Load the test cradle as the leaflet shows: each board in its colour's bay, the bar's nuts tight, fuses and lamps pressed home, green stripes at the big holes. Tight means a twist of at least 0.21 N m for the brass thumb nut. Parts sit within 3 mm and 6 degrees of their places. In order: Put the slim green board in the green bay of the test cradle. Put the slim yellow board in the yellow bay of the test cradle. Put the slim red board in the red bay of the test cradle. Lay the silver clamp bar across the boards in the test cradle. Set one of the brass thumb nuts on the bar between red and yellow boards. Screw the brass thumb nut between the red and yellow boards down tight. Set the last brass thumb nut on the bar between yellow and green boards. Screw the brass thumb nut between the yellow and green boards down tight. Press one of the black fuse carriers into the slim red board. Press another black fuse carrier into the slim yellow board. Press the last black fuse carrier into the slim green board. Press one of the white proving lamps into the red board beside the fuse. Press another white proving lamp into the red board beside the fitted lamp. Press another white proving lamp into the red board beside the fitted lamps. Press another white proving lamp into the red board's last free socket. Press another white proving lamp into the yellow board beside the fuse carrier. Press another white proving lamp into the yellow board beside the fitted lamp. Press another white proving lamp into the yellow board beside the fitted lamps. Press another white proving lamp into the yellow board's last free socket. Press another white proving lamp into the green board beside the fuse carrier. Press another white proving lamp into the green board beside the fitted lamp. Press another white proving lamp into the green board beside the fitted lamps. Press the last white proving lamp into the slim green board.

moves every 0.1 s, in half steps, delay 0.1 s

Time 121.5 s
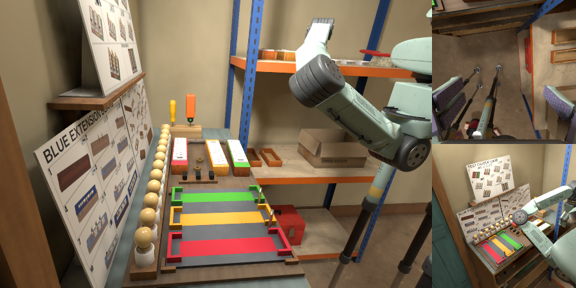C523 R592549469500600500502500600120e563522390

hold
B503497502
B510491506
B520482512
B529474517
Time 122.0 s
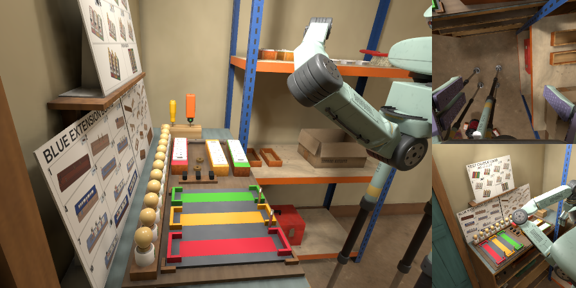C523 R589549470500600500501500600120e561521391

B537468522
B540466524
B541465525
B538467523
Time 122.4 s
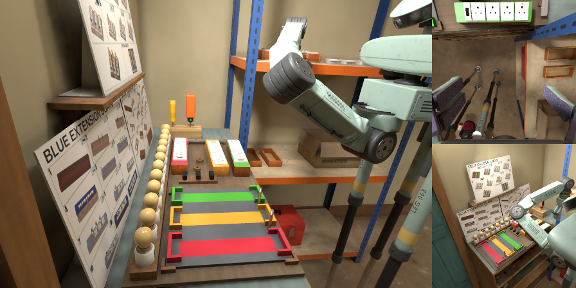C523 R569549477500600500494500600120e548522395

B533472519
B525478515
B515486509
hold
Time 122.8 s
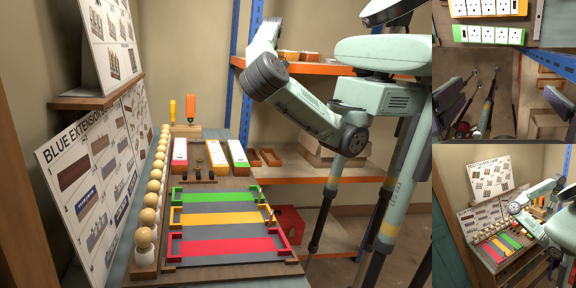C523 R551549481500600500489500599120e534522399

hold
hold
hold
hold
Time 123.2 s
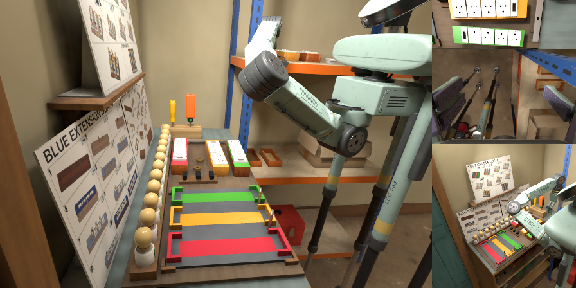C523 R551549481500600500489500599120e533522399

hold
hold
R499506498500496500460
R495516496500488500460
R486536488500470500460
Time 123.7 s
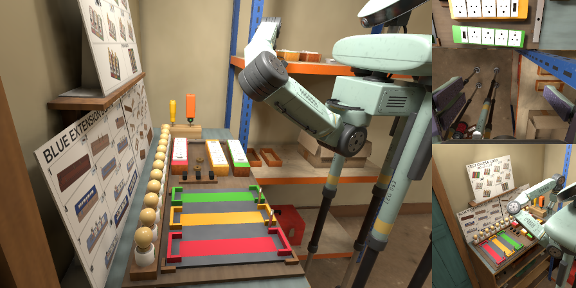C523 R551551481500600500485500599120e533522398

R475558481500450500500
R465574474500432500500
R460584468500418500500e509530446
R459584466500412500500e508532448
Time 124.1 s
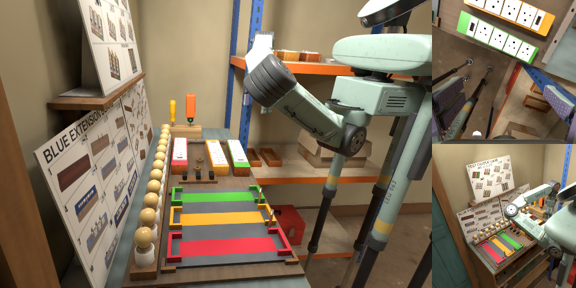C523 R545563477500600500447500585119e536523391

R456584466500410500460e508536451
R456584466501410502460e507538457
R457586467501410502500e513528457
R465578471500424500500e514516469
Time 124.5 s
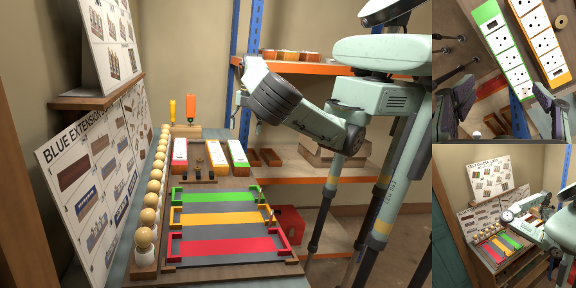C523 R536582469500600500406500533088e537531380

R472564476498440501500e499538478
R483544485498462501500e492540486
R492524493500482500500
hold
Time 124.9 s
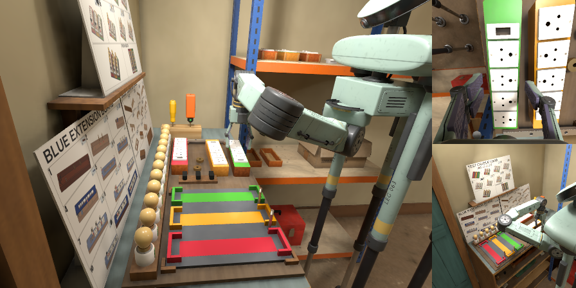C523 R531594465501600500400501495070e538538375

R500500500
hold
hold
R500506500
R500514500
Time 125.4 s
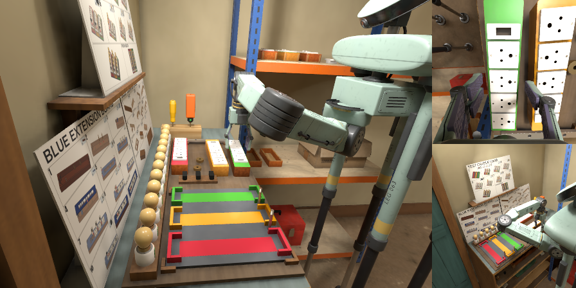C523 R530595465500600500400500494070e538538375

R500526500
R503534500501500502500
R502528499
R500518500500500500482
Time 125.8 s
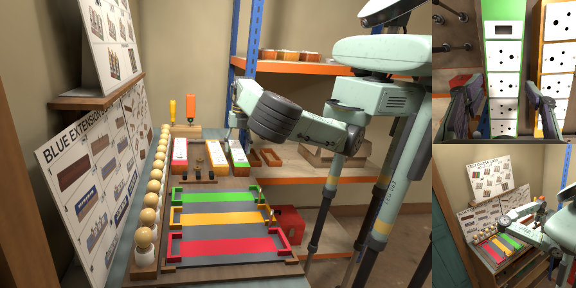C523 R531600465500600500400500494070e537540375

R498510501
R500506500
hold
hold
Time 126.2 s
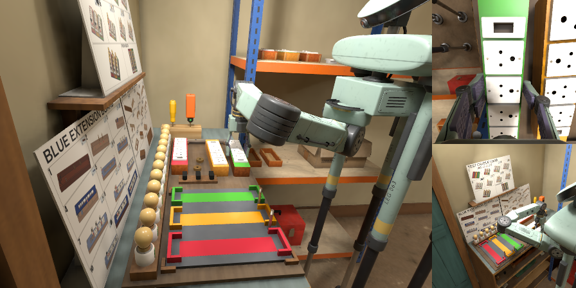C523 R531603465500600500400500494058e537541375

R500490500500500500490
R500474500
R500446500
R499428496500498500500
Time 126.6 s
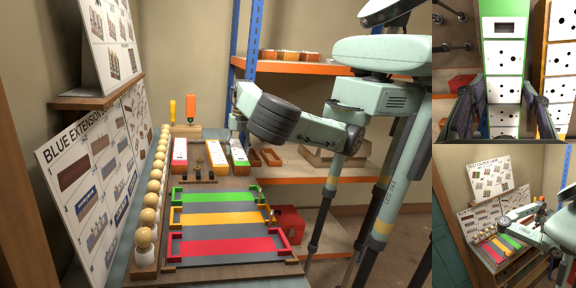C523 R531600465500600500400500494058e537540375

R495442481500486500500
R488468461502472499500
R477486430502452499500
R470496402502434496500
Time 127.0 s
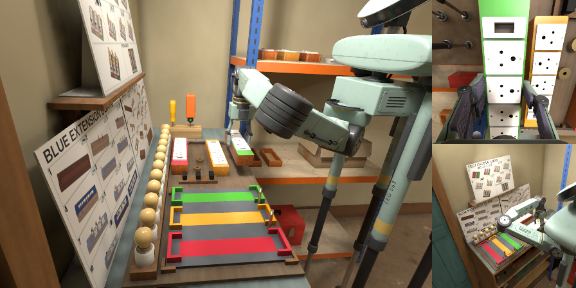C523 R529589461500600501401500484057e542536371

R468500389502424496500
R465500386502420496500
R465498386503420498500
R468498389503424498500
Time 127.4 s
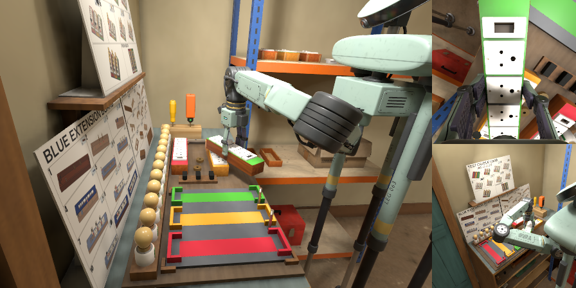C523 R522589438502600503424504435057e560536355

R467502387502422499500
R467510387503422500500
R467518392503426500500
R471524399503432500500
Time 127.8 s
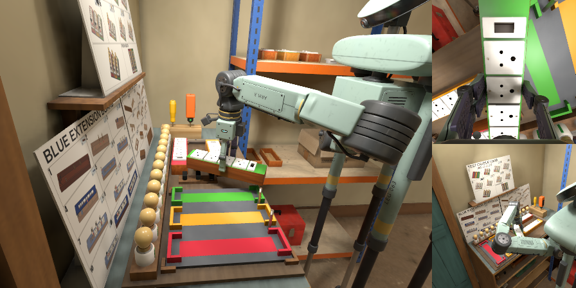C523 R515590414500600507472507404057e578537345

R478520429503452500500
R488512461501474502500
R493504485498488501500
hold
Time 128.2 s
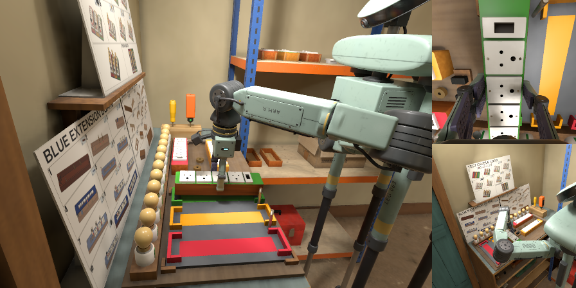C523 R510594398497600509510510401057e587538342

hold
hold
hold
R501502502
R500508503
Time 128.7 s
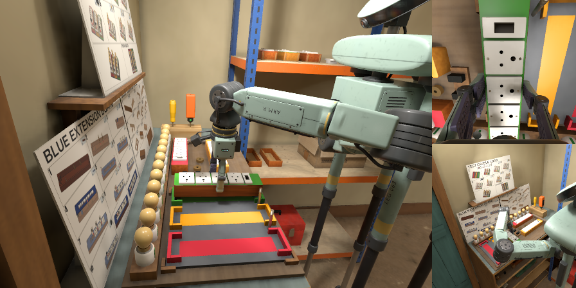C523 R510595398497600508511509401057e587538342

R501508502
hold
R503500500502500499500
R502502499502500496500
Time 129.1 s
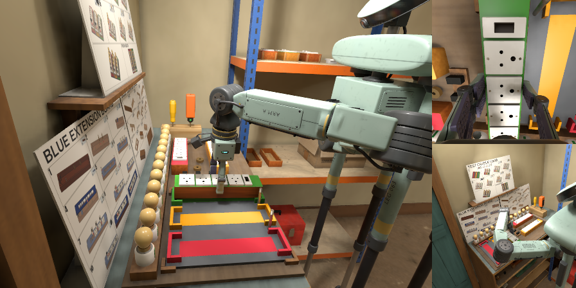C523 R510596398497600508511509401057e587538342

R499504498
R498502497499500498500
R499500498494500499500
R500502503486500498500
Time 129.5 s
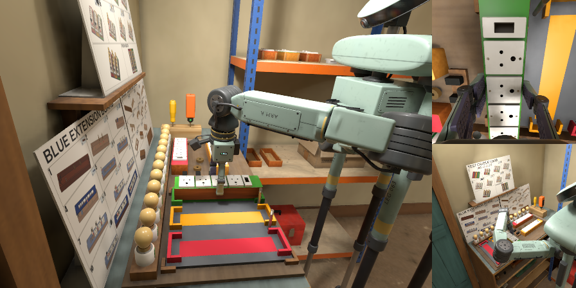C523 R510597398499600509511509401057e586539342

R499504506483500498500
R499506506e482494506
R501508502
R500508500
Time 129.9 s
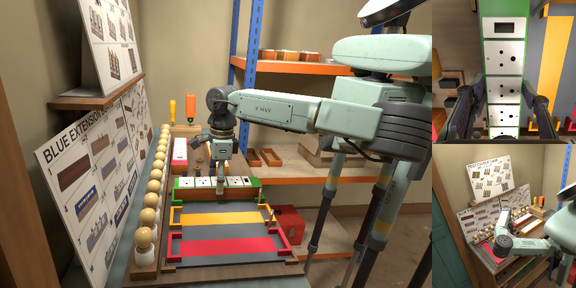C523 R510598398500600500511500401057e583536344

R500508500
R498506501
R501506502
hold
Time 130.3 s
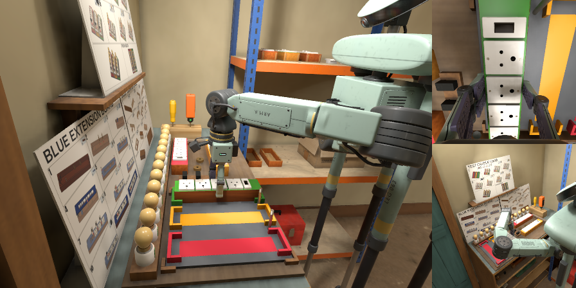C523 R510600398500600500511500401057e582537344

hold
R500500500500500500511
hold
hold
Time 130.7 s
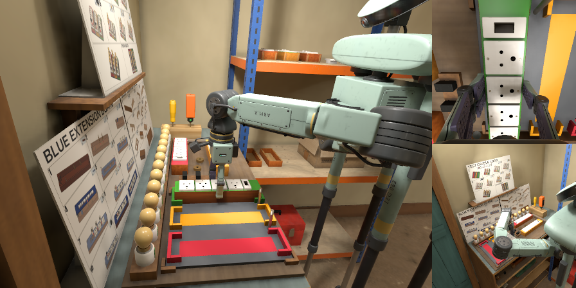C523 R510601398500600500511500401060e582537344

hold
hold
hold
R500488500
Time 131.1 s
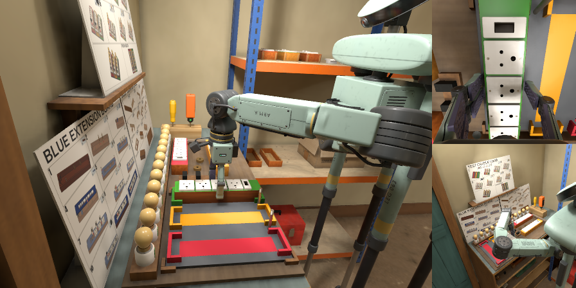C523 R510601398500600500511500401069e582537344

R500474500
R500464500
R500466500
R500478503500504500500
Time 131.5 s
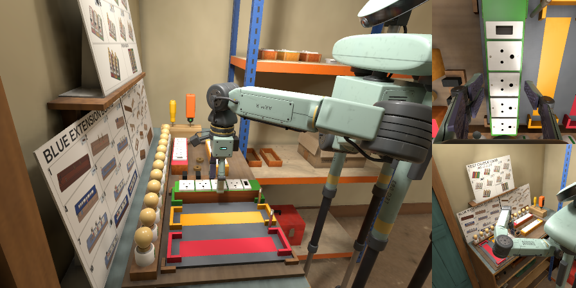C523 R510595398500600500511500401069e583535344

R500494513500510500500
R499500541500526500500
R497500572500548500500
R498500600500568500500
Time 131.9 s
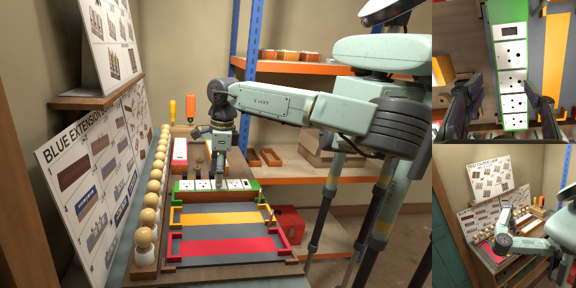C523 R510593407500600500491500400069e577534346

R499500617500580500500
R498502630500588500500
R497502631500588500500
R497502628500586500500
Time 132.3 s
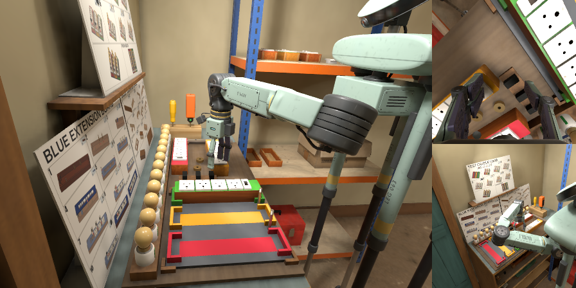C523 R510593430500600499441499420069e562536353

R499504627502586499500
R498506620502582499500
R499506604501572502500
R499504568501546502500
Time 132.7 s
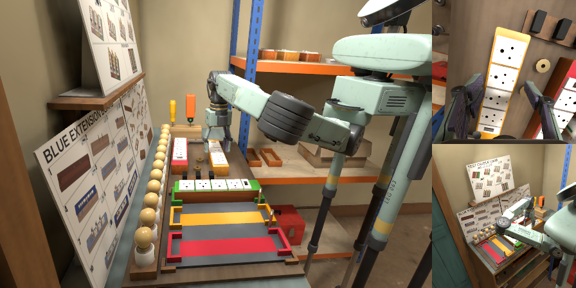C523 R509595459500600499403500475069e538539373

R499502538503526500500
R498500514
hold
hold
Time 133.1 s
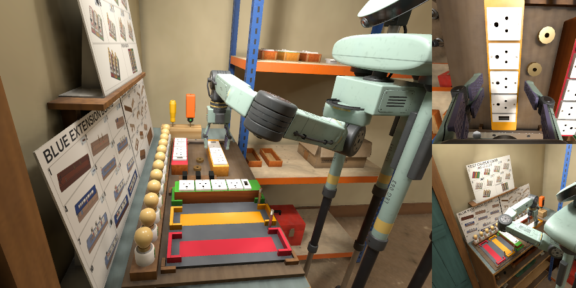C523 R509595464500600500401500486069e535540377

R502500499500500500500
hold
R500506500
R500514500
R500526500
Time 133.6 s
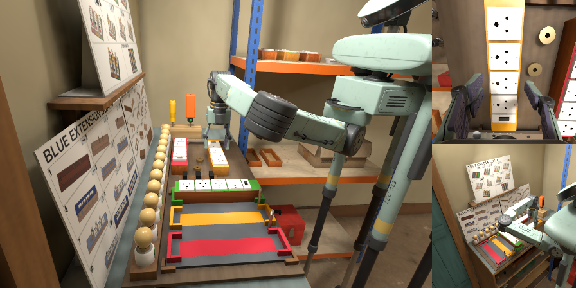C523 R509596464500600500401500487069e535540377

R500534497
R500530497
R500518500500500500484
R500510500
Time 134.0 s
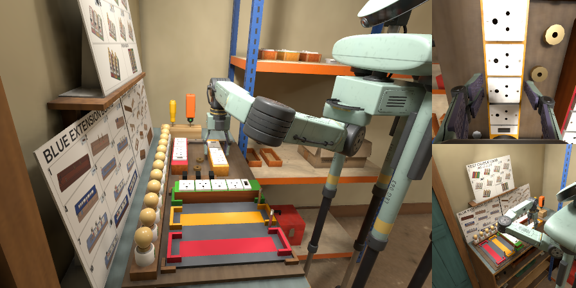C523 R509602463500600500401500486069e535543376

R500506500
hold
hold
hold
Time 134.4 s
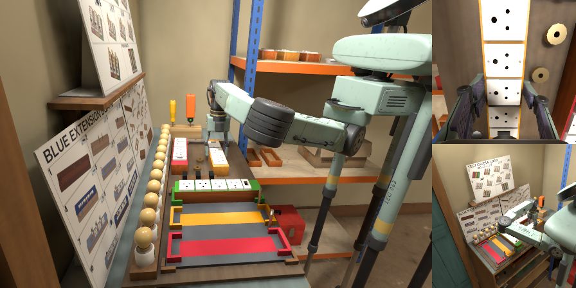C523 R509603463500600500401500486058e535543376

R500502500500500500493
R500502500500500500504
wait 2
R500494500500500500490
R500484500
R500458500
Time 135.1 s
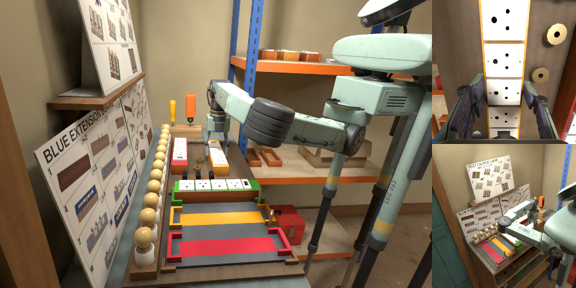C523 R509602463500600500401500486058e535543376

R500436497
R502422486500506500500
R503424470500516500500e519482483
R503444438500532503500
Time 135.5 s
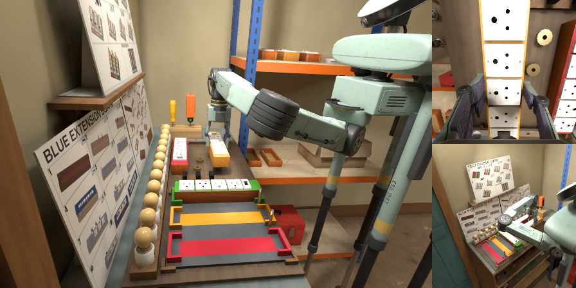C523 R510588461500600500401500490057e538538375

R502470408500546503500
R505486385500558503500e574514416
R506494377498562504500e584518416
R506498377498562504500e594508423
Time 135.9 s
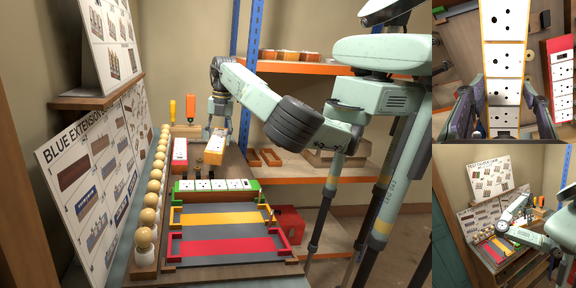C523 R510583444498600501402498520057e547540363

R505500375500562503500e599510429
R504500374500564503500e604506438
R505500378500564503500e601504451
R505500378500562503500e597510459
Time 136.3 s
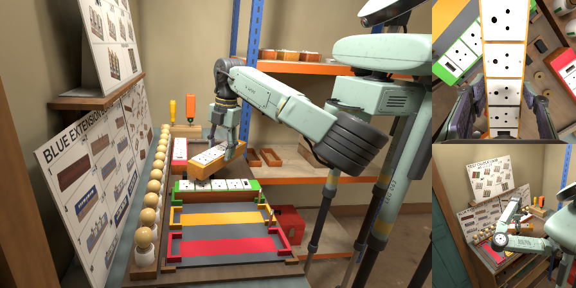C523 R511582417495600503422495563057e569543347

R505498378502562503500e593504470
R506498377502564503500e586502477
R506498382501560502500e573500484
R504500404500550503500e550508490
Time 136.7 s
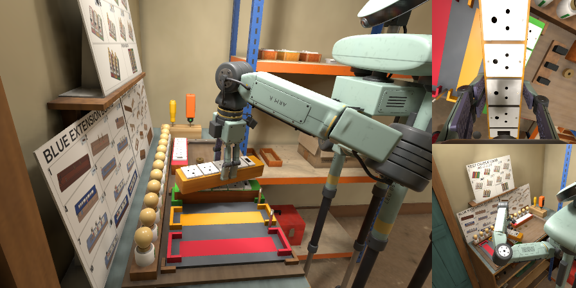C523 R512582391495600507460492591057e589545340

R503502425500540503500
R501510459500522500500
R501524484499510498500
R499542498
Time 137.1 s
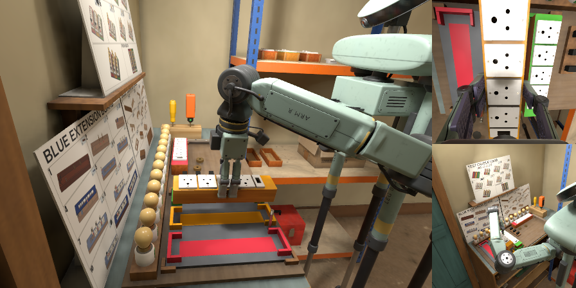C523 R513584374496600509487490599057e596548338

R500552500
R501542502
R500524500
R500508500
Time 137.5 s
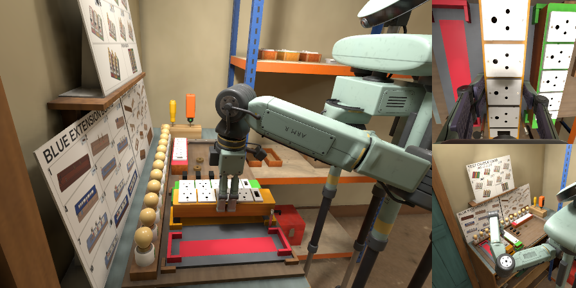C523 R513593374497600509489491599057e597553337

hold
hold
hold
R500502500
R498508501
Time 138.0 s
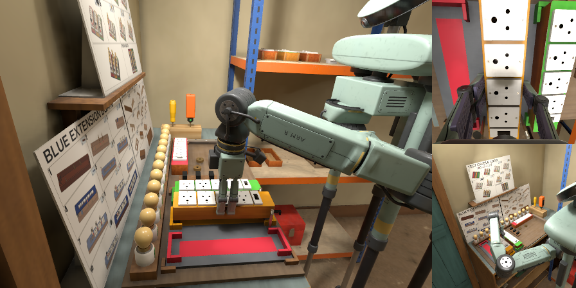C523 R513595374497600508489491599057e597554337

R498510501
R501504502
R506500501
R503500500502500499500
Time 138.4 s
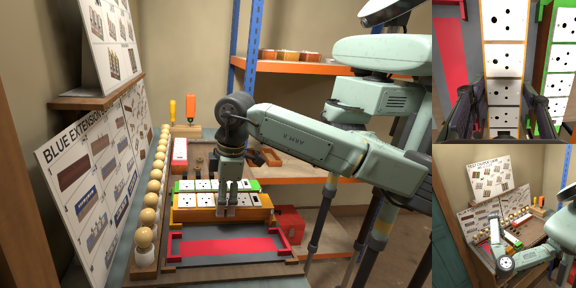C523 R513596374497600508489491599057e597555336

R500502500502500496500
R499502498
R499502496496500498500
R500502500489500499500
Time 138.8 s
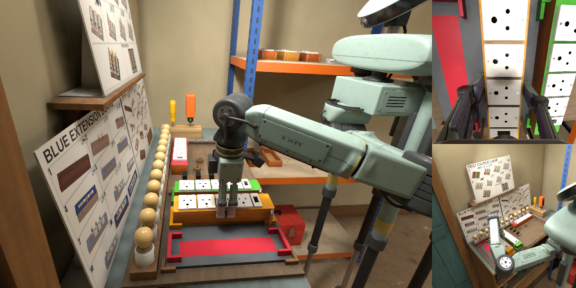C523 R513597374499600509489491599057e597555336

R499504506484500499500
R499506506487500500500
R500508503
R500508500
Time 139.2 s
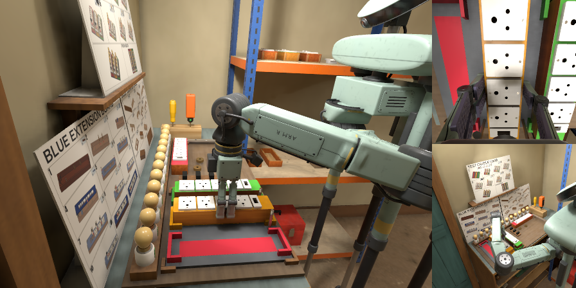C523 R513599375500600500489500599057e595553337

R500506500
R500506500
R500506500
hold
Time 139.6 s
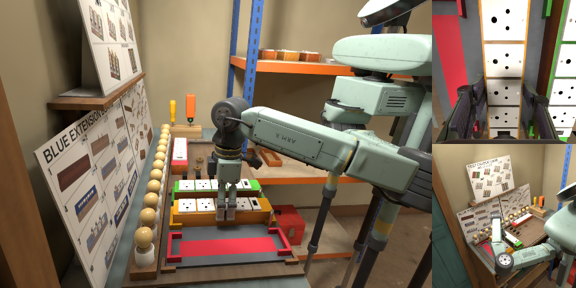C523 R513600375500600500489500599057e594553337

hold
R500502500500500500511
hold
hold
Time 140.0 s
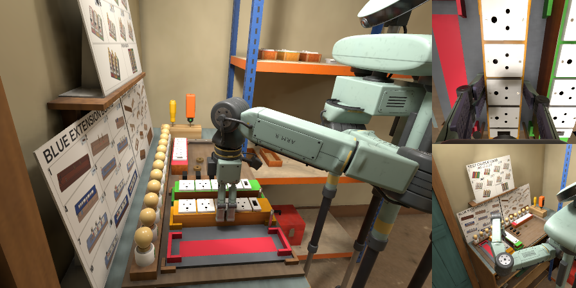C523 R513601375500600500489500599061e594553337

hold
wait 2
R500492500
R500482500
R500458500
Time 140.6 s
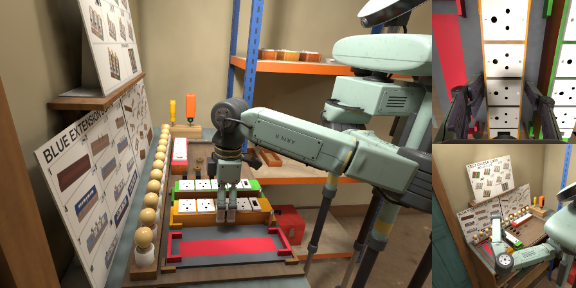C523 R513600375500600500489500599069e594553337

R500438503500500500486e496462508
R495428514500494500500e495430516
R488434527500486500500e487422523
R474454555500470500500
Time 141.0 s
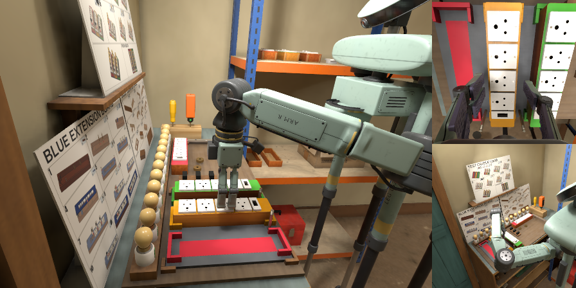C523 R513589376500600500487500599062e594544339

R460476583500456500500e434466525
R452492605500448500500e416474532
R449498612500444500500e412468542
R449500612500442500500e412472547
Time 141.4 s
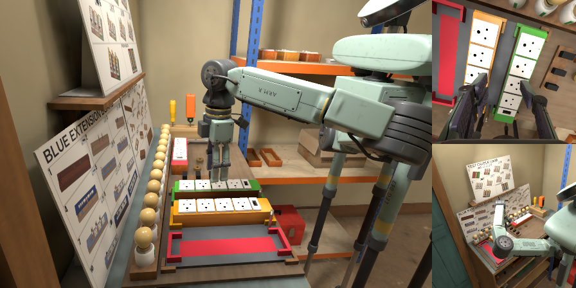C523 R504582395500600500454500589055e577533348

R449500612501440502500e404496549
R448502613501440502500e402508553
R449502614501440502500e406502562
R451500610501442502500e410508566
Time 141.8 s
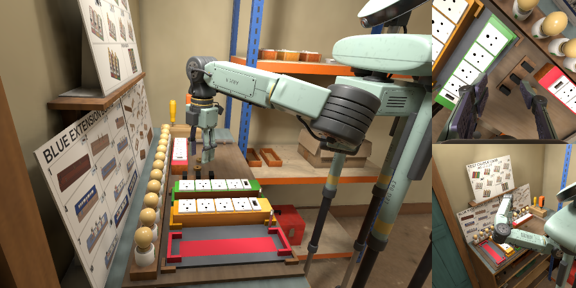C523 R494582416500600500424500565055e561532356

R451498610501442502500e416504574
R450502609500442500500
R449500612501442502500
R452500605501446502500e436512587
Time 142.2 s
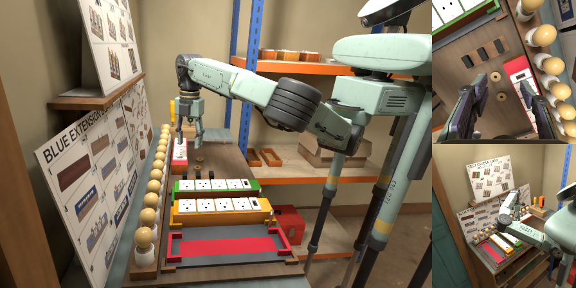C523 R484582440501600500404501527055e542531373

R456500591501452502500e444520578
R469502564501464502500e464510558
R482502536500480503500
R493514513
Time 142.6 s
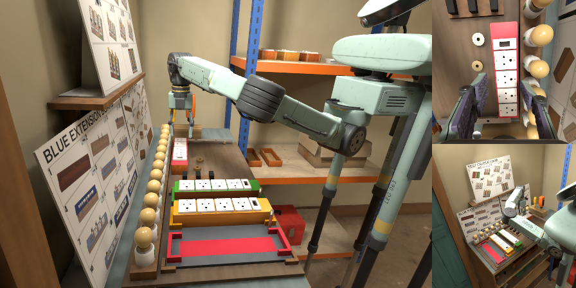C523 R475582460501600500400501493055e531533390

R497530502501498502500
R499546498
R500554497
R499544498
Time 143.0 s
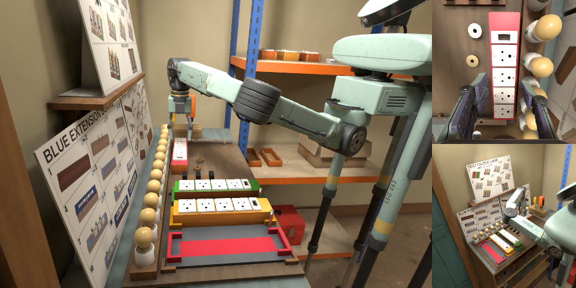C523 R474588462500600500401500489055e529535391

R500526500
hold
hold
R500500500
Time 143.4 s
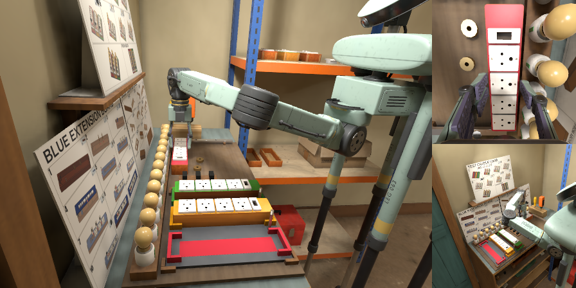C523 R474594462500600500401500489055e529538390

hold
R500502500
R500506500
R502512499
R502514499
R500514500500500500487
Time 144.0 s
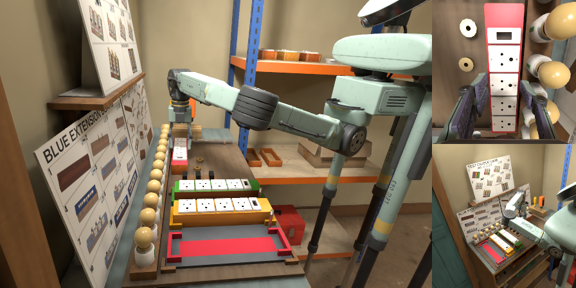C523 R474596462500600500401500489055e529539390

R500510500
R500506500
R500502500
hold
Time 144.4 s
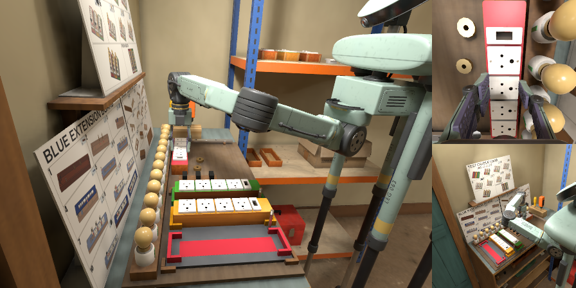C523 R474598462500600500401500489047e529540389

hold
hold
hold
R500492500500500500490
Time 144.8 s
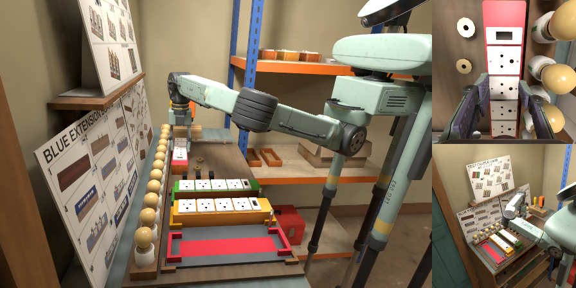C523 R474598462500600500401500489047e528540389

R500476500
R500444500
R501416502
R500404500
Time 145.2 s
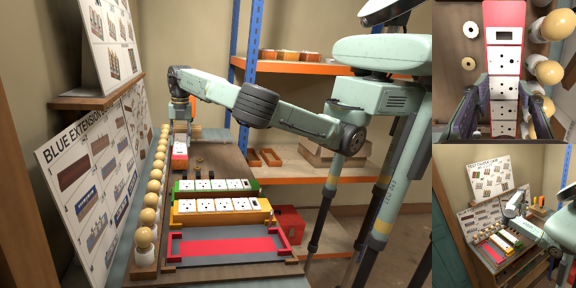C523 R474590462500600500401500489047e529537390

R500402497500498500500
R504426489499494498500
R511452474499490498500
R522478443502478499500
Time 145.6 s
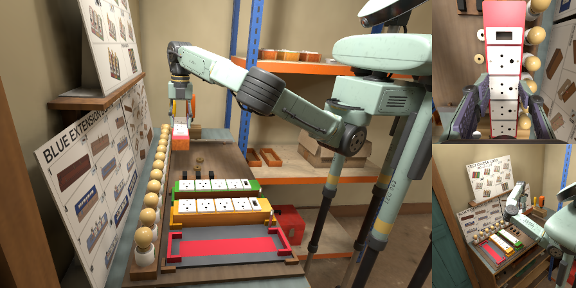C523 R475573460500600500401500486047e531529393

R533492412502466499500
R543498394503458498500
R545498388502454496500e560516407
R545500385502454496500e562524413
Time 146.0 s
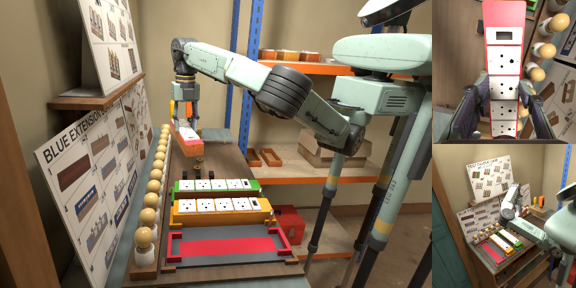C523 R482571441501600502408501461047e541526378

R546500382500452497500
R547498381500452497500
R547498386502454496500
R546500382503452498500
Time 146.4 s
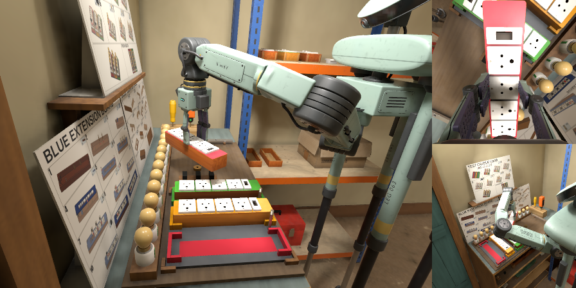C523 R492571416501600503427503432047e557529360

R544500386503454498500
R545498388502454499500
R545498385502454499500
R547498384502454499500
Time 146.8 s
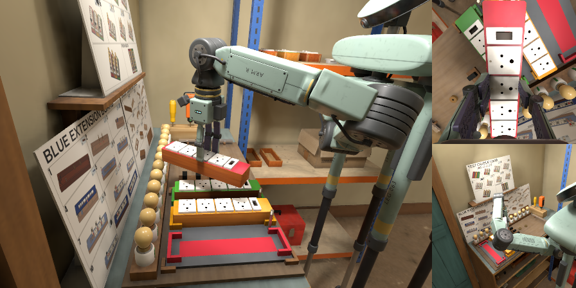C523 R501571392501600506455505411047e577530349

R546498382502454499500
R545498385502454499500
R545500388502454499500
R541506398503458500500
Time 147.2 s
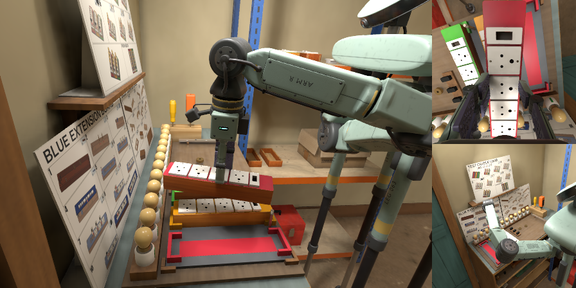C523 R511571367499600508488508401047e596532343

R533516414503466500500
R520538444500478500500
R511560471499488498500
R504570492
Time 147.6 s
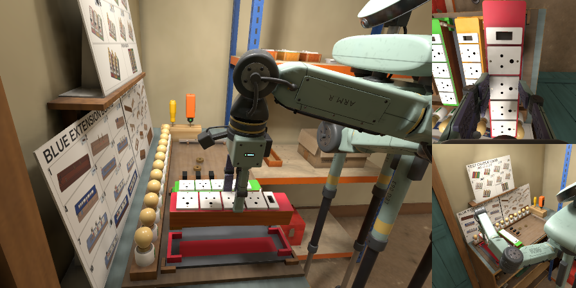C523 R517577351497600509510509401047e607535341

R500564500
R501546502
R500522500
R500506500
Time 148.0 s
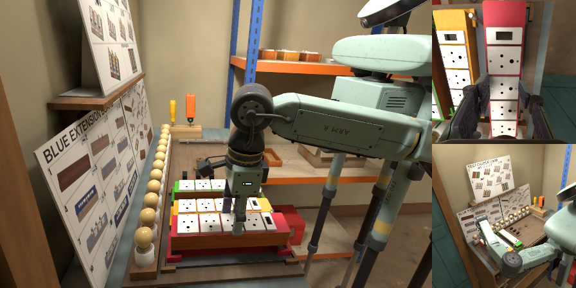C523 R518590350498600509511509401047e609541339

hold
R500498500
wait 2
R500502500
R498508501500500503500
R498508501
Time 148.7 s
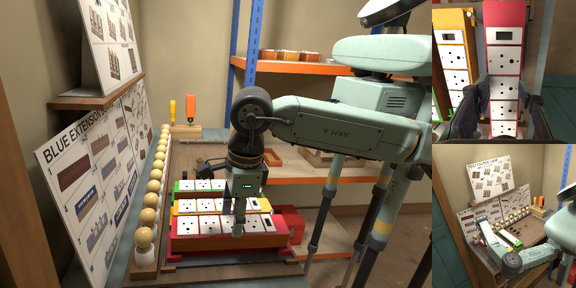C523 R518590350498600509511509401047e609541339

R503504500
hold
R503502500500500497500
R500502500501500494500
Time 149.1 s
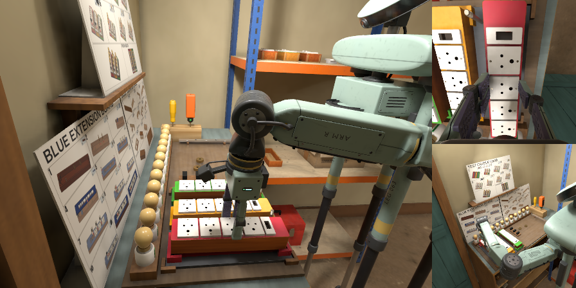C523 R518592350496600508511509401047e609542339

R498502497
R498500497497500500500
R500500503490500500500
R500502507486500498500
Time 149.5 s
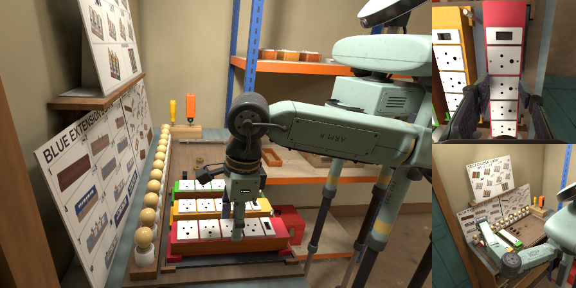C523 R517593350499600507511507401047e608541339

R500504507487500500500
R498508504
R500508503
R500508500
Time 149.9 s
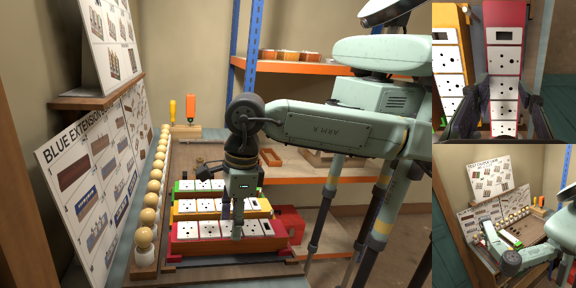C523 R517594351499600500511500401047e607540339

R500506500
R500506500
R500504500499500498500
hold
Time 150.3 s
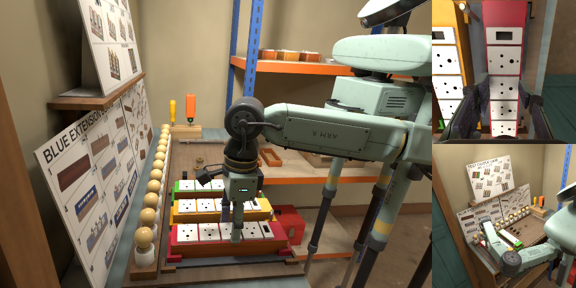C523 R517596351499600500511500401047e607540339

R500502500
R500502500500500500500
hold
R500498500
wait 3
R500500500500500500510
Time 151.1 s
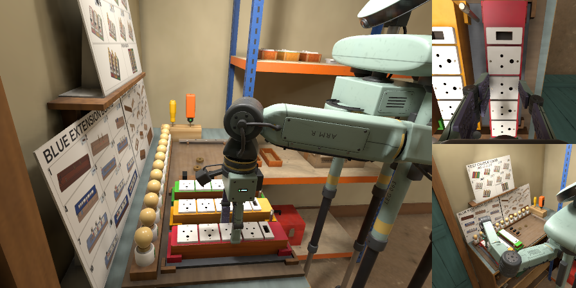C523 R517596351500600500511500401047e607540339

hold
R500502500
hold
hold
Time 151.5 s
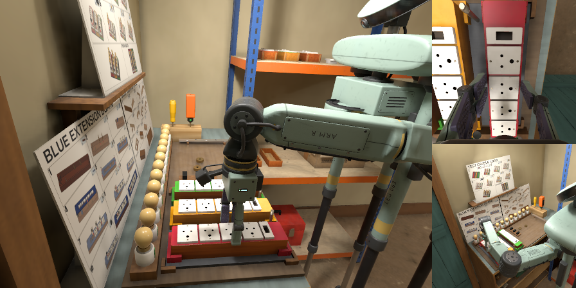C523 R517596351500600500511500401057e607540339

hold
R500494500
R500488500
R500484500
R500484500
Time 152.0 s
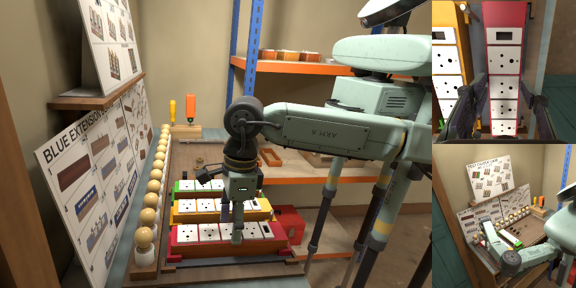C523 R517595351500600500511500401057e607540339

hold
R501496504500500500477
R499500526
R499500551
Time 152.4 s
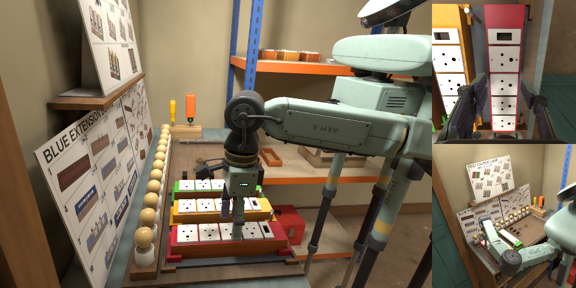C523 R517593352500600500511500401057e607539340

R496500584
R493500609
R492500622
R493500626e444500505
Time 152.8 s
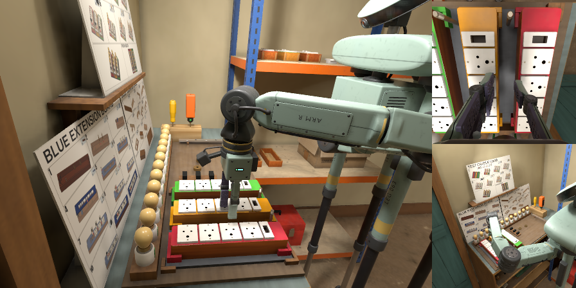C523 R517593368499600499511499401034e603536341

R495500625e434514503
R493500629e423504511
R493500626e420486524
R494500628e407506526
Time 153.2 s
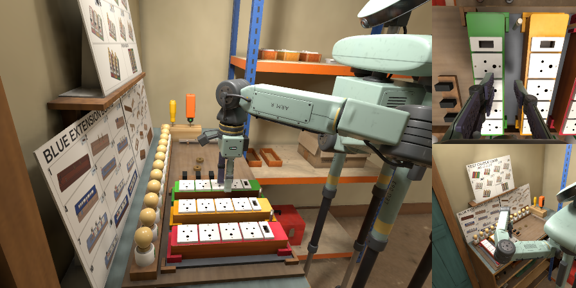C523 R515593395500600499511499401034e589536343

R494500628e400508534
R492500624e404492546
R493502629e394506553
R495504625e395518560
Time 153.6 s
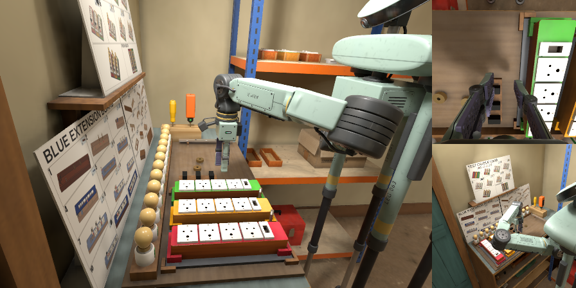C523 R514593423500600499511499401034e568534351

R493506626e402504573
R492506624
R493508626e414498591
R493510626e412524595
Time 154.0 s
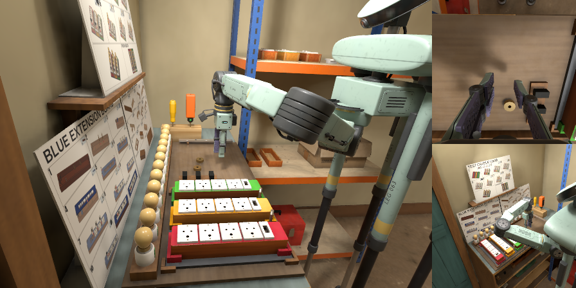C523 R513594454500600499511499401034e542535372

R494512628e421524604
R493512629
R493510626
R494508623
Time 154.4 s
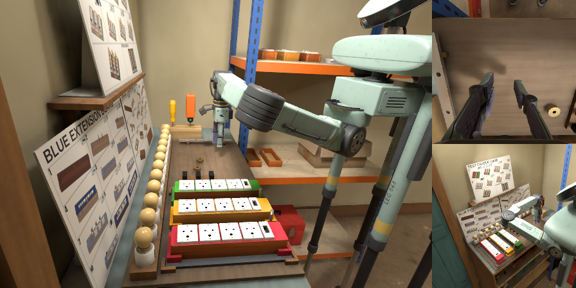C523 R512596478500600499511499401034e529538390

R492506614503502500500
R492504602
R495502569
R497502535
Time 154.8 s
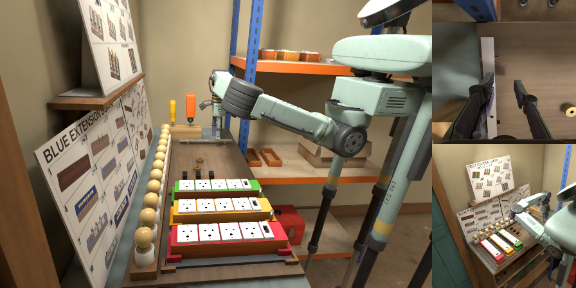C523 R511598503501600500510499401034e522538413

R496500511
hold
hold
R500500500
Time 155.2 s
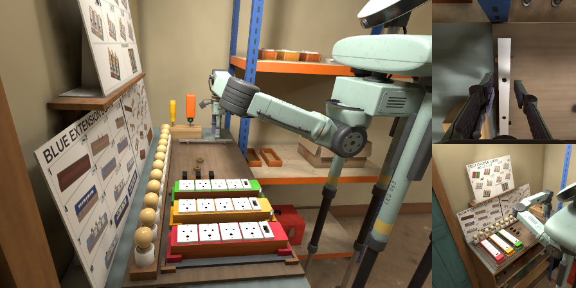C523 R510598507500600500511500401034e522538417

hold
R500504500
R499512498
R499522498
R498530501
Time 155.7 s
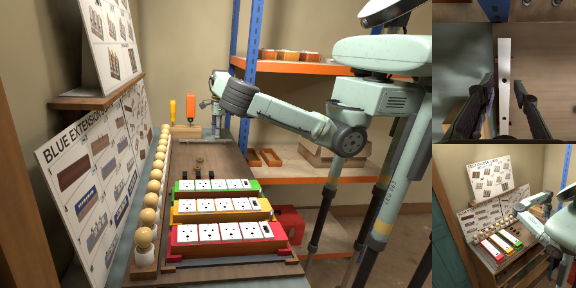C523 R510599507500600500510500401034e522538417

R498526501
R500516500500500500483
R500508500
R500506500
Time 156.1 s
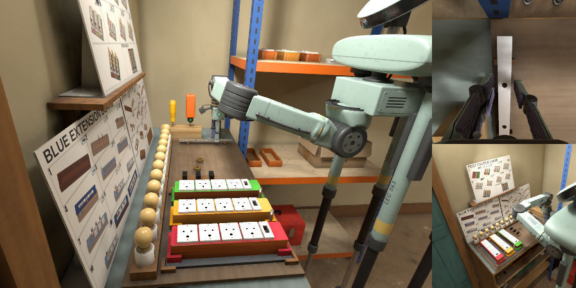C523 R510604507500600500510500401033e521541417

hold
hold
R499490498500500500490
R500474497
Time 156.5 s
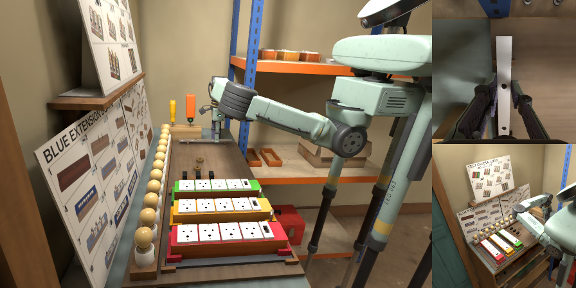C523 R510605507500600500511500401022e521541417

R504442482500504500500
R509418463500512500500e514470466
R517418429500522500500e520474434
R522438400498532501500e526482409
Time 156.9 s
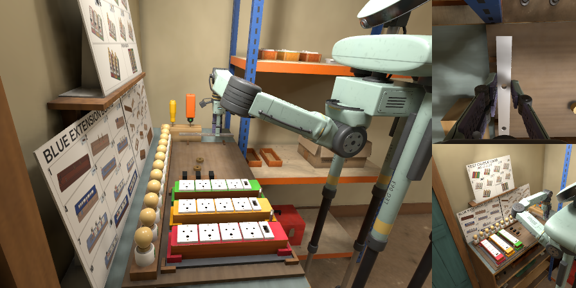C523 R511594503500600501506501400022e523536413

R527464381497538500500
R530486374499540498500
R529500377499540498500
R530502374499540498500
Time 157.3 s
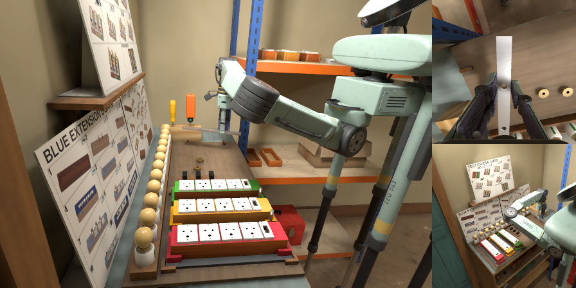C523 R516585480499600501480501402022e530535390

R531500373499540498500
R530500374497540500500e580520394
R528500373497540500500e599504396
R530500374499540498500e611502405
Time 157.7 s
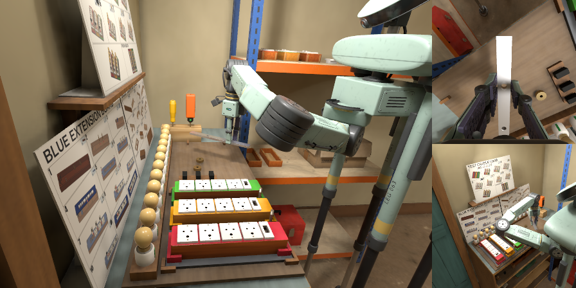C523 R523585453499600501452500412022e544541366

R530500371499542498500e626500411
R530502374499540498500e636496424
R530500374499540498500e635506437
R529500377499540498500e634510451
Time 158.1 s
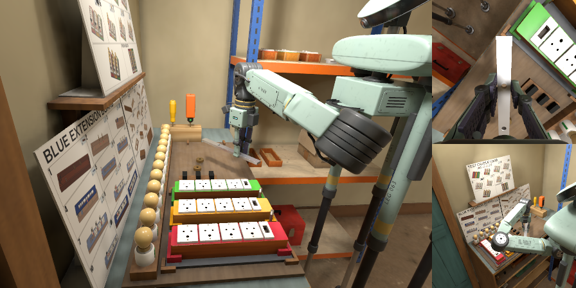C523 R530585422500600501426500433022e578542344

R530500374500540500500e643500466
R530500374498540501500e642490482
R530500374498540501500e632492495
R530500374499540498500e624490504
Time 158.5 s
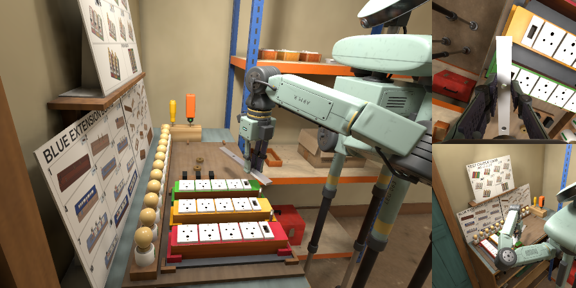C523 R535585399500600501411500454022e600543339

R527500381499538498500e607488511
R525500388498534501500e581504511
R520500414498526501500e556504510
R511502446499516498500e534486512
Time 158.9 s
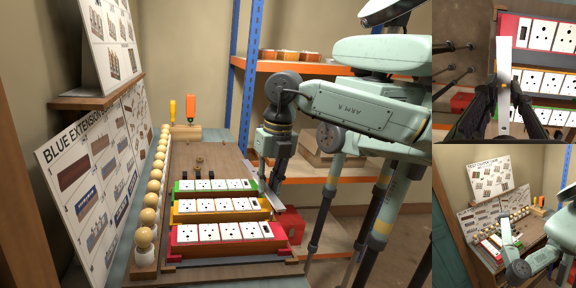C523 R541585373500600501402500481022e623542340

R503510475499508498500e516486508
R500518493e506500501
R500522500
R501518502
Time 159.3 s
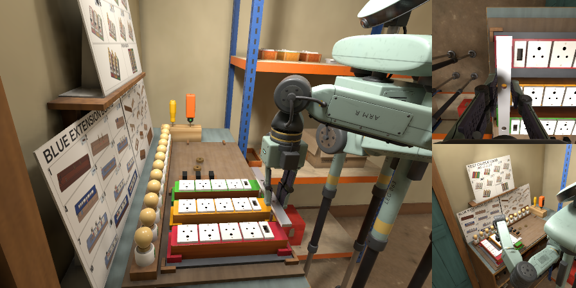C523 R543587366501600500401501489022e628541341

R500510500
hold
hold
hold
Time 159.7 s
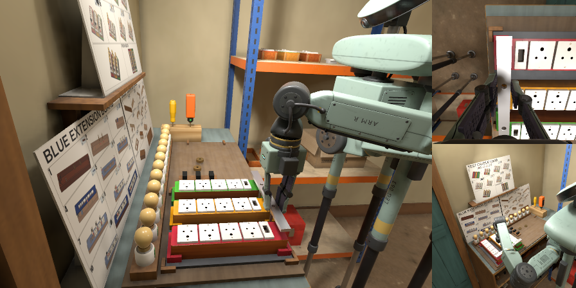C523 R543590366501600500401501489022e628542341

R500500500
R498502501
R498506501
R500508500
R500510500
R500510500
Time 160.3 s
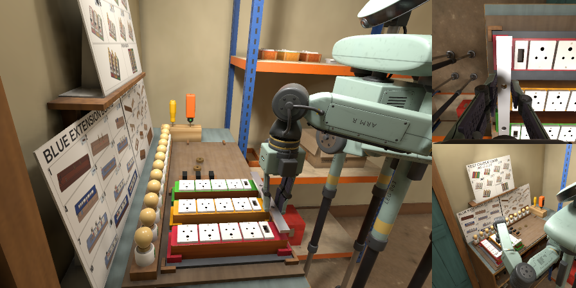C523 R542591366501600500401501489022e628543341

R500510500
R500510500
R500510500
R500510500
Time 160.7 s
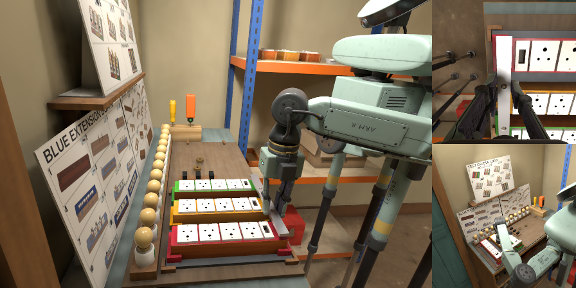C523 R542593366501600500401501489022e628544341

R500510500
R500510500
R500508500
hold
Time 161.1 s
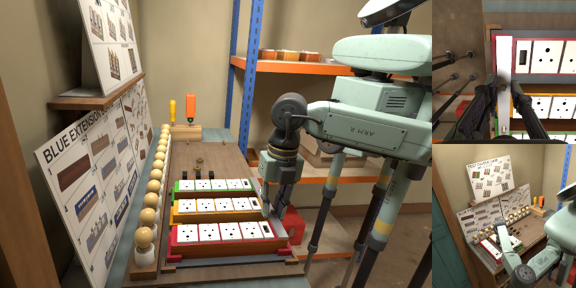C523 R542595366501600500401501489022e628545340

hold
R500500500
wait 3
R500500500500500500510
R500500500500500500508
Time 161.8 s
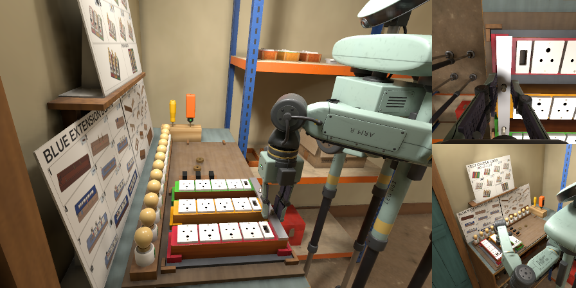C523 R542596366501600500401501489022e628545340

R500502500
hold
R500500500
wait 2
R500486500
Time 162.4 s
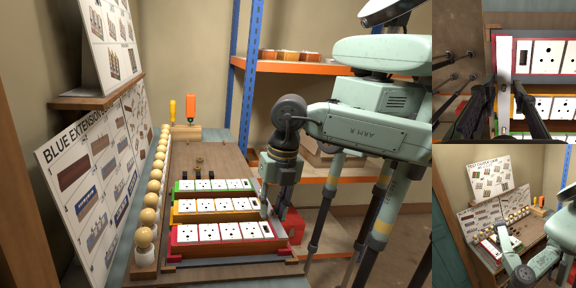C523 R542596366501600500401501489030e628545340

R500472500
R500468500
R498474504500498500512
R489484516500488500500
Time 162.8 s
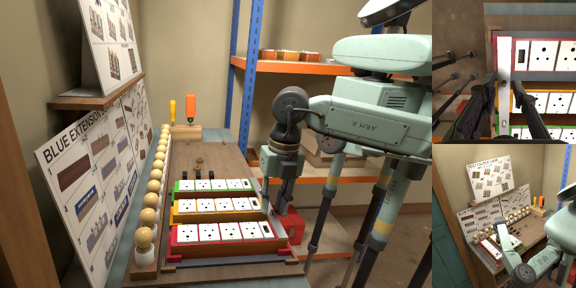C523 R542591366500600500401500489030e628543341

R477494535500472500500
R456500564500448500500
R438502590500428500500e408456502
R427500606500416500500e386472499
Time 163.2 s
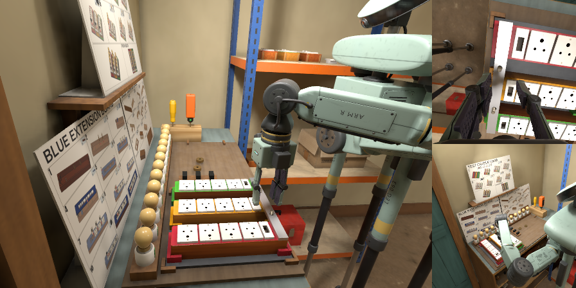C523 R537589373500600500405500468042e621537341

R427500609501414502500e373494502
R427500611501412502500e363504509
R425502610501412502500e362510520
R424506611501410502500e360516531
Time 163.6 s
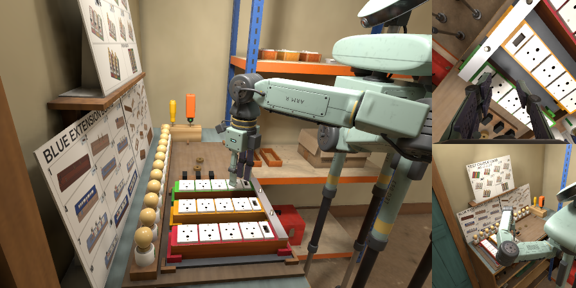C523 R522589396501600500442500419042e594533342

R425514610500412500500e370504547
R425524610500412500500e374508556
R429532607500412503500e385510563
R431536601500418503500e394518566
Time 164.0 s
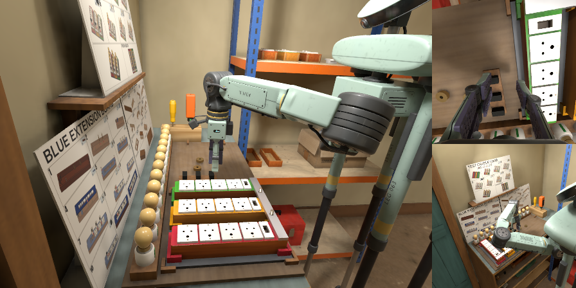C523 R506592420501600500504500400042e565535352

R438534590501426502500e409526562
R457524563501450502500e441520545
R477512533500472503500e473508523
Re492502506
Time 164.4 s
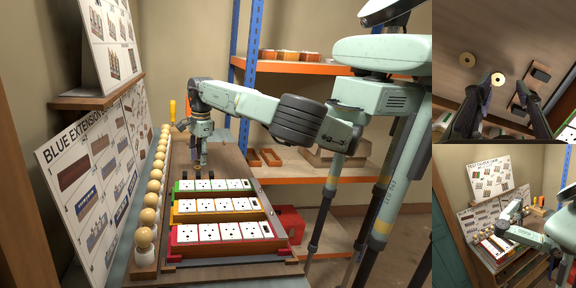C523 R494599439501600500553499415042e546538366

R498502501501496502500
R499502498
hold
hold
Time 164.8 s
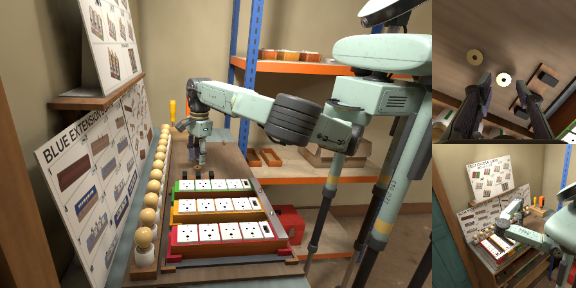C523 R493599441500600500558500418042e544539367

hold
R500506500
R500514500
R500528500
R501536502502502499500
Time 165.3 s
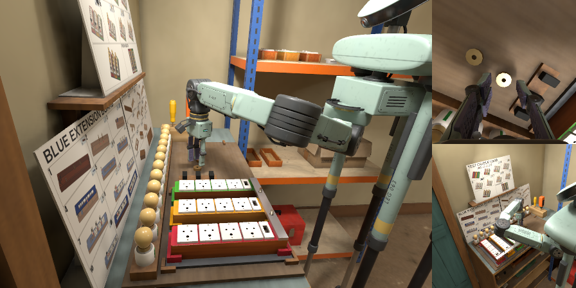C523 R492600440500600500557500418042e544539366

R501530502
R500520500500500500482
R500510500
R500506500
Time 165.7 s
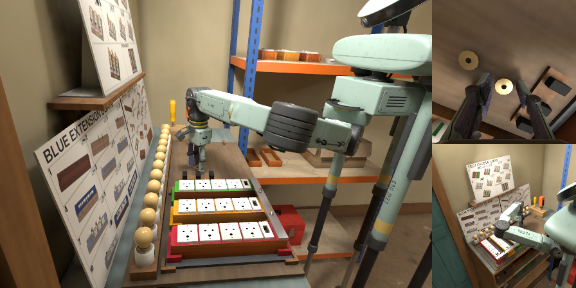C523 R492607441500600500557500418039e544542366

hold
hold
R500500500
R500500500500500500496
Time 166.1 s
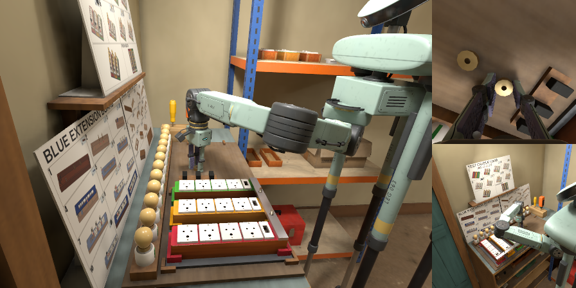C523 R492607441500600500557500418027e544542366

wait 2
R500490500500500500490
R504476495500498500500
R514448479500486500500
R527422459500474500500
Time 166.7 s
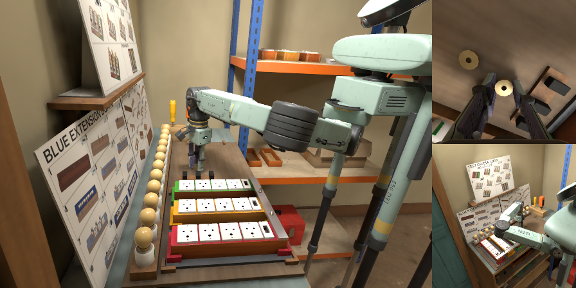C523 R493605440500600500557500418027e544541366

R546414435500456500500e570462457
R560422414500442500500e585488440
R566450402500436497500e597496436
R568476398500434497500e609490442
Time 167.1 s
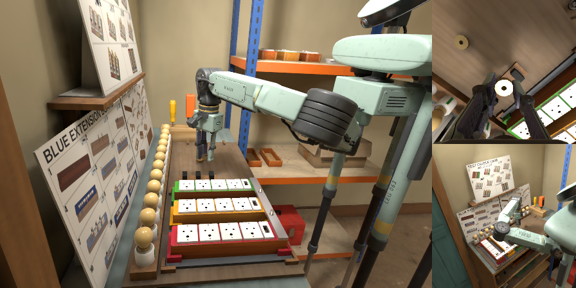C523 R502588427499600500580501439027e559535356

R568492398499432498500e618488450
R571500398499430498500
R569502399500432497500
R569502397500432497500
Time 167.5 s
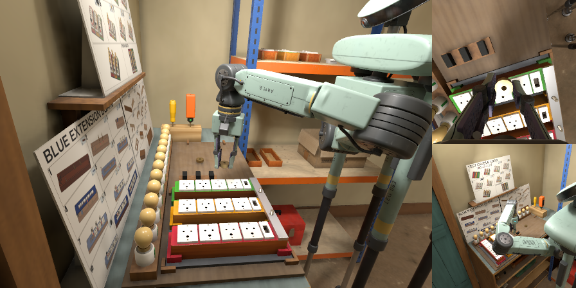C523 R516585405499600500599501485027e584533345

R570500394499430498500
R569500397499432498500e626502497
R569500402500434500500e616506507
R564500409500438500500e605506513
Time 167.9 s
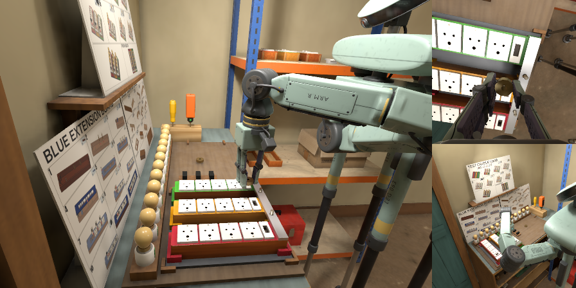C523 R531585383499600500594501535027e612533342

R550500427499452498500e577500514
R532502450499468498500
R517508472499482498500
R506512491
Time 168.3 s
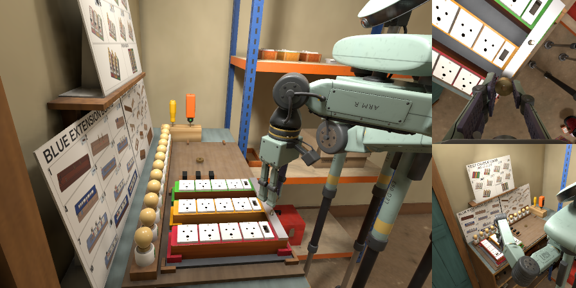C523 R542585367499600500575500566027e630533345

R500518500
R498518501
R498512501
hold
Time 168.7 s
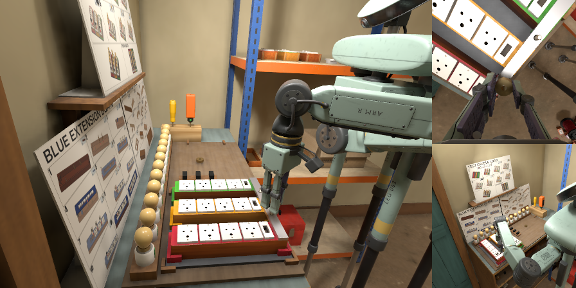C523 R543589366500600500573500568027e631534344

R500500500
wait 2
R500502500
R499504498
R499506498
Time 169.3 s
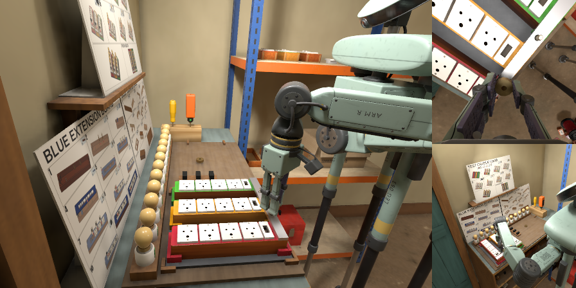C523 R543590366500600500573500568027e630535344

R500506500
R500508500
R500508500
R500508500
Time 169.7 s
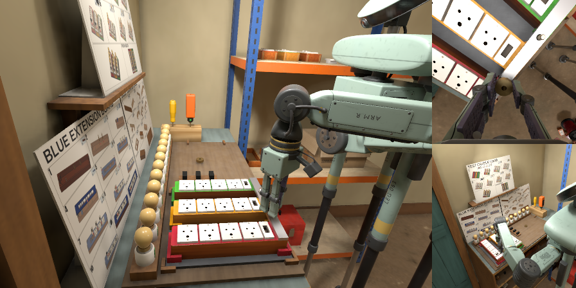C523 R543591366500600500573500568027e630535344

R500506500
R500504500
R500500500
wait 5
R500500500500518500505
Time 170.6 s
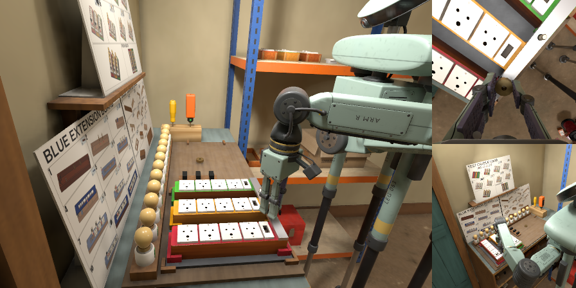C523 R542592366500600500573500568027e630536344

R500500500500542500500
R502500499500572500500
R502500499500596500500
R502502499500610500500
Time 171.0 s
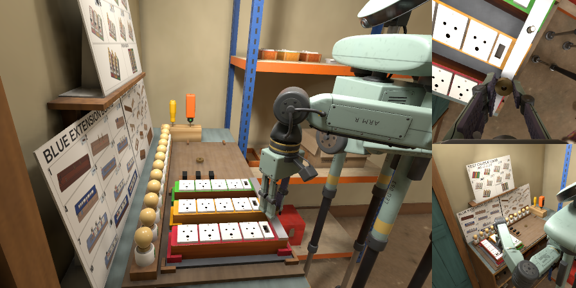C523 R542592366500600500590500543027e630539342

R502502499500612500500e493530490
R502502499500614500500e496516495
R500502497500610500500e500500500
R500502497500612500500e500500500
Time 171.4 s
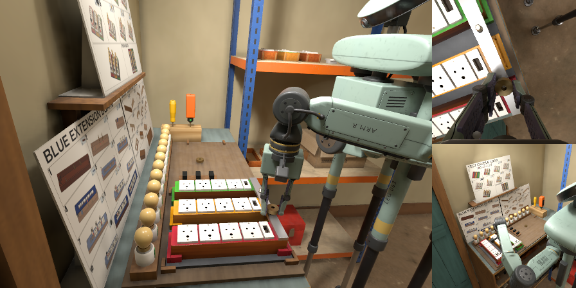C523 R542592366500600500593500463027e628546340

R499502498498612501500e501496502
R499502498498614501500e500502500
R499502498500610500500e503498500
R499502498500612500500e500500500
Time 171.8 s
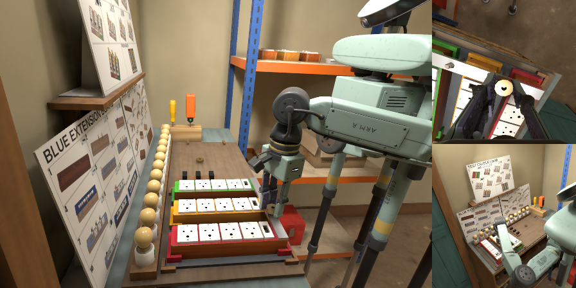C523 R542592366500600500536500407027e628546340

R499502498498610501500e500510497
R499502498500612500500e499504498
R499502498500614500500e500500500
R499502498498610501500e501496502
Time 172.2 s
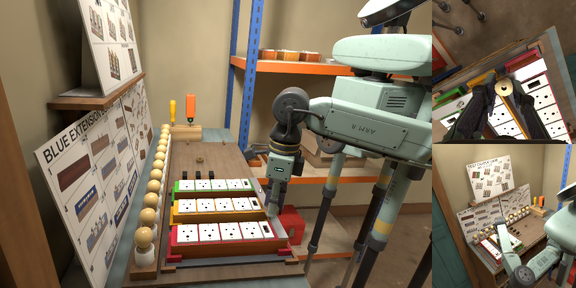C523 R542592366500600500446500416027e628546340

R499502498500612500500e500500500
R499502498500614500500e501496502
R499502498500612500500e500500500
R500502500500612500500e501496502
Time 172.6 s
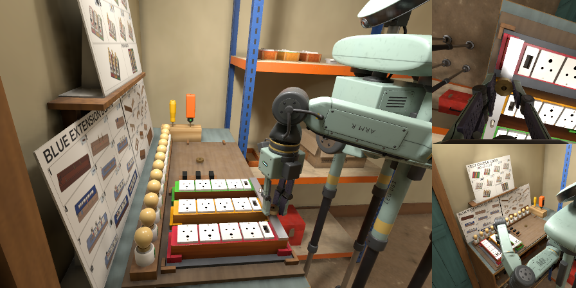C523 R542592366500600500404500473027e628546340

R500502500500612500500e498510497
R500502500500612500500e500500500
R500502500500614500500e499506498
R500502500500612500500e501496502
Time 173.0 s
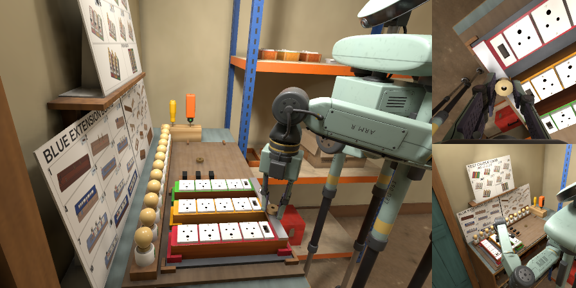C523 R542592366500600500415500553027e628546340

R500502500500608500500e500502500
R500502500500584500500
R500502500500560500510
R500502500500536500509
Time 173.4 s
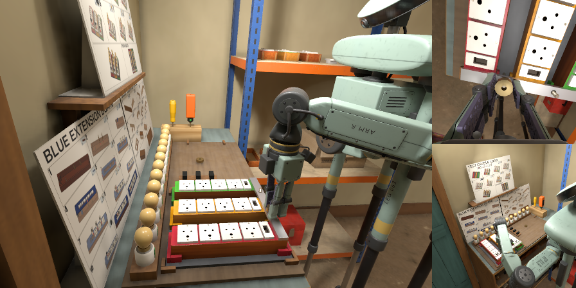C523 R542592366500600500474500597027e627548340

R500502500500518500500
hold
hold
hold
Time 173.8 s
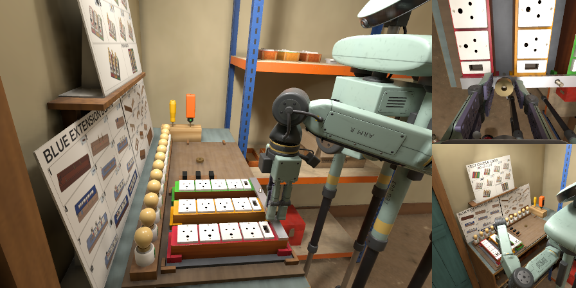C523 R542593366500600500491500600036e627550339

hold
R500500500500478500500
R500500500500452500500
R500500500500422500500e509462511
R500500500500398500500
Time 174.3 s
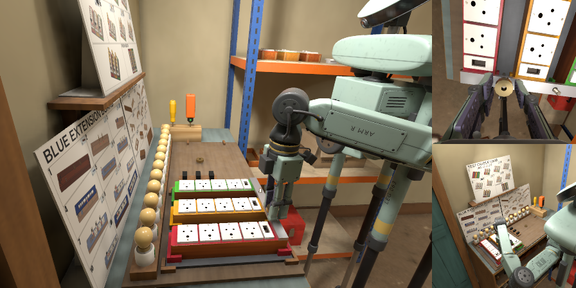C523 R542593366500600500467500594036e627549339

R500498500500386500500
R499498498501382502500
R499500498501380502500
R500500500500382500500e507476510
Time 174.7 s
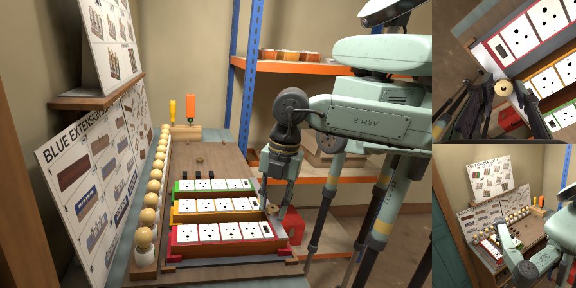C523 R542593366500600500408500538036e630538343

R500500500500384500500e501494502
R500500500500382500500e500498500
R500500500500384500500e499504498
R500500500500382500500e501498502
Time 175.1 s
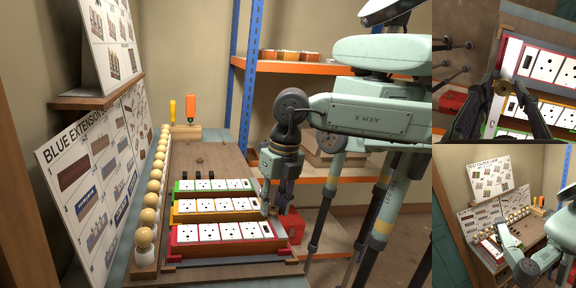C523 R542593366500600500417500445036e630535344

R500500500500382500500e502504499
R502500499500384500500e504502499
R502500499500382500500e502502499
R500500500500380500500e502502499
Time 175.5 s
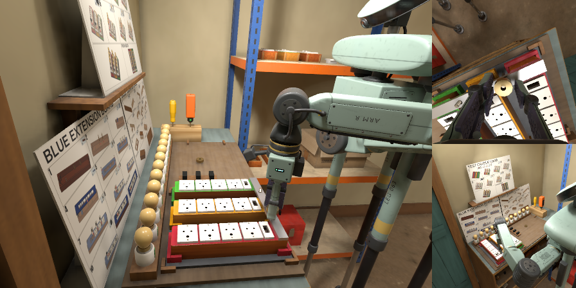C523 R542593366500600500478500403036e630535344

R501500502500382500500e501498502
R501500502500382500500e502504499
R500500500500384500500e501496502
R500500500500382500500e499502498
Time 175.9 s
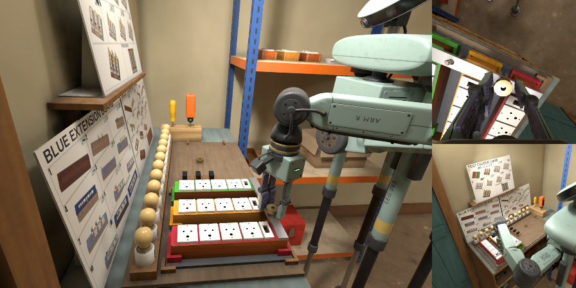C523 R543593366500600500569500427036e631535344

R500500500500380500500e499504498
R500500500500382500500e500502500
R500500500500380500500e499504498
R501500502500386500500e501496502
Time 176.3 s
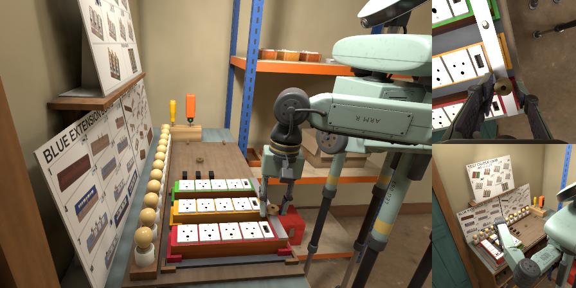C523 R543593366500600500600500496036e630535344

R500500503500410500500
R500500500500438500486
R500500500500464500500e501496502
R500500500500480500500e498512494
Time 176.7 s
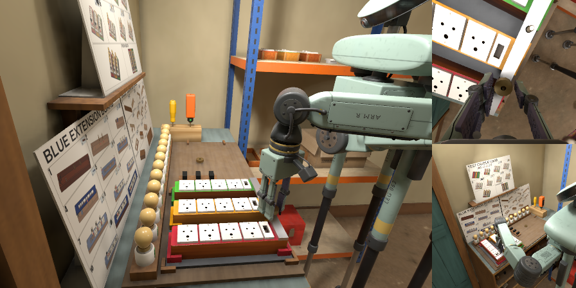C523 R543593366500600500585500553034e631532345

hold
hold
hold
R500500500500500500494
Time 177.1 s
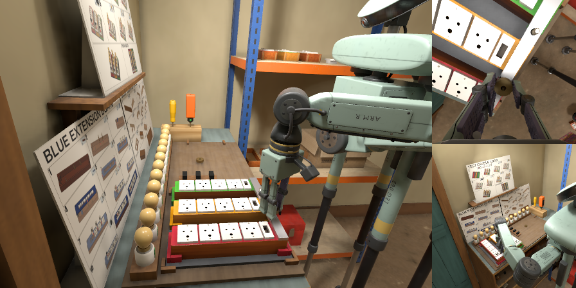C523 R543593366500600500582500557027e631534345

hold
hold
R500500500500522500500
R500500500500548500500
R500500500500578500500
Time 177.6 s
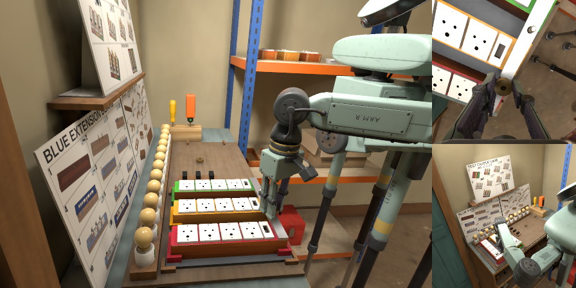C523 R543593366500600500588500548027e631534344

R499500498500602500500
R499500498500614500500e490556480
R499500498500616500500e491546484
R499500498500616500500e496516495
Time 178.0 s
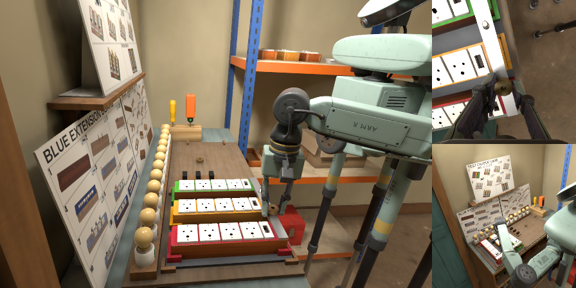C523 R543593366500600500597500475027e629544341

R500500500500618500500e499506498
R500500500500618500500e500500500
R500500500500618500500e500500500
R500500500500618500500e498496501
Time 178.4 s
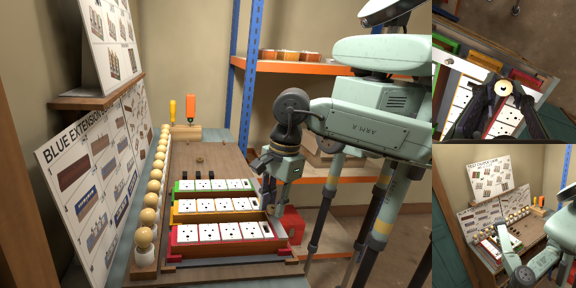C523 R543593366500600500543500410027e628546340

R500500500500620500500e497502500
R500500500500616500500e500500500
R500500500500616500500e497502500
R500500500500618500500e500500500
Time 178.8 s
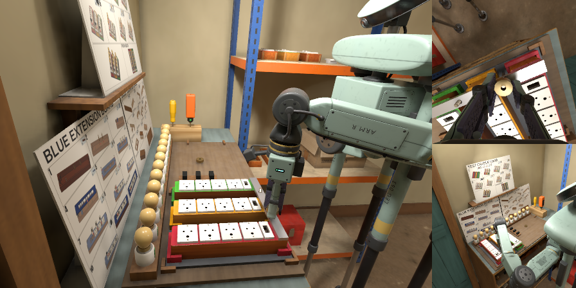C523 R542593366500600500458500409027e628546340

R500500500500616500500e499504498
R500500500500618500500e498496501
R500500500500620500500e500500500
R500500500500618500500e503498500
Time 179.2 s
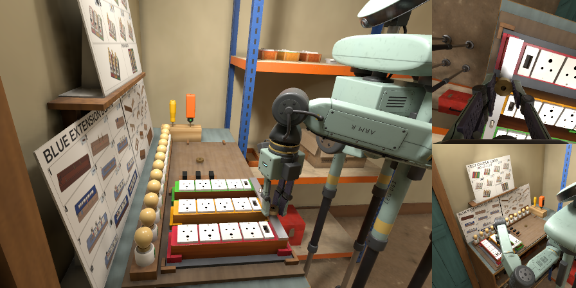C523 R542593366500600500404500473027e628547340

R500500500500620500500e502502499
R500500500500616500500e500498500
R500500500500616500500e502502499
R500500500500618500500e503498500
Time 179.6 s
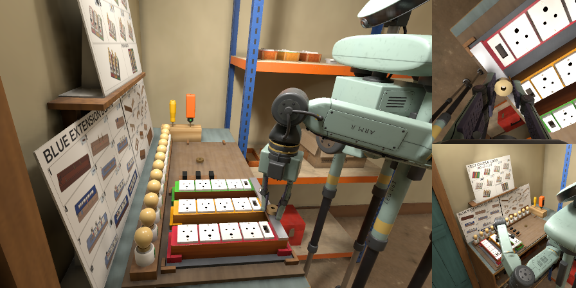C523 R542593366500600500425500566027e628547340

R502500499500614500500
R502500499500592500500e497526492
R500500500500564500510
R500500500500538500509
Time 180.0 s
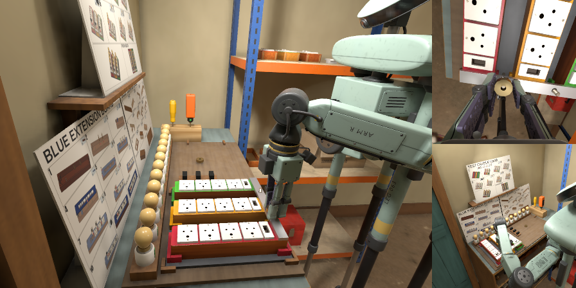C523 R542593366500600500478500597028e627549339

R500500500500520500500
hold
hold
hold
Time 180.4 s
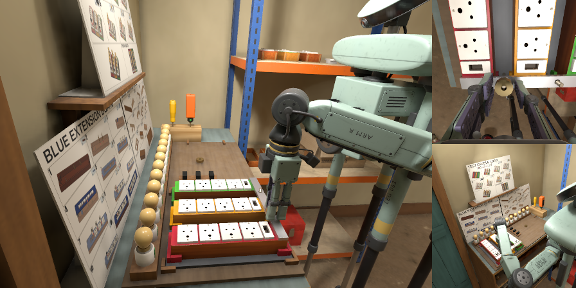C523 R542593366500600500491500600036e626552338

hold
R500500500500478500500
R500500500500452500500
R500500500500422500500e514466509
R500500500500398500500
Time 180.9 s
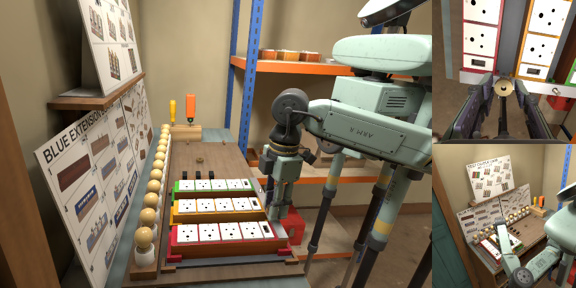C523 R542593366500600500467500594036e627550339

R500500500500386500500
R499500498500384500500
R499500498500382500500e511444521
R502498499500384500500e509462516
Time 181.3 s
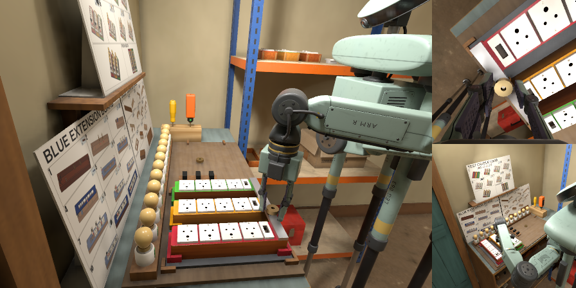C523 R542593366500600500408500539036e629540342

R502498499498380501500e506482508
R500500500500382500500e500506497
R500502500500384500500e502502499
R500500500500380500500e502504499
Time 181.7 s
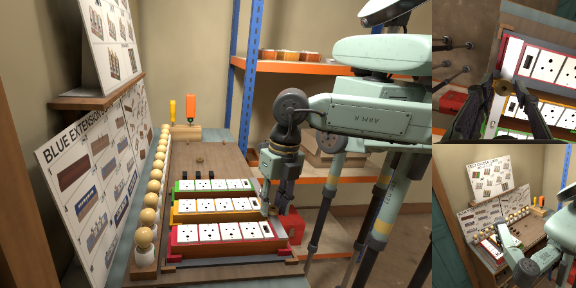C523 R542593366500600500411500454036e630535344

R502500499500382500500e503502500
R500500500500384500500e503500500
R500500500500384500500e500504497
R500500500500384500500e503498500
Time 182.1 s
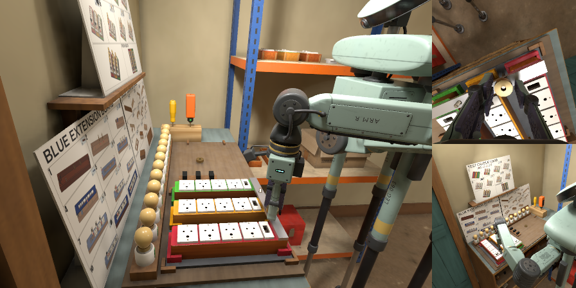C523 R543593366500600500478500402036e630535344

R500500500500380500500e502504499
R500500500500382500500e500502500
R500500500500382500500e502502499
R501500502500384500500e502492503
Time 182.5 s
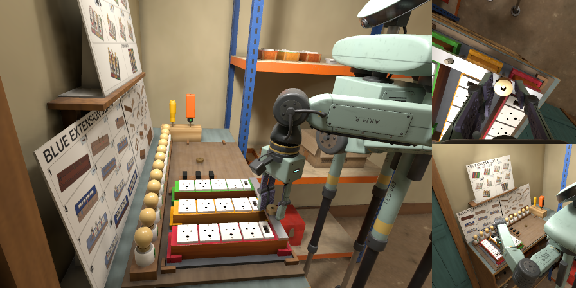C523 R542593366500600500561500421036e630536344

R501500502500382500500e500494503
R500500500500382500500e500502500
R500500500500382500500e498498501
R500500500500388500500e498506497
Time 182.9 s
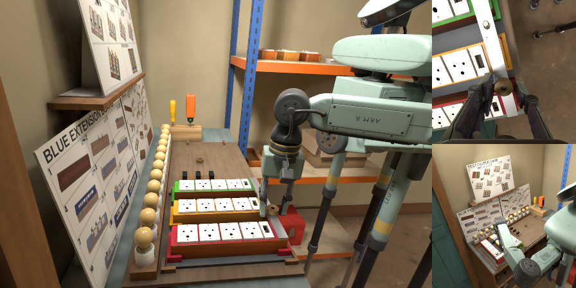C523 R543593366500600500600500496036e631535344

R501500502500410500500e499504498
R500500500500438500486
R500500500500462500500
R500500500500480500500
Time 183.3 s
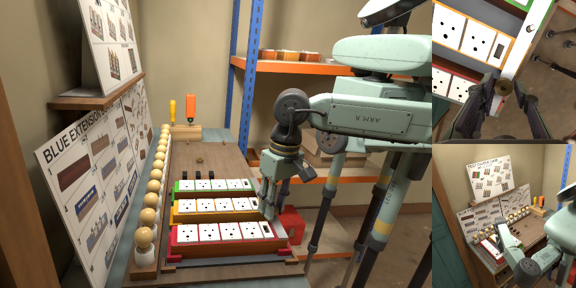C523 R543593366500600500585500553033e631535344

R500500500
hold
hold
R500500500502522499495
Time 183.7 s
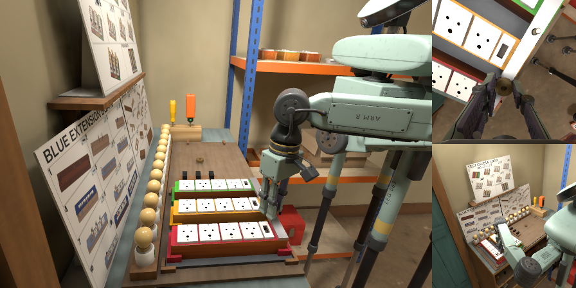C523 R542593366500600500582501557027e631533345

R500500500502546499500
R502500499500578500500
R502500499500604500500e490552480
R502500499500614500500
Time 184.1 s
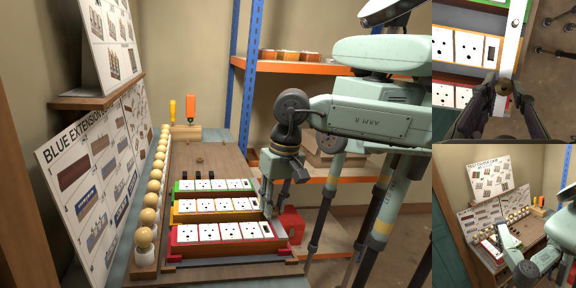C523 R542593366500600500598500517027e630537343

R502500499500616500500
R502500499499616498500e494514495
R502500499500618500500e496508498
R502500499500616500500e501496502
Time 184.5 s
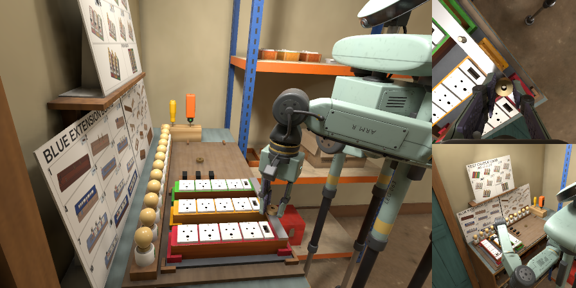C523 R542593366500600500577500437027e628546340

R500500497500618500500e497504500
R500500497500616500500e501496502
R499500498500620500500e499502498
R499500498498618501500e501494502
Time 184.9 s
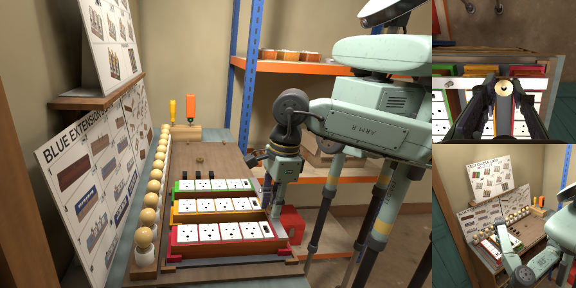C523 R542593366500600500502500400027e628546340

R499500498498618501500e499506498
R499500498500616500500e500498500
R499500498500620500500e499504498
R499500498498616501500e501494502
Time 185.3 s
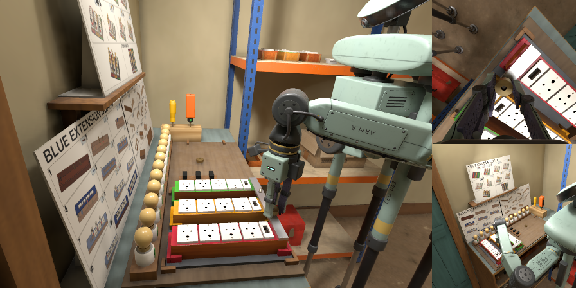C523 R542593366500600500424500435027e628547340

R499500498500618500500e499504498
R499500498500618500500e501494502
R500500500500618500500e502504499
R500500500500616500500e501494502
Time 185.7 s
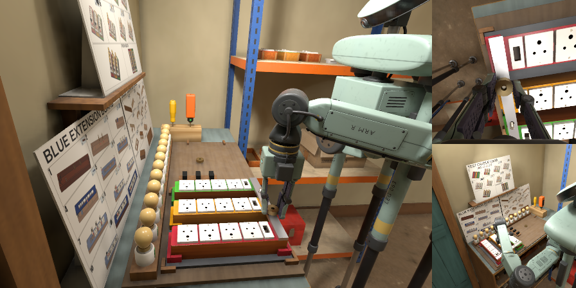C523 R542593366500600500401500517027e628547340

R498500501500618500500e499502498
R500500500500618500500e501496502
R500500500500612500500e502504499
R500500500500592500500
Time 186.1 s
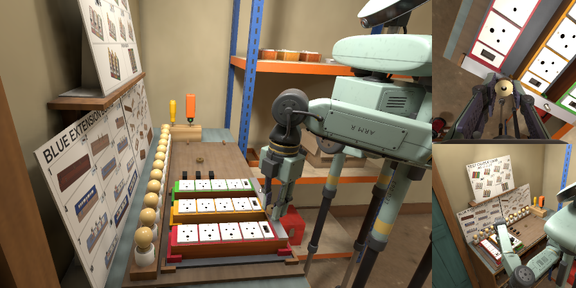C523 R542593366500600500449500586027e628547340

R500500500500562500510
R500500500500536500509
R500500500501520502500
hold
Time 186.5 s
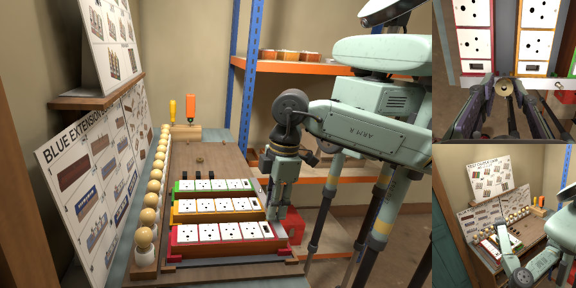C523 R542593366500600500489500599036e627550339

hold
hold
hold
R500500500499478498500
R498500501500452500500
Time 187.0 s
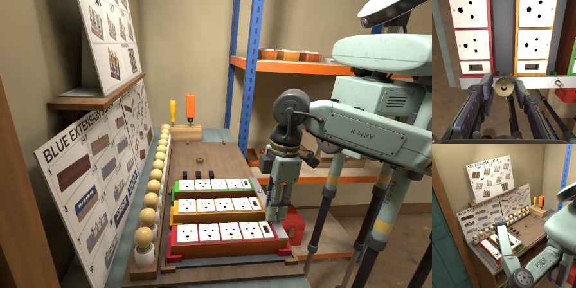C523 R543593366500600500489500599036e627551339

R498500501500422500500e507464510
R500500500500398500500
R502500499500384500500
R500500500501382502500e512452519
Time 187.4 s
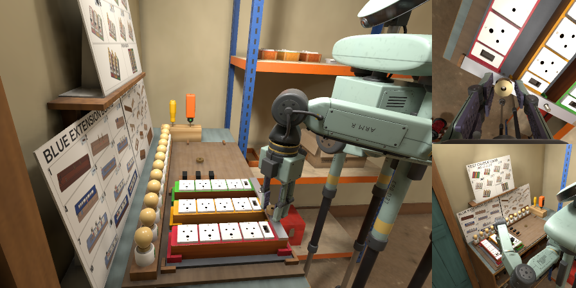C523 R542593366500600500425500566036e629542341

R499500498500380500500
R499498498500380500500e504476509
R500500500500382500500e504490505
R500500500501382502500e503502500
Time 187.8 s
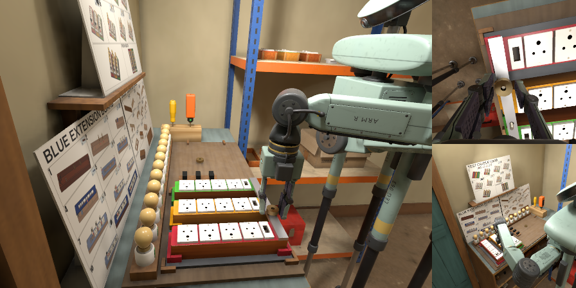C523 R542593366500600500400500494036e630535344

R502500499500384500500e502504499
R502500499500380500500e500500500
R500500500500382500500e499504498
R500500500500384500500e501498502
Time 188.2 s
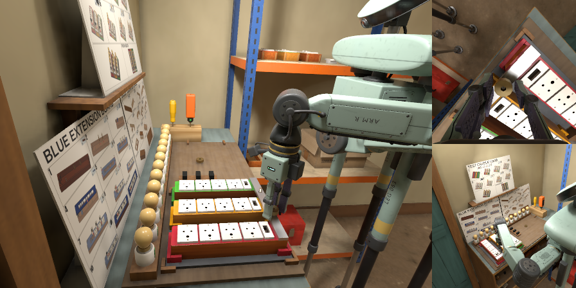C523 R542593366500600500448500414036e630535344

R500500500500380500500e502504499
R502500499500380500500e503500500
R501500502500382500500e502502499
R501500502500382500500e500506497
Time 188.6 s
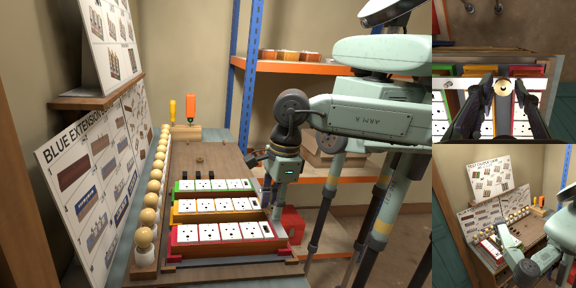C523 R543593366500600500522500402036e630536344

R500500500500380500500e500500500
R500500500500380500500e501496502
R500500500500384500500e501492504
R501500502500380500500e500502500
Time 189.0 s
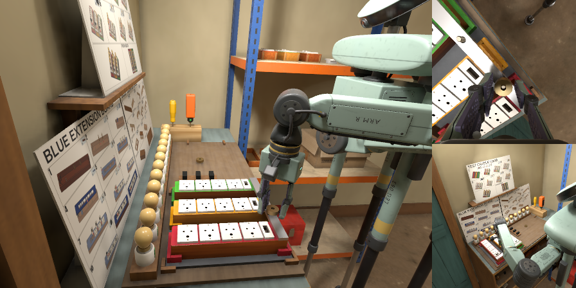C523 R543593366500600500593500464036e631535344

R501500502500380500500e500498500
R500500500500386500500e498504497
R500500500500408500500
R498500501500436500486
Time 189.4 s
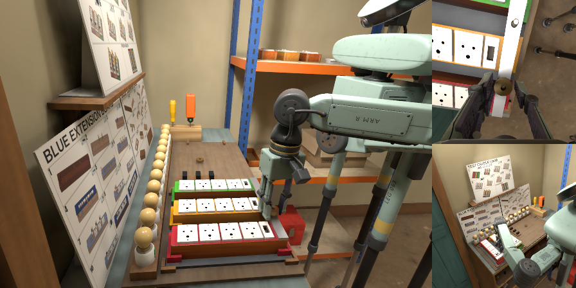C523 R543593366500600500593500536036e631535344

R500500500500462500500e502488506
R500500500500482500500
hold
R500500500500498500500
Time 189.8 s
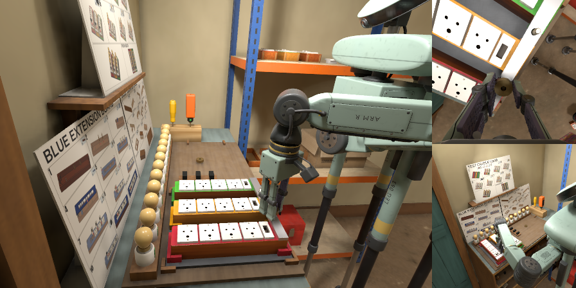C523 R543593366500600500581500558028e631533345

hold
hold
hold
hold
R500500500500522500500
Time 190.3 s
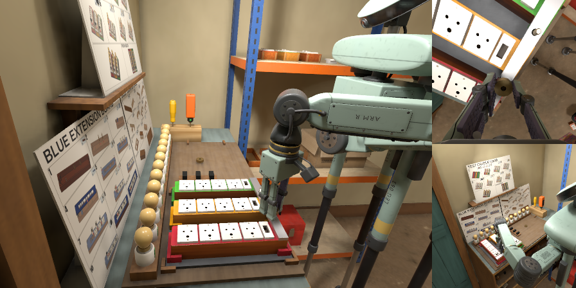C523 R543593366500600500581500558027e631533345

R500500500500548500500
R500500500500578500500
R500500500500604500500
R500500500500616500500
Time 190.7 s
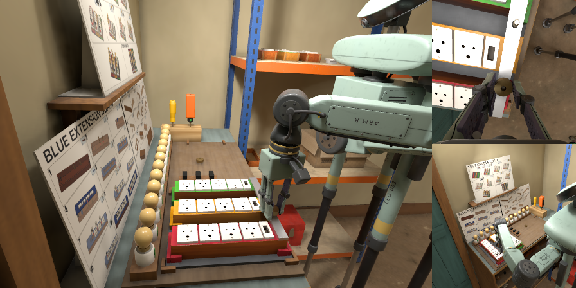C523 R543593366500600500600500508027e630540342

R499500498500618500500e488556481
R499500498500618500500e493528490
R499500498500616500500e496514495
R500500500500620500500e498496501
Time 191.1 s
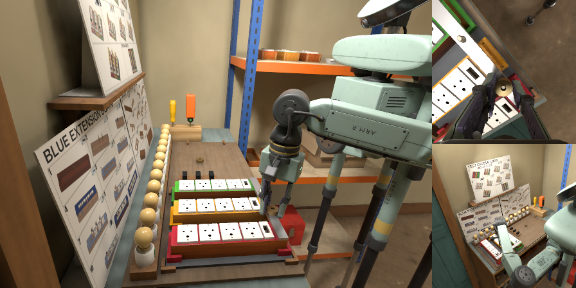C523 R543593366500600500577500437027e628546340

R500500500500616500500e500502500
R500500500500616500500e501496502
R500500500500620500500e497502500
R500500500500618500500e498496501
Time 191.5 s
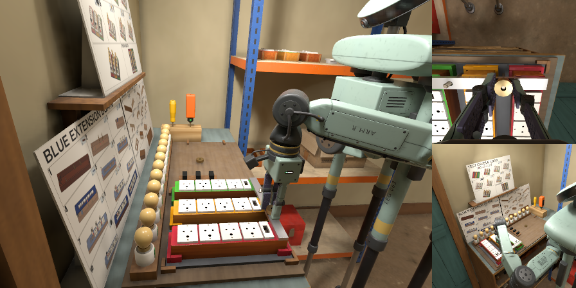C523 R542593366500600500502500400027e628547340

R500500500500620500500e497502500
R500500500500620500500e498496501
R500500500500616500500e499504498
R500500500500616500500e498496501
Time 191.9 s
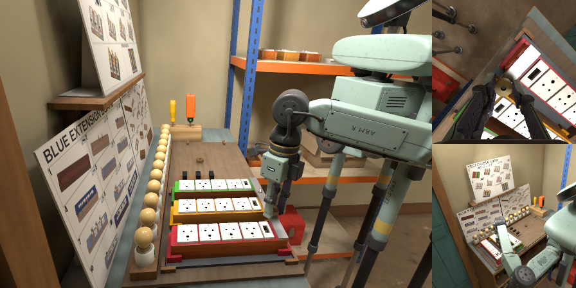C523 R542593366500600500423500436027e628547340

R500500500500616500500e497502500
R501500502500618500500e501496502
R501500502500618500500e500500500
R501500502500618500500e501494502
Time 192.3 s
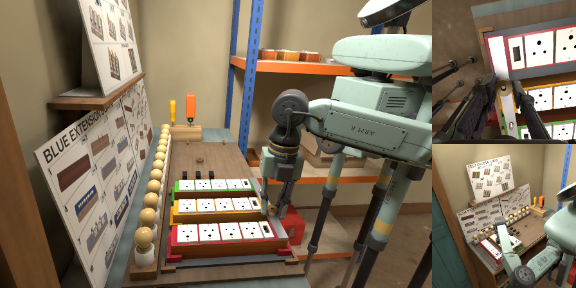C523 R542593366500600500404500527027e628546340

R500500500500620500500e499504498
R500500500500620500500e503498500
R500500500500614500500e502504499
R500500500500592500500
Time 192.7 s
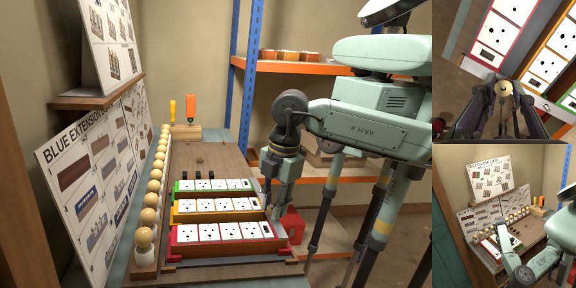C523 R542593366500600500450500586027e628546340

R500500500500562500510
R500500500500538500509
R500500500500520500500
hold
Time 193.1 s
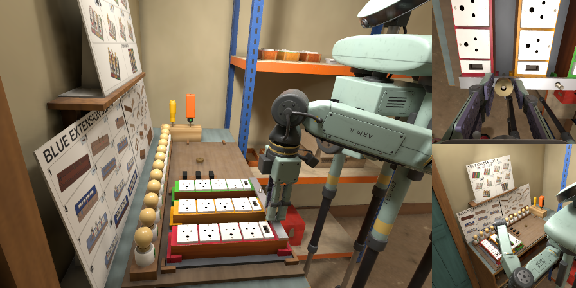C523 R542593366500600500489500599036e627550339

hold
hold
hold
R500500500500478500500
R500500500500452500500
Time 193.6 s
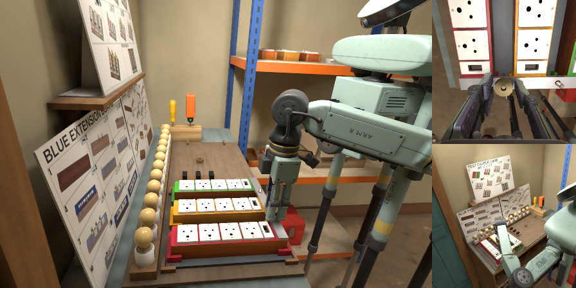C523 R542593366500600500489500599036e627550339

R500500500500422500500e510464510
R500500500500398500500
R500500500500386500500
R500500500500384500500e515448519
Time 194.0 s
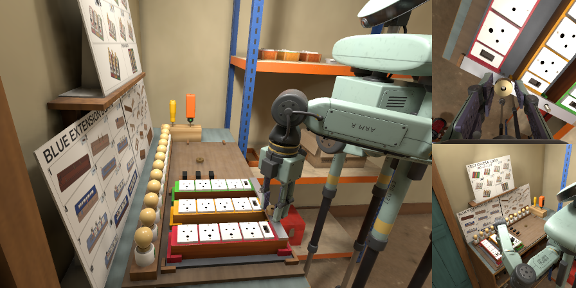C523 R542593366500600500433500574036e628543341

R499500498501382502500e511460517
R500498497501384502500e506484508
R502500499500382500500e504496502
R500500500500382500500e501496502
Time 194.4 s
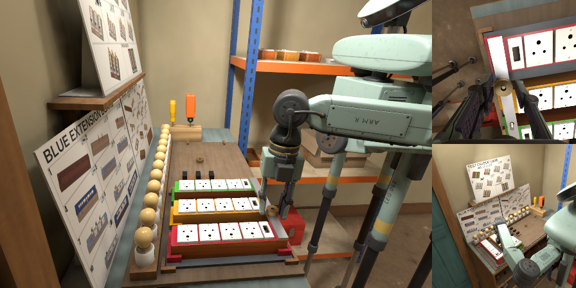C523 R542593366500600500401500484036e630536344

R500500500500384500500e499504498
R500500500500382500500e501498502
R500500500500380500500e499504498
R502500499500380500500e500502500
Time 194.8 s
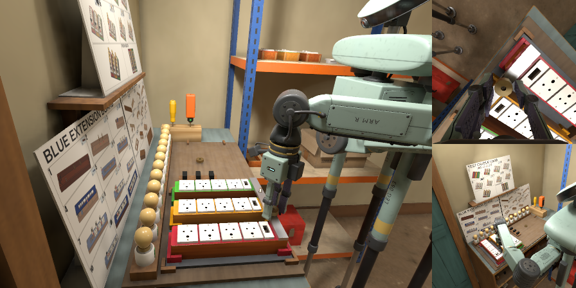C523 R542594366500600500439500421036e630535344

R500500500500382500500e502502499
R501500502500382500500e502494503
R501500502500382500500e501496502
R502500499500382500500e502502499
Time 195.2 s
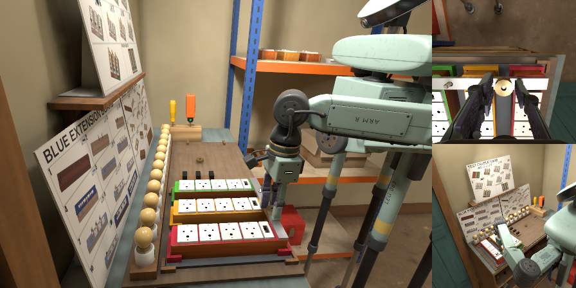C523 R543593366500600500522500402036e630535344

R500500500500382500500e500498500
R500500500500382500500e499504498
R501500502500384500500e501498502
R500500500500380500500e499504498
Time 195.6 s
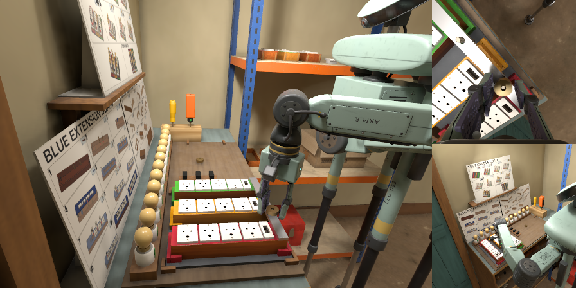C523 R543593366500600500589500454036e631535344

R500500500500382500500e499504498
R498500501500386500500e499502498
R500500500500408500500
R500500500500438500484
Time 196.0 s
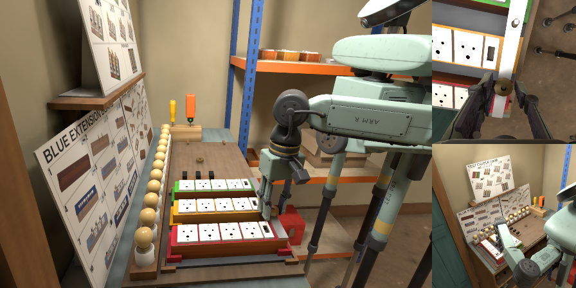C523 R543593366500600500593500536036e630536344

R500500500500464500500
R500500500500482500500
R500500500500492500500
hold
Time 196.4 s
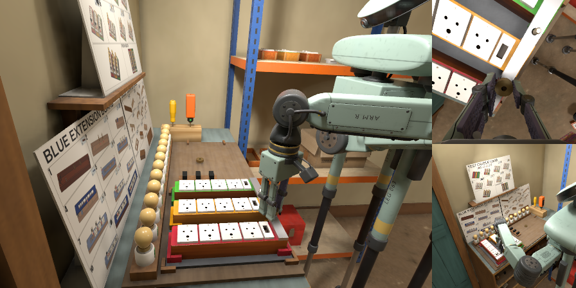C523 R542594366500600500582500558027e631532346

hold
R501500502500522500500
R503500500500546500492
R502500499500576500500e497542482
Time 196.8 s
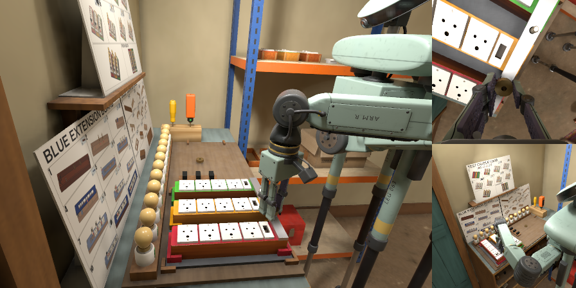C523 R542594366500600500587500549027e631532345

R502500499500600500500
R502500499500612500500
R502500499500616500500
R502500499500616500500
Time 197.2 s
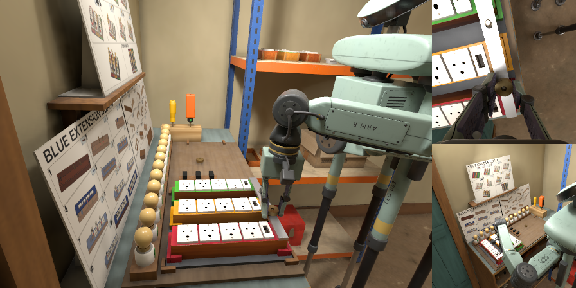C523 R542594366500600500595500468027e629544341

R500500500500616500500e495520494
R500500500500616500500e496506498
R500500500500616500500e501494502
R500500500500612500500e500500500
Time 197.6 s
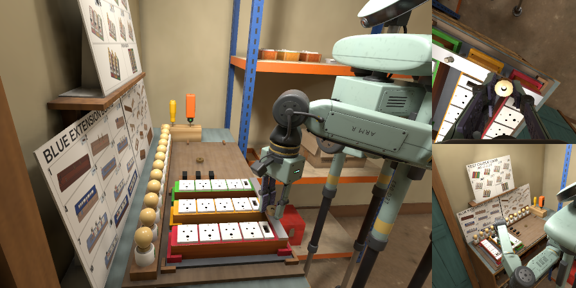C523 R543594366500600500548500412027e628547340

R500500500500614500500e500494503
R500500500500614500500
R500500500500610500500e498496501
R500500500500584500500
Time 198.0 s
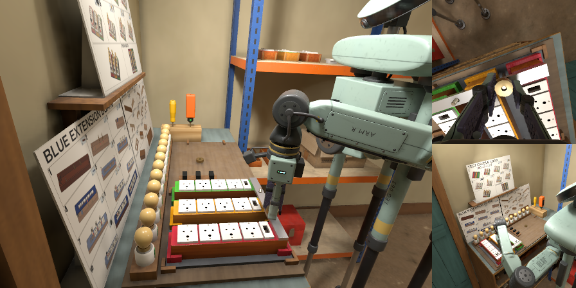C523 R543594366500600500466500406027e628548340

R500500500500554500500e500498500
R500500500500542500500
R500500500500538500500
R500500500500538500500e498498501
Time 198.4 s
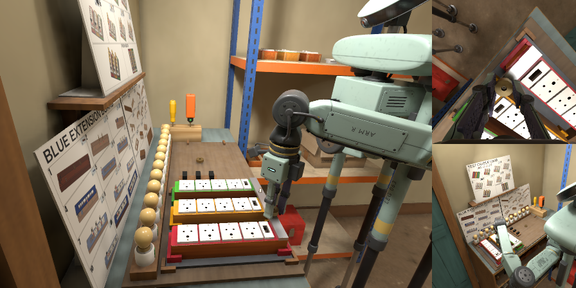C523 R543594366500600500430500429027e628547340

R500500500500542500500e502480506
R500500500500568500500
R498500501500594500500e500496500
R498500501500584500500e504490502
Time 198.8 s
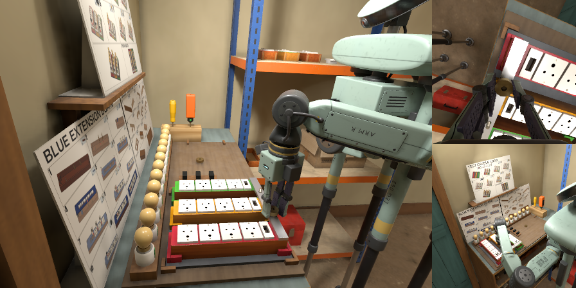C523 R542594366500600500407500464027e628547340

R498500501498564501500
R498500501500544500500
R498500501500534500500
R498500501500530500500
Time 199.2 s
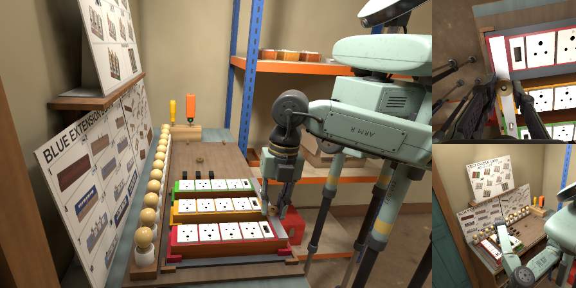C523 R542594366500600500400500507027e628548340

R498500501500530500500e501492502
R498500501500530500500e508474507
R498500501500530500500
R498500501500530500500
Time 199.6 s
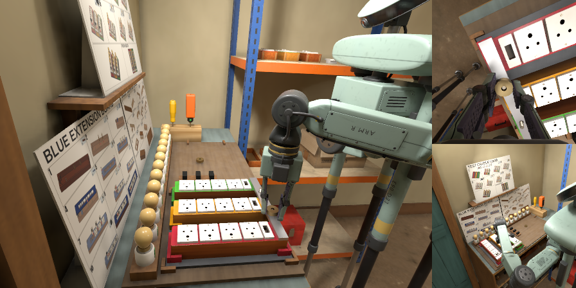C523 R542594366500600500404500530027e628546340

R498500501500530500500
R500500503500530500500
R500500503500530500500
R500500503500530500500e499504498
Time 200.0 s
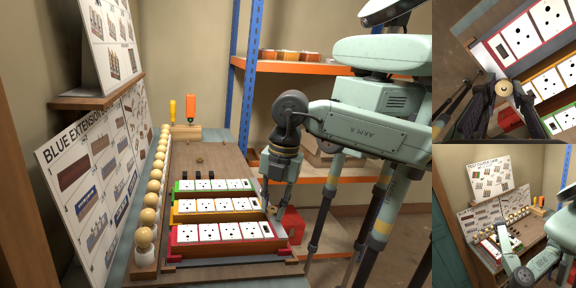C523 R542594366500600500413500550027e627548339

R500500503500528500500e504490502
R500500503500522500500e506482505
R500500503500514500500
R500500503500510500500e502488503
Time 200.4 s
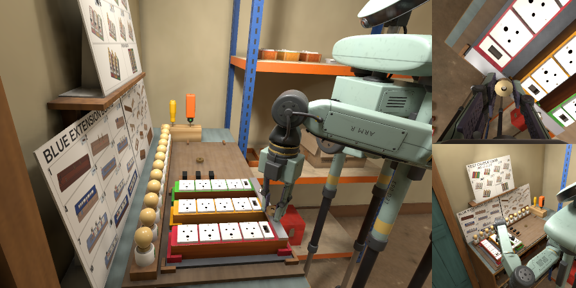C523 R542594366500600500424500565027e628547340

R500500500500498500500e500500500
hold
hold
hold
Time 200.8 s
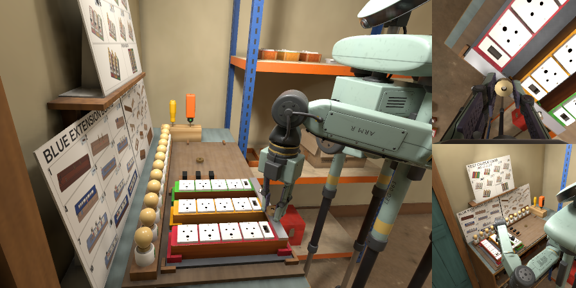C523 R542594366500600500424500565027e628547340

hold
R498498501500510500500
R498498501500520500500
R497498500500526500500
R497498500500526500500
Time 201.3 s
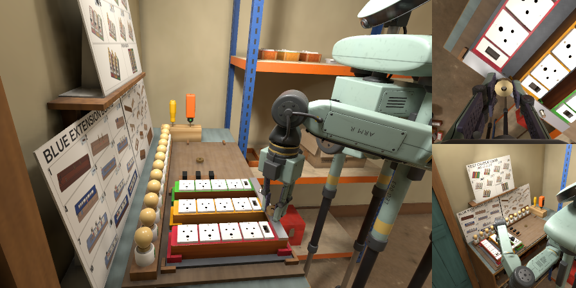C523 R542594366500600500432500573027e627548340

R497498500500518500500
hold
hold
R498498501500514500500e505484504
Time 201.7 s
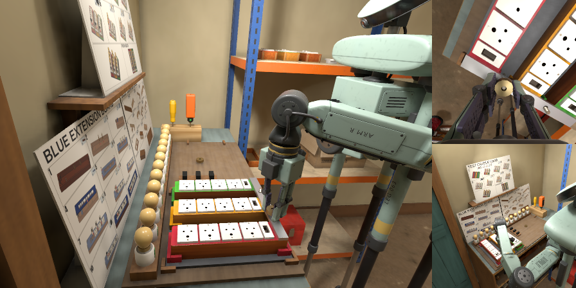C523 R542594366500600500437500578027e627549339

R498498501500524500500e509470508
R498498501500518500500
hold
R498498501500504500500
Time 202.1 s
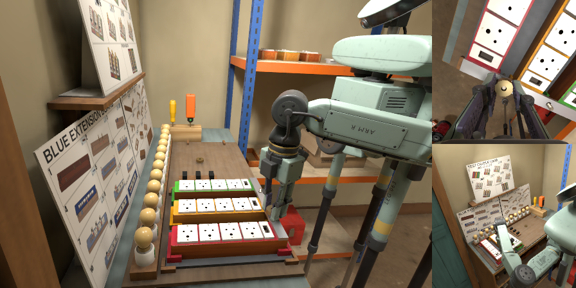C523 R542594366500600500445500584027e628545340

hold
R498498501500504500511
hold
R498500501
hold
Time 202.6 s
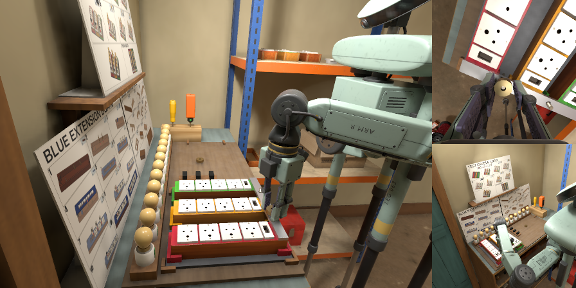C523 R542594366500600500447500585035e628545340

hold
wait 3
R500490500
R500480500
R500474500
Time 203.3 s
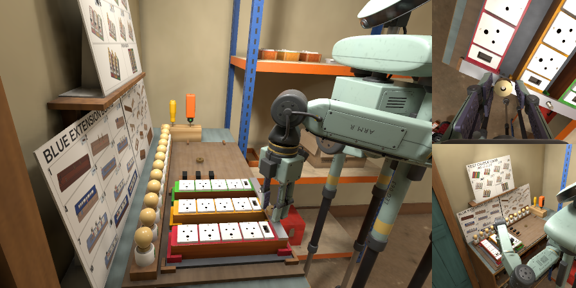C523 R542593366500600500447500585038e628545340

R500476500500498500504
R500484500
R498494504500496500500
R487500523500482500500
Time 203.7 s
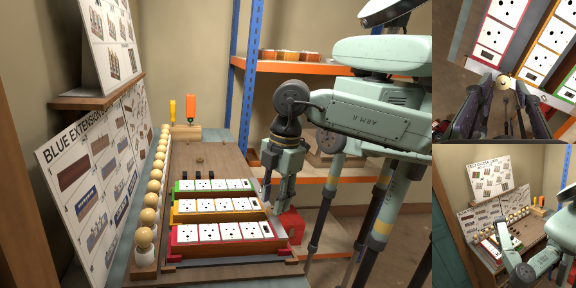C523 R542588366500600500446500584042e627543341

R474502548500462500500e465462504
R458500577500440500500
R447500599500424500500e412456504
R439500612500414500500e388482498
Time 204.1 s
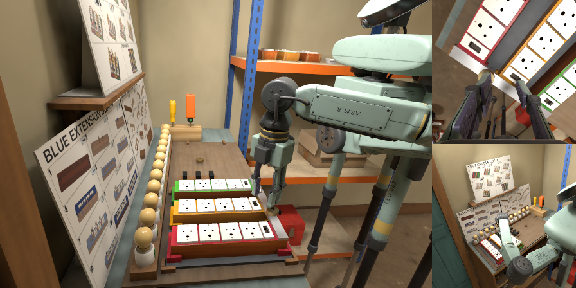C523 R537588376500600500426500567042e620535342

R439502612501410502500e377500501
R437504616501408502500e364514506
R439508615501408502500e362520517
R439514612501410502500e370506534
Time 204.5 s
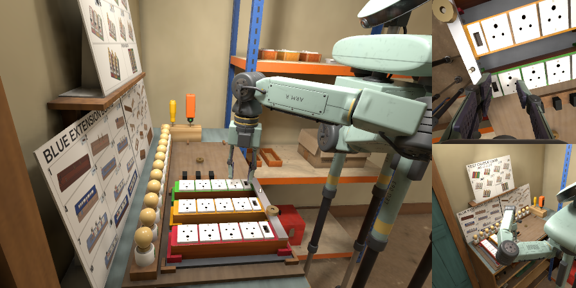C523 R522589403501600500400501500042e586534344

R439520612501410502500e374502546
R439524615501408502500e374508556
R437528616501408502500e377514566
R436528617501408502500e380524574
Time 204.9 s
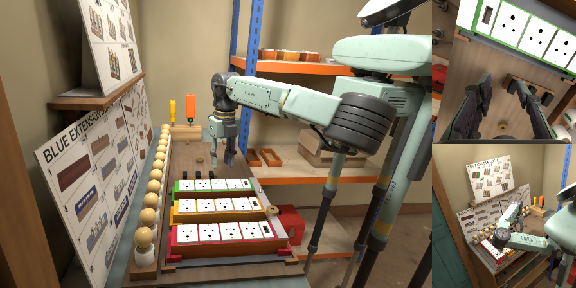C523 R511593424501600500417500445042e565535352

R438524613501410502500e395518580
R442520605501414502500e414500586
R450514589501428502500e437490579
R465508562501450502500e457498556
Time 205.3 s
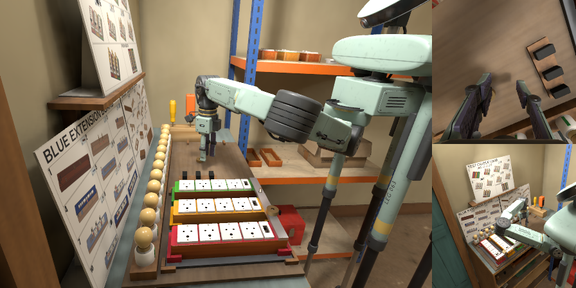C523 R499598448501600500467500405042e543537370

R481504532501472502500e478510524
R493502510501488502500e490512507
hold
hold
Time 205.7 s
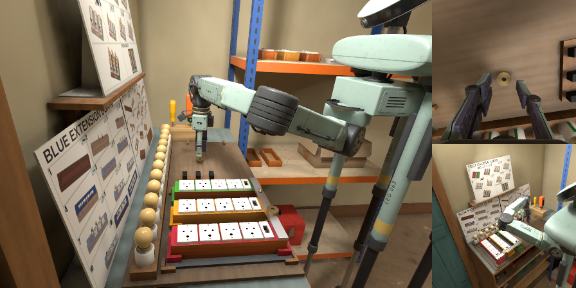C523 R494599458501600500493500400042e536537378

R500506500
R500514500
R500528500
R500536500
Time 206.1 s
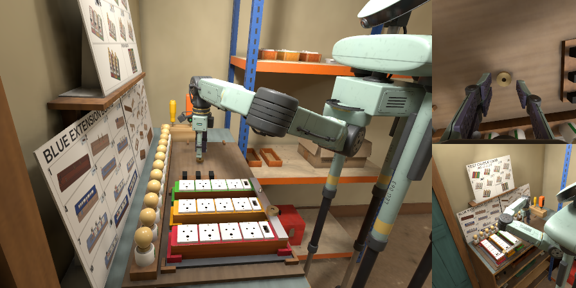C523 R494600458500600500492500400042e536538377

R500532500
R500520500500500500482
R500510500
R500506500
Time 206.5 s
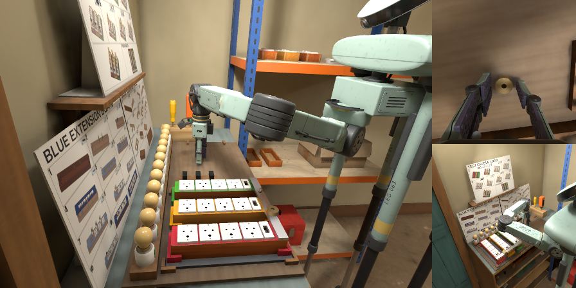C523 R494606458500600500493500400042e535541377

hold
hold
hold
hold
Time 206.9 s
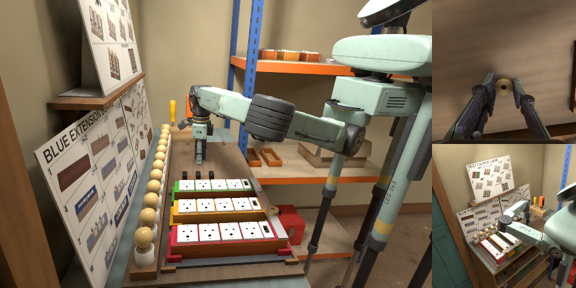C523 R494607458500600500493500400028e535541377

R500500500500500500496
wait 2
R505490494500494500490
R512476483500484500500
R530448457500464500500
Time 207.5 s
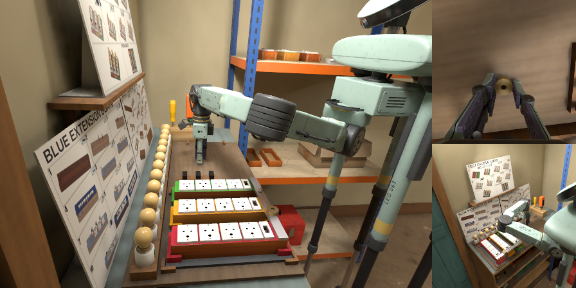C523 R494606457500600500496500400027e536541377

R546424432500442500500e559478439
R560414414500424500500e577482426
R566422402499414498500e586492422
R569446397499410498500e598490425
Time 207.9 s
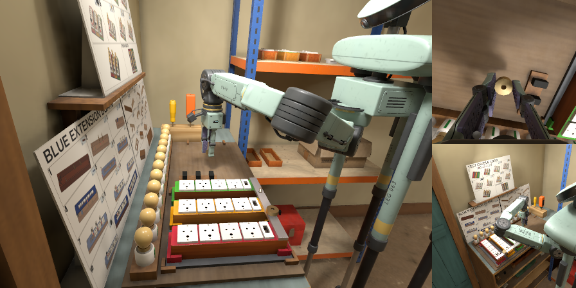C523 R505590442499600501540501409027e548536365

R569474399500410497500e611486431
R569490399500410497500e623480441
R571498398500410497500e632482449
R571500398500410497500e625512452
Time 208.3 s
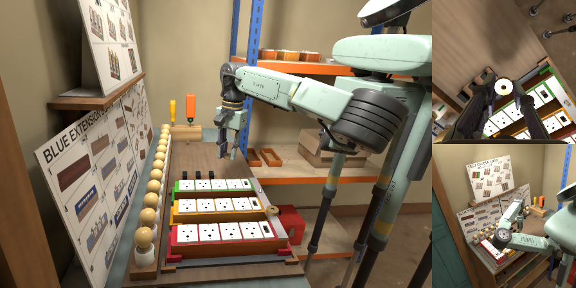C523 R519585420499600501588501453027e572533350

R569500399500410497500e625524460
R567500401500412497500e632514475
R566500405499416498500e631502490
R551500428499436498500e604494501
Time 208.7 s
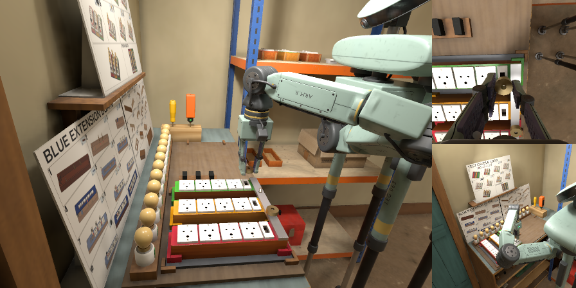C523 R534585399499600501599501516027e600535341

R534502452499456498500e569496505
R516510475499476498500
R507516490
R500518497
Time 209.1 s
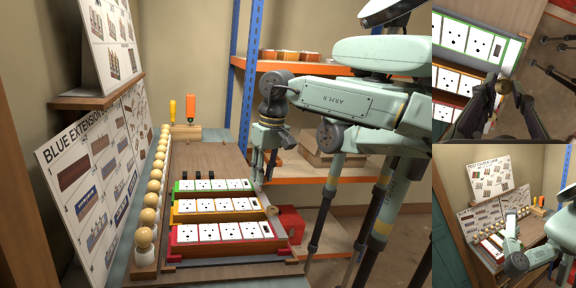C523 R540586390499600500590500543027e616535341

R500516500
hold
R500502500
hold
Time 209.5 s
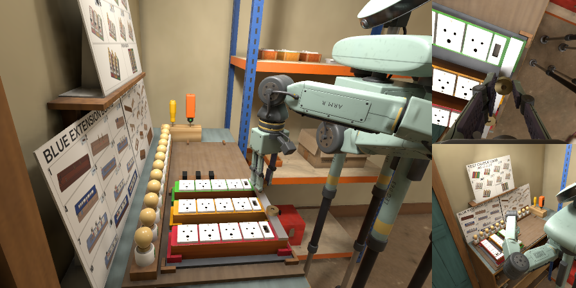C523 R540589390500600500590500543027e616536341

hold
R499502498
hold
R499504498
R500508500
R500508500
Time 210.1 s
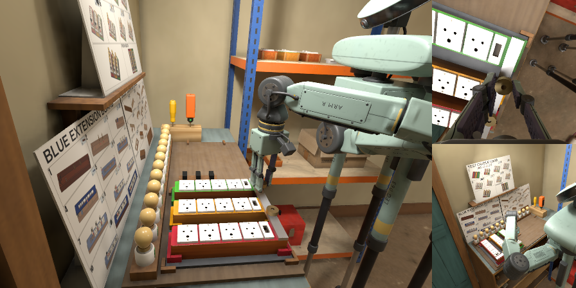C523 R540589389500600500590500543027e616536341

R500508500
R500508500
R500510500
R500506500
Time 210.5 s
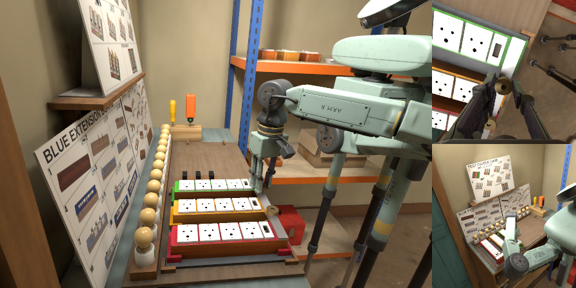C523 R540591389500600500590500543027e616537341

R500500500
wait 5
R500500500500504500505
R500500500500520500500
R500500500500542500500
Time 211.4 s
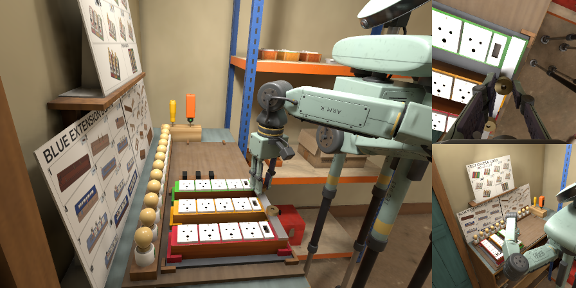C523 R540592389500600500591500542027e616537341

R500502500500572500500
R500502500500596500500
R500502500500608500500e487528493
R500502500500612500500e489520496
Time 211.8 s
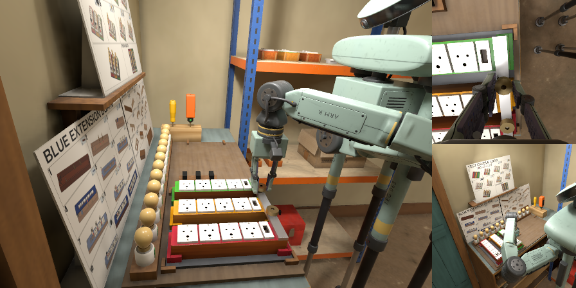C523 R540592389500600500600500493027e614544338

R500502500500610500500e496508498
R500502500500612500500e499504498
R500502500500612500500e503496500
R502502499500614500500e501498502
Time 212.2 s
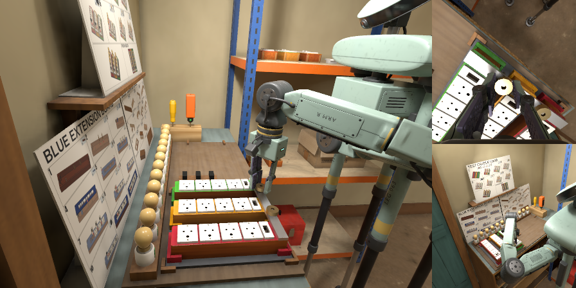C523 R540592389500600500563500422027e613546338

R502502499500612500500e500504500
R502502499500612500500e503498500
R502502499500614500500e503498500
R502502499500614500500e503498500
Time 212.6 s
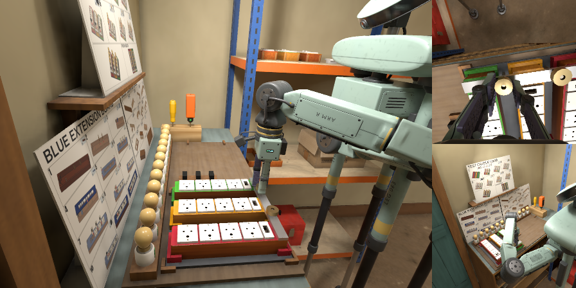C523 R539592390500600500485500401027e612546338

R502502499500612500500e498512497
R502502499500614500500e499506498
R500502497500612500500e503496500
R500502497498612501500e503500500
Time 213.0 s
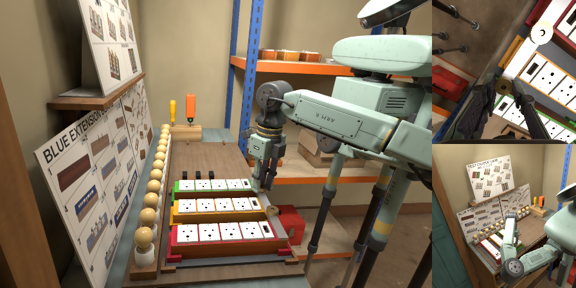C523 R540592390500600501416500445027e612547338

R500502497498612501500e504496502
R500502497498614501500e503500500
R500502497498614501500e503498500
R500502497498614501500e504494502
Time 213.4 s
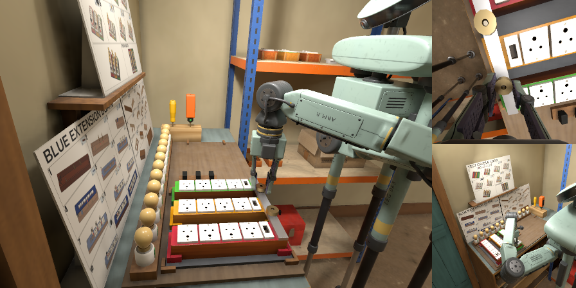C523 R540592390500600500403500525027e612546338

R500502497498610501500e500504500
R500502497500612500500e499506498
R499502496500614500500e498512497
R499502498500608500500e499504498
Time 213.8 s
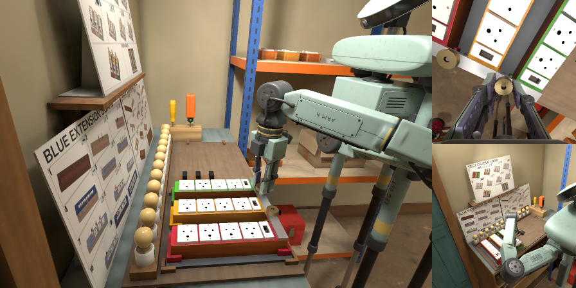C523 R540592390500600500454500589027e612547338

R499502498498584501500e506494501
R499502498500560500510
R499502498500536500509
R499502498501516502500
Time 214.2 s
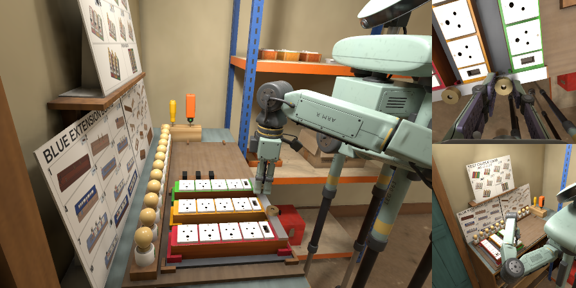C523 R540592390500600500516500599028e612547337

R500500500498506501500
hold
R500500500500500500500
hold
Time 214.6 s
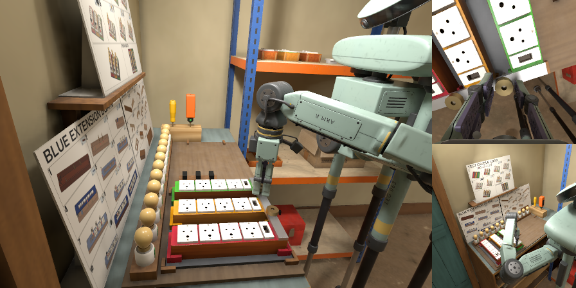C523 R540593390500600500524500597036e612549337

hold
hold
R500500500500478500500
R500500500500452500500
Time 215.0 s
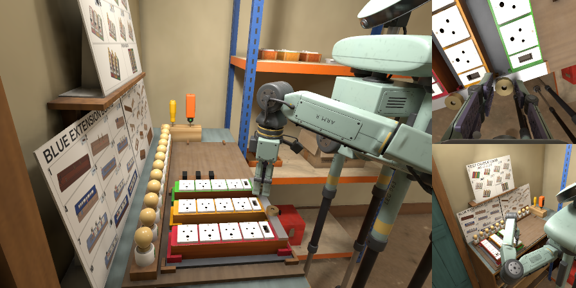C523 R540593389500600500523500597036e612549337

R500500500500422500500e515454513
R498500501500398500500
R500498500500384500500
R499498498500382500500e514460515
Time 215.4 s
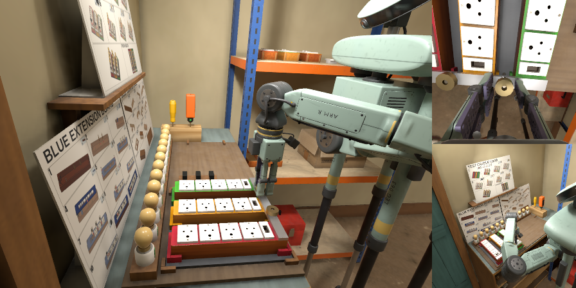C523 R540593390500600500470500595036e615540340

R499500498500382500500e509478508
R500500500501384502500e502498503
R500500500500382500500e501510494
R500500500500382500500e498498501
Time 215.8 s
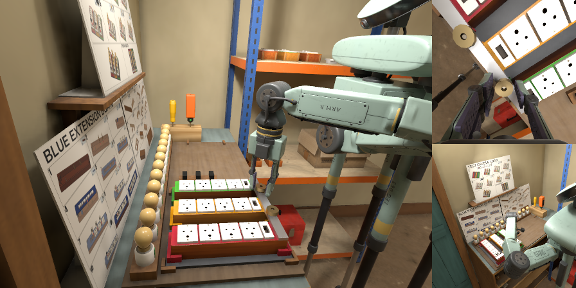C523 R540592389500600500408500538036e617535342

R499500498500384500500e501496502
R502500499500384500500e502504499
R502500499500382500500e502502499
R500500500500384500500e502502499
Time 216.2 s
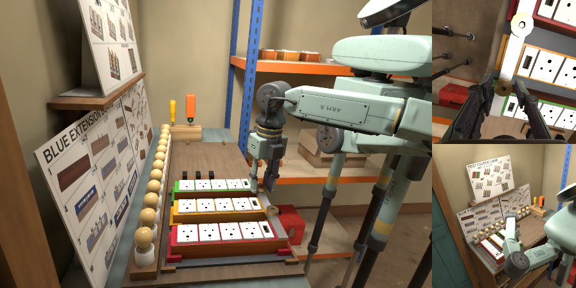C523 R540592389500600500412500453036e617535342

R500500500500382500500e501498502
R500500500500382500500e502494503
R500500500500382500500e502502499
R501500502500384500500e499508496
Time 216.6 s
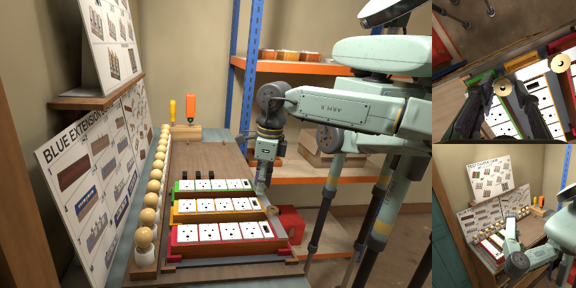C523 R540592389500600500479500402036e617534342

R501500502500382500500e500500500
R500500500500382500500e500502500
R500500500500380500500e500500500
R500500500500382500500e501494502
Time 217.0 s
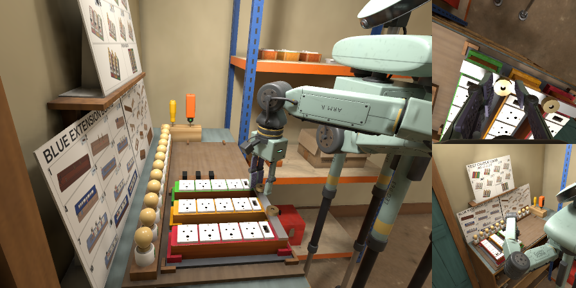C523 R540592389500600500569500428036e617535342

R500500500500382500500e500500500
R501500502500388500500e500506497
R500500500500408500500e496510495
R500500500500436500486
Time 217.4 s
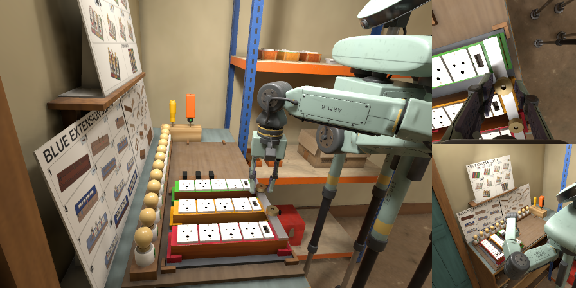C523 R540592389500600500600500494036e617535342

R500500500500464500500
R500500500500482500500
R500500500500492500500
hold
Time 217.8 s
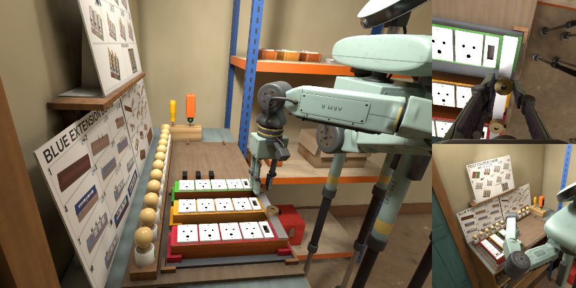C523 R540592389500600500596500528028e617534342

R500500500502500499493
hold
R500500500500504500500
R500500500498522501500
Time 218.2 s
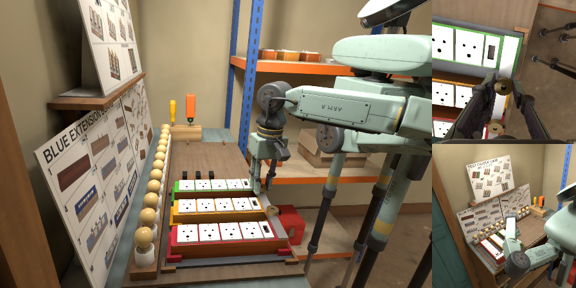C523 R540593389500600501596500528028e617534342

R500500500498546501500
R500500500500578500500e487546483
R502500499500602500500
R502500499500616500500
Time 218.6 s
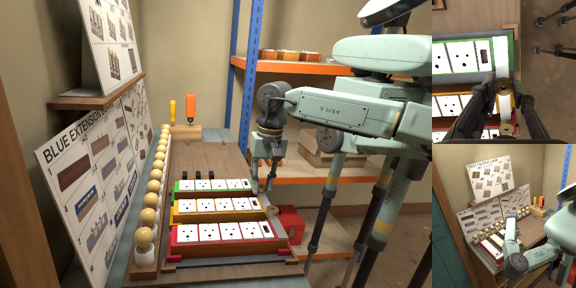C523 R540593389500600500600500496027e615539340

R502500499500616500500e488532491
R500500500500616500500e499506498
R502500499500616500500e501498502
R502500499500616500500e501498502
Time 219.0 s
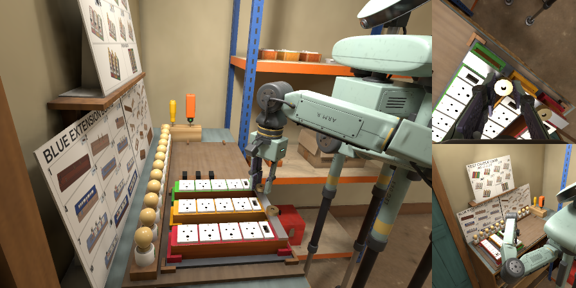C523 R540593389500600500562500421027e613546338

R502500499500620500500e497506500
R502500499499618498500e498496501
R502500499499616498500e497500500
R502500499499616498500e497500500
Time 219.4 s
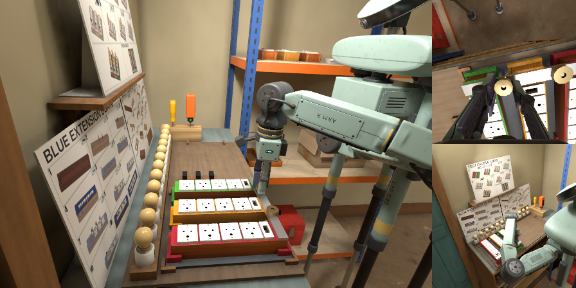C523 R540593389499600500479500402027e613546338

R502500499500618500500e500496503
R502500499500616500500e497506500
R500500497499616498500e496498501
R502500499499618498500e497500500
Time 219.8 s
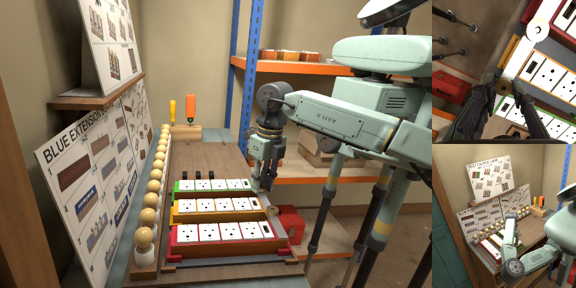C523 R540593390499600501412500452027e613547337

R502500499498618501500e501496502
R502500499500616500500e505486504
R502500499500620500500e501496502
R500500497498618501500e501498502
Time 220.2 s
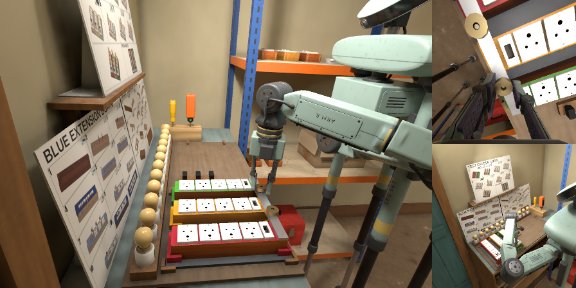C523 R540593390500600501407500537027e613546338

R500500497498616501500e500502500
R502500499498618501500e498500501
R500500497500610500500
R500500497500592500500e490530493
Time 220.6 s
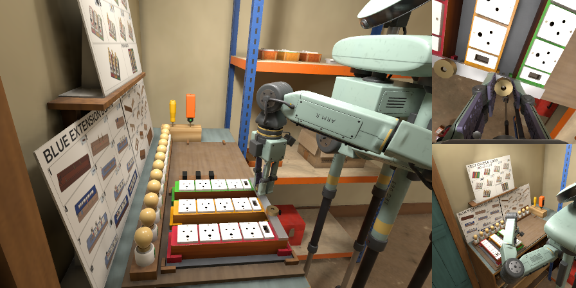C523 R540593390500600500468500595027e612547338

R500500497500562500510
R499500498500536500509
R499500498500518500500
R500500500500508500500
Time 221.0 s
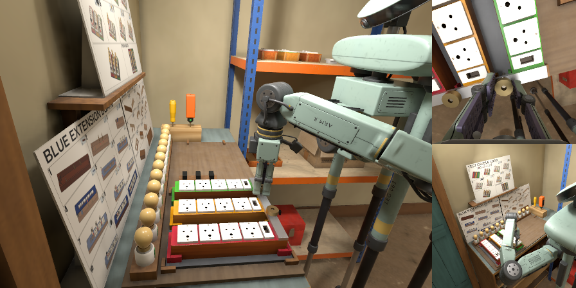C523 R540593389500600500518500598032e610553336

hold
hold
hold
hold
R500500500500478500500
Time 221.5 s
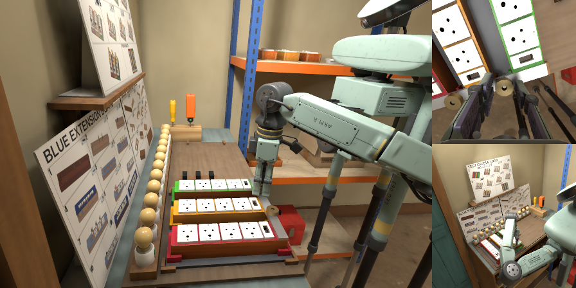C523 R540593389500600500522500598036e610553336

R500500500500452500500
R500498500500422500500
R500498500500396500500e524442515
R500500500500384500500
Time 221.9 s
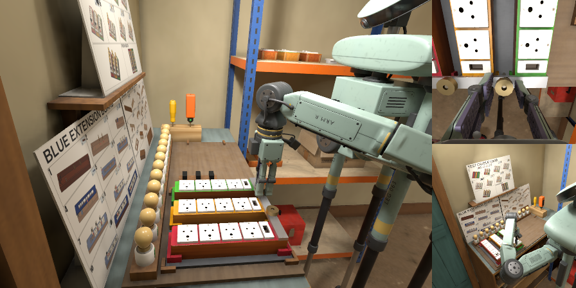C523 R540593390500600500480500598036e611549337

R500500500500382500500
R499500498500382500500
R500500500500382500500e511470511
R500500500500380500500e503500500
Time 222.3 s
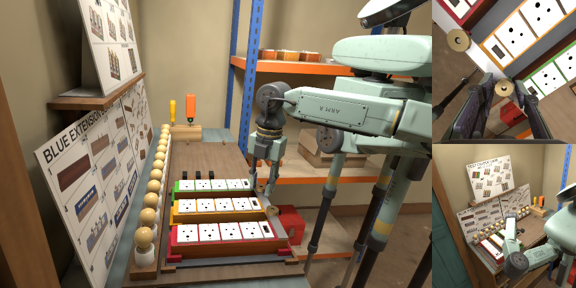C523 R540593389500600500411500546036e616536341

R500500500500384500500e500506497
R499500498500382500500e502502499
R502500499500382500500e503500500
R502500499500382500500e504498502
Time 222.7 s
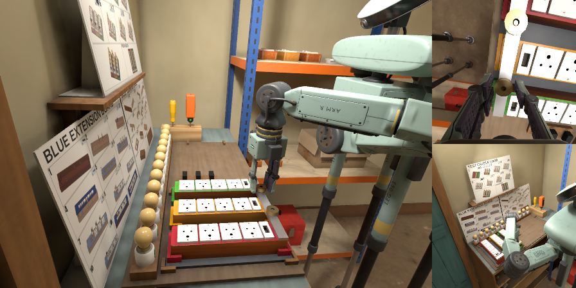C523 R540593389500600500407500463036e616535341

R500500500500380500500e500500500
R500500500500382500500e498508497
R500500500500382500500e501496502
R500500500500382500500e501498502
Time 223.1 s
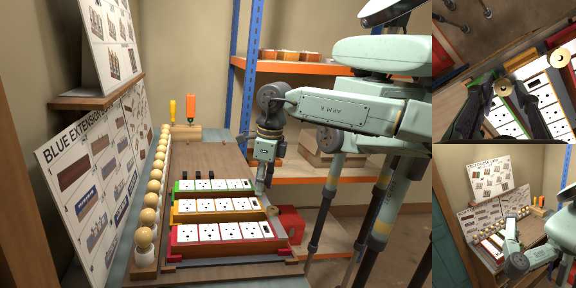C523 R540593389500600501470501405036e617536341

R502498499500384500500e500504500
R500500500500382500500e500502500
R500500500500382500500e499502498
R501500502500382500500e498498501
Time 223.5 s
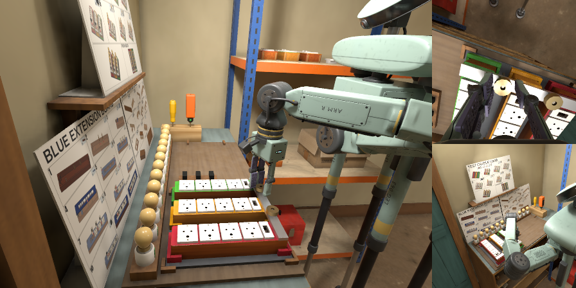C523 R540593389500600500553500415036e617535342

R501500502500380500500e500494503
R500500500500380500500e498500501
R500500500500386500500e496506498
R500500500500408500500e495510496
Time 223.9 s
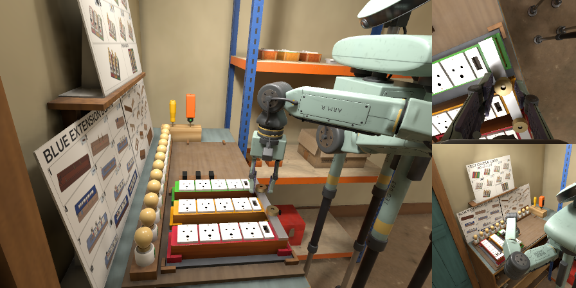C523 R540593389500600500599500487036e617535342

R500500500500438500486
R500500500502464499500
R500500500502480499500
R500500500500492500500
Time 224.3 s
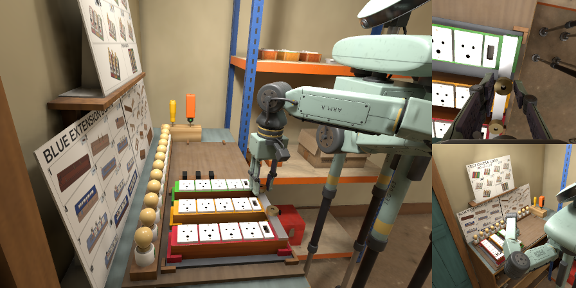C523 R540593389500600500596500528030e617535342

hold
hold
R500500500500500500494
hold
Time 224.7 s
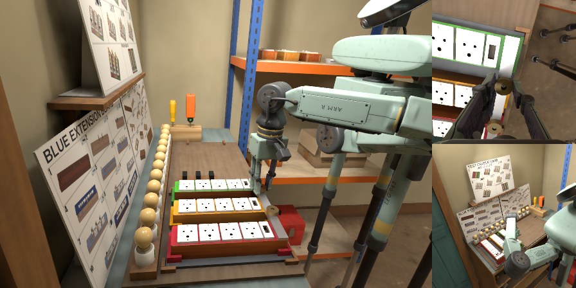C523 R540593389500600500595500530027e617534342

hold
R500500500500522500500
R500500500500548500500
R500500500500578500500e484548482
R500500500500604500500
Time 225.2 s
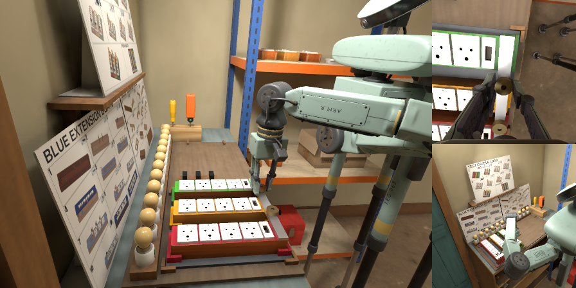C523 R540593389500600500599500514027e617536341

R500500500500616500500
R500500500500618500500e488530491
R502500499500618500500e500502500
R502500499500618500500e504500499
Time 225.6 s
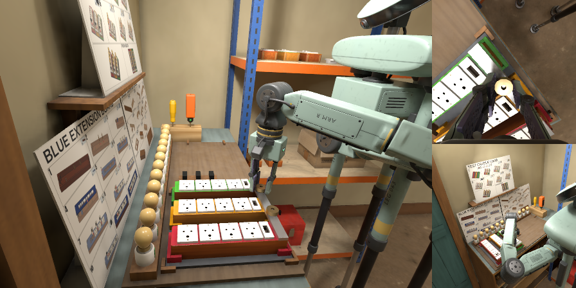C523 R540593389500600500578500438027e613547338

R502500499500616500500e503498500
R502500499500620500500e499506498
R502500499500616500500e500500500
R502500499500618500500e500502500
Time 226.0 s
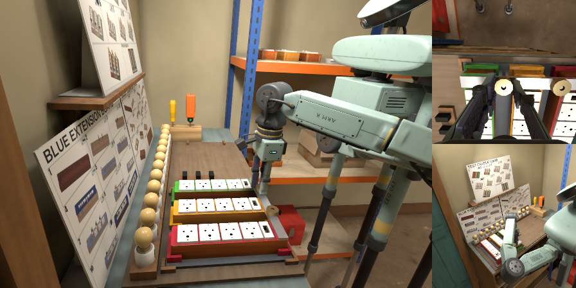C523 R540593389500600500503500400027e613547338

R502500499500618500500e498500501
R502500499500620500500e503498500
R502500499498616501500e500502500
R500500497498620501500e501498502
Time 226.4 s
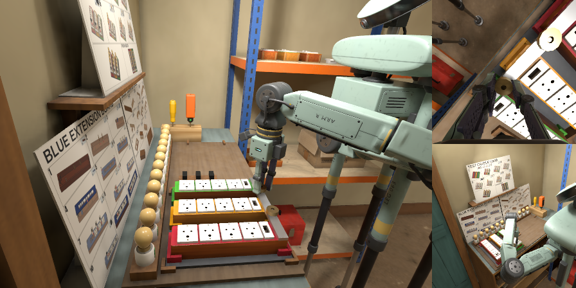C523 R540593390500600501418500442027e612547338

R500500497498620501500e500502500
R500500497498616501500e500500500
R500500497498618501500e500500500
R500500497498616501500e500502500
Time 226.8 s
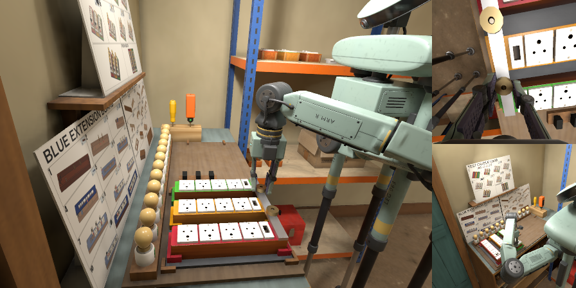C523 R540593390500600501401500516027e612547337

R500500497498618501500e504494502
R500500497498616501500e506496501
R500500497501618502500e504498502
R499500498501616502500e499516496
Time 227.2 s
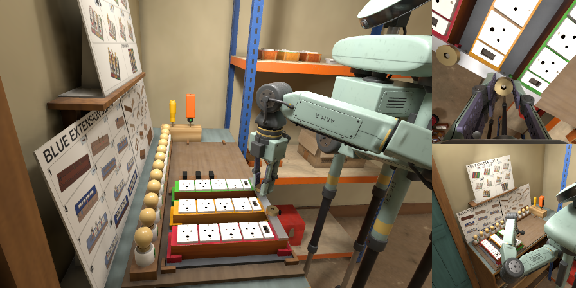C523 R540593390500600500448500585027e612547338

R499500498501590502500
R499500498501564502510
R499500498500538500509
R499500498500518500500
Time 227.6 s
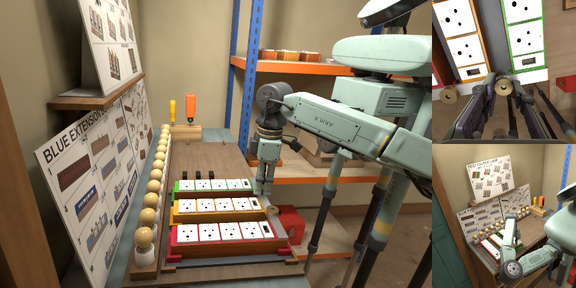C523 R540593390500600500513500599028e611551337

hold
R501500502501502502500
hold
hold
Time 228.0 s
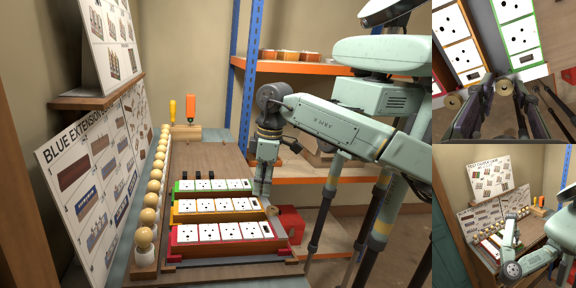C523 R540593389500600500522500598036e610553336

hold
hold
R498500501500478500500
R497500500500452500500
R499500498500420500500
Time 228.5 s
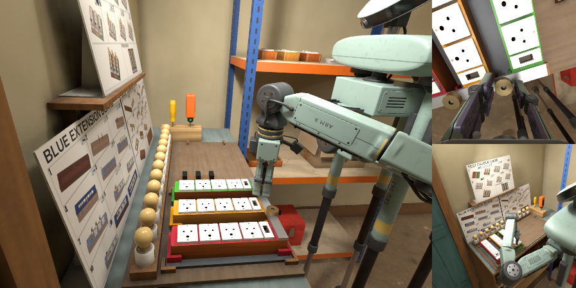C523 R540593390500600500516500599036e611552336

R500500500500396500500e521444514
R500500500500386500500
R500498500500384500500
R500498497500382500500
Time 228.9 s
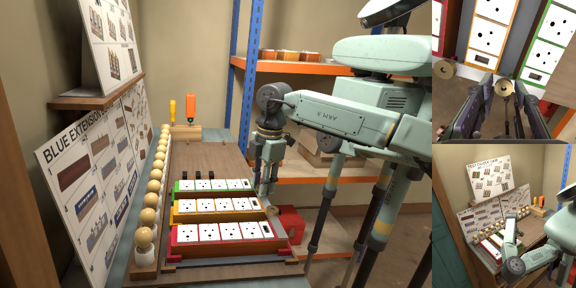C523 R540593390500600500449500586036e614542339

R502500499500382500500e511470511
R500500500501382502500e503502500
R499500498501382502500e502506499
R499500498500384500500e500500500
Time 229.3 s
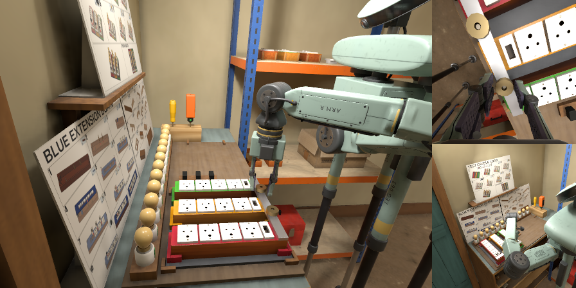C523 R540593390500600500401500515036e616535341

R500500500500382500500e500500500
R500500500500384500500e501496502
R502500499500384500500e502502499
R502500499500384500500e502502499
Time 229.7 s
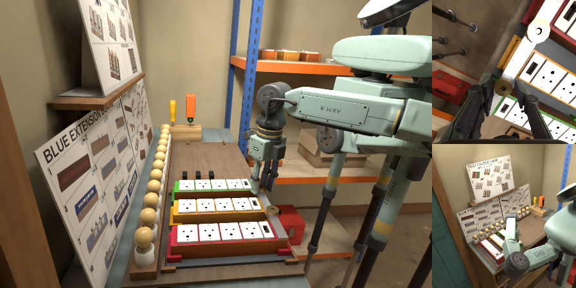C523 R540593389500600500425500434036e617535342

R500500500500382500500e502492503
R500500500500382500500e500500500
R501500502500382500500e499510496
R501500502500380500500e503498500
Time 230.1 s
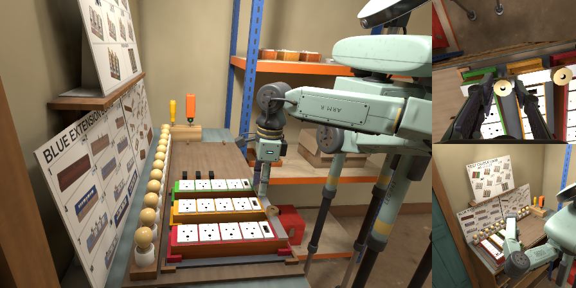C523 R540593389500600500501500400036e617535342

R500500500500382500500e498498501
R500500500500382500500e502500499
R500500500500382500500e502500499
R500500500500380500500e499504498
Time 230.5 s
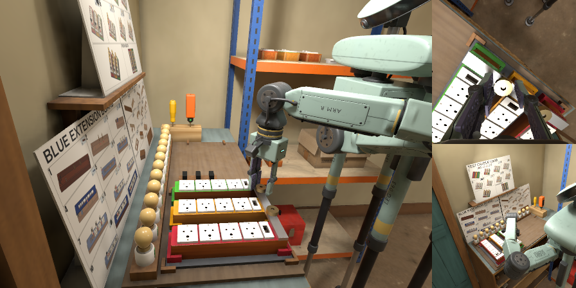C523 R540593389500600500578500437036e617535342

R501500502500388500500e502494503
R500500500500410500500e500500500
R500500500500434500487e499504498
R498500501500462500500
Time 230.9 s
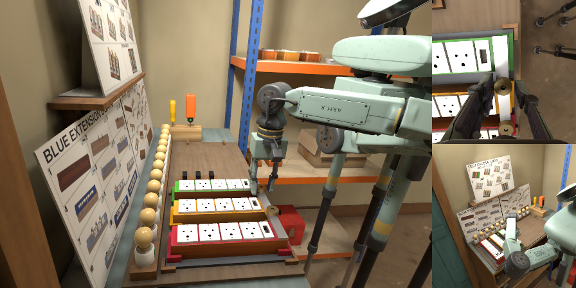C523 R540593389500600500599500512036e617535342

R500500500500482500500
R500500500500494500500
hold
R500500500500500500493
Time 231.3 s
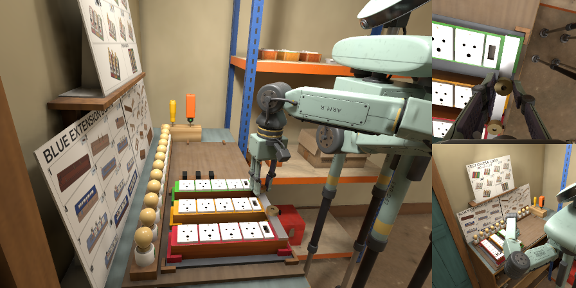C523 R540593389500600500595500530028e617534342

hold
R500500500500504500500
R500500500500522500500
R502500499500544500500
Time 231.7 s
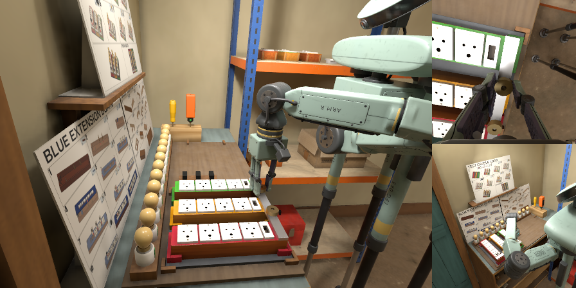C523 R540593389500600500596500529027e617534342

R502500499500578500500
R502500499500604500500e481560479
R502500499500614500500
R502500499500616500500e493530490
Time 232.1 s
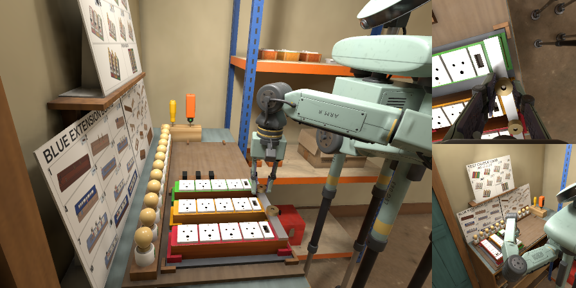C523 R540593389500600500597500476027e614543339

R502500499500618500500e500502500
R502500499500616500500e498502501
R502500499500616500500e500498503
R502500499500618500500e500504500
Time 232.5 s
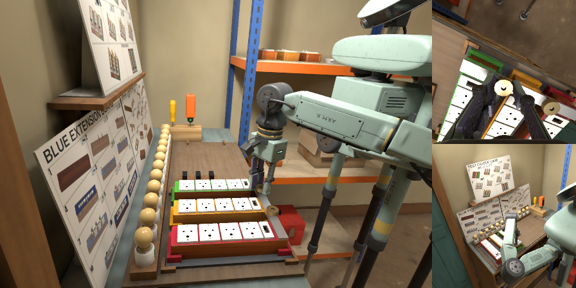C523 R540593389499600500545500411027e613547338

R502500499500618500500e501498502
R502500499499618498500e497500500
R500500500499620498500e497498500
R500500500499618498500e498494501
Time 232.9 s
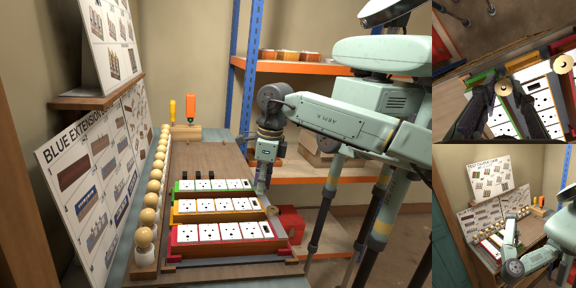C523 R540593389499600500460500408027e613547338

R500500500500618500500e496502501
R502500499500618500500e503498500
R502500499500620500500e498500501
R502500499500618500500e498500501
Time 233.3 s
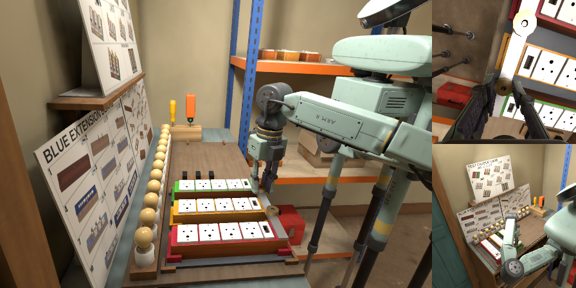C523 R540593390500600500404500472027e613547338

R500500500500618500500e497502500
R500500500498618501500e497502500
R502500499498618501500e501496502
R502500499500616500500e500502500
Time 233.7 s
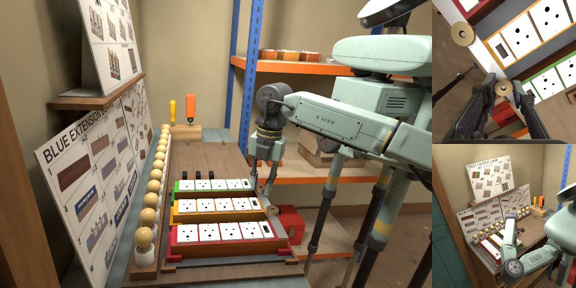C523 R540593390500600500417500556027e612548337

R502500499500618500500e501498502
R502500499500616500500e496510498
R502500499500594500500
R502500499500564500510
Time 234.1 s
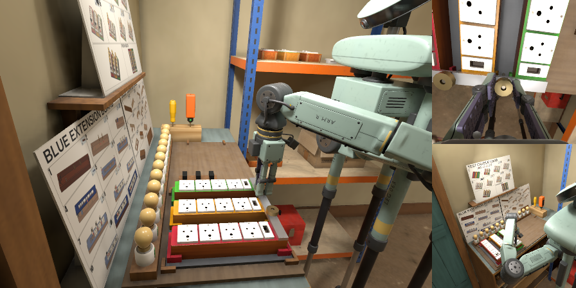C523 R540593390500600500488500599027e612548337

R502500499500536500509
R500498500500518500500
hold
R498500501500502500500
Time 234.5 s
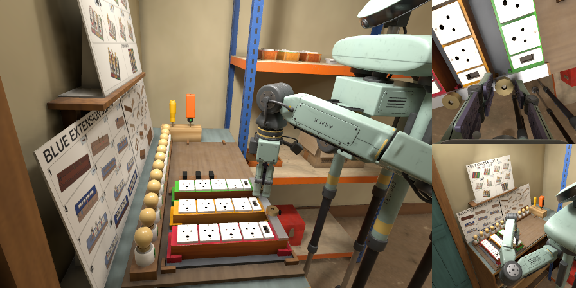C523 R540593389500600500521500598036e610553336

hold
hold
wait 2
R500500500500478500500
R500500500500452500500
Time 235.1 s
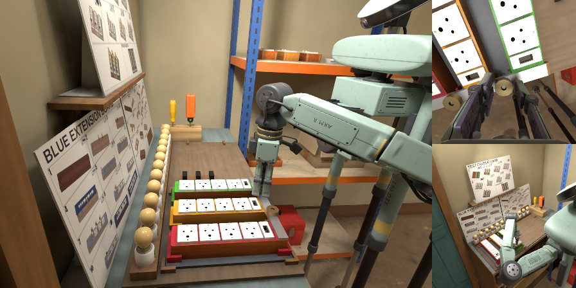C523 R540593390500600500520500598036e610553336

R500500500500422500500
R500500500500398500500e523446513
R500500500500384500500
R500500500500382500500
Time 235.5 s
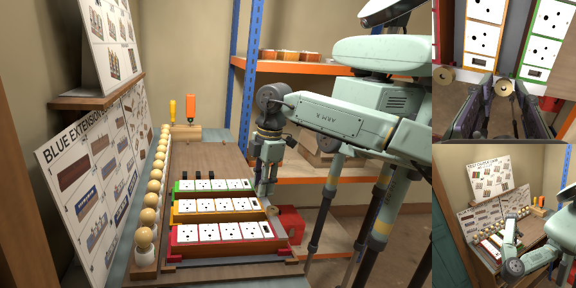C523 R540593390500600500459500591036e613545338

R499500498500382500500
R499498498500382500500e511470511
R502498499500384500500e501500502
R502500499500382500500e502506499
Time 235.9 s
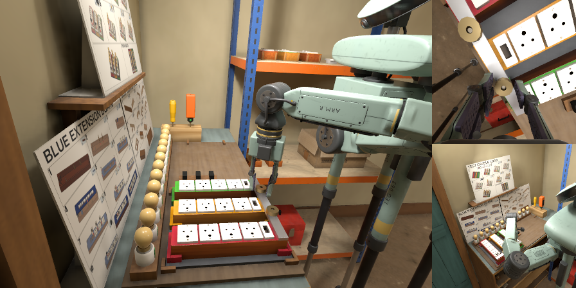C523 R540593390500600500404500526036e616535342

R499500498500382500500e503498500
R500500500500380500500e503498500
R500500500500382500500e503498500
R502500499500384500500e502504499
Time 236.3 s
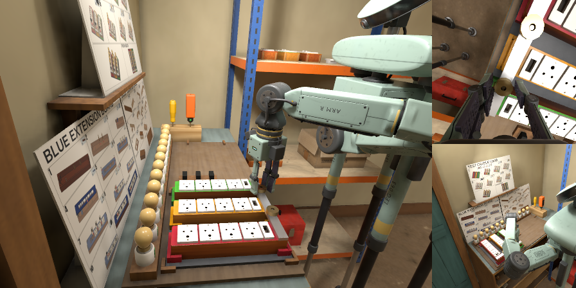C523 R540593389500600500418500443036e617535342

R502500499500382500500e503500500
R500500500500384500500e501496502
R500500500500382500500e502502499
R500500500500382500500e498508497
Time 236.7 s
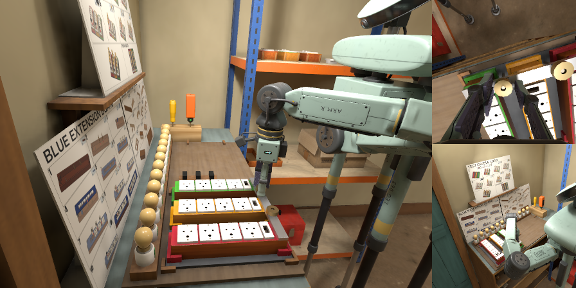C523 R540593389500600500491500400036e617535342

R500500500500380500500e501498502
R501500502500384500500e498500501
R501500502500382500500e499504498
R500500500500382500500e498498501
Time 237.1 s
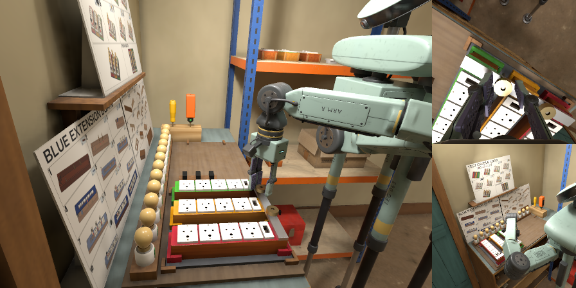C523 R540593389500600500570500429036e617535342

R500500500500380500500e497502500
R500500500500386500500e501492504
R500500500500410500500e497502500
R500500500500436500483e498506497
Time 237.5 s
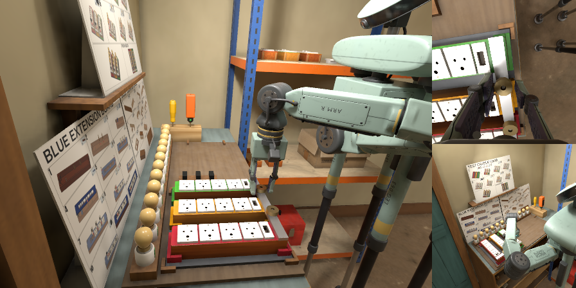C523 R540593389500600500600500505036e617535342

R500500500502462499500
R500500500500482500500
R500500500500494500500
R501500502500498500500
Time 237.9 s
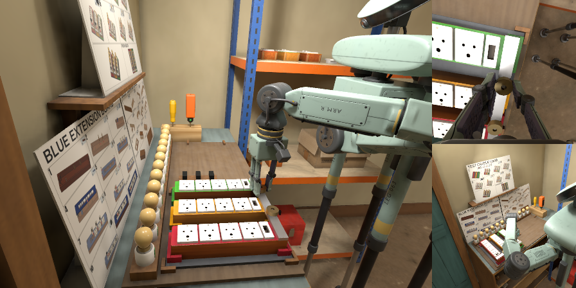C523 R540593389500600500595500530027e617535342

hold
hold
hold
hold
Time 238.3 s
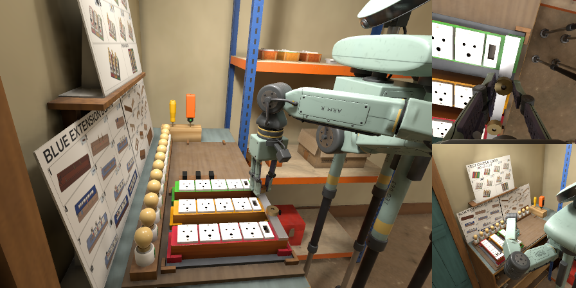C523 R540593389500600500595500530027e617535342

R501500502500520500500
R501500502500546500500
R501500502500578500500
R501500502500602500500
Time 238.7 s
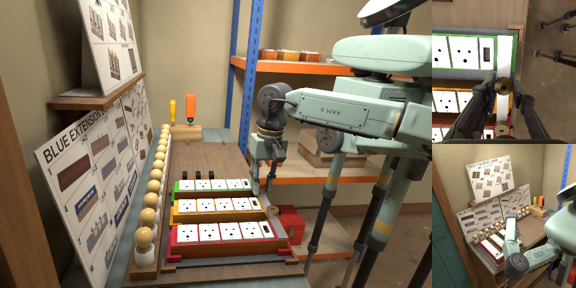C523 R540593389500600500600500508027e616537341

R501500502500612500500e478562481
R501500502500618500500e487536490
R501500502500618500500e496516495
R503500500500618500500e501500502
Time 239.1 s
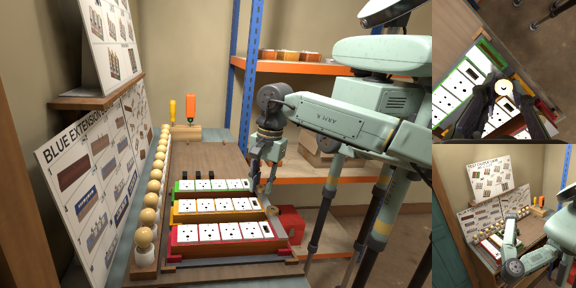C523 R540593389499600500574500433027e613546338

R503500500499618498500e502500499
R503500500499618498500e497502500
R503500500499616498500e500496500
R503500500499616498500e497500500
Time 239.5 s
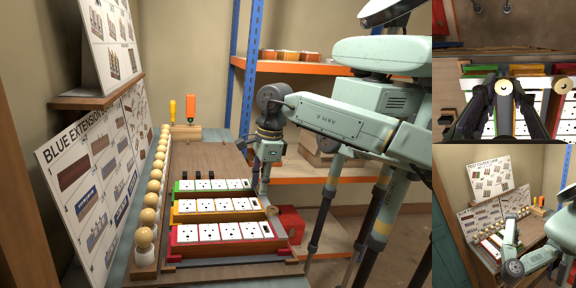C523 R540593389499600500498500400027e613547338

R503500500499616498500e500496500
R502500499499618498500e493508498
R502500499499620498500e499500498
R502500499498616501500e500502500
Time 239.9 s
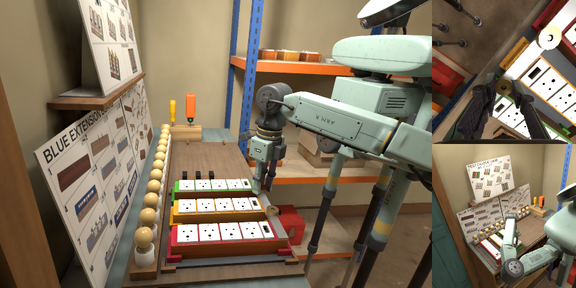C523 R540593390500600501424500435027e612548337

R502500499498618501500e503498500
R502500499498612501500e503498500
R502500499498590501500e505488504
R500500497498566501500
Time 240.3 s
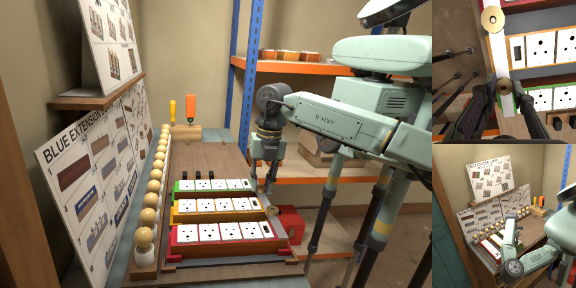C523 R540593390500600501401500511027e612548337

R500500497498546501500
R500500497498536501500e498512497
R500500497498532501500e504492502
R500500497500532500500e512476506
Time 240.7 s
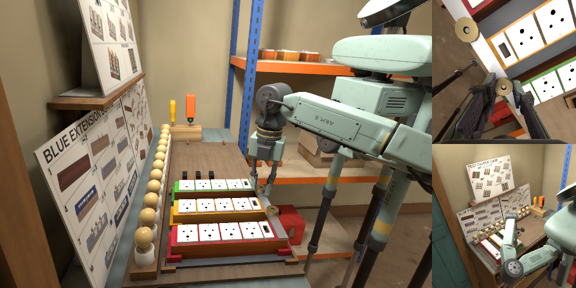C523 R540593390500600500410500543027e612549337

R500500497500530500500
R500500497498530501500
R500500497498532501500
R500500497500532500500
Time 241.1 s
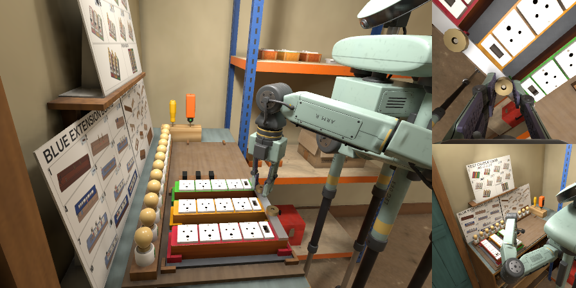C523 R540594390500600500422500562027e612547338

R499500498500530500500
R499500498500530500500e504490502
R499500498500532500500e514474505
R500500497500530500500
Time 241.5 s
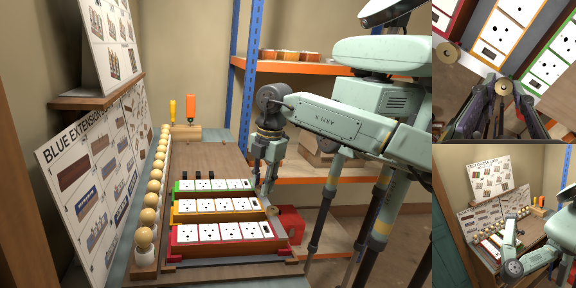C523 R540594390500600500437500578027e612548337

R499500498500530500500
R500500500500530500500
R500500500500532500500
R500500500500532500500e507494500
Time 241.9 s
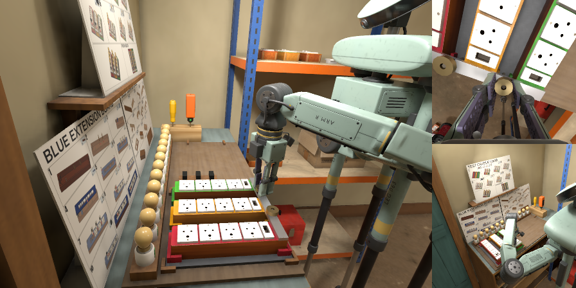C523 R540594390500600500456500590027e612548337

R500500500500530500500e511478504
R500500500500528500500e510484503
R500500500500522500500
R500500500500498500500
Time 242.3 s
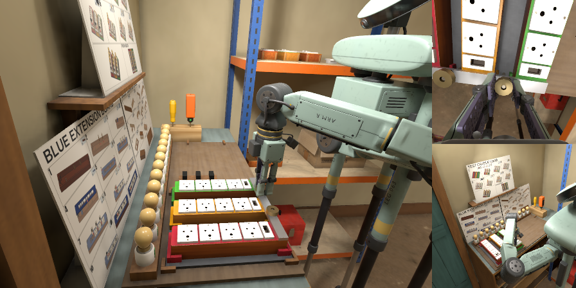C523 R540594390500600500476500597027e613546338

hold
hold
hold
hold
R499498498500508500500
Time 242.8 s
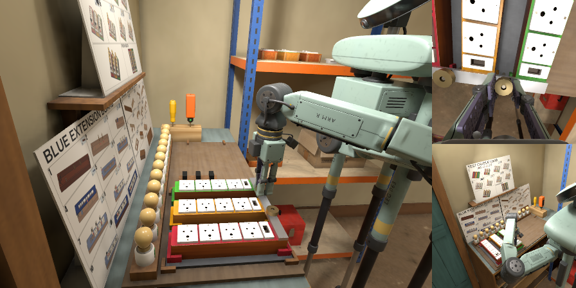C523 R540594390500600500474500597027e613545338

R498498497500518500500
R498498497501524502500
R498498497501526502500
hold
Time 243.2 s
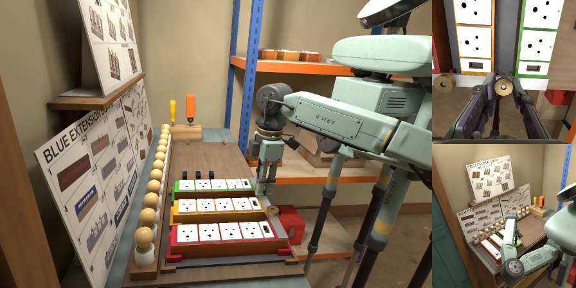C523 R540594390500600500486500599027e612547338

hold
hold
R499498498500514500500
R499498498500524500500
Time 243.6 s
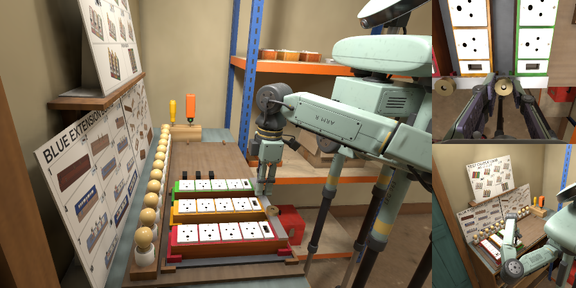C523 R540594390501600500491500600027e612548337

R499498498501520502500
hold
hold
R496498498501514502500
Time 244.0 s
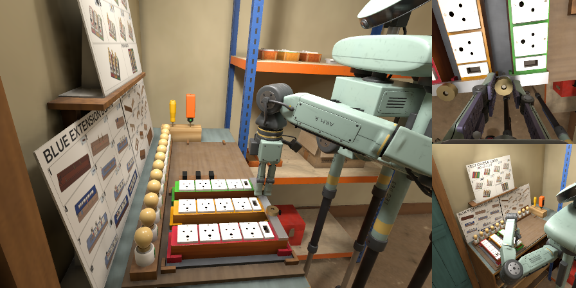C523 R540594390500600500501500600027e611550337

R497498500501524502500
R497498500500520500500
hold
hold
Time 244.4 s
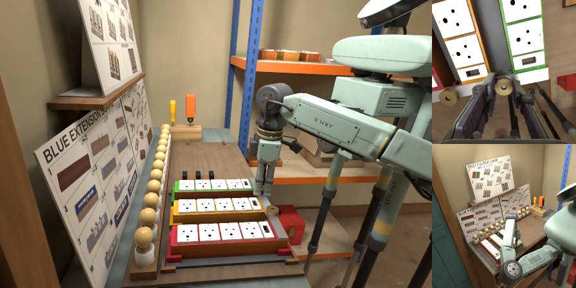C523 R540594390501600500511500599027e611551337

R497498500500504503511
R497500500
hold
hold
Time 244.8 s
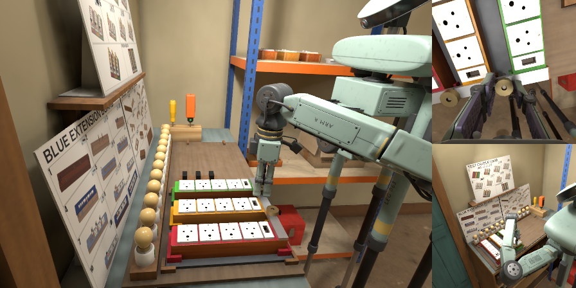C523 R540594390500600500513500599038e611552337

R500500500500500500500
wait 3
R500492500
R500482500
R500474500e504476505
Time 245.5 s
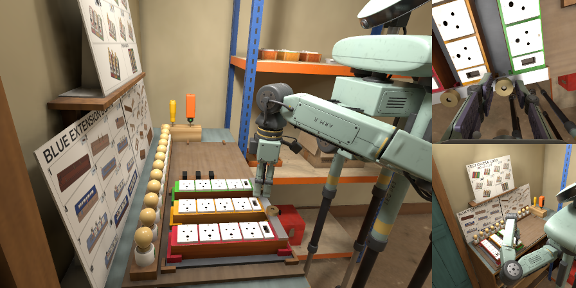C523 R540593390500600500513500599038e611552337

R500476500e508466507
R500484500e510468507
R498494501500498500490e508474507
R493500508500488500500e498476507
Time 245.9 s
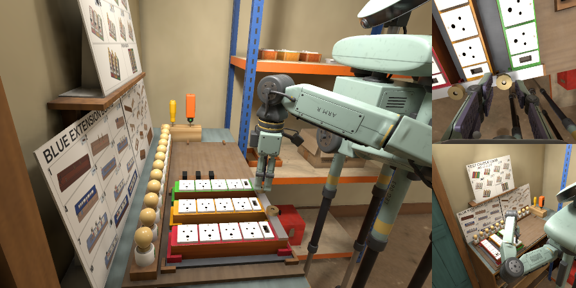C523 R540588390500600500513500599038e612546338

R484500515500474500500e483472508
R467500533500452500500e461456512
R451500548500430500500e438448517
R441500558500412500500e415464517
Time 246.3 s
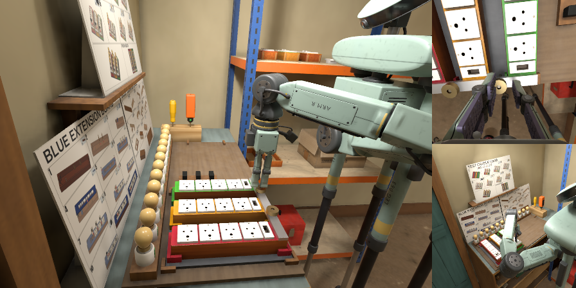C523 R536588393500600500493500600028e608539340

R437500563501404502500e403490514
R433500567501400502500e395500517
R434502565501400502500e398500525
R436512564501400502500e403508529
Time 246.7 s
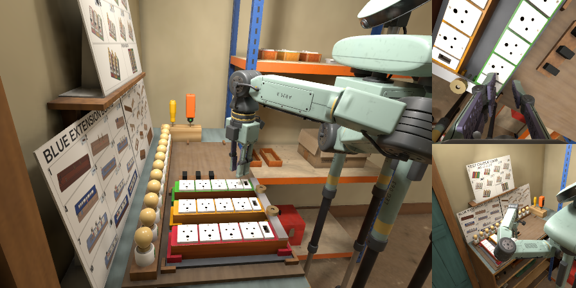C523 R521588408501600500425500566028e582534345

R437524563501402502500e403522531
R444538558500412500500e417520530
R454544548500428500500
R472532529500454503500
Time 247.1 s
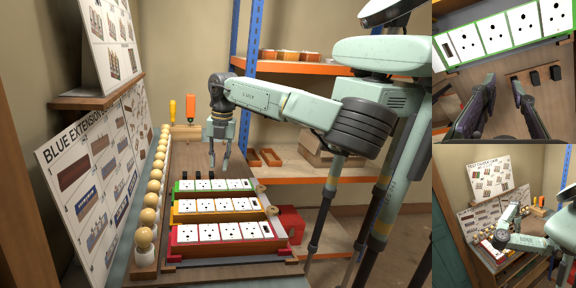C523 R509593420501600500401501511028e567536351

R487516513500478503500
R495508504501492502500
hold
hold
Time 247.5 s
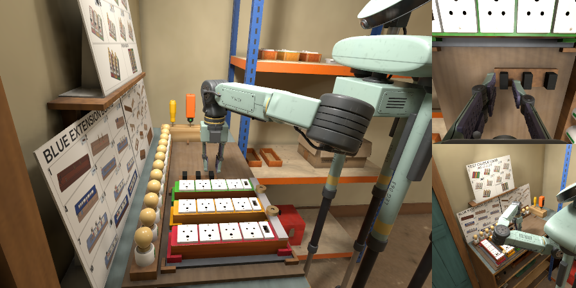C523 R505598424500600500401500488028e562536354

hold
R500510500
R501520502
R501524502
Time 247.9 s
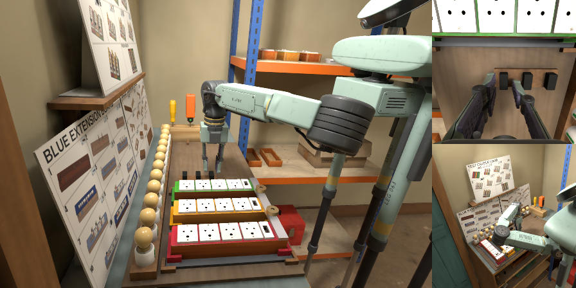C523 R505599424500600500401500488028e562536354

R501520502500500500483
R500514500
R500508500
hold
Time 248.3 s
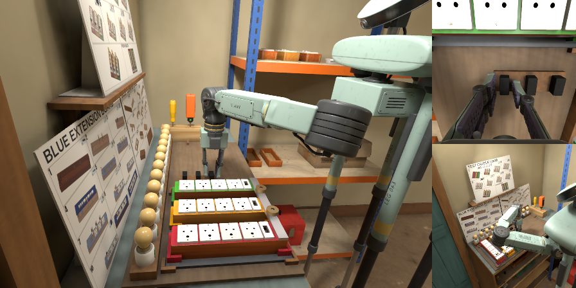C523 R505603425500600500401500488024e561538353

hold
hold
R500500500500500500494
hold
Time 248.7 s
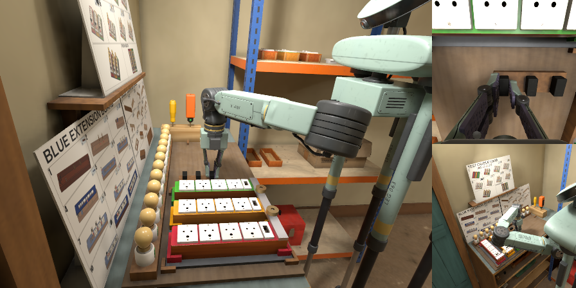C523 R505603425500600500401500488015e561538353

hold
R500496500
R500488500
R500470500500500500490
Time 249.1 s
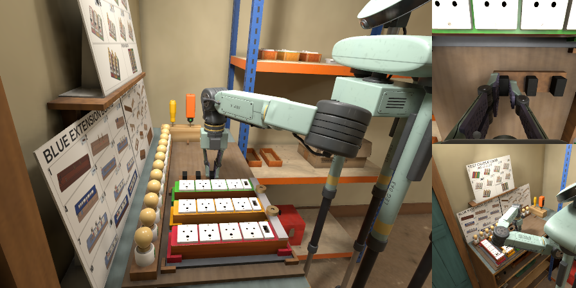C523 R505603425500600500401500488015e561538353

R500452497
R504440489e514490495
R512436476e518510484
R524450446e541518468
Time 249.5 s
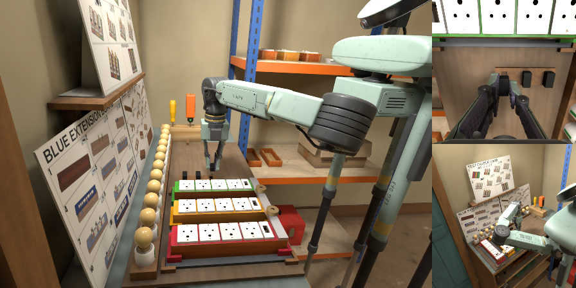C523 R506594424500600500401500488015e563535353

R535466418
R545482400e598500457
R549496392e606504461
R549500390
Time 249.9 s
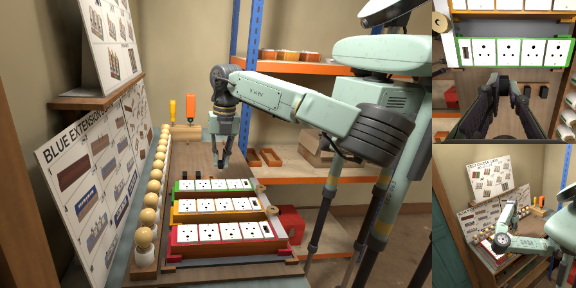C523 R513586408500600501401500488015e577538345

R551500388
R552502387
R549502390e598510490
R548500388e601494501
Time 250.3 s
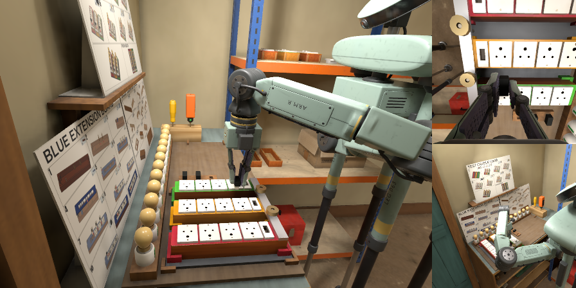C523 R523586384500600501401500488015e600543339

R549500392e594480511
R543500404e576492510
R537500416e558506506
R524506446
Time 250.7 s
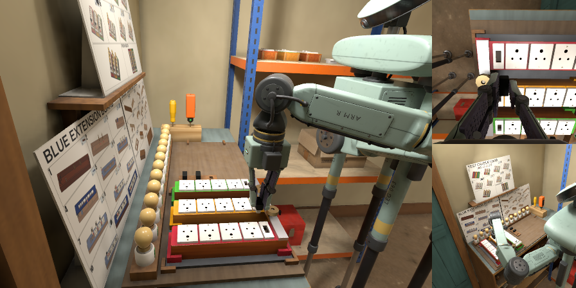C523 R534586361500600501401500488015e620542340

R512512473499498498500
R504516492
R499516498
R498510501
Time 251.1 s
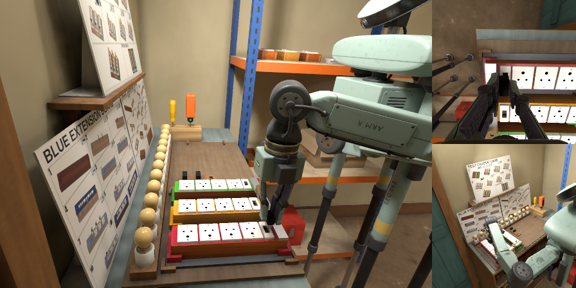C523 R537588354501600500401501488015e625544340

hold
R500502500
hold
hold
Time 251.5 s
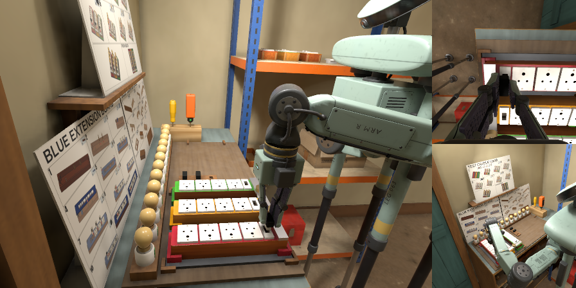C523 R537589354501600500401501488015e625544340

hold
R499502498
R499504498
R497510500
R498512501
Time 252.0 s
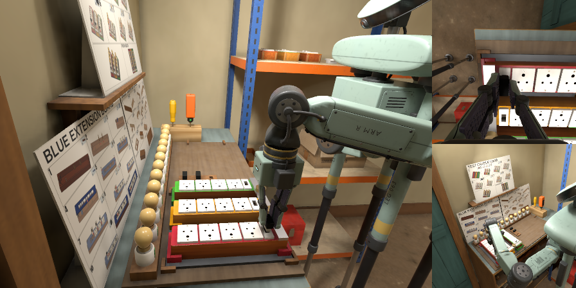C523 R537590353501600500401501488015e624545340

R500514500
R500516500
R500520500
R500524500500502500500
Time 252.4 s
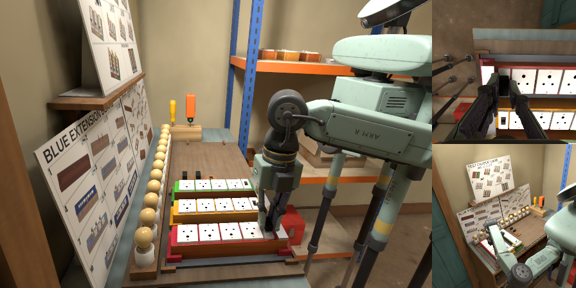C523 R537592353500600500401500488015e624546339

R500526500
R500530500
R500530500
hold
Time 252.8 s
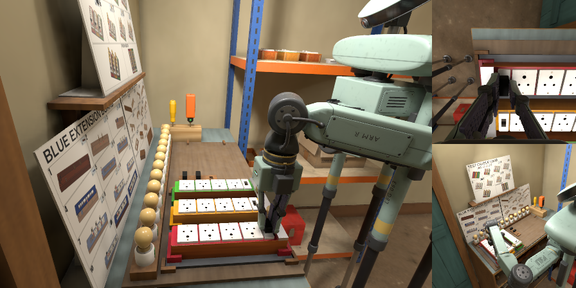C523 R537593353500600499401500488015e625547339

R500514500
R500508500502500499504
R500502500
R502496499
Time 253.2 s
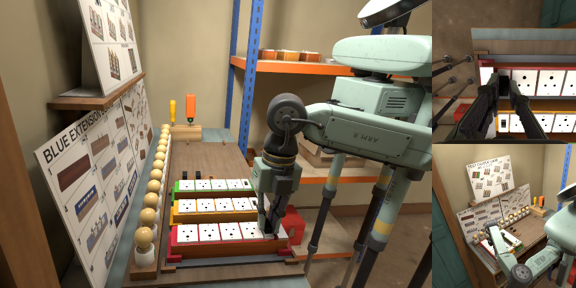C523 R537593353500600500401500488015e625547339

hold
hold
R500498500500500500513
hold
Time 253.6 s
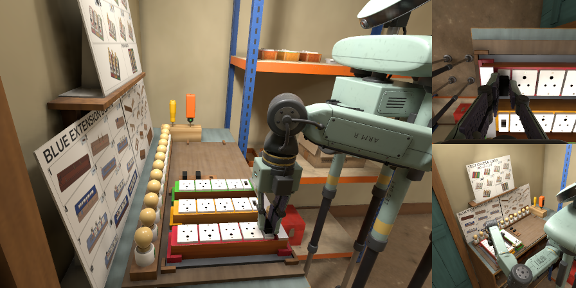C523 R537593353500600500401500488019e625547339

R500502500
R500502500
hold
hold
R500488500
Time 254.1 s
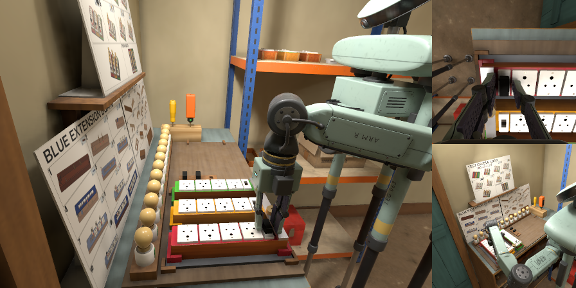C523 R537593353500600500401500489028e625547339

R500478500
R500476500
R498480504
R491488517
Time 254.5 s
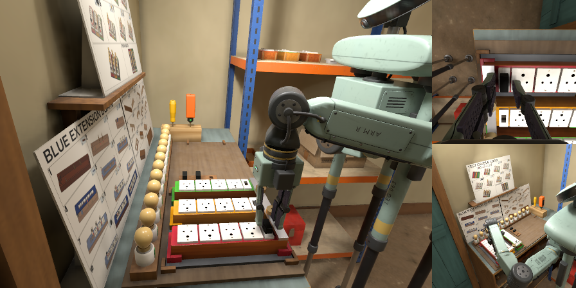C523 R537590353500600500401500489028e625545340

R478496534
R460500563
R447502586
R440500599
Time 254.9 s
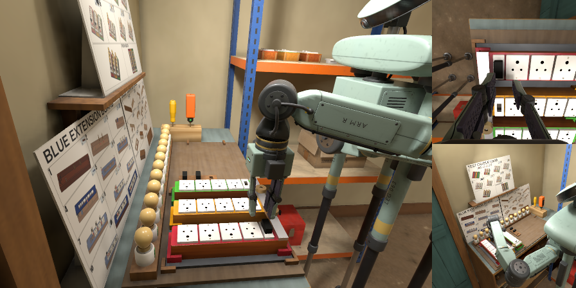C523 R532588361500600500401500488028e618543339

R436500604
R438500603
R437500601
R435500603
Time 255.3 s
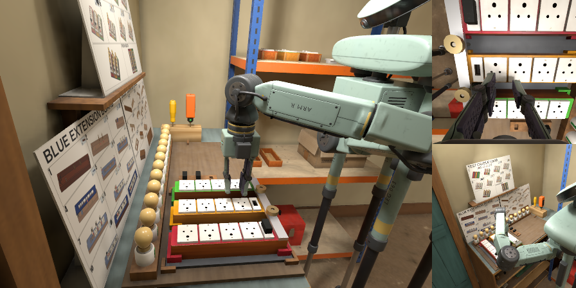C523 R519588383501600499401500489028e598537341

R436502604
R436512604e390510534
R440524599e393528534
R442538595
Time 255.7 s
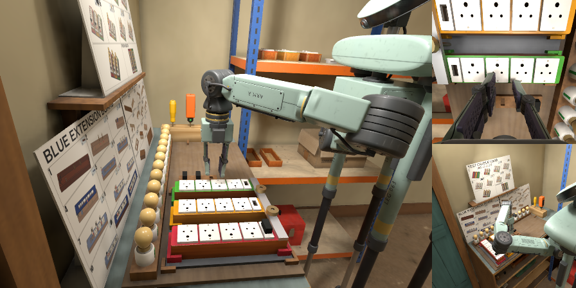C523 R505589405501600499401501488028e574535348

R450542579
R467534553
R484520525
R493508508
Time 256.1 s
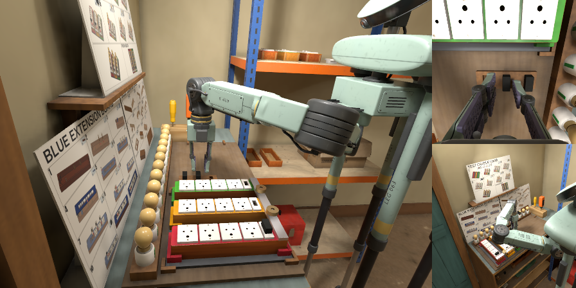C523 R495597422501600499401501489028e556539356

hold
hold
hold
hold
R502508499
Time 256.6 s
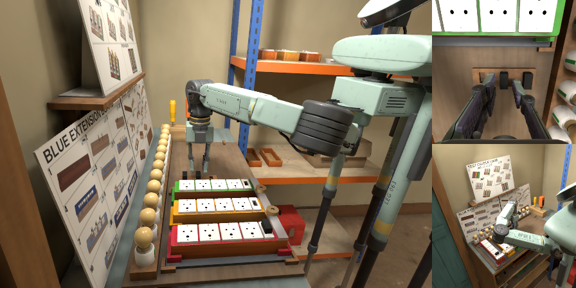C523 R494598423500600500401500488028e555539357

R502518499
R500524500
R500522500500500500482
R500516500
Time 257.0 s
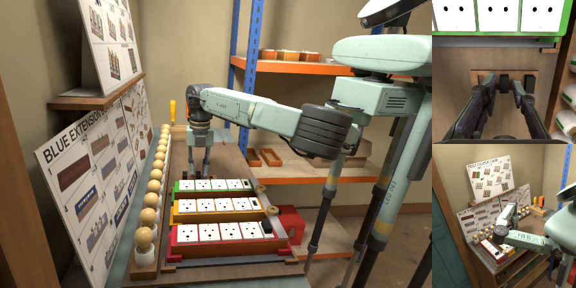C523 R494602423500600500401500488027e555541356

R500508500
hold
hold
R500496500500500500492
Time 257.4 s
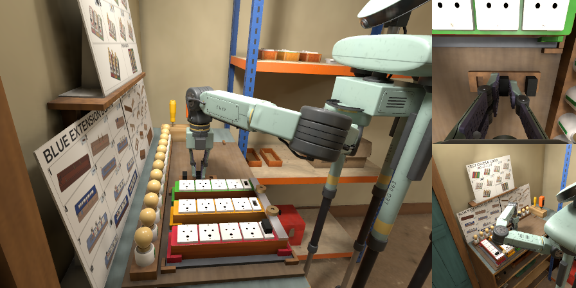C523 R494603423500600500401500488016e555542356

R500490500
R500472500
R503454498
R513440485
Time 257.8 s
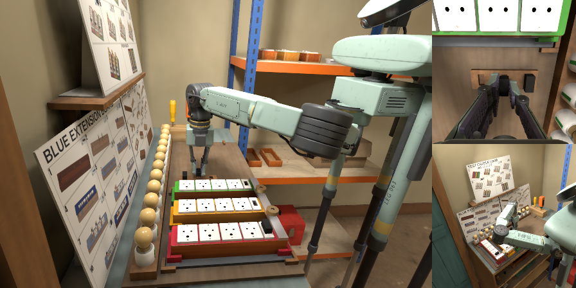C523 R494599423500600500401500489015e555540356

R527438467
R551446441
R571462418
R583480404
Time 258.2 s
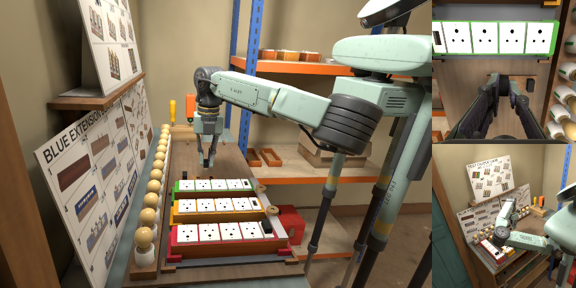C523 R502587414499600500401499488015e564535352

R587492400
R587500400
R584502403
R579502409
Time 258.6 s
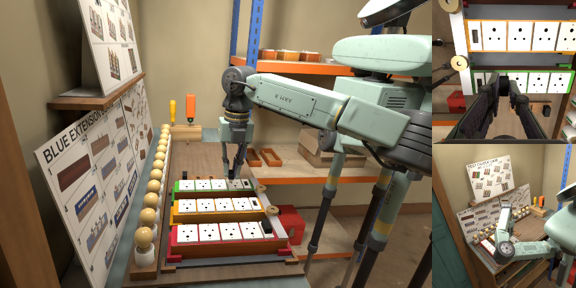C523 R521585393499600500401499488015e590539341

R572502417e610514492
R551506441e582494502
R527508469e546486508
R510516487e518494504
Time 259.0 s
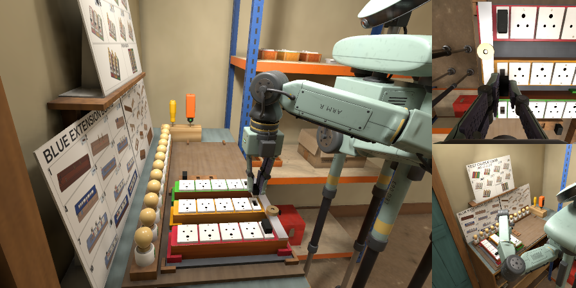C523 R534586378500600500401500488015e613542339

R502520496
R500514500
hold
hold
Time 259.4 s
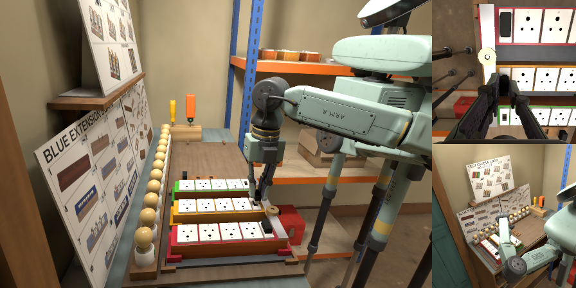C523 R534589377500600500401500488015e615542339

R497502500
R497506500
R498510501
R498514501
R500514500
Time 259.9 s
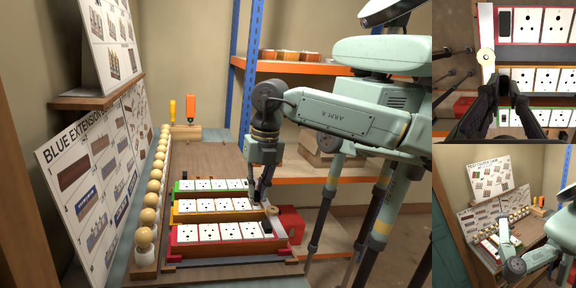C523 R534590377500600500401500488015e615542339

R500516500
R500520500
R500522500
R500526500
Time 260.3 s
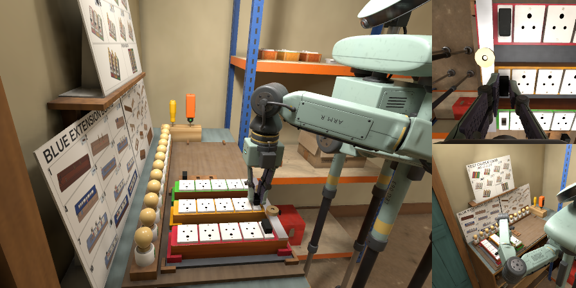C523 R534592377500600500401500488015e615543339

R500530500
hold
R500522500
R500516500
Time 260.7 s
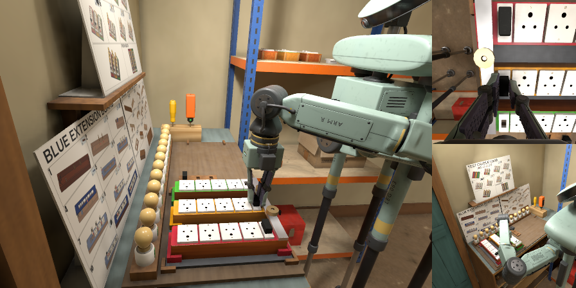C523 R534593377500600500401500488015e615544338

R500508500500500500504
R500502500
R500496500
hold
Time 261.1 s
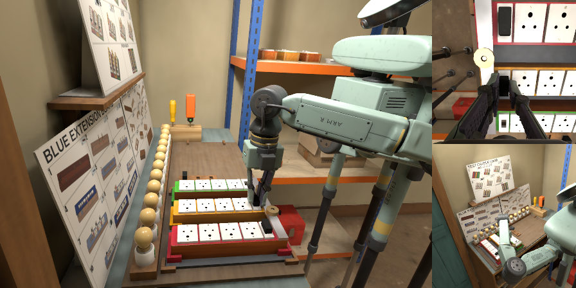C523 R534593377500600500401500488015e615544339

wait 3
R500498500500500500513
hold
hold
R500502500
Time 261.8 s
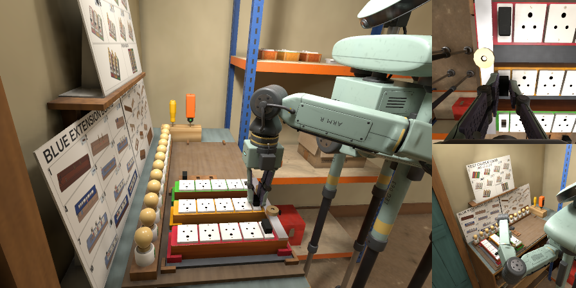C523 R534593377500600500401500488019e615544339

R500502500
hold
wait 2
R500496500
R500490500
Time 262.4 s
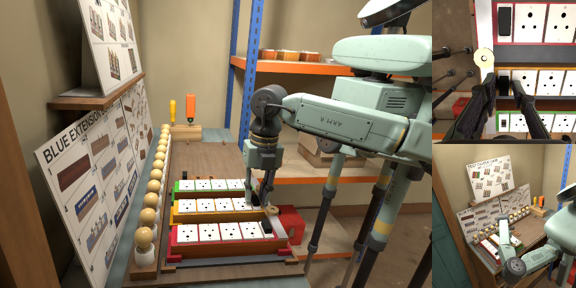C523 R534593377500600500401500488028e615544339

R500482500
R500476500
R500482500
R497490502
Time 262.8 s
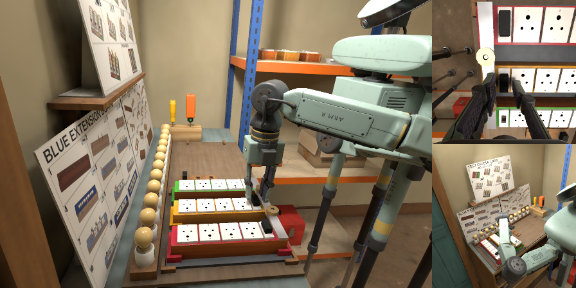C523 R534590377500600500401500488028e615542339

R487496513
R471498525
R448500544
R427500563
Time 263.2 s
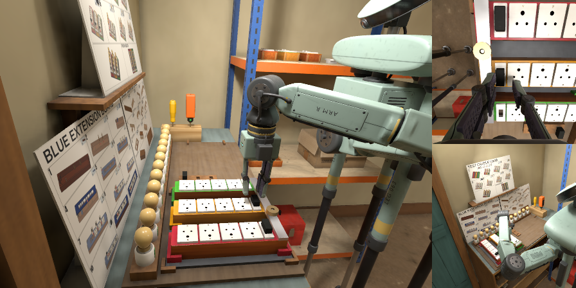C523 R530588381500600500401500488028e606539339

R414502576
R410500579
R408500583
R408502580
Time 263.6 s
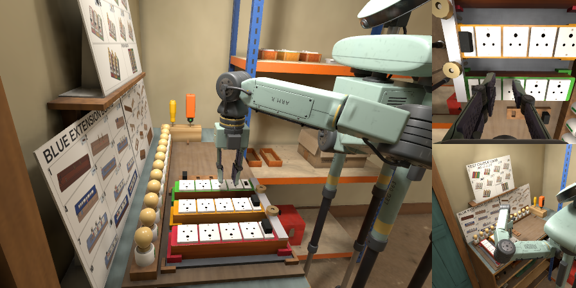C523 R514588395501600500401501489028e587536343

R410514579
R411526578
R416536574
R429542562
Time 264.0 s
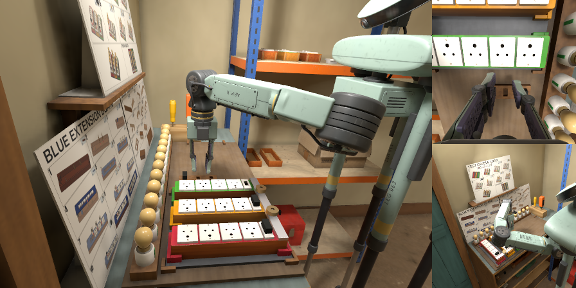C523 R494591412501600500401501488028e562535354

R453534541
R475520519
R489508506
hold
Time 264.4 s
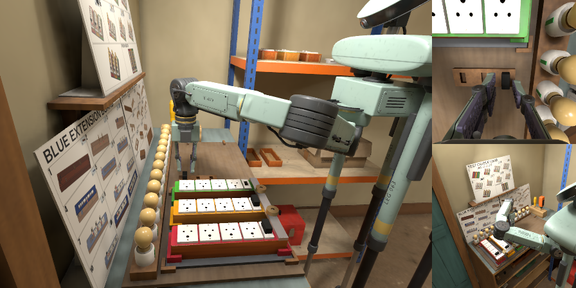C523 R483598422501600500401501488028e550538362

hold
hold
R502510499
R502518499
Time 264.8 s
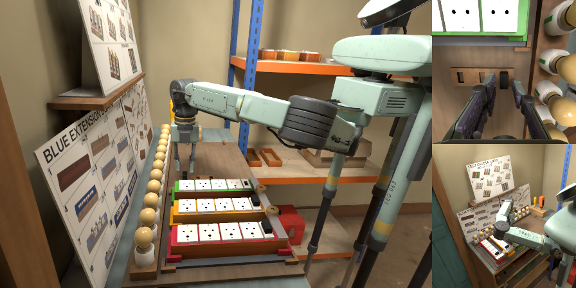C523 R483598422500600500401500488028e550538362

R500524500
R500522500501500502482
R500516500
hold
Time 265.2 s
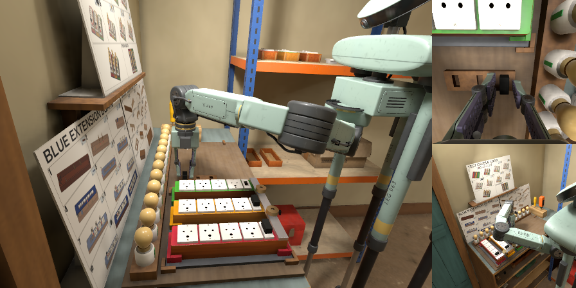C523 R483603422500600500401500488027e550540361

R500502500
hold
hold
hold
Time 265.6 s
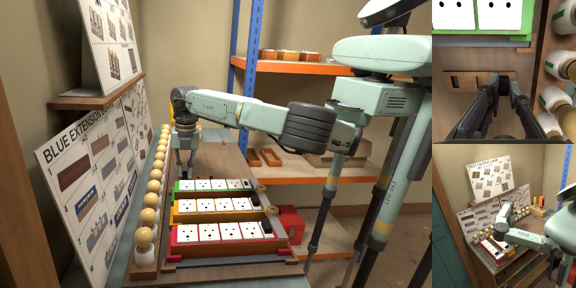C523 R483603422499600500401500488015e550541360

R500502500500500500494
hold
hold
R500492500
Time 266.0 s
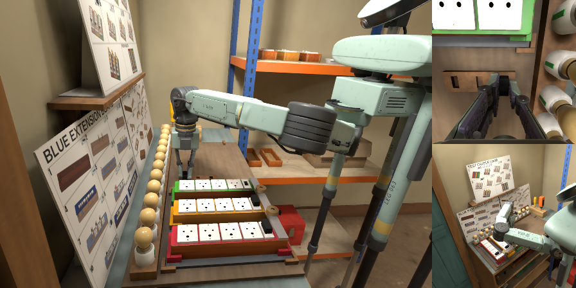C523 R483603422499600500401499488015e550541360

R500476500
R500448500
R503426498
R520428490
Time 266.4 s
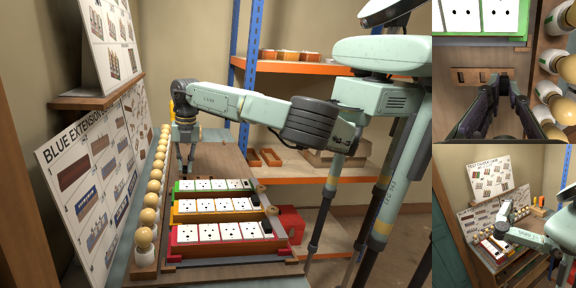C523 R483596422499600500401499489015e551538361

R542444483e533486480
R571468471e550512457
R594488458
R608498450
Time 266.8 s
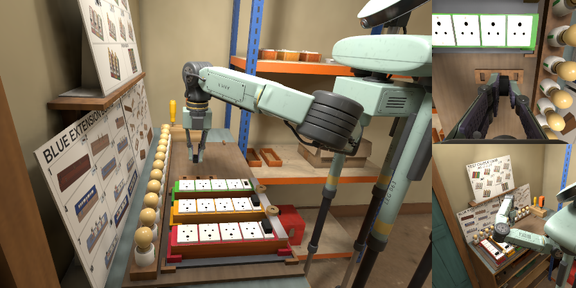C523 R494585417499600500401499489015e558535357

R611500451
R614502451
R608502453
R592502460e602500475
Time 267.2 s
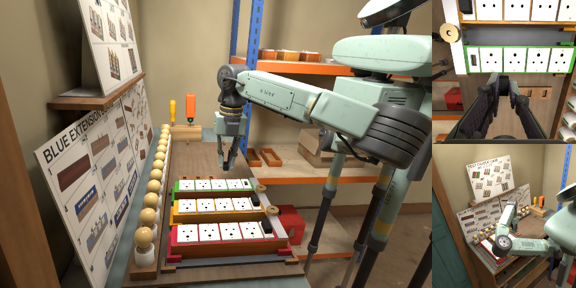C523 R518585406498600500401498488015e580537345

R573502470e586496484
R544506482
R517512492
R503518498
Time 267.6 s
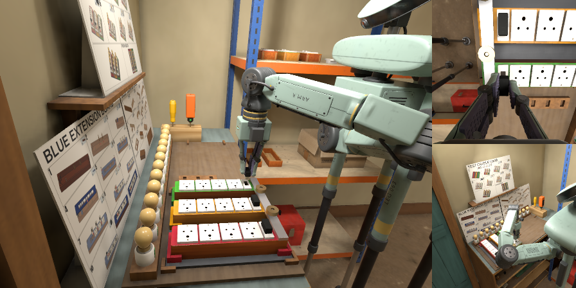C523 R531586401499600500401499488015e598538340

R501518502
R501512502
R500504500
hold
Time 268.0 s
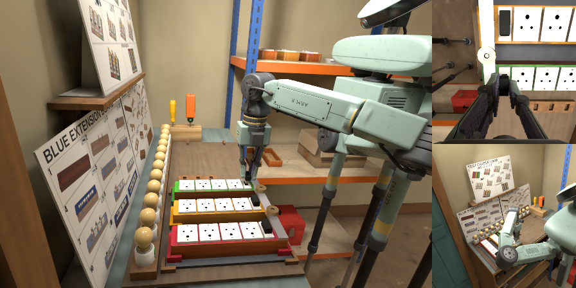C523 R531589401500600500401500488015e598539340

hold
R499502498
R499506498
R499510498
R500512500
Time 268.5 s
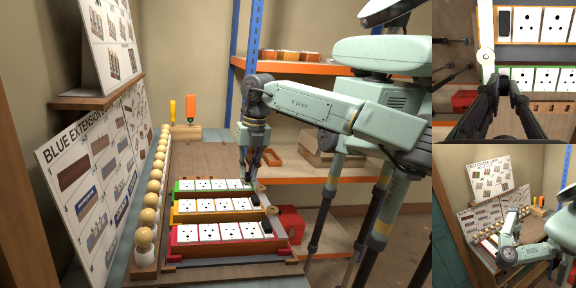C523 R531590400500600500401500488015e598540340

R500514500
R500518500
R500518500
R500520500
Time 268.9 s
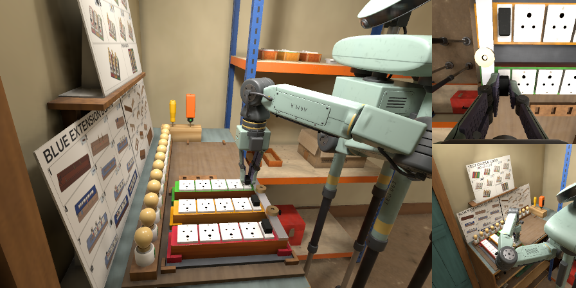C523 R531592400500600500401500488015e598541340

R498524501
R498522501
R500522500
hold
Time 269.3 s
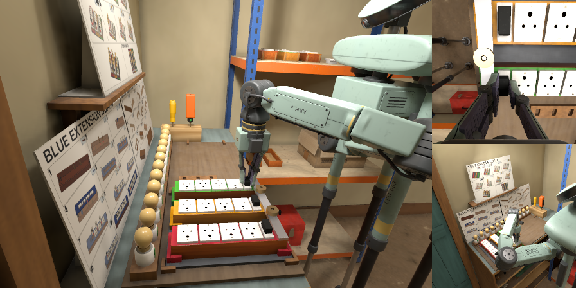C523 R531593400499600500401499488015e598541339

R500514500
R500506500
R500500500
R500496500
R500494500
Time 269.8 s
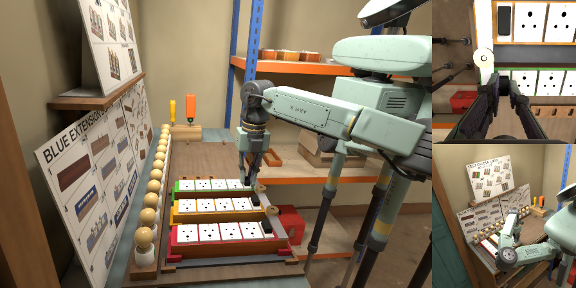C523 R531593400499600500401499488015e598541339

hold
hold
R500496500500500500513
R500498500
R500500500
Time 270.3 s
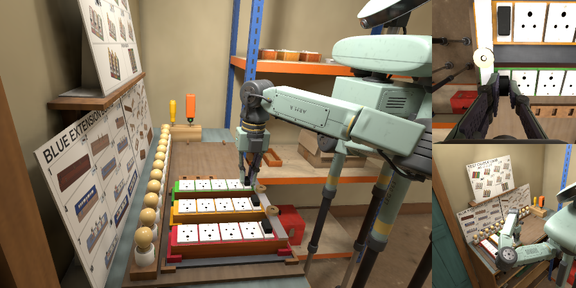C523 R531593400500600500401500488017e598541339

hold
hold
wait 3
R500496500
R500488500
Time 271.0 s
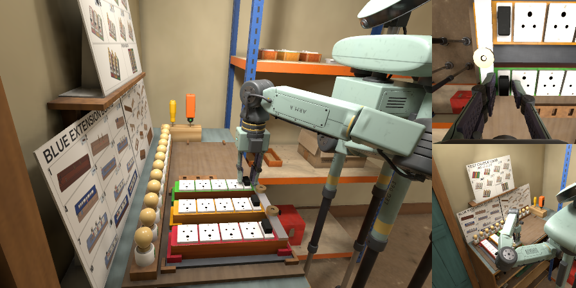C523 R531593400500600500401500488028e598541339

R500472500
R498458497500500500521
R487452487
R475456474
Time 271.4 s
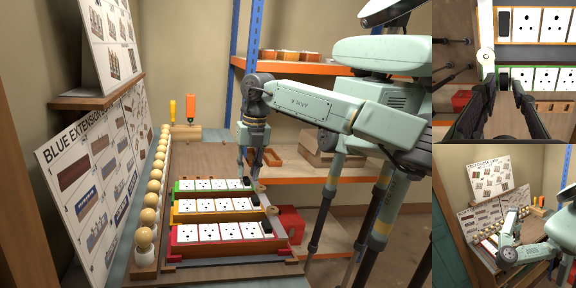C523 R531588400500600500401500488030e598539340

R451472449
R430484425
R419496411
R414500404
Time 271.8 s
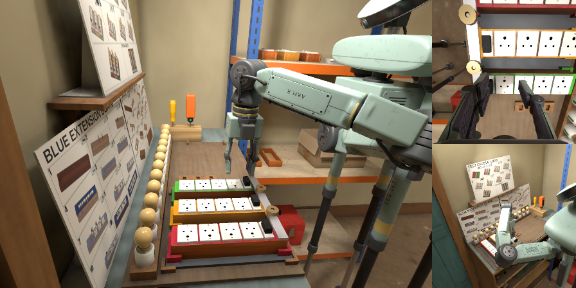C523 R521581390500600501401500488049e595538341

R413502406
R413502406
R411502404
R410502402
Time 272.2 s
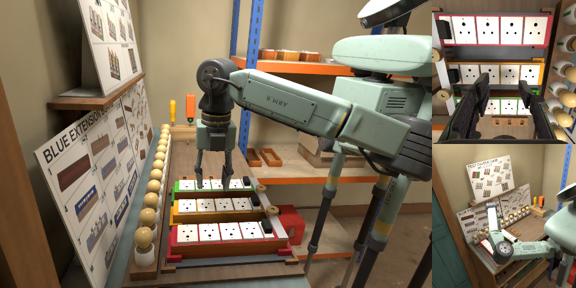C523 R503581370501600501401501488049e586541342

R413502406
R414502407
R420502412
R428500422
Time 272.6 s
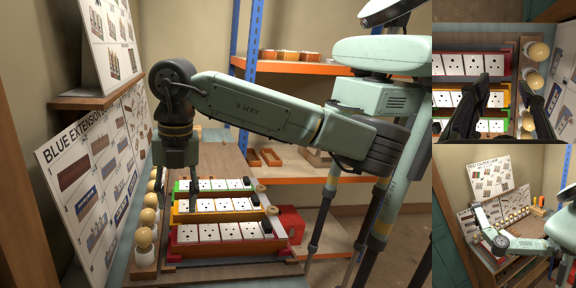C523 R484581350501600502401501488049e571542346

R450500448
R473500471
R487500487
hold
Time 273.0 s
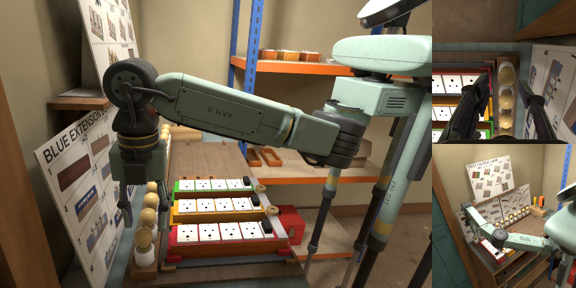C523 R473581338500600501401500488049e559543353

hold
hold
R499508498
R496520498
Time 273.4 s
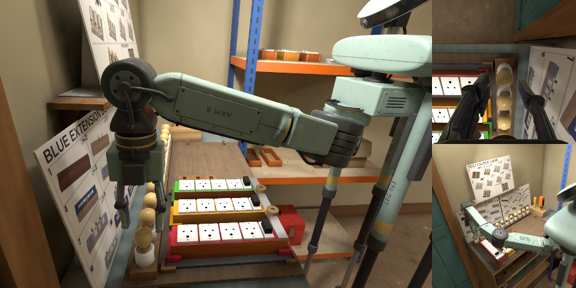C523 R473581337500600500401500488049e559543353

R497544500
R500566500
R500576500
R498574501
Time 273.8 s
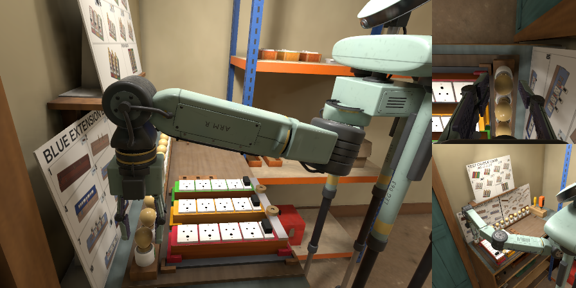C523 R472591337500600500401500488049e560549350

R500552500
R502528499498500501482
R500512500
R498506501
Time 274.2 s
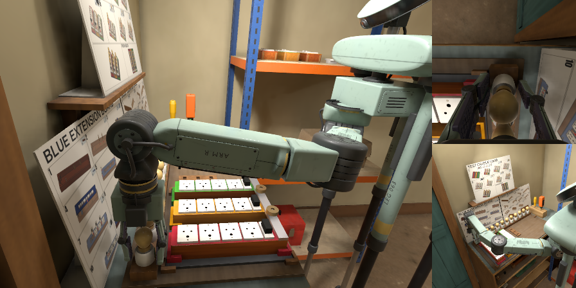C523 R472601337500600500401499488049e562553349

hold
R500500500
hold
hold
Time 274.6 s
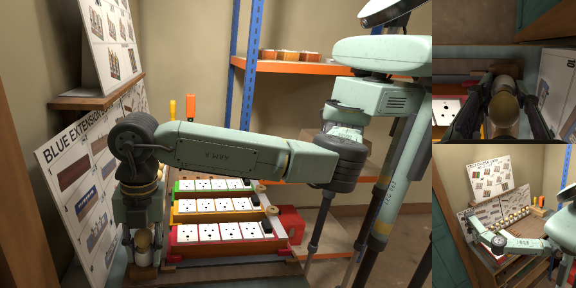C523 R472602337499600500401499488036e562553349

hold
hold
R500490500500500500490
R500476500
R500450500
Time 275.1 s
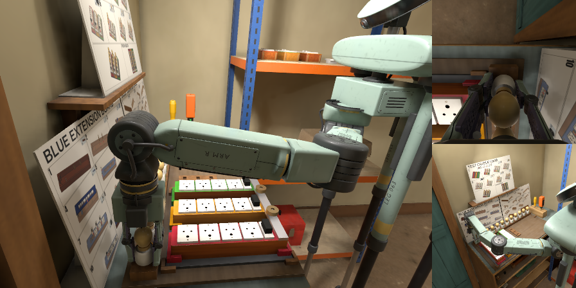C523 R472600337499600500401499488036e562553349

R503432500
R511438504499508498500
R525460506499520498500
R554480514502544499500
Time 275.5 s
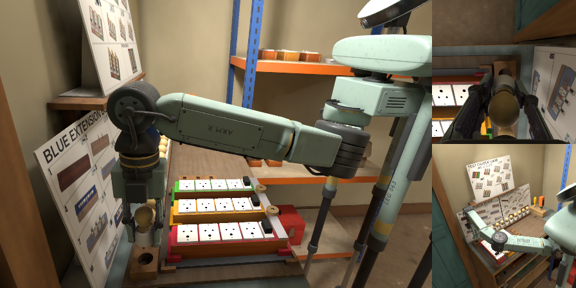C523 R474588338500600499400500493035e561547350

R583494522503568500500
R602498528500584500500
R614500531502594499500e614486465
R618502533503596498500e616488474
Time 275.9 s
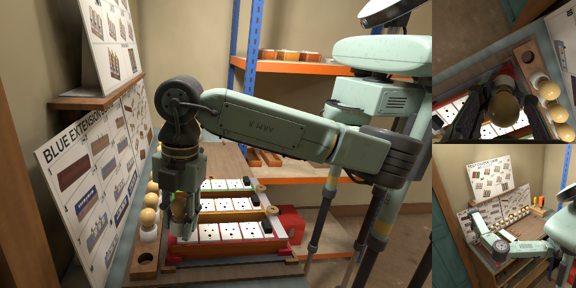C523 R492586343498600498410499543035e578546343

R620500532503598498500e613500479
R617500531502596499500e611492491
R607500529500588497500e600496496
R584502524500570497500e574510498
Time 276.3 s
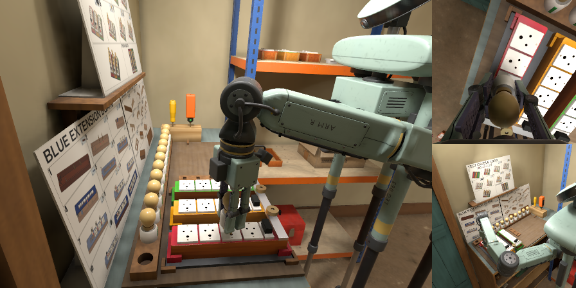C523 R517587349498600499459500591035e603544338

R558502516503550498500e549516498
R529506508503526498500
R511506504
R503506500
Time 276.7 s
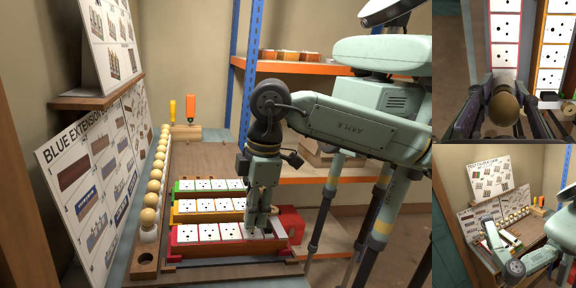C523 R527587352499600501489499599035e615546338

hold
hold
hold
R498502501500502500500
R500506503
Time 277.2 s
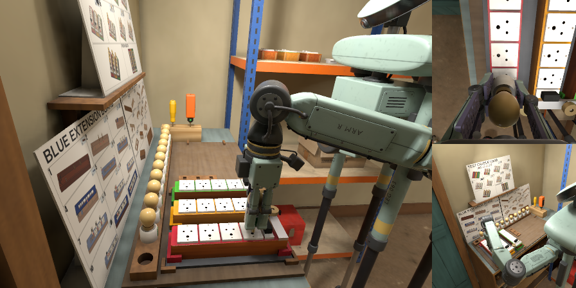C523 R528588352500600501488499599035e615546338

R500510503
R500514500
R500518500
R500518500
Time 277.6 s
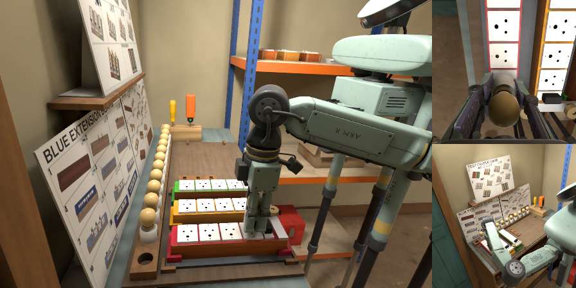C523 R527591352499600501489499599035e615548338

R500518500
R500518500
R500518500
R500518500
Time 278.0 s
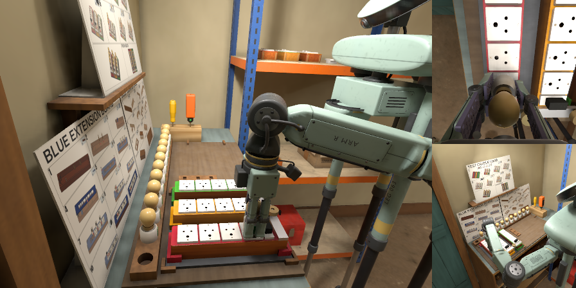C523 R527594352499600501489499599035e615549337

R500526500
R500532500
hold
hold
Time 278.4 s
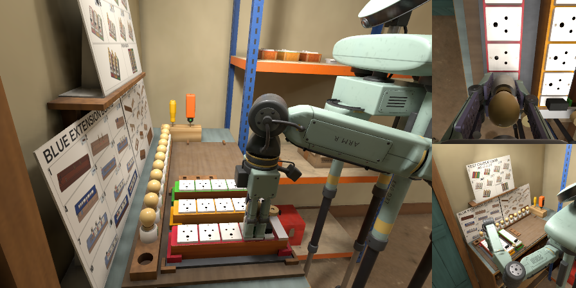C523 R527594352499600500489499599035e615550337

R500520500
R500510500500500497504
R500502500
R500496500
R500494500500500500500
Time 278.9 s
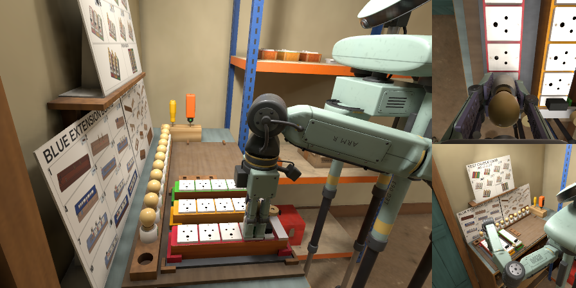C523 R527594352500600501489499599036e615550337

hold
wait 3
R500498500500500500514
R500500500
hold
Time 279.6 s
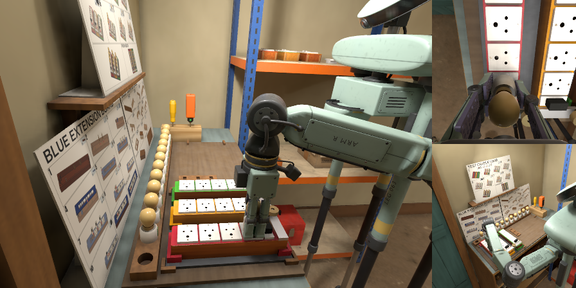C523 R527594352500600501489499599039e615550337

hold
hold
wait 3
R500492500
R500480500
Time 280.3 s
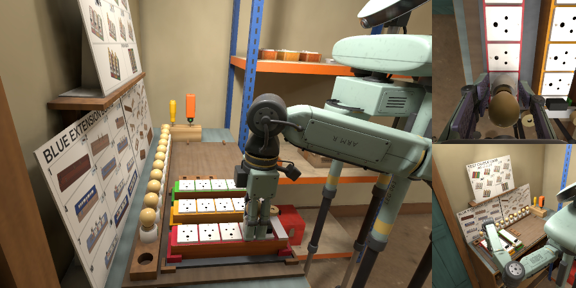C523 R527594352500600501489499599050e615549337

R500456500
R500436500
R500424500
R500428500
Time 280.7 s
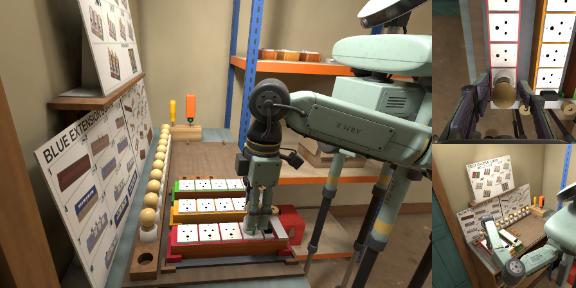C523 R527585352500600501489499599050e614545338

R500448500
R496472501500496500500
R476490498500480500500
R453498498500462500500e460474508
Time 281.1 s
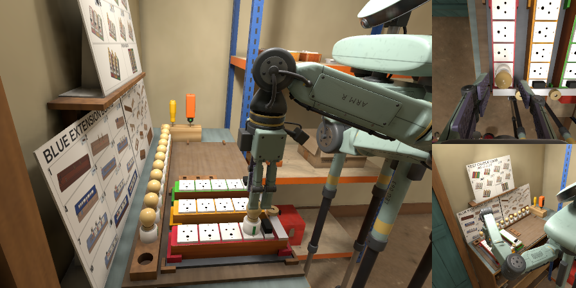C523 R527574353500600501488499599050e613540339

R419502499500436500500
R390502498500414500500
R375502498500400500500
R368506498498394501500
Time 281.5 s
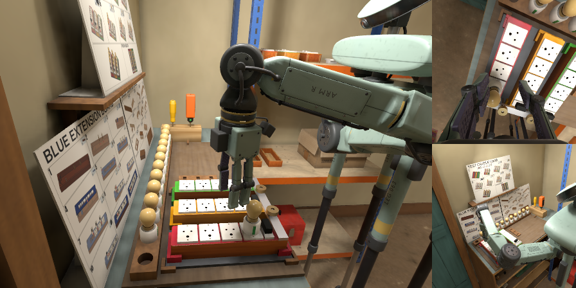C523 R508573352500600501438499579050e592532344

R369514500498396501500
R373524499498398501500
R389530499498410501500
R419530499498434501500
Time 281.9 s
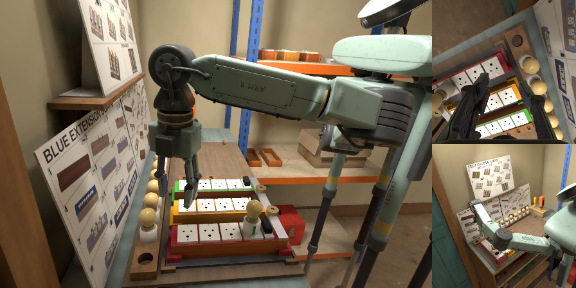C523 R483576352500600501403500522050e572531350

R450520498498460501500
R479512499498482501500
R493506498
hold
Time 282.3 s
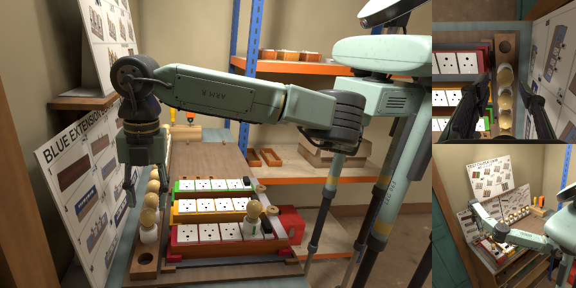C523 R471580352501600501401501489050e560534356

R500502500
hold
hold
R500508500
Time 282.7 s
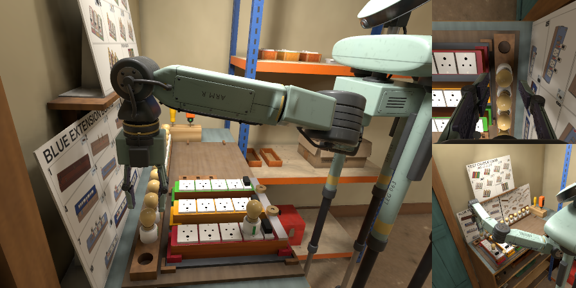C523 R471581352500600500401500489050e560534356

R500518500
R500542500498500501500
R500566500
R500576500
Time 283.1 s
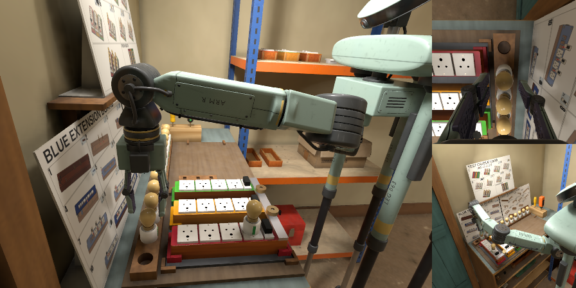C523 R471585352500600500401500489050e561536354

R500572500
R500550500
R500530500500500500482
R500512500
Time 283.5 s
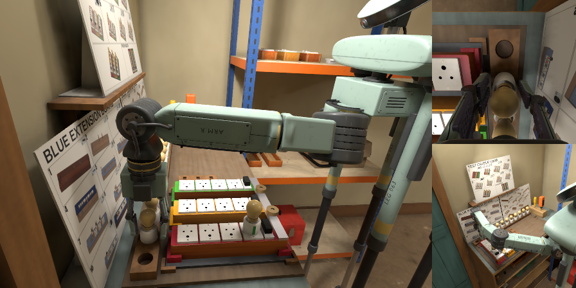C523 R471600352500600500401500489050e562542351

R500506500
hold
hold
R500492500500500500490
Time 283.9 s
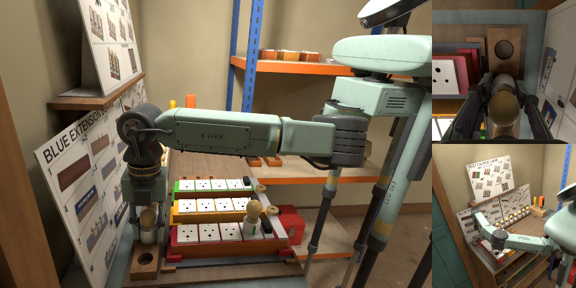C523 R471601352500600500401500489036e562543351

R500478500
R500450500
R501430502500502500500
R508436501500510500500
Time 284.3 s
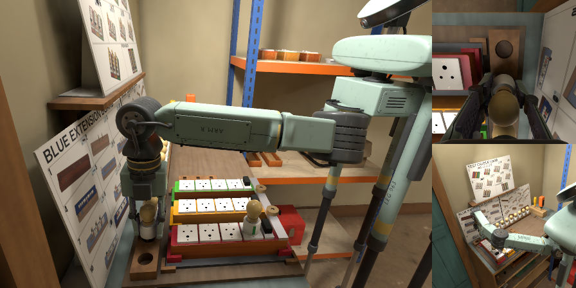C523 R471596352500600500401500489036e561541352

R520460500500520500500
R544480499500544500500e544482482
R567494499500566500500
R586498497500584500500
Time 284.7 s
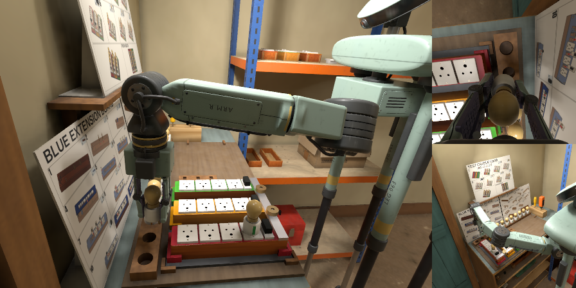C523 R476587352499600499400499506035e566536351

R593500497502592499500
R596500497500596497500
R597500499500596497500
R596502500500594497500
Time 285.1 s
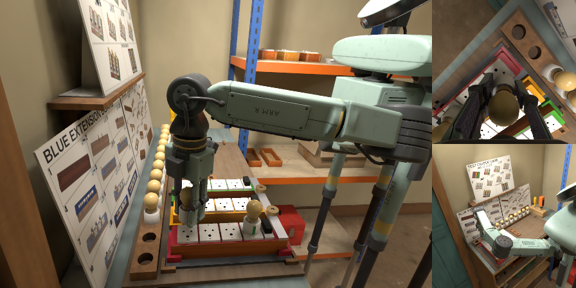C523 R495586351499600499425499566035e585536343

R587500499502586499500
R567500499502570499500
R544502499500546497500
R524506499500526497500
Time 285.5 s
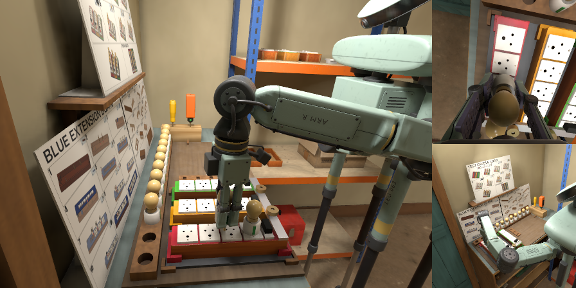C523 R513586351498600500477500597035e602541339

R507506500
R502504499
R500502500
hold
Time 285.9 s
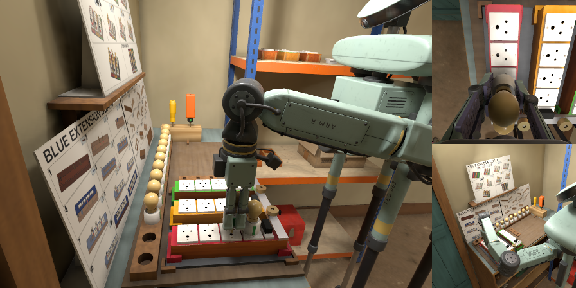C523 R516587351499600500489500599035e605542339

hold
R500502500
R500506500
R500512500
R498516501
R500518503
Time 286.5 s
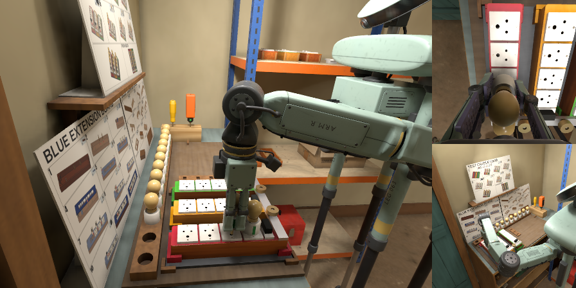C523 R516589351499600500488500599035e605543338

R501518502
R500518500
R500518500
R500518500
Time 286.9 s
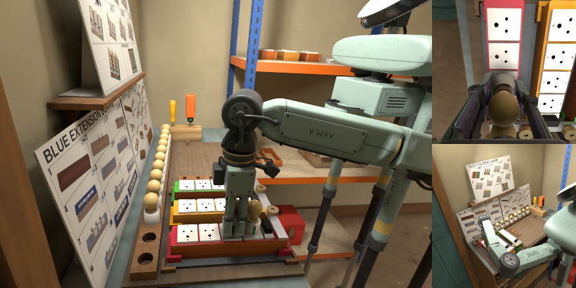C523 R516593351499600500488500599035e605545338

R500518500
R500526500
R500532500
R500532500
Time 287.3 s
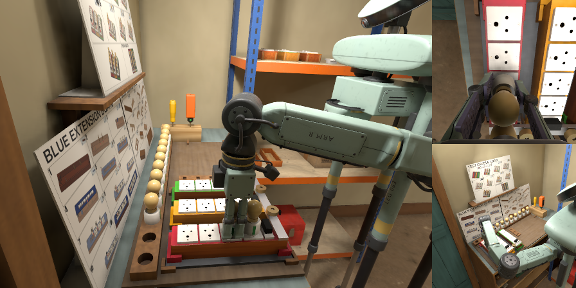C523 R516594351499600500488500599035e605546338

hold
R500522500
R500512500502500499504
R500504500e500492503
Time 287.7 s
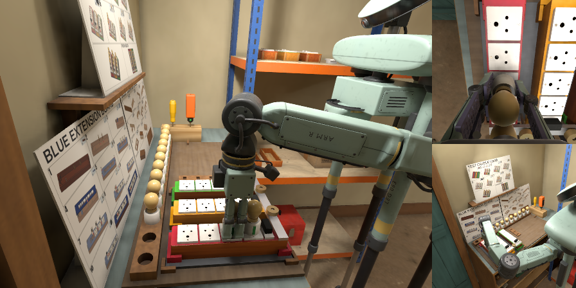C523 R516594351499600500488500599035e605546338

R500498500
R500496500
hold
hold
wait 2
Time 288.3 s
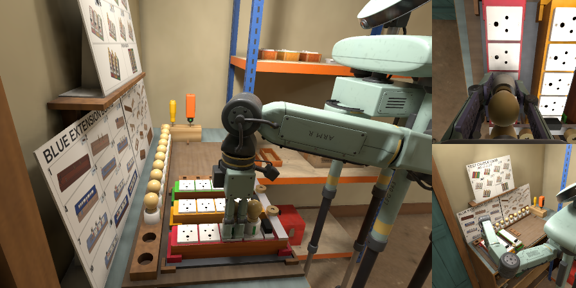C523 R516594351499600500488500599036e605544338

R500498500500500500514
R500500500
hold
hold
hold
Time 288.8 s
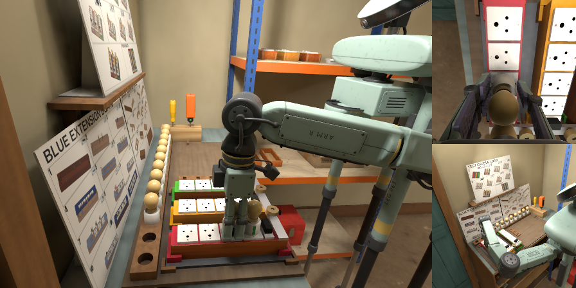C523 R516594351499600500488500599048e605544338

hold
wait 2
R500494500
R500484500
R500460500
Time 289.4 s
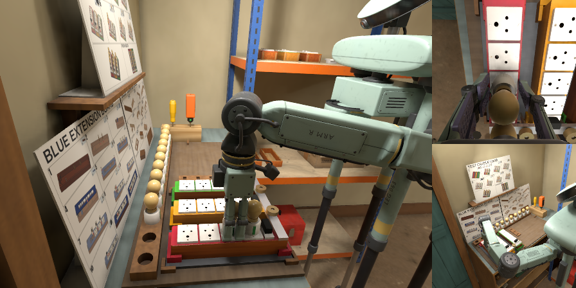C523 R516593351499600500488500599050e605544338

R500440500
R501428502
R501428502
R500446500
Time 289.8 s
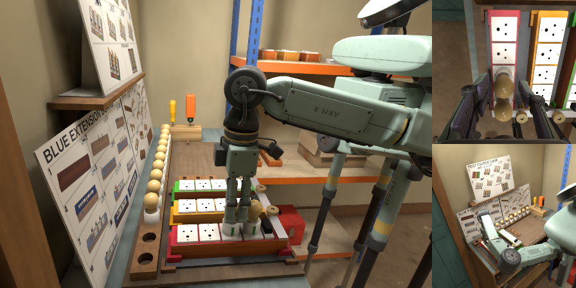C523 R516580351499600500488500599050e605539340

R497468500502498499500
R485486504502490499500
R472496509500474500500
R448500517499450498500
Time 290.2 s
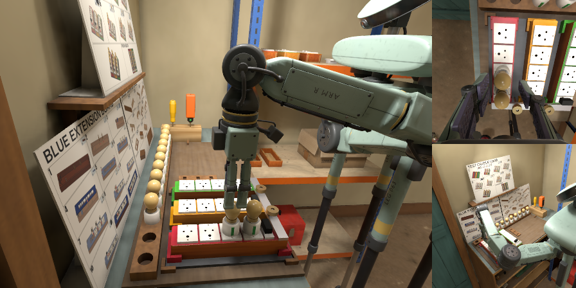C523 R513573352499600501479499598050e601534342

R424500526499426498500
R405502530500410500500
R400502531498404501500
R397502533498400501500e400498534
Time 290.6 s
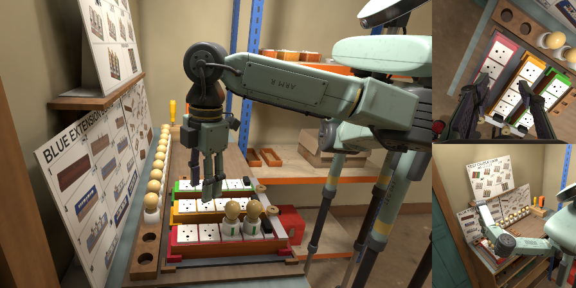C523 R495574358500600500426500568050e583529347

R394506536498398501500e398506538
R403518531500406500500
R414524526500418503500
R441530518500442503500
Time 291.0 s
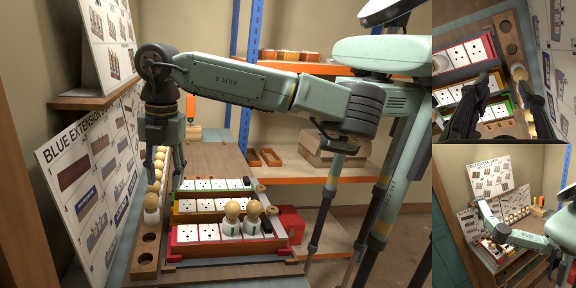C523 R476576364501600501401501512050e566530354

R464528510498466501500
R487520503498484501500
R496510501
R500504500
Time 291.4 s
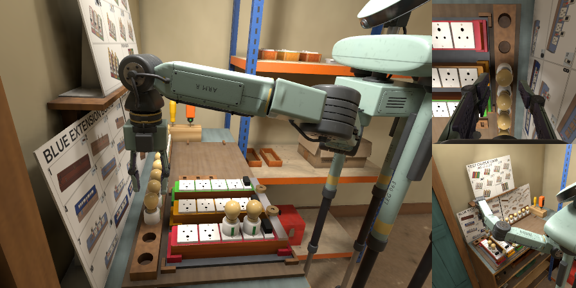C523 R469581366500600500401500488050e558532358

hold
hold
hold
R500508500
R500518500
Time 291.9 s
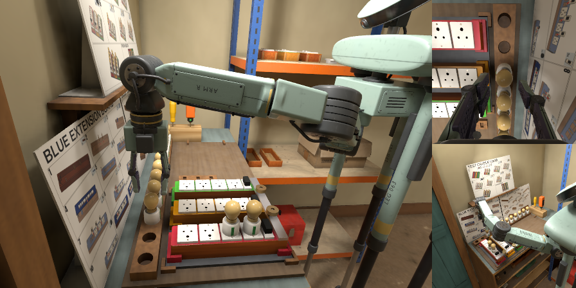C523 R469581366500600500401500489050e559532358

R500542497
R500566497500502500500
R500578500
R500572503
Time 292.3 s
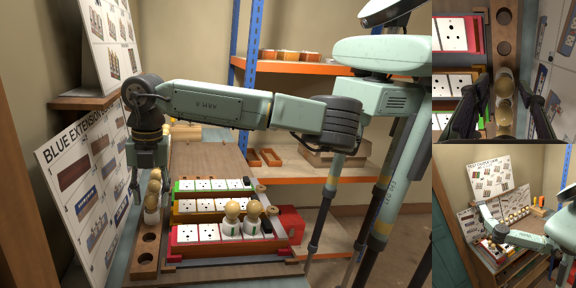C523 R469594366500600500401500490050e559538355

R500550500
R502530499500500500482
R500512500
R500506500
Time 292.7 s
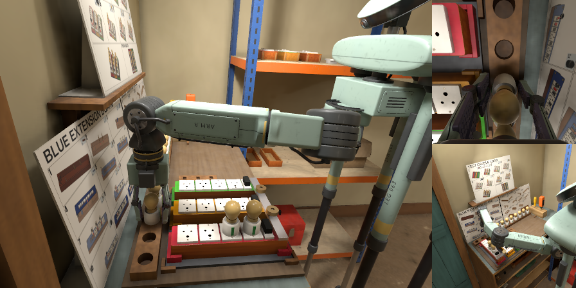C523 R469601366500600500401500490047e559541354

hold
hold
hold
R500500500500500500495
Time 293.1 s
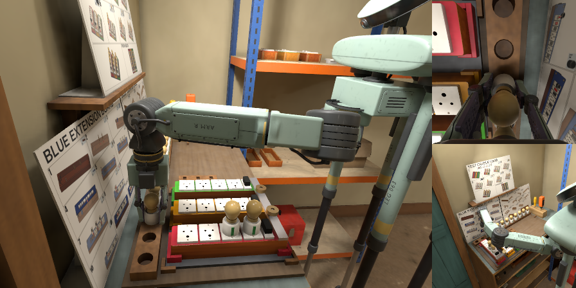C523 R469602366500600500401500490036e559541353

hold
hold
R502494499500500500490
R502484499
R500462500
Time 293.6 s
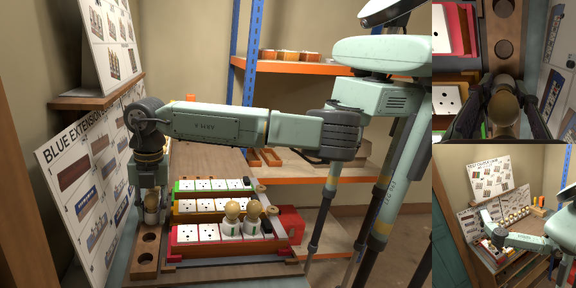C523 R469601366500600500401500490036e559541353

R502444499500502500500
R510440497500512500500
R523446490500528500500
R541468481500550500500
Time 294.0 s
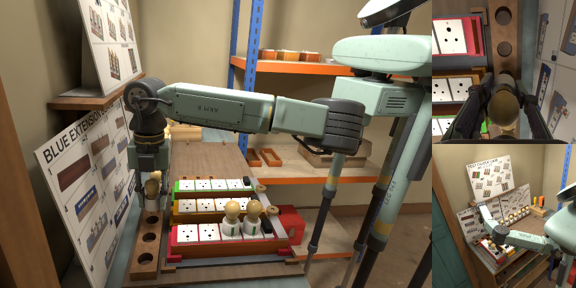C523 R471590366500600500400500496035e560537355

R555488473502572499500
R566498467502584499500
R573500467500592500500
R574500468500594500500
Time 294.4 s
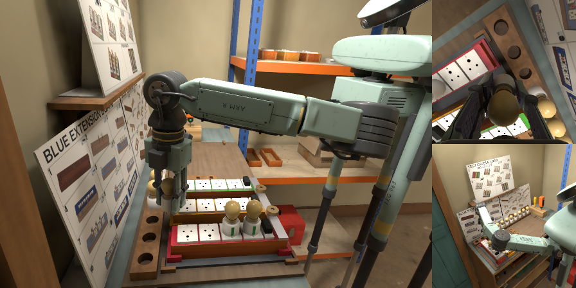C523 R483587360499600500413499548035e571536349

R571500468499592498500e568510473
R568500468499588498500
R563500470500584497500
R550502477502566499500
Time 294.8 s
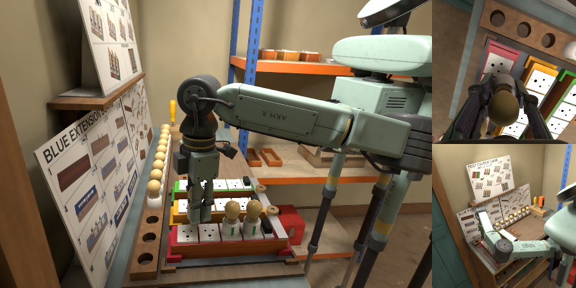C523 R498587353499600500462500592035e586539342

R532504486502542499500
R515504493499522498500
R505504496
hold
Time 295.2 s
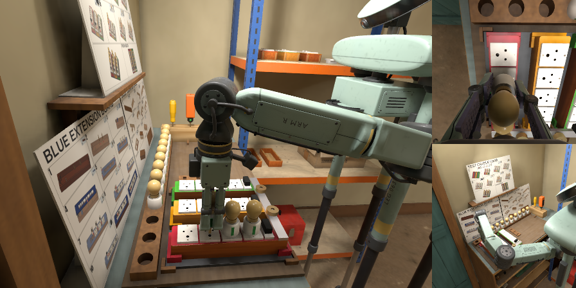C523 R504588350500600500489500599035e593542340

hold
hold
R498502501
R498506501
R500512500
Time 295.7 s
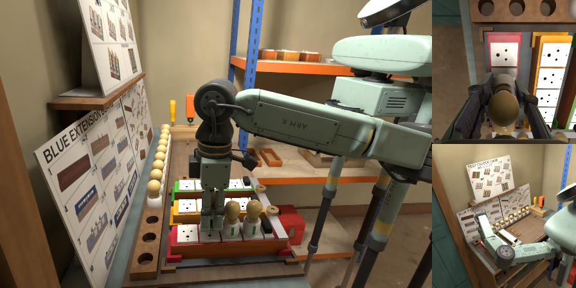C523 R504588350500600500489500599035e593543340

R500514500
R500516500
R500518500
R500518500
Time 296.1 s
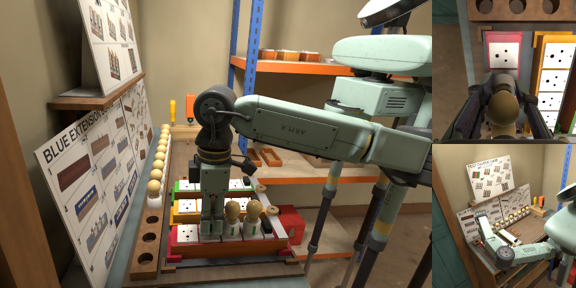C523 R504591350500600500489500599035e593544339

R500516500
R500516500
R500518500
R500526500
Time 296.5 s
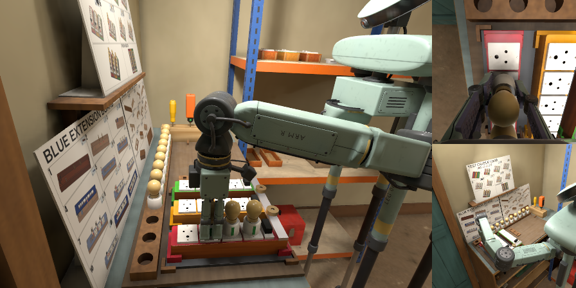C523 R504594350499600500489500599035e593545339

R500532500
R500534500
R500530500
R500522500
R500512500502502499505
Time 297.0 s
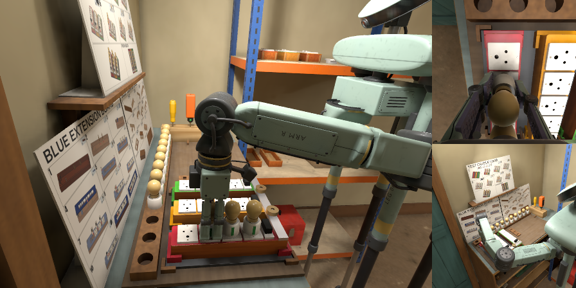C523 R504594350499600500489500599035e594546339

R500504500
R500498500502500499500
R500496500
hold
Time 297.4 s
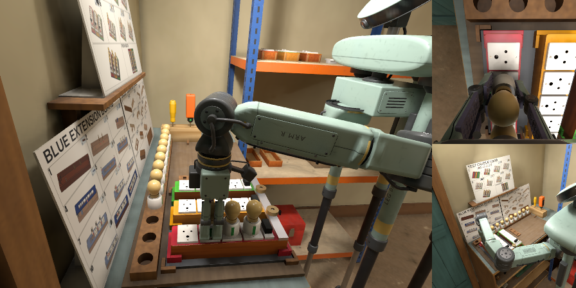C523 R504594350499600500489500599036e594546339

hold
R500498500502500499514
R500500500
hold
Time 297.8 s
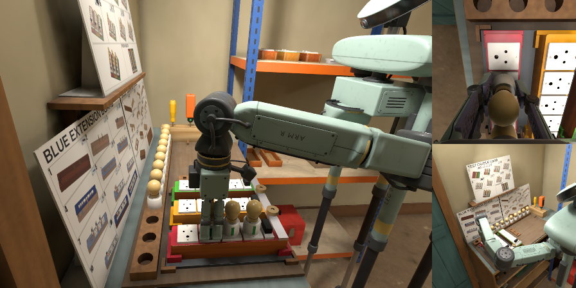C523 R504594350500600500489500599040e594545339

hold
hold
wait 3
R500494500
R500482500
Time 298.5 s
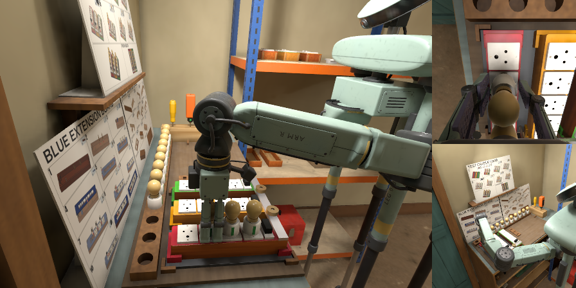C523 R504594350500600500489500599050e593546339

R500460500
R500438500
R500426500
R500426500
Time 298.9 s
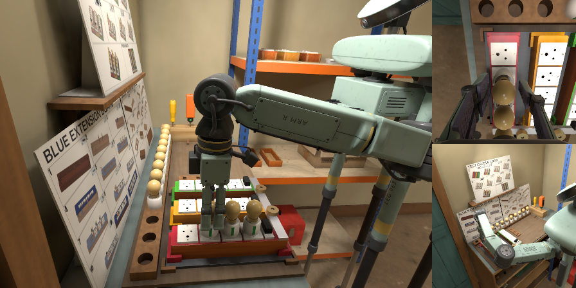C523 R505584350500600500489500599050e593542340

R500448500500500500500
R500470500
R500490500
R498496501500498500500
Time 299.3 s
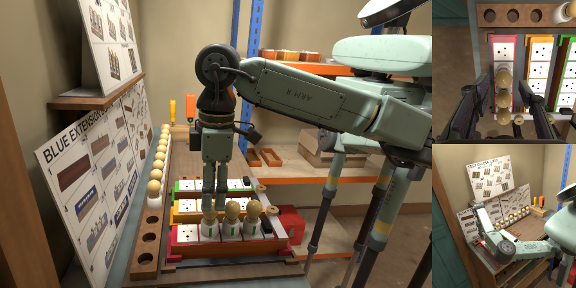C523 R505574350500600500489500599050e592536342

R490500507500488500500
R479500516500474500500
R458500534500450500500
R439500552500426500500e445470527
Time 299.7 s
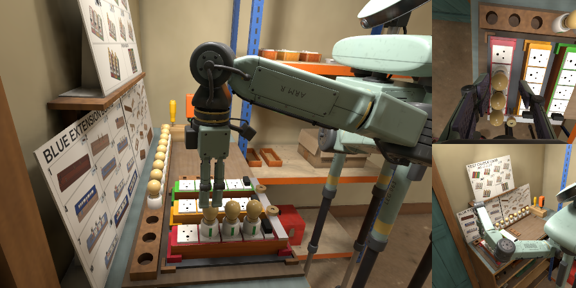C523 R501573352500600501475499597050e590535343

R426502562500412500500
R418500568500402500500
R418502568500400500500
R417506569498398501500e413502541
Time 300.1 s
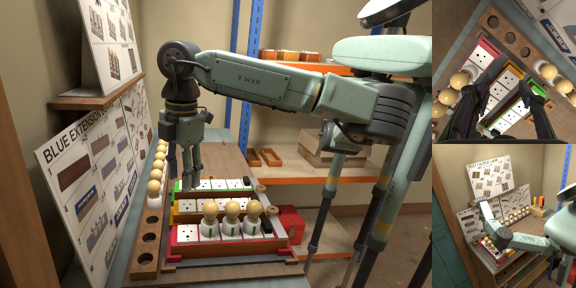C523 R485574366500600501420500561050e575530350

R423516564498406501500e422514537
R433526557501416502500
R454528538501440502500
R474526522500466500500
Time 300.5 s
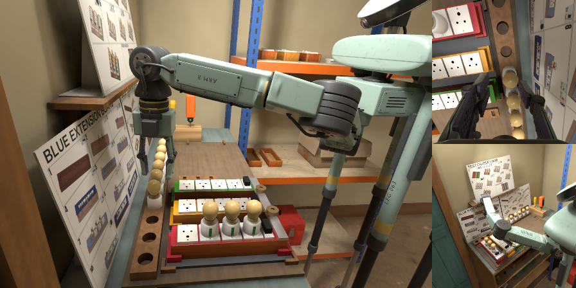C523 R470577379500600500400500500050e558530359

R489518509498484501500
R497510502
R502504499501500502500
hold
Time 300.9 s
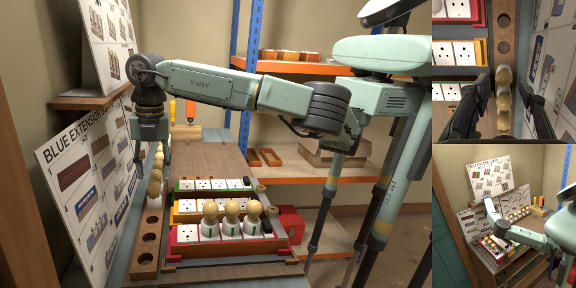C523 R468581381500600500401500489050e555531361

R500500500500500500500
hold
R500500500
R500508500
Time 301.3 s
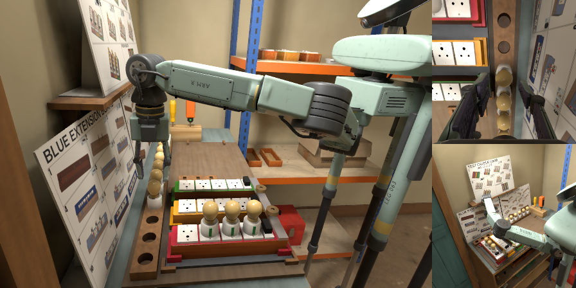C523 R468581381500600500401500489050e555532360

R500518500
R500542500
R500566500
R500578500
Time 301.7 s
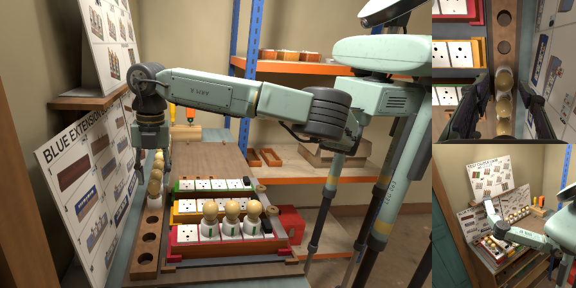C523 R468589381500600500401500489050e555535359

R500572500
R502552499
R500528500500500500482
R500512500
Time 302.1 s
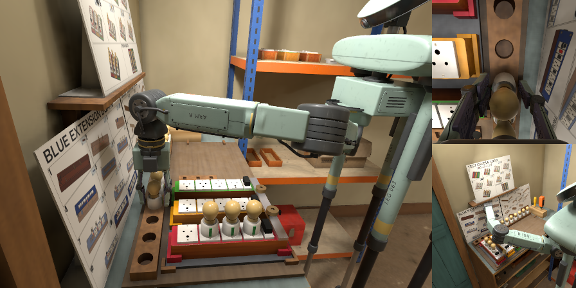C523 R468601381500600500401500489049e555540357

R500506500
hold
hold
R500494500500500500490
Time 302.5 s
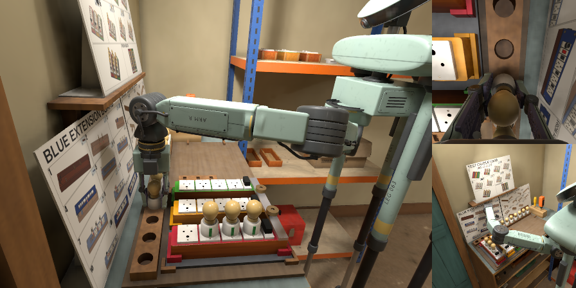C523 R468602381500600500401500489036e555541357

R500484500
R500462500
R502444499500504500500
R508440491500514500500
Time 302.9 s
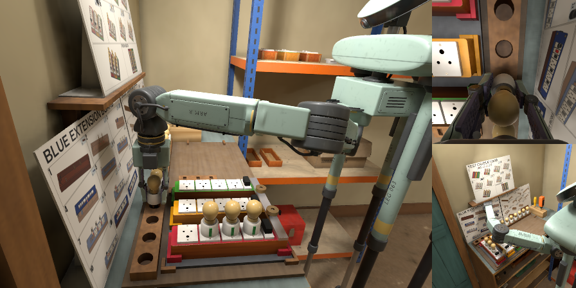C523 R468596381500600500401500489036e555539357

R515446481500526500500
R529468463500548500500
R540486450500572500500
R548498438500586500500
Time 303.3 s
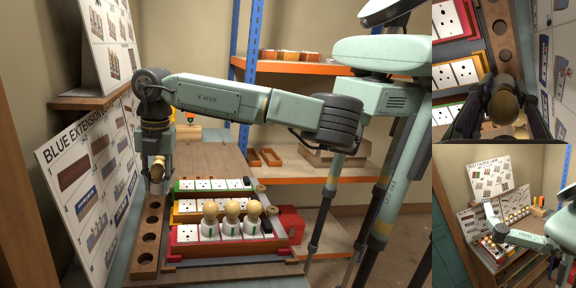C523 R472587375499600500401500517035e559535356

R551500436499590498500
R553500434499594498500
R551500436500592500500
R550502437502588499500
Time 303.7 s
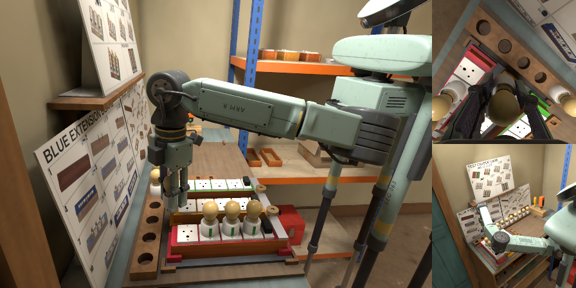C523 R485587359499600500440499580035e574540346

R547500439499584498500
R536502455499566498500
R524504469499546498500
R511504484500524500500
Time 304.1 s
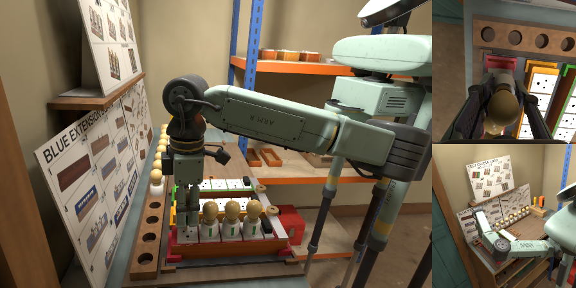C523 R492587350500600500482500598035e580543343

R504504495
hold
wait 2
R498502501
R498506501499500498500
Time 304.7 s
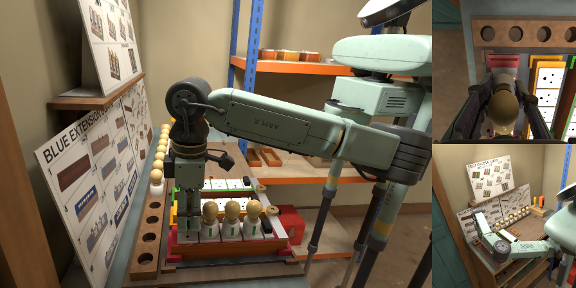C523 R493588348500600500488500599035e582544342

R501510502
R501514502
R502518499
R500520500
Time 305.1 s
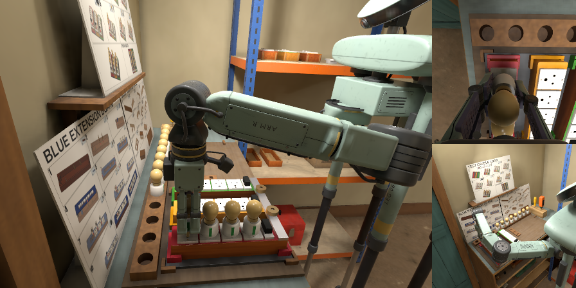C523 R493590349500600499488501599035e582544342

R500520500e500500500
R500518500e504502499
R500516500
R500520500
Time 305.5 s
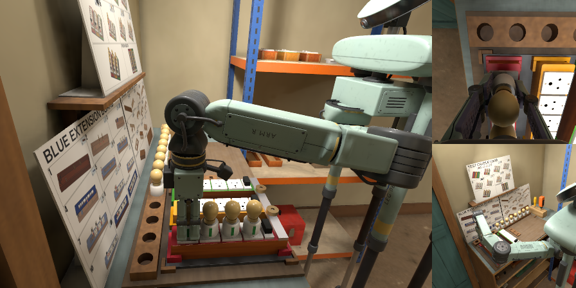C523 R493594349500600499488501599035e582545341

R500526500
R500532500
R500534500
R500530500
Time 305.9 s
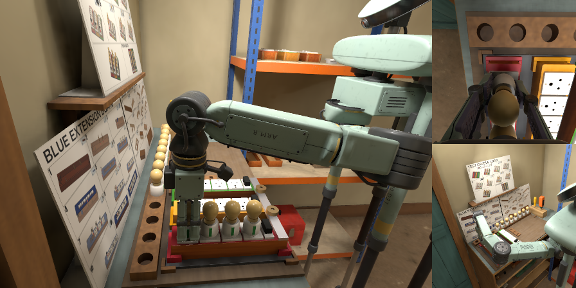C523 R493594349499600499488501599035e582546341

R500522500
R500512500502500499504
R500504500
R500498500
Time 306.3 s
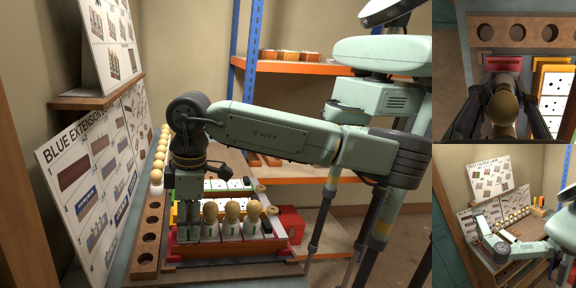C523 R493594349499600500488500599035e582546341

R500496500
hold
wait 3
R500498500502500499514
R500500500
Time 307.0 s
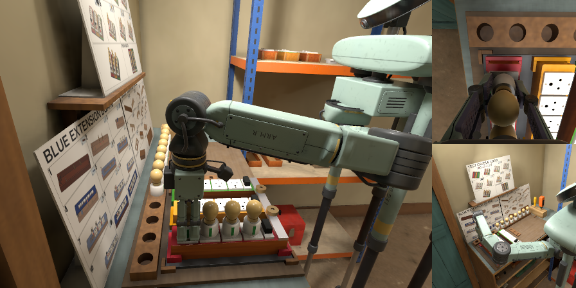C523 R493594349500600500488500599036e582546341

hold
hold
hold
hold
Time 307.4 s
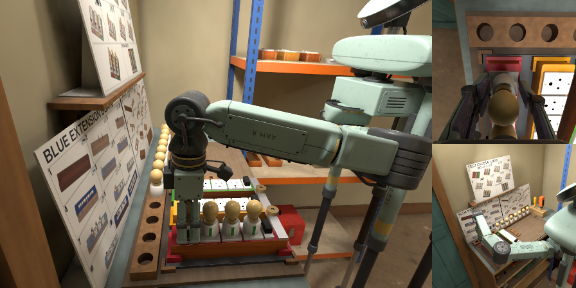C523 R493594349500600500488500599050e582546341

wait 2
R500490500
R500472500
R500440500
R501416502
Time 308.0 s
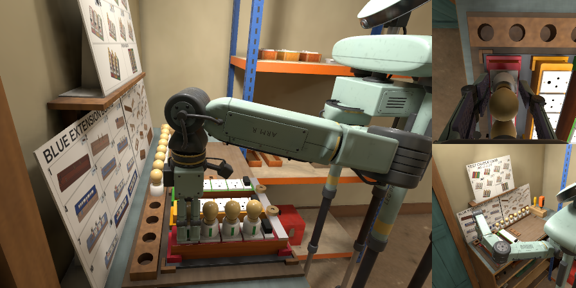C523 R493591348500600500488500599050e582545342

R501418502
R500436500
R499466498
hold
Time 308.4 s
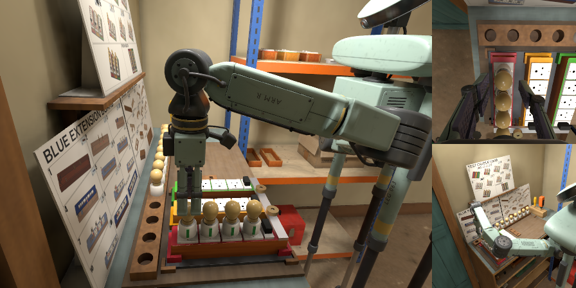C523 R493575349500600500488500599050e580537345

R500500503
R498500507500494500500
R485500524500478500500
R472502546500456500500
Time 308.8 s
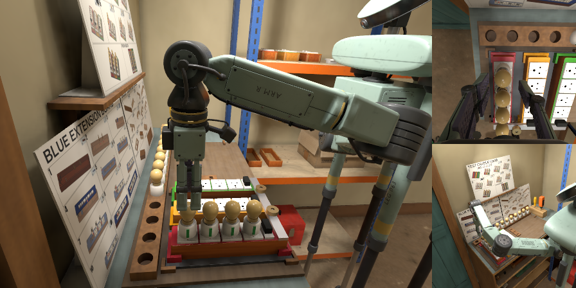C523 R493573349500600500486500599050e580536345

R456500574500428500500
R444500595500408500500
R437500609500396500500
R435502610500392500500e433468554
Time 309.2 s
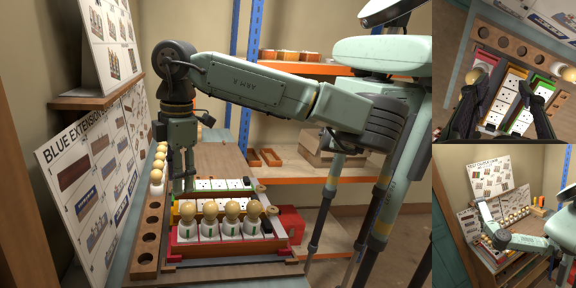C523 R482574367500600500434500575050e567531353

R439508607500392500500e429486552
R441518603500398500500e430508546
R452528579501420502500e446514534
R467532556500444503500
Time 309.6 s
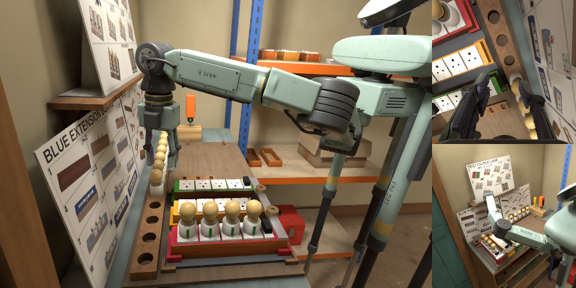C523 R471576387501600500401501516050e555530361

R482524529500468503500
R493514510
R500506500
hold
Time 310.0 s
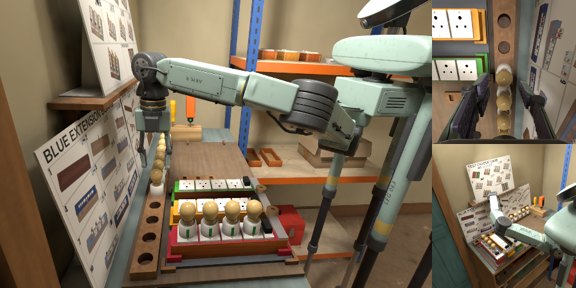C523 R466581395500600500401500489050e550531365

hold
R500500500
R500502500
R500508500
R500518500
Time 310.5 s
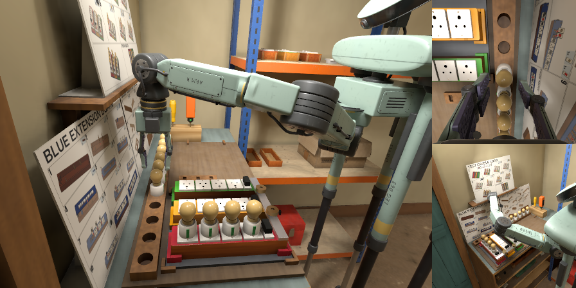C523 R466581395499600500401499489050e551532364

R500542500502498499500
R500564500
R500574500500500500500
R500572500
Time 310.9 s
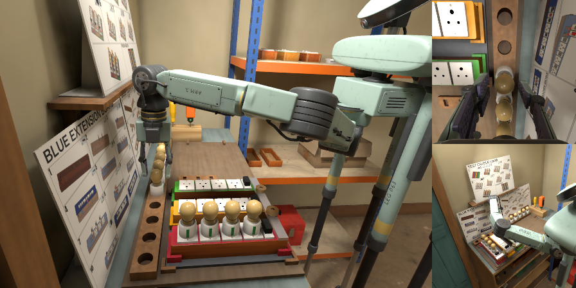C523 R466589395500600501401500488050e550535363

R500550500
R500530500500500500482
R500512500
R500506500
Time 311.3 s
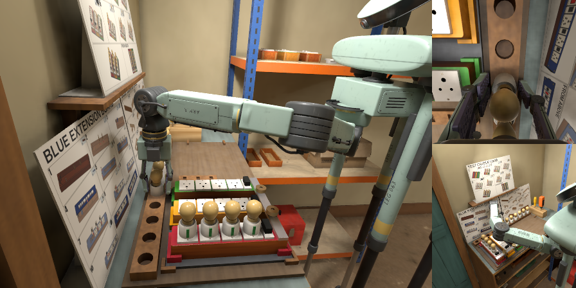C523 R466601395500600500401500489049e550540361

hold
hold
R500490500500500500490
R500476500
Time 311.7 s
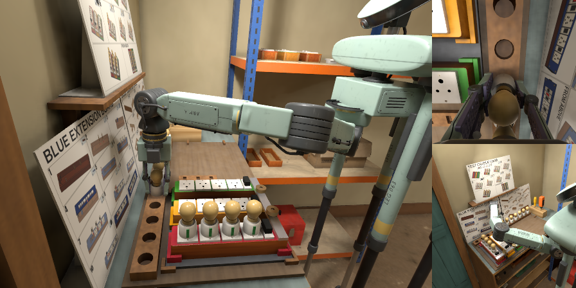C523 R466601395500600500401500489036e550541361

R500448500
R503430500500502500500
R515438496499510498500
R531460489499524498500
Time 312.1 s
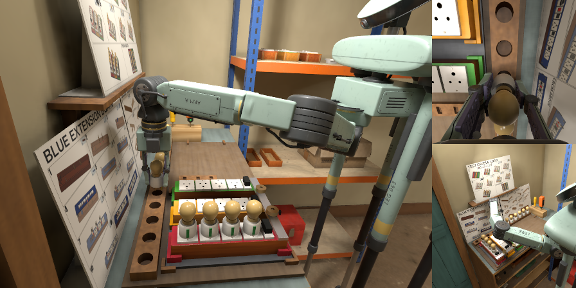C523 R467590395500600500400500490035e551535362

R561484478500546500500
R591496471502568499500
R610500466502582499500
R618500463502588499500
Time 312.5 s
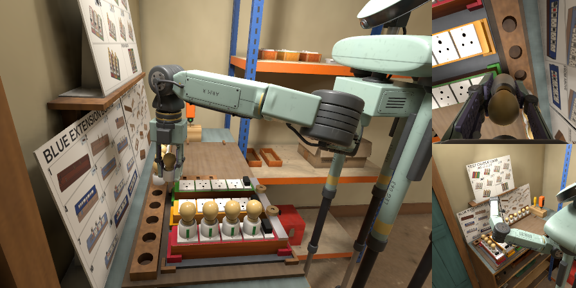C523 R479587391499600500402500522035e562534355

R619500462500592497500
R621502460500592497500
R618502463500590497500
R612500465500586497500e604532471
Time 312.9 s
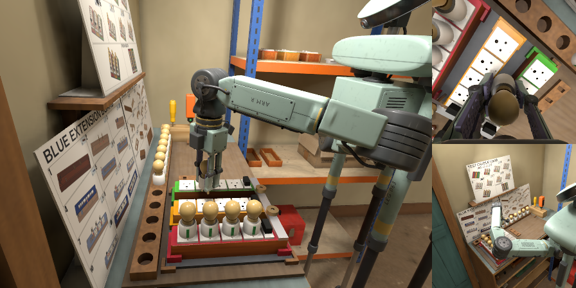C523 R504587383499600500437499578035e585540342

R593500470500570497500e597504486
R567502479500550497500e570494497
R536504490500528497500e537496499
R512506496
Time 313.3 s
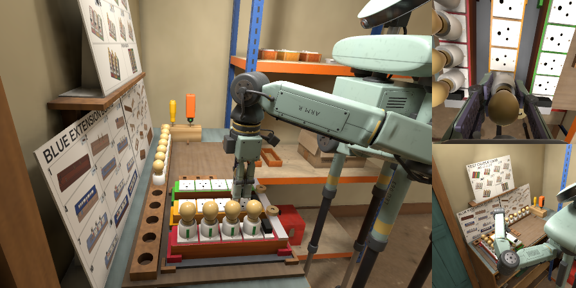C523 R524587377500600500484500599035e604542339

R502504499500502500500
R500502500
R500500500500500500500
hold
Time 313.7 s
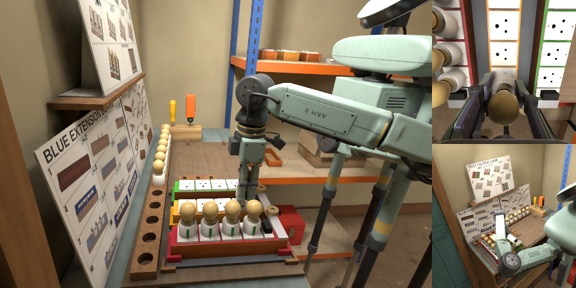C523 R525588376500600500489500599035e606543338

hold
R500502500
R500506500
R499512498
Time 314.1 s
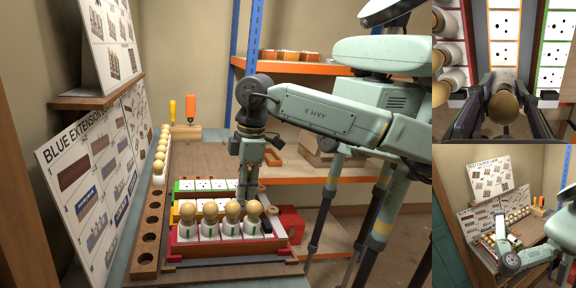C523 R525588376500600500488500599035e606543338

R499516498
R500516500
R500518500
R500518500
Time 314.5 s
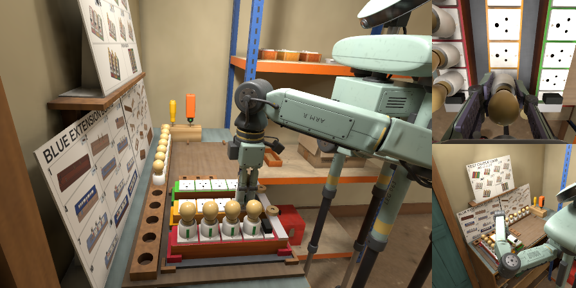C523 R525591376500600500488500599035e606545338

R500518500
R500518500
R500520500499500498500
R500528500
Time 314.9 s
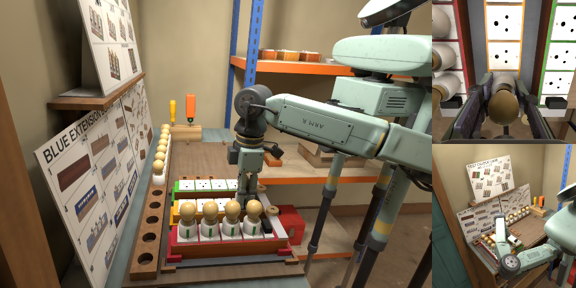C523 R525593376500600500488500599035e606546338

R500534500
hold
hold
R500522500
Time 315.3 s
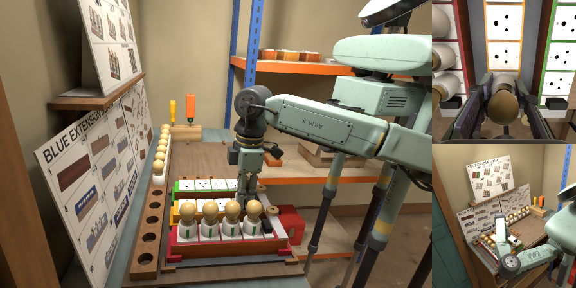C523 R525594376500600500488500599035e606546338

R500512500502500499504
R500504500
R500498500
R500496500
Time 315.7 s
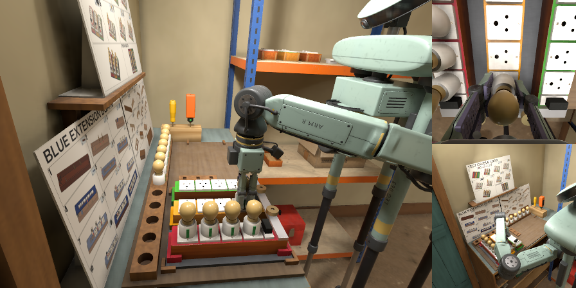C523 R525594376500600500488500599036e606546338

hold
hold
R500498500500500500514
R500500500
hold
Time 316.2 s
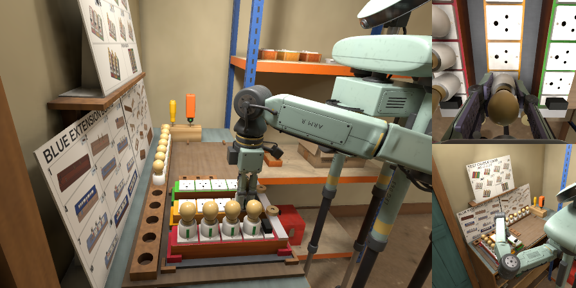C523 R525594376500600500488500599037e606546338

hold
R500502500
hold
hold
hold
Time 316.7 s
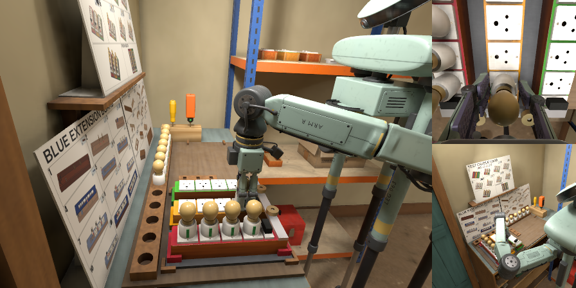C523 R525594376500600500488500599050e606546338

R500492500
R500482500
R500458500
R500436500
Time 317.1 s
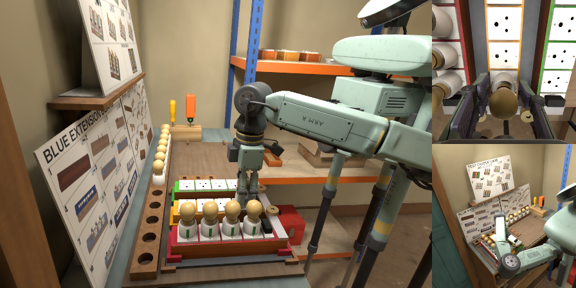C523 R525591376500600500488500599050e606545338

R500426500
R500430500e493462513
R500450500e497470510
R498474501502498499500
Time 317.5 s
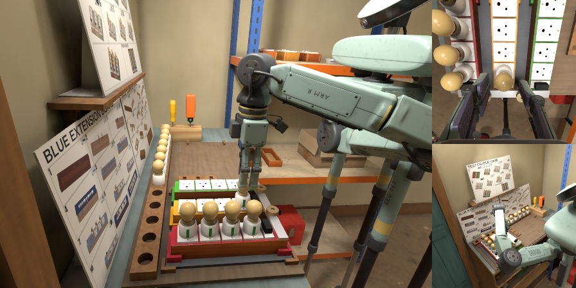C523 R525576376500600500488500599050e605538340

R488490507502492499500
R473498513500480500500
R443500531500458500500
R417500546500438500500
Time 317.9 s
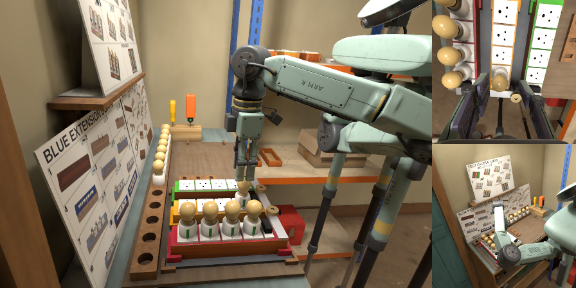C523 R521574378501600500477500597050e602535341

R397500556498426501500e396472532
R389502559498420501500e388484538
R391506558500420500500e385502540
R389510562500418503500e387506546
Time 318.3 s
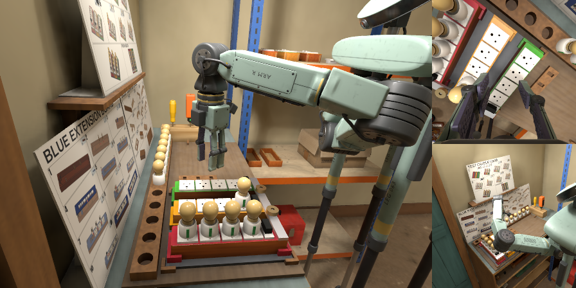C523 R499574390501600500430501571050e581528348

R386518562500416503500e393500557
R391524558500418503500e395518557
R399526555500424503500e404528559
R410528551500434503500
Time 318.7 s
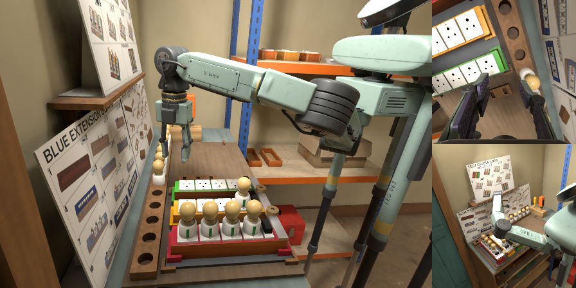C523 R476577403501600501402501518050e557530360

R440518533498456501500
R466508518500476503500
R486504505500490503500
hold
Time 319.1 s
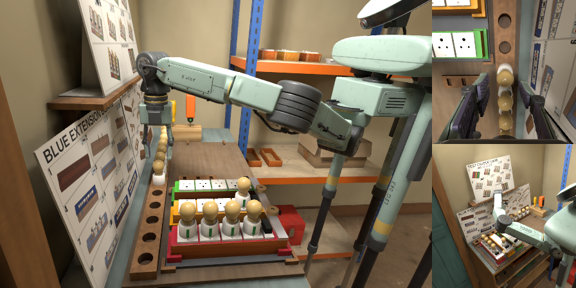C523 R464581410500600500401500490050e545533370

hold
hold
R500508500
R499520498
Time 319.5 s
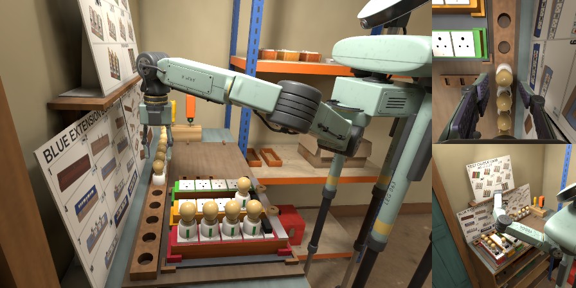C523 R464581410500600500401500489050e545533370

R499542498
R500564500
R500578500
R500572500
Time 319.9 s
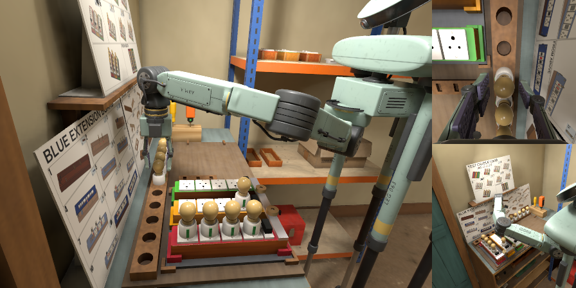C523 R464591409500600500401500489050e544537368

R500552500
R500528500500500500482
R500512500
R500508500
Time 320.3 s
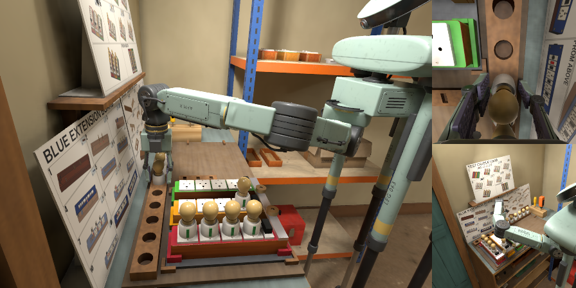C523 R464601409500600500401500489048e544542366

hold
hold
hold
R500500500500500500495
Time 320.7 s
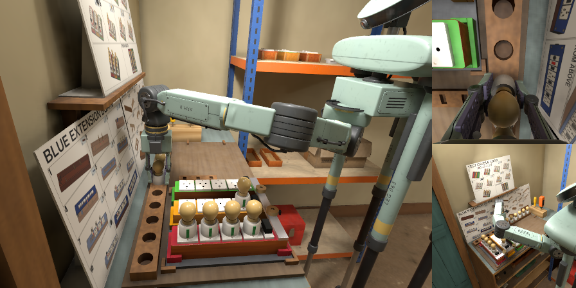C523 R464602409500600500401500489036e544542366

hold
hold
R500490500500500500490
R500476500
R500450500
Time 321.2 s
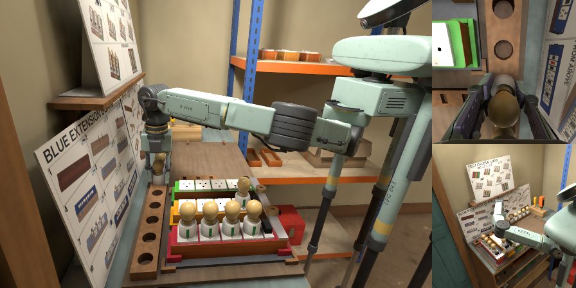C523 R464600409500600500401500489036e544542366

R503430500
R511436494500508500500
R525458483500522500500
R550482464500546500500
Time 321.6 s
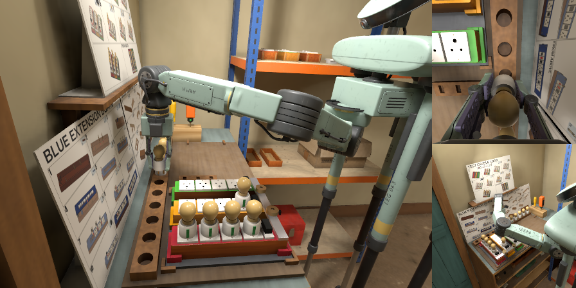C523 R467587408500600500400500497035e547536366

R574494446500568500500
R590500434502584499500
R598502430500590497500
R602502429499592498500
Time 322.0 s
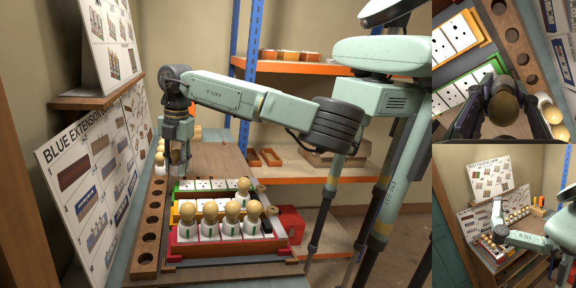C523 R482587397499600500411499545035e559537355

R602500429499592498500
R599500429500592497500
R595502433500586497500e604506465
R577502446499570498500e590492479
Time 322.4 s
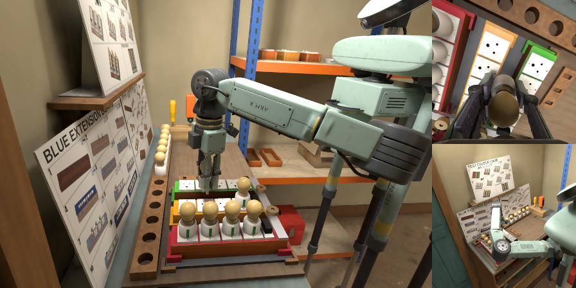C523 R506587380499600500465499594035e586543341

R554500461499550498500e557500489
R528506481500528497500
R510508493
hold
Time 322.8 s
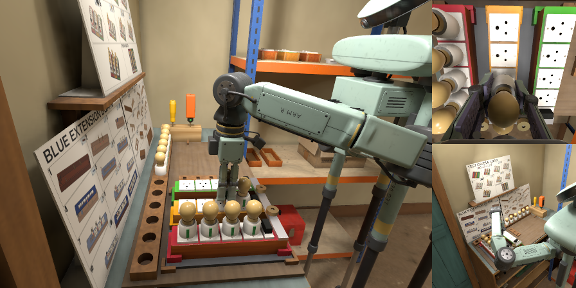C523 R513587375500600500489500599035e595544339

hold
hold
R500502500
R500506500
R500512500
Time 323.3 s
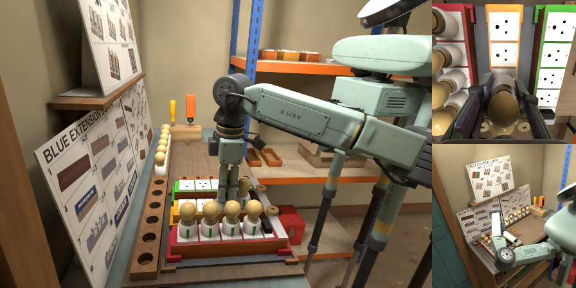C523 R513588375500600500488500599035e595544339

R500516500
R500518500
R500518500
R500518500
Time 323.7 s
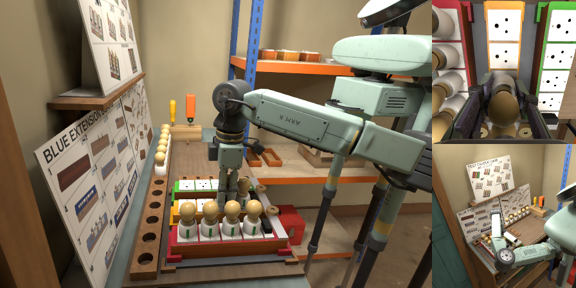C523 R513591375500600500488500599035e595546338

R500516500
R500518500
R500520500
R500526500
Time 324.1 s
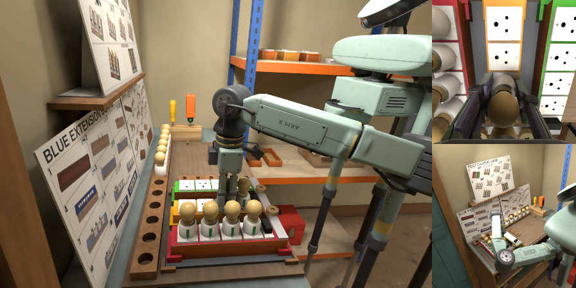C523 R513594375499600500488500599035e595547338

R500532500
hold
hold
R500522500
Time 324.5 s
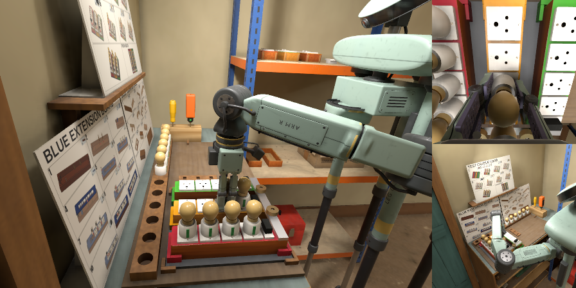C523 R513594375499600500488500599035e595548338

R500512500499500498504
R500504500
R500498500
R500496500
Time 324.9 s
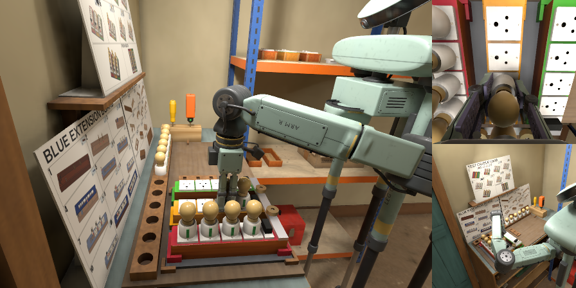C523 R513594375499600500488500599035e595548338

hold
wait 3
R500498500500500500514
R500500500
hold
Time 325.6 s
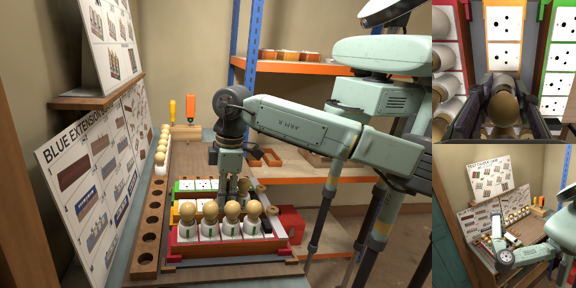C523 R513594375499600500488500599036e595548338

R500502500
hold
hold
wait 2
R500492500
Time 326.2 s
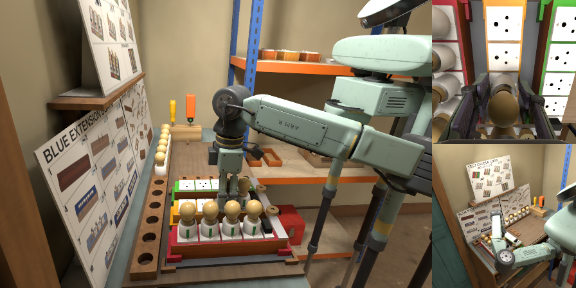C523 R513594375499600500488500599050e595548338

R500476500
R500448500
R500424500
R500420500
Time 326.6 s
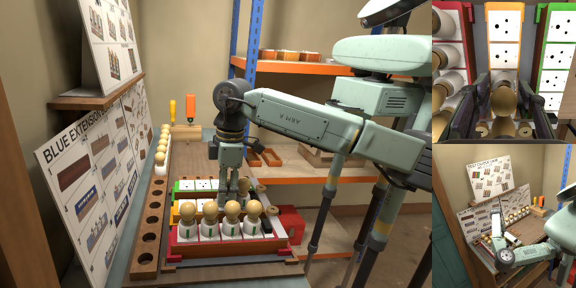C523 R513588375499600500488500599050e595545339

R500432500
R500458500
R500484500
hold
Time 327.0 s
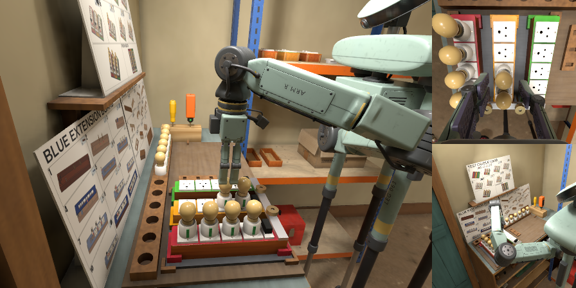C523 R513574375499600500488500599050e594538341

R495500504500498500500
R483500518500484500500
R466500534500468500500
R441500555499450498500e439462529
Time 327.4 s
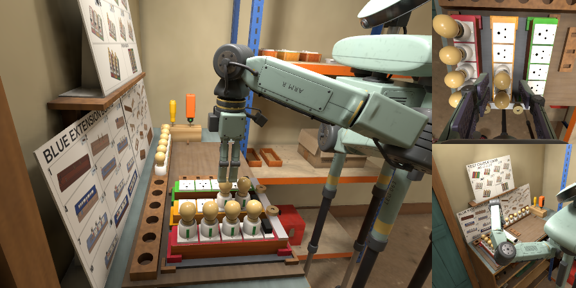C523 R512574376499600500484500599050e592537341

R425500573500434500500e420456541
R415500583500424500500e410458551
R412502585501420502500e399486549
R412506585501422502500e399498552
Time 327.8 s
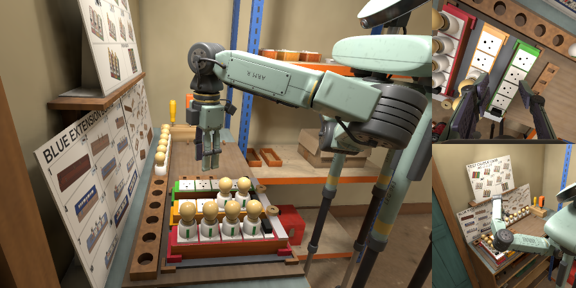C523 R495574393501600499436501577050e570529353

R412512585501422502500e400510557
R412518585500420503500e402518563
R413526584500422503500
R420526576501430502500
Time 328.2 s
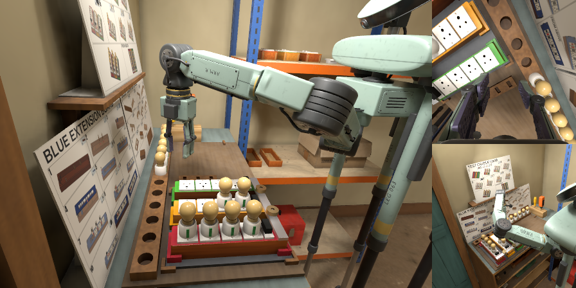C523 R476577411501600500404501528050e549531367

R431522565501440502500
R454516545500458503500
R477510523500478503500
R490504507
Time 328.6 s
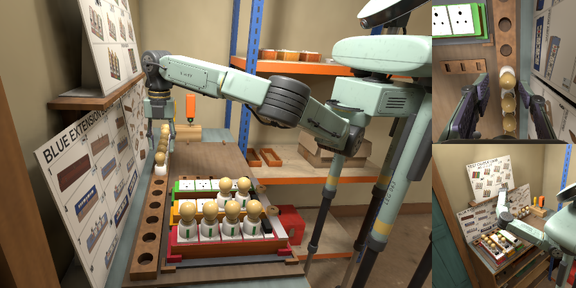C523 R464580423501600500400501492050e540532376

R496502501500498500500
hold
hold
R503508500501500502500
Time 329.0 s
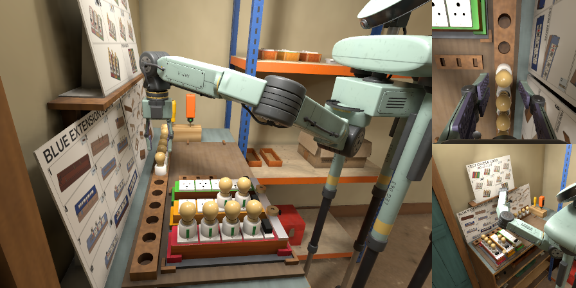C523 R462581424500600500401500488050e539532378

R503518500
R500542500
R500564500
R499576498
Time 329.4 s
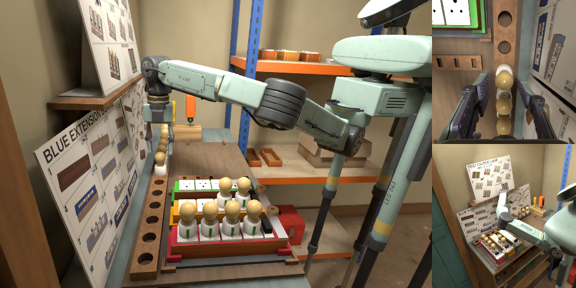C523 R463585424500600500401500488050e539534376

R500572500
R500550500
R500528500500500500482
R500512500
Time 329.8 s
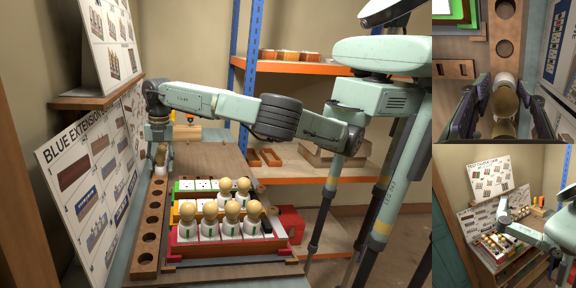C523 R463600424500600500401500488050e538540374

R500506500
R500502500
hold
hold
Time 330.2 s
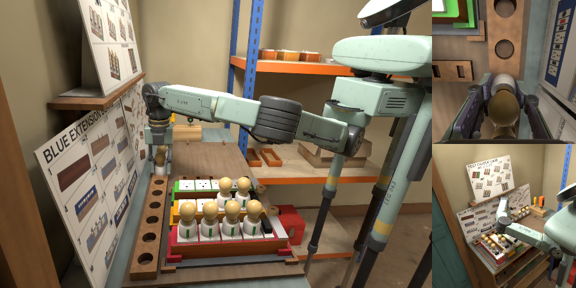C523 R463602424500600500401500488036e538541373

R500502500500500500495
hold
hold
R500494500500500500490
R500482500
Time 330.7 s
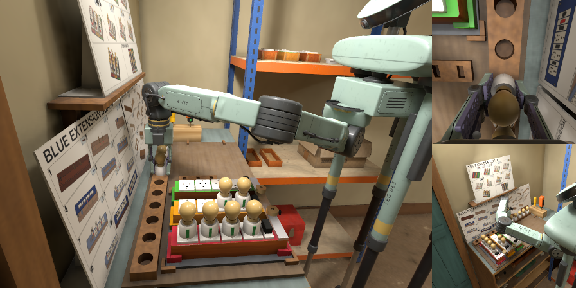C523 R463602424500600500401500488036e538541373

R500456500
R503438498500502500500
R510438487500512500500
R521452471500524500500
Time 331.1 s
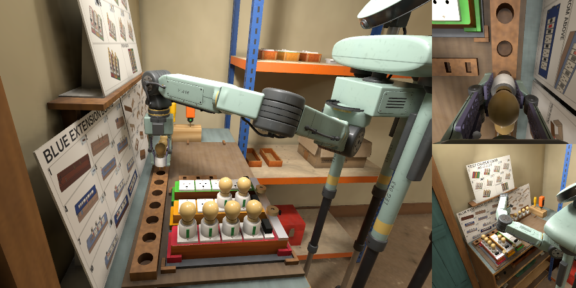C523 R463592423500600500401500490035e539537374

R541474446500548500500
R562490420500570500500
R574498406500582497500
R576500402500588497500
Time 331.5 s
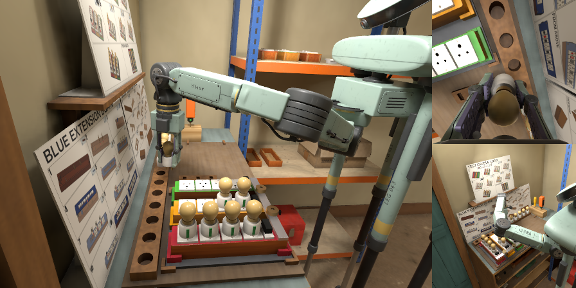C523 R473587410499600500404499530035e548535365

R577502400499590498500
R579502399499592498500
R579500399499592498500
R574500403500586497500
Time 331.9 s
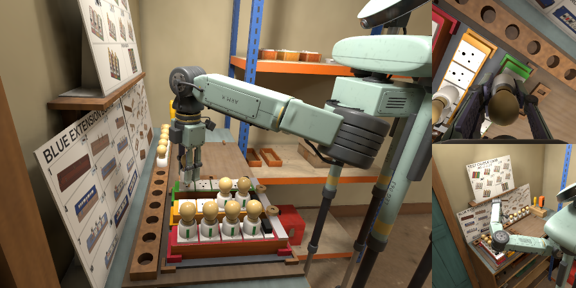C523 R490587389499600500444499583035e567541349

R562502423500570497500
R541504446499548498500
R523504470499528498500
R509506488
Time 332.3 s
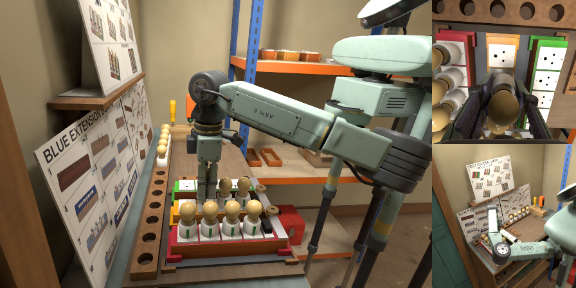C523 R501587374500600500486500599035e582547341

R502506499500502500500
R500502500
hold
hold
R500502500
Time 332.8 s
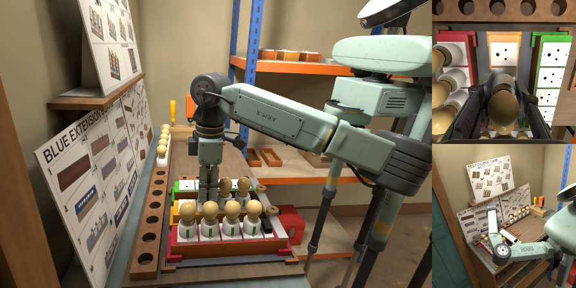C523 R502588373500600500488500599035e584548340

R500506500
R500512500
R500516500
R500518500
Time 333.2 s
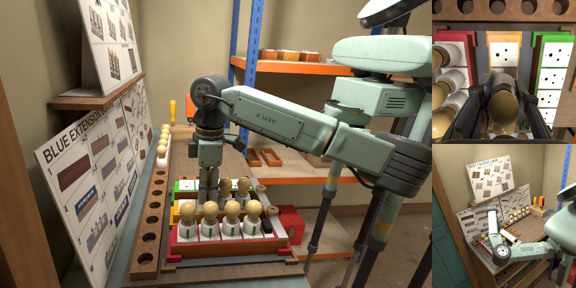C523 R502589373500600500488500599035e584548340

R500518500
R500518500
R500518500
R500518500
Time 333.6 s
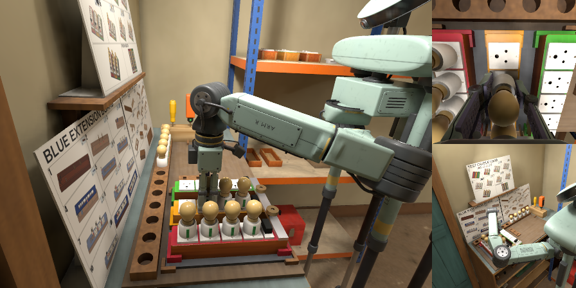C523 R502593373500600500488500599035e584550340

R500520500
R500526500
R500532500
R500534500
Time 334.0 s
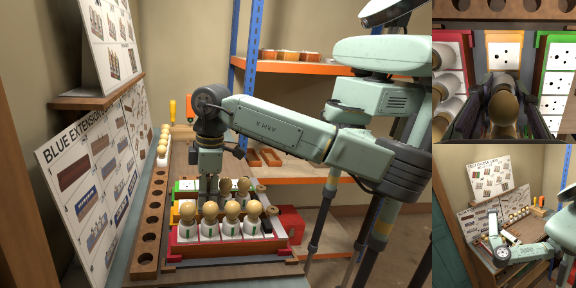C523 R502594373499600500488500599035e584551340

R500530500
R500522500
R500512500500500497505
R500504500
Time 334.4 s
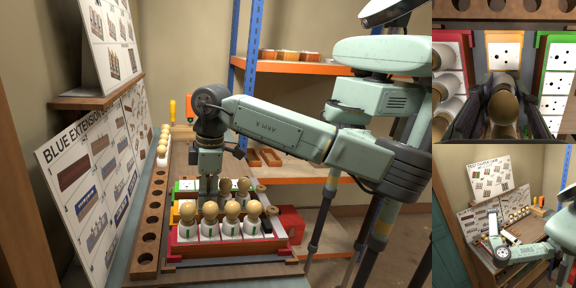C523 R502594373499600500488500599035e584551340

R500498500
R500496500
hold
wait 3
R500498500500500500514
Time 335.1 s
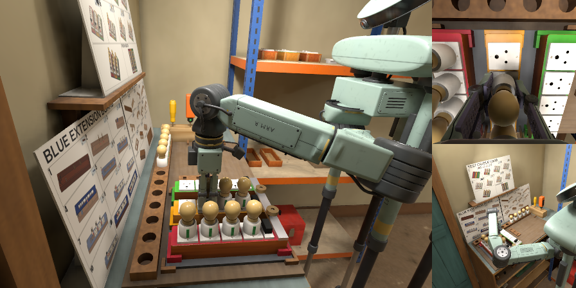C523 R502594373500600500488500599036e584551340

R500500500
R502502499
hold
R500502500
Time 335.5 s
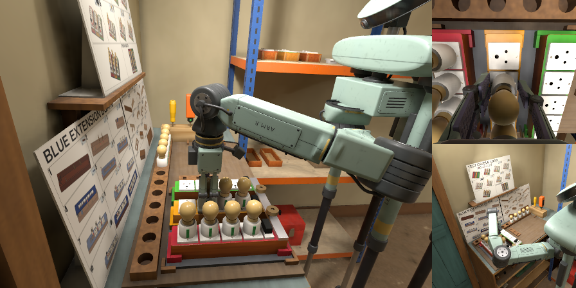C523 R502594373500600500488500599050e584551340

hold
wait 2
R500490500
R500472500
R500442500e502458509
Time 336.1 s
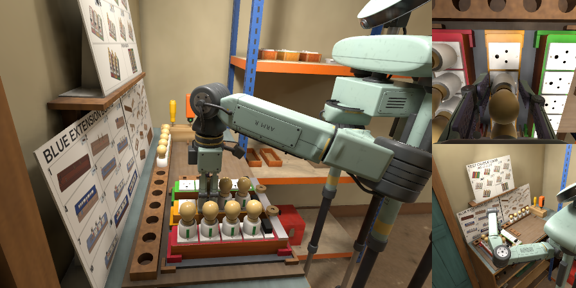C523 R502591373500600500488500599050e584549340

R500420500e502426519
R500418500e503428520
R500434500e499454516
R500464500e499480508
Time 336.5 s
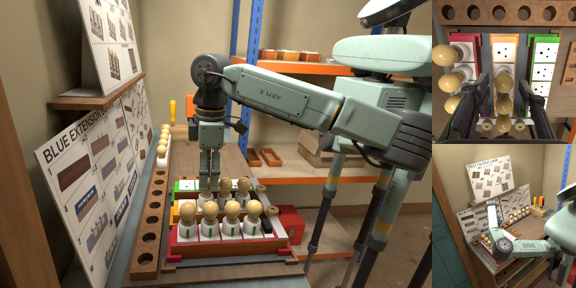C523 R502577373500600500488500599050e585538343

R500488500
hold
R496500505500496500500
R484502525500484500500
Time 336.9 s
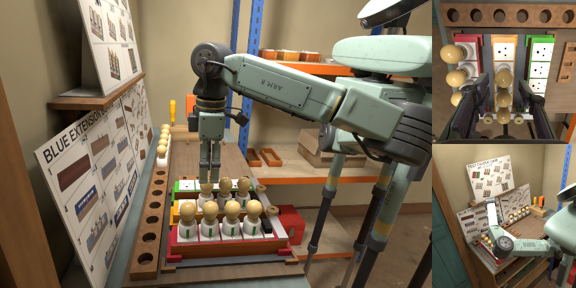C523 R502574373500600500488500599050e584536344

R469500549500468500500
R453500576500448500500e438484527
R439500597500432500500e420480541
R431502608500426500500
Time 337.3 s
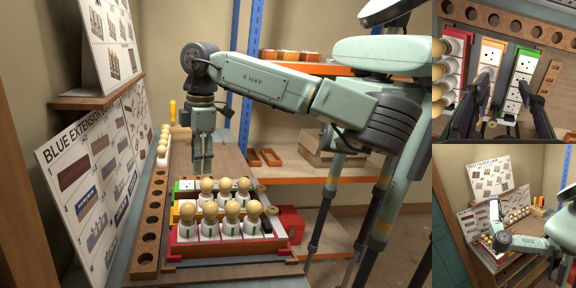C523 R494574386500600500459500591050e576533348

R431502608500424500500
R431506608501424502500e415488563
R431514611500422503500e409510565
R429522612500422503500e408520570
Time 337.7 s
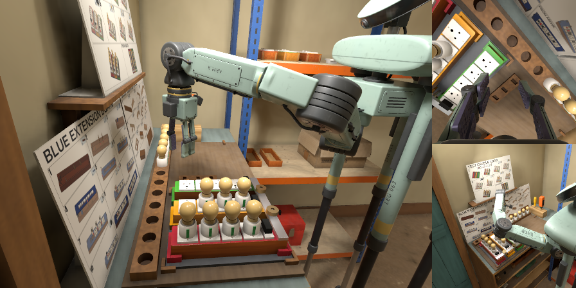C523 R479574409500600500417500556050e558528360

R430526609501424502500
R434524601501428502500
R444518588501438502500
R462512562500456503500
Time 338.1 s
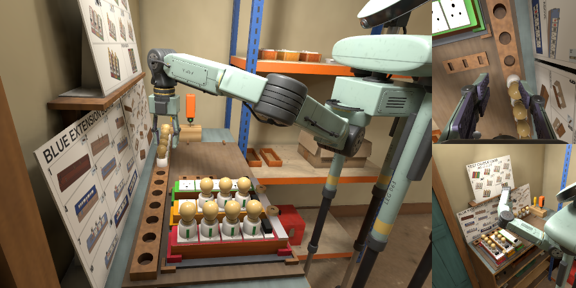C523 R465579432501600500400501504050e540531377

R479508531500476503500
R492502509501490502500
hold
R500502500
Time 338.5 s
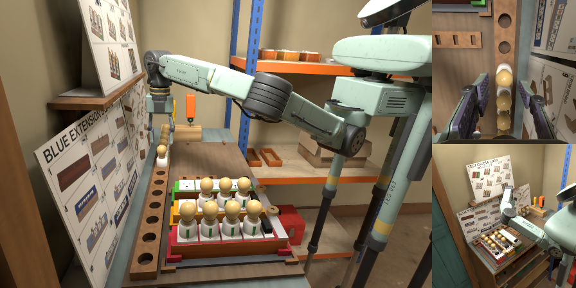C523 R461581438500600500401500488050e534531386

hold
hold
R500506500
R500518500
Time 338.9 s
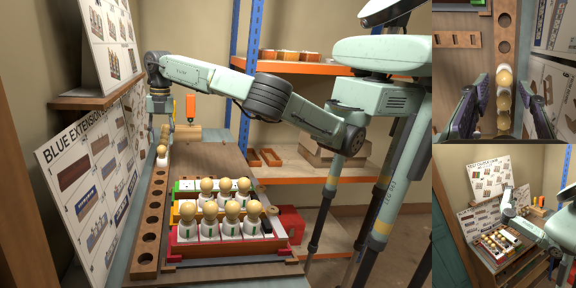C523 R461581438500600500401500488050e534531386

R500544500
R499566498
R500578500
R500574500
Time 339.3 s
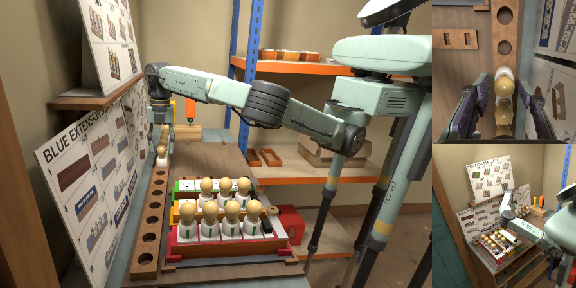C523 R461591438500600500401500488050e533535384

R500552500
R500528500500500500482
R500512500
R500506500
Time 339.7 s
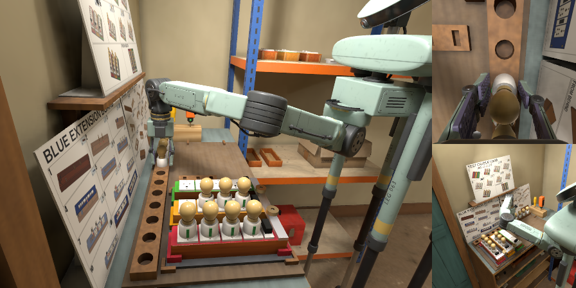C523 R461601438500600500401500488045e532540382

hold
hold
R500494500500500500490
R500482500
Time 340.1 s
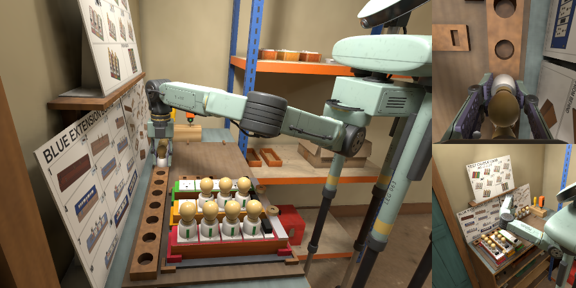C523 R461602438500600500401500488036e532541382

R500456500
R502436499500502500500
R507432487499512498500
R514444466499524498500
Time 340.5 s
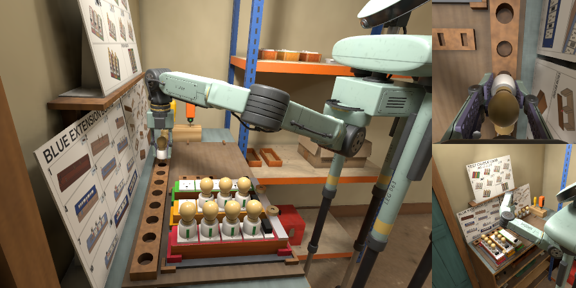C523 R461591438500600500401500490035e533537383

R529468433500544500500
R543488404500564500500
R549498390502574499500
R551500383502580499500
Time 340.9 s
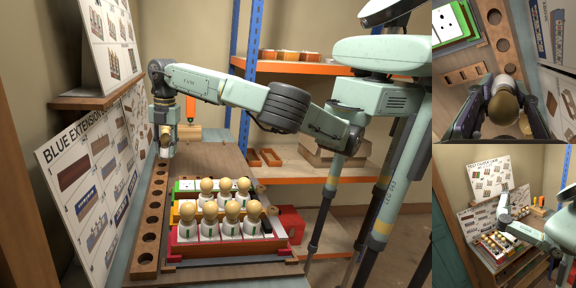C523 R468585422499600500404499527035e541534373

R552500380499582498500
R551500383499580498500
R553500381499582498500
R553502384499580498500
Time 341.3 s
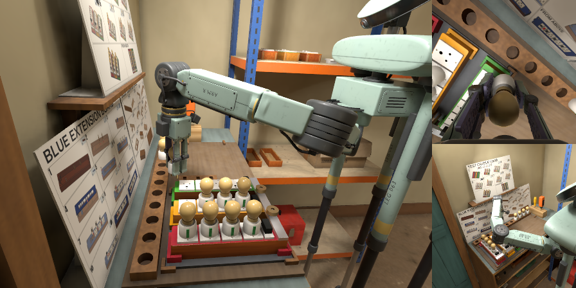C523 R479585396499600501436499577035e556539356

R547502394499574498500
R541502406500564500500
R527504437500544500500
R514506466499524498500
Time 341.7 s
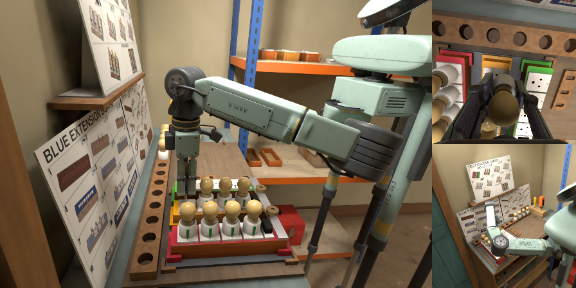C523 R489586375499600501481499598035e571545346

R506510488499510498500
R500512497
hold
hold
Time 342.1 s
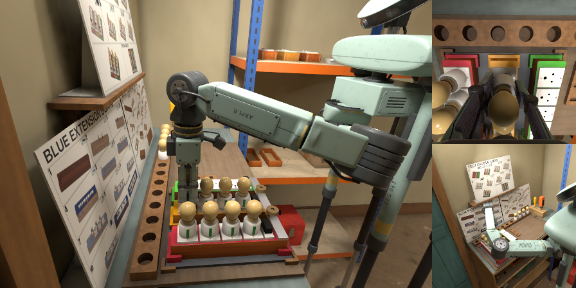C523 R490588372500600501488499599035e574546344

hold
R498502501
R498506501
R500512500
R500514500
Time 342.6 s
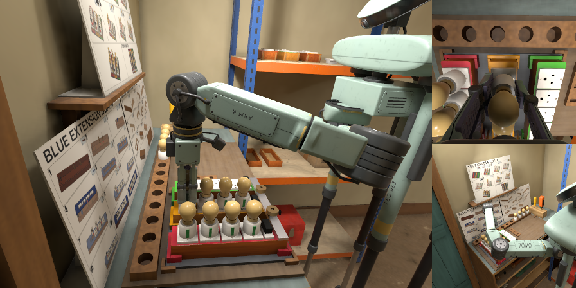C523 R490588372500600501488499599035e574547344

R500516500
R501518502500502500500
R500520500
R500520500
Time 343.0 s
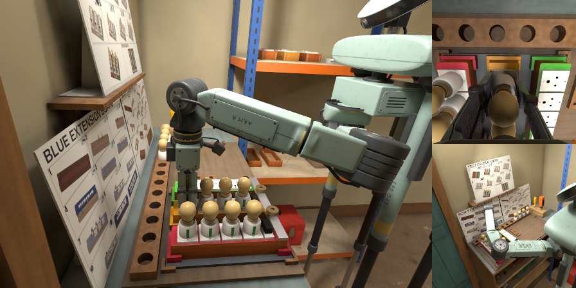C523 R490592372500600500489500599035e574548343

R500518500
R500520500
R500528500
R500534500
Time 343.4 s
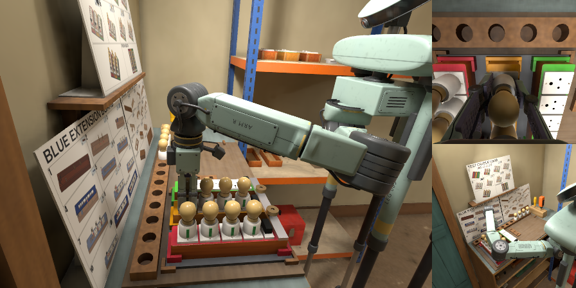C523 R490594372499600500489500599035e574550343

hold
hold
R500524500
R500512500500500497504
R500504500
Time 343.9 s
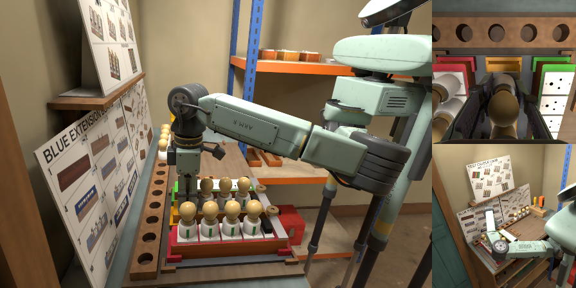C523 R490594372499600500489500599035e574550343

R500498500
hold
hold
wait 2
R500498500500500500514
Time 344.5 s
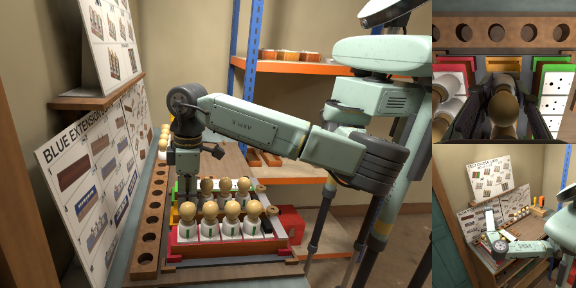C523 R490594372500600500489500599036e574549343

R500500500
hold
hold
hold
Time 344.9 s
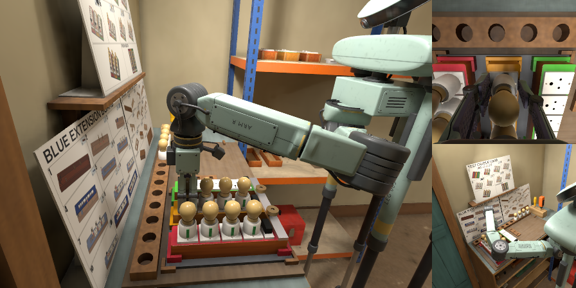C523 R490594372500600500489500599050e574549343

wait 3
R500494500
R500482500
R500458500
R501436502
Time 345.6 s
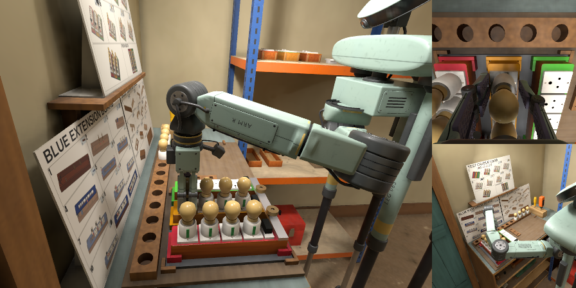C523 R490592372500600500489500599050e574549343

R500426500
R500428500
R500448500
R500472500
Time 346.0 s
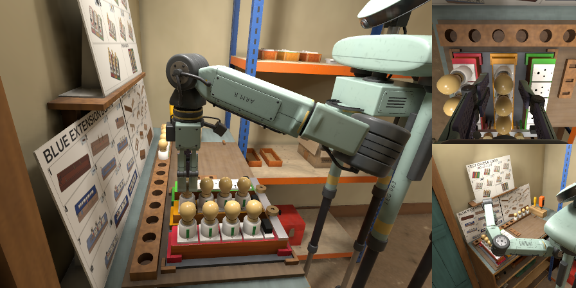C523 R490577372500600500489500599050e573541346

R498490501
R498498504500498500500
R493500520500488500500
R484500542500476500500
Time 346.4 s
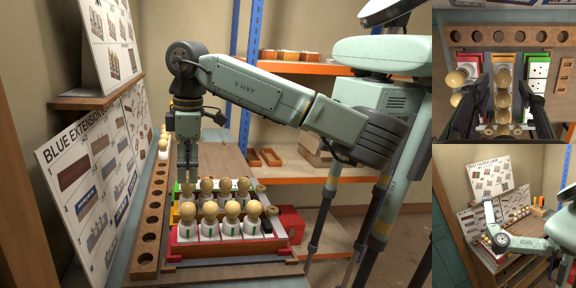C523 R490573372500600500488500599050e572539347

R472502575500458500500e461478528
R461502598500444500500e448472540
R456500614500436500500e436468551
R454500618500434500500
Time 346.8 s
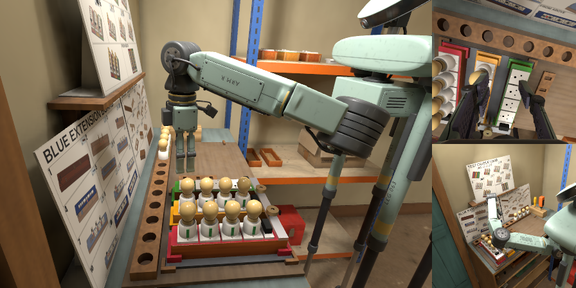C523 R484574387500600500461500592050e565535352

R456502620500434500500
R454506618501434502500
R455512615501434502500
R454518618501434502500
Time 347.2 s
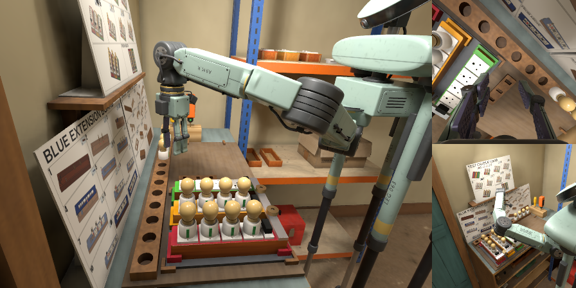C523 R475574413500600500422500563050e550530366

R454520618501434502500e433512577
R456522614500434500500e434522581
R459522607500438500500e443516584
R463518594500446503500e456508577
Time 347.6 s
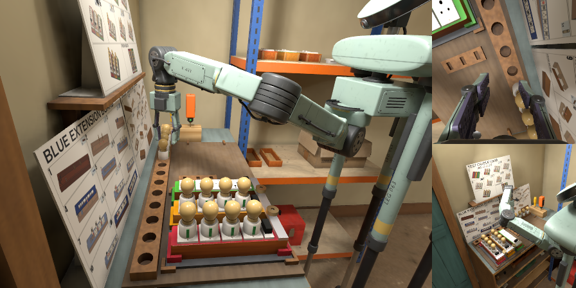C523 R465578438501600500402501518050e535531383

R475510562500464503500
R487504533501480502500
R494502509
hold
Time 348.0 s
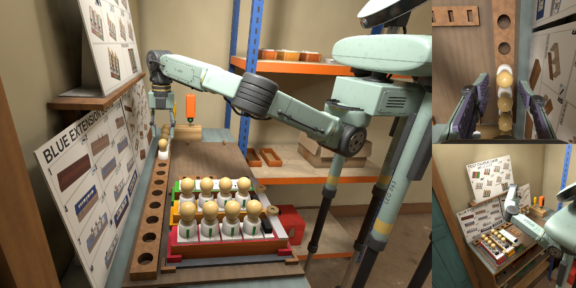C523 R460581453500600500401500490050e529533396

hold
hold
R500506500
R500518500
R499544498
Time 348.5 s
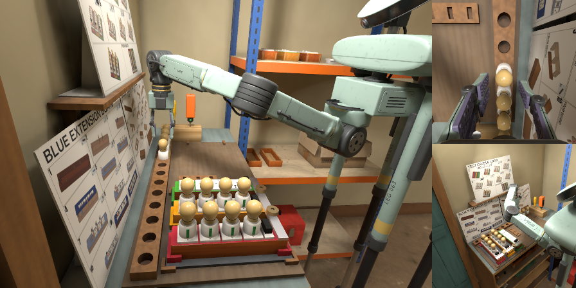C523 R459581453500600500401500489050e529533396

R499566498
R502576499
R502572499
R500550500
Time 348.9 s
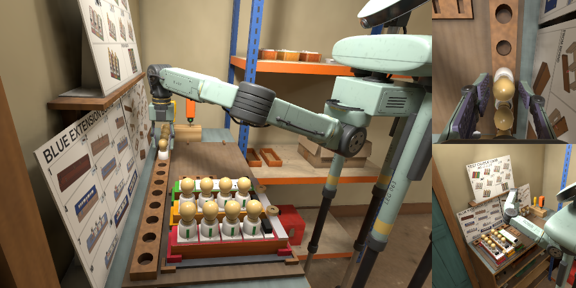C523 R459594453500600500401500489050e527538393

R500528500500500500482
R500512500
R500506500
hold
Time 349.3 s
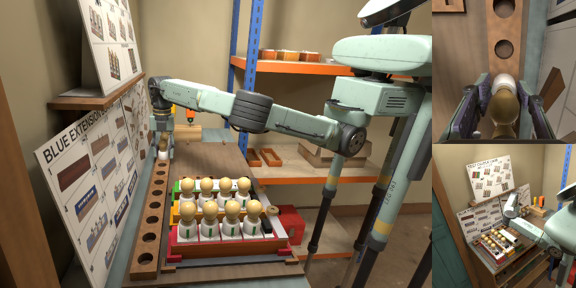C523 R459601453500600500401500489043e527542392

hold
R500494500500500500490
R500482500
R500458500
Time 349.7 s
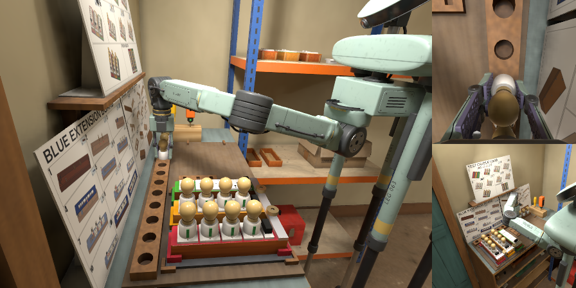C523 R459601453500600500401500489036e527541392

R502440499
R511438491500508500500
R524450479500518500500
R550472457500536500500
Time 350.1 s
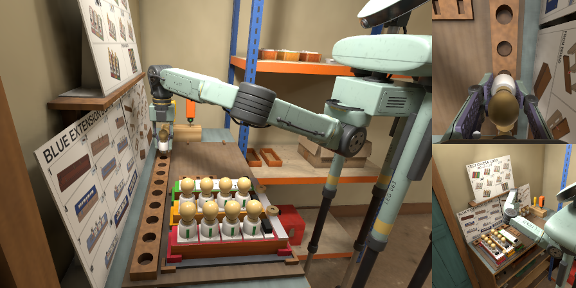C523 R460590452500600500400500491035e528537393

R574488438500552500500
R590498424499562498500
R593500421500566497500
R595500420500568497500
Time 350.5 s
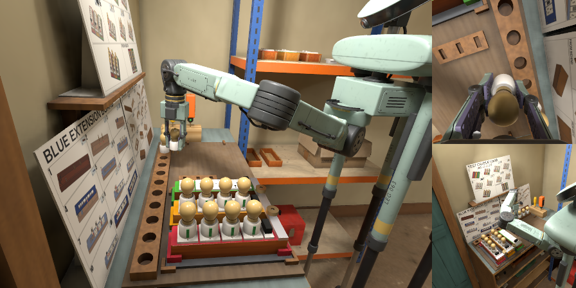C523 R474587440499600500403499526035e539534376

R596500419500570497500
R599502419499570498500
R598502420499568498500
R596502419499570496500
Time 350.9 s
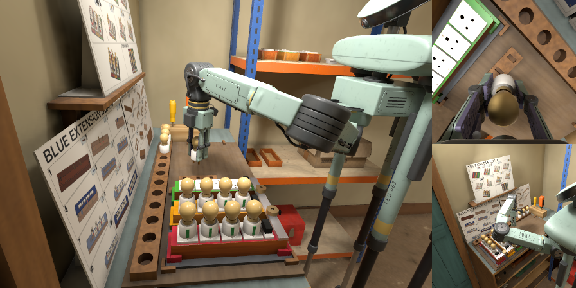C523 R495587423498600500428499570035e556538356

R595500420499570496500e598532440
R590500426499564498500e608508453
R577500436499554498500e599504465
R551504458500538497500e565504480
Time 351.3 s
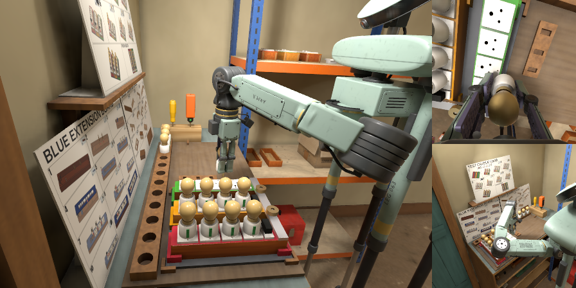C523 R515587406499600500471499596035e579543343

R527508477500522497500e538498491
R510504493
R503502498
hold
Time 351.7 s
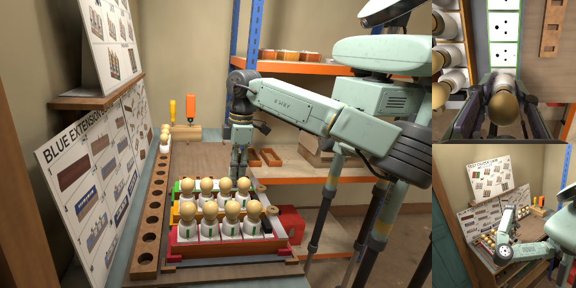C523 R522588400500600500489500599035e588543340

hold
R499502498
R499504498
R500510500
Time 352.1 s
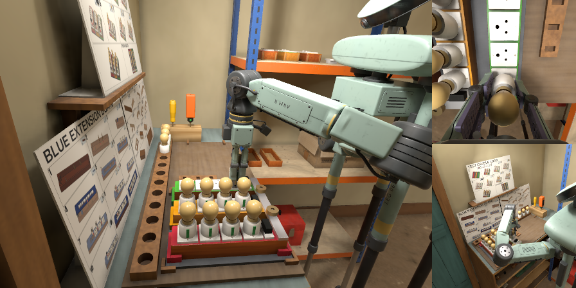C523 R522588400500600500489500599035e589544340

R500516500
R500518500
R502518499
R499518498
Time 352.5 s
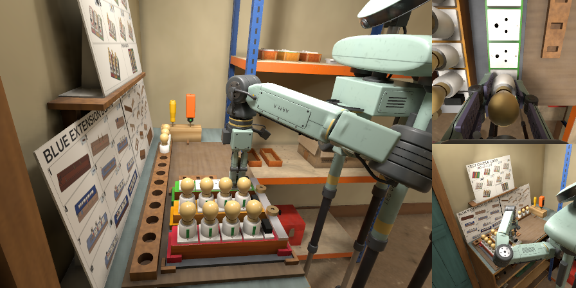C523 R522591400500600500489500599035e588545340

R499518498
R499518498
R502520499
R500526497
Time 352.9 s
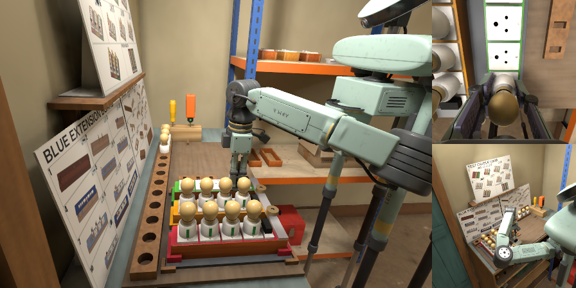C523 R522594400499600500489500599035e589547339

R499532498
R500532497
hold
R500522497
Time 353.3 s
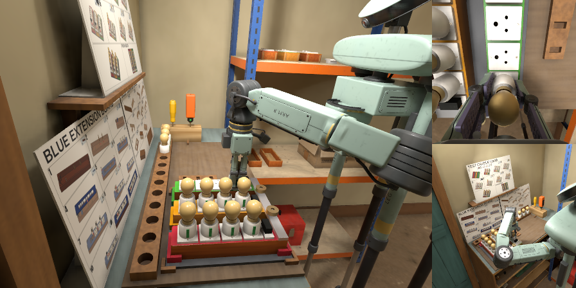C523 R522594400499600500489500599035e588547339

R500512497500500497504
R500504497
R500498497
R500496497
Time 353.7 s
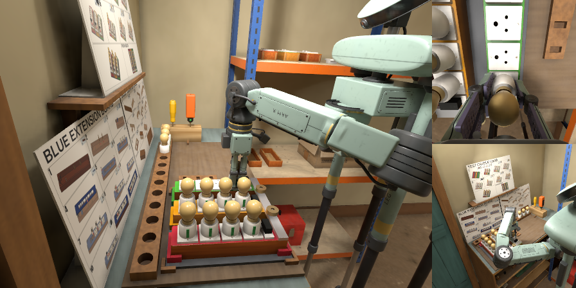C523 R522594400500600500489500599036e588547339

hold
hold
R500498497500500500514
R500500497
hold
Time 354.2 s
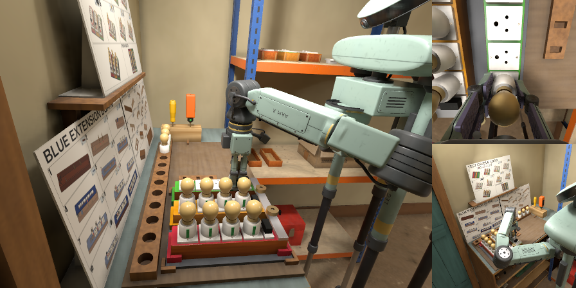C523 R522594399500600500489500599042e589547339

hold
hold
hold
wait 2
R500488500
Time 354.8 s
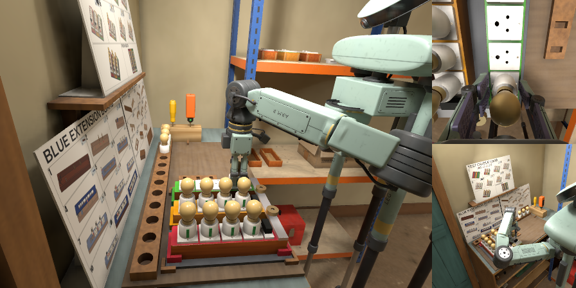C523 R522594399500600500489500599050e589547339

R500472500
R500442500
R500418500
R501422502e498458514
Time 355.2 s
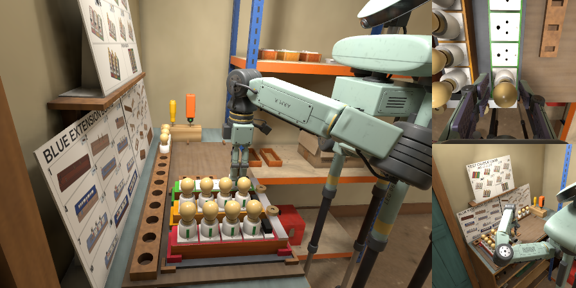C523 R522585399500600500489500599050e589544340

R501438502e498462514
R498466501
R497490500
R498500501
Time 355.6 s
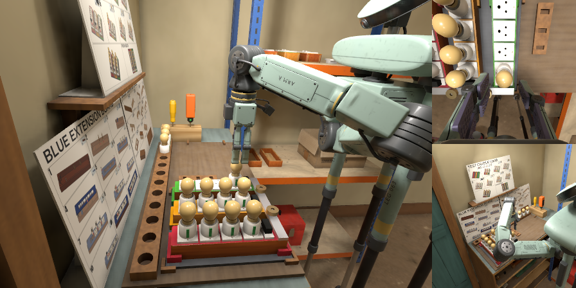C523 R522574400500600500489500599050e588537342

R495500506500496500500
R478500524500484500500
R456500544500470500500
R434500568500454500500
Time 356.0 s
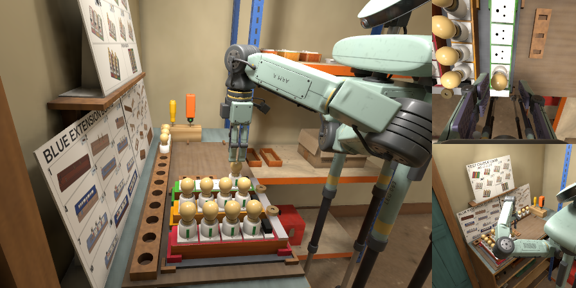C523 R519573403500600500481500598050e586535344

R417500586500442500500e400464557
R412502592500438500500e389484562
R410504594498438501500e384506566
R409508595500436503500e393506574
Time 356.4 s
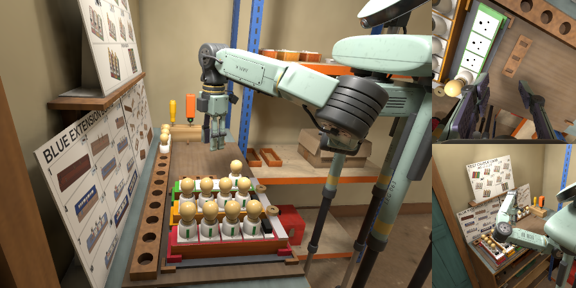C523 R502574421501600500442501581050e566528355

R407512596501436502500e401510581
R407516596500434503500e406516587
R409522595500436503500
R409522595500436503500
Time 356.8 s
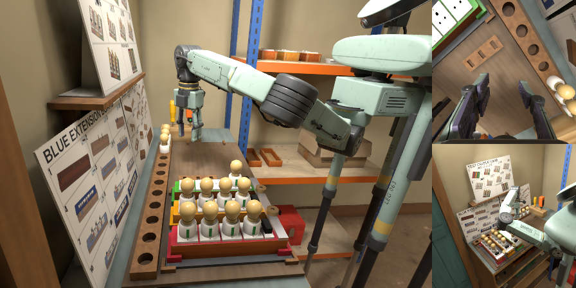C523 R482576442501600500411501545050e543530373

R409518592500436503500
R416516587501440504500
R426514577501448504500
R447508553500464503500
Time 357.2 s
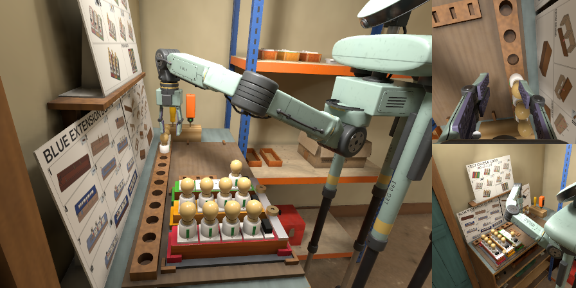C523 R463580461501600500400501502050e529532397

R471504527501480502500
R487502510
hold
hold
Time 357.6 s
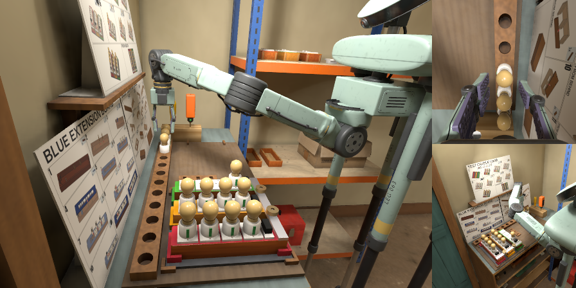C523 R458581467500600500401500488050e525534408

hold
R500508500
R498518501
R498542501
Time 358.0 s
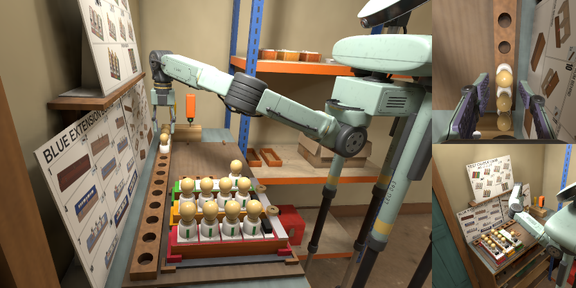C523 R458582467500600500401500488050e525534407

R498566501
R500576500498498501500
R500572500
R500552500500500500500
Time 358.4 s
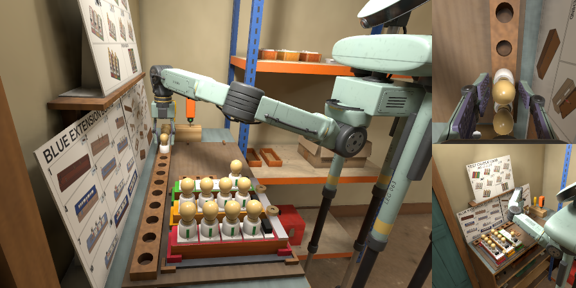C523 R458597467500600500401500487050e523541405

R500530500500502500482
R500512500500500500500
R500506500
R500502500
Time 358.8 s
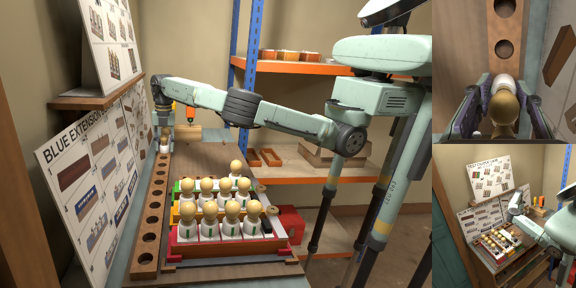C523 R458601467500600500401500488039e523543404

hold
hold
R500492500500500500490
R500480500
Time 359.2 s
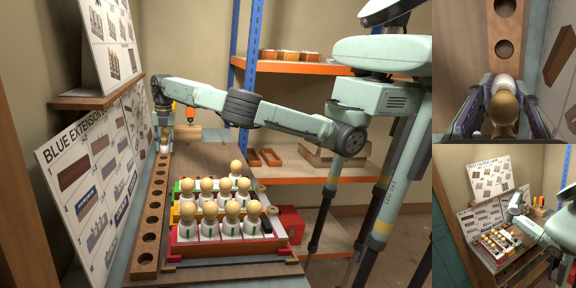C523 R458601467500600500401500488036e523543404

R501456502
R503438498500502500500
R512438486500510500500
R523452470500520500500
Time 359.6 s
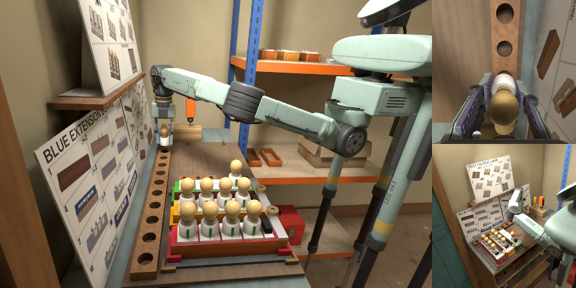C523 R459590466500600500400500491035e524537404

R543474442500538500500
R562490417502554499500
R574498403500562497500
R579500396499566498500
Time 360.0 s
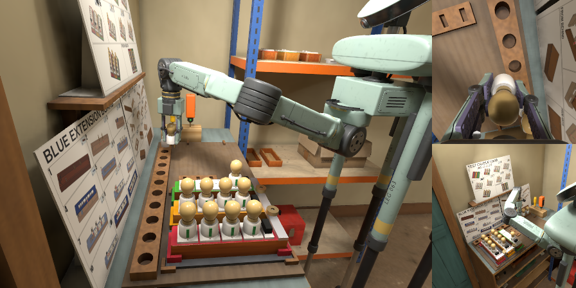C523 R469586453499600500402499521035e530535391

R579500399499566498500
R579500396499568498500
R581502395500570497500
R578502398500568497500
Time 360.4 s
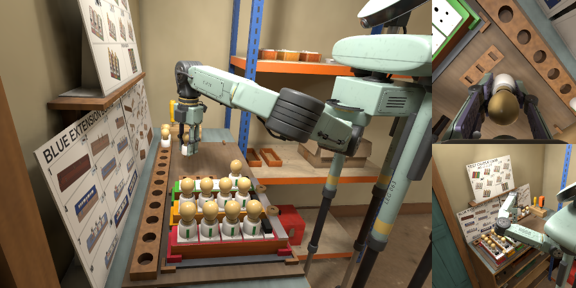C523 R486586431498600500424498565035e545536367

R581502395498570497500
R579500399499566498500
R572500407499562498500e599514442
R564502416499556498500e596500457
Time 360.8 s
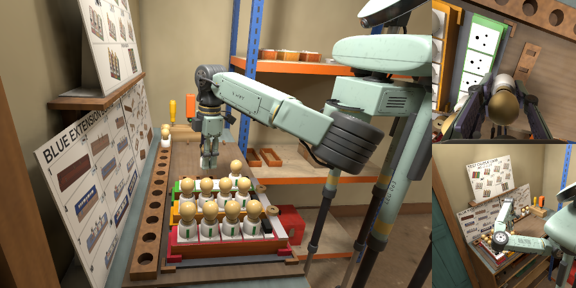C523 R502587409498600501464499593035e565543349

R545504440499538498500e568500473
R526506468500520497500e535506486
R509504488
R500502497499502498500
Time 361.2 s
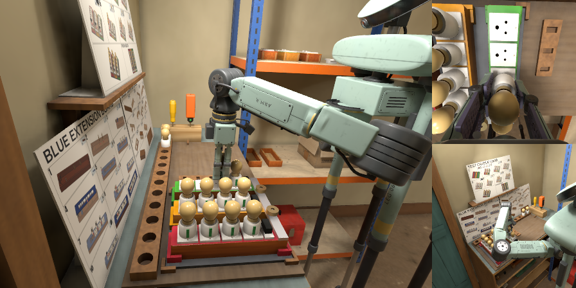C523 R511587399499600501488499599035e580544342

R500500500
hold
hold
R500502500
R499506498
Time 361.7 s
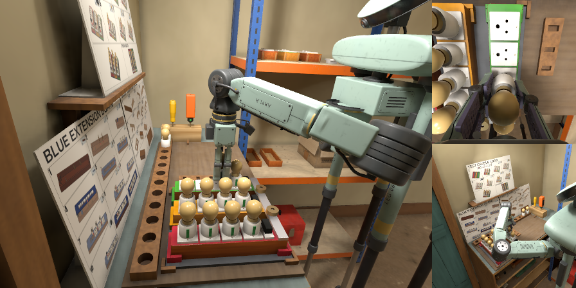C523 R511588398500600500488500599035e580544342

R499510498
R500514500
R500518500
R500520500500502500500
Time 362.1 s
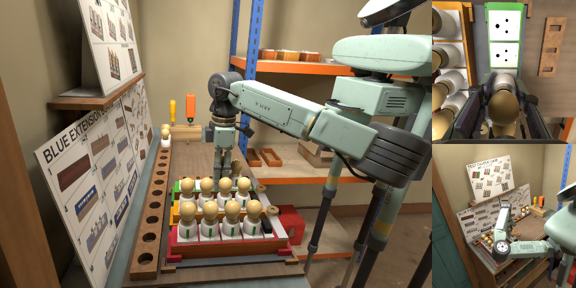C523 R511590398500600500488500599035e580545342

R500518500
R500518500
R500518500
R500518500
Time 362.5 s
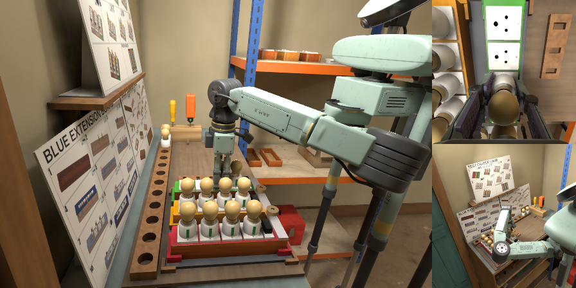C523 R511593398499600500489500599035e580547342

R499526498
R499532498
R499532498
R499530498
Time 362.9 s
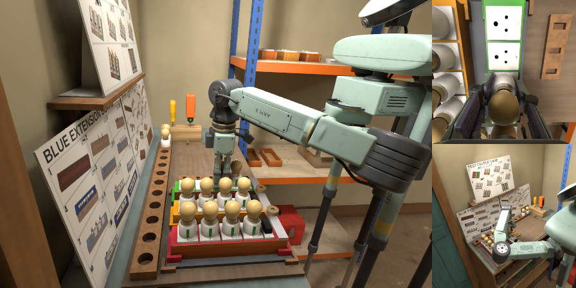C523 R511594398499600500489500599035e580547342

R499522498
R499512498502500499505
R499504498
R499498498
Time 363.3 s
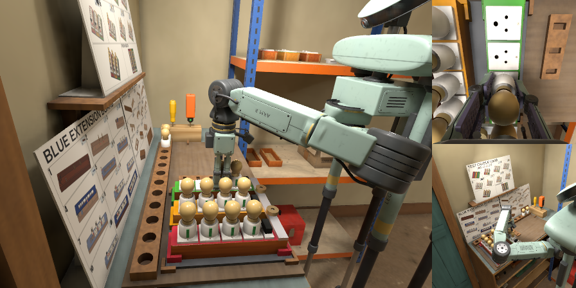C523 R511594398499600500489500599036e580547342

R499496498
R499496498500500500500
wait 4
R499498498500500500514
R499500498
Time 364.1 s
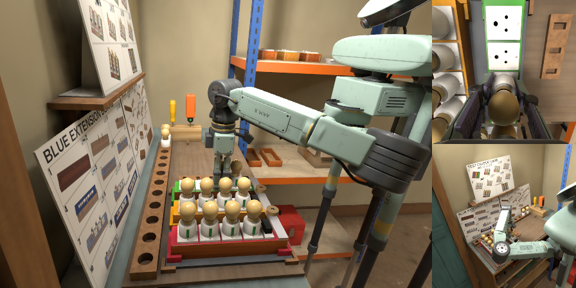C523 R511594398500600500489500599036e580547342

hold
hold
hold
hold
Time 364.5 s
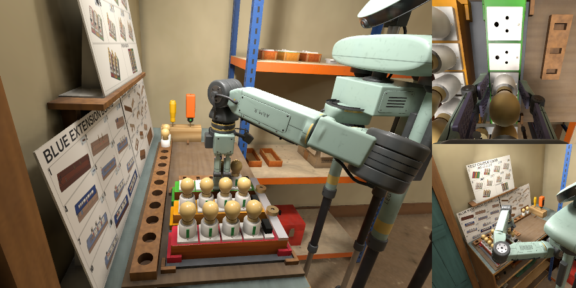C523 R511594398500600500489500599050e580547342

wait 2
R501492502
R501482502
R500458500
R499436498
R500426500
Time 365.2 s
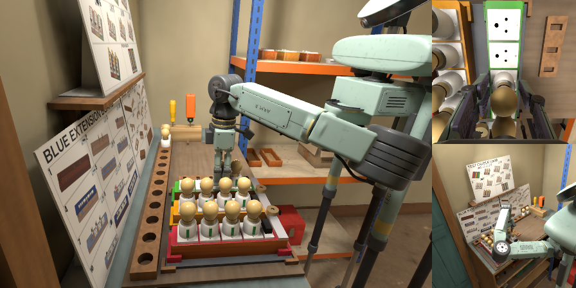C523 R511589398499600500489500599050e580545342

R500430500
R500450500
R500472500
R500490500
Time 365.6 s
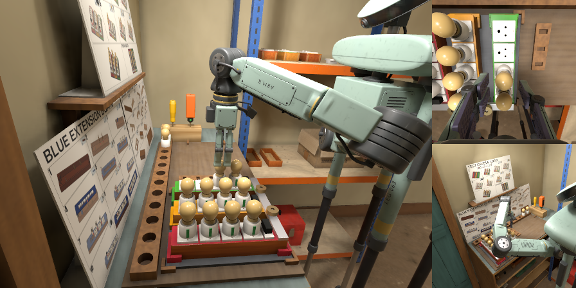C523 R511575398499600500489500599050e579538344

R497498502500498500500
R488500517500490500500
R475500537500478500500
R457500566500464500500
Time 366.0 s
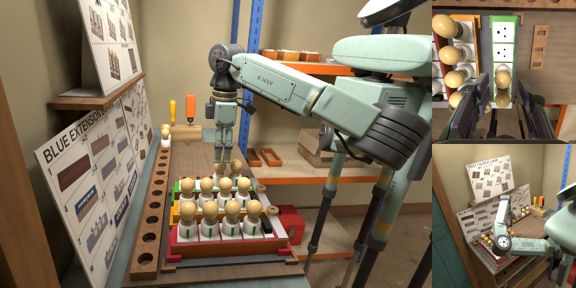C523 R510573400500600500486500599050e578537345

R442502589500452500500e427456556
R434502601500448500500e418456568
R430500606500444500500e403486571
R431502603501442502500e403498574
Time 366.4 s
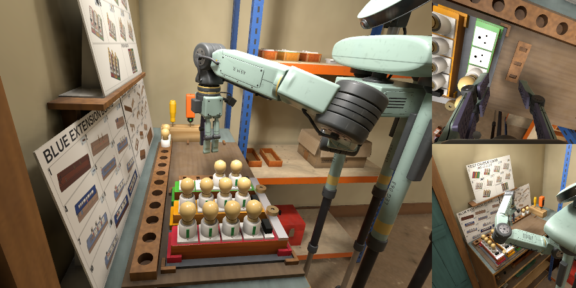C523 R498574417500600500455500589050e563529356

R431506603501442502500e412498580
R430508606500442503500e413510587
R429514607500444503500e418516593
R429518607501444502500
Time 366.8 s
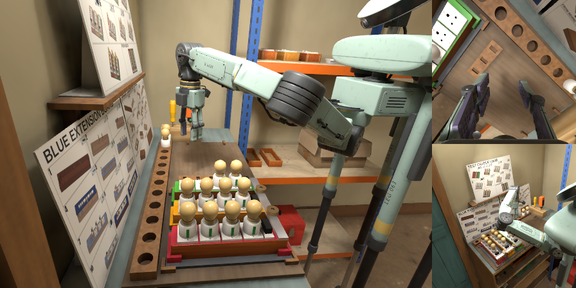C523 R484574440500600500422500562050e543529374

R430520606501442502500
R432520605501442502500
R429520605501442502500
R433516597500448503500
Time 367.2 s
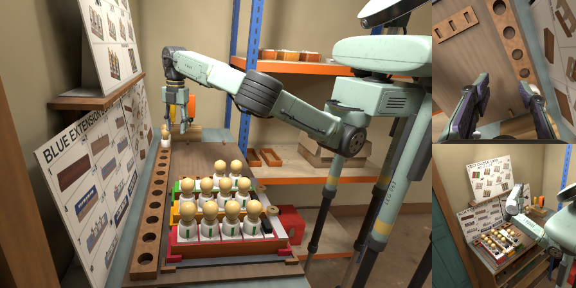C523 R469578462501600500403501525050e529531397

R444512585500454503500
R462508559500468503500
R477504530501484502500
R490502510501494502500
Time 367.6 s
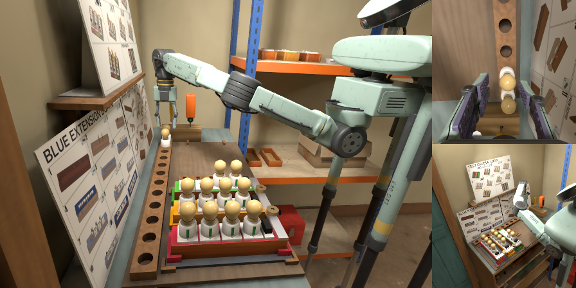C523 R457581480501600499400501492050e523535420

hold
hold
hold
R499508498
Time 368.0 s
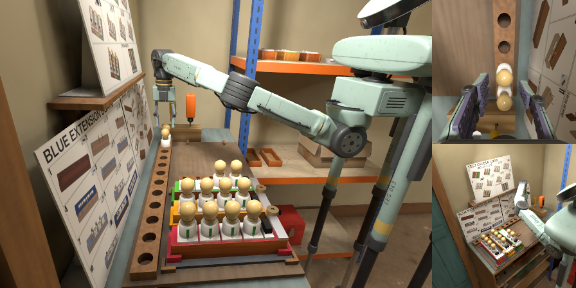C523 R456581482500600500401500489050e522535422

R499518498
R499544498
R500566500
R500576500
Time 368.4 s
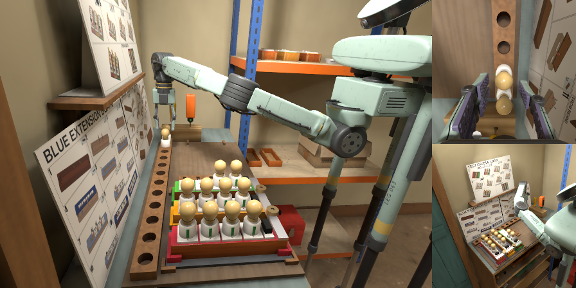C523 R456585481500600500401500490050e522537421

R500574500
R500550500
R500526500501500502482
R500512500
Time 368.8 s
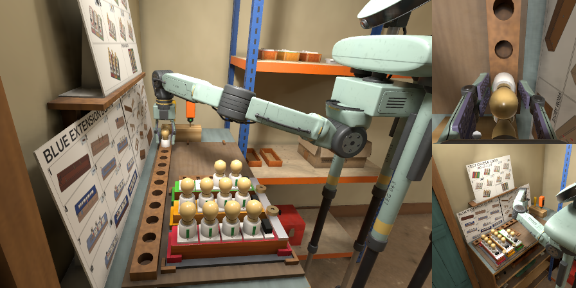C523 R456600481500600500401500489050e520543418

R500508500
hold
hold
hold
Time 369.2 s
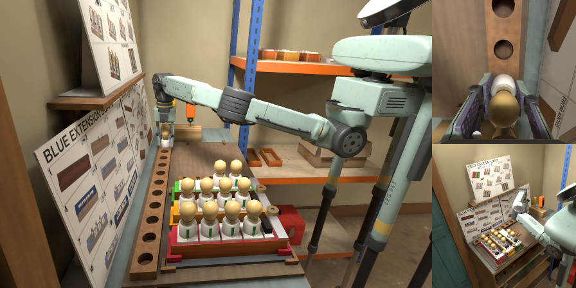C523 R456602481499600500401500490036e520544417

hold
R500500500500500500495
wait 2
R500492500500500500490
R500480500
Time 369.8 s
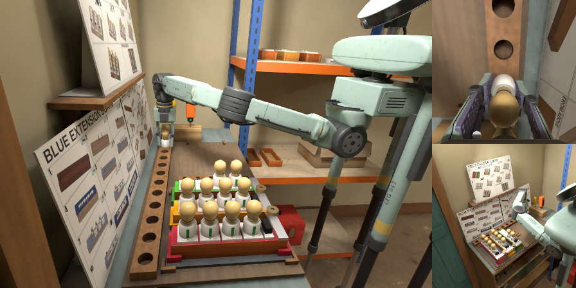C523 R456602481500600500401500490036e520544417

R500458500
R502442499
R507440490499506498500
R515452473499514498500
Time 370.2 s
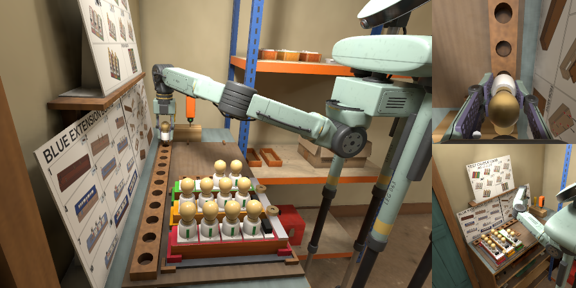C523 R457590481500600500400500491035e521539418

R529472443500530500500
R543490414500544500500
R551498396502552499500
R555500390500558497500
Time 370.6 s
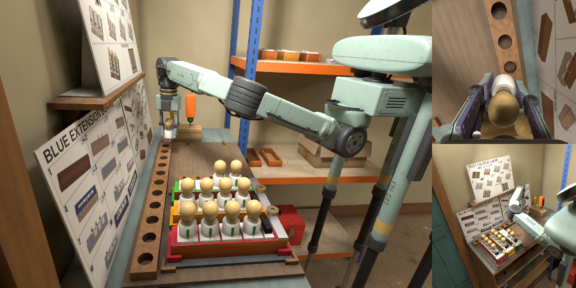C523 R465587465499600500402499520035e527536399

R558500388499560498500
R558502388499560498500
R558502388499560498500
R556500389500560497500
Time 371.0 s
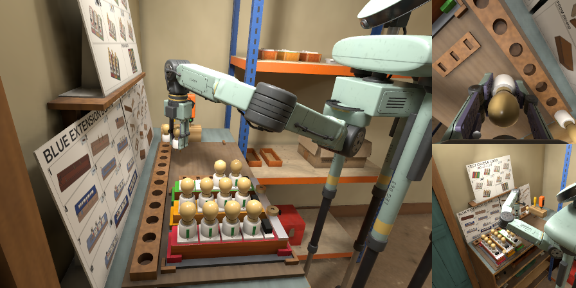C523 R475587444499600500417499556035e535536380

R558500388500560497500
R558500388499560498500e578514418
R556502389499560498500
R556502392499558498500
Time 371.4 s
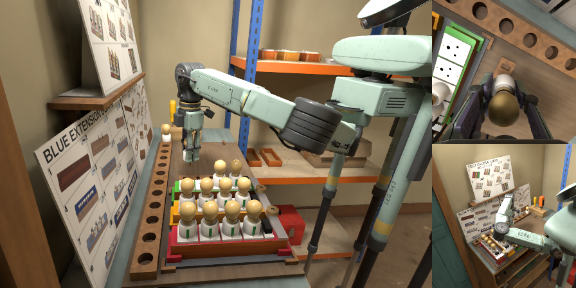C523 R487587420499600500449499586035e551539360

R552502400500554497500
R544500413500546497500
R531504439499532498500e551510471
R517506467499518498500e532494486
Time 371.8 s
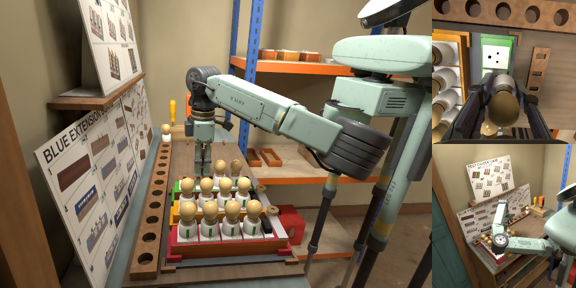C523 R498587400500600501483499599035e567545347

R506506488499508498500e514494495
Re504496499
hold
R500498500
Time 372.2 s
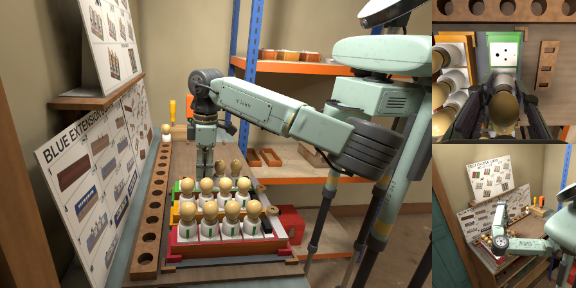C523 R499588397501600501489500599035e572544346

hold
hold
R500502500
R499506498
R499512498
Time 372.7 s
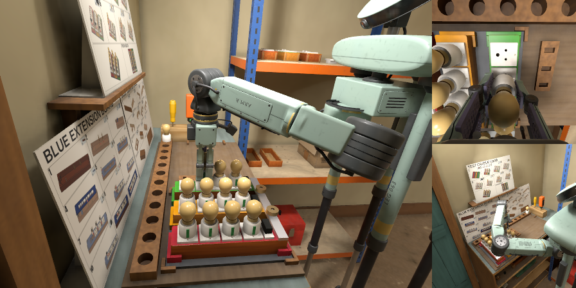C523 R499588397501600501489500599035e572544346

R500516500
R500516500
R500518500
R500518500
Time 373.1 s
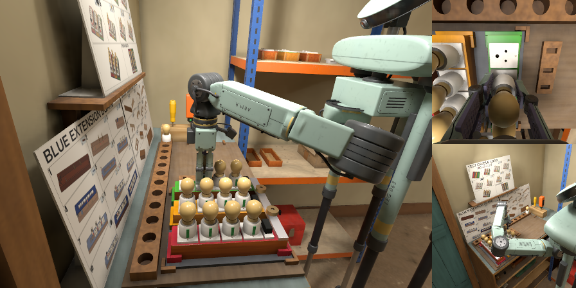C523 R499591397500600501489499599035e572545345

R500518500
R500518500
R500518500
R500526500500500500500
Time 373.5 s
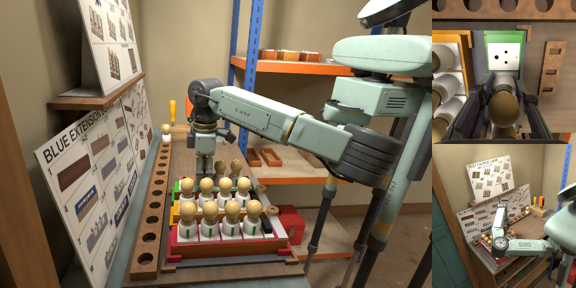C523 R499594397500600500489500599035e572547345

R500532500
hold
hold
R500520500
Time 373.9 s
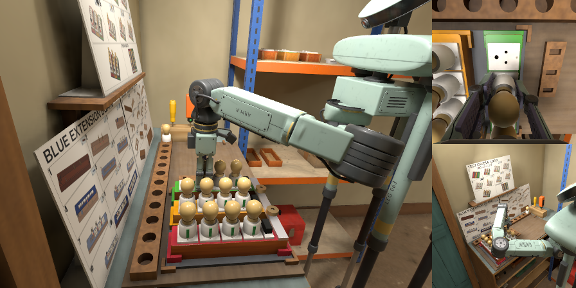C523 R499594397499600500489500599035e572547345

R500510500502500499505
R500502500
R500496500
hold
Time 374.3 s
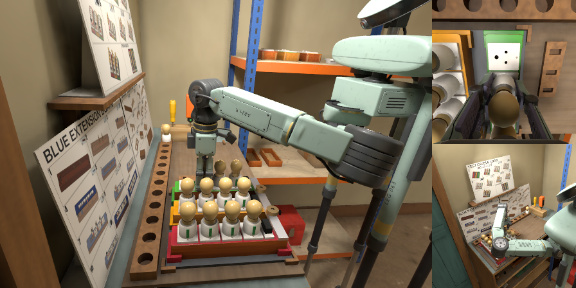C523 R499594397500600500488500599036e572547345

hold
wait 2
R500498500500500500514
hold
R500500500
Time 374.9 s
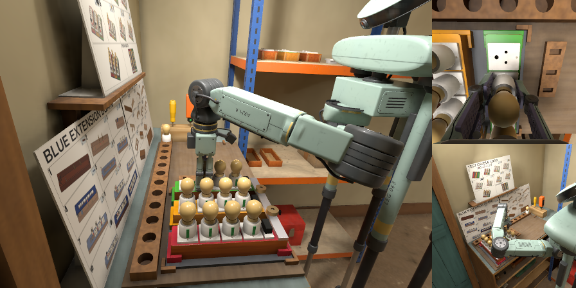C523 R499594397500600500488500599040e572547345

hold
hold
hold
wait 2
R500494500
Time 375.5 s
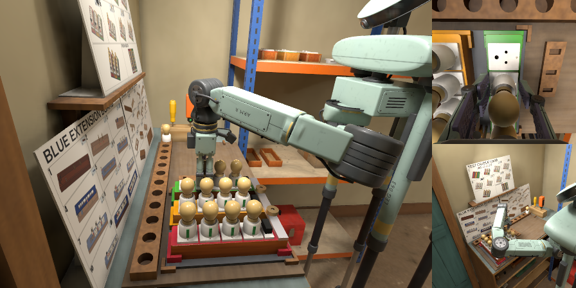C523 R499594397500600500488499599050e572547345

R500484500
R500460500
R500438500
R502426499
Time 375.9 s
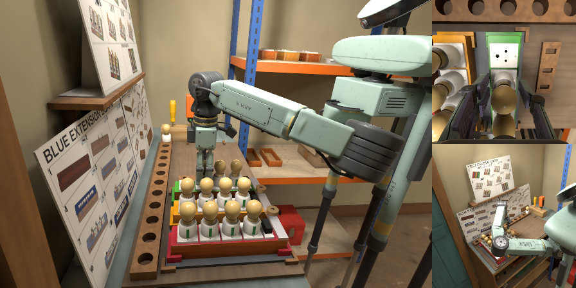C523 R499586397500600501488499599050e572543346

R500426500
R500446500
R500468500
hold
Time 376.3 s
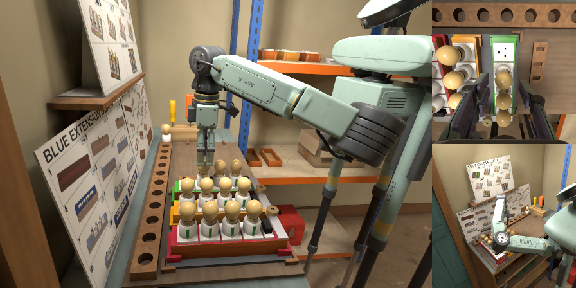C523 R499574397500600501488499599050e571538348

R500498503
R494500515500494500500
R486500534500484500500
R472500562500468500500
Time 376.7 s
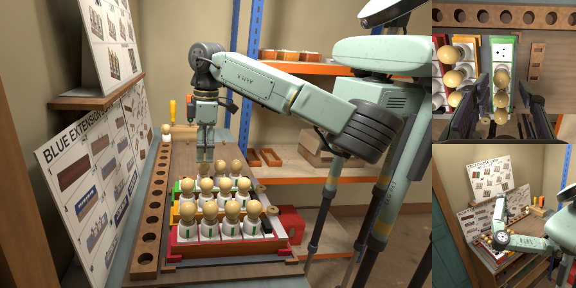C523 R498573399500600501485499599050e570537349

R458502587500454500500
R452500605500446500500
R450500609500444500500
R449500612500442500500e423486574
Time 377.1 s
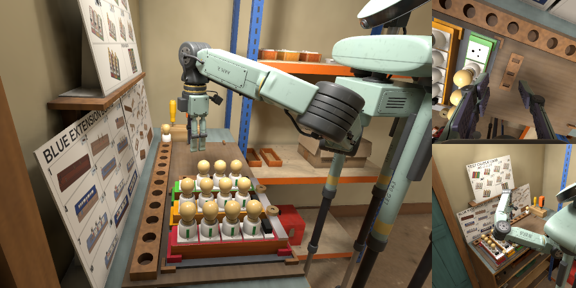C523 R489573419500600500452500588050e558532358

R451502610501442502500e423500577
R449508612501442502500
R449510612500442503500
R449512612500442503500
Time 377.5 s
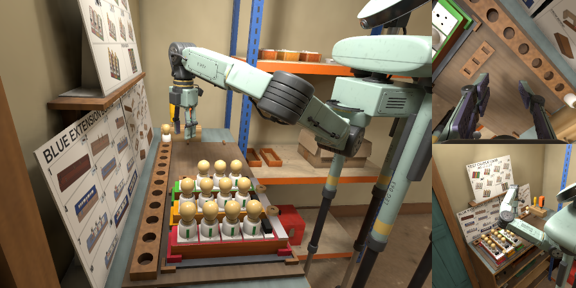C523 R478574443501600500420500560050e542529376

R448514613501442502500
R447518611501442502500
R447518611501442502500
R449518612501442502500
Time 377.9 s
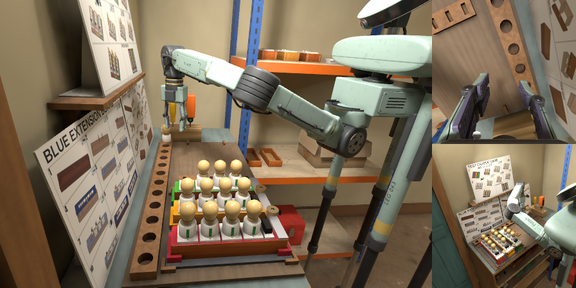C523 R466578470500600500401500515050e527530405

R449516612501442502500
R452512605500446503500
R458510587498454501500
R472506559500470503500
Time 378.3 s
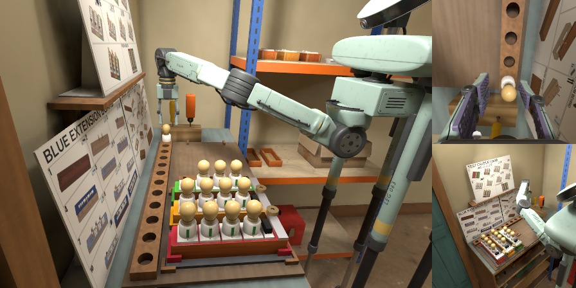C523 R457580490501600500402500480050e523534426

R485504529501484502500
R493502508
hold
R498500501
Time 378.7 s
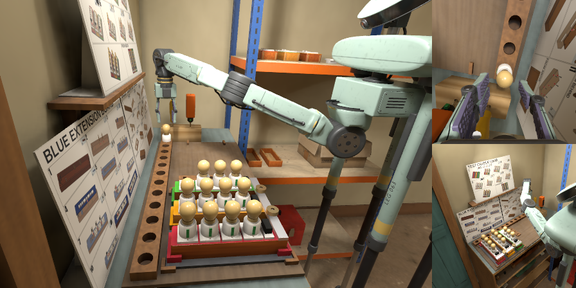C523 R455581496500600500405500469050e523537439

hold
hold
R500508500
R499520498
R499544498
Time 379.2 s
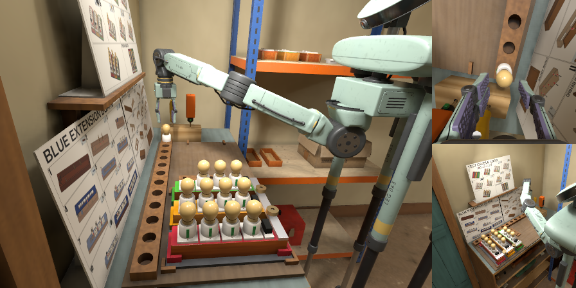C523 R455581496500600500405500469050e523537439

R497566500500498500500
R498576501
R500574500500500500500
R502552499
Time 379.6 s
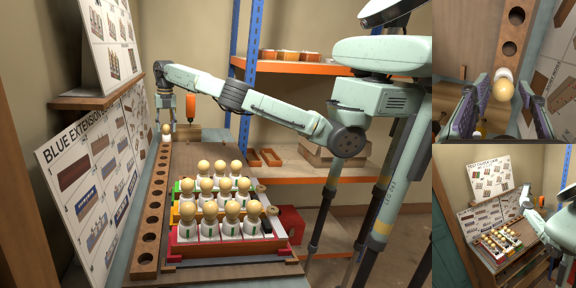C523 R454593496500600500405500469050e521542436

R500530500500500500482
R500512500
R500506500
hold
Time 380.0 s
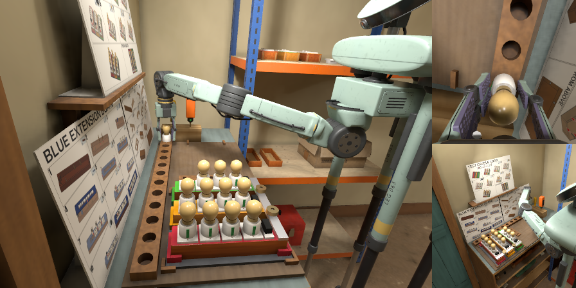C523 R454601496500600500405500469043e520545434

hold
R500494500500500500490
R500484500
R500460500
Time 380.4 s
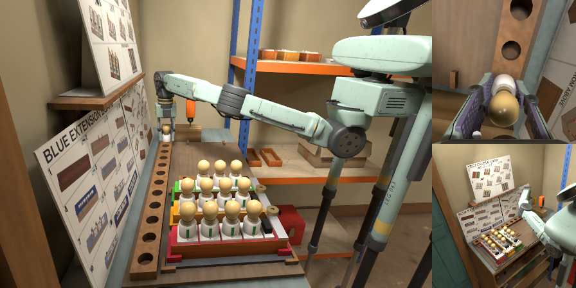C523 R454601496500600500405500469036e520545434

R502436499
R504420489500506500500
R509414473500514500500
R519418440500526500500
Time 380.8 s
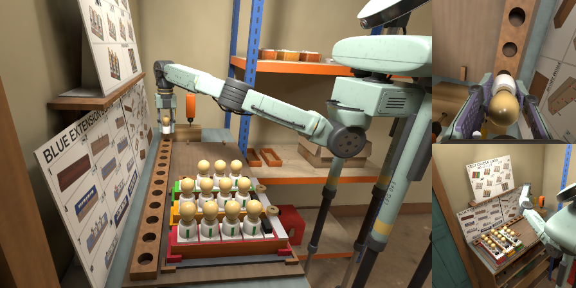C523 R455587494500600500404500472035e522537433

R530432411500538500500
R535454390499548498500
R538474382499552498500e529468377
R538492382500554497500
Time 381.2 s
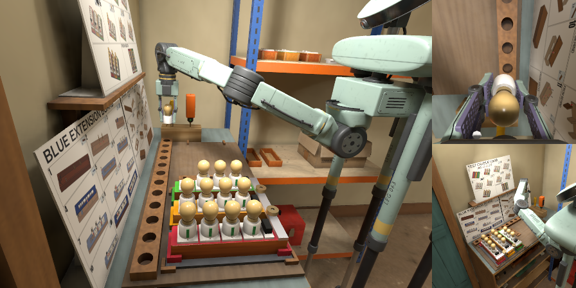C523 R460574478499600500400499496035e525530416

R540498384500552497500
R539500380499554498500
R538500382499554498500
R538502382500554497500
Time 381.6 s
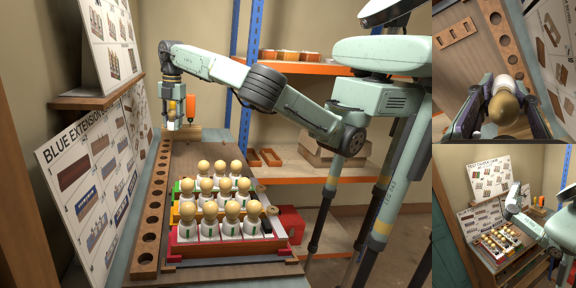C523 R468573453499600500406499535035e534527391

R538502382500552497500
R538502382499552498500
R540502381499552498500
R538502382499554498500
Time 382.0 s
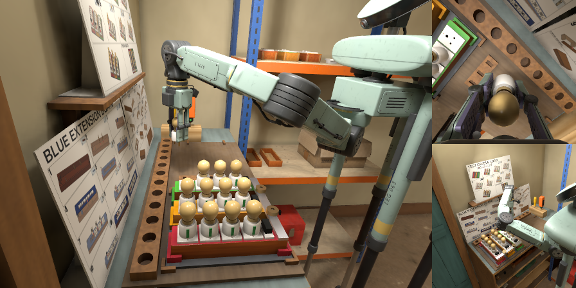C523 R477573427499600500427499569035e546530370

R537500386499552498500
R533502399499546498500
R528502415499538498500
R519506445499524498500e533508474
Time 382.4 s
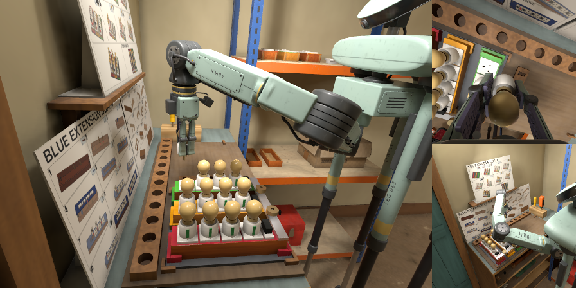C523 R485573403499600500458500591035e559536356

R509514476500512500500
R501530492
R499546498
R500554500
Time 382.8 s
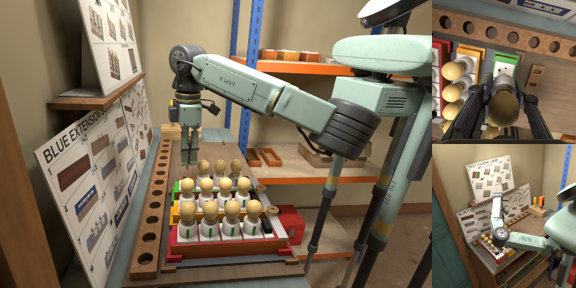C523 R487576396499600500469500595035e563538352

R500550500
R500534500
R500518500
R500506500
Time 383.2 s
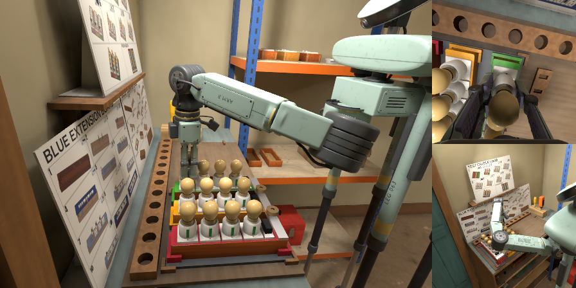C523 R487587396500600500469500595035e564543350

R500502500
hold
hold
R500502500
R500506500499500498500
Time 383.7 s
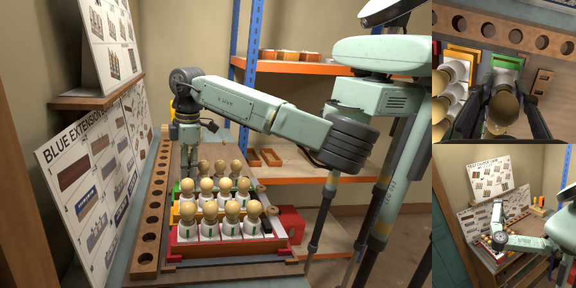C523 R487588396500600500469500595035e564544350

R500512500
R501514502
R501516502
R500518500
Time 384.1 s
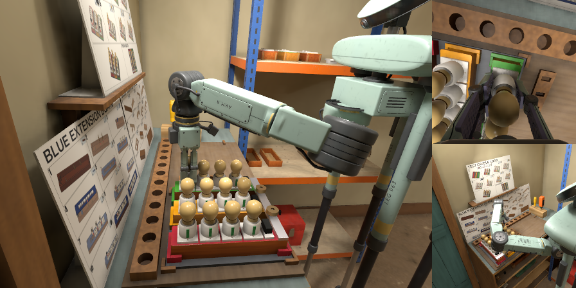C523 R487590396500600499469501595035e563544350

R500518500
R500518500
R500518500
R500518500
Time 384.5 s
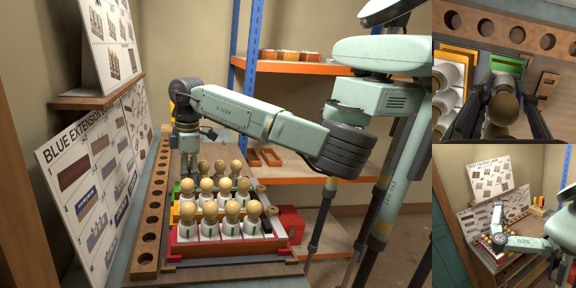C523 R487593396500600500469500595035e563546349

R500526500
R500532500
R500534500
R500530500
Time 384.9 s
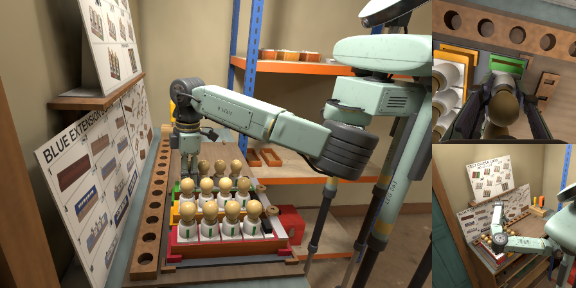C523 R487594396499600500469500595035e563547349

R500522500
R500512500500500497505
R500504500
R500498500
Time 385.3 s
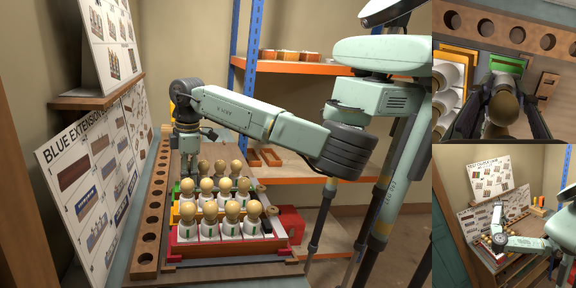C523 R487594396500600500469500595036e563547349

R500496500500500500500
hold
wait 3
R500498500500500500514
R500500500
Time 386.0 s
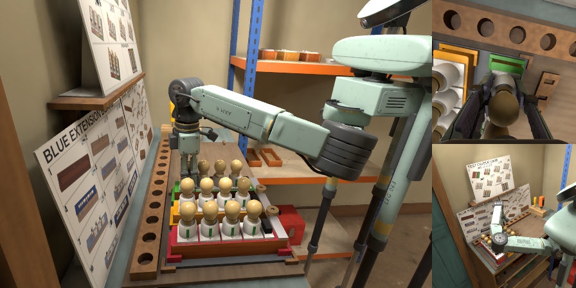C523 R487594396500600500469500595036e563546349

hold
hold
hold
hold
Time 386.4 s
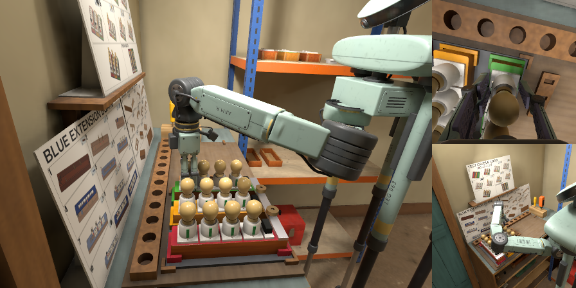C523 R487594396500600500469500595050e563546349

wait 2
R500490500
R500474500
R500442500
R500416500
R502402503
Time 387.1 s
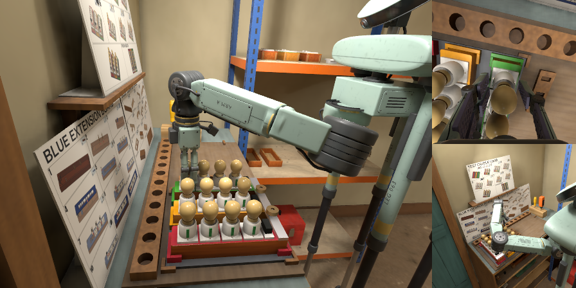C523 R487587396500600500469500595050e563543350

R510398510
R527400529
R547406552
R567432575
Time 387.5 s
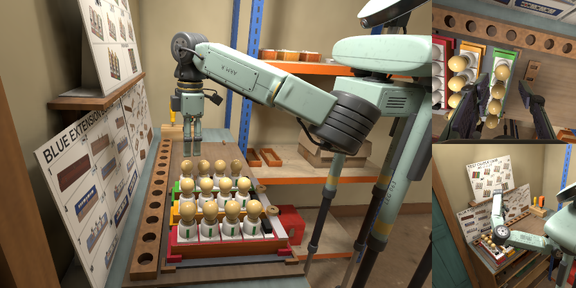C523 R490566398500600500469500595050e563533354

R581462589e520462510
R585488591e519468508
R581498586
R567502572
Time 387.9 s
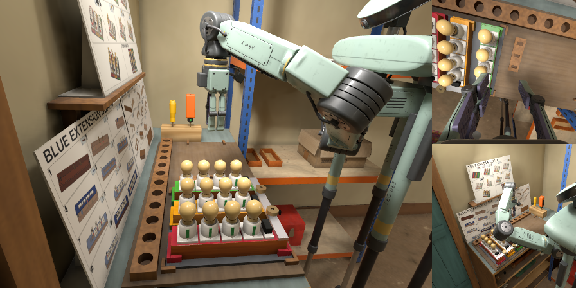C523 R506556416499600499469501595050e567524356

R549502554
R525502529
R511502511
hold
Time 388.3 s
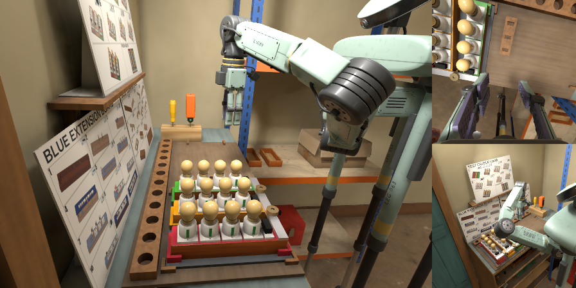C523 R517556428500600499469500595050e568521358

hold
hold
hold
hold
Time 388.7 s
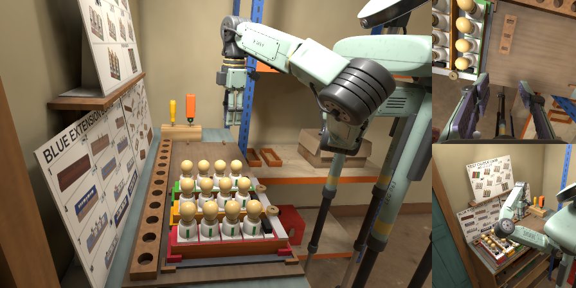C523 R517556428500600500469500595050e568522358

hold
hold
hold
hold
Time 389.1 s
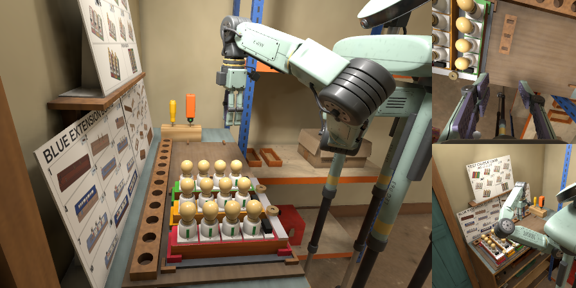C523 R517556428500600500469500595050e568522358

done
